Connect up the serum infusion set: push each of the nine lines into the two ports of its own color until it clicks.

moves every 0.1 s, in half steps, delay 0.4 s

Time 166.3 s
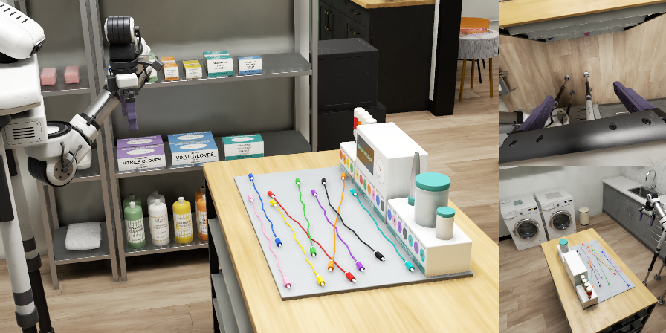C523 R416649680500600501528500404110e407635758

hold
B502498500
B507493500
B514487500
B521480500
B527473500
B532468501
B536464501
B539461501
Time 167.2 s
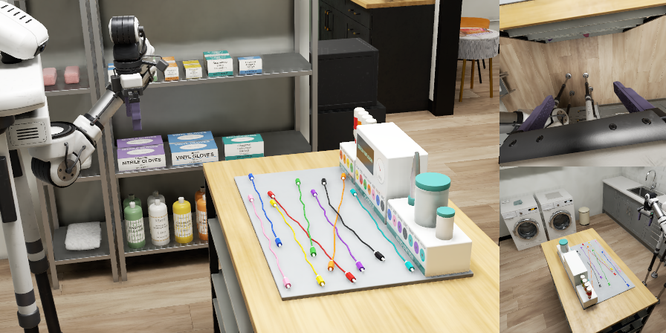C523 R422649677500600500528500404110e413635755

B542459500
B543458500
B542458500
B540460501
B538463501
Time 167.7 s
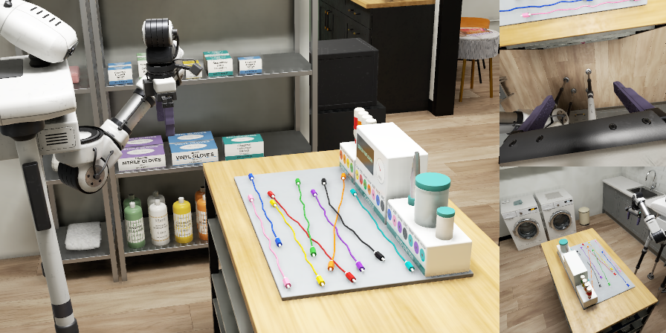C523 R446649664500600501529500404110e437635743

B534467501
B529471500
B523477500
B517483500
B510490500
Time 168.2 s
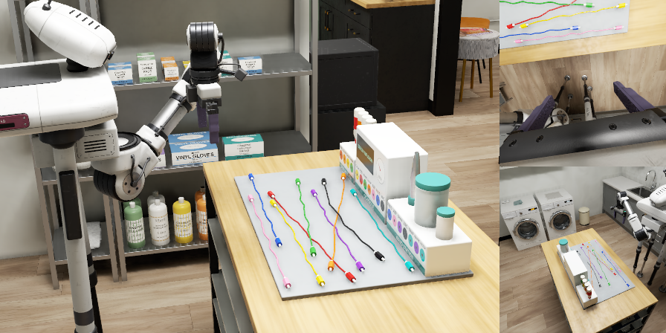C523 R472649651500600501529501404110e462635729

hold
hold
hold
hold
hold
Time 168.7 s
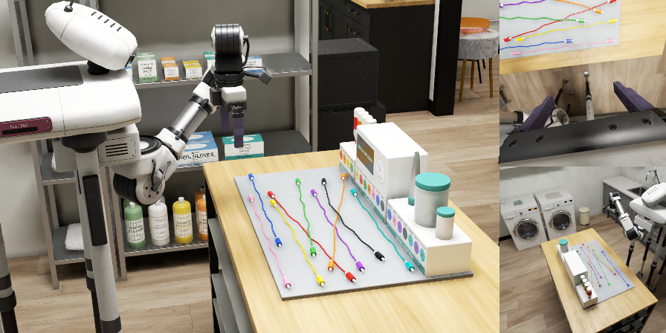C523 R481649645500600501529501404110e472635724

hold
hold
R500494500e500494500
R500480500e500480500
R500464500e500464500
R500450500e500454498
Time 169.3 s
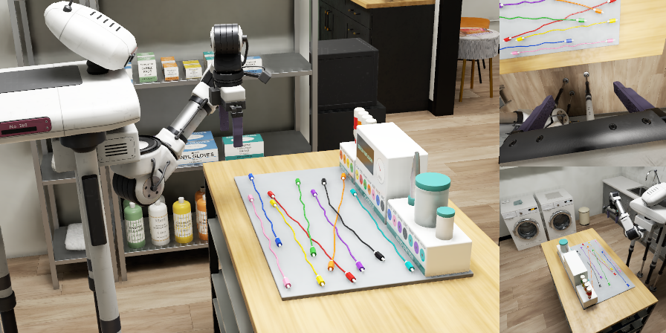C523 R481649646500600501529500404110e472635724

R500446500e500452496
R500450500e500454498
R500456500e500456500
R500460500e500456502
R500468500e500460504
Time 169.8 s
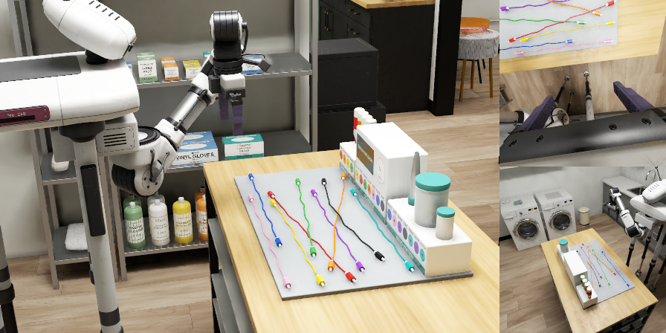C523 R481639646500600501529500404110e472626723

R500482500e500476504
hold
hold
hold
hold
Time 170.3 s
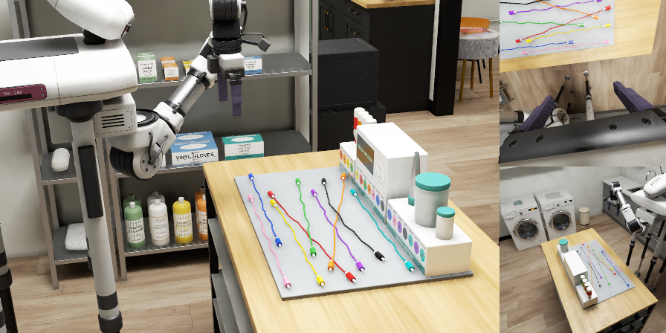C523 R481630646500600501529500404110e472617724

hold
R500500498
R496502494496500504500
R489506488492500508500
R485510481489500513500e500504506
R479510473485500517500e498504508
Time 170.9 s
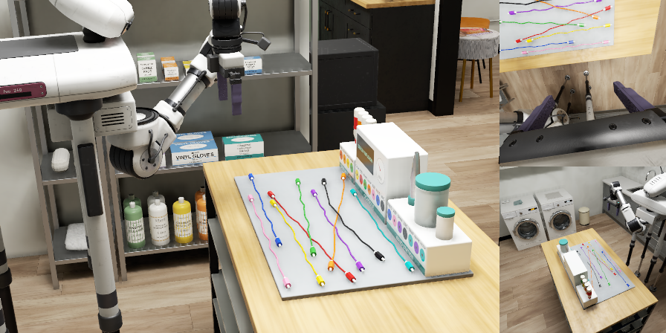C523 R481630646500600501529500404110e472616724

R470510465481500521500e500508508
R464508460477498527500e504514510
R460504454474496533500e505516512
R456496448470494539500e505520514
R451486444466490544500e503522516
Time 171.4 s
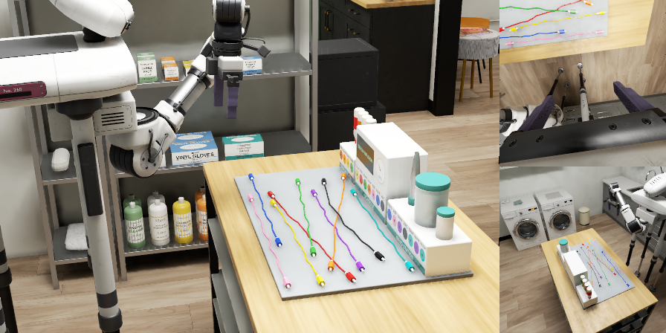C523 R477632641490599491529494404110e472617725

R451474440464486550500e505526518
R455460440463482556500e505528520
R463446440463478562500e505530520
R475430439463474568500e503532522
R493418442463468574500e503534522
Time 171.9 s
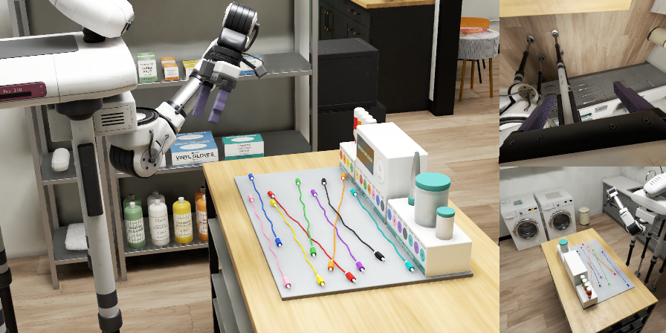C523 R466631628460585465539481410110e473621728

R518410447466464580500e501536524
R544408454470460586500e501538524
R574412460474458589500e503540522
R605424471478454593500e501540522
R631446480485452597500e499542522
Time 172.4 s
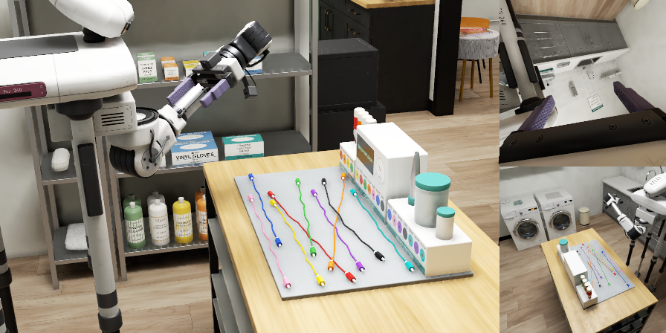C523 R460612611436529428572490432110e474630734

R654474489491452601500e499542522
R670508496495452600500e501542518
R676542506501452600500e501540516
R673578514507452600500e501540514
R663608522513454598500
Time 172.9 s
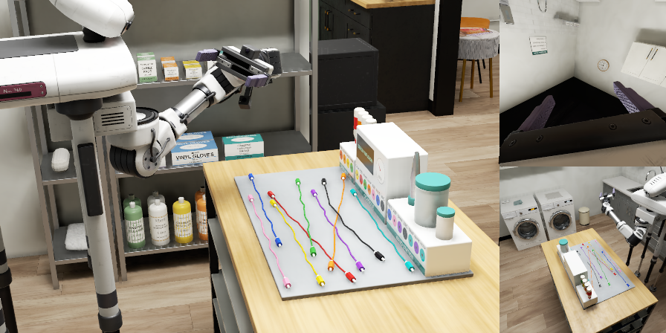C523 R484596604466477409581542459110e474637738

R646636529516458595500e502538510
R622654536518460593500e504540508
R594666542520464591500e504536506
R568668547522466589500e504530504
R542662548520468587500e504524502
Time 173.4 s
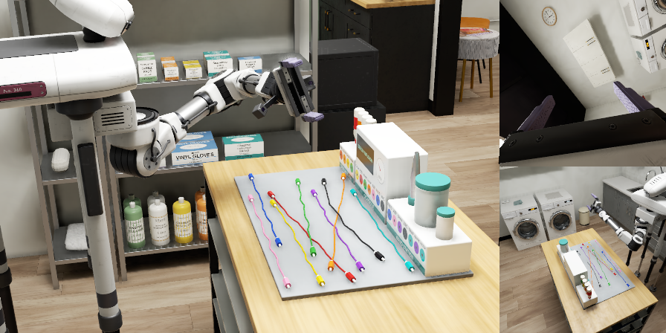C523 R531617607535484408520597490110e475648742

R520650549520470585500e504520502
R502634550518470581500e504514500
R488616549516470577500e506506496
R480598547513470571500e506506496
R474580545513470565500e508504494
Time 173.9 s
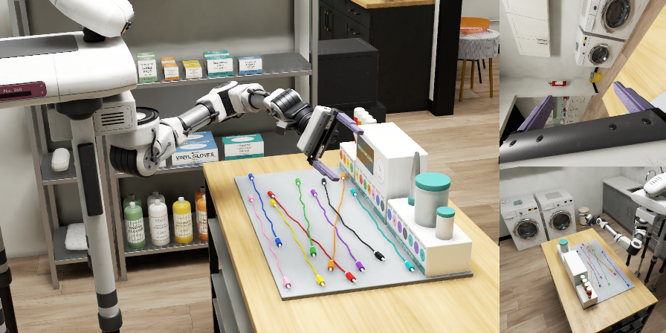C523 R547659619553537424444583502110e476657743

R472566543513470559500e508504494
R472552539513470553500e508500494
R472540535510472546500e506498494
R473530529510476540500e506500496
R477524525509480532500e506502496
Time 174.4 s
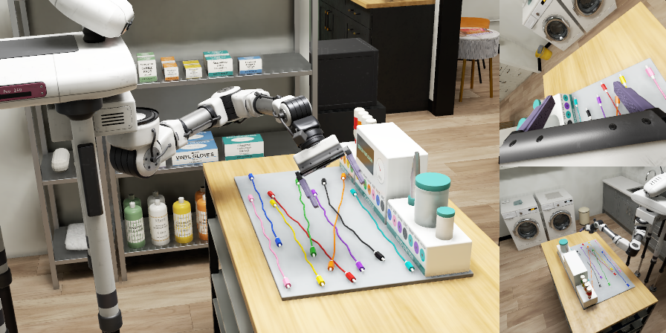C523 R541684632536574443407535487110e477659743

R481516521507484526500e506498494
R485512515507488518500e504498496
R490506510505494512500
R496502504502498506500
hold
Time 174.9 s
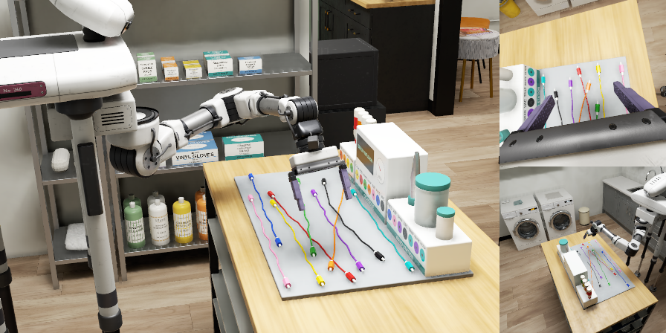C523 R535692639519587455405504469110e478659742

hold
R524512501500500498460
R550526504498500498460
R576540506496502500460
R590550508496502500500e529538475
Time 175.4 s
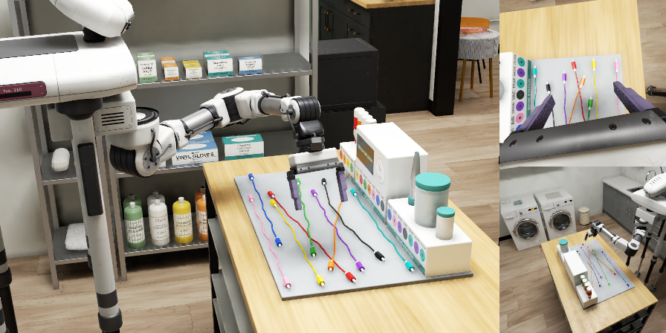C523 R534693640515589457406500466110e479659741

R596558507496502498460e533536468
R594562506498502496460e530534467
R586564506498502496460e530538465
R576562506496500496468e525536469
R552556506496500498500
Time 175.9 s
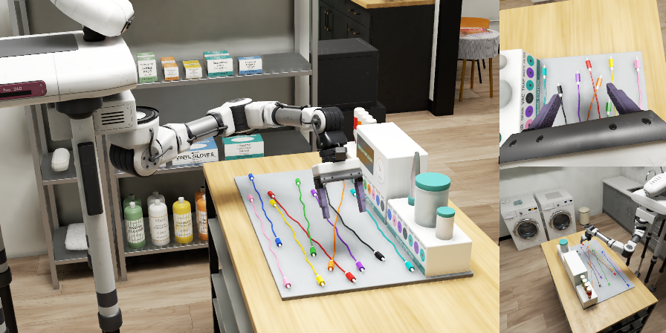C523 R553703642515588455406499467071e485667735

R530544503
R514528501
hold
hold
hold
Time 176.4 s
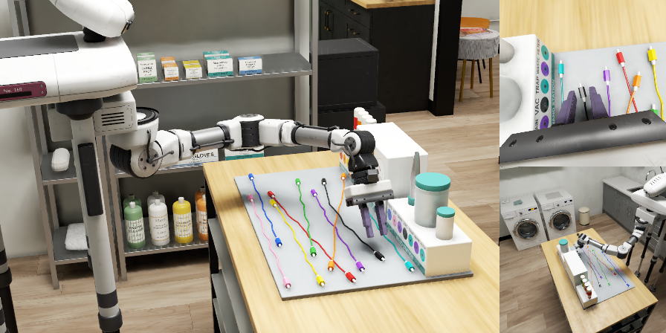C523 R569718643515587452405500468025e490676728

hold
R500518498500494500500
R500534496500490500500
R500544498500492500500
R500542500500496500500
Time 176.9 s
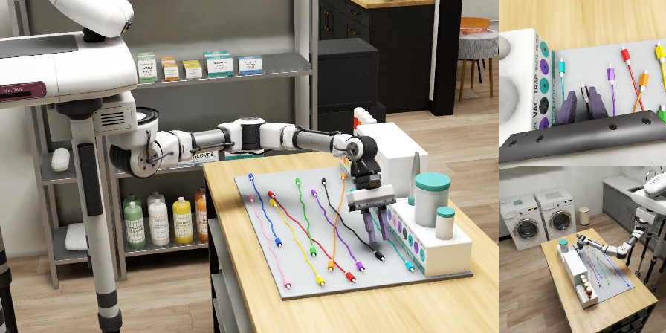C523 R570719643516587452405500468025e490677728

R500536500e498512500
R502524500
R502512500
hold
hold
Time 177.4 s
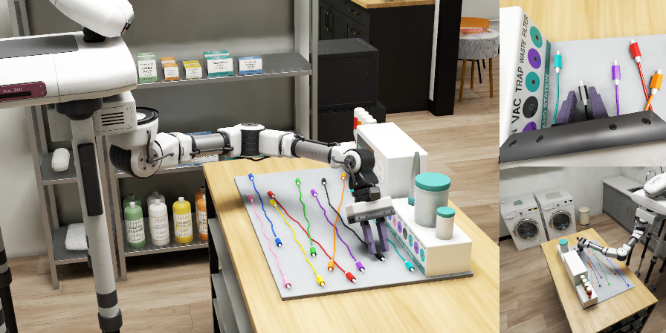C523 R570729643518587453407500463025e490682728

R500506500500500500475
hold
hold
hold
hold
hold
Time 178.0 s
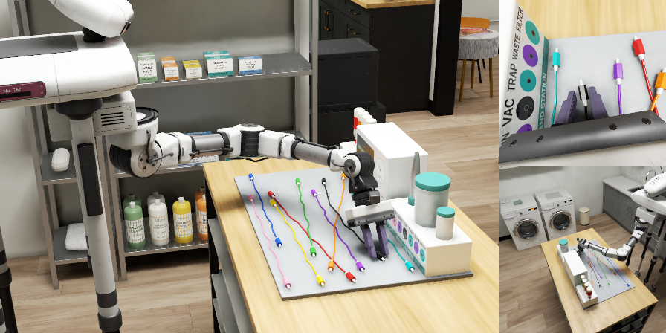C523 R570730643519586453407501463025e489682729

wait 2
R500478498500496502500
R500450500500490502500
R500434502500472500500
R500440506500452500500e493448516
R502458508500442500500e493448514
R504472508500442502500e496454508
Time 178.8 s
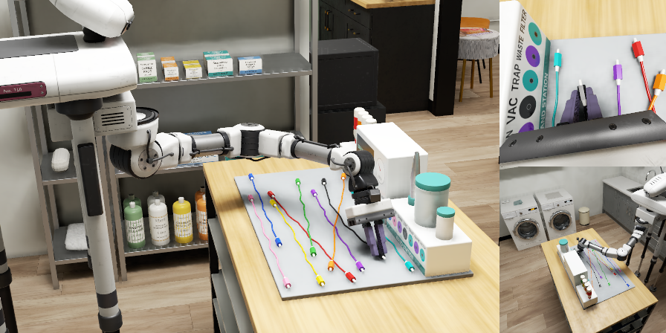C523 R570726643520586454408500460014e490680729

R504484508500442502500
R504490508500442500500
R504496510500440500500
R506500510500440500500
R508504510500440502500e519476473
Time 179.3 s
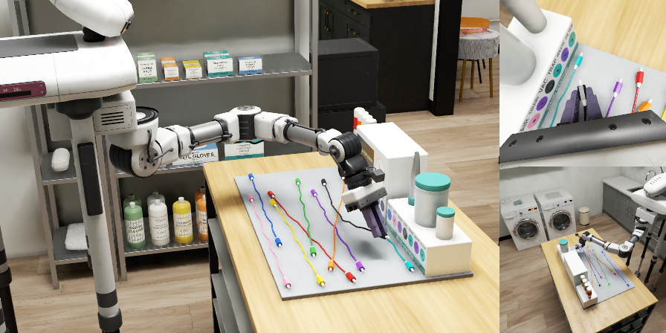C523 R571715645539587468437500422014e488668732

R513508511500442502500
R517510511500444500500
R520516509500448500500
R522520509500460500500
R524518509500472500500
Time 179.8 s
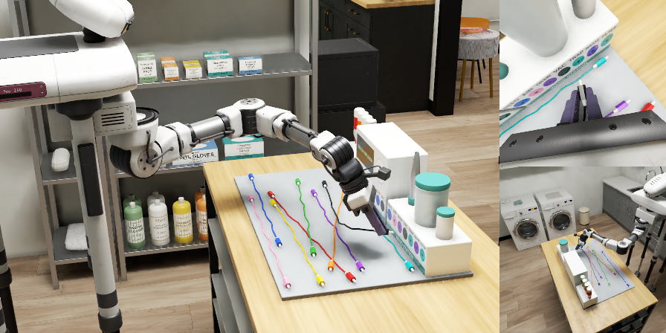C523 R572715647549587490480500402014e491664728

R516512505500486500500
hold
hold
R500500500500500500500
hold
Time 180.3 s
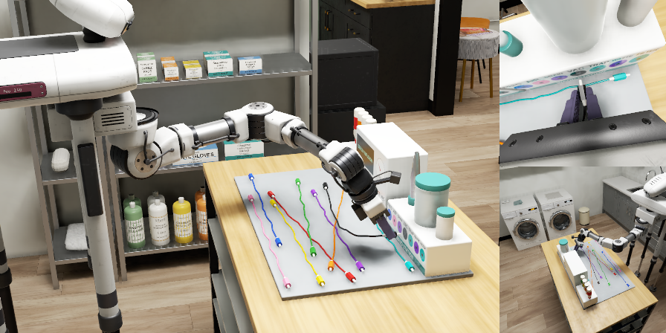C523 R578719650549587508517500401014e497664719

R502498502
R506496502500500502500e502492496
R512496503e502492496
R516498503e506496490
R514502501
R510500502
R506500502
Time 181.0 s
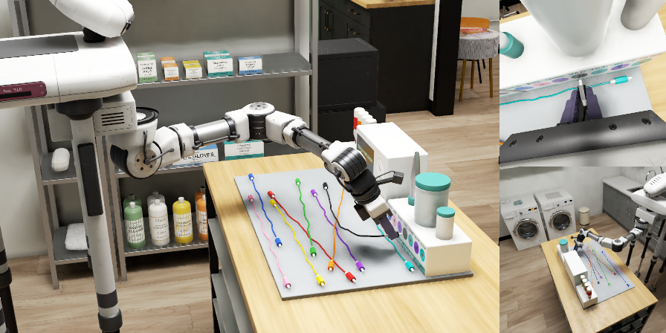C523 R579719650549587509517500402014e497664718

hold
hold
R510500502
R512500501
R512500501
hold
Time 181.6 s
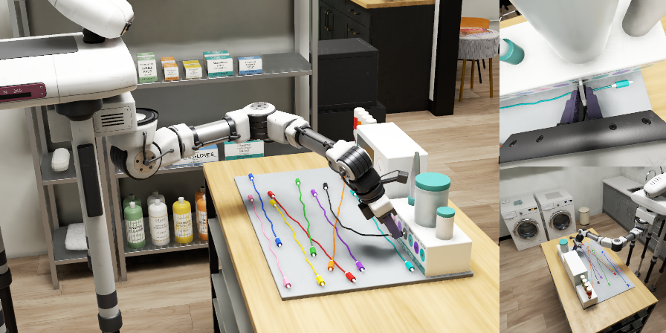C523 R581719650548587508517500402014e498664717

hold
R520500503
R530502507
R530502507
hold
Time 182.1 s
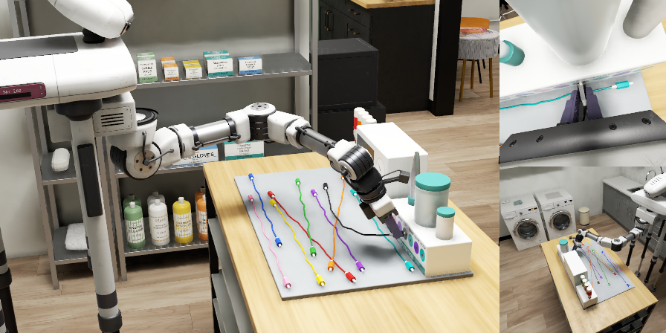C523 R582719650547588509518500402014e498664716

hold
R508500502
R498500500
R496498500
R496498500
hold
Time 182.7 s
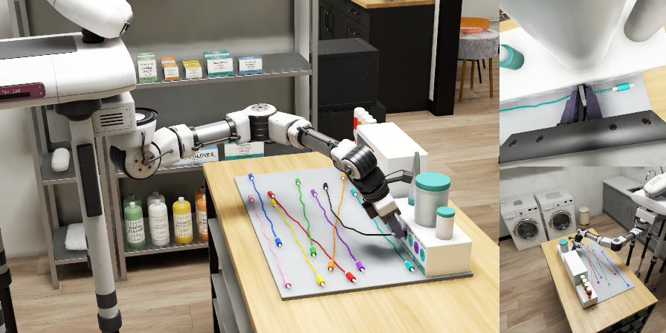C523 R583719651546588509517501402014e499664716

hold
R496498500500500500511
hold
hold
hold
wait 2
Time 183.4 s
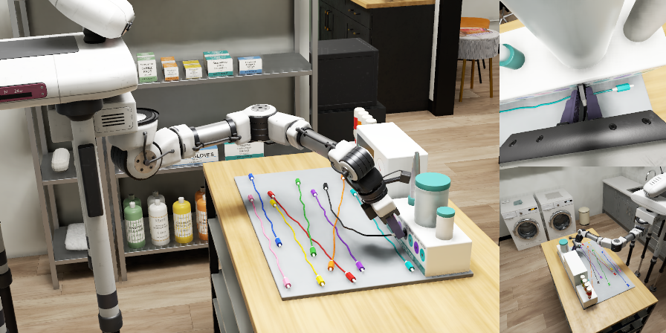C523 R583719651549587508517500401014e498665717

R496492498
R488476499e498480502
R477466515500494500500e489470517
R464466544500486500500
R458476576500474500500
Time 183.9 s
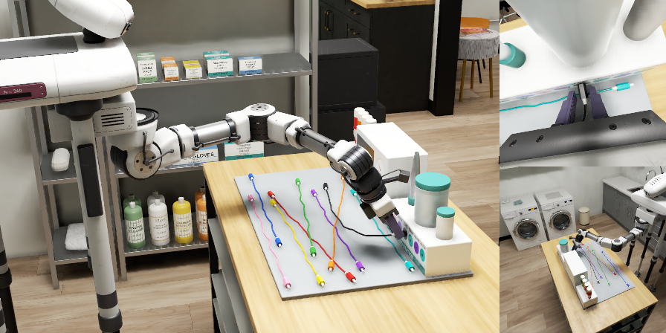C523 R583719651549587508517500401025e498664717

R457486598500462500500e462486554
R459494610500454502500e460486552
R461498614500452502500e460492550
R463500614500450500500e460492546
R465500614502450500500
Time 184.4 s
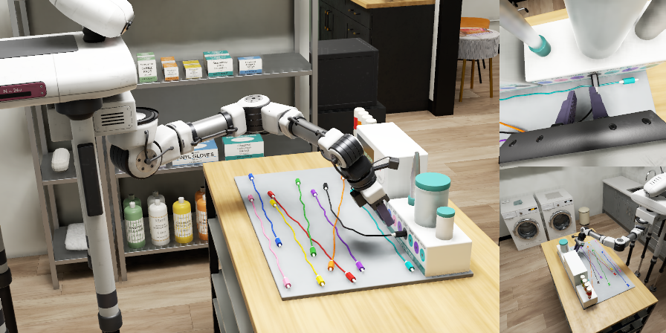C523 R576712659548587513527500404025e493659724

R465502614502452502500
R465504614500452502500e460498538
R465506614500450500500e460498536
R467504614502450500500e463502532
R467506612500450500500e467506528
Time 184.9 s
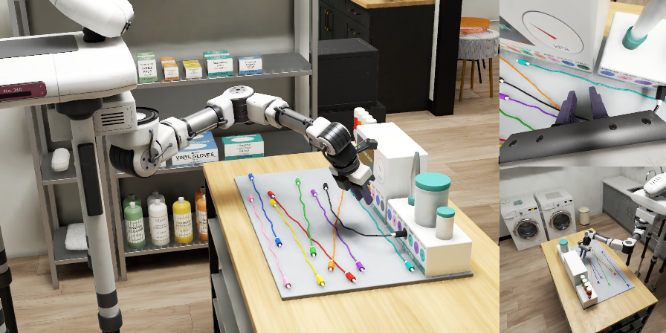C523 R566711688538587532565499424025e483657737

R467508612500450502500e467504526
R467510610500450502500e471504521
R469512606502450500500e473506519
R471516599502450500500e481514515
R474518591500450500500e486514511
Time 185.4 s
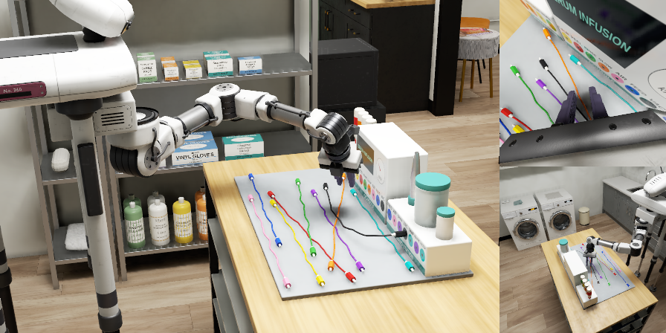C523 R557712718521587545591499459025e473658746

R479522571500458500500
R484524547502468500500
R491520524502480500500
R498508510500492500500
hold
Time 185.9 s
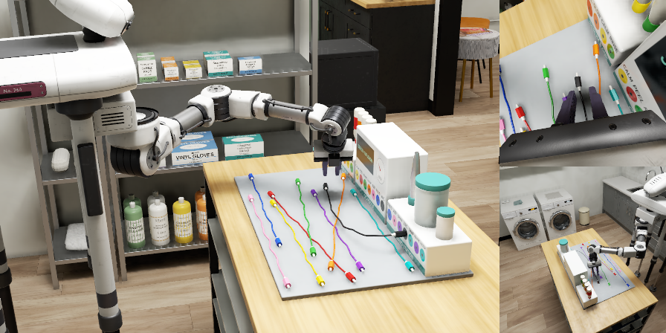C523 R548716747496587549600500508025e466661751

hold
hold
R498506496500520500500
R498512494500538500500
R498522496500538500500e469498517
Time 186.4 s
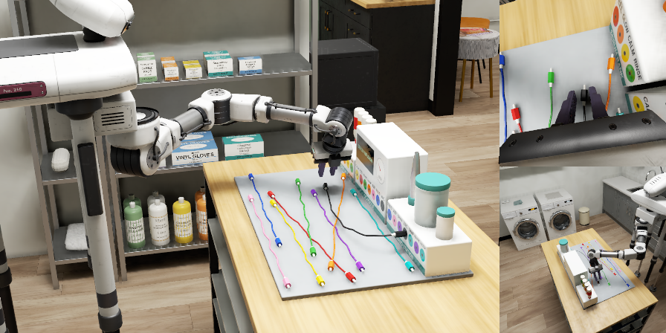C523 R547719752490587549598500520025e466663751

R498530496500526500500
R500536498500512500500
R500538500500504500500
R500534500
R500524498500500500475
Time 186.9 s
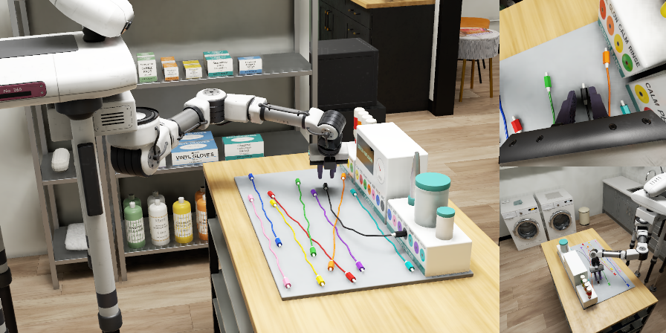C523 R546722751500587550600500500025e462663753

R500510500
R500506500
hold
hold
hold
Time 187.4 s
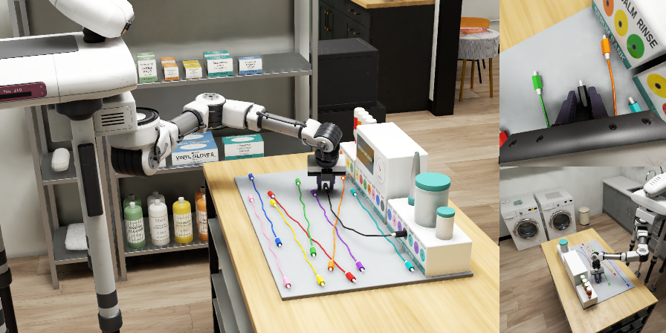C523 R546730750503587550600500495025e461667754

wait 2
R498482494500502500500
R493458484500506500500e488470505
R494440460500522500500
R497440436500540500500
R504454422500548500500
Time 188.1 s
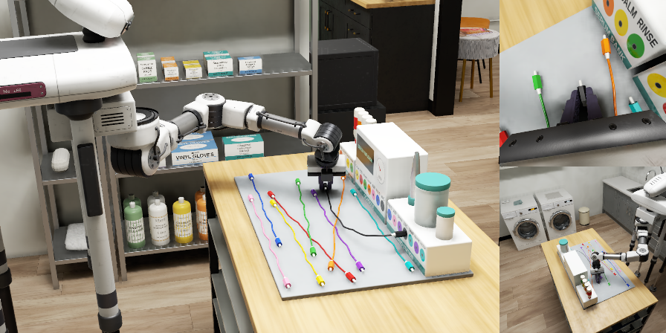C523 R546730750503586550600500495014e461667754

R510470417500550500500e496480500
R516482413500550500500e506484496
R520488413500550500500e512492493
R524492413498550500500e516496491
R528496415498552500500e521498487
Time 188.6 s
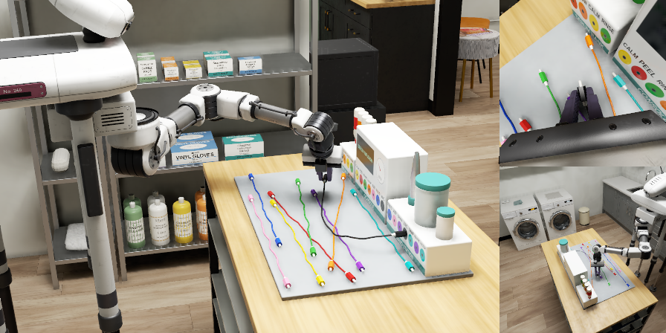C523 R546717736517586547594500466013e458659755

R532498414500552500500e523500487
R534502416500550500500e527504485
R540506420500550500500
R545510426500550500500
R551512434498548500500
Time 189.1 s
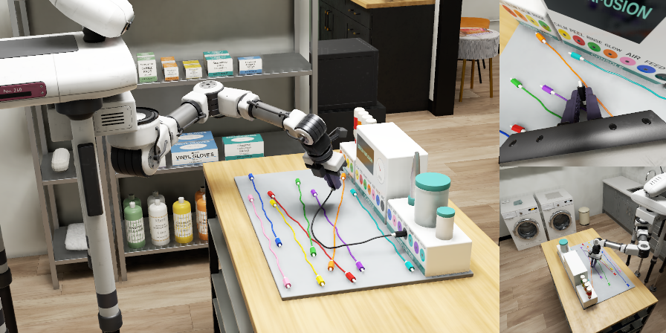C523 R552714713536587535569500428012e463657752

R553514445498544500500e527516483
R550516466500534498500e525514483
R543516484500522498500e521512485
R526510493
hold
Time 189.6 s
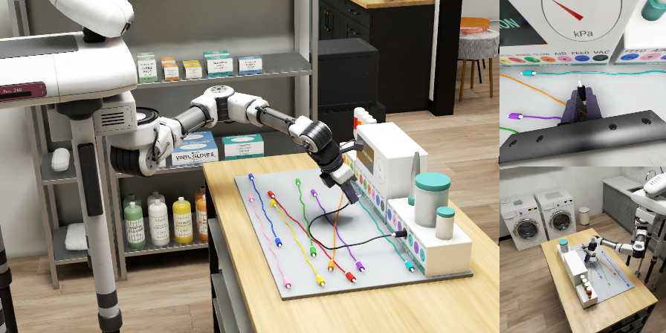C523 R562716695546587518535501406012e470661748

R500500500500500500500
R498500502
hold
hold
hold
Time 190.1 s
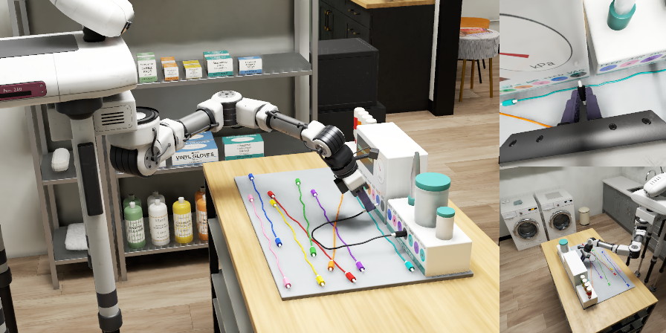C523 R571719690549587509518500402012e474663745

R486504497500500502500
R472512493498500504500
R464528494498500510500
R464540494497500516500
R476540495497500514500e498510502
R488532499498500508510
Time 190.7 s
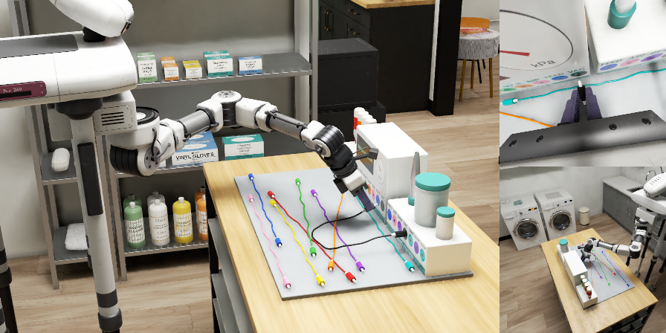C523 R569720690548587509517500402012e473663746

R496518500500500504506
hold
R500502500500500500500
hold
R500500500
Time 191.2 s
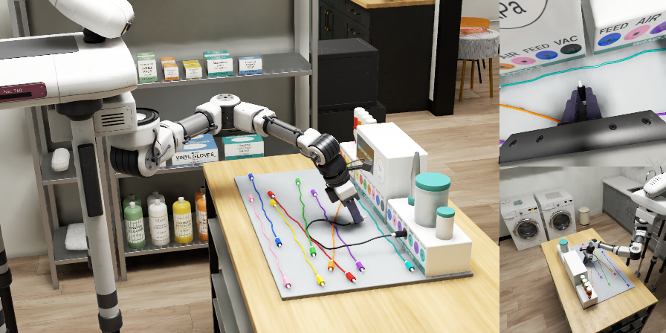C523 R562728689540591507517500402012e473666747

R500500500500500498500
R500506500501500488500
R500510500503500480500
R498508500503500484500
hold
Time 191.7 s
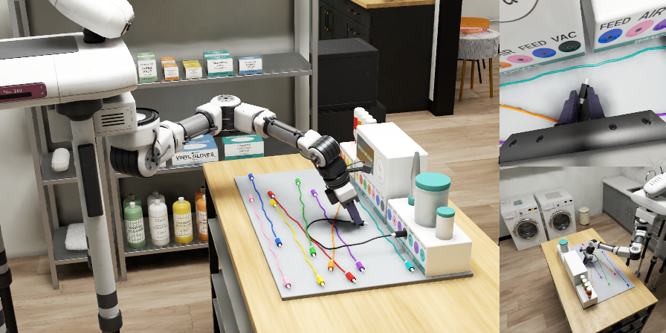C523 R562728689540591507517500402018e473666746

hold
hold
R504500500500516500503
R506498498500530500500e486496509
R506498498500534500500
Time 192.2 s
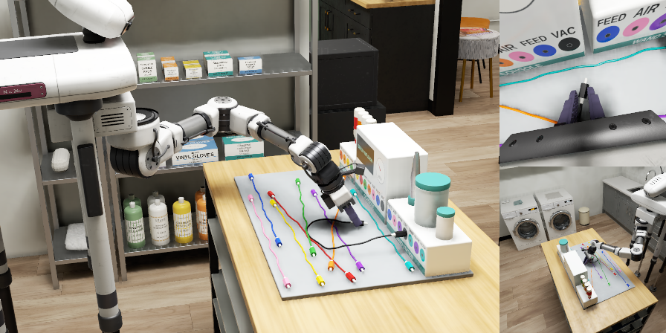C523 R562729689550586509517500401019e470668748

R506500498500528500500
R504506498500516500503
R502508500
R500506500
hold
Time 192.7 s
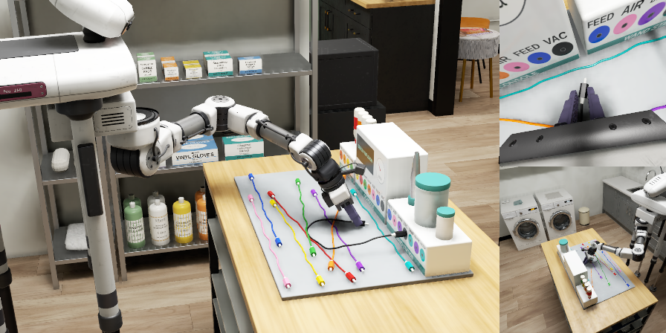C523 R563729688550586499498500400018e467668750

R500504500500500502479
hold
hold
hold
hold
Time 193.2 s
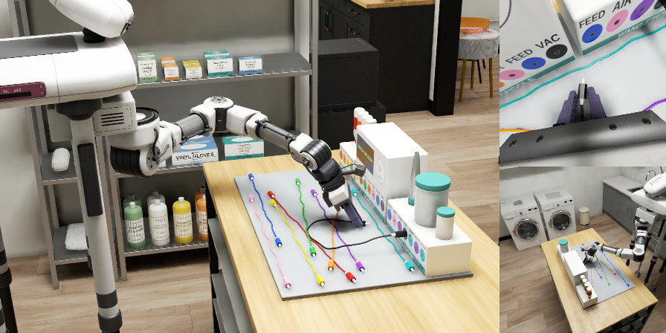C523 R563730688550586497493500400015e467669750

hold
R502482500498498500500
R504460502498492500500e502474498
R512448505500478500500
R522452507500466500500
R532470506500468500500
R534486508502478500500
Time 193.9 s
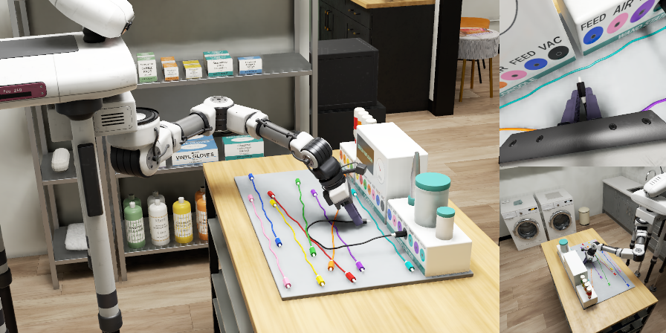C523 R564726689550587497496500400012e467666750

R520496505
hold
R500500500
hold
hold
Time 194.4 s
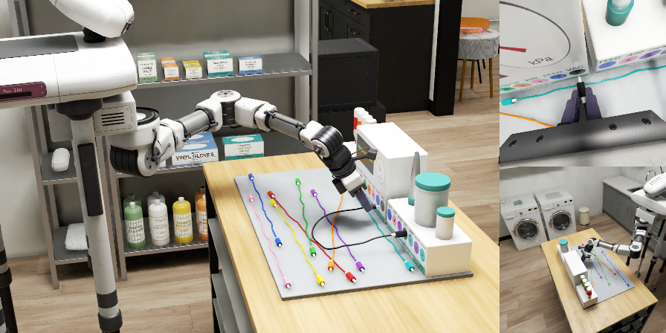C523 R570719690549587509517500401012e474662745

hold
R498500502500500498500
R506500502
R512500503
R514500503
R510500502
R506500502
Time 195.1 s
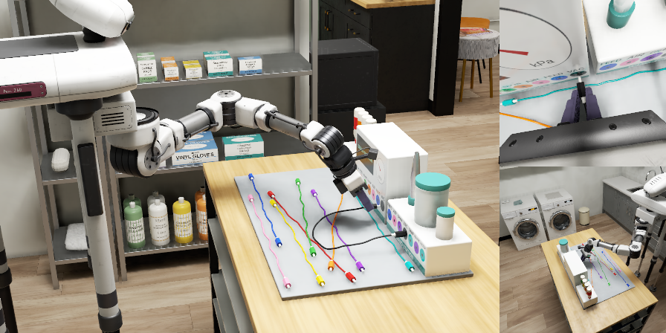C523 R570719690550586509517500401012e474663745

hold
hold
R518500503e508498494
R530500505e515498487
R528500505e510498492
R520502503500500496500
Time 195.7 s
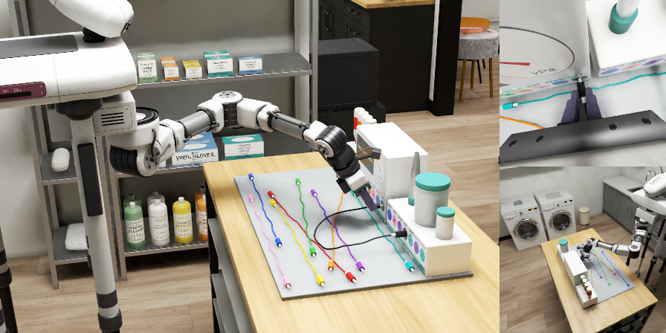C523 R573719691550586509517500401012e475663745

R518500503
hold
hold
R522500503
R524500505
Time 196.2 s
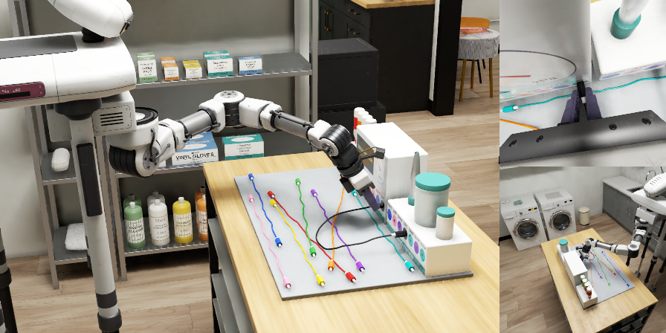C523 R575719691548587509517500402012e477663743

hold
hold
R510500502
R500500500
R496500500
hold
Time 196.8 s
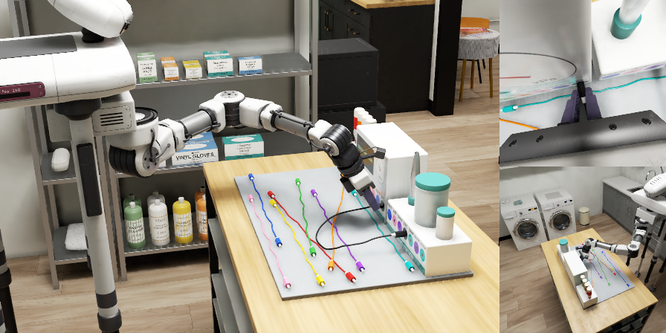C523 R575719691548588509517500402012e477663743

hold
R498498500500500500513
hold
hold
hold
hold
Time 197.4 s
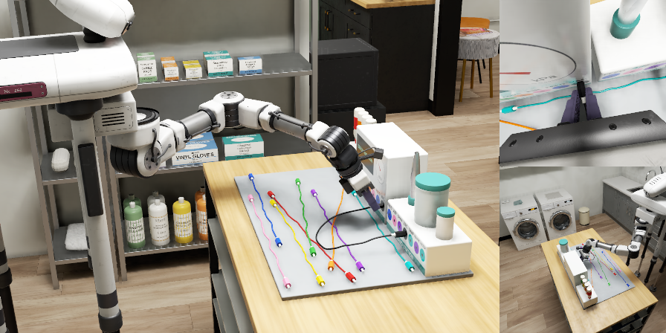C523 R575719691550586509517500401012e476663744

R498500500
R498498500
R492484498
R482468495e492478504
R465466484500510500500e481476513
R453472470500524500500e469482521
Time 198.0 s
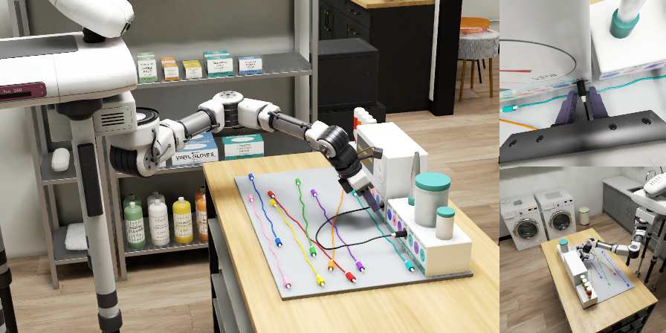C523 R574719691550586509517500401025e475663744

R446482460500538500500e465492524
R448488456500548500500
R450494454500554502500
R452498454500554502500
R452500452500554500500e479514515
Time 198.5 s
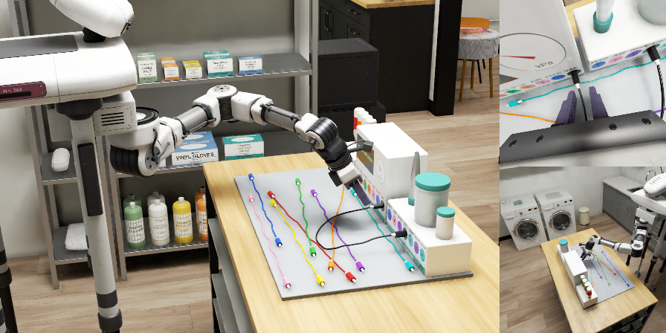C523 R566712687551586503506500400025e471659747

R454500454498554500500e481512513
R454502456498556500500e482512511
R454504456500556500500e490520506
R456504456500554500500e498524502
R456506456500554500500e502524500
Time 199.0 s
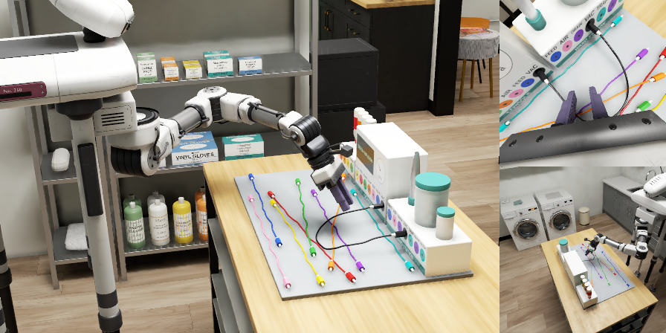C523 R553711675546586480459500409025e464661752

R456508458500556500500
R456508458500556500500
R460510460500554500500
R460514464500554500500
R464516468500552500500e519520487
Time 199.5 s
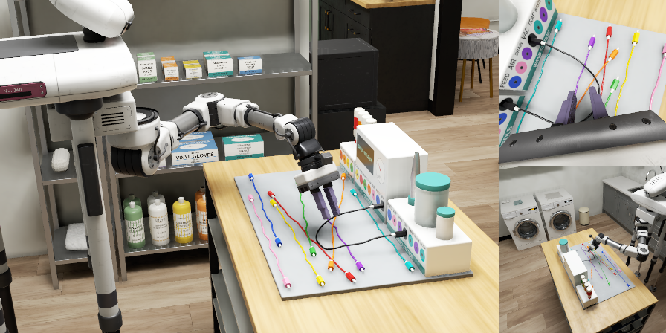C523 R541712663531586460421500439025e462666754

R469518471500548500500
R479522479500538500500
R487524489500526500500
R494514496
R498504500502504500500
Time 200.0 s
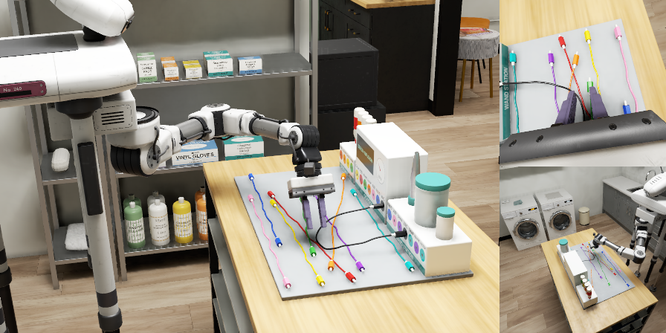C523 R530716653507586450401500487025e467674750

hold
R500500500500500500500
R500504500
R502518494500494500500
R504534490500490500500
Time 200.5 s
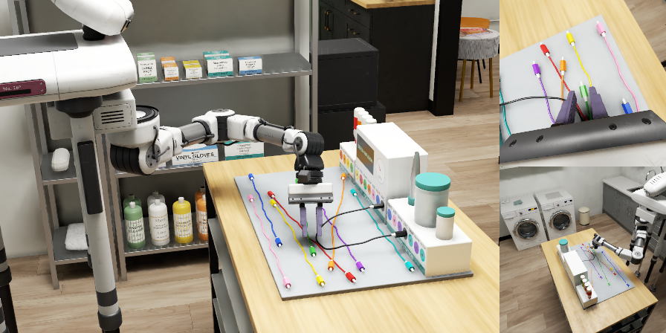C523 R528719651500587450400500500025e469677749

R504544492500490500500
R502544496
R500532498
R500518500
R500508502e500498500
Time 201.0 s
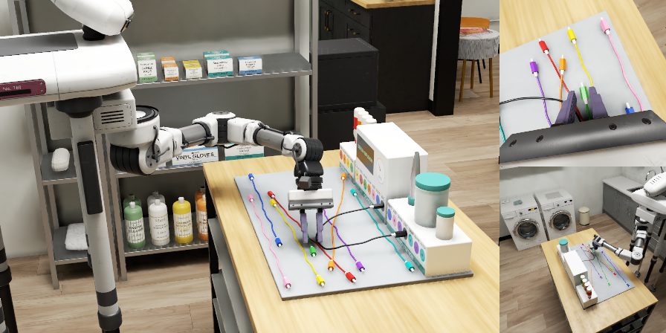C523 R529725650503587450400500495025e469680748

Re500498500
R500508500500500502475
hold
R500506500
hold
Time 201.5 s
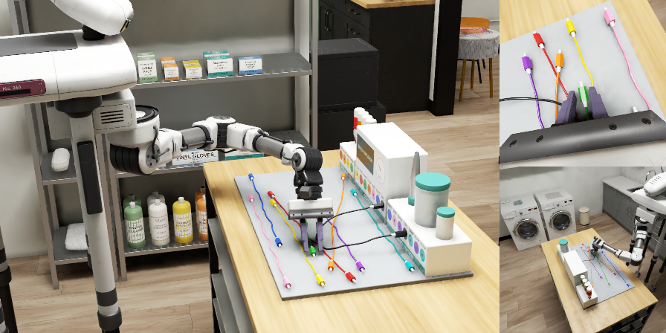C523 R529729650503586450400500494025e468682748

hold
hold
hold
hold
R510480510502496496500
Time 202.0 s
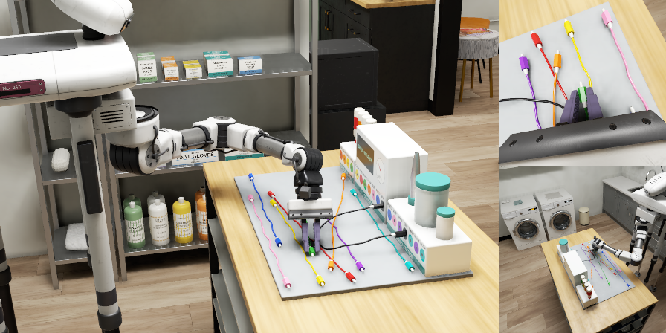C523 R528729650501586449400498494014e469682748

R513456521502488496500e489470513
R514444543500472498500e469460525
R519446567500456500500
R526460583500448500500
R532472587500446500500
R534482588500444500500e449476524
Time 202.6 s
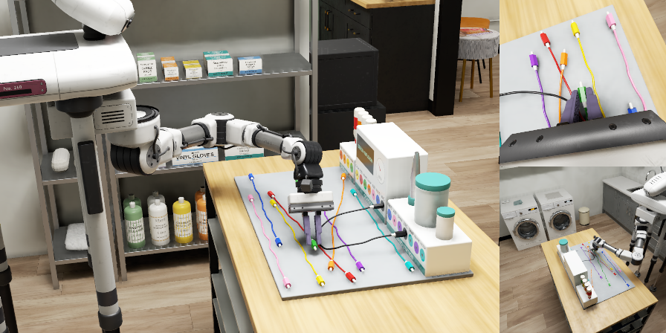C523 R530722654508587450401500485014e466677751

R534486592500444502500e451474522
R534490592500444500500e459478520
R536494594500446500500e463480514
R536498592500446500500
R538500592500446500500
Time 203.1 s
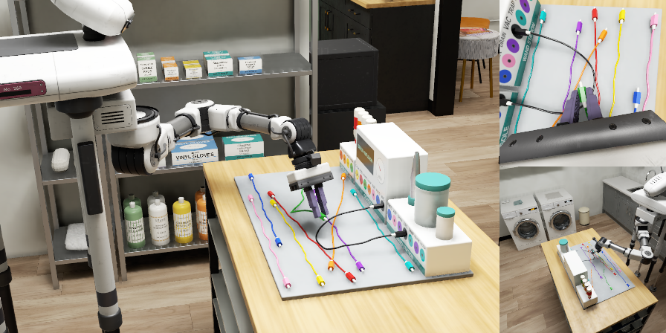C523 R537715674528586458417500444014e454672758

R540500592502444500500
R540504592502444502500
R542506590500444500500e504482498
R544508586500446500500e514488495
R546510578502448500500e522490493
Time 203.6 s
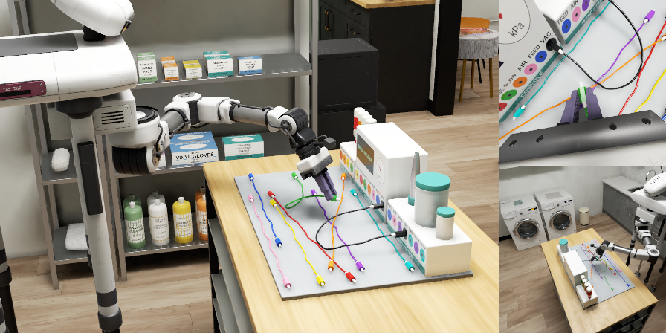C523 R547714699545586476454499411014e445668761

R545514568502452500500
R540518550500462500500
R536516532500476500500
R521512515500488500500
hold
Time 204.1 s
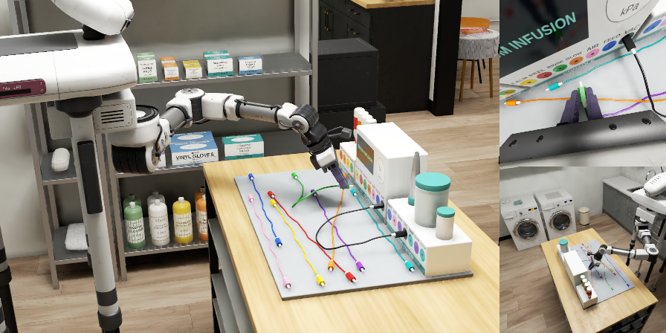C523 R559717723550587503506500400014e448664760

hold
hold
hold
R506498500502500496500
R512498499502500494500
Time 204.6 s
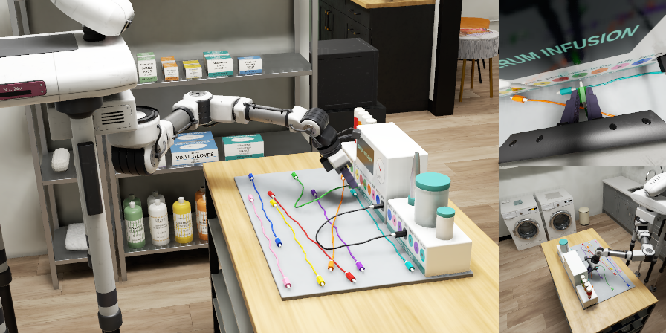C523 R564719727549587508517500402014e452666758

R516500501
R516500503500500498500
R514500503
R510500502
hold
hold
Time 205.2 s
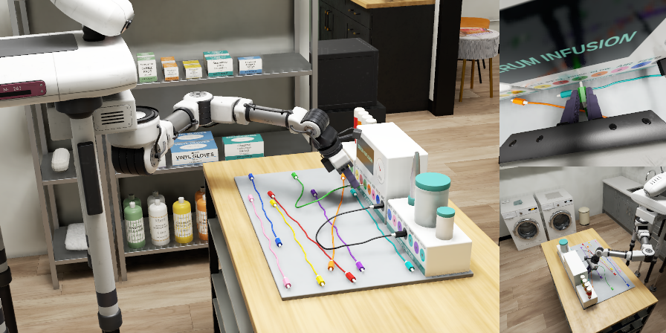C523 R566719727551585509517500402014e453666758

hold
R518500503e510494496
R532500504
R528500505
hold
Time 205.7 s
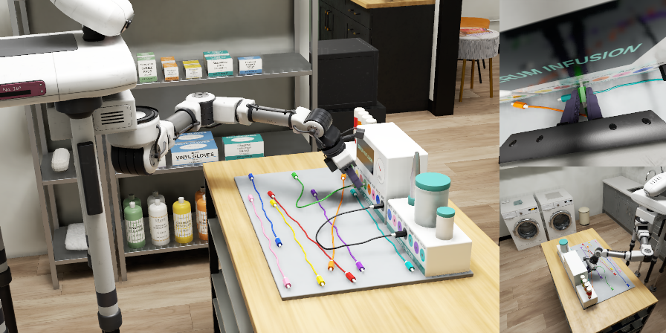C523 R568719728551585509517500402014e454667757

hold
hold
R506500502
R498500500
R496500500
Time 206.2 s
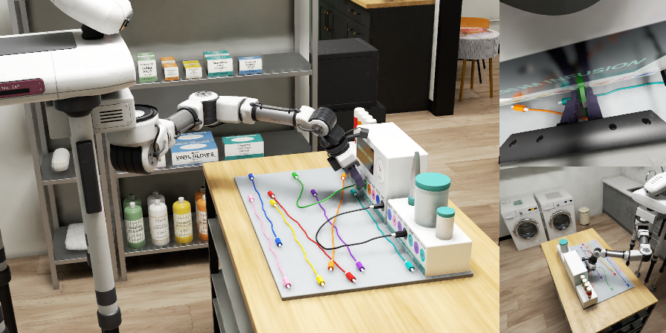C523 R570719728550586509518500402014e457666756

hold
hold
hold
hold
hold
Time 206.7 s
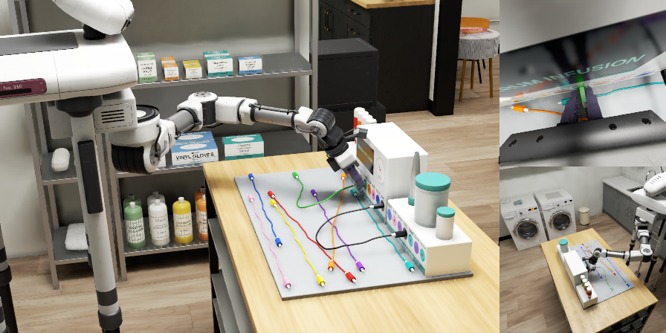C523 R570719728552585509517500402014e456666757

hold
hold
hold
hold
hold
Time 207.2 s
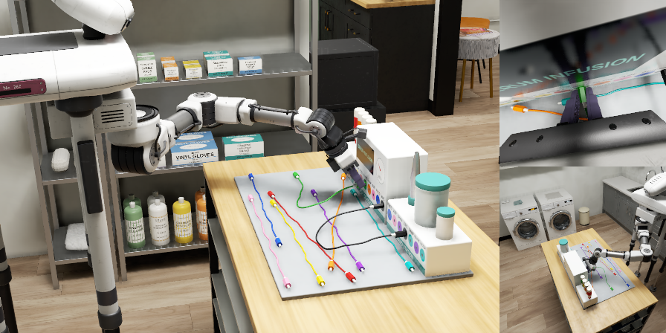C523 R570719728552585509517500402014e456667757

hold
hold
hold
R496500500500500500511
hold
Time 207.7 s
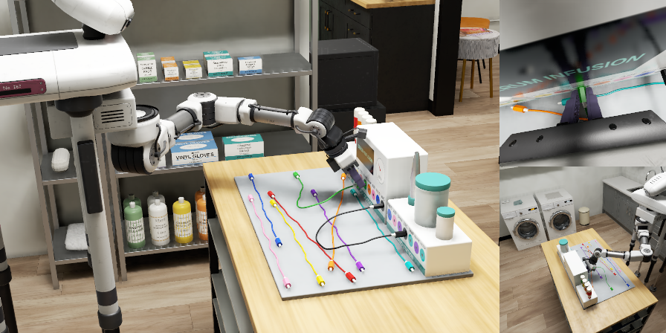C523 R570719728552585509517500402014e456667757

hold
hold
R498498498
R496488498
R488474499
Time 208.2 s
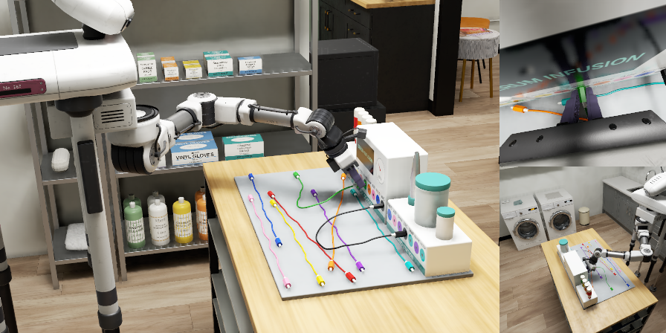C523 R570719728552585509517500401015e455667757

R470466509500506500500
R451468524500514500500e445484521
R440476543500528500500e423490526
R435486557500540502507
R437494567500546502500
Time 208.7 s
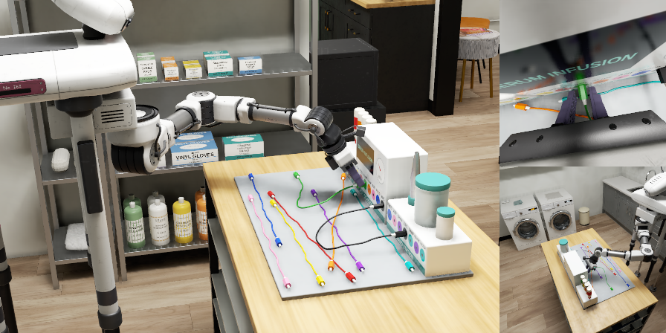C523 R568715728552585509517500401025e452665758

R439498569500548500500
R439502569500550500500
R441504569500550502500e448530504
R441506569500550502500e462524502
R443508569502550500500e476518501
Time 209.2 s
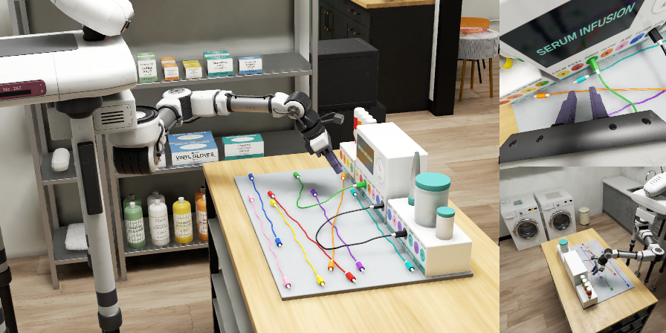C523 R552711741551585493486500401026e431668764

R445512567502550500500
R445512567502552500500
R449518560502550502500
R454522554502548502500
R466526542502540500500e520502499
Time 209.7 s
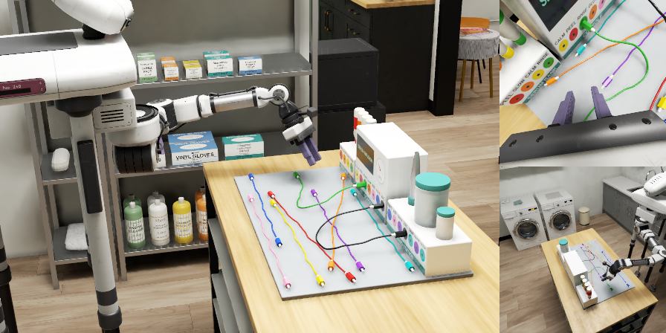C523 R537712759543586472445500417032e422674765

R477528529502528500500
R489520515502516500500
R496510504
hold
hold
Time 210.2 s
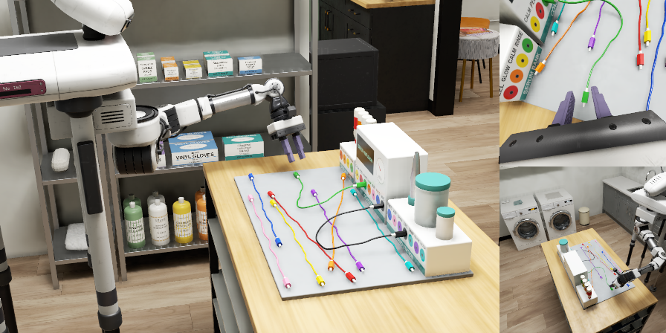C523 R525718773528586458416500445032e425677764

R500500500500498500493
R502498500500488500500
R504498498500474502500
R506496498500458502500
R506498498500448500500e452496502
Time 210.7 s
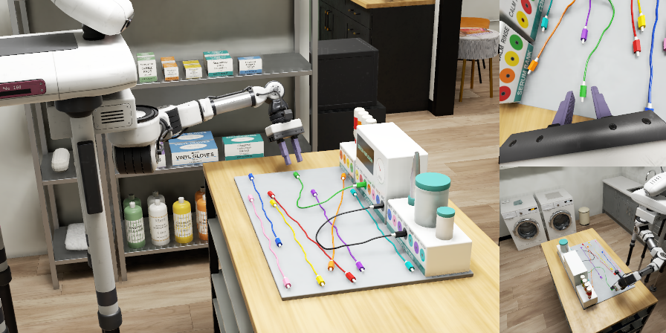C523 R524719774526587457414500449032e426678764

R504498500500444500500
R504498500500444500500
R504500500500444500500
R504500500500444500500e466484500
R504498500498442500500
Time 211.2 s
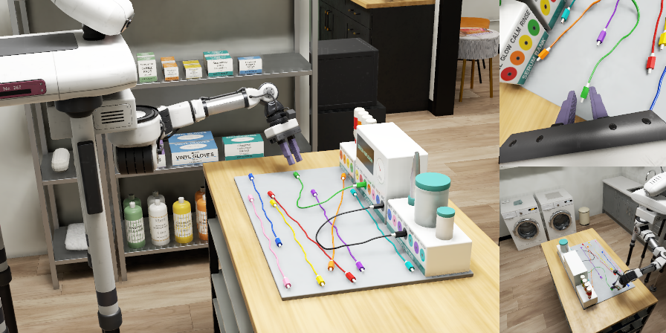C523 R525719774539587470439500421025e416678764

R504498500498442500500
R502500500500444500500
R502500500500444500500
R502500500500442500500e498470504
R502500500500442500500
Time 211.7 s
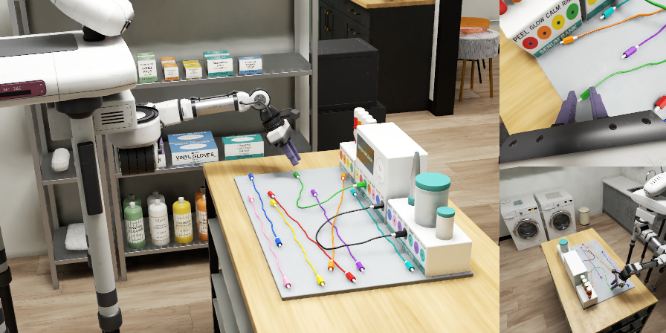C523 R526719774549587493486500401025e408674764

R500500500500444502500
R500502500498444502500
R502500498498442500500e534480502
R500500498500442500500
R498500500500444500500
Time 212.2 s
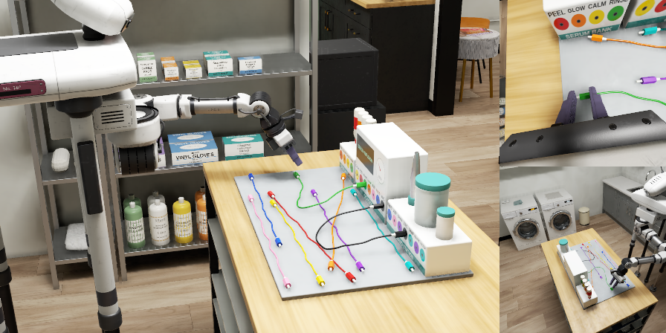C523 R527719774548586516531500405025e408669764

R498502498500444500500
R500500498500442500500e550492500
R500500498500442502500
R498500498500442502500e558490495
R498504496500444500500
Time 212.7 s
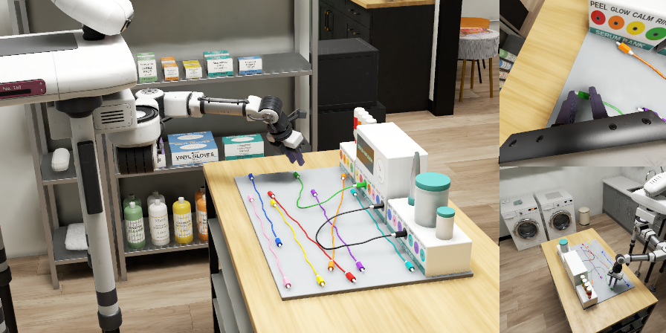C523 R526719773532587539577500436025e418665765

R498502498500444500500
R498500498500444500500
R498502496500446500500e552502490
R498504496500450500500
R498504498500460500500
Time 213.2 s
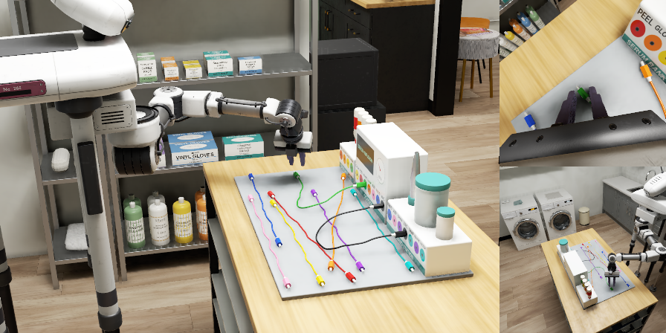C523 R526719773511587549597500478025e430664764

R498504498500472500500e526492493
R500502498500486500500
hold
hold
hold
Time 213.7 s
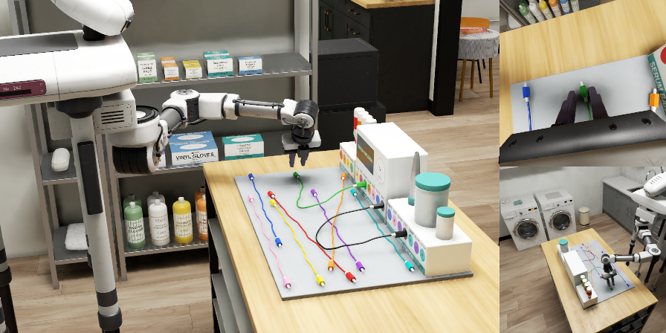C523 R526720772489587549597500523025e443665761

R498516506
R496532510500502500500
R496542508
R498540504e500516502
R500526502e502506500
R500510500
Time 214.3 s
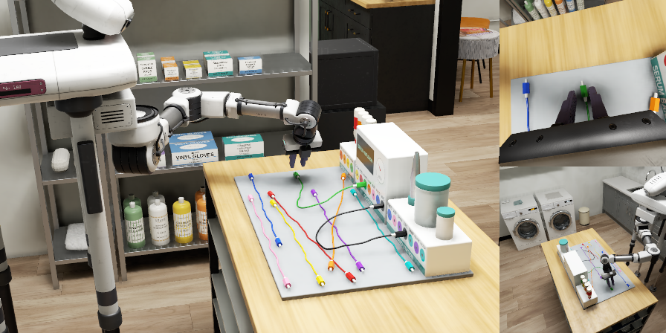C523 R526721772488587549597500524025e444664761

hold
hold
R500500500500500500475
hold
hold
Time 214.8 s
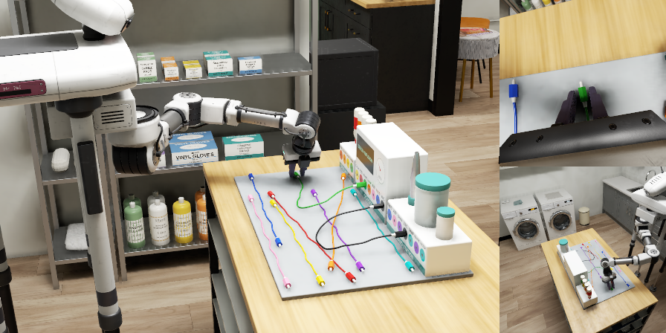C523 R525728774488587549597500524025e443668761

hold
hold
hold
hold
hold
R504476498500506500500
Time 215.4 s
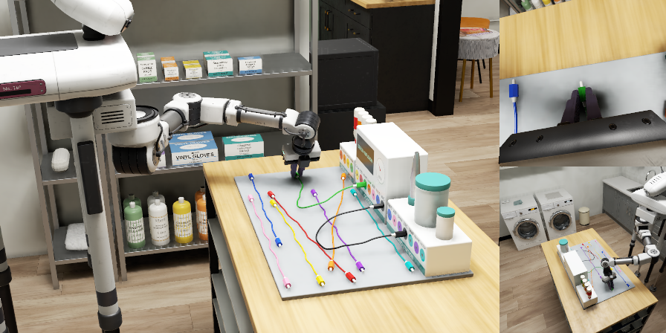C523 R525728774488587549597500524012e443668761

R510454496500514500500
R518444491500532500500
R527450487500548500500e484466503
R535462482500558500500e482470503
R537474480500560500500e482480503
R537484480500560500500e476494505
R537488478498560498500e476498505
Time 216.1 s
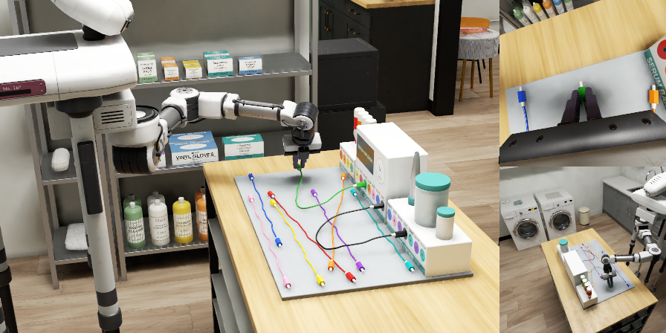C523 R529719772499587550600500502012e441662762

R539492478498560498500e478504505
R539494478500560500500e486502503
R541498478500560500500e490506502
R541500480500560500500
R541504480500560498500
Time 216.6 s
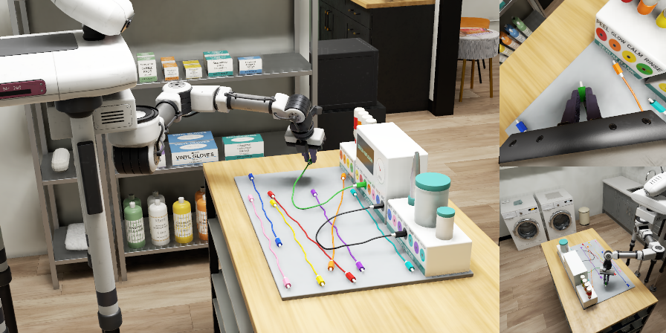C523 R537714767522587544589500455012e437660763

R541508480500560498500
R543510482500558498500e506522500
R543512486500554500500e516518497
R540516492500542500500e524518497
R534516496500528500500e522516497
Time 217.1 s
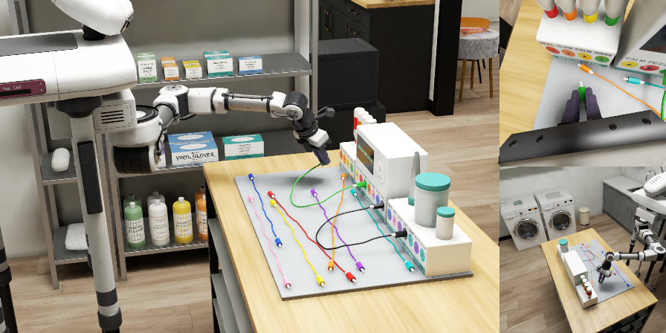C523 R548714761542587526553500415012e435662763

R520512499500514500500
hold
hold
hold
R506502502502500496500
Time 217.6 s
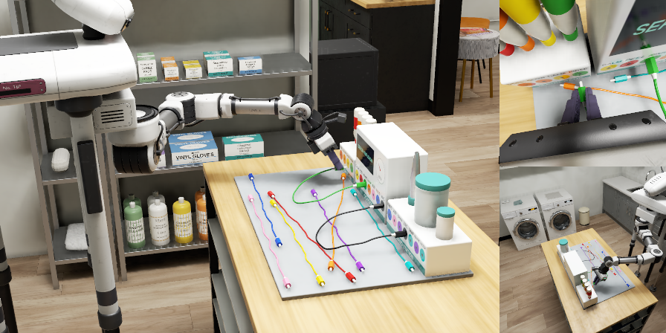C523 R558718759549587509518500402012e439667763

R514502501502500494500
R518500501500500494500
R520498503
R514500503
R510500502
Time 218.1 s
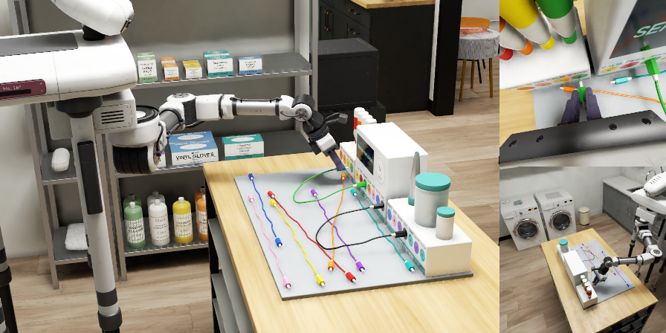C523 R559718759550586509517500401012e440668762

R508500502
hold
hold
R520500503
R532500506
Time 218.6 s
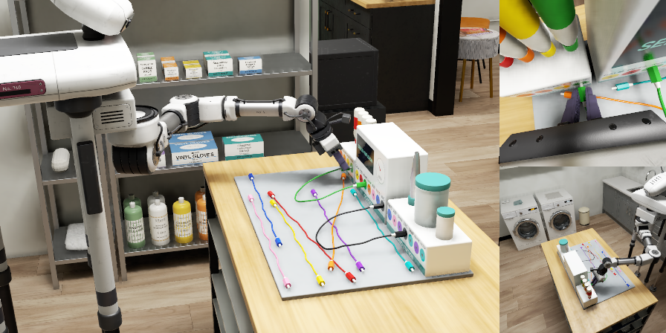C523 R562718759551585508517500401012e442669762

R530500505
hold
R522500505
hold
R520500505
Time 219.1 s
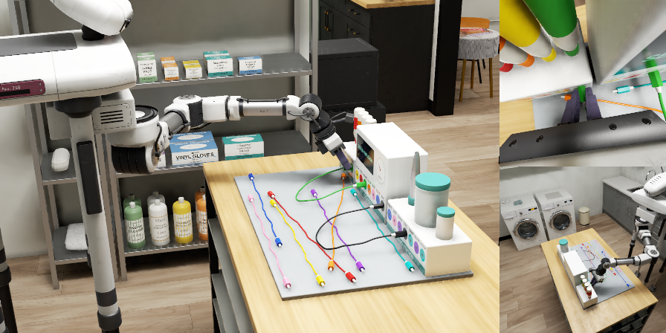C523 R564718760549587508517499402012e445669761

R508500502
R498500500e482494507
R496500500
hold
hold
R498500498500500500513
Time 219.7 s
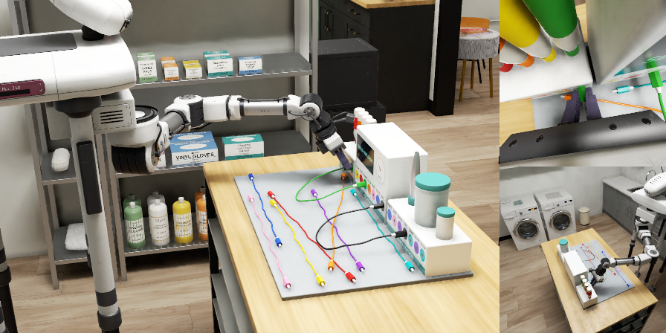C523 R564718760550586508517499401012e444669761

hold
hold
R496500500
R496496500
R492484498
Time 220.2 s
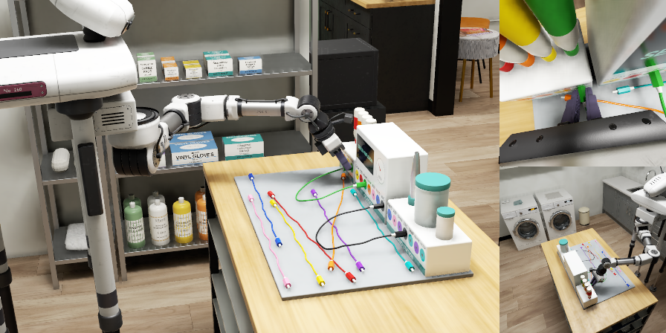C523 R564718760552585509517500401013e443669761

R486468493
R474466465500508500500
R469472431500520500500e476482505
R470482405500534502500e478492505
R475490391500546502500e490504502
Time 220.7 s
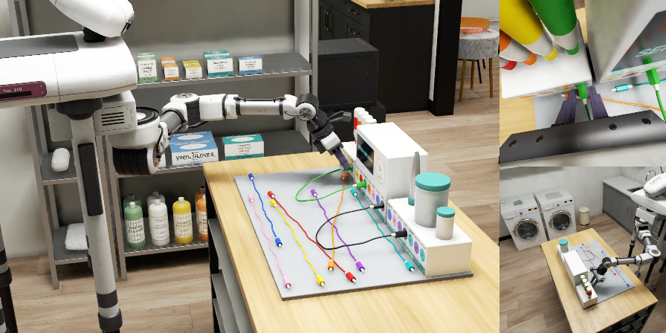C523 R562715759552585509517500401025e441667762

R479496385500552500500e500508500
R478500383500554500500e504514500
R480498383500552500500e516512497
R480498383500552500500e526512495
R480504383500552502500e532514493
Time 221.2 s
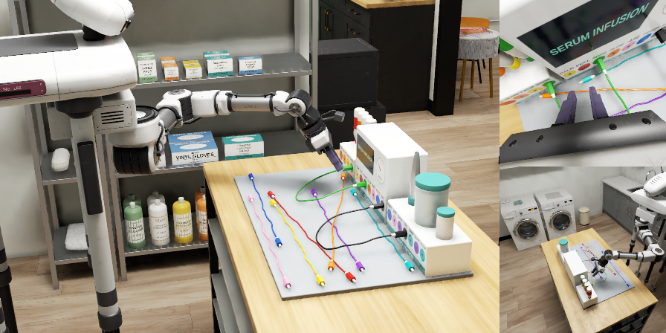C523 R555711738552585495490500400025e437666763

R482502383500552502500e538512490
R483502385500552502500e547510486
R481504385500554500500e553512481
R481504385500554500500e555516479
R481504387498552500500e565516471
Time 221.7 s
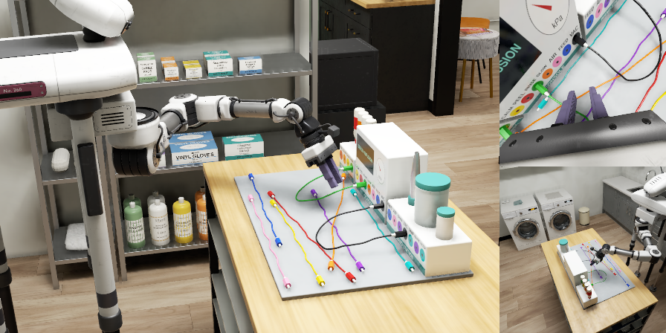C523 R550711708543586472446500416025e442669762

R483506387500552500500e569514467
R483508389500554500500e570512463
R483510391500554500500e576510454
R483508393500554502500e574510450
R481510395500554500500e573512444
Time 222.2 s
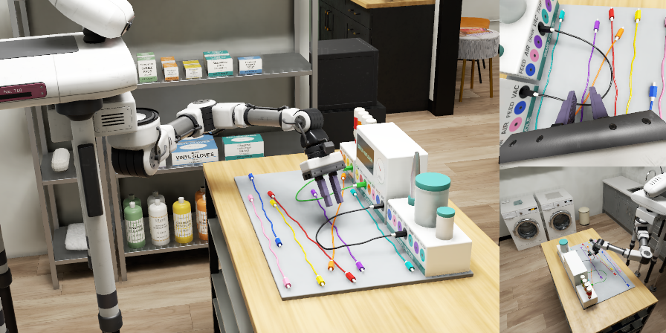C523 R545712674523586455411500455025e459672755

R481514401500554500500e575510436
R484518411500554500500
R488516422500550500500
R491520444500538500500
R494520466500526500500
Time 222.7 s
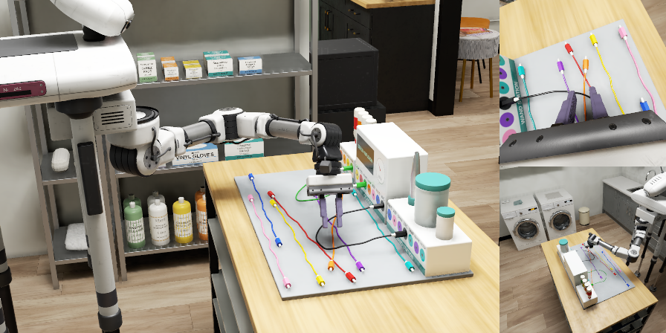C523 R541714649501586449400500498025e475675744

R497514486500514500500
hold
hold
hold
hold
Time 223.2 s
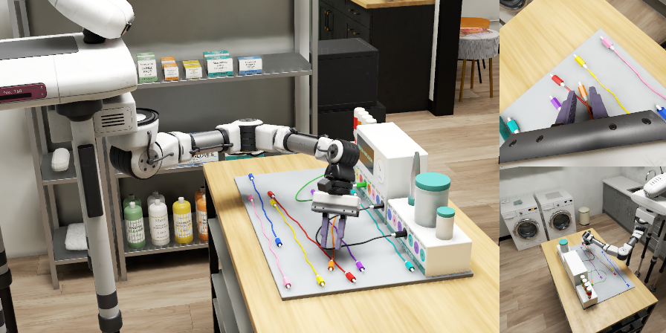C523 R538719633482586453406499534025e490679729

R502506496500484500500e492492510
R504512494500470500500
R502522494500470498500
R502532496500480500500
R502538498500490500500
R500538500500496500500
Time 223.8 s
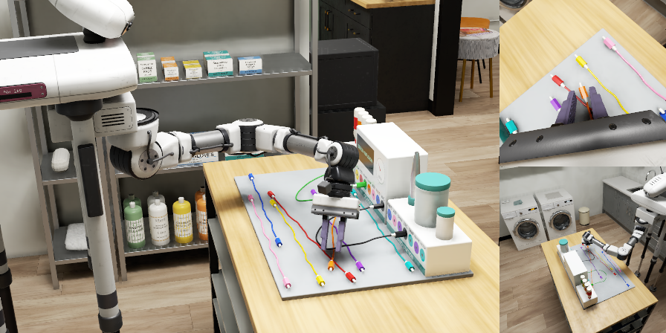C523 R538720633486586452404499527025e489678730

R500528500
R500516500
R500508500
hold
hold
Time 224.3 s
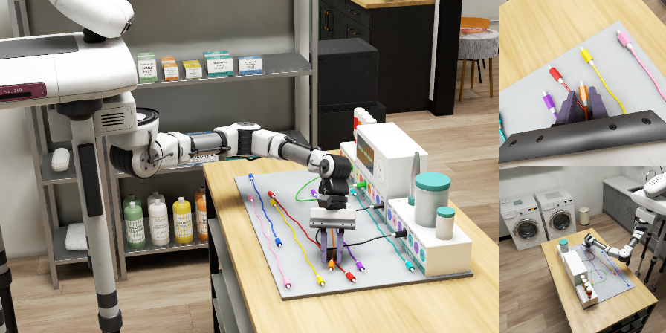C523 R539729632493586450401500515025e487682732

R500506500502500500475
hold
hold
R500506500500500502500
hold
hold
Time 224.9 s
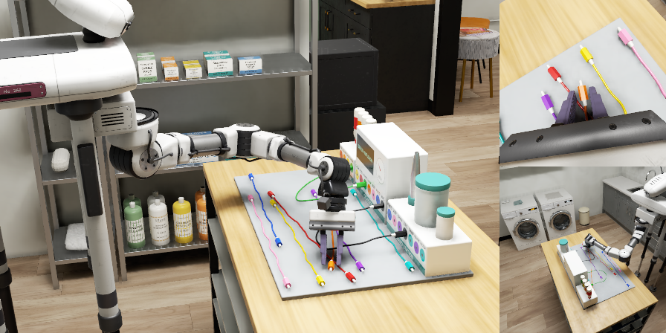C523 R539729632493587450401501514025e486683732

hold
hold
R478488495
R453470490e493478512
R429452483e487468521
R411444478500498500500e485468521
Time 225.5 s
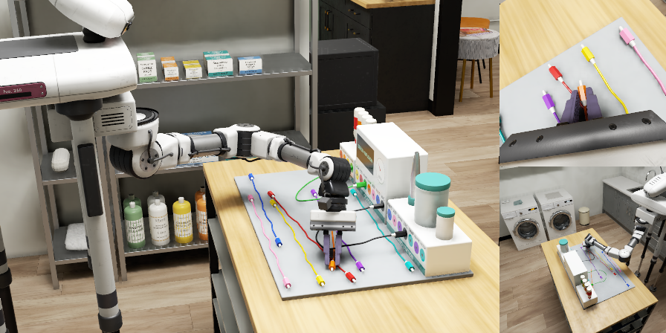C523 R539729632494586450401501514014e486683732

R400452469500488500500e483470523
R400462461500478502500e489466517
R408478456500468502500e496466508
R422488456500462502500e506466496
R448496460500464502500
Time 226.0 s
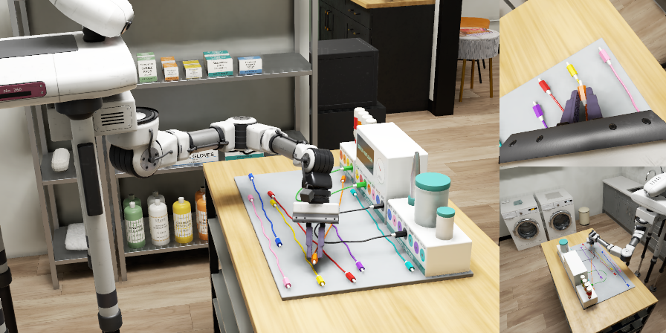C523 R526721629494587450401500514014e484678736

R477500469500470500500
R500500498500472500500
R511496531500470500500
R527492567498464500500
R540494590500456500500e433492563
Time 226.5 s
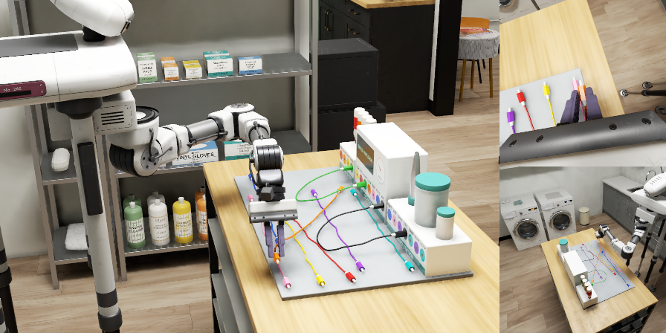C523 R504715619507587451401500486014e484669736

R549496604500454502500e425486560
R553498606500456500500
R555498606500456500500
R555498606502456500500
R557500605502458500500e441492531
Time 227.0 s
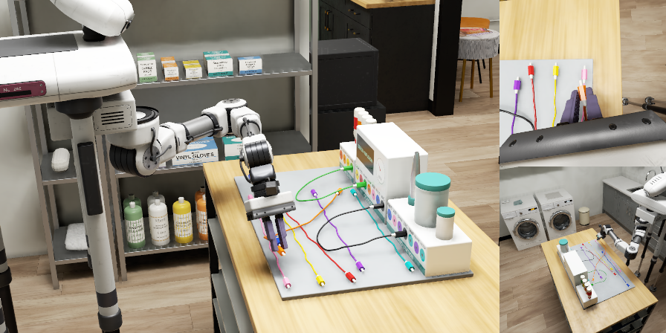C523 R510714632524586456412500452014e472666747

R557500605500458500500
R557500605500458500500
R559500603500460500500
R561502603502460500500e469494513
R561504605502458500500e480494507
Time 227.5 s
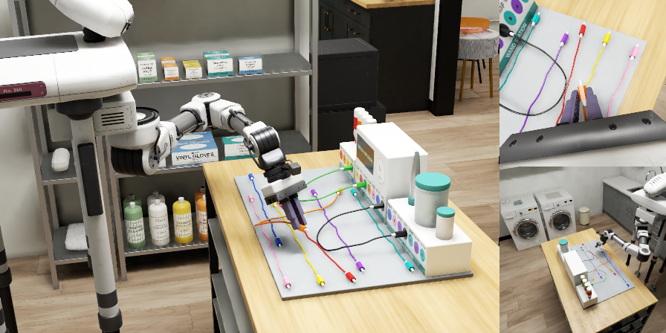C523 R523714657538587467434500425014e458666756

R561502603502458500500e488496505
R563502601500460500500e494494502
R565508599500460500500
R567508597500458500500
R566510587500460500500
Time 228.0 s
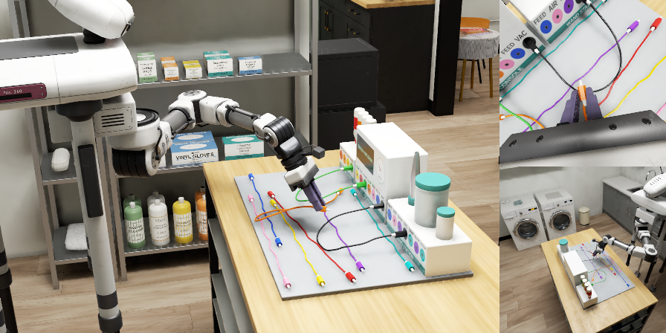C523 R540714687548587485470500405014e448665760

R566514577502464500500e531502489
R559516555502472500500e533498486
R548514534502482498500
R527510513500490498500
hold
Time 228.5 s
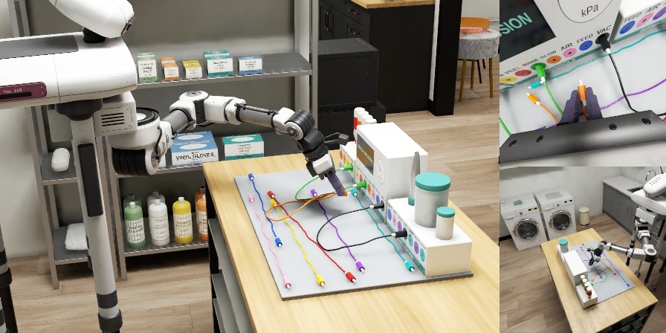C523 R555716710550587501502499400014e450666759

R500500500500500500500
hold
hold
R506500498
R514498499500500498500
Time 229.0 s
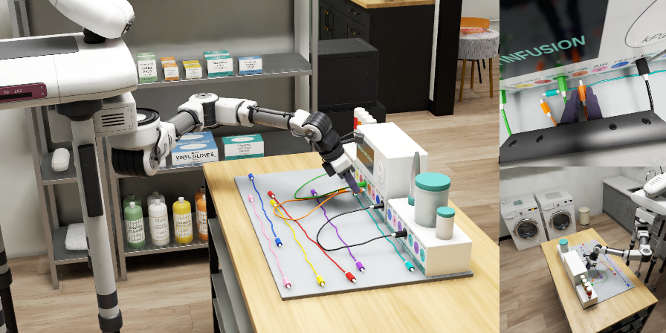C523 R565719718549587509518500402014e457667756

R518498501
R518500503
R514500501
R510500502
hold
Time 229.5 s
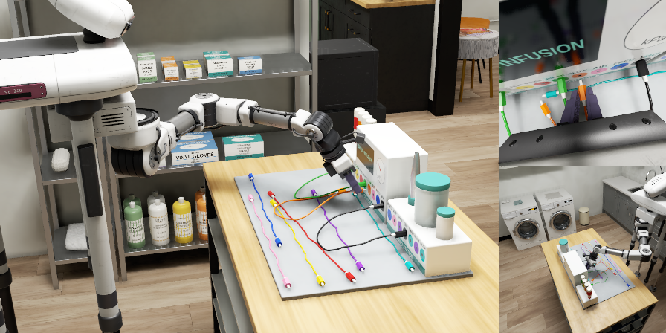C523 R566718718550586509517500402014e458667756

hold
R504500500
hold
hold
R518500503
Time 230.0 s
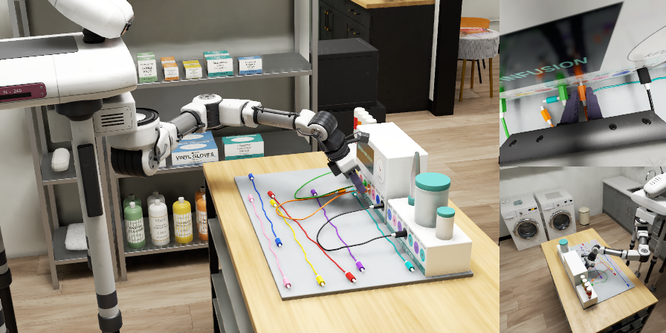C523 R569718718550586509518500402014e460668755

R532500504
R530500505
hold
hold
R508500502e492498504
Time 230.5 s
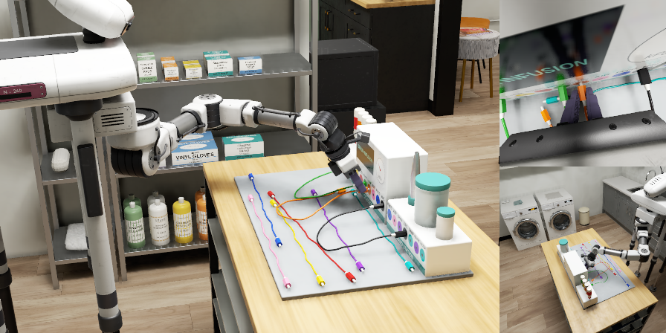C523 R570718719549587509518500402014e460668754

R498500500e486496511
R496500498
hold
hold
R498498498500500500511
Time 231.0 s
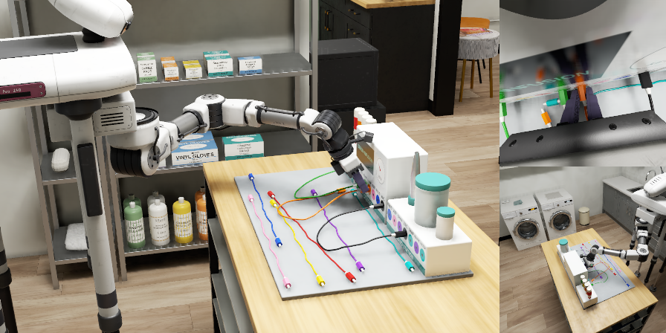C523 R571718719549587509518500402014e461667754

hold
hold
hold
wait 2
R498498500
R492484498
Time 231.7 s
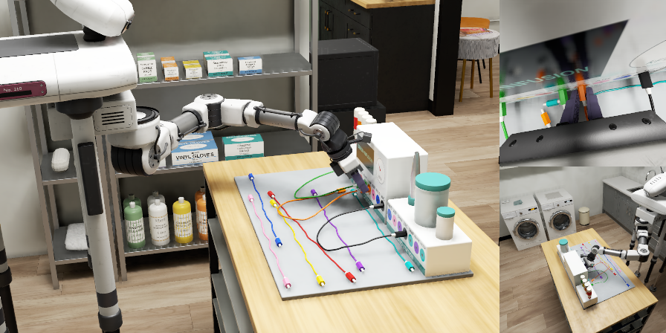C523 R571718719550586509518500402021e461667754

R482470501
R467464516500494500500
R456470534500486500500e459478518
R455486558500476502500e457484518
R462504578500468502500e459490516
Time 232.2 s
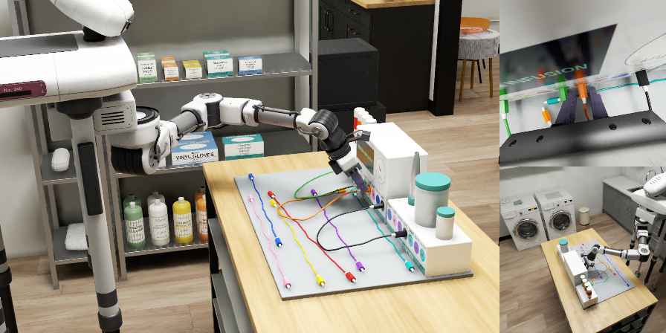C523 R569715718550586509518500402025e459666755

R470520582500466502500
R475530573500468502500
R484534551500476500500
R491534530500484500500
R497522512
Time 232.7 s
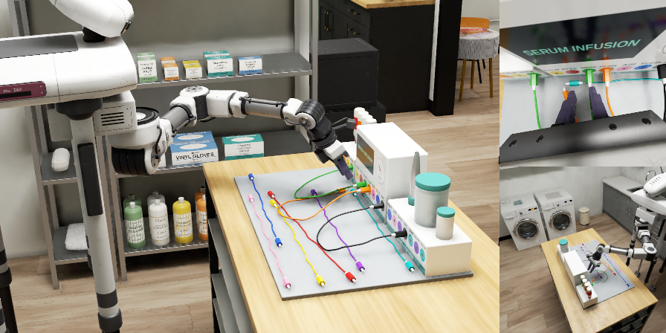C523 R559712732547586518536500407025e450663759

hold
R500502500
hold
R500504500
R502518502500502500500
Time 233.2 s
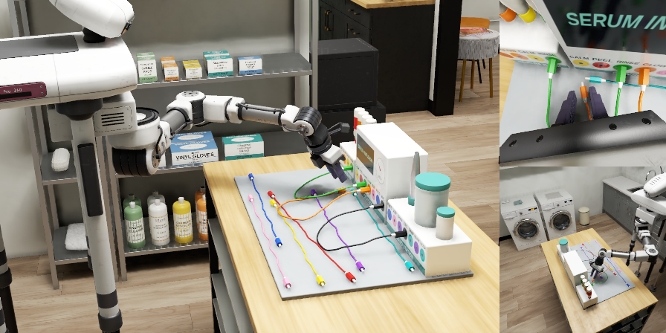C523 R556719742543587525550500413025e447666760

R504532504500504500500e502514500
R504542504e502514500
R502542502
R500534500
R502522500
R500512500
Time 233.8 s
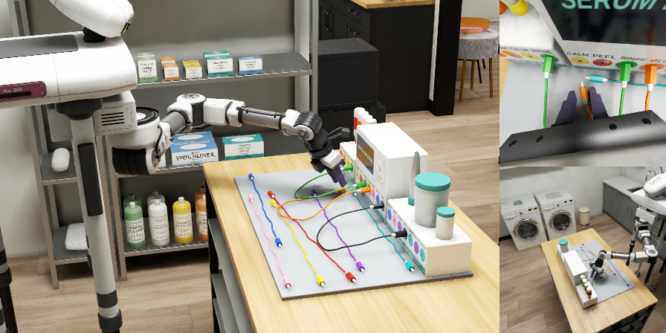C523 R557725742544587524548500412025e447669760

hold
hold
R500506500498500502475
hold
hold
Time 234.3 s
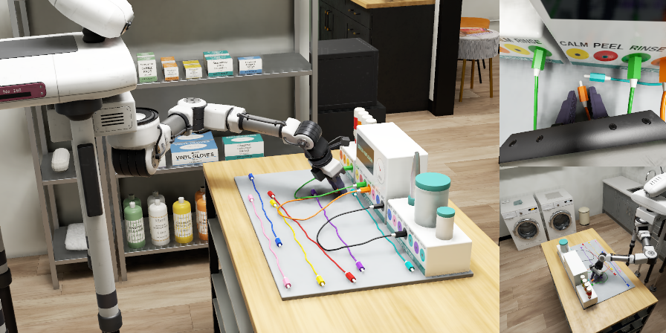C523 R557730742544586525548500412025e447672760

R500506500500500500500
hold
hold
hold
hold
R488482497
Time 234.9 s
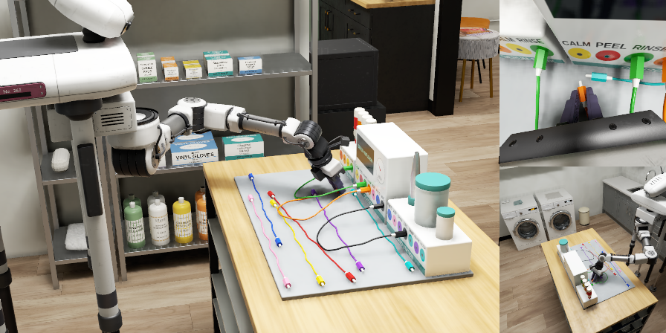C523 R557730743544586525549501413014e447671760

R470458501498502500500
R443436519500508500500
R426434538500514500500e409464520
R425448566500520500500e397468517
R440464587500524500500e404486511
R475486601498528500500e438506505
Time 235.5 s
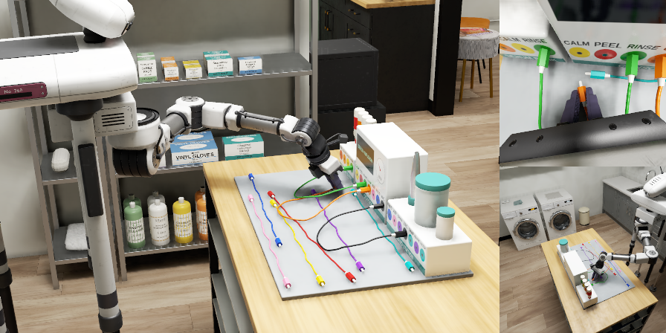C523 R554726742544587524548500412014e444670761

R513500606500528500500
R550514592500522500500
R571520571500516500500
R570520545502512500500e568514493
R555516523
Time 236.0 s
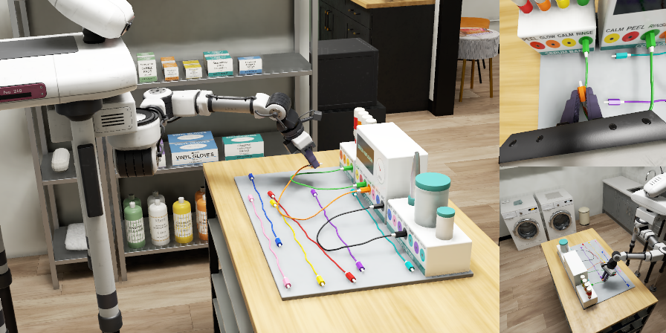C523 R539715760547587515531500405014e422665765

R532508508
hold
hold
hold
R506500502
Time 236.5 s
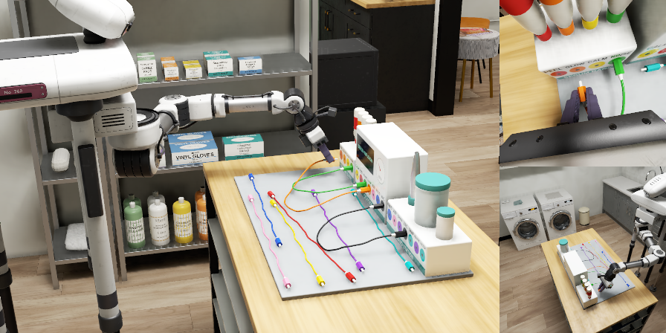C523 R554719777549587508517500402014e435670763

R512500503500500498500
R516500503
R518500503
R520500503
R522502503
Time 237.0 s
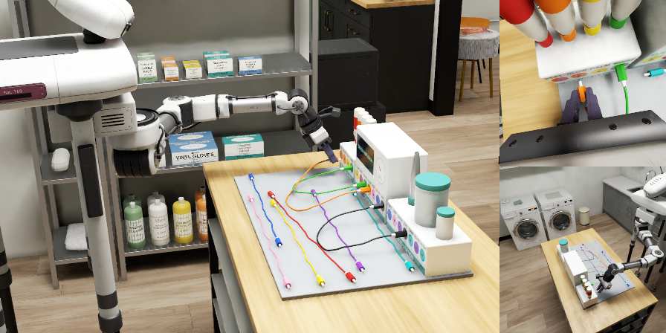C523 R556719777549587509518500402014e437671763

R526502505
R528502505
R528502505
hold
hold
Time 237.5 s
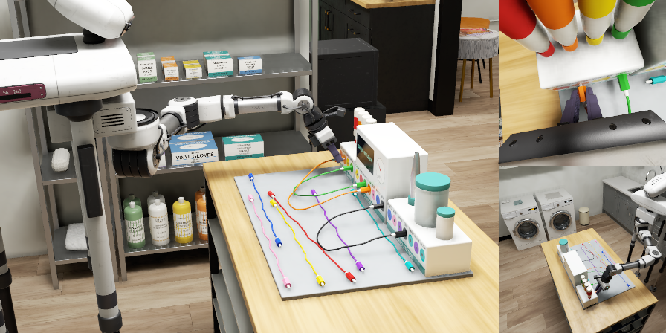C523 R560719778549587508517500402014e441671762

R508500502
R498500500e484494505
R496500500e486494505
Re492498500
hold
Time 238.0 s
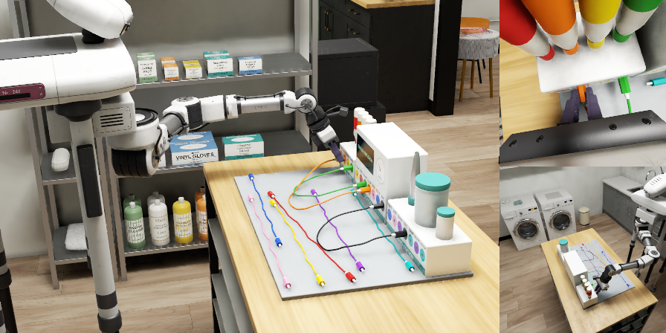C523 R561719778548587508517500402014e443671761

hold
R496498498500502500511
hold
hold
hold
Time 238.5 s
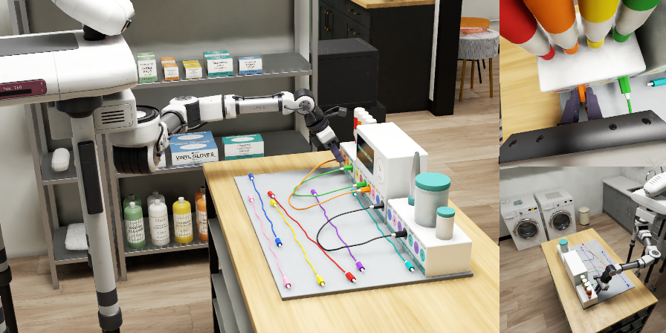C523 R561719778550586509518500402014e441671762

R498498500
R494486500
R482470497500498500500
R461464484500488500500
R445470471500478500500
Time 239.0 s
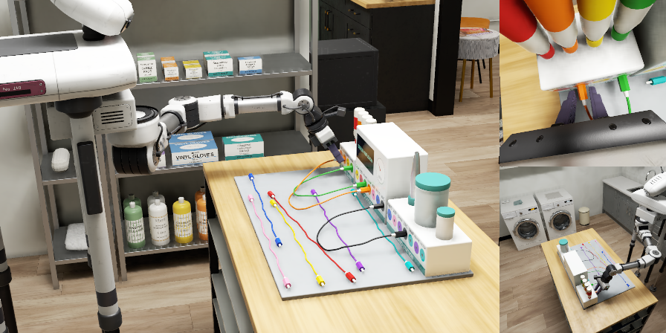C523 R560719778550586509517500401025e441671762

R438480463500464500500e446468509
R436490459498452502500e458460504
R438496457498446502500
R438498457500444502500
R440502457500444502500
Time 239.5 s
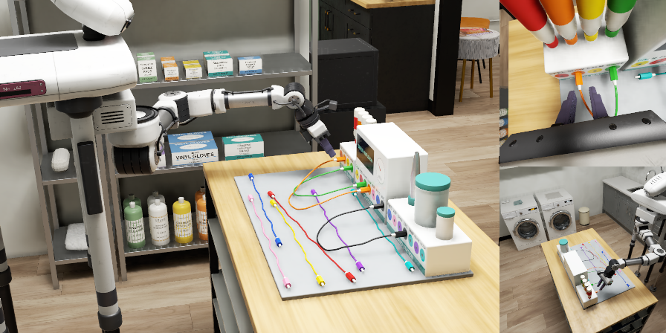C523 R550712773548586516532500405025e431665764

R442502457500444502500e500478498
R442504457498444500500e510478496
R442504457500444500500
R444506457500444502500
R444506457498446502500
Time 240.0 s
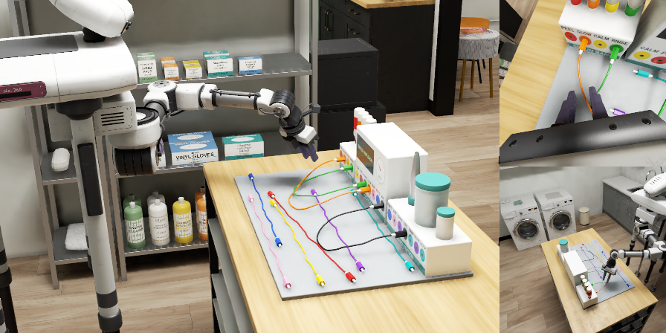C523 R534711761534586537573500432025e426658764

R446508456498446502500e526496497
R446510456500444502500e532492495
R448512456500444502500e534472490
R450514458500444500500e533454484
R456516464500446500500e531454485
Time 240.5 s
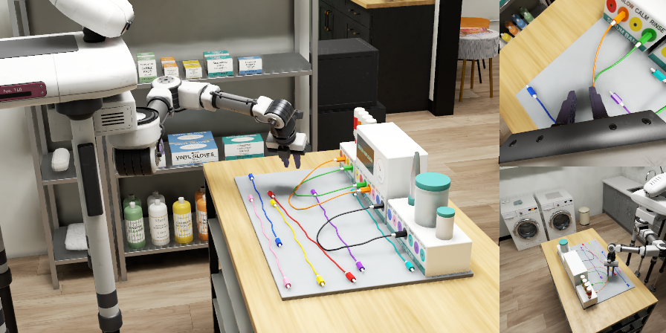C523 R520712751515587548595500470025e430656763

R463520470498452500500e526478489
R473522477498462500500e522486491
R483522485498474500500e520482489
R494514492500486500500e514482491
hold
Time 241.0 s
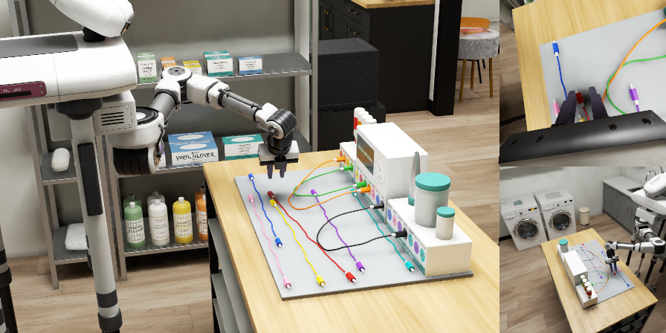C523 R506716740489586549597500522025e439647760

R500500500
hold
hold
hold
R500516504
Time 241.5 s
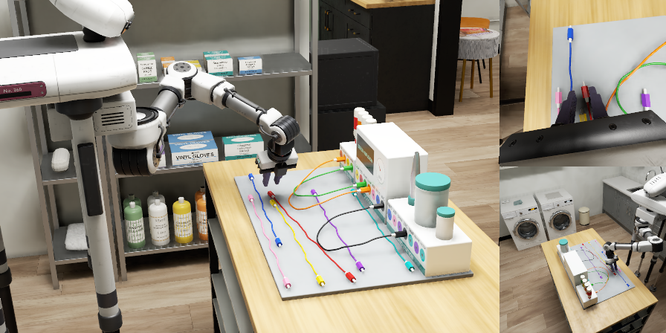C523 R504719738483587547594500535025e441644758

R502534506
R502544504
R502540500
R500526500
hold
hold
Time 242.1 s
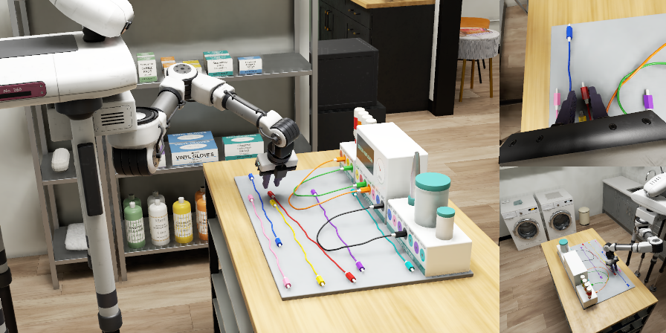C523 R504724739483587547594500534025e442648759

R498500500498500502475
hold
R500500500500498500500
hold
hold
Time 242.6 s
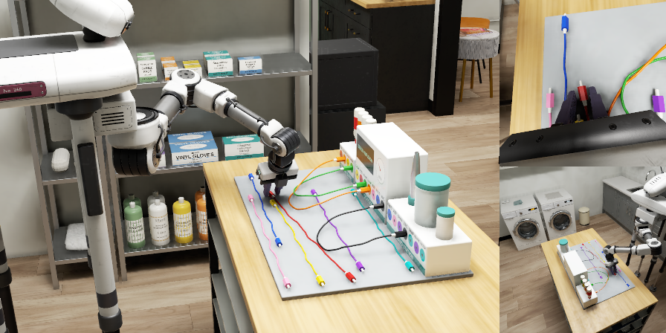C523 R504728739483587547594500534025e443650759

hold
hold
hold
R488480505
R475458515500502500500e462466502
R460446544500504500500e428456505
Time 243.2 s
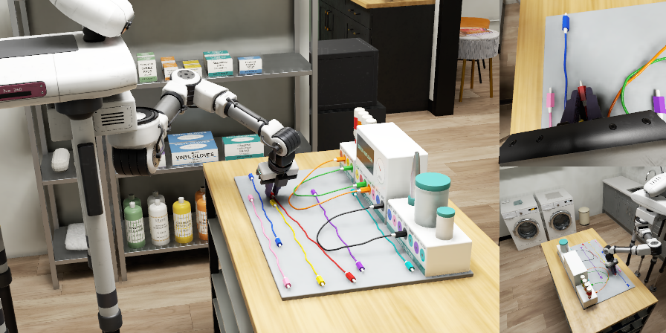C523 R504728739482587547594500535013e443650760

R449450574500508500500e404460505
R448462597500512500500e390470503
R453476606500516500500e392480499
R457488612500518500500e400492497
R461494616502520500500e412494492
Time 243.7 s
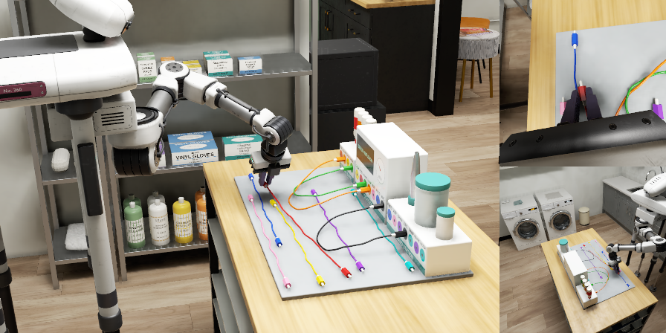C523 R497719747484587547595500532013e429643760

R465498616502520500500e422502492
R469498616500518500500e434508491
R475500611500516498500e448512492
R481500607502514498500e462514496
R488500589502510500500e480512499
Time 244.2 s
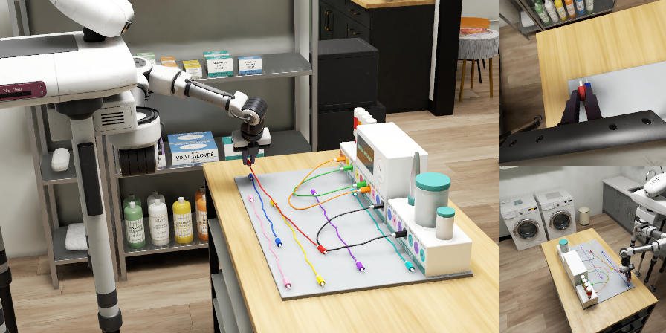C523 R487715774491587549598500518013e408640760

R495500564500508500500e490508500
R507498526500516500500
R522494495500526500500
R543492476502538500500
R563492471500548500500
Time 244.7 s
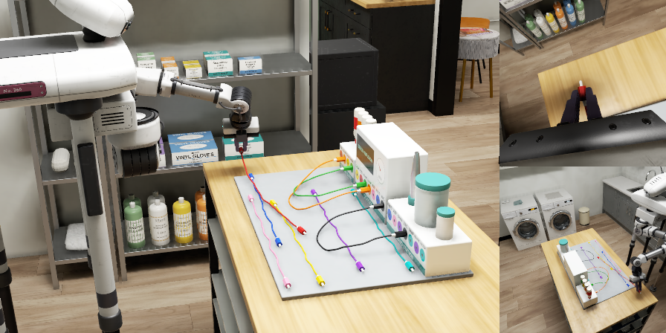C523 R481715800497587550600500506013e396643758

R577494472500552498500e520508507
R583496474500552498500e528508509
R585498476500552498500e533512510
R589500476500552500500e537518512
R589500478500552500500e541520512
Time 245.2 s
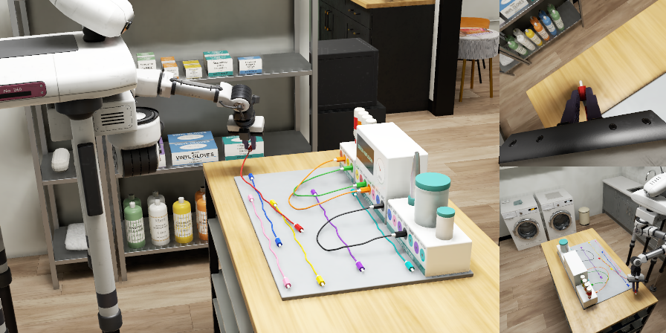C523 R494714797515587548595500470013e397645759

R591500478500552498500e545522512
R593500480500552498500e551526512
R595502480500552498500e559530511
R595504482500552500500e564534509
R595506484500550500500e572538507
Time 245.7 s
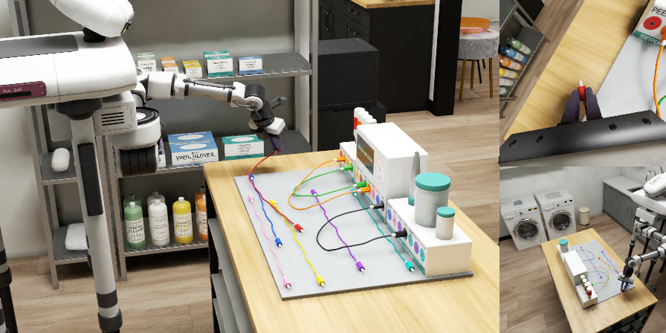C523 R514714792533587537575500433013e405648761

R594510488500548498500e572540503
R588514490500542498500
R572516497502530498500
R552516500502520500500
R528508503
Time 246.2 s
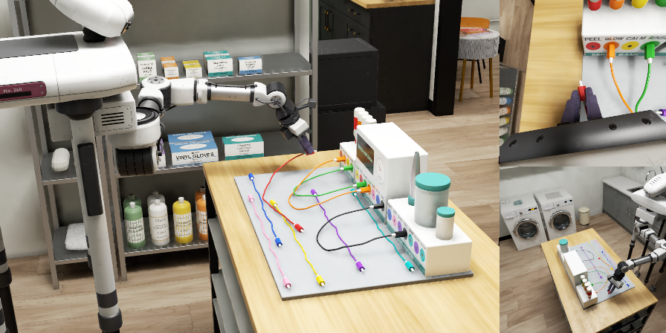C523 R542715786547587516533499406013e425658764

R510502502
hold
hold
hold
R506500502
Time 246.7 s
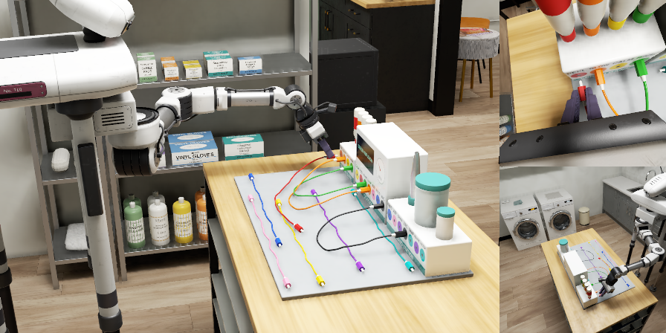C523 R553718786549587508517500401013e436664763

R512498501500500502500
R518500503
R518500503500500502500
R514500503
R510500502
R508500502
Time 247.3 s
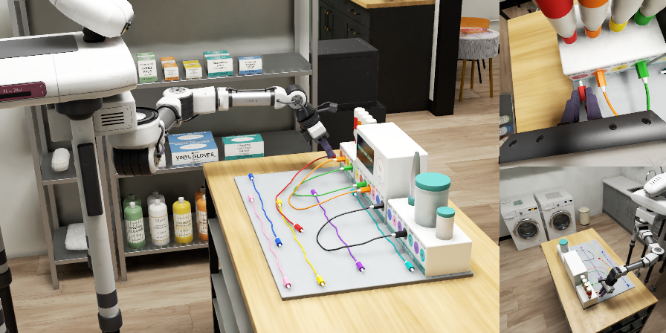C523 R555718786548587509517500402013e439664762

hold
hold
R510500502500500498500
R512500501e510496498
R512500501
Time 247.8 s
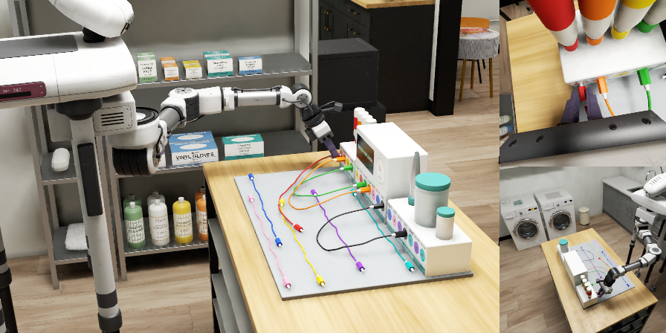C523 R557718787547588508517500402013e441664762

hold
hold
R522500503
R532500504
R528502505
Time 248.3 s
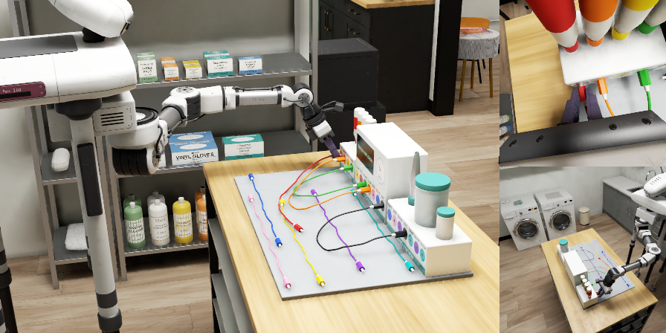C523 R558718787546588508517500402013e443664761

hold
hold
R510502502
R498500500
R496500500
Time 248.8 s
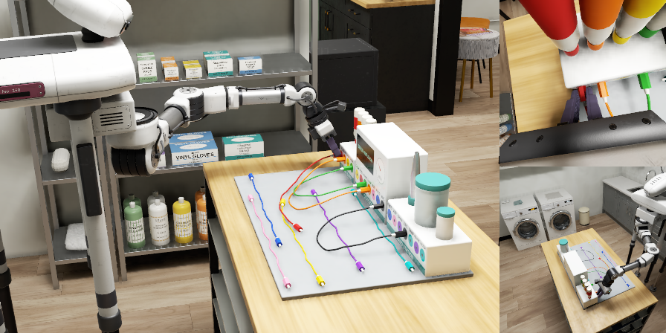C523 R559718787545589507517499402013e445664761

hold
hold
R498500498500500500511
hold
hold
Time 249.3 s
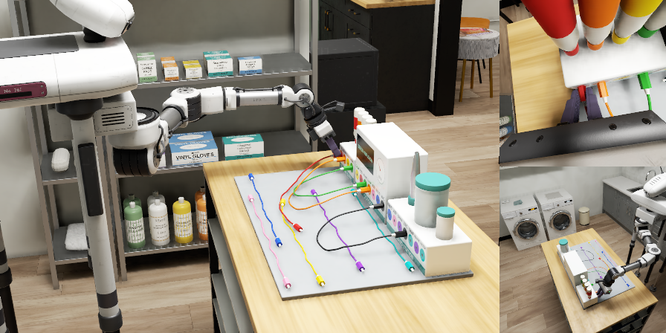C523 R559718787548587508517500402013e443664762

hold
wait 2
R498498500
R492484500
R484468493500502500500e480476503
R471464469500508500500
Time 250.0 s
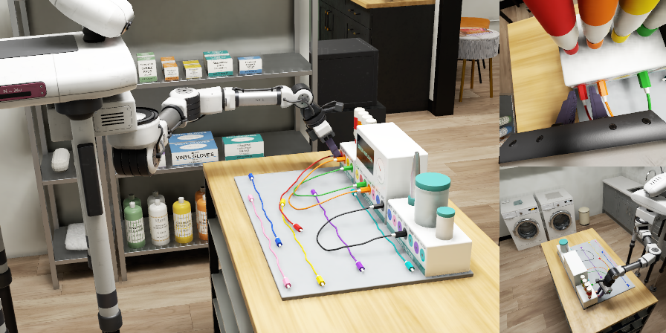C523 R558718787548587509517500402024e442664762

R459472440500514500500
R454484412500524500500
R455490398500534500500e444490507
R459494390500538500500
R461498388500540500500
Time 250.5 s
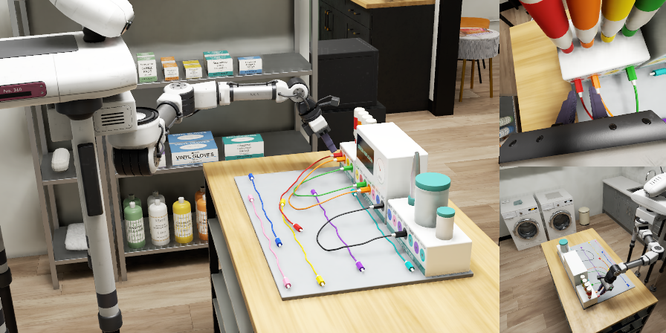C523 R553712781548587506512500401024e435660763

R461500386498540500500e470508503
R463502386498540500500e474508503
R463504388498540500500e484506501
R463506386498540500500
R463506388500540500500
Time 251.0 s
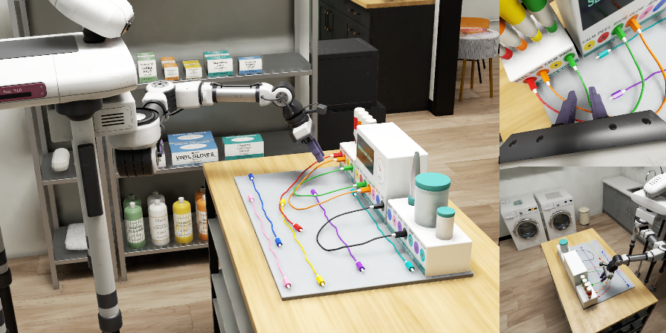C523 R543710756548587493484501401024e425659764

R465504388500540500500e504512502
R465508388498542500500e510510502
R465510390498542500500e514510501
R465514392500542500500e522516501
R465514392500542500500e534520498
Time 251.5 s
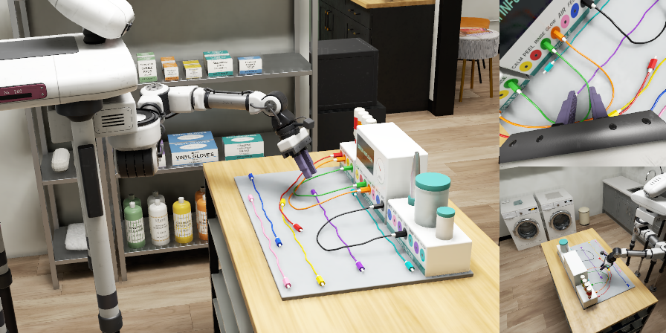C523 R532711723542587474447500415024e421662765

R467518399498542500500e534518498
R470522411498540500500
R479524435500532500500
R486522459500524500500
R493516480
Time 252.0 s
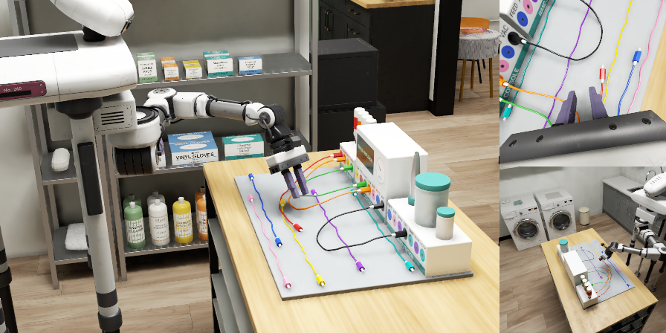C523 R523715695529587460419500441024e428666764

R498506494498504500500
hold
hold
R506518498
R512536493
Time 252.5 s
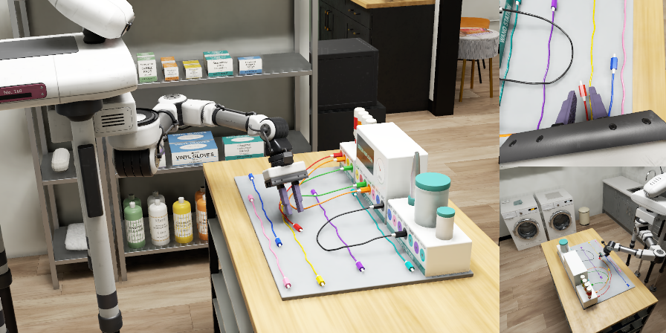C523 R520719685522587455410500456024e433670764

R510546494e512516497
R504544498
R502532500
R500518500
R500508500
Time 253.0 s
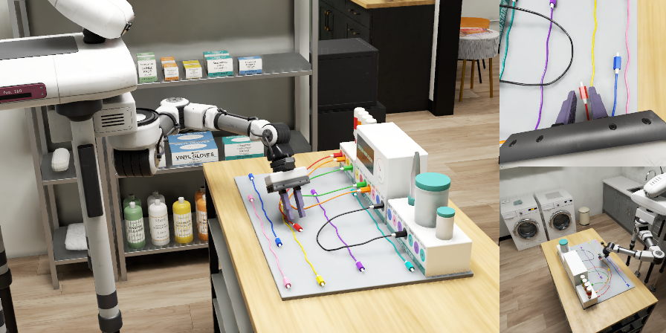C523 R521725684522586454410499456024e435673763

R500508500502500500476
hold
hold
hold
hold
hold
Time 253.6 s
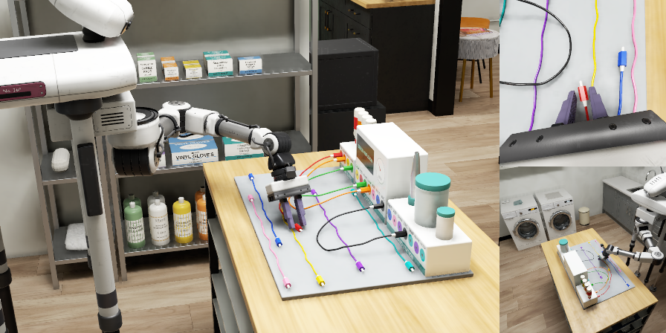C523 R521729684522586455410500456024e435674763

hold
hold
R513480511502496498500
R517454521502490498500
R528440541500472500500e486460505
R539440560500454500500e476452505
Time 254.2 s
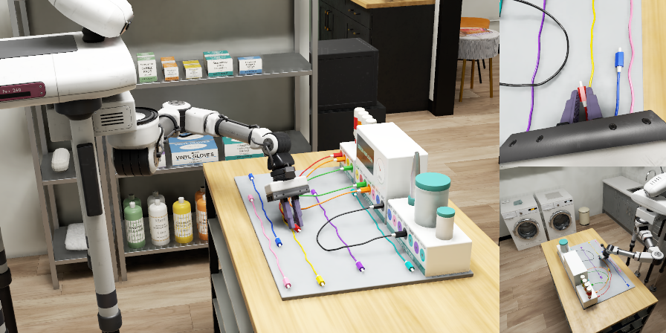C523 R520729683521586454410499457014e435674763

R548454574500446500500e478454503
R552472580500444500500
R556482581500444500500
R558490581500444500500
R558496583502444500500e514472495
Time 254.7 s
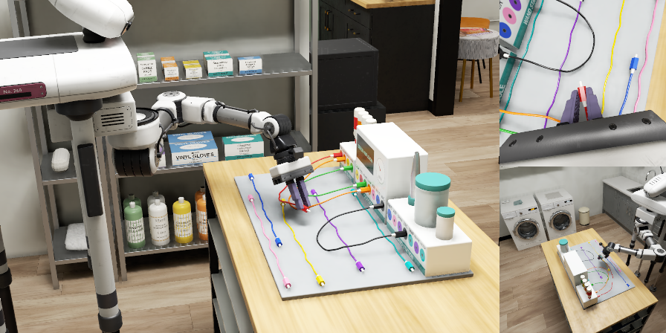C523 R527717693531587461423500437014e433667764

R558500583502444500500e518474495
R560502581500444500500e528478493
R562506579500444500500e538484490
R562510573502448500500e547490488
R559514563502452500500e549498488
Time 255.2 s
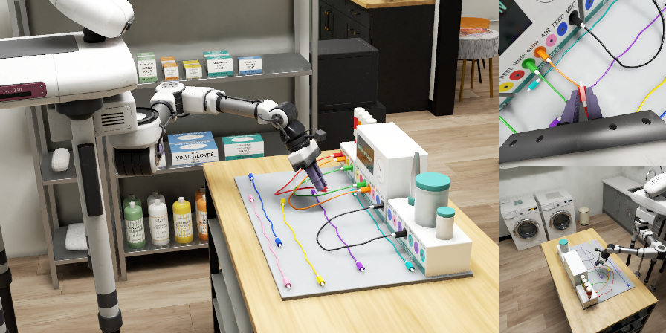C523 R542714715546587482463500407014e432660763

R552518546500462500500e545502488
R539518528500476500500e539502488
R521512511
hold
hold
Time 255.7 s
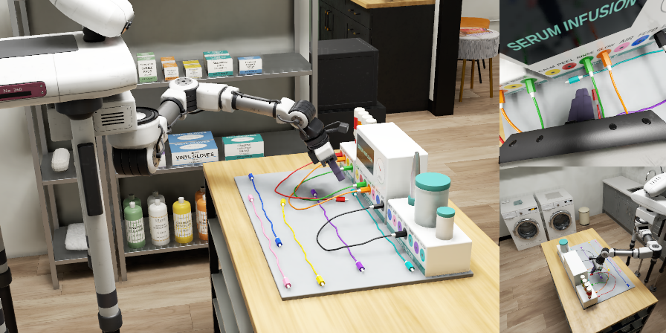C523 R558716734549587504509500400000e442657761

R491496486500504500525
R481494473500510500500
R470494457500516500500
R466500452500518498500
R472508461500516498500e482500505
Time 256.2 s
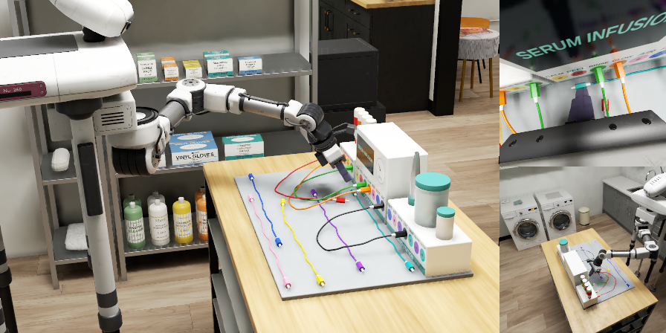C523 R561718736549587508516500401000e447657759

R483514475500512500500
R491512488
hold
hold
hold
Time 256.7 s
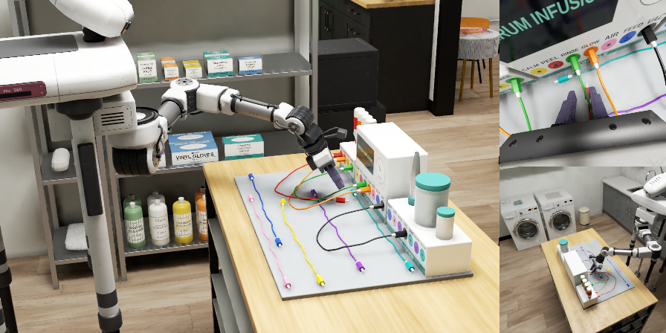C523 R555718726550586501503500400025e443657761

R504516500500508500500
R506532500500516500500
R506542498500514500500
R504542500
R500534500500502500500
R500524500e502506500
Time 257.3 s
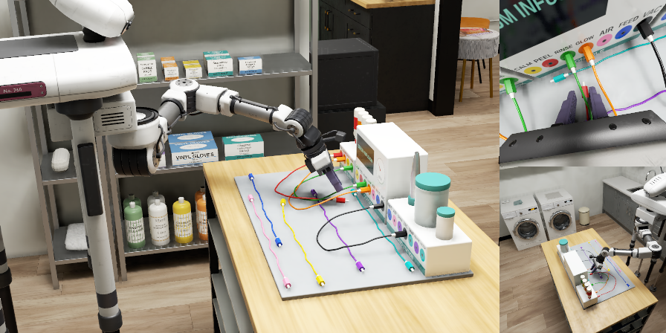C523 R554720725550587500499500400025e442658761

hold
hold
R500502500500500500475
hold
hold
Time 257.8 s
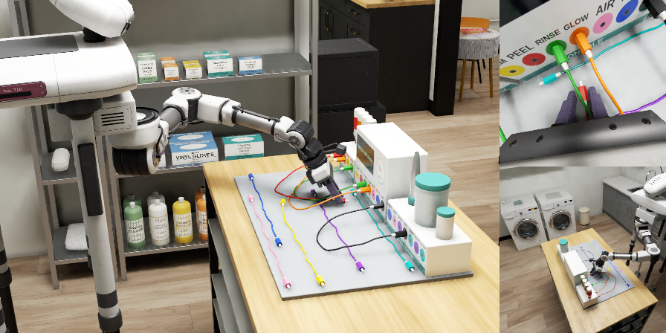C523 R555730725550587496492500400025e443664761

hold
hold
hold
hold
hold
hold
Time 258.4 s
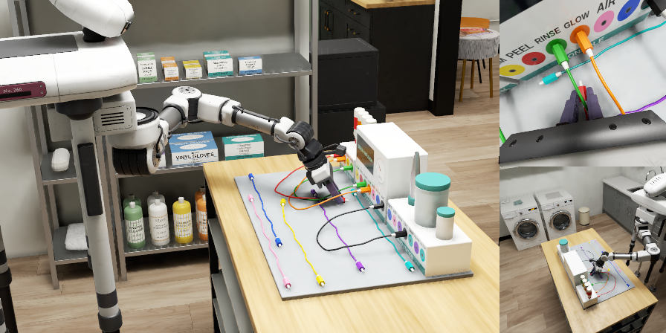C523 R555730725550586496492500400014e443664761

hold
R500480500
R500456502500498500500
R501430518500488496500
R504424532500478490500e480460501
R514454545499472488500
R528492549501468486500
R536518538501476488500
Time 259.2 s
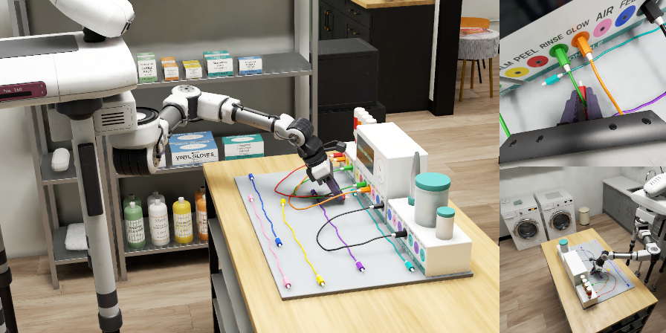C523 R555726725550587497493500400014e443662761

R535522522502486492500
R525516511
hold
hold
hold
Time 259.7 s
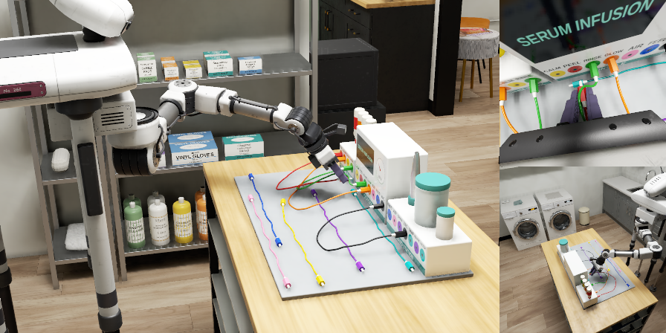C523 R559718735557581508515500401014e442659761

R498488508502498494500
R497476512504498490500
R511472514504498490500e494488500
R527474513
R528482509
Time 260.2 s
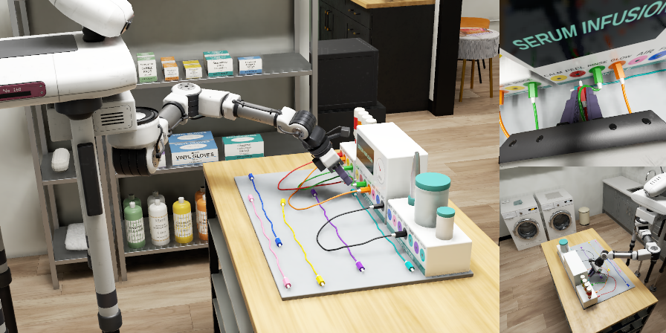C523 R562719735558581510517500401014e443661761

R520492507
R512510507
R506526506
R506534504
R506532504
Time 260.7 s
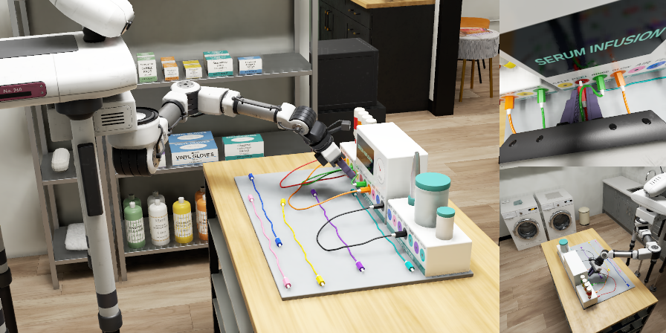C523 R565715737562578511517500401014e444659761

R506516502
R508502502
R512498503
R516498503
R520498503
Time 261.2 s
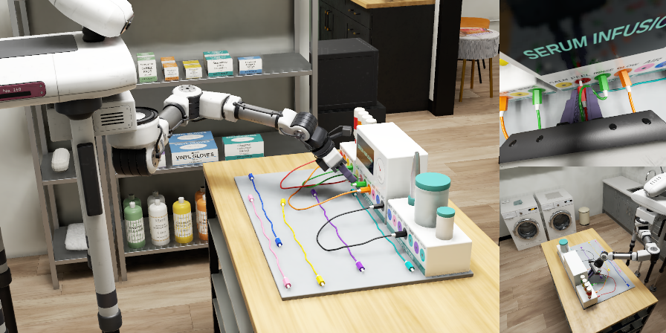C523 R565720738562577511518500402014e444663761

R522498503e514496495
hold
hold
hold
R504500502
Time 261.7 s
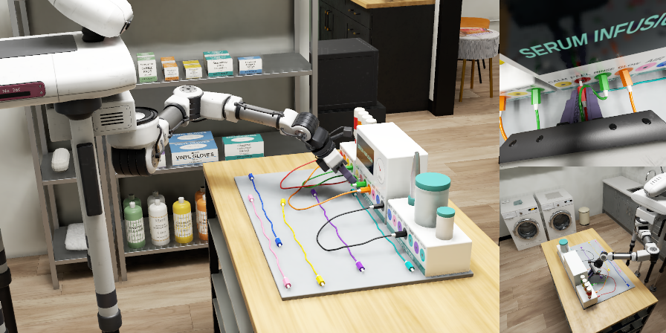C523 R565720738561579511518500402014e445663761

R488500503
R484502503
R490502500
hold
hold
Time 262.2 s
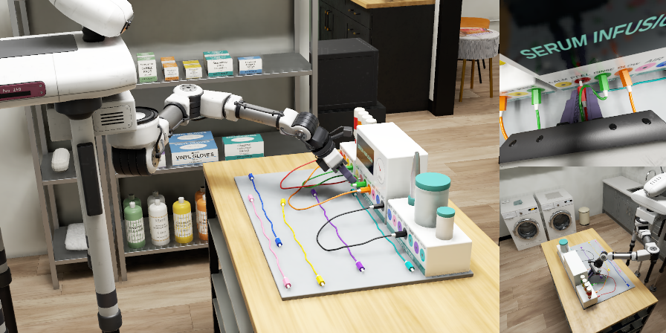C523 R565720738562577511518500402014e443662761

hold
R486482491
R477466485
R496464490e498474498
R518476501
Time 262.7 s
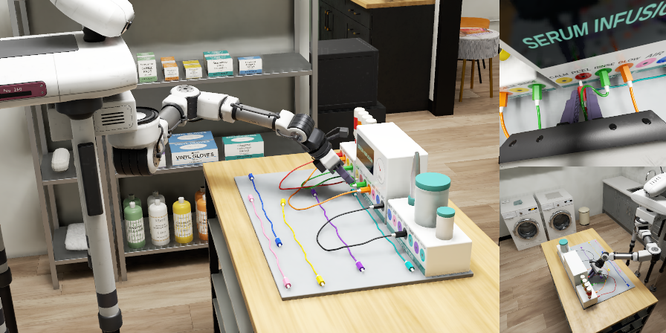C523 R563720738563577511518500402014e442663762

R526486505
R518496505500500500500
R510512504
R504528504
R502536502
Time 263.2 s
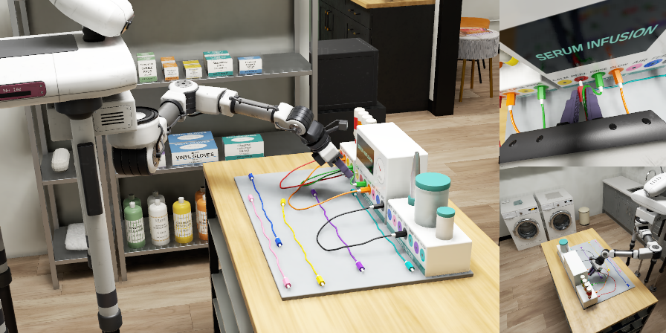C523 R564714736562578511517500402014e443658761

R500530500
hold
R502498500e504492498
R506494502
R508498502
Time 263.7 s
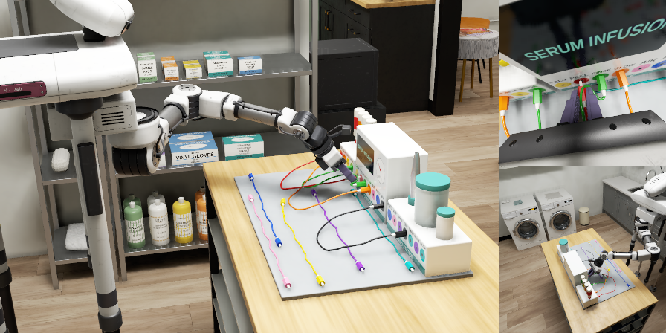C523 R565719737562577511517500402014e444662761

R510500502
R512502501
hold
R512502501
hold
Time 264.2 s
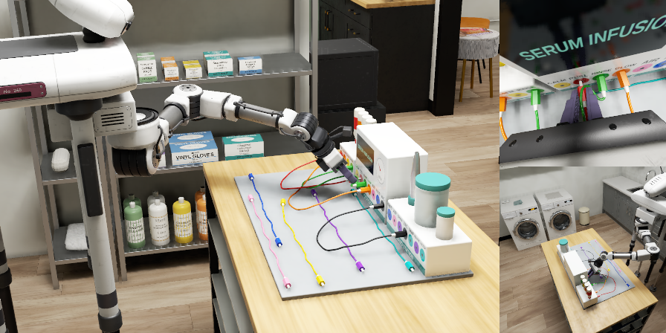C523 R565719737562578511517500402014e445662761

hold
R496500498
R482500497
R482502497
hold
R498500498
hold
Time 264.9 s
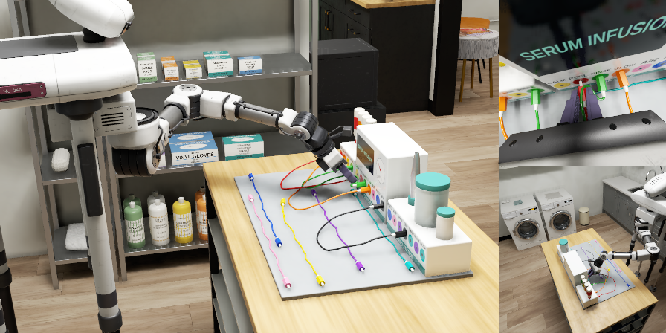C523 R565719737562578511518500402014e445661761

R500500500
R504500502500500498500
R510500504
R516500505500500498500
R518498505e510498498
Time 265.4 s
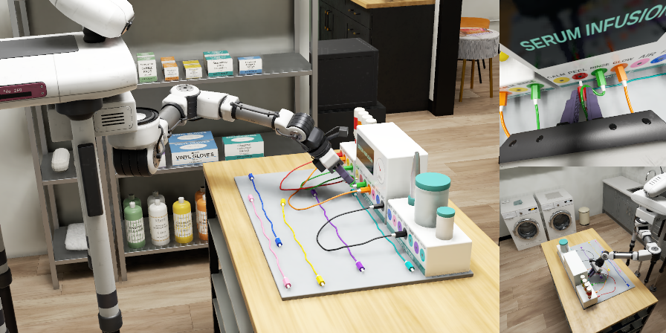C523 R563719736562577511518500402014e442662761

R516500503e510498498
R512500503e508496498
hold
hold
hold
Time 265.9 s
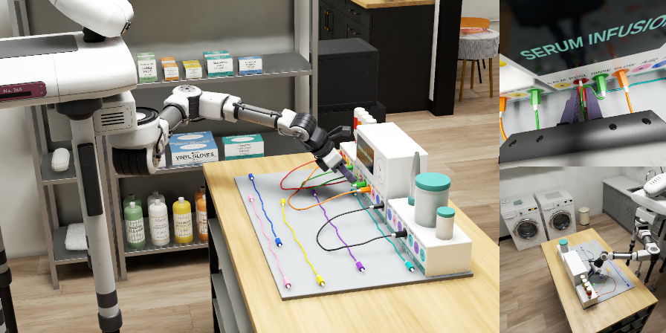C523 R565719737563577511517500401014e444662761

R496500500
R482500497
R482502497
hold
hold
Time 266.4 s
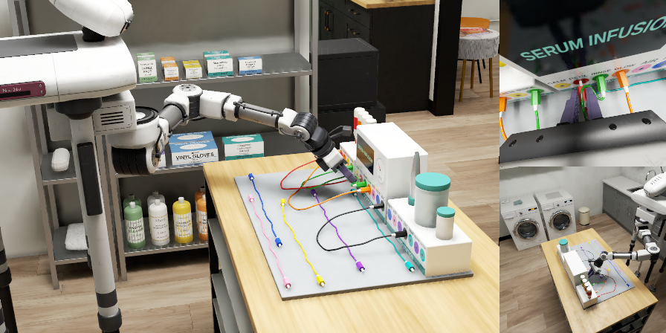C523 R565719737563577511517500401014e444662761

R500500500
R496500500
R486502499500502500500
R474506499
R462514506500504500500
R461524514500508502500e460500508
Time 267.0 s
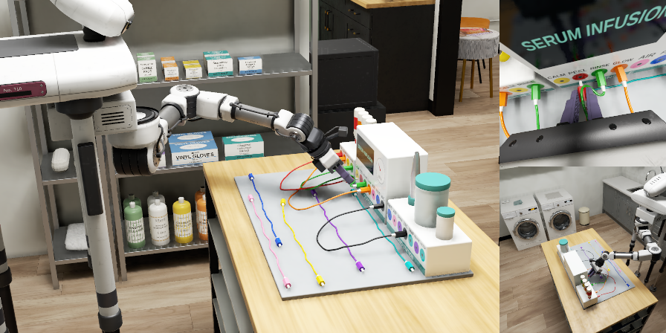C523 R563719736563576511517500402014e442662762

R467534518500510504500
R477538517500510504500
R486536511498508502500
R492528508
R496518506
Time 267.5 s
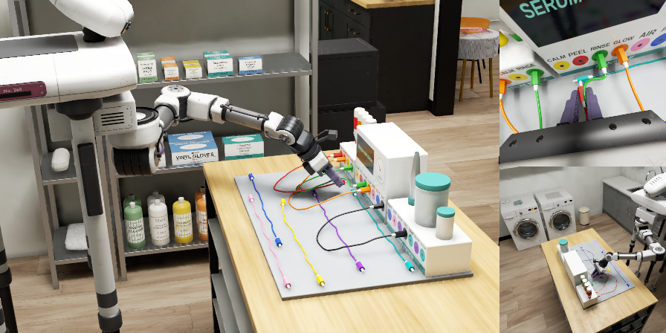C523 R554724738563577508512500401014e433663763

hold
hold
hold
R500500500502500500515
hold
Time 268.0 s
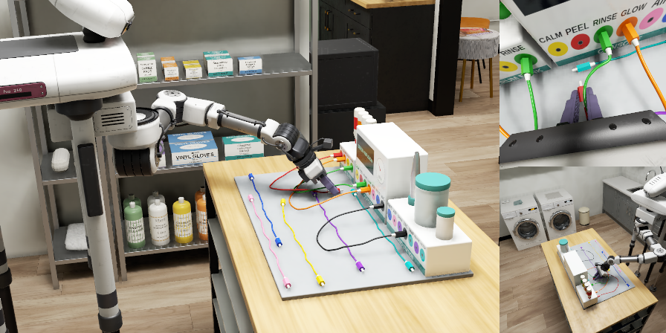C523 R553730740563578505509499400014e431666764

R500500500500500500500
hold
R498498500
R492490498
R486480499
R476470497e480476501
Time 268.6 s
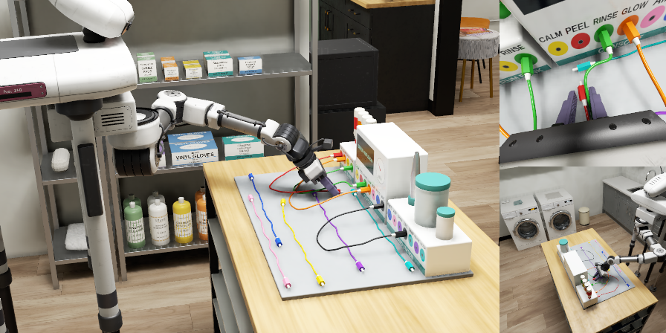C523 R553730740562578506509500400029e431666764

R468462498e468468502
R464454498e460466502
R464454498e460468500
R470464495
R480476497
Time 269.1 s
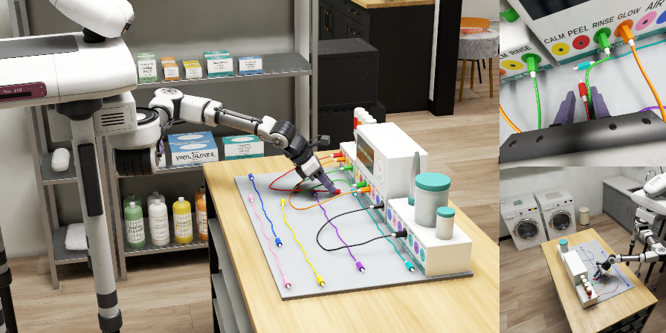C523 R549725740563578506509500400029e426662764

hold
R498496500
R500500500
hold
R502502502500500502496
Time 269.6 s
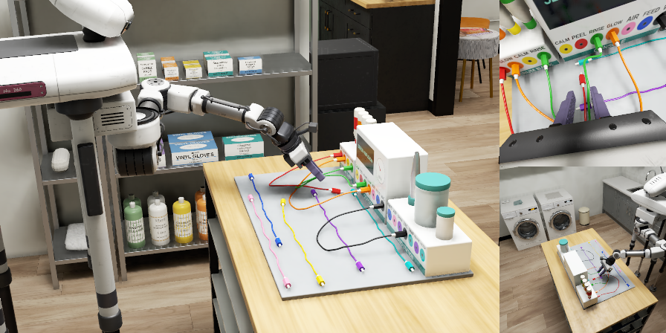C523 R542716739563578505509500400029e420657764

R517506515500500508500
R531514529499498514500
R541530528497498518500
R543542514497498518500e570506493
R536538492499498514500e562502491
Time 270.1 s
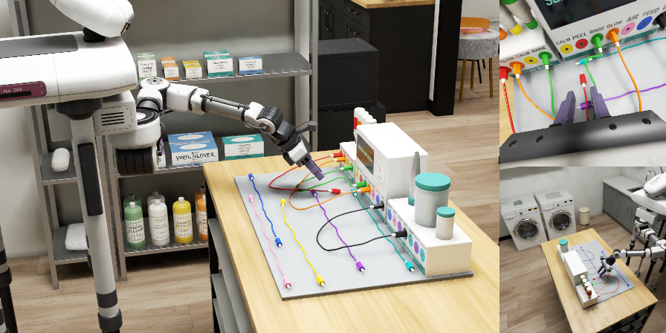C523 R542716740561579505509500400029e421656764

R525526477
R513526477
R505530488
R502530496500500502500
R500522500
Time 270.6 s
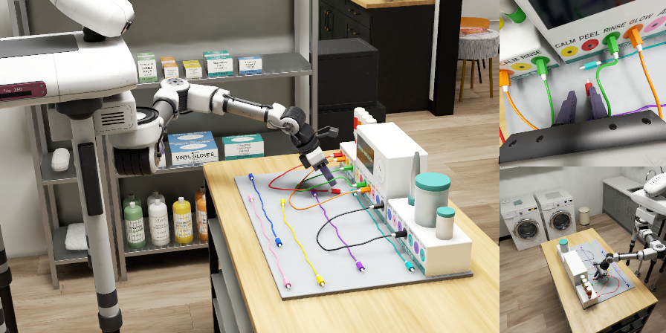C523 R551724742550586505510499401025e435657763

R500510500
hold
R500502500500500500475
hold
hold
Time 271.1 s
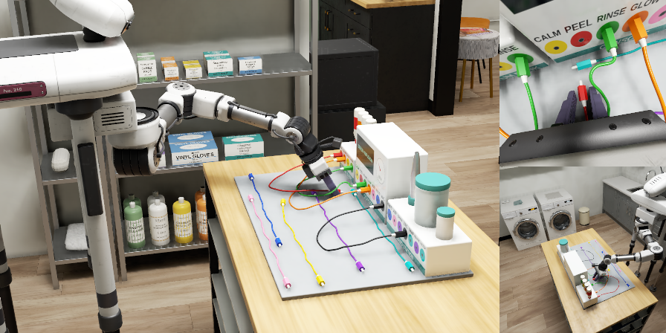C523 R553730740549587505510500401025e439661762

hold
hold
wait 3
R498484496500498492500
R496468492501496486500e478486503
R495460482503494482500
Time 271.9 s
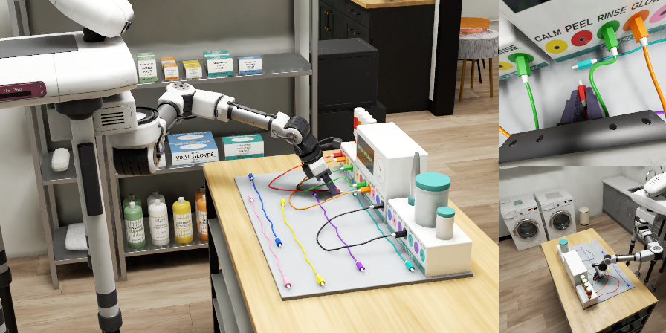C523 R552730740549587505510500401014e438661762

R497466472503494482500
R502478466503494482500
R506484466503494482500
R509490472501496488500
R509494480
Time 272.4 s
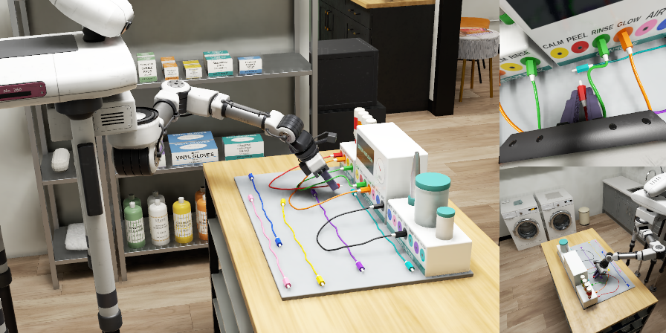C523 R552724737557581508514500401014e435659763

R506498490
hold
hold
R503498512
R509496522e498490500
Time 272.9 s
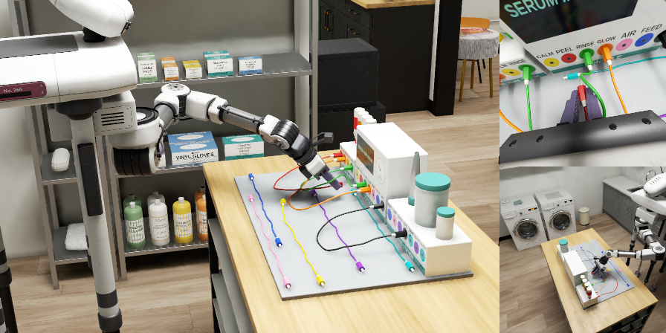C523 R553721730565575511517500401014e435661763

R519494527
R529496523
R537498514
R536498506
R524498503
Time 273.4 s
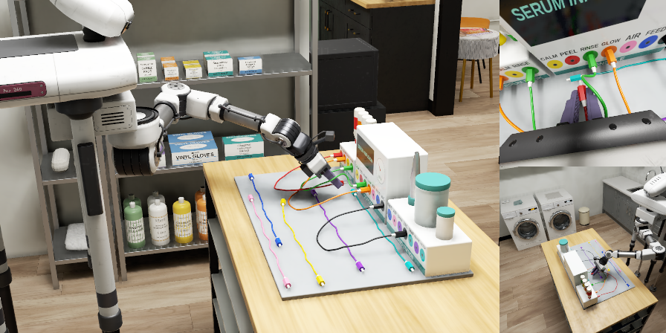C523 R555720734565575511517500401014e435660763

hold
hold
hold
R506502502
R514502501
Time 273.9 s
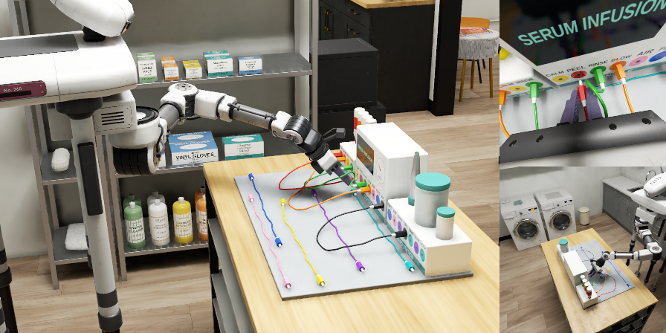C523 R562719736565575511517500401014e441661762

R518502503e516496495
R518500503
R514500503
R510500502
hold
R506500500
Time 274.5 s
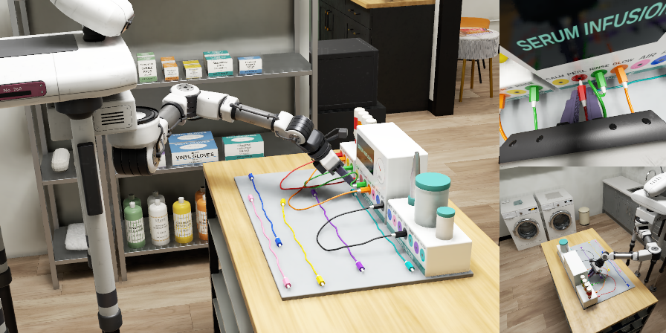C523 R564720736565575511517500401014e443661761

hold
hold
R518500503
R530500505
R528500505
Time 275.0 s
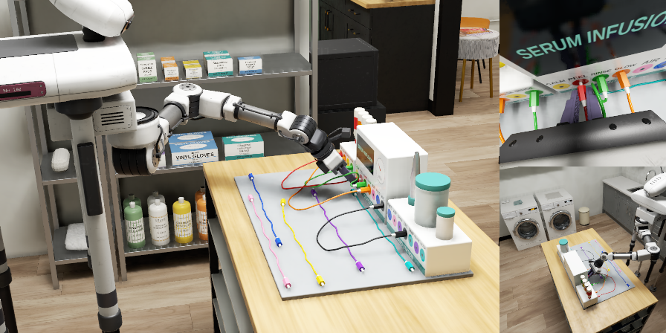C523 R566720737565575511517500401014e444661761

hold
hold
R508500502
R498500500
R496500498
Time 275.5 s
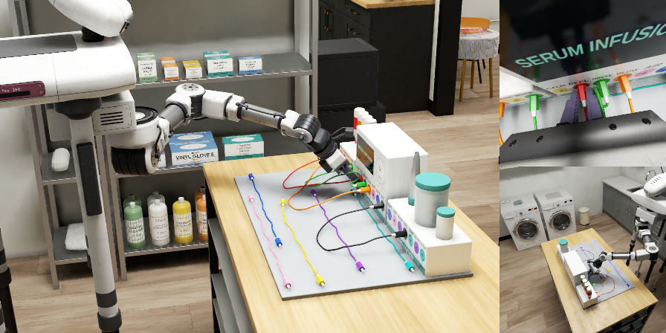C523 R568720737564576511517500401014e446661760

R496500498
hold
hold
R496500498500500500511
hold
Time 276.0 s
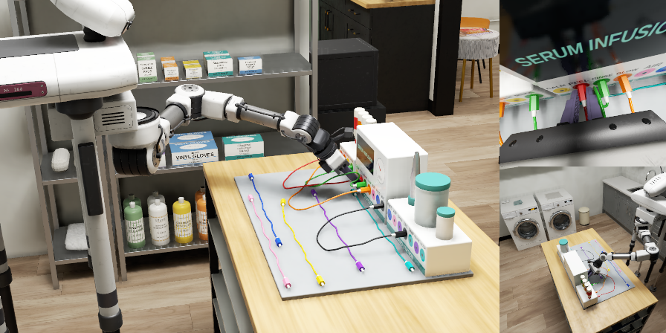C523 R568720737565575511517500401014e446662761

hold
hold
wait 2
R494500498e496488500
R484496497e488488503
R470490493e476486505
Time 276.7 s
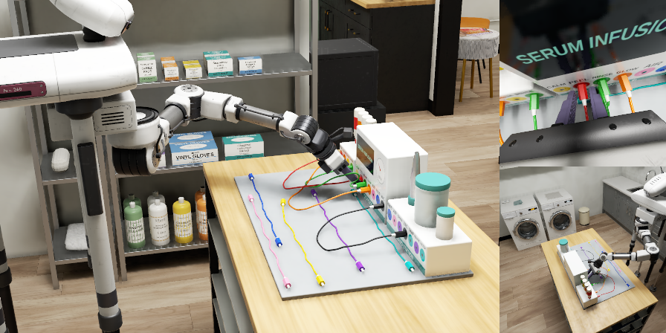C523 R567720737565575512517500402025e445662761

R456484492
R447476490
R450466492
R460458494
R472454495
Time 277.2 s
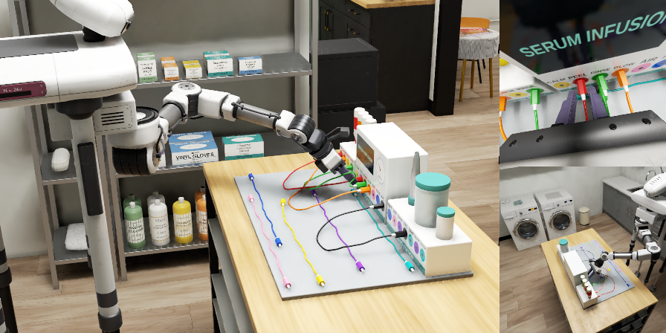C523 R564719736565575511517500401025e442660761

R484464497e486468497
R494482498e494482498
hold
hold
hold
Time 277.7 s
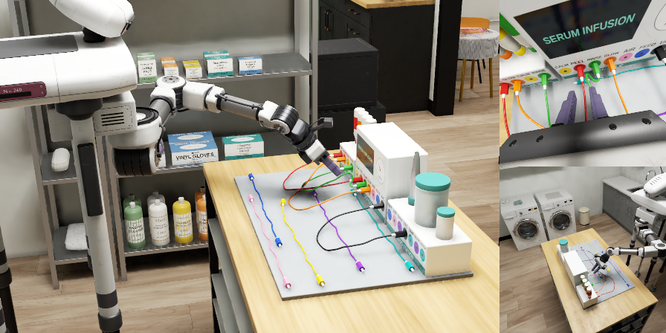C523 R552709734565575511517500401025e431653763

R509496474500500502510
R517494443498500504500
R524496411498500506500e567486483
R527500395498500506500e583484474
R531502386500502506500e593486468
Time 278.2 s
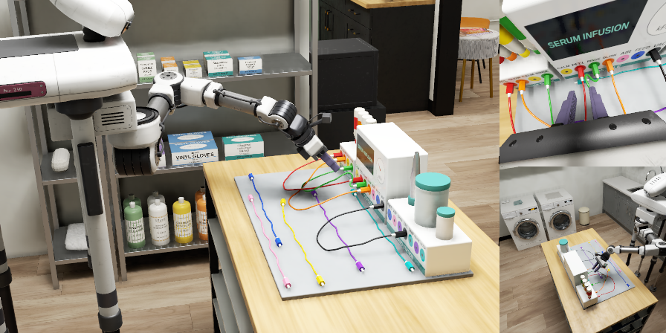C523 R552707734565575511517500401025e431652763

R533504386500502508500e596492461
R533506384498500508500e598492453
R531508384498500508500e596496447
R531506384498500506500e593498442
R531506384498502506500e589502436
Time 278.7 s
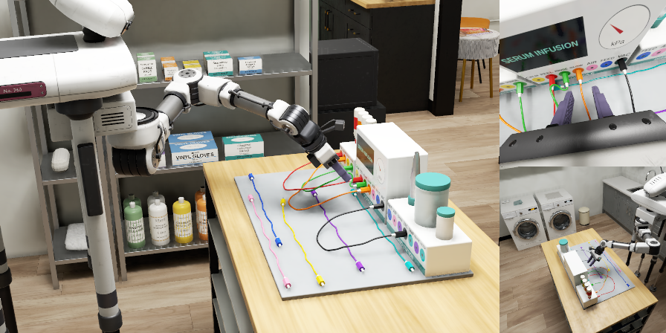C523 R559707709561578510517500401035e454649755

R531508384498502508500e587506430
R531510386498500508500e583508424
R533510386498500508500e578506416
R531514386498502508500e572510413
R531514386498502506500e568512407
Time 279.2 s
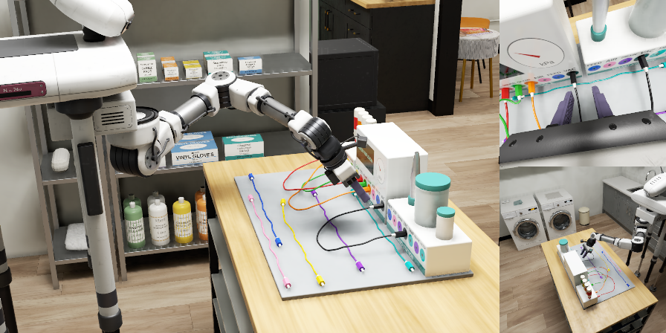C523 R567708682556582509516500401035e474648743

R531516386498500506500e562520405
R529518393498500508500e554520403
R525522403498502508500e542522412
R521526427498502506500e531520428
R514528451
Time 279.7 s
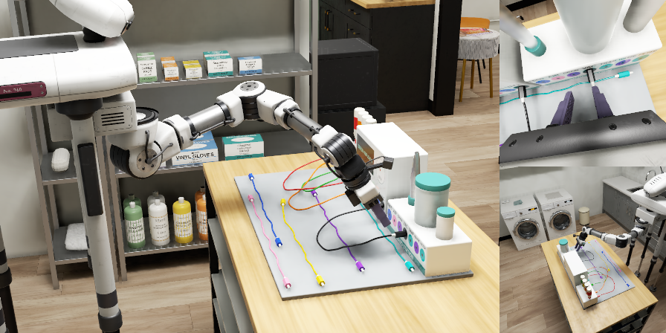C523 R576712649550586508516500401035e497652716

R507518476500500502500
hold
hold
hold
R512502503
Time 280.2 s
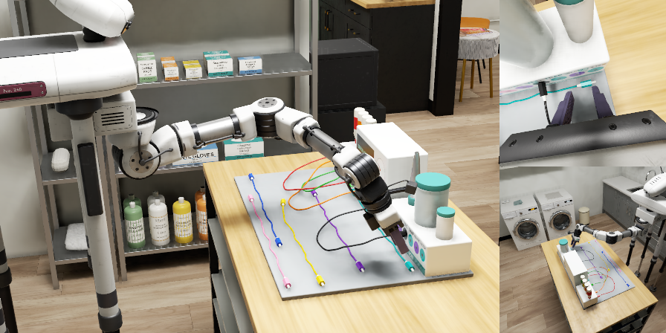C523 R581717630545589507515500401035e504656700

R522508505500498498500
R522520503500496500500
R516530501
R508538502
R502538502
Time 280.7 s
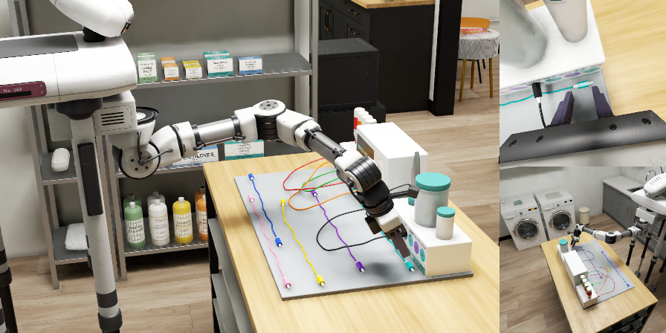C523 R582718629545589507515500401035e505657699

R500528500
R500516498e498502502
R500506500
R500502500
hold
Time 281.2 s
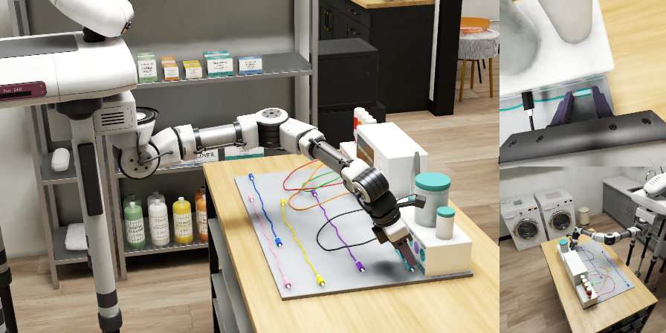C523 R586727629544589508517500401035e506663697

R500500500500500500485
hold
hold
hold
hold
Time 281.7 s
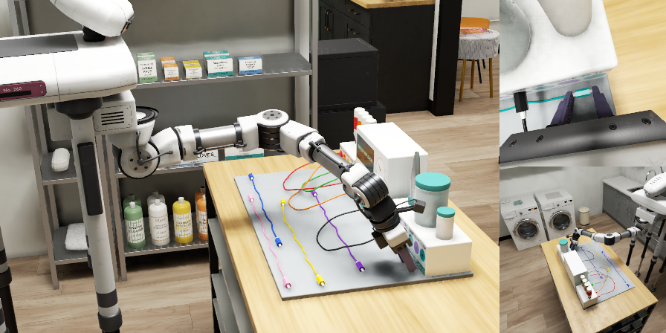C523 R586728629544589508517500401035e506663696

hold
R500500500500500500495
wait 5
R488486499
R472474495
R450478492
R439496489e491482522
R453514490e495494514
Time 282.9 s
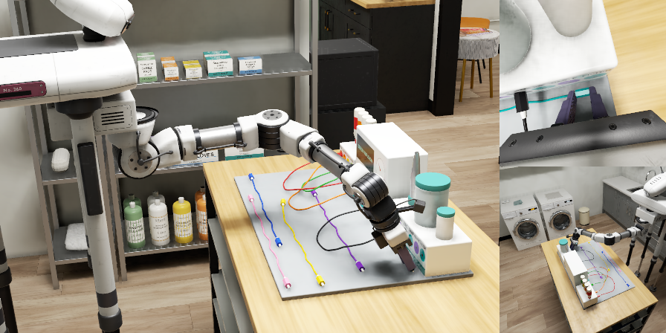C523 R585728629544589508517500401025e506662697

R478522497500500500500
R492520498
hold
hold
hold
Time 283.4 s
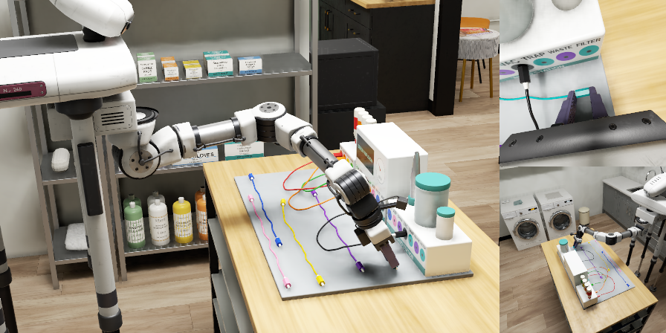C523 R574726627545589508517500401025e504659701

R502500500500500500510
hold
R500500500
hold
hold
hold
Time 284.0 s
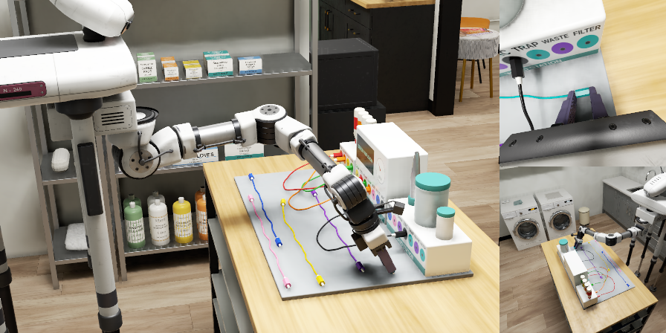C523 R574728627545589508517500401025e504661701

R500494500
R500474500500504500500
R500452502500512500500
R502450502500530498500e487474529
R504462502500548498490e484482539
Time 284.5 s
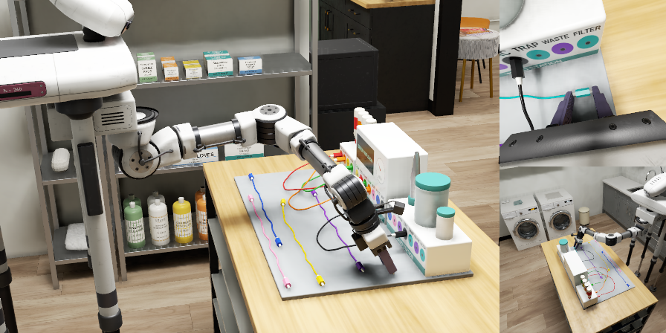C523 R574728627545589508517500401035e504661701

R504476500500556498500e482498545
R502484500498558498500e482506545
R502492500498558498500e482512543
R500496502498558498500e484518539
R500498500498558498500
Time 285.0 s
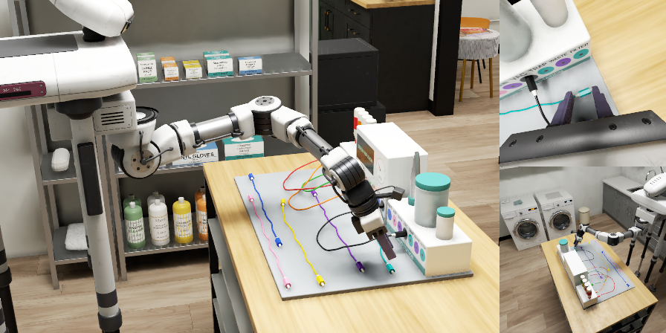C523 R574718627546589494486500401035e501656708

R500500500500558498500
R500502502500556496500
R500504502498556498500e496530510
R500506502498558498500
R500506502498558498500
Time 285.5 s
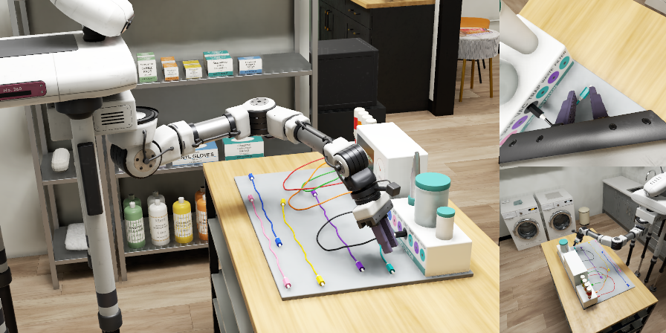C523 R574716627539588472443499418025e498660716

R498506500498556498500
R498506502498552498500e507524486
R498506502498540498500
R498504500500530498500
R498504500500516500500
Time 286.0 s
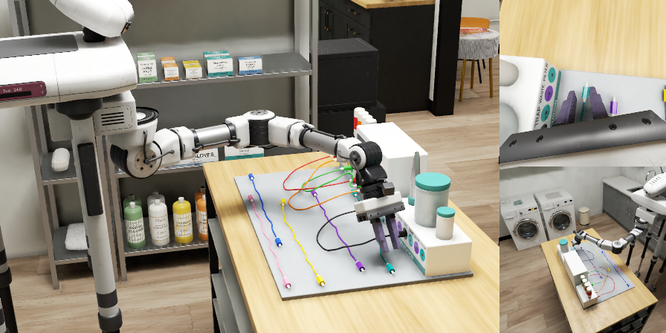C523 R574718628519587454408500461025e498671718

hold
hold
hold
R502520496500502500500
R502538494500506500500
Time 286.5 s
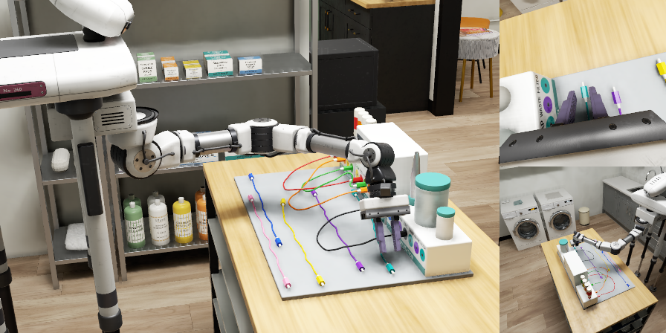C523 R574719628508586450401500483025e499674715

R502548494
R502544498e500518496
R500534498e500510498
R500522500
R500512500
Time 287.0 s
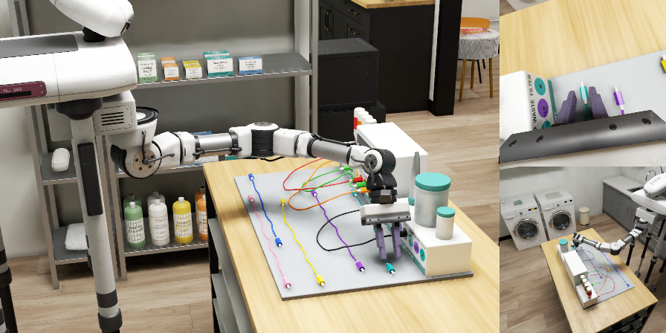C523 R574724627507586450401500485025e499676714

hold
hold
R500506500502500500475
hold
hold
hold
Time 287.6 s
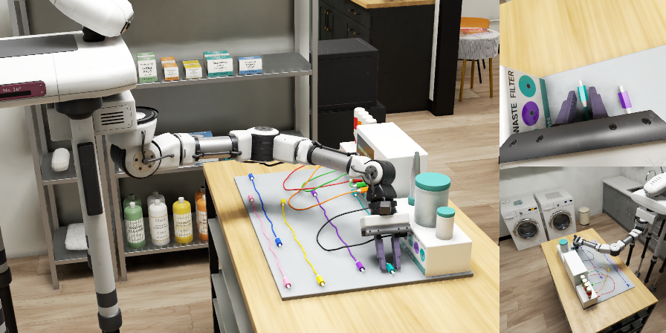C523 R574730627507586450401500486025e499679713

R500504500
hold
hold
hold
R480488495
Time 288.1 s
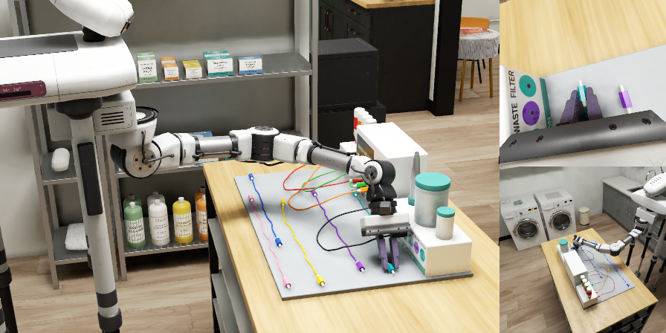C523 R574730627508587451401501486014e499679713

R455470488
R431452471e486472533
R414446456e487464529
R409452436500494502500e493464516
R414460424500486502500e504462496
R424472409500478500500
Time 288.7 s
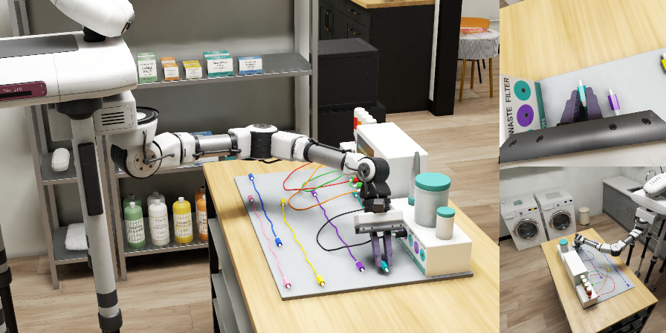C523 R566725624508587451401501485014e497676717

R431482401500474500500
R443490393498472502500
R455494390498470502500e532466418
R467498389500470500500e532468406
R479498395500472500500e527476401
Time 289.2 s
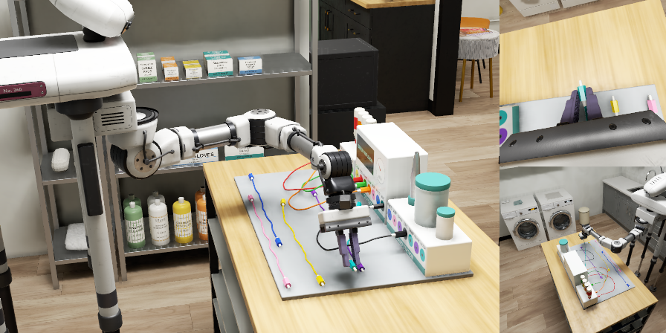C523 R546716606514587452404501474014e498668717

R496500412500478500500e520486411
R507500436500484500500
R511496479500482500500
R515494521500474500500
R527494553500464500500
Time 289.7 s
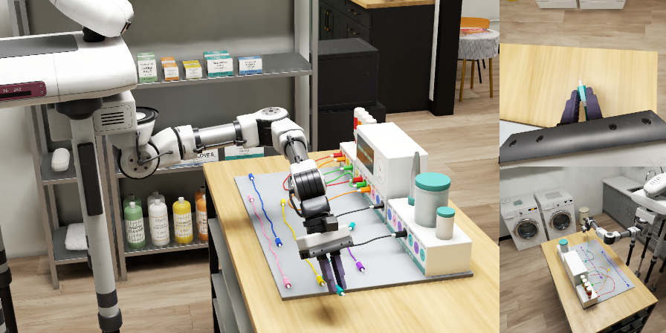C523 R537715578525587457413500451014e506660695

R539496568500456500500
R550498576500450500500e492482532
R554498578500450500500e491480528
R558500575500450500500e493484520
R560502577500450500500e495492516
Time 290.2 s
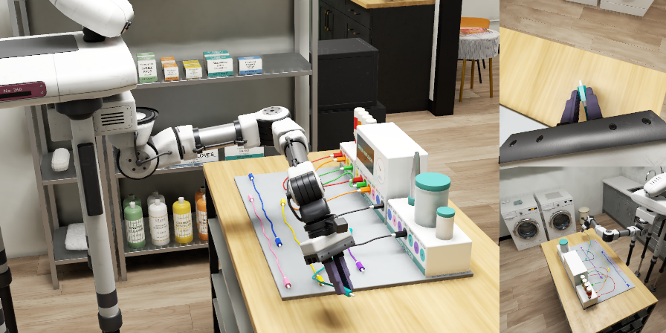C523 R543714582536586465431500428014e506658691

R562504575500452500500e495494516
R566504577502452500500
R568506575502452502500
R569508569500454500500e502504496
R571514563500456500500e504506490
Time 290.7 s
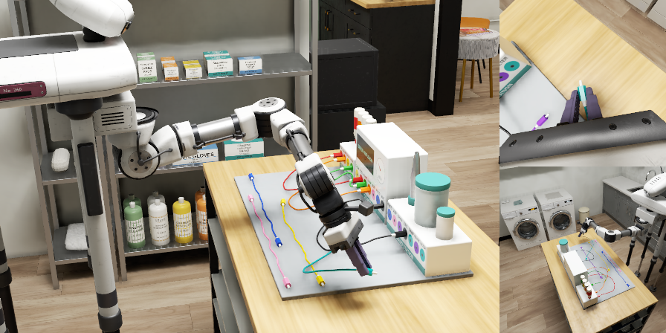C523 R556714600547586482465499406014e505655697

R571516555500460500500e507508480
R560518537500472500500
R547516522500484498500
R527510511
R508502506500498500500
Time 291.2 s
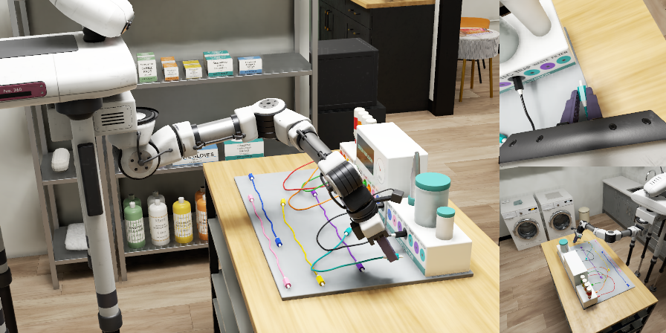C523 R577716619549587504510500400014e505656696

hold
hold
hold
R508500500
R514500499
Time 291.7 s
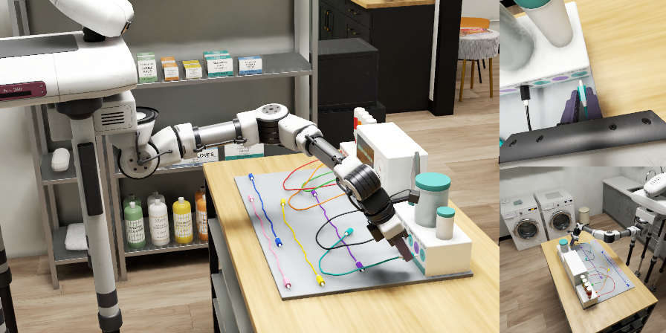C523 R583719623549587508517500401014e506658694

R516502499
R518502501
R520500503
R522500503
R526500505500500498500
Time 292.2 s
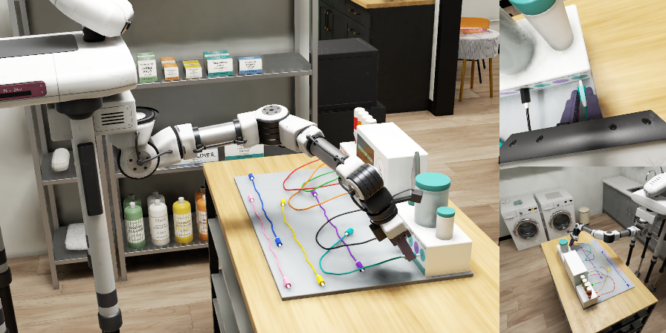C523 R585719623549587508517500401014e506658693

R530502505
hold
hold
R508500500e498492504
R498500498
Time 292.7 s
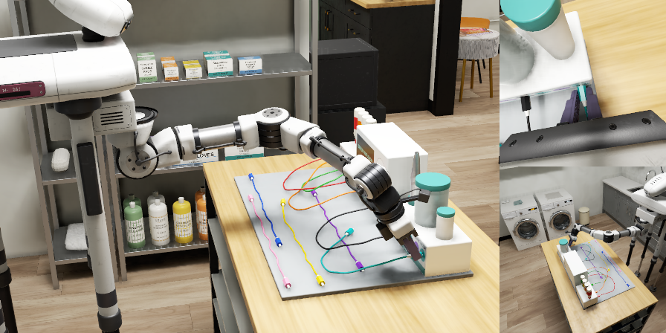C523 R588719623548587508517500402014e507660691

R496500498
hold
hold
R496498498500500500511
hold
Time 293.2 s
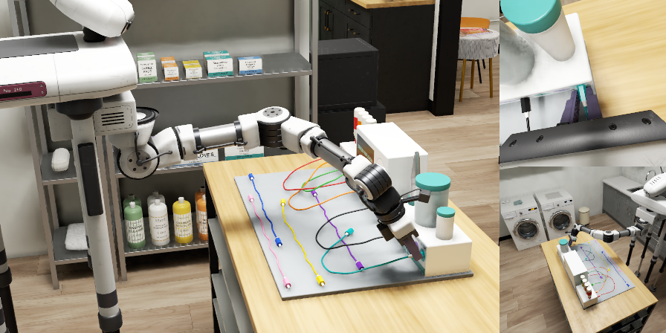C523 R589719623550586508517500402014e507659691

R496498498
hold
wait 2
R500498500
R494484498
R482470503500498500500
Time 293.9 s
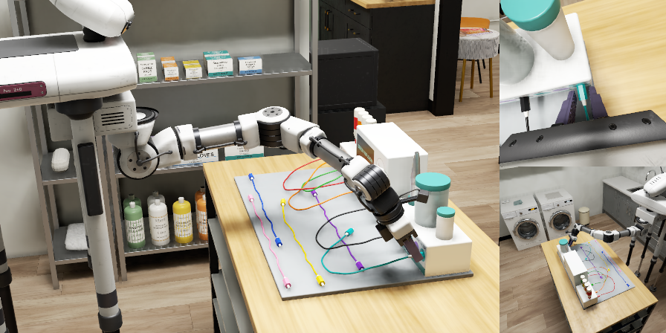C523 R588719623550586508517500402025e507659691

R461464524500490500500
R444468551500478500500e484466547
R438478579502466502500e479466557
R437492599502456502500e475474563
R439500607500450502500e473484565
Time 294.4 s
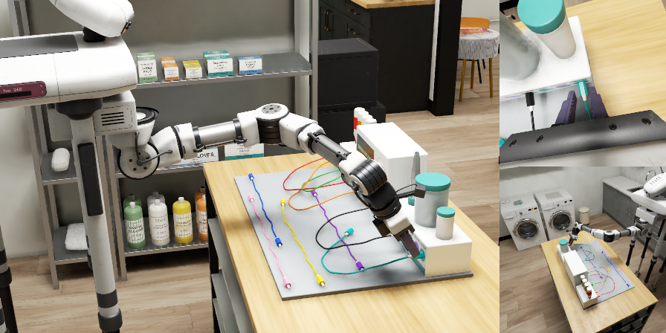C523 R584714625550586510520499402025e505656695

R441504609500448500500e471488563
R443510609500448500500e471492559
R445516609500446502500e471494555
R451520600500448502500
R456524588502452502500
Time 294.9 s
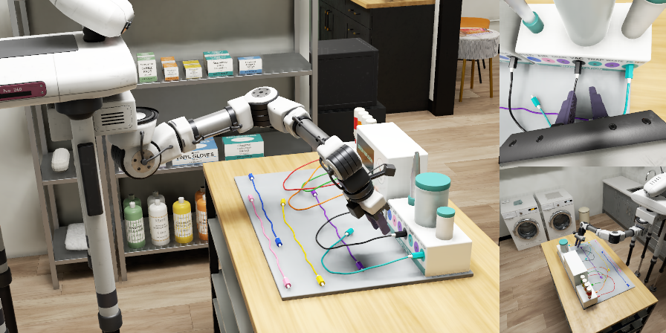C523 R570711646543586525551500414025e500650708

R467530564502462502500
R480532539500474502500
R491520516500486500500
R496508506
hold
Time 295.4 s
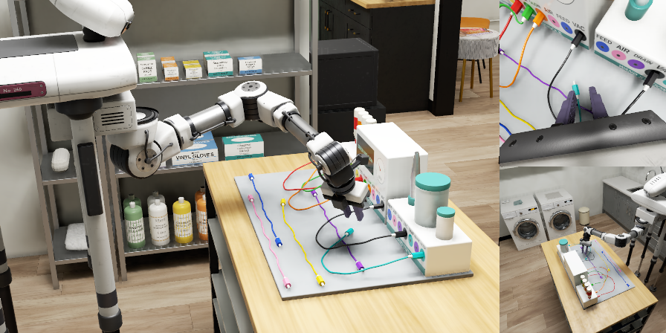C523 R557716671528586542583500444025e493650722

hold
R502516502500510500500e496502506
R504534504500516500500e494508510
R502544504500514500500e496516510
R500544502e500522506
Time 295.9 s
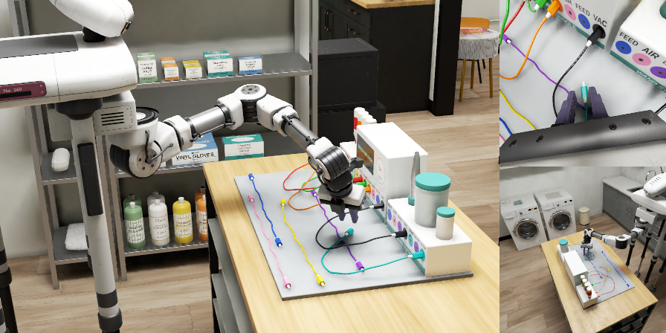C523 R555719675524586544588500452025e492653724

R500534500500502500500e502518502
R500524500e502512500
Re502504498
R500504500
hold
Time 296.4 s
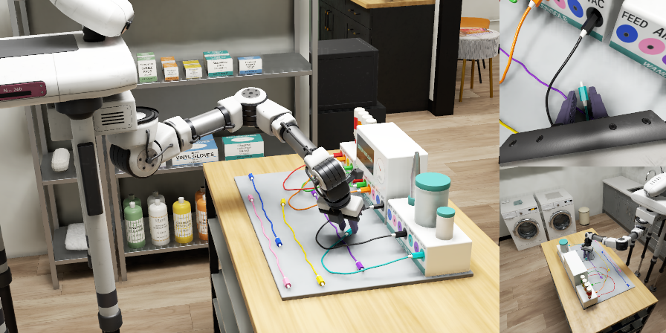C523 R555728675528586542583500445025e492656726

R500504500498500500475
hold
hold
hold
R504504500500502500500
hold
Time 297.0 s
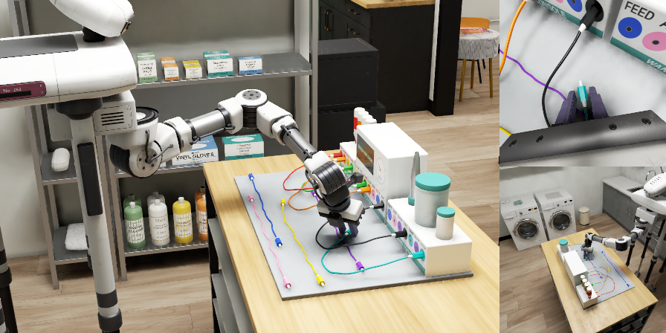C523 R555730675528587541583500444025e492657725

R502504500500500500500
hold
hold
R492482496
R483458487500504500500
R478438465500518500500e492460500
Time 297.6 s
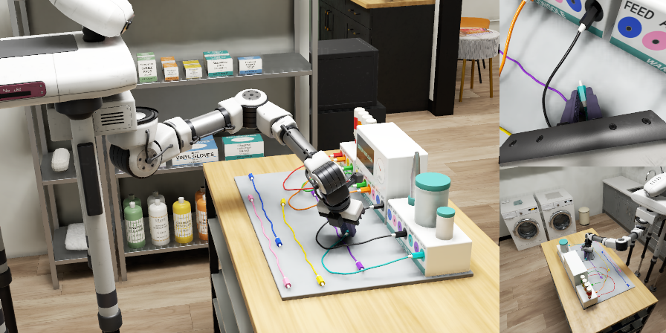C523 R555730675528586542583500444014e492657725

R477434443500532500500
R491446426500540500500
R508466420500546500500e513484475
R530484418500548500500e519494469
R546492420500548500500e522502465
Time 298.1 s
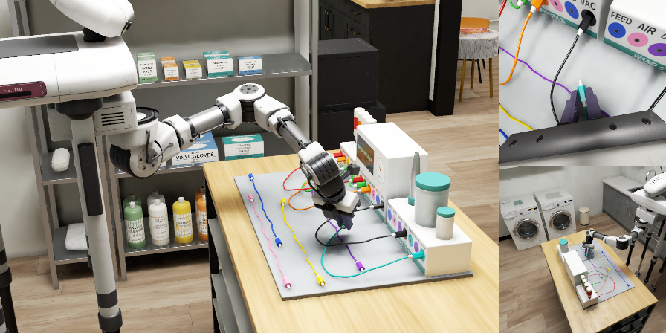C523 R552721670532587539578500437014e491653726

R563502427498546500500e522512467
R573508437498544500500e522518467
R582516452498540500500e521524469
R584518466500534498500e519524471
R573518483500522498500
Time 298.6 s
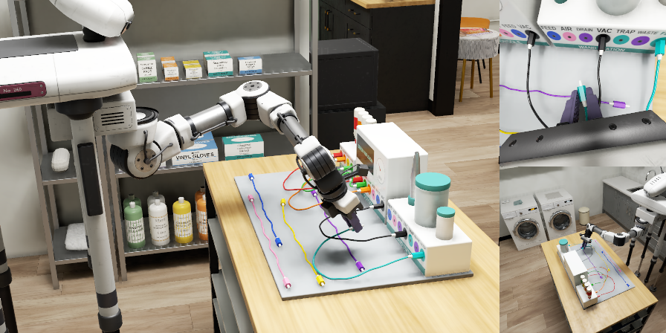C523 R560714648545587521542500409014e496650717

R554516495500512498500
R528510503
R510504504
hold
hold
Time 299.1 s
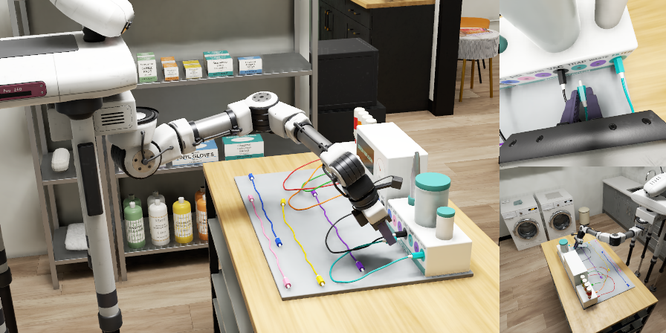C523 R577718640549587510519500402014e500654710

R506500502500500498500
R512500503500500494500
R516502503
R516502503
R514500501
R510500502
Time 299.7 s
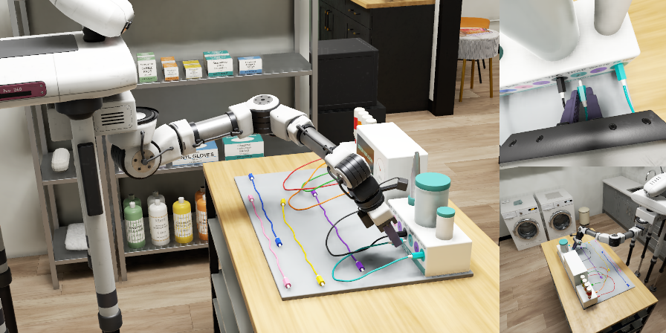C523 R580719640550586509517500402014e501656710

hold
hold
hold
R520500503
R532500506
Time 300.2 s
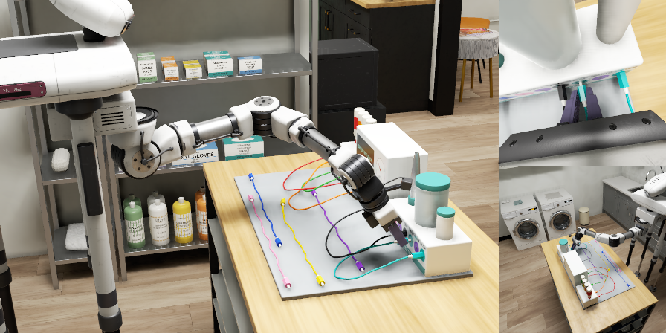C523 R583719641551585509517500402014e501657709

R528500505
hold
hold
R508500502e498492502
R498500500
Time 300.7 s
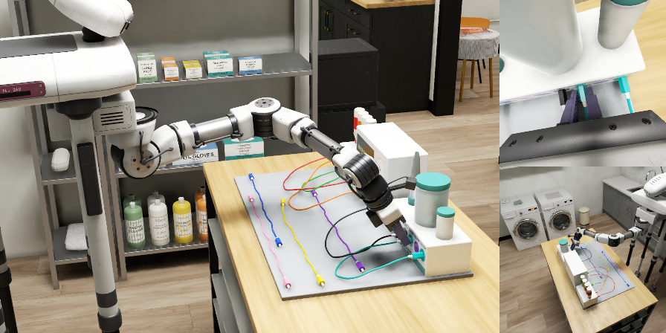C523 R585719641550586509517500402014e502658707

R496500498
hold
hold
R498498498500500500511
hold
hold
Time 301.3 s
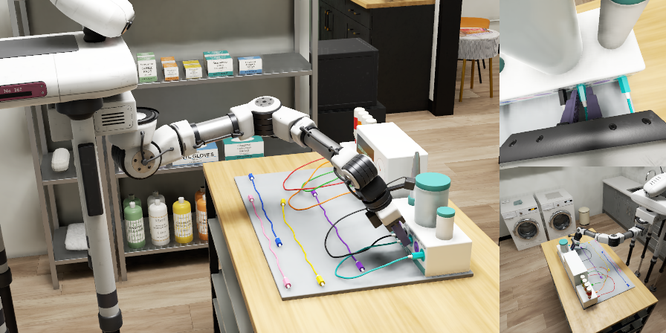C523 R585719641552585509517500402014e501657708

hold
R498500500
hold
R496492500
R488476499
R476466495500506500500
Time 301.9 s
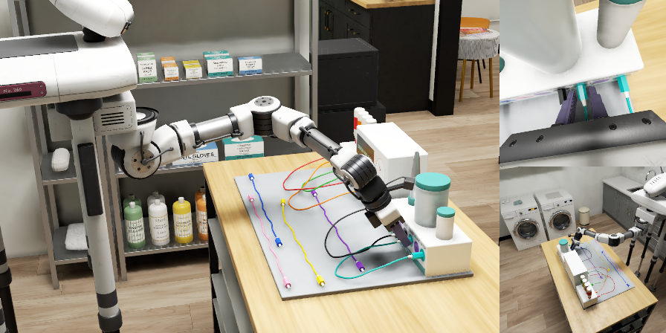C523 R585719641552585509517500402025e501657708

R464466492500518500500
R457476488500532502500e480482537
R459486488500544502500e476488543
R465492486500552500500e476500545
R467498488500554500500e476510545
R469500487500554502500e478514541
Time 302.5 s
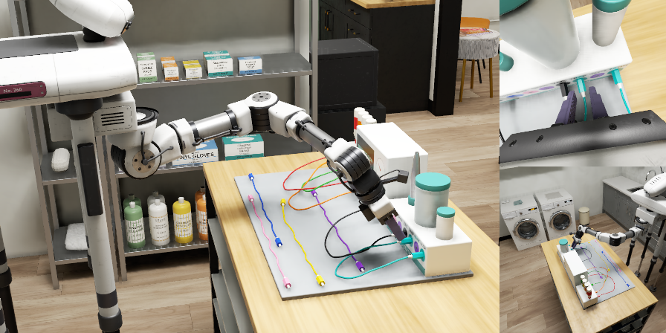C523 R580713640552585506512500401025e499654712

R469502487500554502500e482516533
R471502487500554500500e483518529
R469506489500554500500e485524527
R471506489500554502500e489526521
R473508489500554502500e493528514
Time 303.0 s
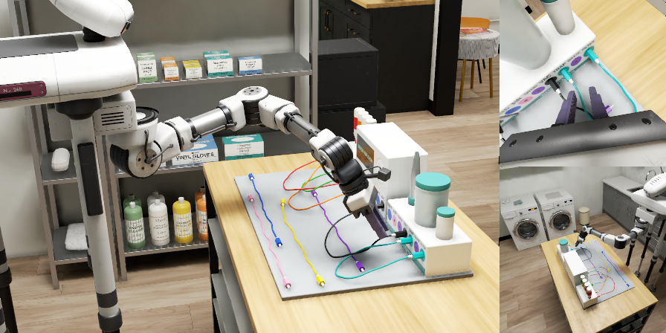C523 R571711637549586483468500405025e493654723

R473512489500554500500e495534512
R474512491500554500500e498534506
R474514491500552500500e502534500
R478518493500550500500e504538498
R482520495500544500500e506528496
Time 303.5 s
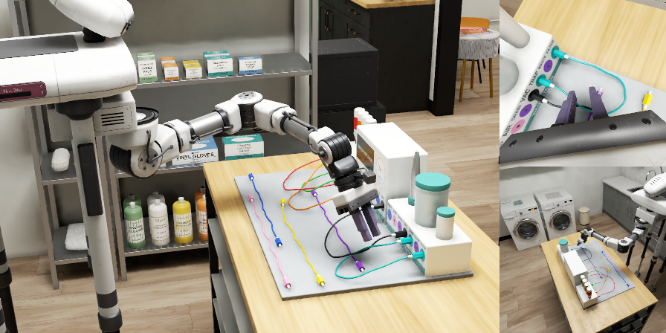C523 R562713633533586461424500435025e490662730

R488522497500532500500e506522494
R492520496502518500500e502520494
R498508498500508500500e502510498
Re500500498
hold
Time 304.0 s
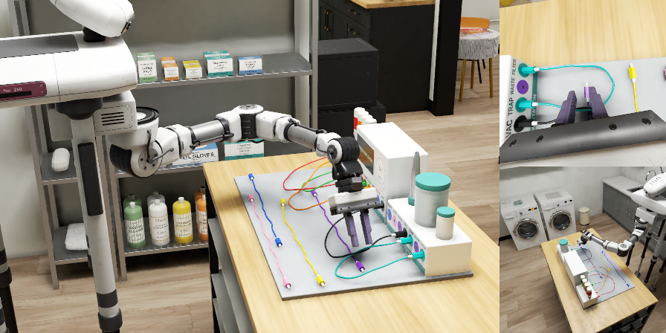C523 R557716632515586452404500470025e490669730

hold
hold
hold
R502518498502504500500
R502538496502506500500
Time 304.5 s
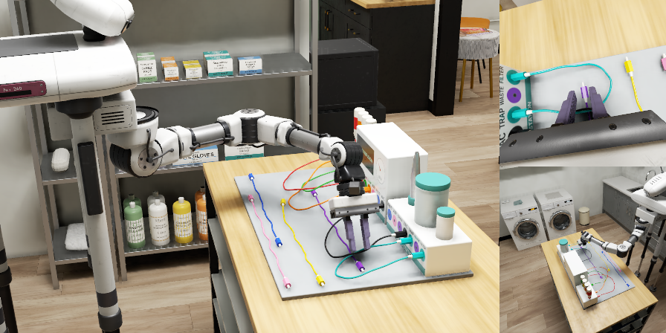C523 R556719631510586451402500479025e490671729

R502548496500506500500
R502546500
R500534500
R500522500
R500512500
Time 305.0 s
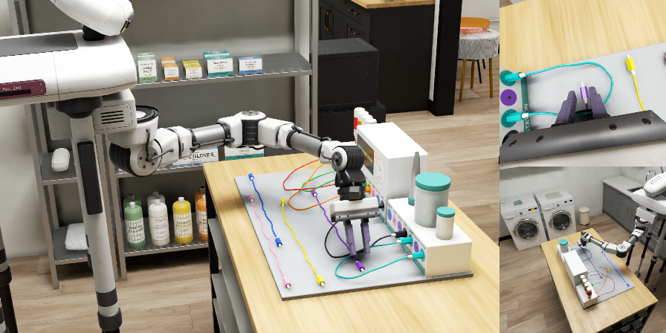C523 R556723631509587451402500481025e491673728

hold
hold
R500506500500500500475
Re502494500
hold
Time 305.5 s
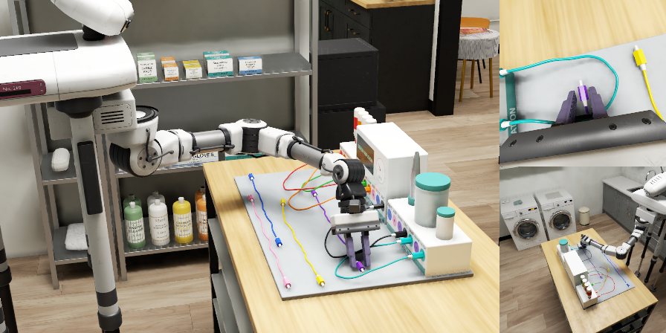C523 R556730631509586450402500482025e491678727

hold
hold
hold
hold
hold
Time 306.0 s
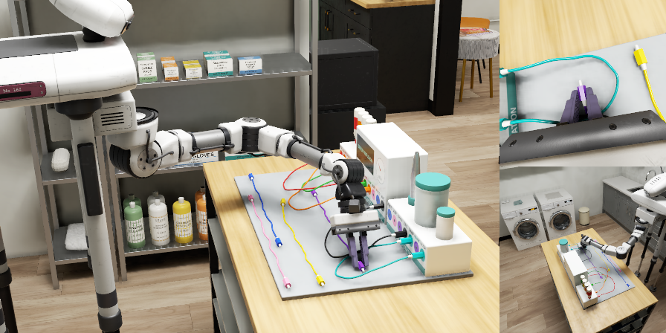C523 R556730631509586450402501482014e491677728

R500482494
R501456482
R506440452500494502500
R508442422500488500500e538456446
R511456401502480500500e541456434
R515470395500474500500e540458424
R517484391500470500500
R519490391500468500500
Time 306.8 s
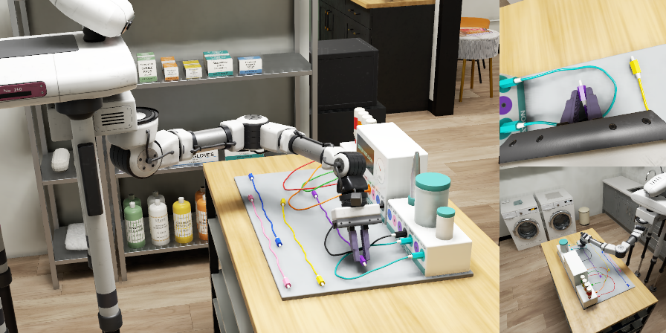C523 R557723626509586451402500481014e493674725

R517494391500466500500e531476402
R519496391500466500500e525474397
R521498391500468498500e521482389
R523500393500470498500e515490383
R523502399500474500500e507498386
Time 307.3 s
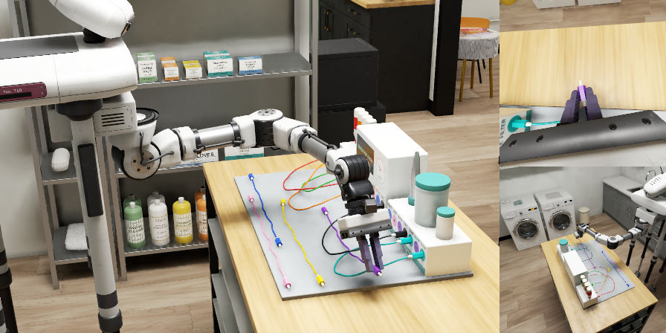C523 R561716599520587455409500459014e504664704

R524502405500476500500e499502388
R520502423500484500500e495504402
R517502445500488500500e491504432
R512498495500484498500e497496484
R502494542500476498500e504484532
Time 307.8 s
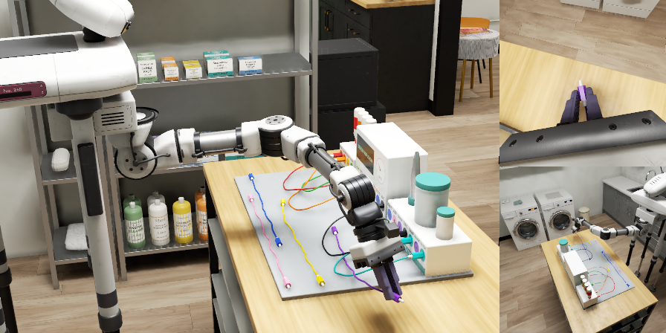C523 R567715571532587462424500436014e508661675

R500492588500466500500e505472570
R499494614500458502500e502468586
R500498626500454502500e496468592
R500500628500454502500e492470586
R504502630502454502500e488474581
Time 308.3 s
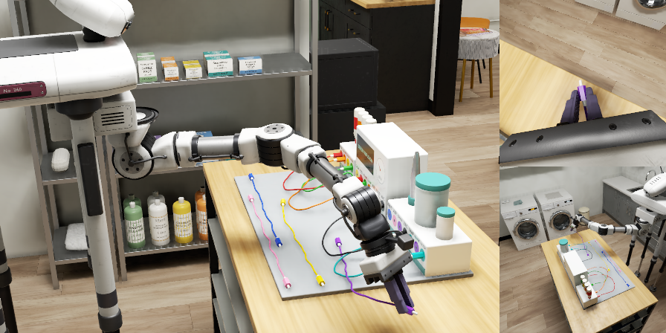C523 R570714563539586468435500424014e507660663

R508504630502456500500e485476575
R512506628502456500500e485486569
R516510625500456502500e485490561
R525514615500456502500e486496549
R535516602500460500500e492502532
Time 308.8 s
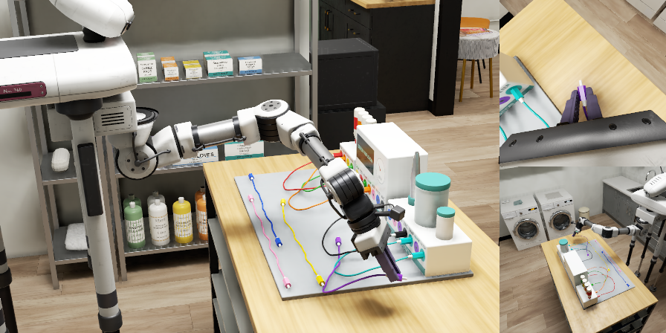C523 R570714595548587485470500405014e506652686

R539518572502470500500e497510516
R540518542502482500500e504514498
R527512519500492500500e504508494
Re500502500
hold
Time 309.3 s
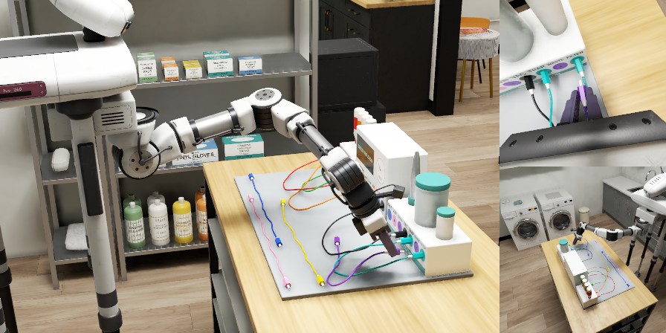C523 R577717628550587505512500401014e503650701

hold
hold
hold
R500500498
hold
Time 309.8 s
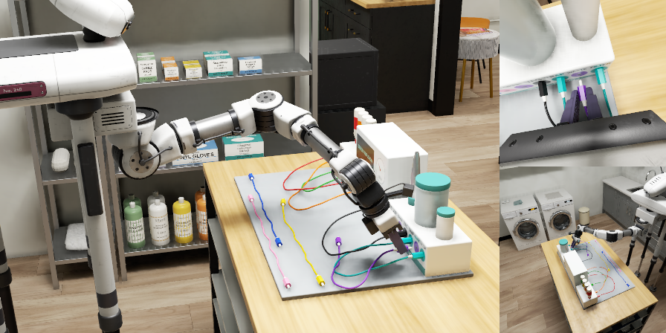C523 R581719632549587508517500401014e503651701

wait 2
R506500500
R512500501
R516500503
R518500503
R520500503
R522500503
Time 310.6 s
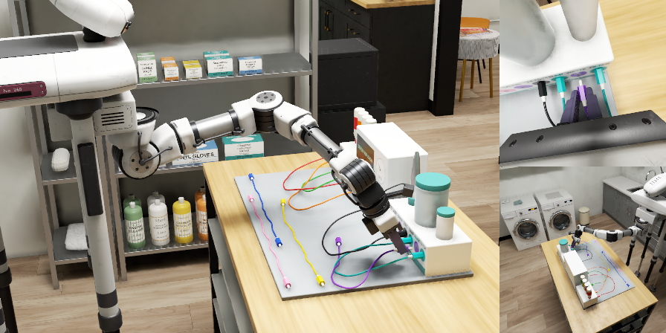C523 R582719631549587508517500401014e503652700

R526502505
R526502505
R522502503
hold
hold
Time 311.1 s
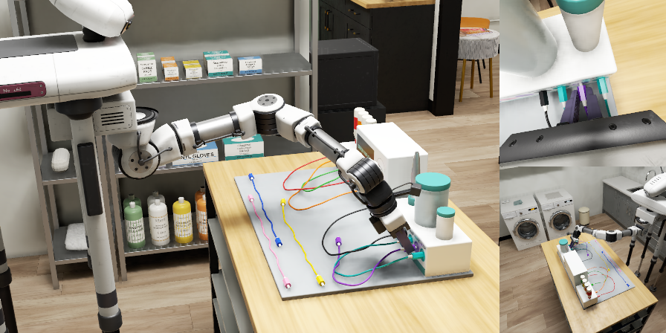C523 R586719632549587509517500401014e504653699

R508500502
R498500500
R496500498e498488502
Re500492498
hold
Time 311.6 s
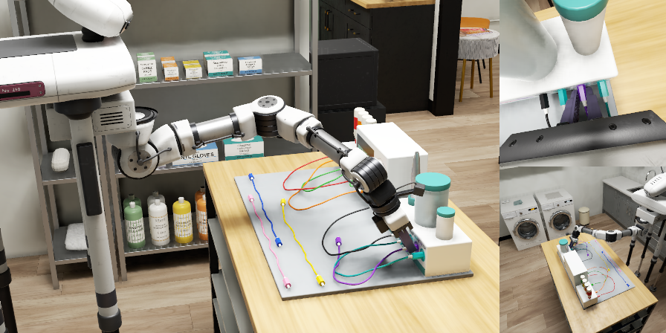C523 R587719632547588509517501401014e504654698

hold
R496498500500500500511
hold
hold
R496498498
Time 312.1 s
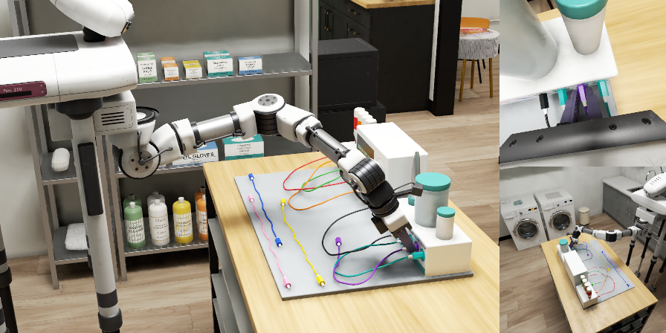C523 R587719632549587508517500401014e504653699

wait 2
R496492500
R488476499
R474466503500494500500
R455466514500482500500
R443476529500468502500e487466517
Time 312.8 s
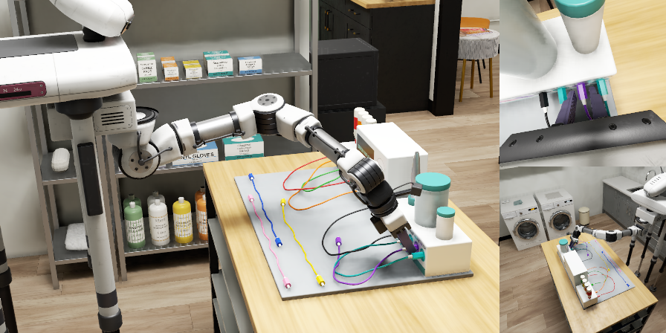C523 R586719632549587508517500401025e504653699

R442484539500456502500e488468511
R444494545502448502500e492478504
R446500545502444500500e494486504
R446502547502444500500e494490506
R448504546500444500500e496492504
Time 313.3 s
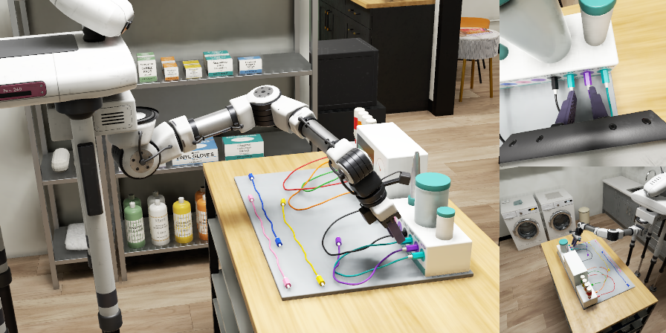C523 R576711636547587516533500406025e501645703

R450506546500444502500e496496506
R452508544500446502500e498500506
R452510544500446502500e498504508
R454514542500444502500e498508510
R458516538502446502500e500512508
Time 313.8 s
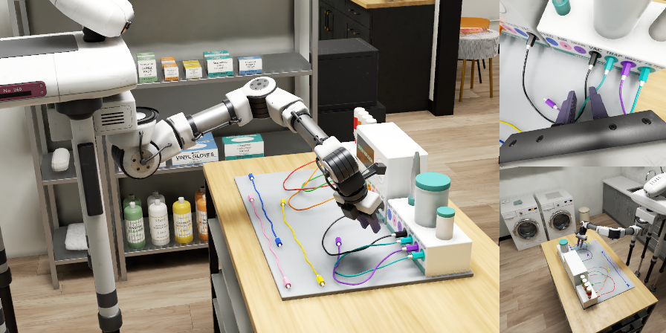C523 R562711648534586537574499433025e499642704

R462520534502450500500e500512508
R469522525500458500500
R479524517500468500500
R490522508500480500500
hold
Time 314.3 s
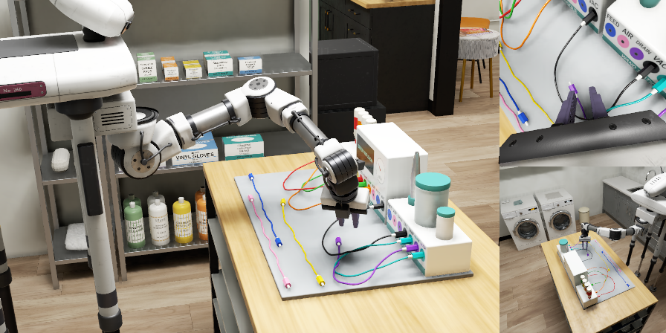C523 R550715659512587549597500475025e499644707

R500502500
R498498500500500500500
R500500500
R500510502500502500500
R500526504500504502500
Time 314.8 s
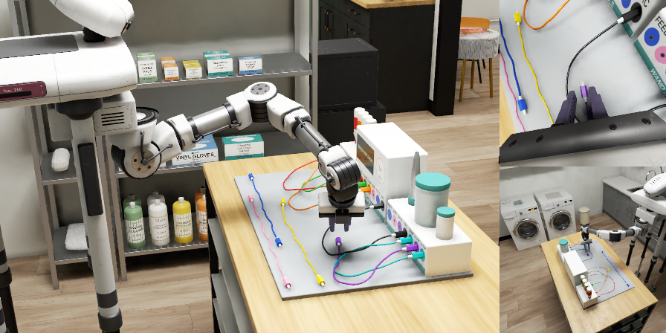C523 R547719662502587550600500496025e499647708

R498538506500504502500
R500544504500504500500
R500540502e504518500
R500530500e504510496
R500518498
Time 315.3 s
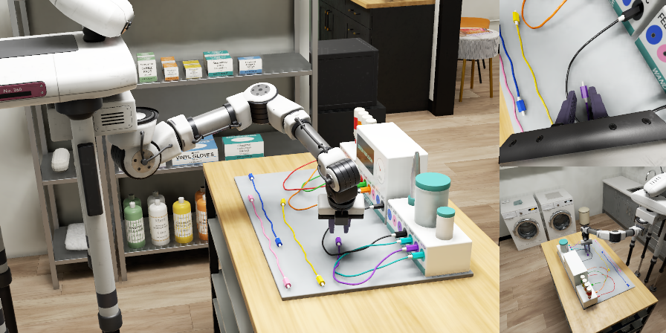C523 R546721663503587550600500495025e500649708

hold
hold
R500506500500500500475
hold
hold
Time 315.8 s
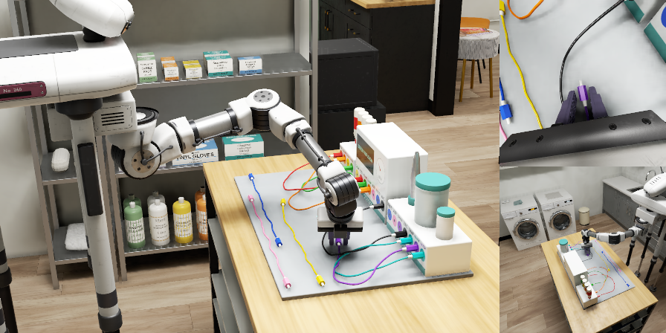C523 R546730663504586550600500493025e501653708

R500506500498500502500
hold
hold
hold
hold
R502478500500502500500
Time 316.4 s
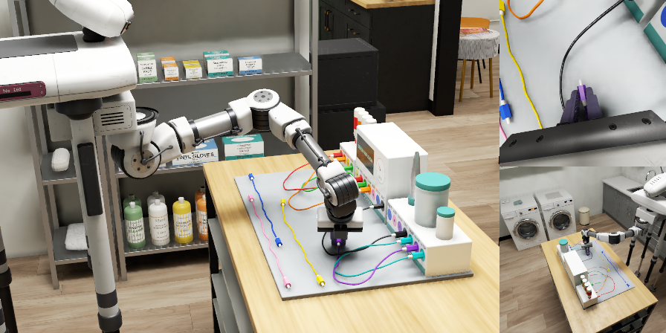C523 R546730663504586550600500493014e501653708

R508452500500510500500
R518436499500528500500e486458509
R526440495500546500500e484456511
R534456492500554500500e485468515
R538470494500556500500e485478519
R540484494500558500500e485484521
R540488492498558498500e485490523
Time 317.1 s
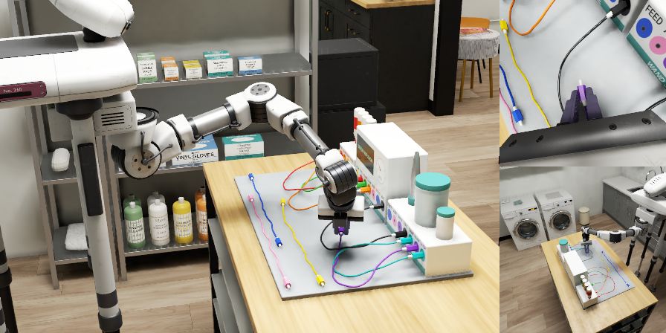C523 R550719662513587548597500474014e498646710

R540496490498558500500e485498527
R542500492500556500500e487504527
R542504492500556500500e487506527
R544506492500556498500e487510529
R546510494498556498500e489516527
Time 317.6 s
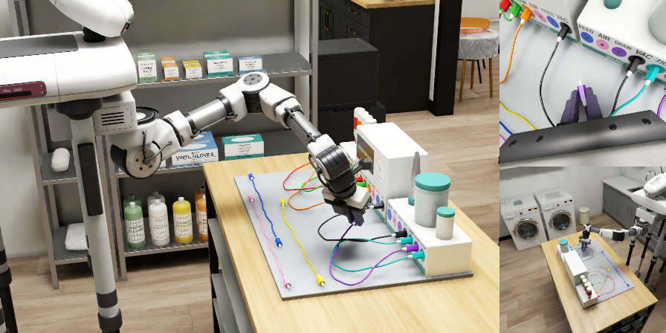C523 R560714660535587535571500430014e494642715

R546516498498550500500
R542518500500538500500
R534518500500526500500
R520512501500514498500
hold
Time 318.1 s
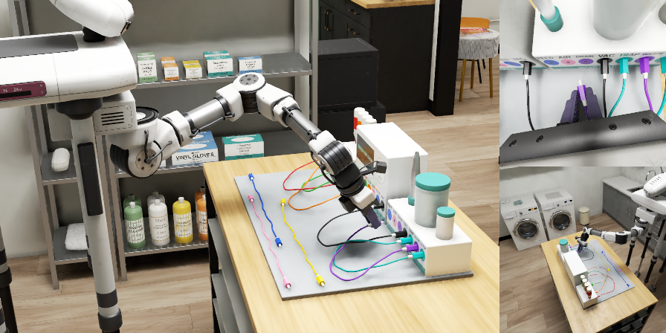C523 R571716659547587514529500404014e492646722

R500500500500500500500
hold
hold
R506500500
R512498501
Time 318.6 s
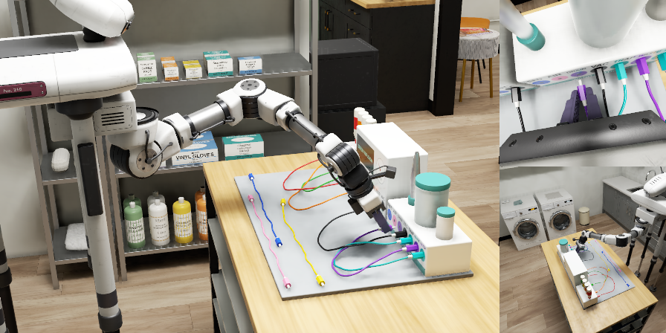C523 R576719659549586509517500401014e492649723

R516500503
R518500503
R520500503e506500492
R522500503e506502492
R526500505e506504492
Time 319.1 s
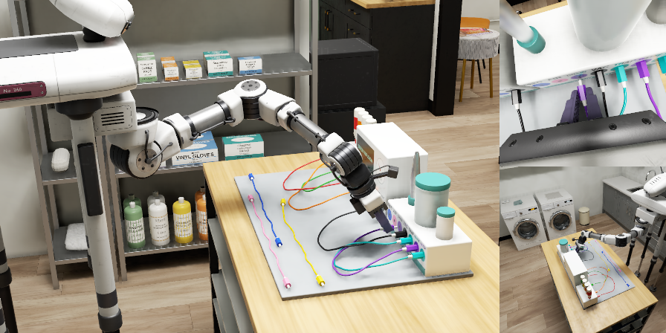C523 R578719659549587509517500402014e493650722

R528502505e506506492
R522502503
hold
hold
R508500502
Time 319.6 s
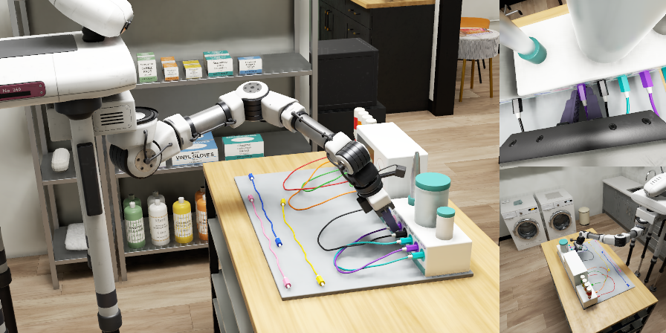C523 R582719660547588509517501402014e494650720

R498500500
R496500500
hold
hold
R498498498500500500511
hold
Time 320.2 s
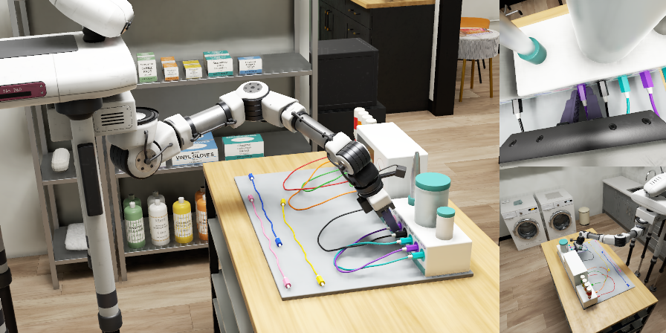C523 R582719660549587509517500402014e494650721

hold
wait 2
R498500500
R498498500
R492484500
R482468501500498500500
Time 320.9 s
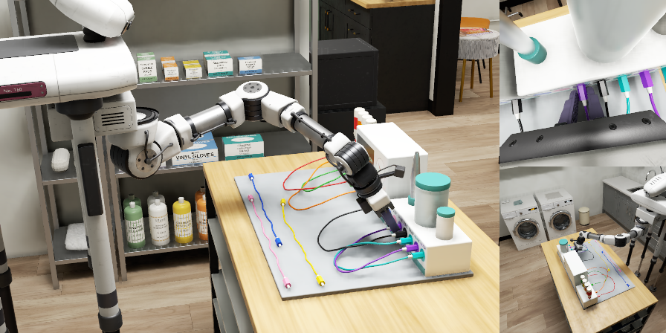C523 R582719660549587508517500401025e494650721

R459466516500492500500e477466521
R438472537500484500500e464460536
R423482560500472500500e454462544
R417490572500462502500e454490552
R416496580500456502500e455510556
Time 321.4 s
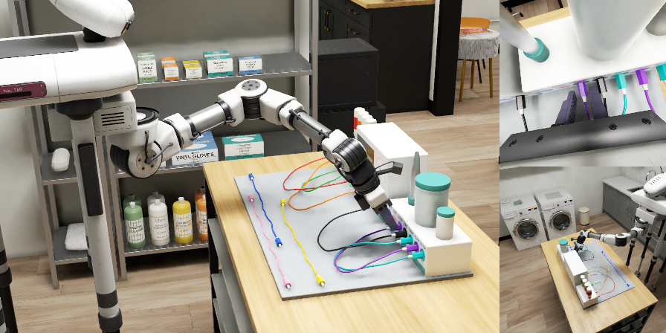C523 R579715660549587509518500402025e491646723

R418498582500456502500e450500552
R418500584502456500500
R418502584502454500500
R420504584500454502500
R422506584500454502500e446516547
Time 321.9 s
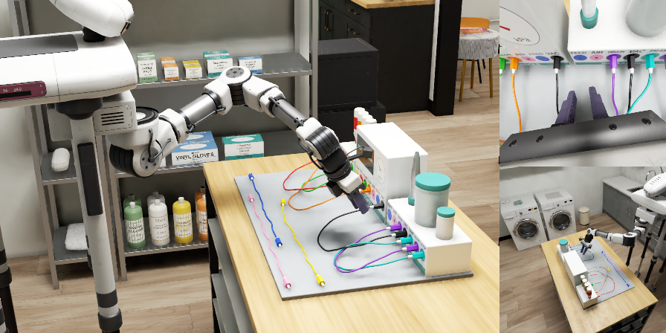C523 R558711677544587523546500411025e479643737

R420508584500454502500e444524547
R420510582500452500500e442514541
R422510582500452500500e441504533
R426514578500452502500e443502529
R431518571500454502500e449504524
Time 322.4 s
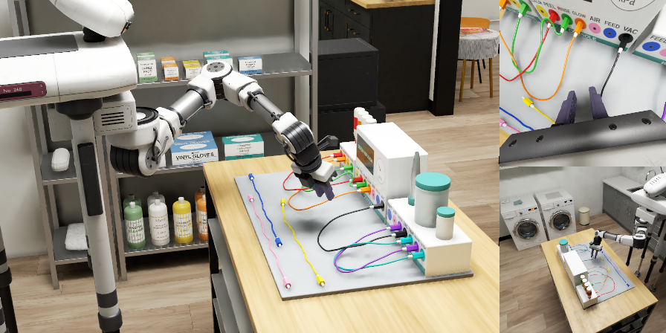C523 R539711696533587537575500433025e467642746

R439522563502456502500e457490516
R454524546502464502500e472490509
R471524527500476500500e486500505
R489516513500488500500
R496506504
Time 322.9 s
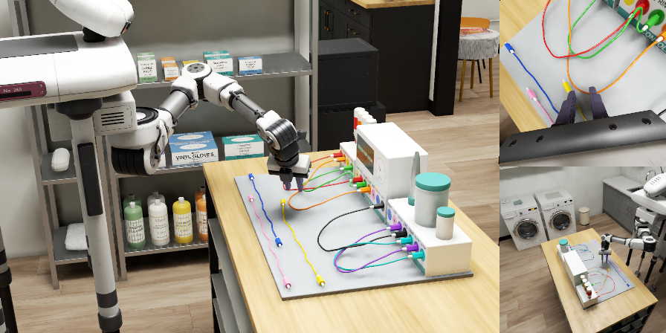C523 R519715716515587547595500470025e452644755

hold
hold
hold
hold
hold
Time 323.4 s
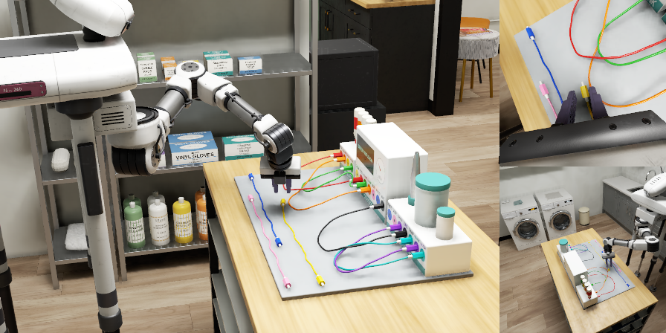C523 R512719723506587550599500489025e448644756

R502500502
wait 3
R500518502500494500500
R500536506500490500500
R500546504500492500500
R500542502
R500530500
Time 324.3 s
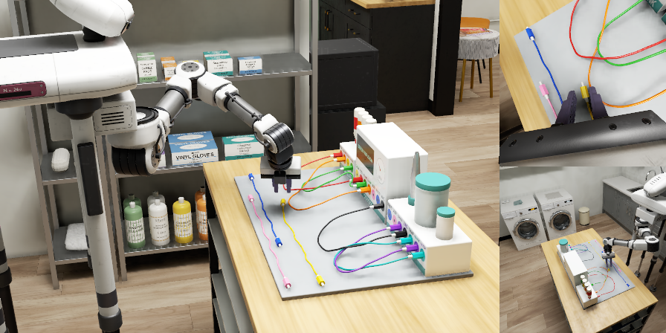C523 R513719724505587550599500489025e448644756

R500518500
hold
hold
R500506500498500502475
hold
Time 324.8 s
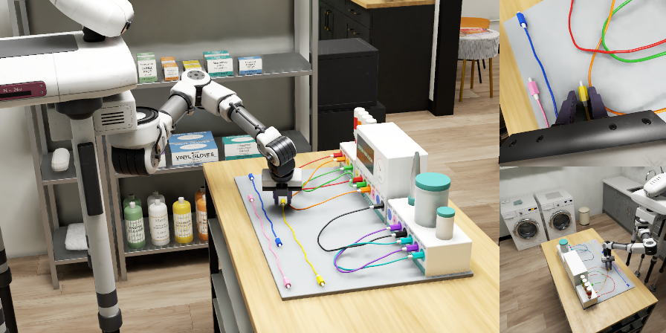C523 R513729725503586550600500494025e451650757

hold
R500506500500500500500
hold
hold
hold
hold
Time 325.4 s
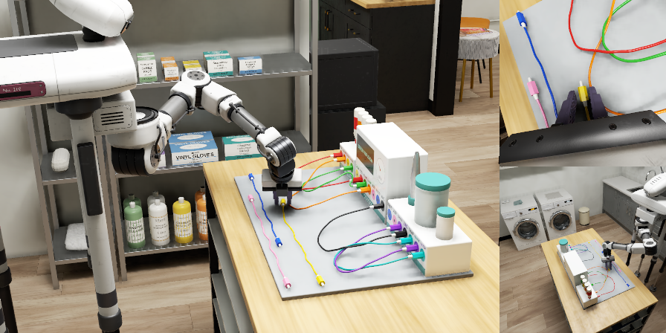C523 R513729725503587550600500494025e451651757

R492478508e486478501
R487452521e466460504
R479436555500502502500
R472442589500506500500
R469460614500508500500e385474517
R470478624500510500500e386482511
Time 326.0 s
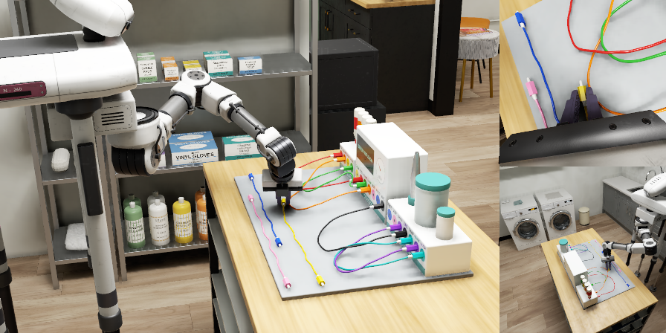C523 R513728725504587550600499494014e450649757

R472490625500512500500e396494507
R474494627502512500500e408500502
R478498623502510500500e426506499
R483500615500510500500e440512499
R490502595e460510500
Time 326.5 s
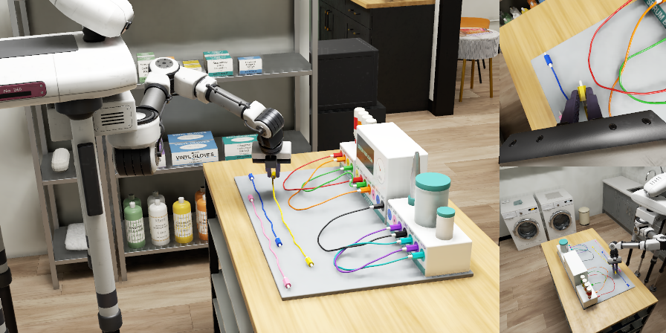C523 R506716748506587549599500489014e426641760

R497500570500506498500
R509496528502514498500
R524492491502528500500
R549492470502542500500
R568494465500552500500e520502503
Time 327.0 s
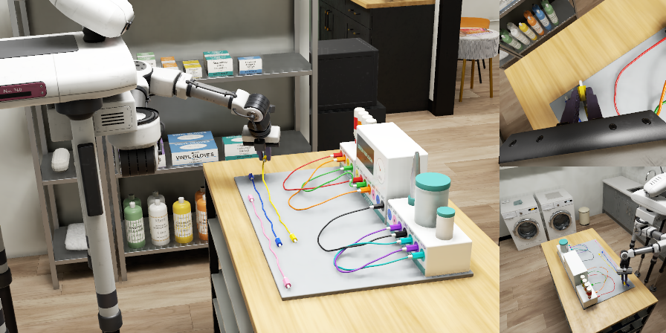C523 R501715778510587548598500480014e408643761

R581496466500558500500
R585496470500558500500
R591500472498558498500
R595502474498558498500e546524508
R597504475500558498500e558522505
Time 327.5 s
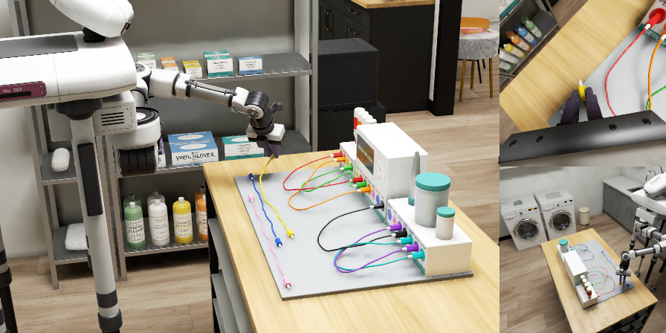C523 R510714777523587544588500453014e408644761

R599506479502556500500
R597512483500552500500
R594516488500548498500
R578518494500534498500e564532495
R558516499502520498500
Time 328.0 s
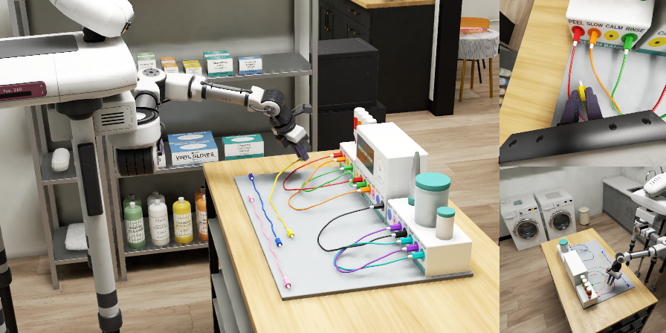C523 R536714770544587524548500412014e423652763

R532508502502510500500
R512504501500504500500
hold
hold
hold
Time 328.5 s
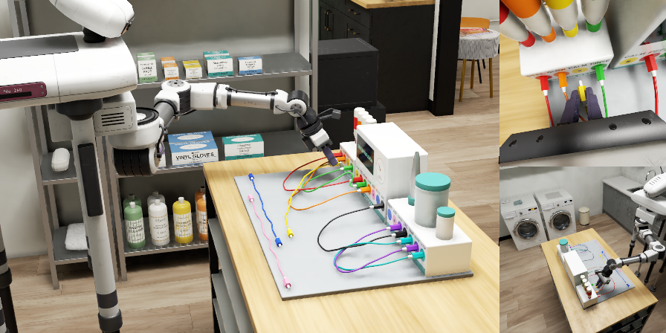C523 R556718768549587510519500402014e437659762

hold
R502498502
R508500502
R514500503
R518500503
R520500503
R522500505
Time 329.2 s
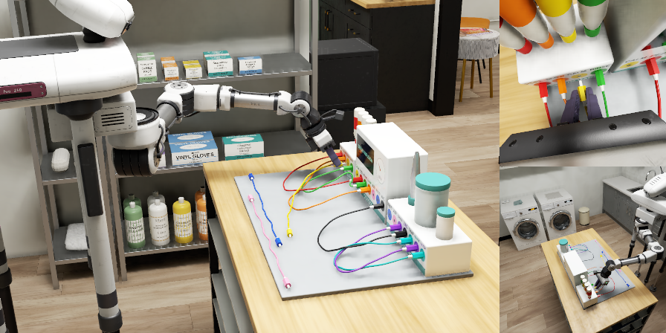C523 R557718768549587509518500402014e439660762

R524502505
R526502505
R520500505
R520500505
hold
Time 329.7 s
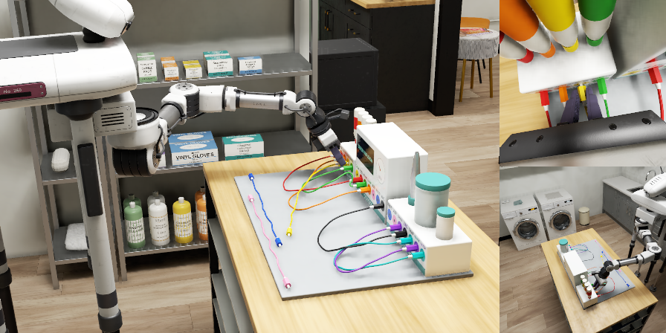C523 R562718769548587508517500402014e444661761

hold
R508500502
R498498500
R496498500e484496505
R496498500e492496502
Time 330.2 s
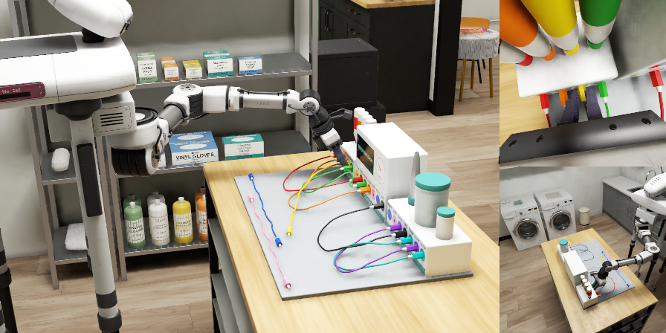C523 R562718769546588508518500402014e445661761

Re496494500
hold
hold
R496498500500500500511
hold
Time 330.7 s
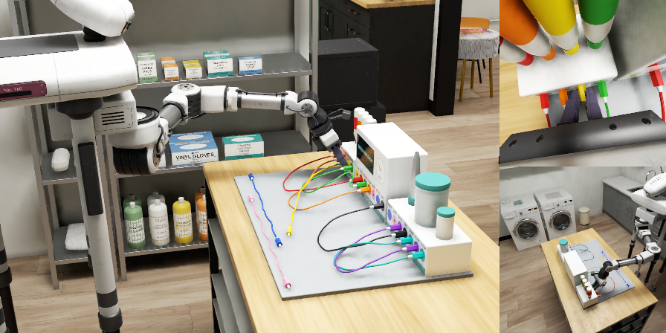C523 R562718769549587509518500402014e443661761

hold
hold
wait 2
R500498498
R494484498
R482468493500502500500
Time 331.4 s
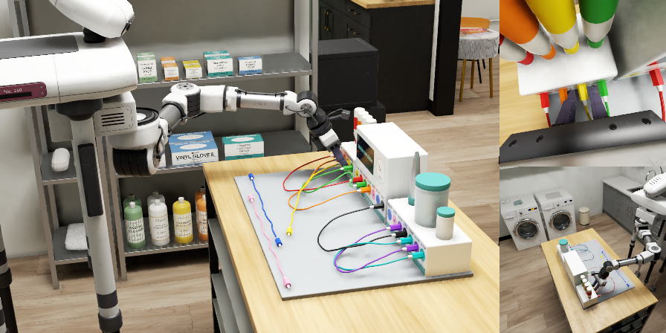C523 R561718769549587509518500402025e442661761

R465464470500510500500
R451472442500522500500
R446482418500538500500e444496511
R446490406500550500500e452502508
R449496398500556500500e462510506
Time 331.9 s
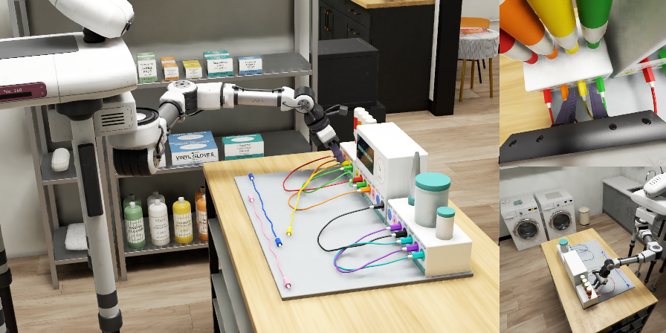C523 R558713766549587508515500401025e438658762

R449500396498558500500e468520505
R451502396498558500500e476526505
R451502398500558500500e488522503
R451504396500558502500e494522502
R451504398500558502500e500524502
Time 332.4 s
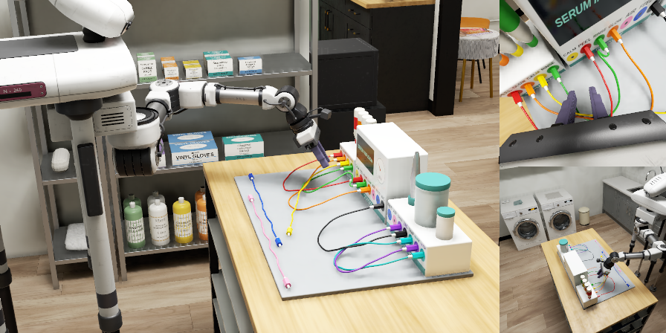C523 R545710745549587490478501402025e428658764

R451506400498558500500e510524500
R453508402498558500500e518526499
R453508404498558500500e526522497
R453508404500558500500e534518496
R454514408500558500500e540522494
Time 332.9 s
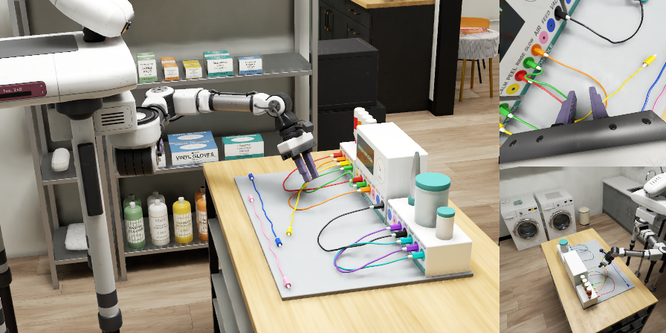C523 R533711719537587467432500426025e424664765

R458514412500558500500e544522494
R462518422500556500500e548520492
R465520434498552502500e548520490
R476522453498540502500e540518490
R485522471500528500500e528512493
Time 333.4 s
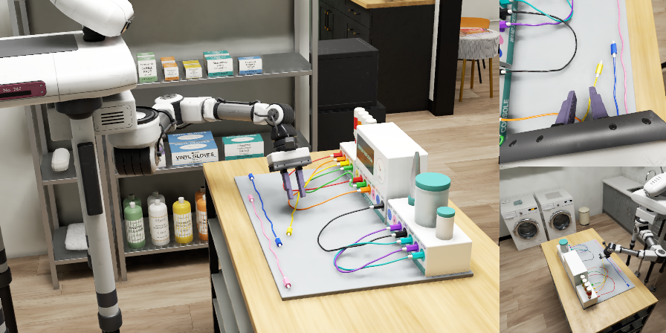C523 R521714694515587453404500470025e431669764

R493514486500514500500
R498504496
R500500500500500500500
hold
R502504500500502500500
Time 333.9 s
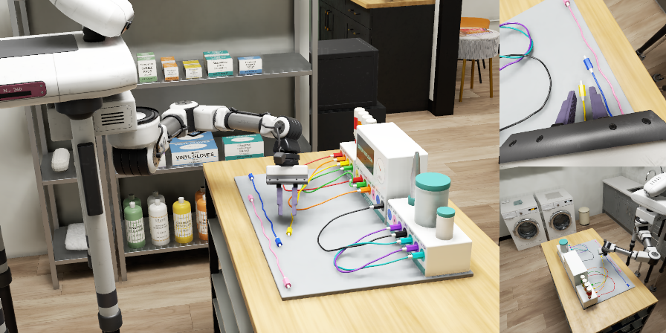C523 R514719680496587450400500507025e442674762

R506520494500508500500
R510538490500512500500
R508546492500510500500
R504544496
R500534500e500512498
R500524500
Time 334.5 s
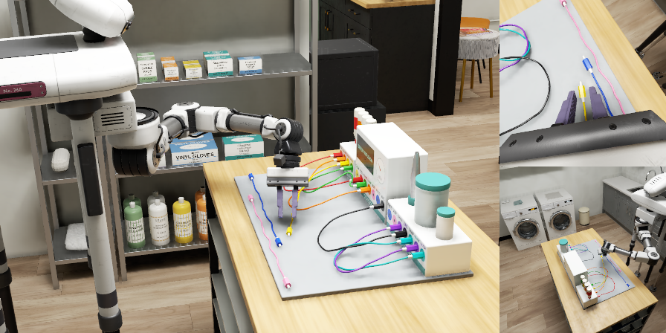C523 R514722679494587450401500512025e445677761

hold
R500508500
R500508500500500500475
hold
hold
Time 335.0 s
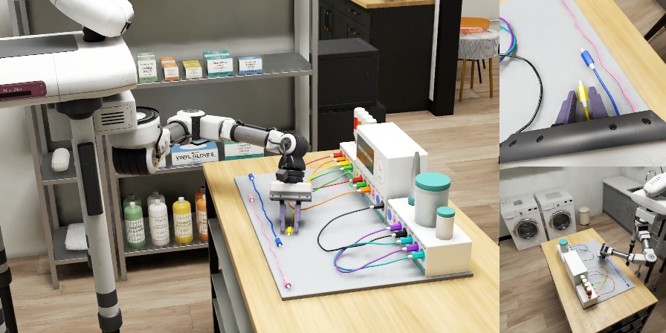C523 R515730679493587450401500515025e446680760

hold
hold
hold
hold
hold
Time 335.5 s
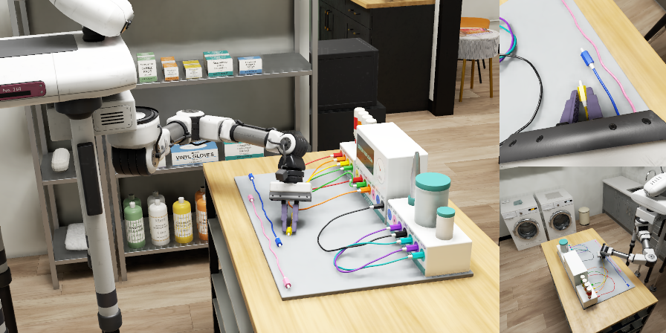C523 R515730679493586450401500515014e445680760

R502482510
R503454522500494500500
R508434544500476500500e465464514
R513436563500456500500e445460517
R520450575500446500500e433468517
R524466575500442500500e437476513
R526478575500442500500e444474509
R528482577500442500500
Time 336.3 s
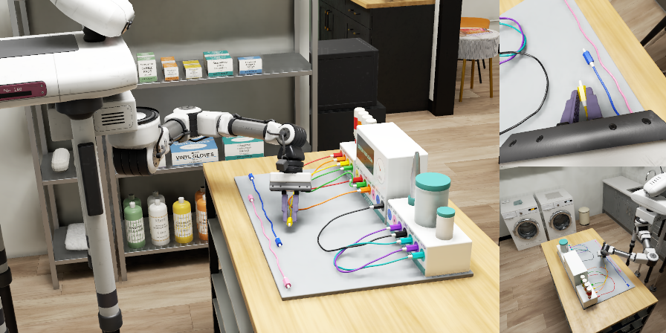C523 R516722683496587450400500508014e442676761

R530490577500442500500
R532494577500442500500
R534498577500442500500e470478501
R534500575500442500500e482470499
R536502574500442500500
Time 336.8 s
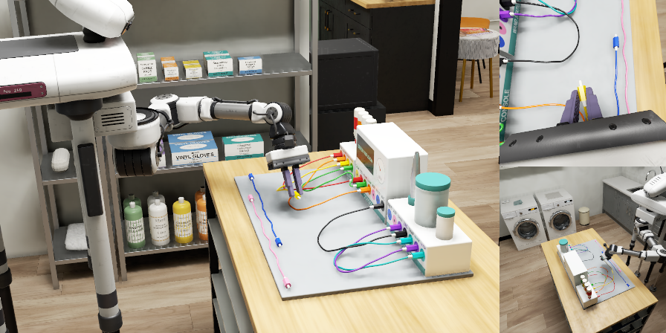C523 R522713703521587455409500457014e426669765

R539504572500442500500
R545506570502442500500
R549508566502442500500e524470497
R555512565500442500500e540468494
R563514561500444500500
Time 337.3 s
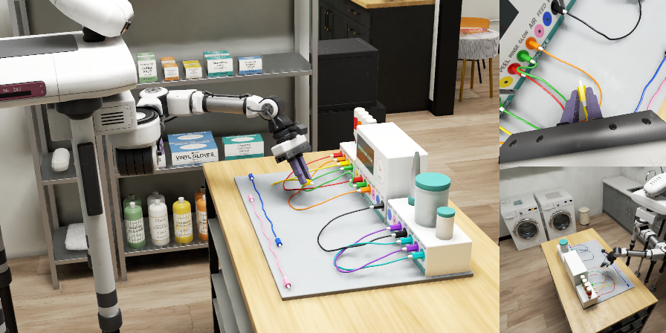C523 R532713725543586473448499415014e420663765

R572518549500446500500
R580520534500452500500
R573518519500468500500
R558514505500482500500e561500485
R532508500e536498490
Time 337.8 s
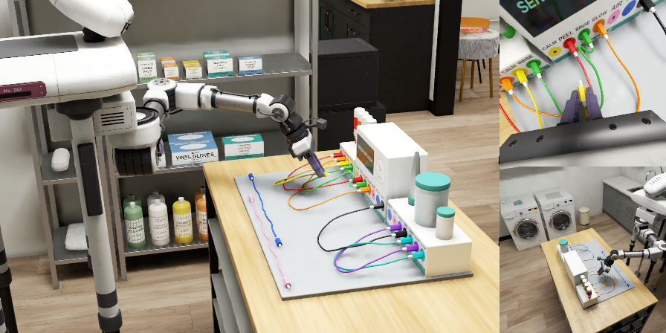C523 R546716742550587498497500400014e431657763

R512502499e516498495
Re502502500
hold
hold
R506500500
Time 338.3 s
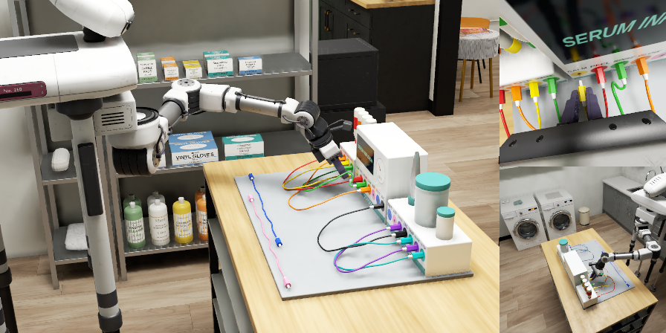C523 R561719745549587509518500402014e444657760

R512500501500500502500
R516500501
R518500501
R520500503
R522502503
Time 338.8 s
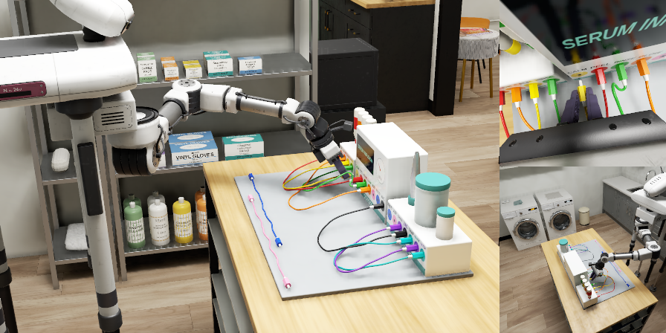C523 R561719745549587508517500402014e444658760

R526502505
R528502505
R524502505
hold
hold
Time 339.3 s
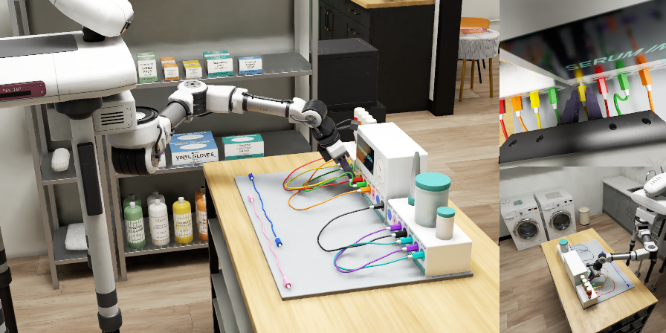C523 R565719746548587509518500402014e449659759

R508500502
R498500500
R496500500
hold
hold
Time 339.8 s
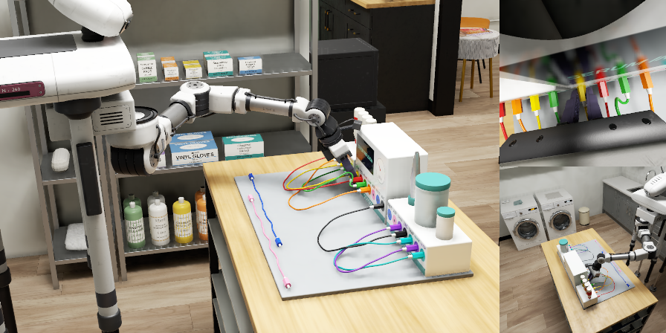C523 R566719746546588508518500402014e450659758

R496498498500500500511
hold
hold
hold
hold
hold
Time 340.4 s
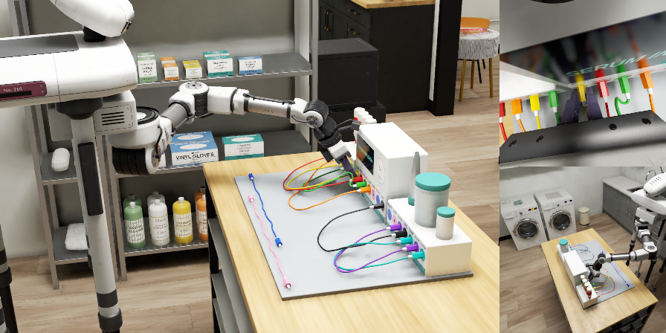C523 R566719746549587509518500402014e449659759

R496492500e494488500
R490476498e492480500
R473466485500506500500e474476505
R454468462500512500500e458478510
R441476439500524500500e449484512
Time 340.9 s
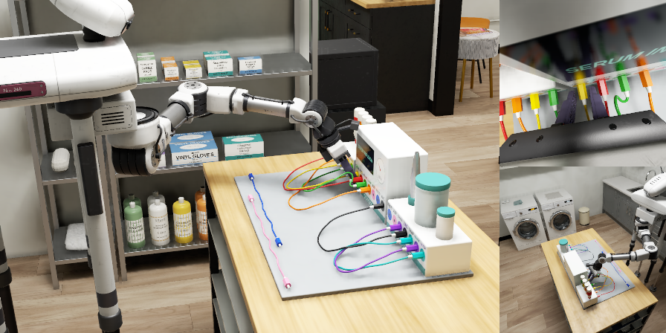C523 R566719746549587509518500402025e448658759

R436486421500536500500e449494512
R436492413500544500500e454502510
R436496409500548500500e456508510
R438498407500550500500e466510508
R438502407498550500500e470516507
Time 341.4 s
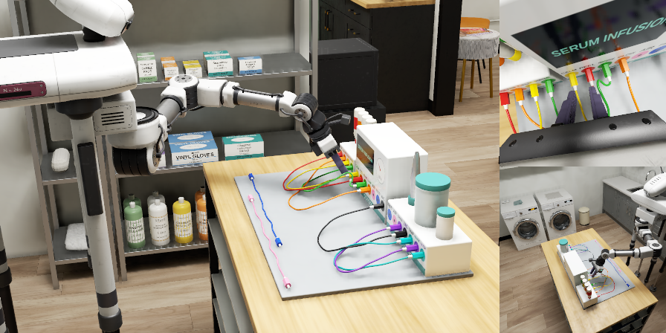C523 R557712739550587505509500400025e441654761

R438504407498550502500e476518507
R438504409500548502500e486518505
R440504409500548500500e494516502
R440504409498550500500e500522502
R440506411498550500500e504520502
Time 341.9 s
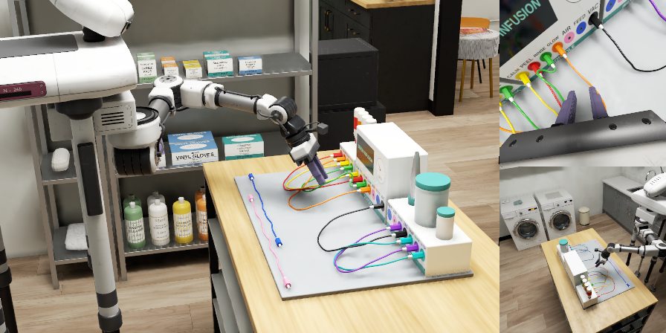C523 R539711713547587482463500407025e429656763

R440508413500550500500
R442512413500550500500
R442512415500552500500
R446516420498550502500e538522494
R451518430498548502500e540516492
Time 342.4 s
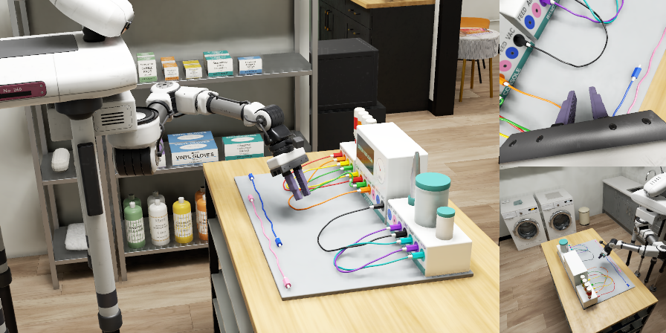C523 R523712690534587464427500432025e430661764

R461522446500542500500
R474524463500532500500
R487518481500518500500
R494508492
R498502498500502500500
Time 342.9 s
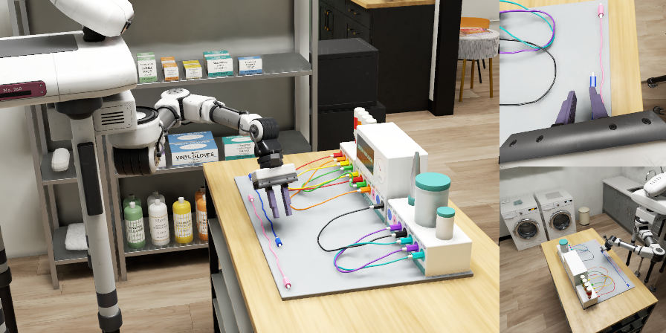C523 R510716671517587453406500467025e437665763

hold
hold
R506518496500502500500
R512536491500504500500
R510546494
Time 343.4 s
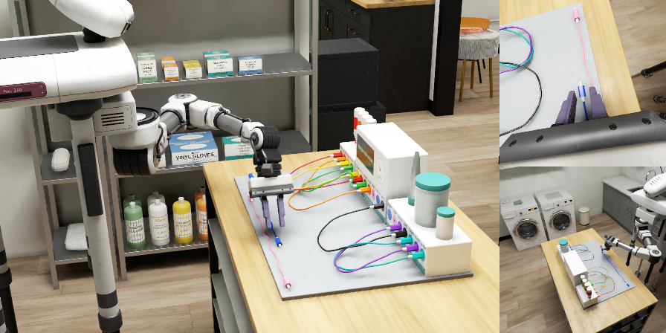C523 R506719665509587451402500482025e441669762

R506544498500502500500
R500530500e500512500
R500518500e498502502
hold
hold
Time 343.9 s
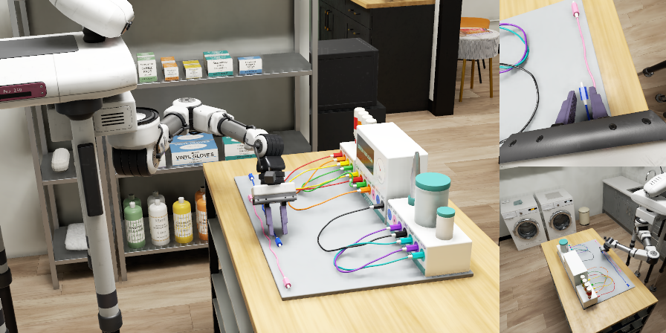C523 R508727664508587451401500484025e444674761

R500506500500500500475
hold
hold
R506506502
hold
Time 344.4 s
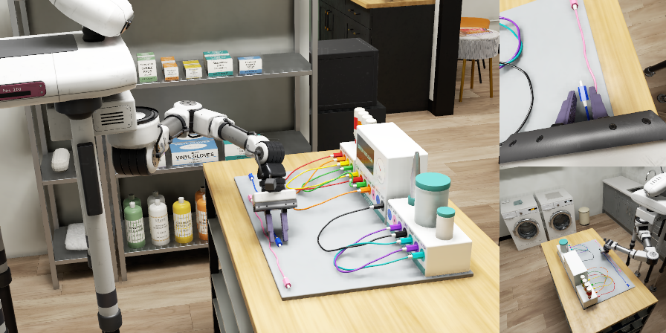C523 R508729664507586450401500485025e443674761

hold
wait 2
R512480503502494498500
R524454505502488498500
R542440506500470500500e510458500
R560444509500452500500e512450497
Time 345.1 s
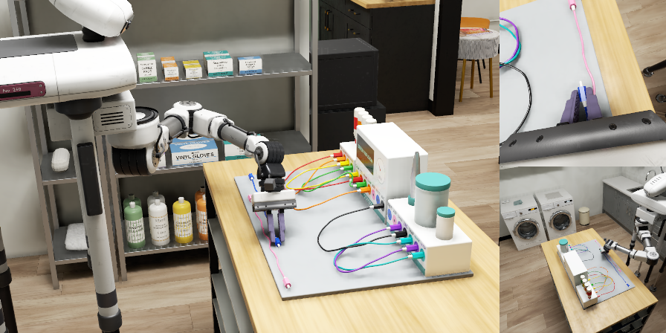C523 R507729664507586450401499485014e443674761

R575458513500442500500e520450493
R579472514500442500500
R583480516500442500500
R583490516500440500500
R583494516500440500500e547466476
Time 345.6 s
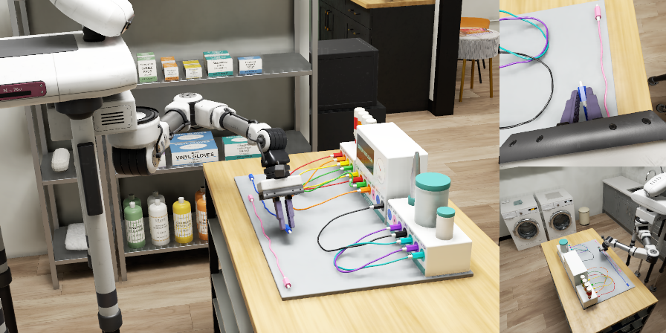C523 R517718666520587454408500460014e447664760

R583496516500440500500e551466472
R583498518500440500500
R583502518500440500500
R583504518500440500500
R583506518500442500500
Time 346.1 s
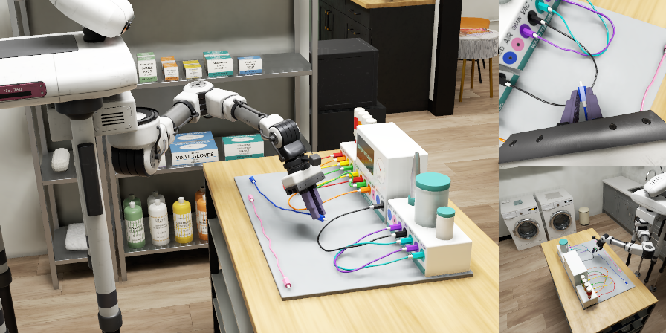C523 R539714670540587471441500419014e458655755

R579510518502444500500e564492451
R573514515502448500500e560496451
R559516513500460500500e548502458
R545518510500472500500
R524512507
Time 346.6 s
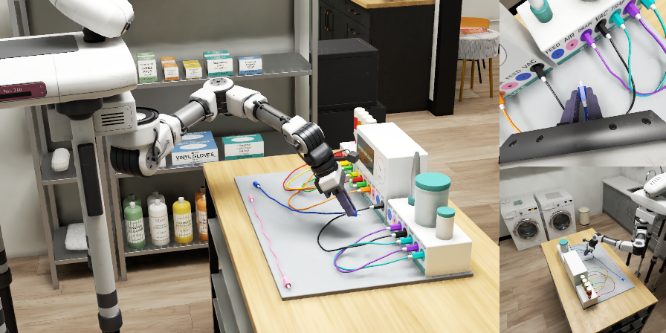C523 R561715675549587495491499400014e474653744

hold
hold
hold
R508500500
R516500501
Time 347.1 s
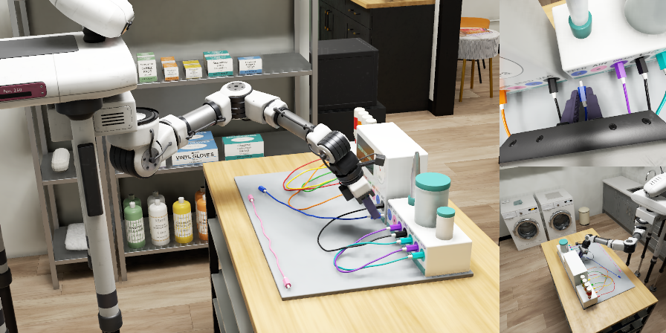C523 R573718677549587509517500401014e482654737

R520500501
R518500501
R514500501
R510500504500498500500
hold
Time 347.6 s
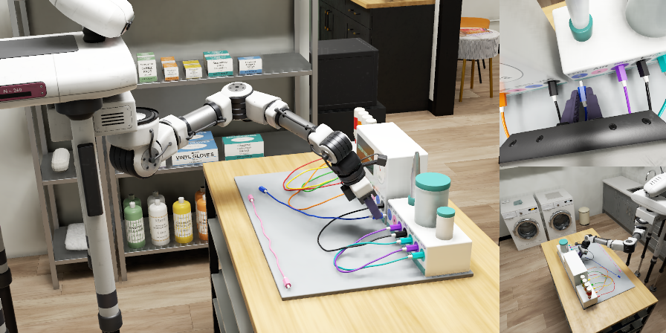C523 R575718677549587508517500401014e483655736

hold
hold
R518500503
R530502505
R528502505
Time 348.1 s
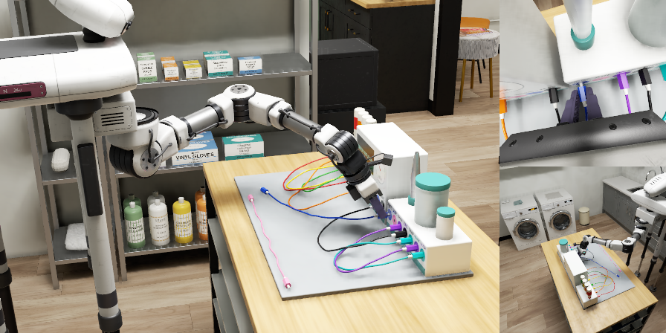C523 R577718678548587509518500402014e484656735

hold
hold
R508500502
R498500500e490490508
R496500498e492490506
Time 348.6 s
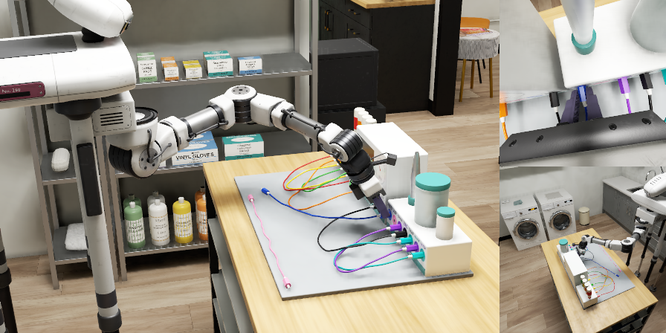C523 R579718678547588509518501402014e486657734

Re496498504
hold
hold
R496498498500500500511
hold
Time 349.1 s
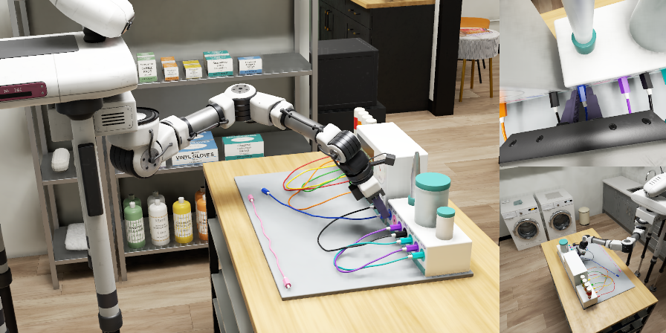C523 R579718678549587509518500402014e485656734

hold
hold
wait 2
R500498502
R494486500
R482470501
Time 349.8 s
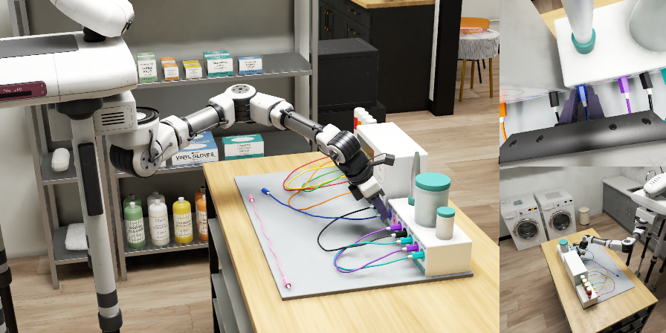C523 R579718678549587509517500402025e485656734

R459466514500492500500
R438472535500480500500e459468532
R426482554500466500500e454466534
R421490564500456502500e454476534
R421496568500450502500e453478532
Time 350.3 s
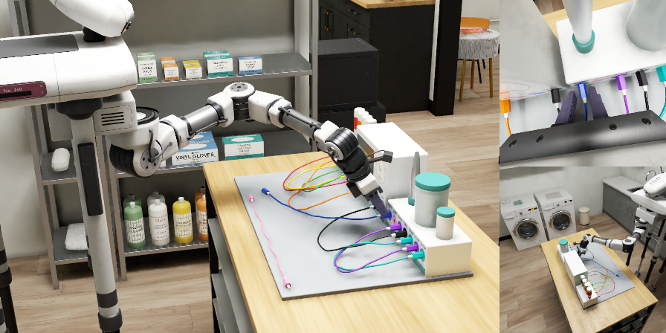C523 R576714678549587509518500402025e482653737

R421500572500448500500e455480528
R421500574500446500500e455482526
R421502574500446502500e457488524
R423502572500448502500e455490524
R423504572500448502500e455490522
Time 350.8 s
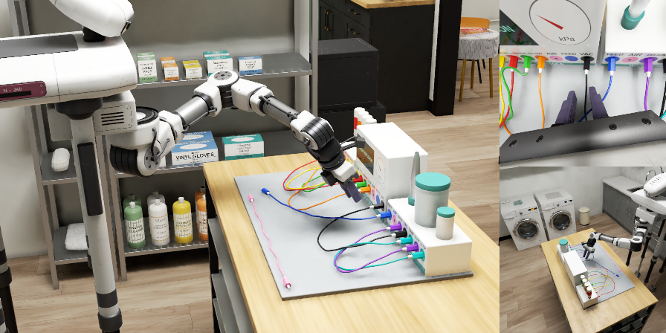C523 R558711691544587523547500412025e472647744

R425504572502448502500e455490522
R425506570502446502500e457494520
R425506570500446500500e451494520
R425508570500448500500
R427508568500448502500
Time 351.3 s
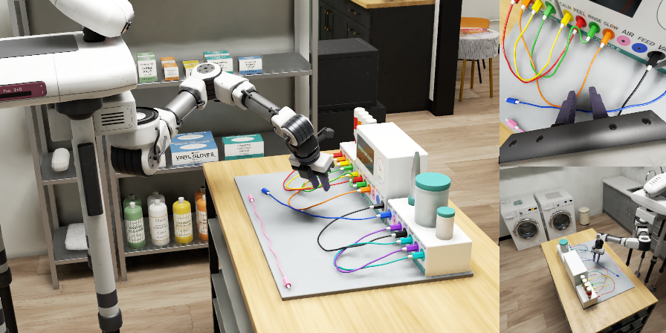C523 R536711712527587542585500447025e457643752

R429510563500446502500
R433512563500446502500e455502514
R435514561500446502500e457500512
R441516555502448500500
R448518544502452500500
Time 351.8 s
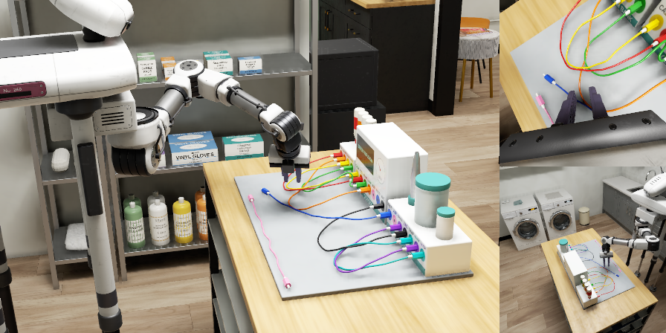C523 R518713728507587549599500487025e447643756

R463522532500464502500
R479520519500476502500
R490514508500486500500
hold
hold
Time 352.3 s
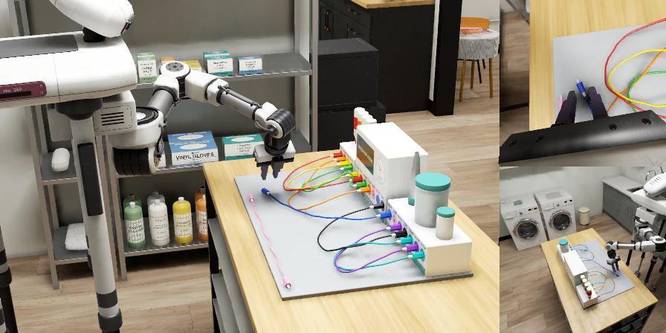C523 R502716743484587547594500534025e436645760

hold
R506516498500494500500
R510534496500486500500
R508544496500488500500e522524501
R504542498e514520501
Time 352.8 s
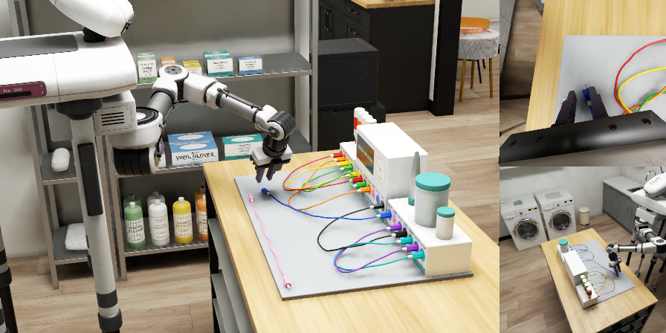C523 R499719745478587545589500545025e435647761

R500534500500498500500e508516502
R500524500
R500512500
hold
R500506500500500500475
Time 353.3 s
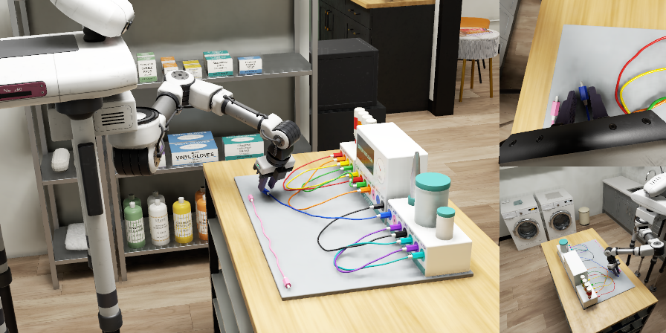C523 R500727745474587543586500551025e439652761

hold
hold
hold
hold
hold
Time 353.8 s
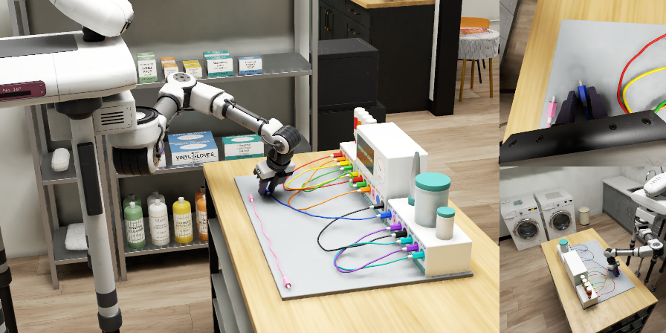C523 R500730745474586543586500551025e440653761

hold
hold
R508480498498504500500
R516456491498510500500
R533444476500528500500
R548448464500546500500e525464485
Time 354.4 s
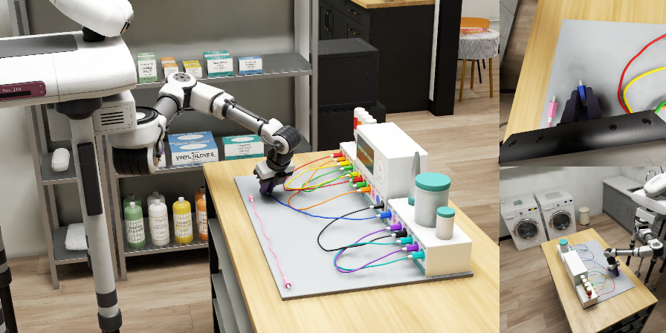C523 R500730745474586543586500552014e440653761

R560460457500556500500e529470485
R566472455500558498500e535480482
R566482453500556498500e535488484
R568486451500556500500e533492486
R570490451500556500500e533498486
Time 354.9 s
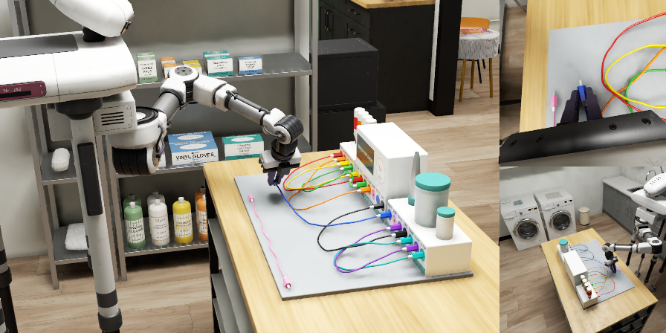C523 R508719739485587548596500530014e442648759

R570492451500556500500e533502486
R570496451500558498500e527502489
R570498449498558498500e526504489
R570500449498556500500e524504491
R570500451500556500500
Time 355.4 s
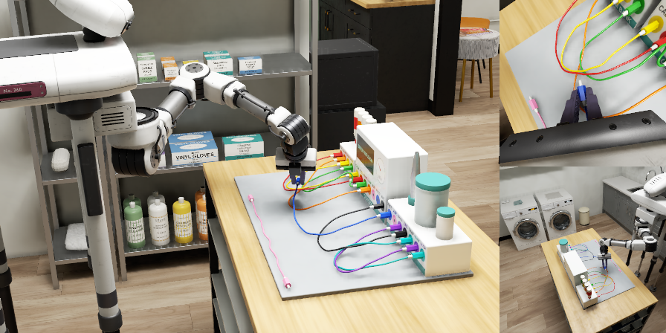C523 R528714725513586549596501474014e453644754

R570502451500556498500
R570504453500556498500
R570506453500558498500e524518491
R570508455500558500500e524518491
R566510461498554500500e522518491
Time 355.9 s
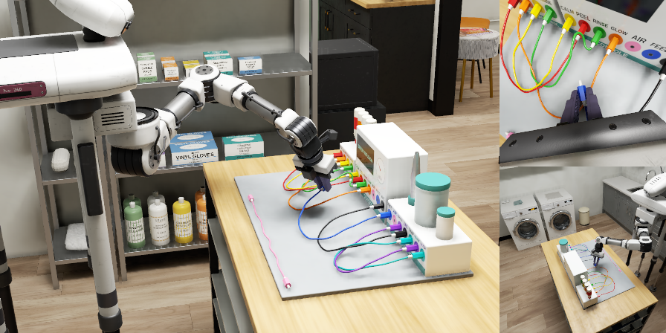C523 R544714713533587537574501433014e459645752

R561514467498548498500
R549516480500538498500
R537514488500526500500
R522508495500514500500
hold
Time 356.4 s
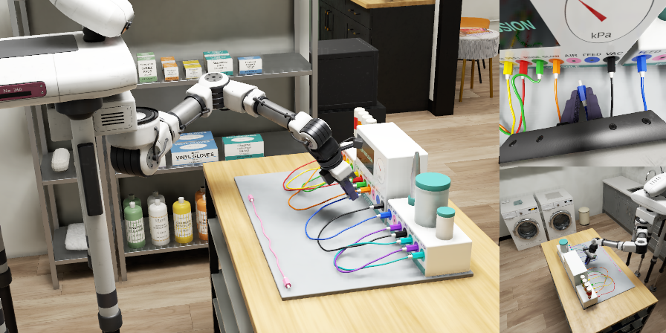C523 R564717701548587514529500404014e467652749

R500500502
hold
hold
hold
R504500502
R510500502
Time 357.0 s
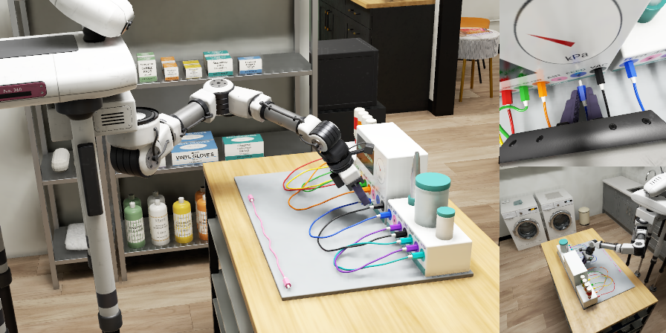C523 R569719700549587509517500401014e468655748

R516500503
R518500503
R520500503
R522500503e512498491
R526502505e514496489
R528502505
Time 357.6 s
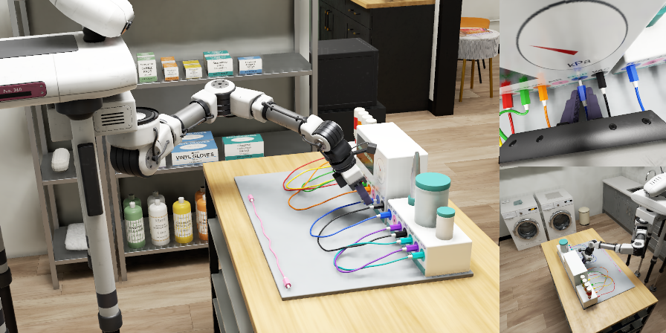C523 R571719700549587509517500401014e470655748

R526502505500500498500
hold
hold
R508500502
R498500500
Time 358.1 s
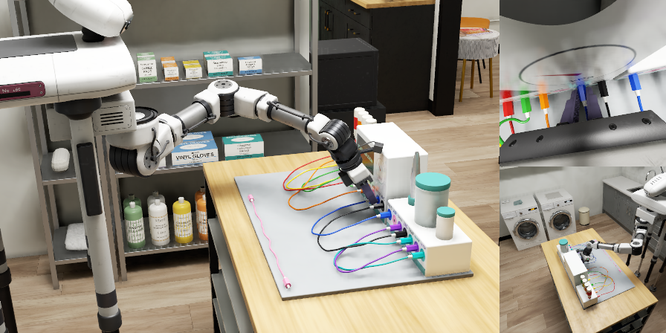C523 R574719701547588509517500401014e473655745

R496500498
hold
hold
R496498498500500500511
hold
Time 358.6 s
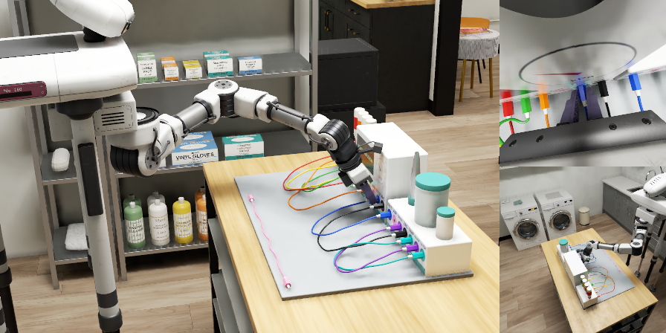C523 R574719701548587508517500401014e472655746

hold
hold
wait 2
R500498500
R494484498
R480470499500498500500
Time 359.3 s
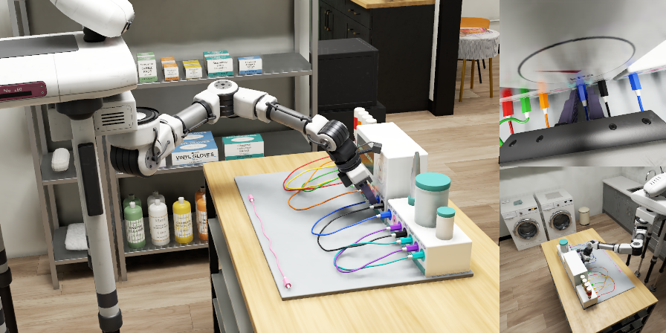C523 R574719700549587509517500401025e472655746

R452466508500490500500
R425472520500480500500e451466524
R407480530500466500500e441462527
R398488537500454500500e443464523
R394496541500448502500e445470521
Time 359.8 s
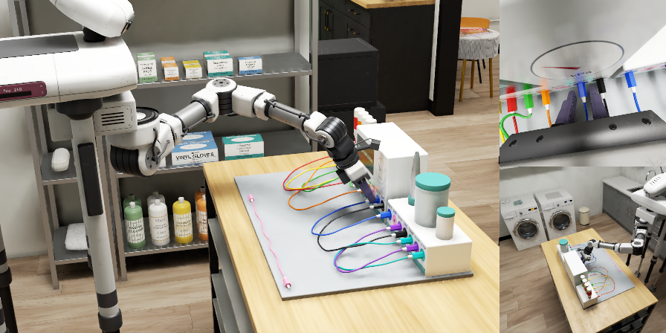C523 R571715700549587509518500402025e468652748

R394500543500446502500e449474516
R394502545500446502500e449478514
R396504543500446502500e453482512
R396504543500444500500e452482510
R398506543500444500500e452486510
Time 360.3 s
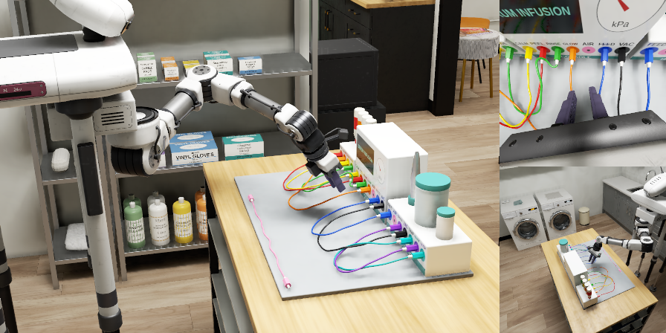C523 R549711708544587523547500412025e456645753

R398508543500444502500e452490510
R400510543500444502500e454492508
R402512541500444502500e454494508
R404514539500444502500e454498508
R414518534500446502500e460504508
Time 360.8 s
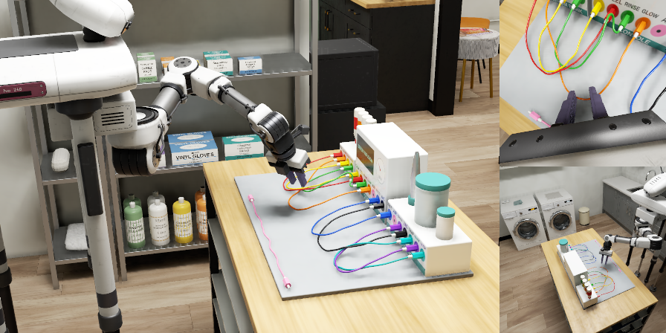C523 R519712720526587542586499449025e440640758

R425522530500450502500e466510508
R447524521500460502500e482510505
R467524512500472502500
R486516505502486500500
R496506502
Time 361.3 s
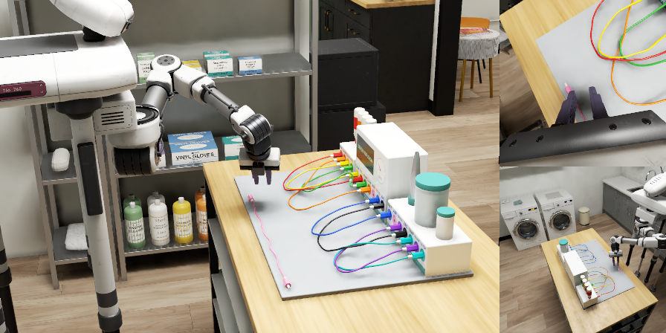C523 R495715730503587549600500495025e428640760

R500500500500500500500
hold
R500502500
R502518504500494500500
R504534506500490500500
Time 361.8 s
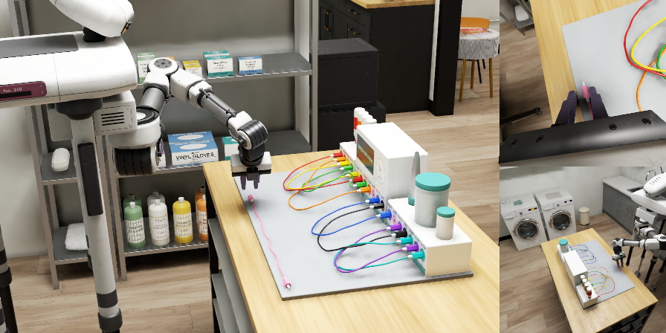C523 R489719732494586550599500513025e428642760

R504542504500492500500
R502542502500496500500
R500534500
R500524500
hold
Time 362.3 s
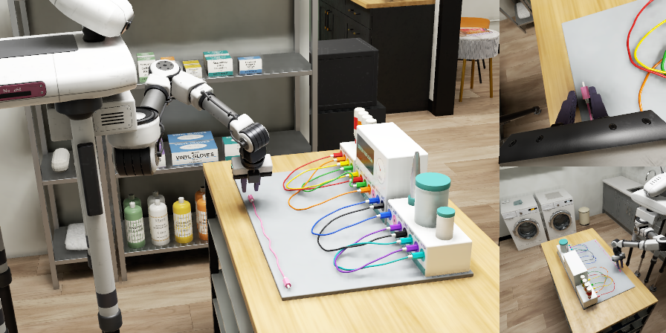C523 R489724733491587549599500517025e430645761

R500506500
R500506500498500500475
hold
hold
hold
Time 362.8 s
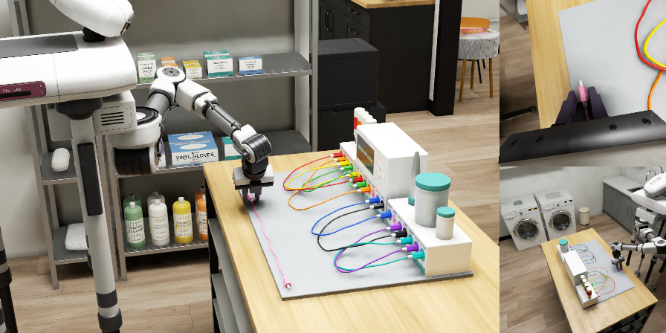C523 R489730733491586549598500518025e432649762

hold
hold
hold
hold
R508480500500502500500e500480496
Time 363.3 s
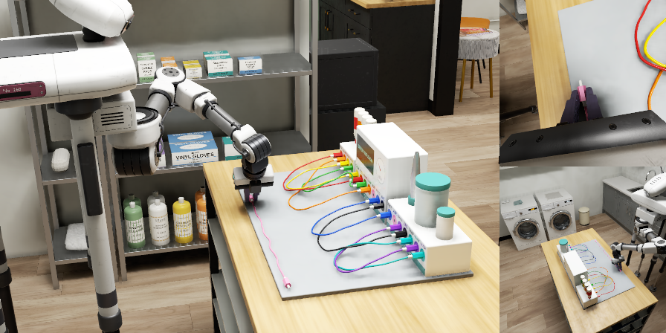C523 R489730733491587549598500518014e431649762

R518456495500508500500
R541442486500524500500
R563446479500542500500
R579460474500550500500e533478486
R585472472500552500500e535484488
R587480470500552500500e539494488
R589486470500552498500e536500490
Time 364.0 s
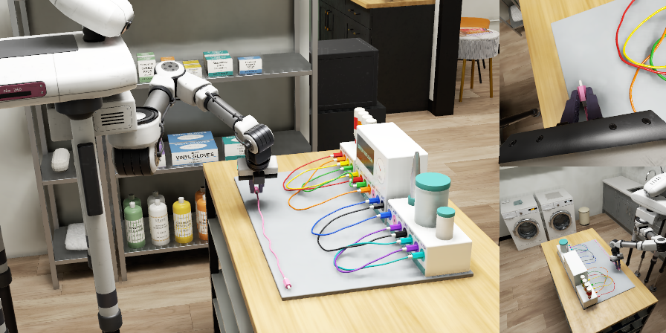C523 R495721731497587550600500506014e432644760

R591492468500552498500e536504492
R591494468500552498500e534508492
R589496470500552498500e532512493
R589498470500552498500e530516495
R591502470498552500500e532518495
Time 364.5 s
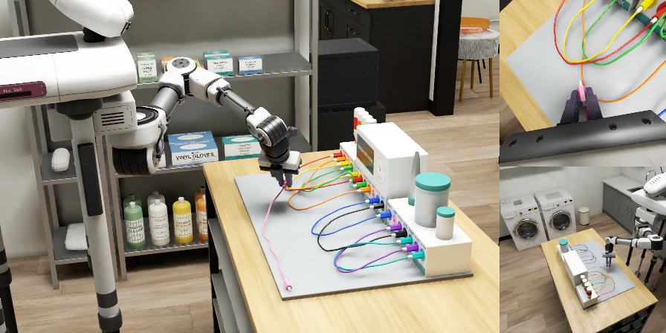C523 R520715723521587545590501456014e444641757

R591504470498552500500e534520492
R589506472500552498500e532522493
R587508472500552498500e532526493
R583512476500550498500e530526493
R577516480498546500500
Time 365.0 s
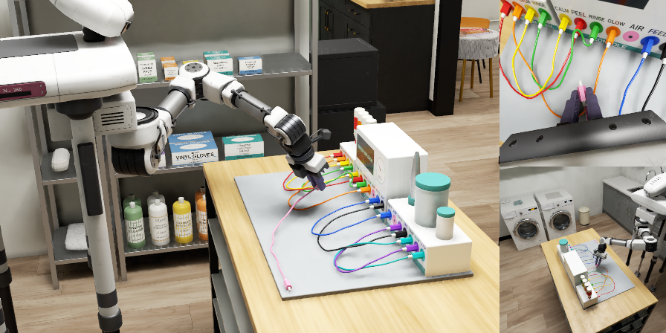C523 R544715715539587530560500420014e453645755

R561516487498536500500
R546516494500524498500
R524510499
R508504500500504500500
hold
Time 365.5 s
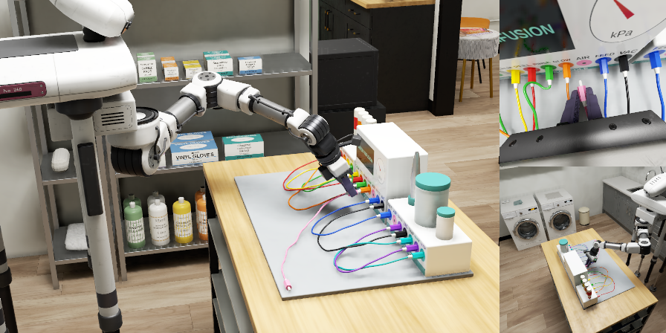C523 R564718709548587511522500402014e462652752

hold
hold
hold
R506500502
R512500503
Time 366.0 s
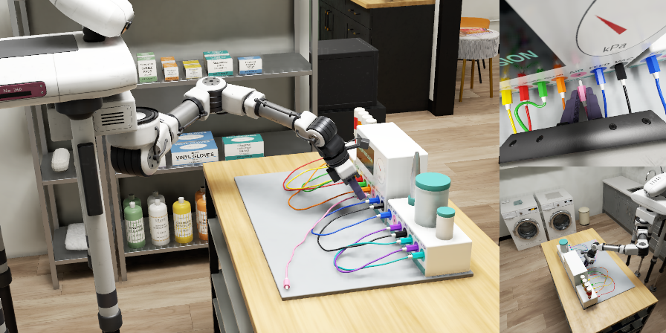C523 R567719709549587508517500401014e463654752

R516500503
R518500503
R520500503e514498491
R522500505
R526502505
R530502507
R524502505
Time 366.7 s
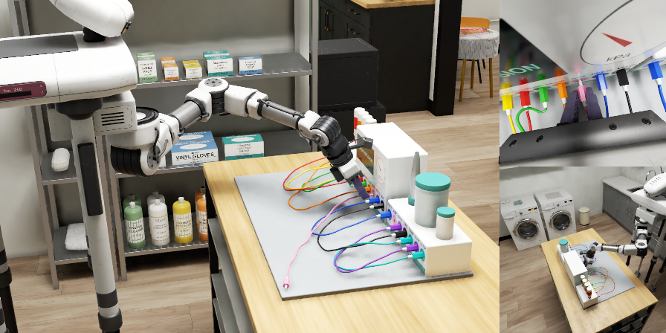C523 R571719709549587508517500401014e466655750

hold
hold
R508500502
R498500500
R496500500
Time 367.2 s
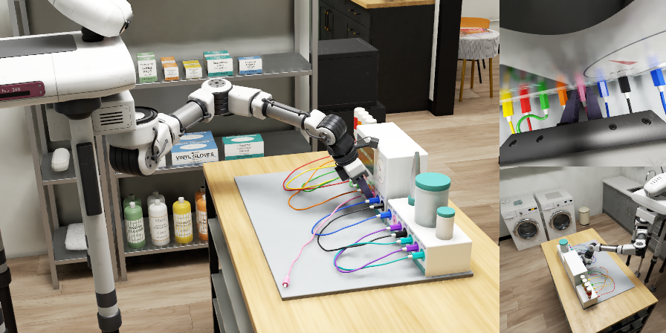C523 R573719710547588508517500401014e468655749

hold
hold
R498500500500500500511
hold
hold
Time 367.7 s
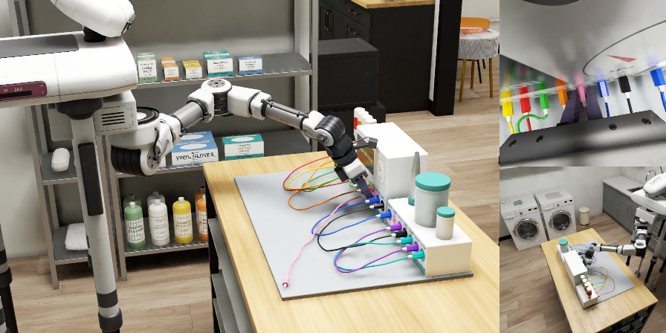C523 R573719710549587508517500401014e467655750

hold
hold
hold
R496490498
R488474497e488476503
R473466483500504500500
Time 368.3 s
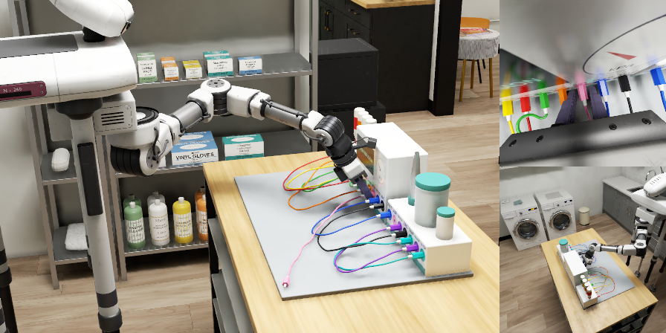C523 R572719710549587508517500401025e466655750

R454468458500514500500
R441478433500528500500
R436486417500542500500e473490513
R438492409500552500500e478496511
R439494405500556500500e484502509
R439498403500556500500e494508504
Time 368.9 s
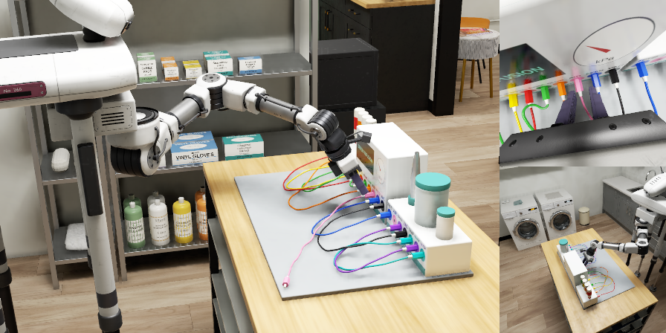C523 R565713704550587505510500401025e461651752

R439500405500554500500e500510502
R439500405498556500500e506514500
R439502405498556500500e514516495
R439504405500556500500e524520491
R441504405500556500500e531520487
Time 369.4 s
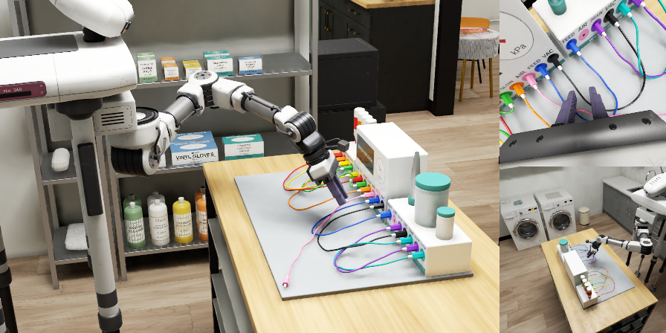C523 R549711680547587483464501407025e458651754

R442504407500556502500e537520482
R442506409500556502500e541522480
R442508411498556500500e545524474
R444508411498556500500e551522468
R444510413500556500500
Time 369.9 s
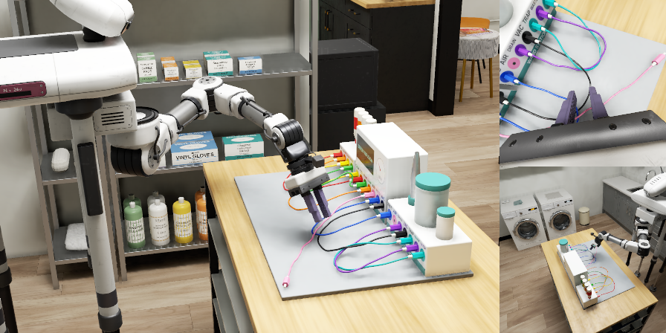C523 R535712657535587464427501432025e462654752

R446510416500558500500
R450514422500556500500
R455516432500554500500e554528449
R464520448500546500500e542524458
R476522465498534500500e531520471
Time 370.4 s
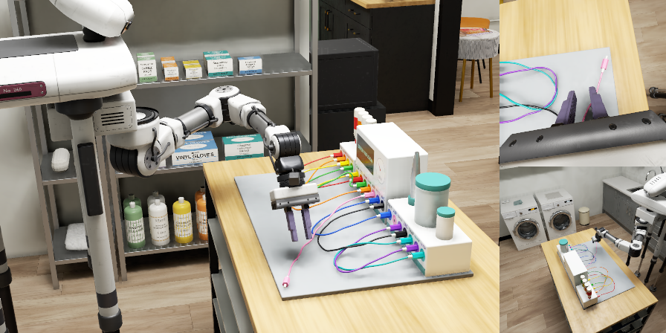C523 R520714634512587452403500476025e475660744

R487518481498520500500e515518483
R496508492500508500500
R500502500
hold
hold
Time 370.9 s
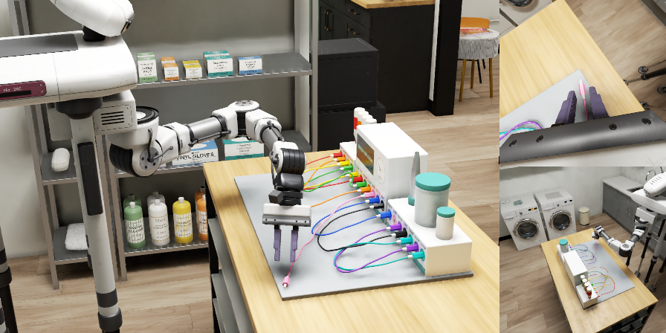C523 R509719617489586451402500522025e488668732

R506518496500496500500
R512536491500492500500
R510546492
R506544496e504518494
R502536500e500514500
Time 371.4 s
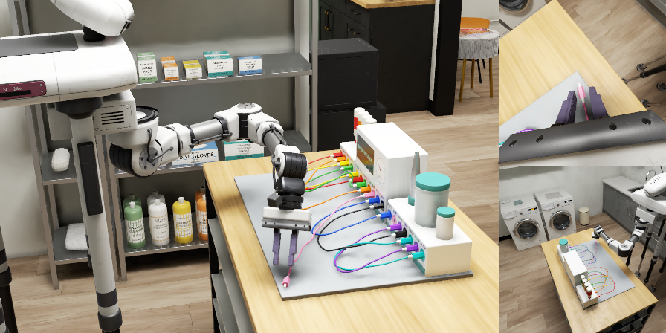C523 R509719617488587451403500523025e488668732

R500524500e500508500
R500512500
R500506500500500500475
hold
hold
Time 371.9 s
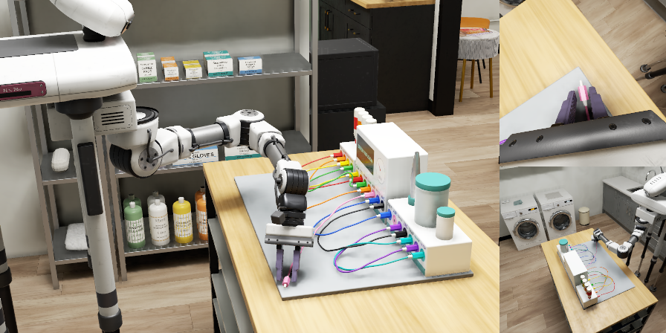C523 R510730615490586451402500520025e489673730

hold
hold
hold
hold
hold
R504480504502496500500
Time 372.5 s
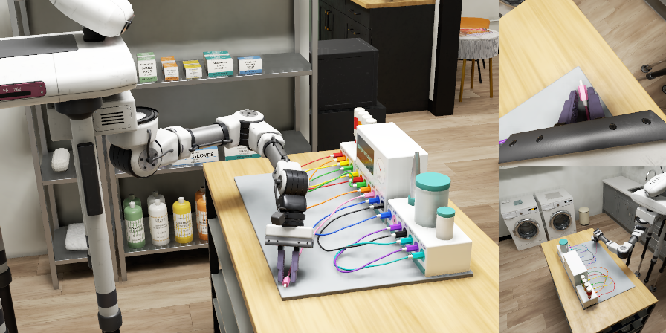C523 R511730615490586450402500520014e489673731

R513456511502490500500
R531442527500472500500
R546448540500454502500e472458533
R556460549500444502500e468454534
R560472551500444500500e467458532
R563480553500444500500e469462527
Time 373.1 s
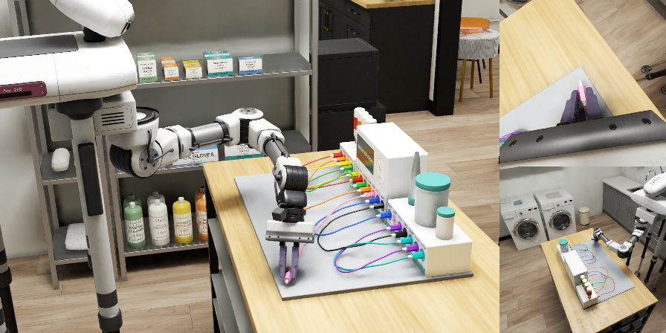C523 R512726616492587451401500517014e489671731

R565486553500444500500
R565490555500442500500
R565494557500442500500
R565496557500442500500e488472505
R565498557502444500500
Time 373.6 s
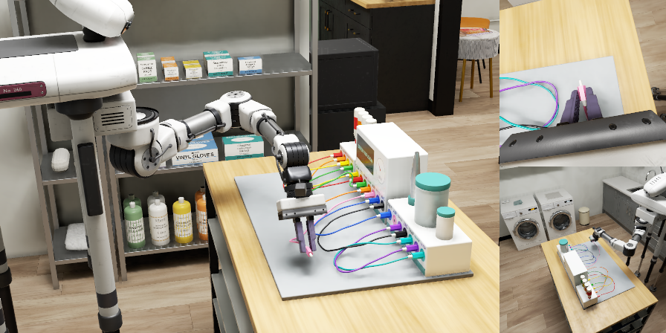C523 R528716630517587453406499466014e480659740

R565498557502444500500
R563500557500442500500
R565504557500442500500e509484488
R565506555500444500500
R565506553502444500500
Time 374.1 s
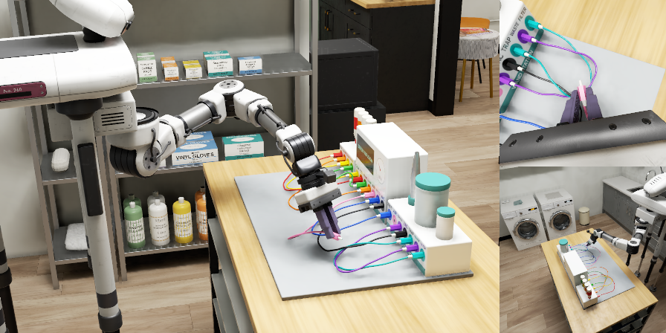C523 R543714643536587465432499427014e477654742

R563508553502442500500
R560510547500446500500e529498471
R556514541500450500500e529502471
R548516532500462500500e527504471
R537516520500474500500
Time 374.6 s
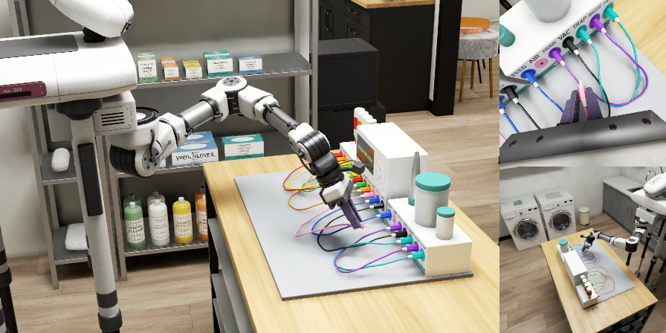C523 R562715660549587491482500402014e481651737

R520510509
R506502502502496500500
hold
hold
R506500500500500498500
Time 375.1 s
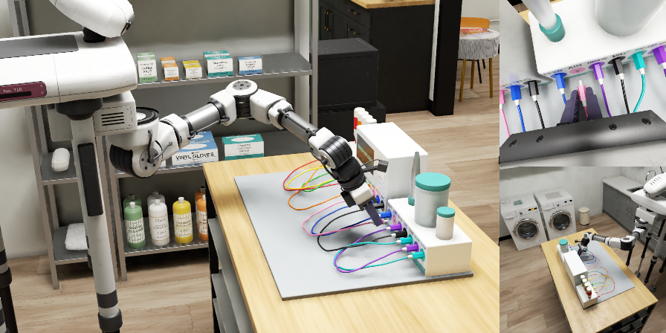C523 R574719668549587508517499401014e487653731

R514498501500500496500
R518498501
R520500503
R522500503
R522500505
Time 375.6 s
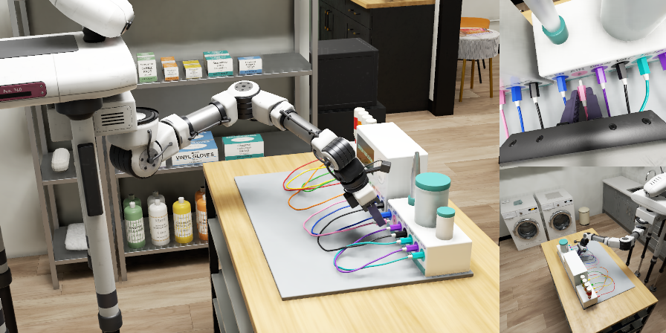C523 R575719668550586509518500402014e488653730

R524500505
R526502505
R522502505
hold
hold
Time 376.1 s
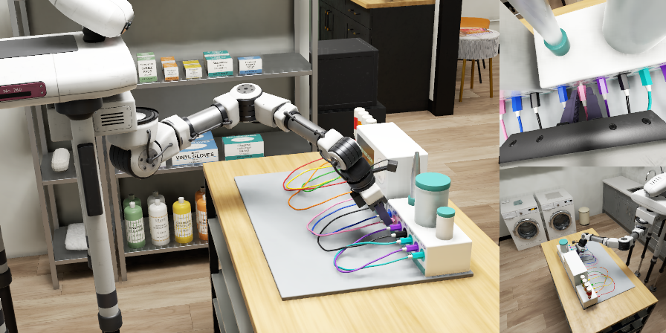C523 R580719669550586509517500402014e489654728

R508500502
R498500500e494494506
R496500500e494492506
Re496496504
hold
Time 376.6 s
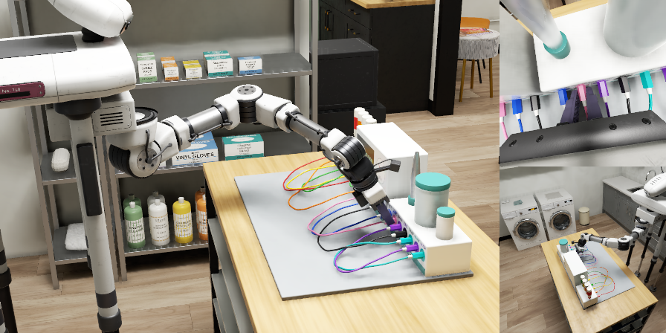C523 R580719669548587509517500402014e490655728

hold
R496500500500500500511
hold
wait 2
R498498500
hold
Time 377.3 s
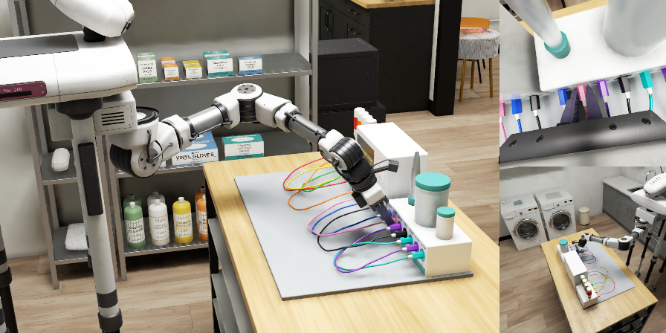C523 R580719669551586509517500402014e489654729

R496492498
R488476499
R476454501
R460438506500498502500e473458519
R451424516498496504500e465446522
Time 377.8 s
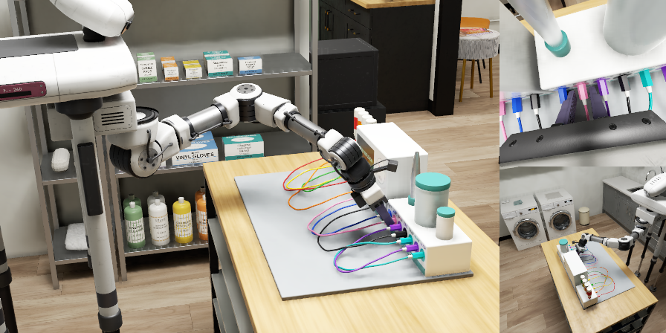C523 R580719669551586509517500402025e489654729

R449412530498494506500e455442526
R454404540498492508530e455454526
R460400546498490510500e463480528
R464400552498490510500e465486526
R468402554498488510500e471490521
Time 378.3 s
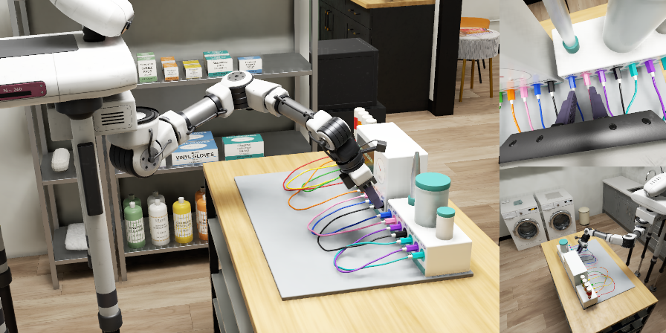C523 R569701672549587509520499402025e481643734

R472400553498488508500e479492515
R478398553496488508500e480480507
R486400553496490510500e482466497
R494404546498490510500e489460486
R506418534498492506500e501464480
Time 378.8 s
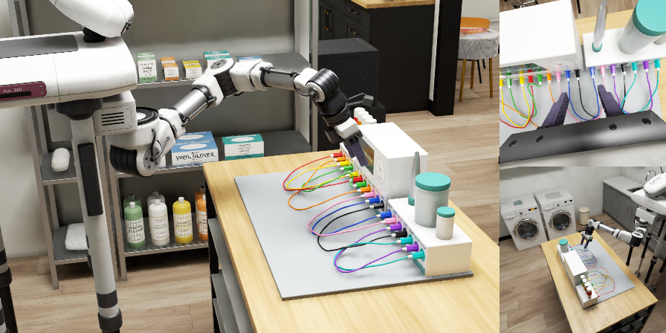C523 R561678683541590512528500404055e474638739

R515436521498494504500e507472478
R515460513
R508484506
hold
hold
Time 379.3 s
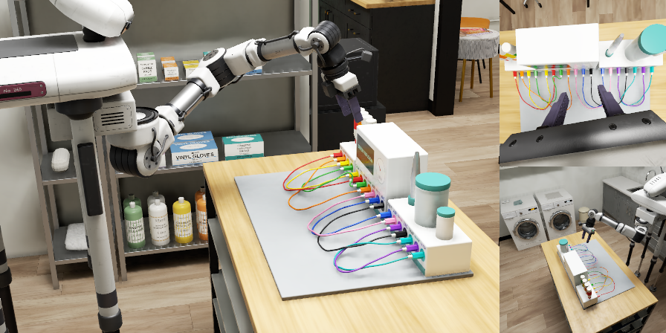C523 R559654695534593513536499407055e470631738

hold
R500500500
hold
hold
hold
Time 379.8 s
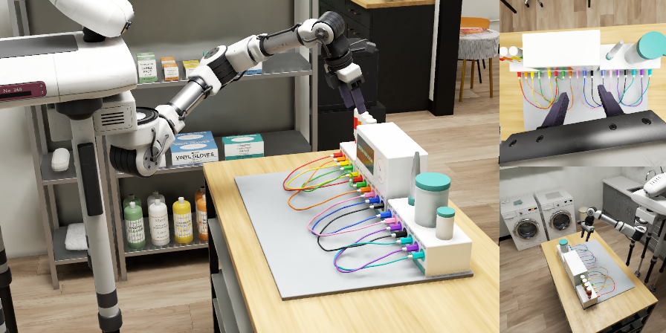C523 R561650696533593513537499407055e471629736

hold
hold
hold
hold
hold
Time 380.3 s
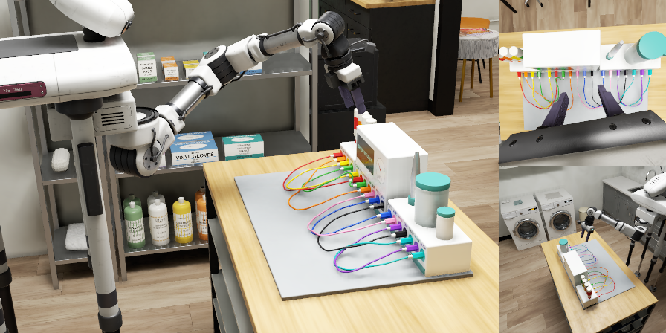C523 R561650696533593513537500407055e471629736

done
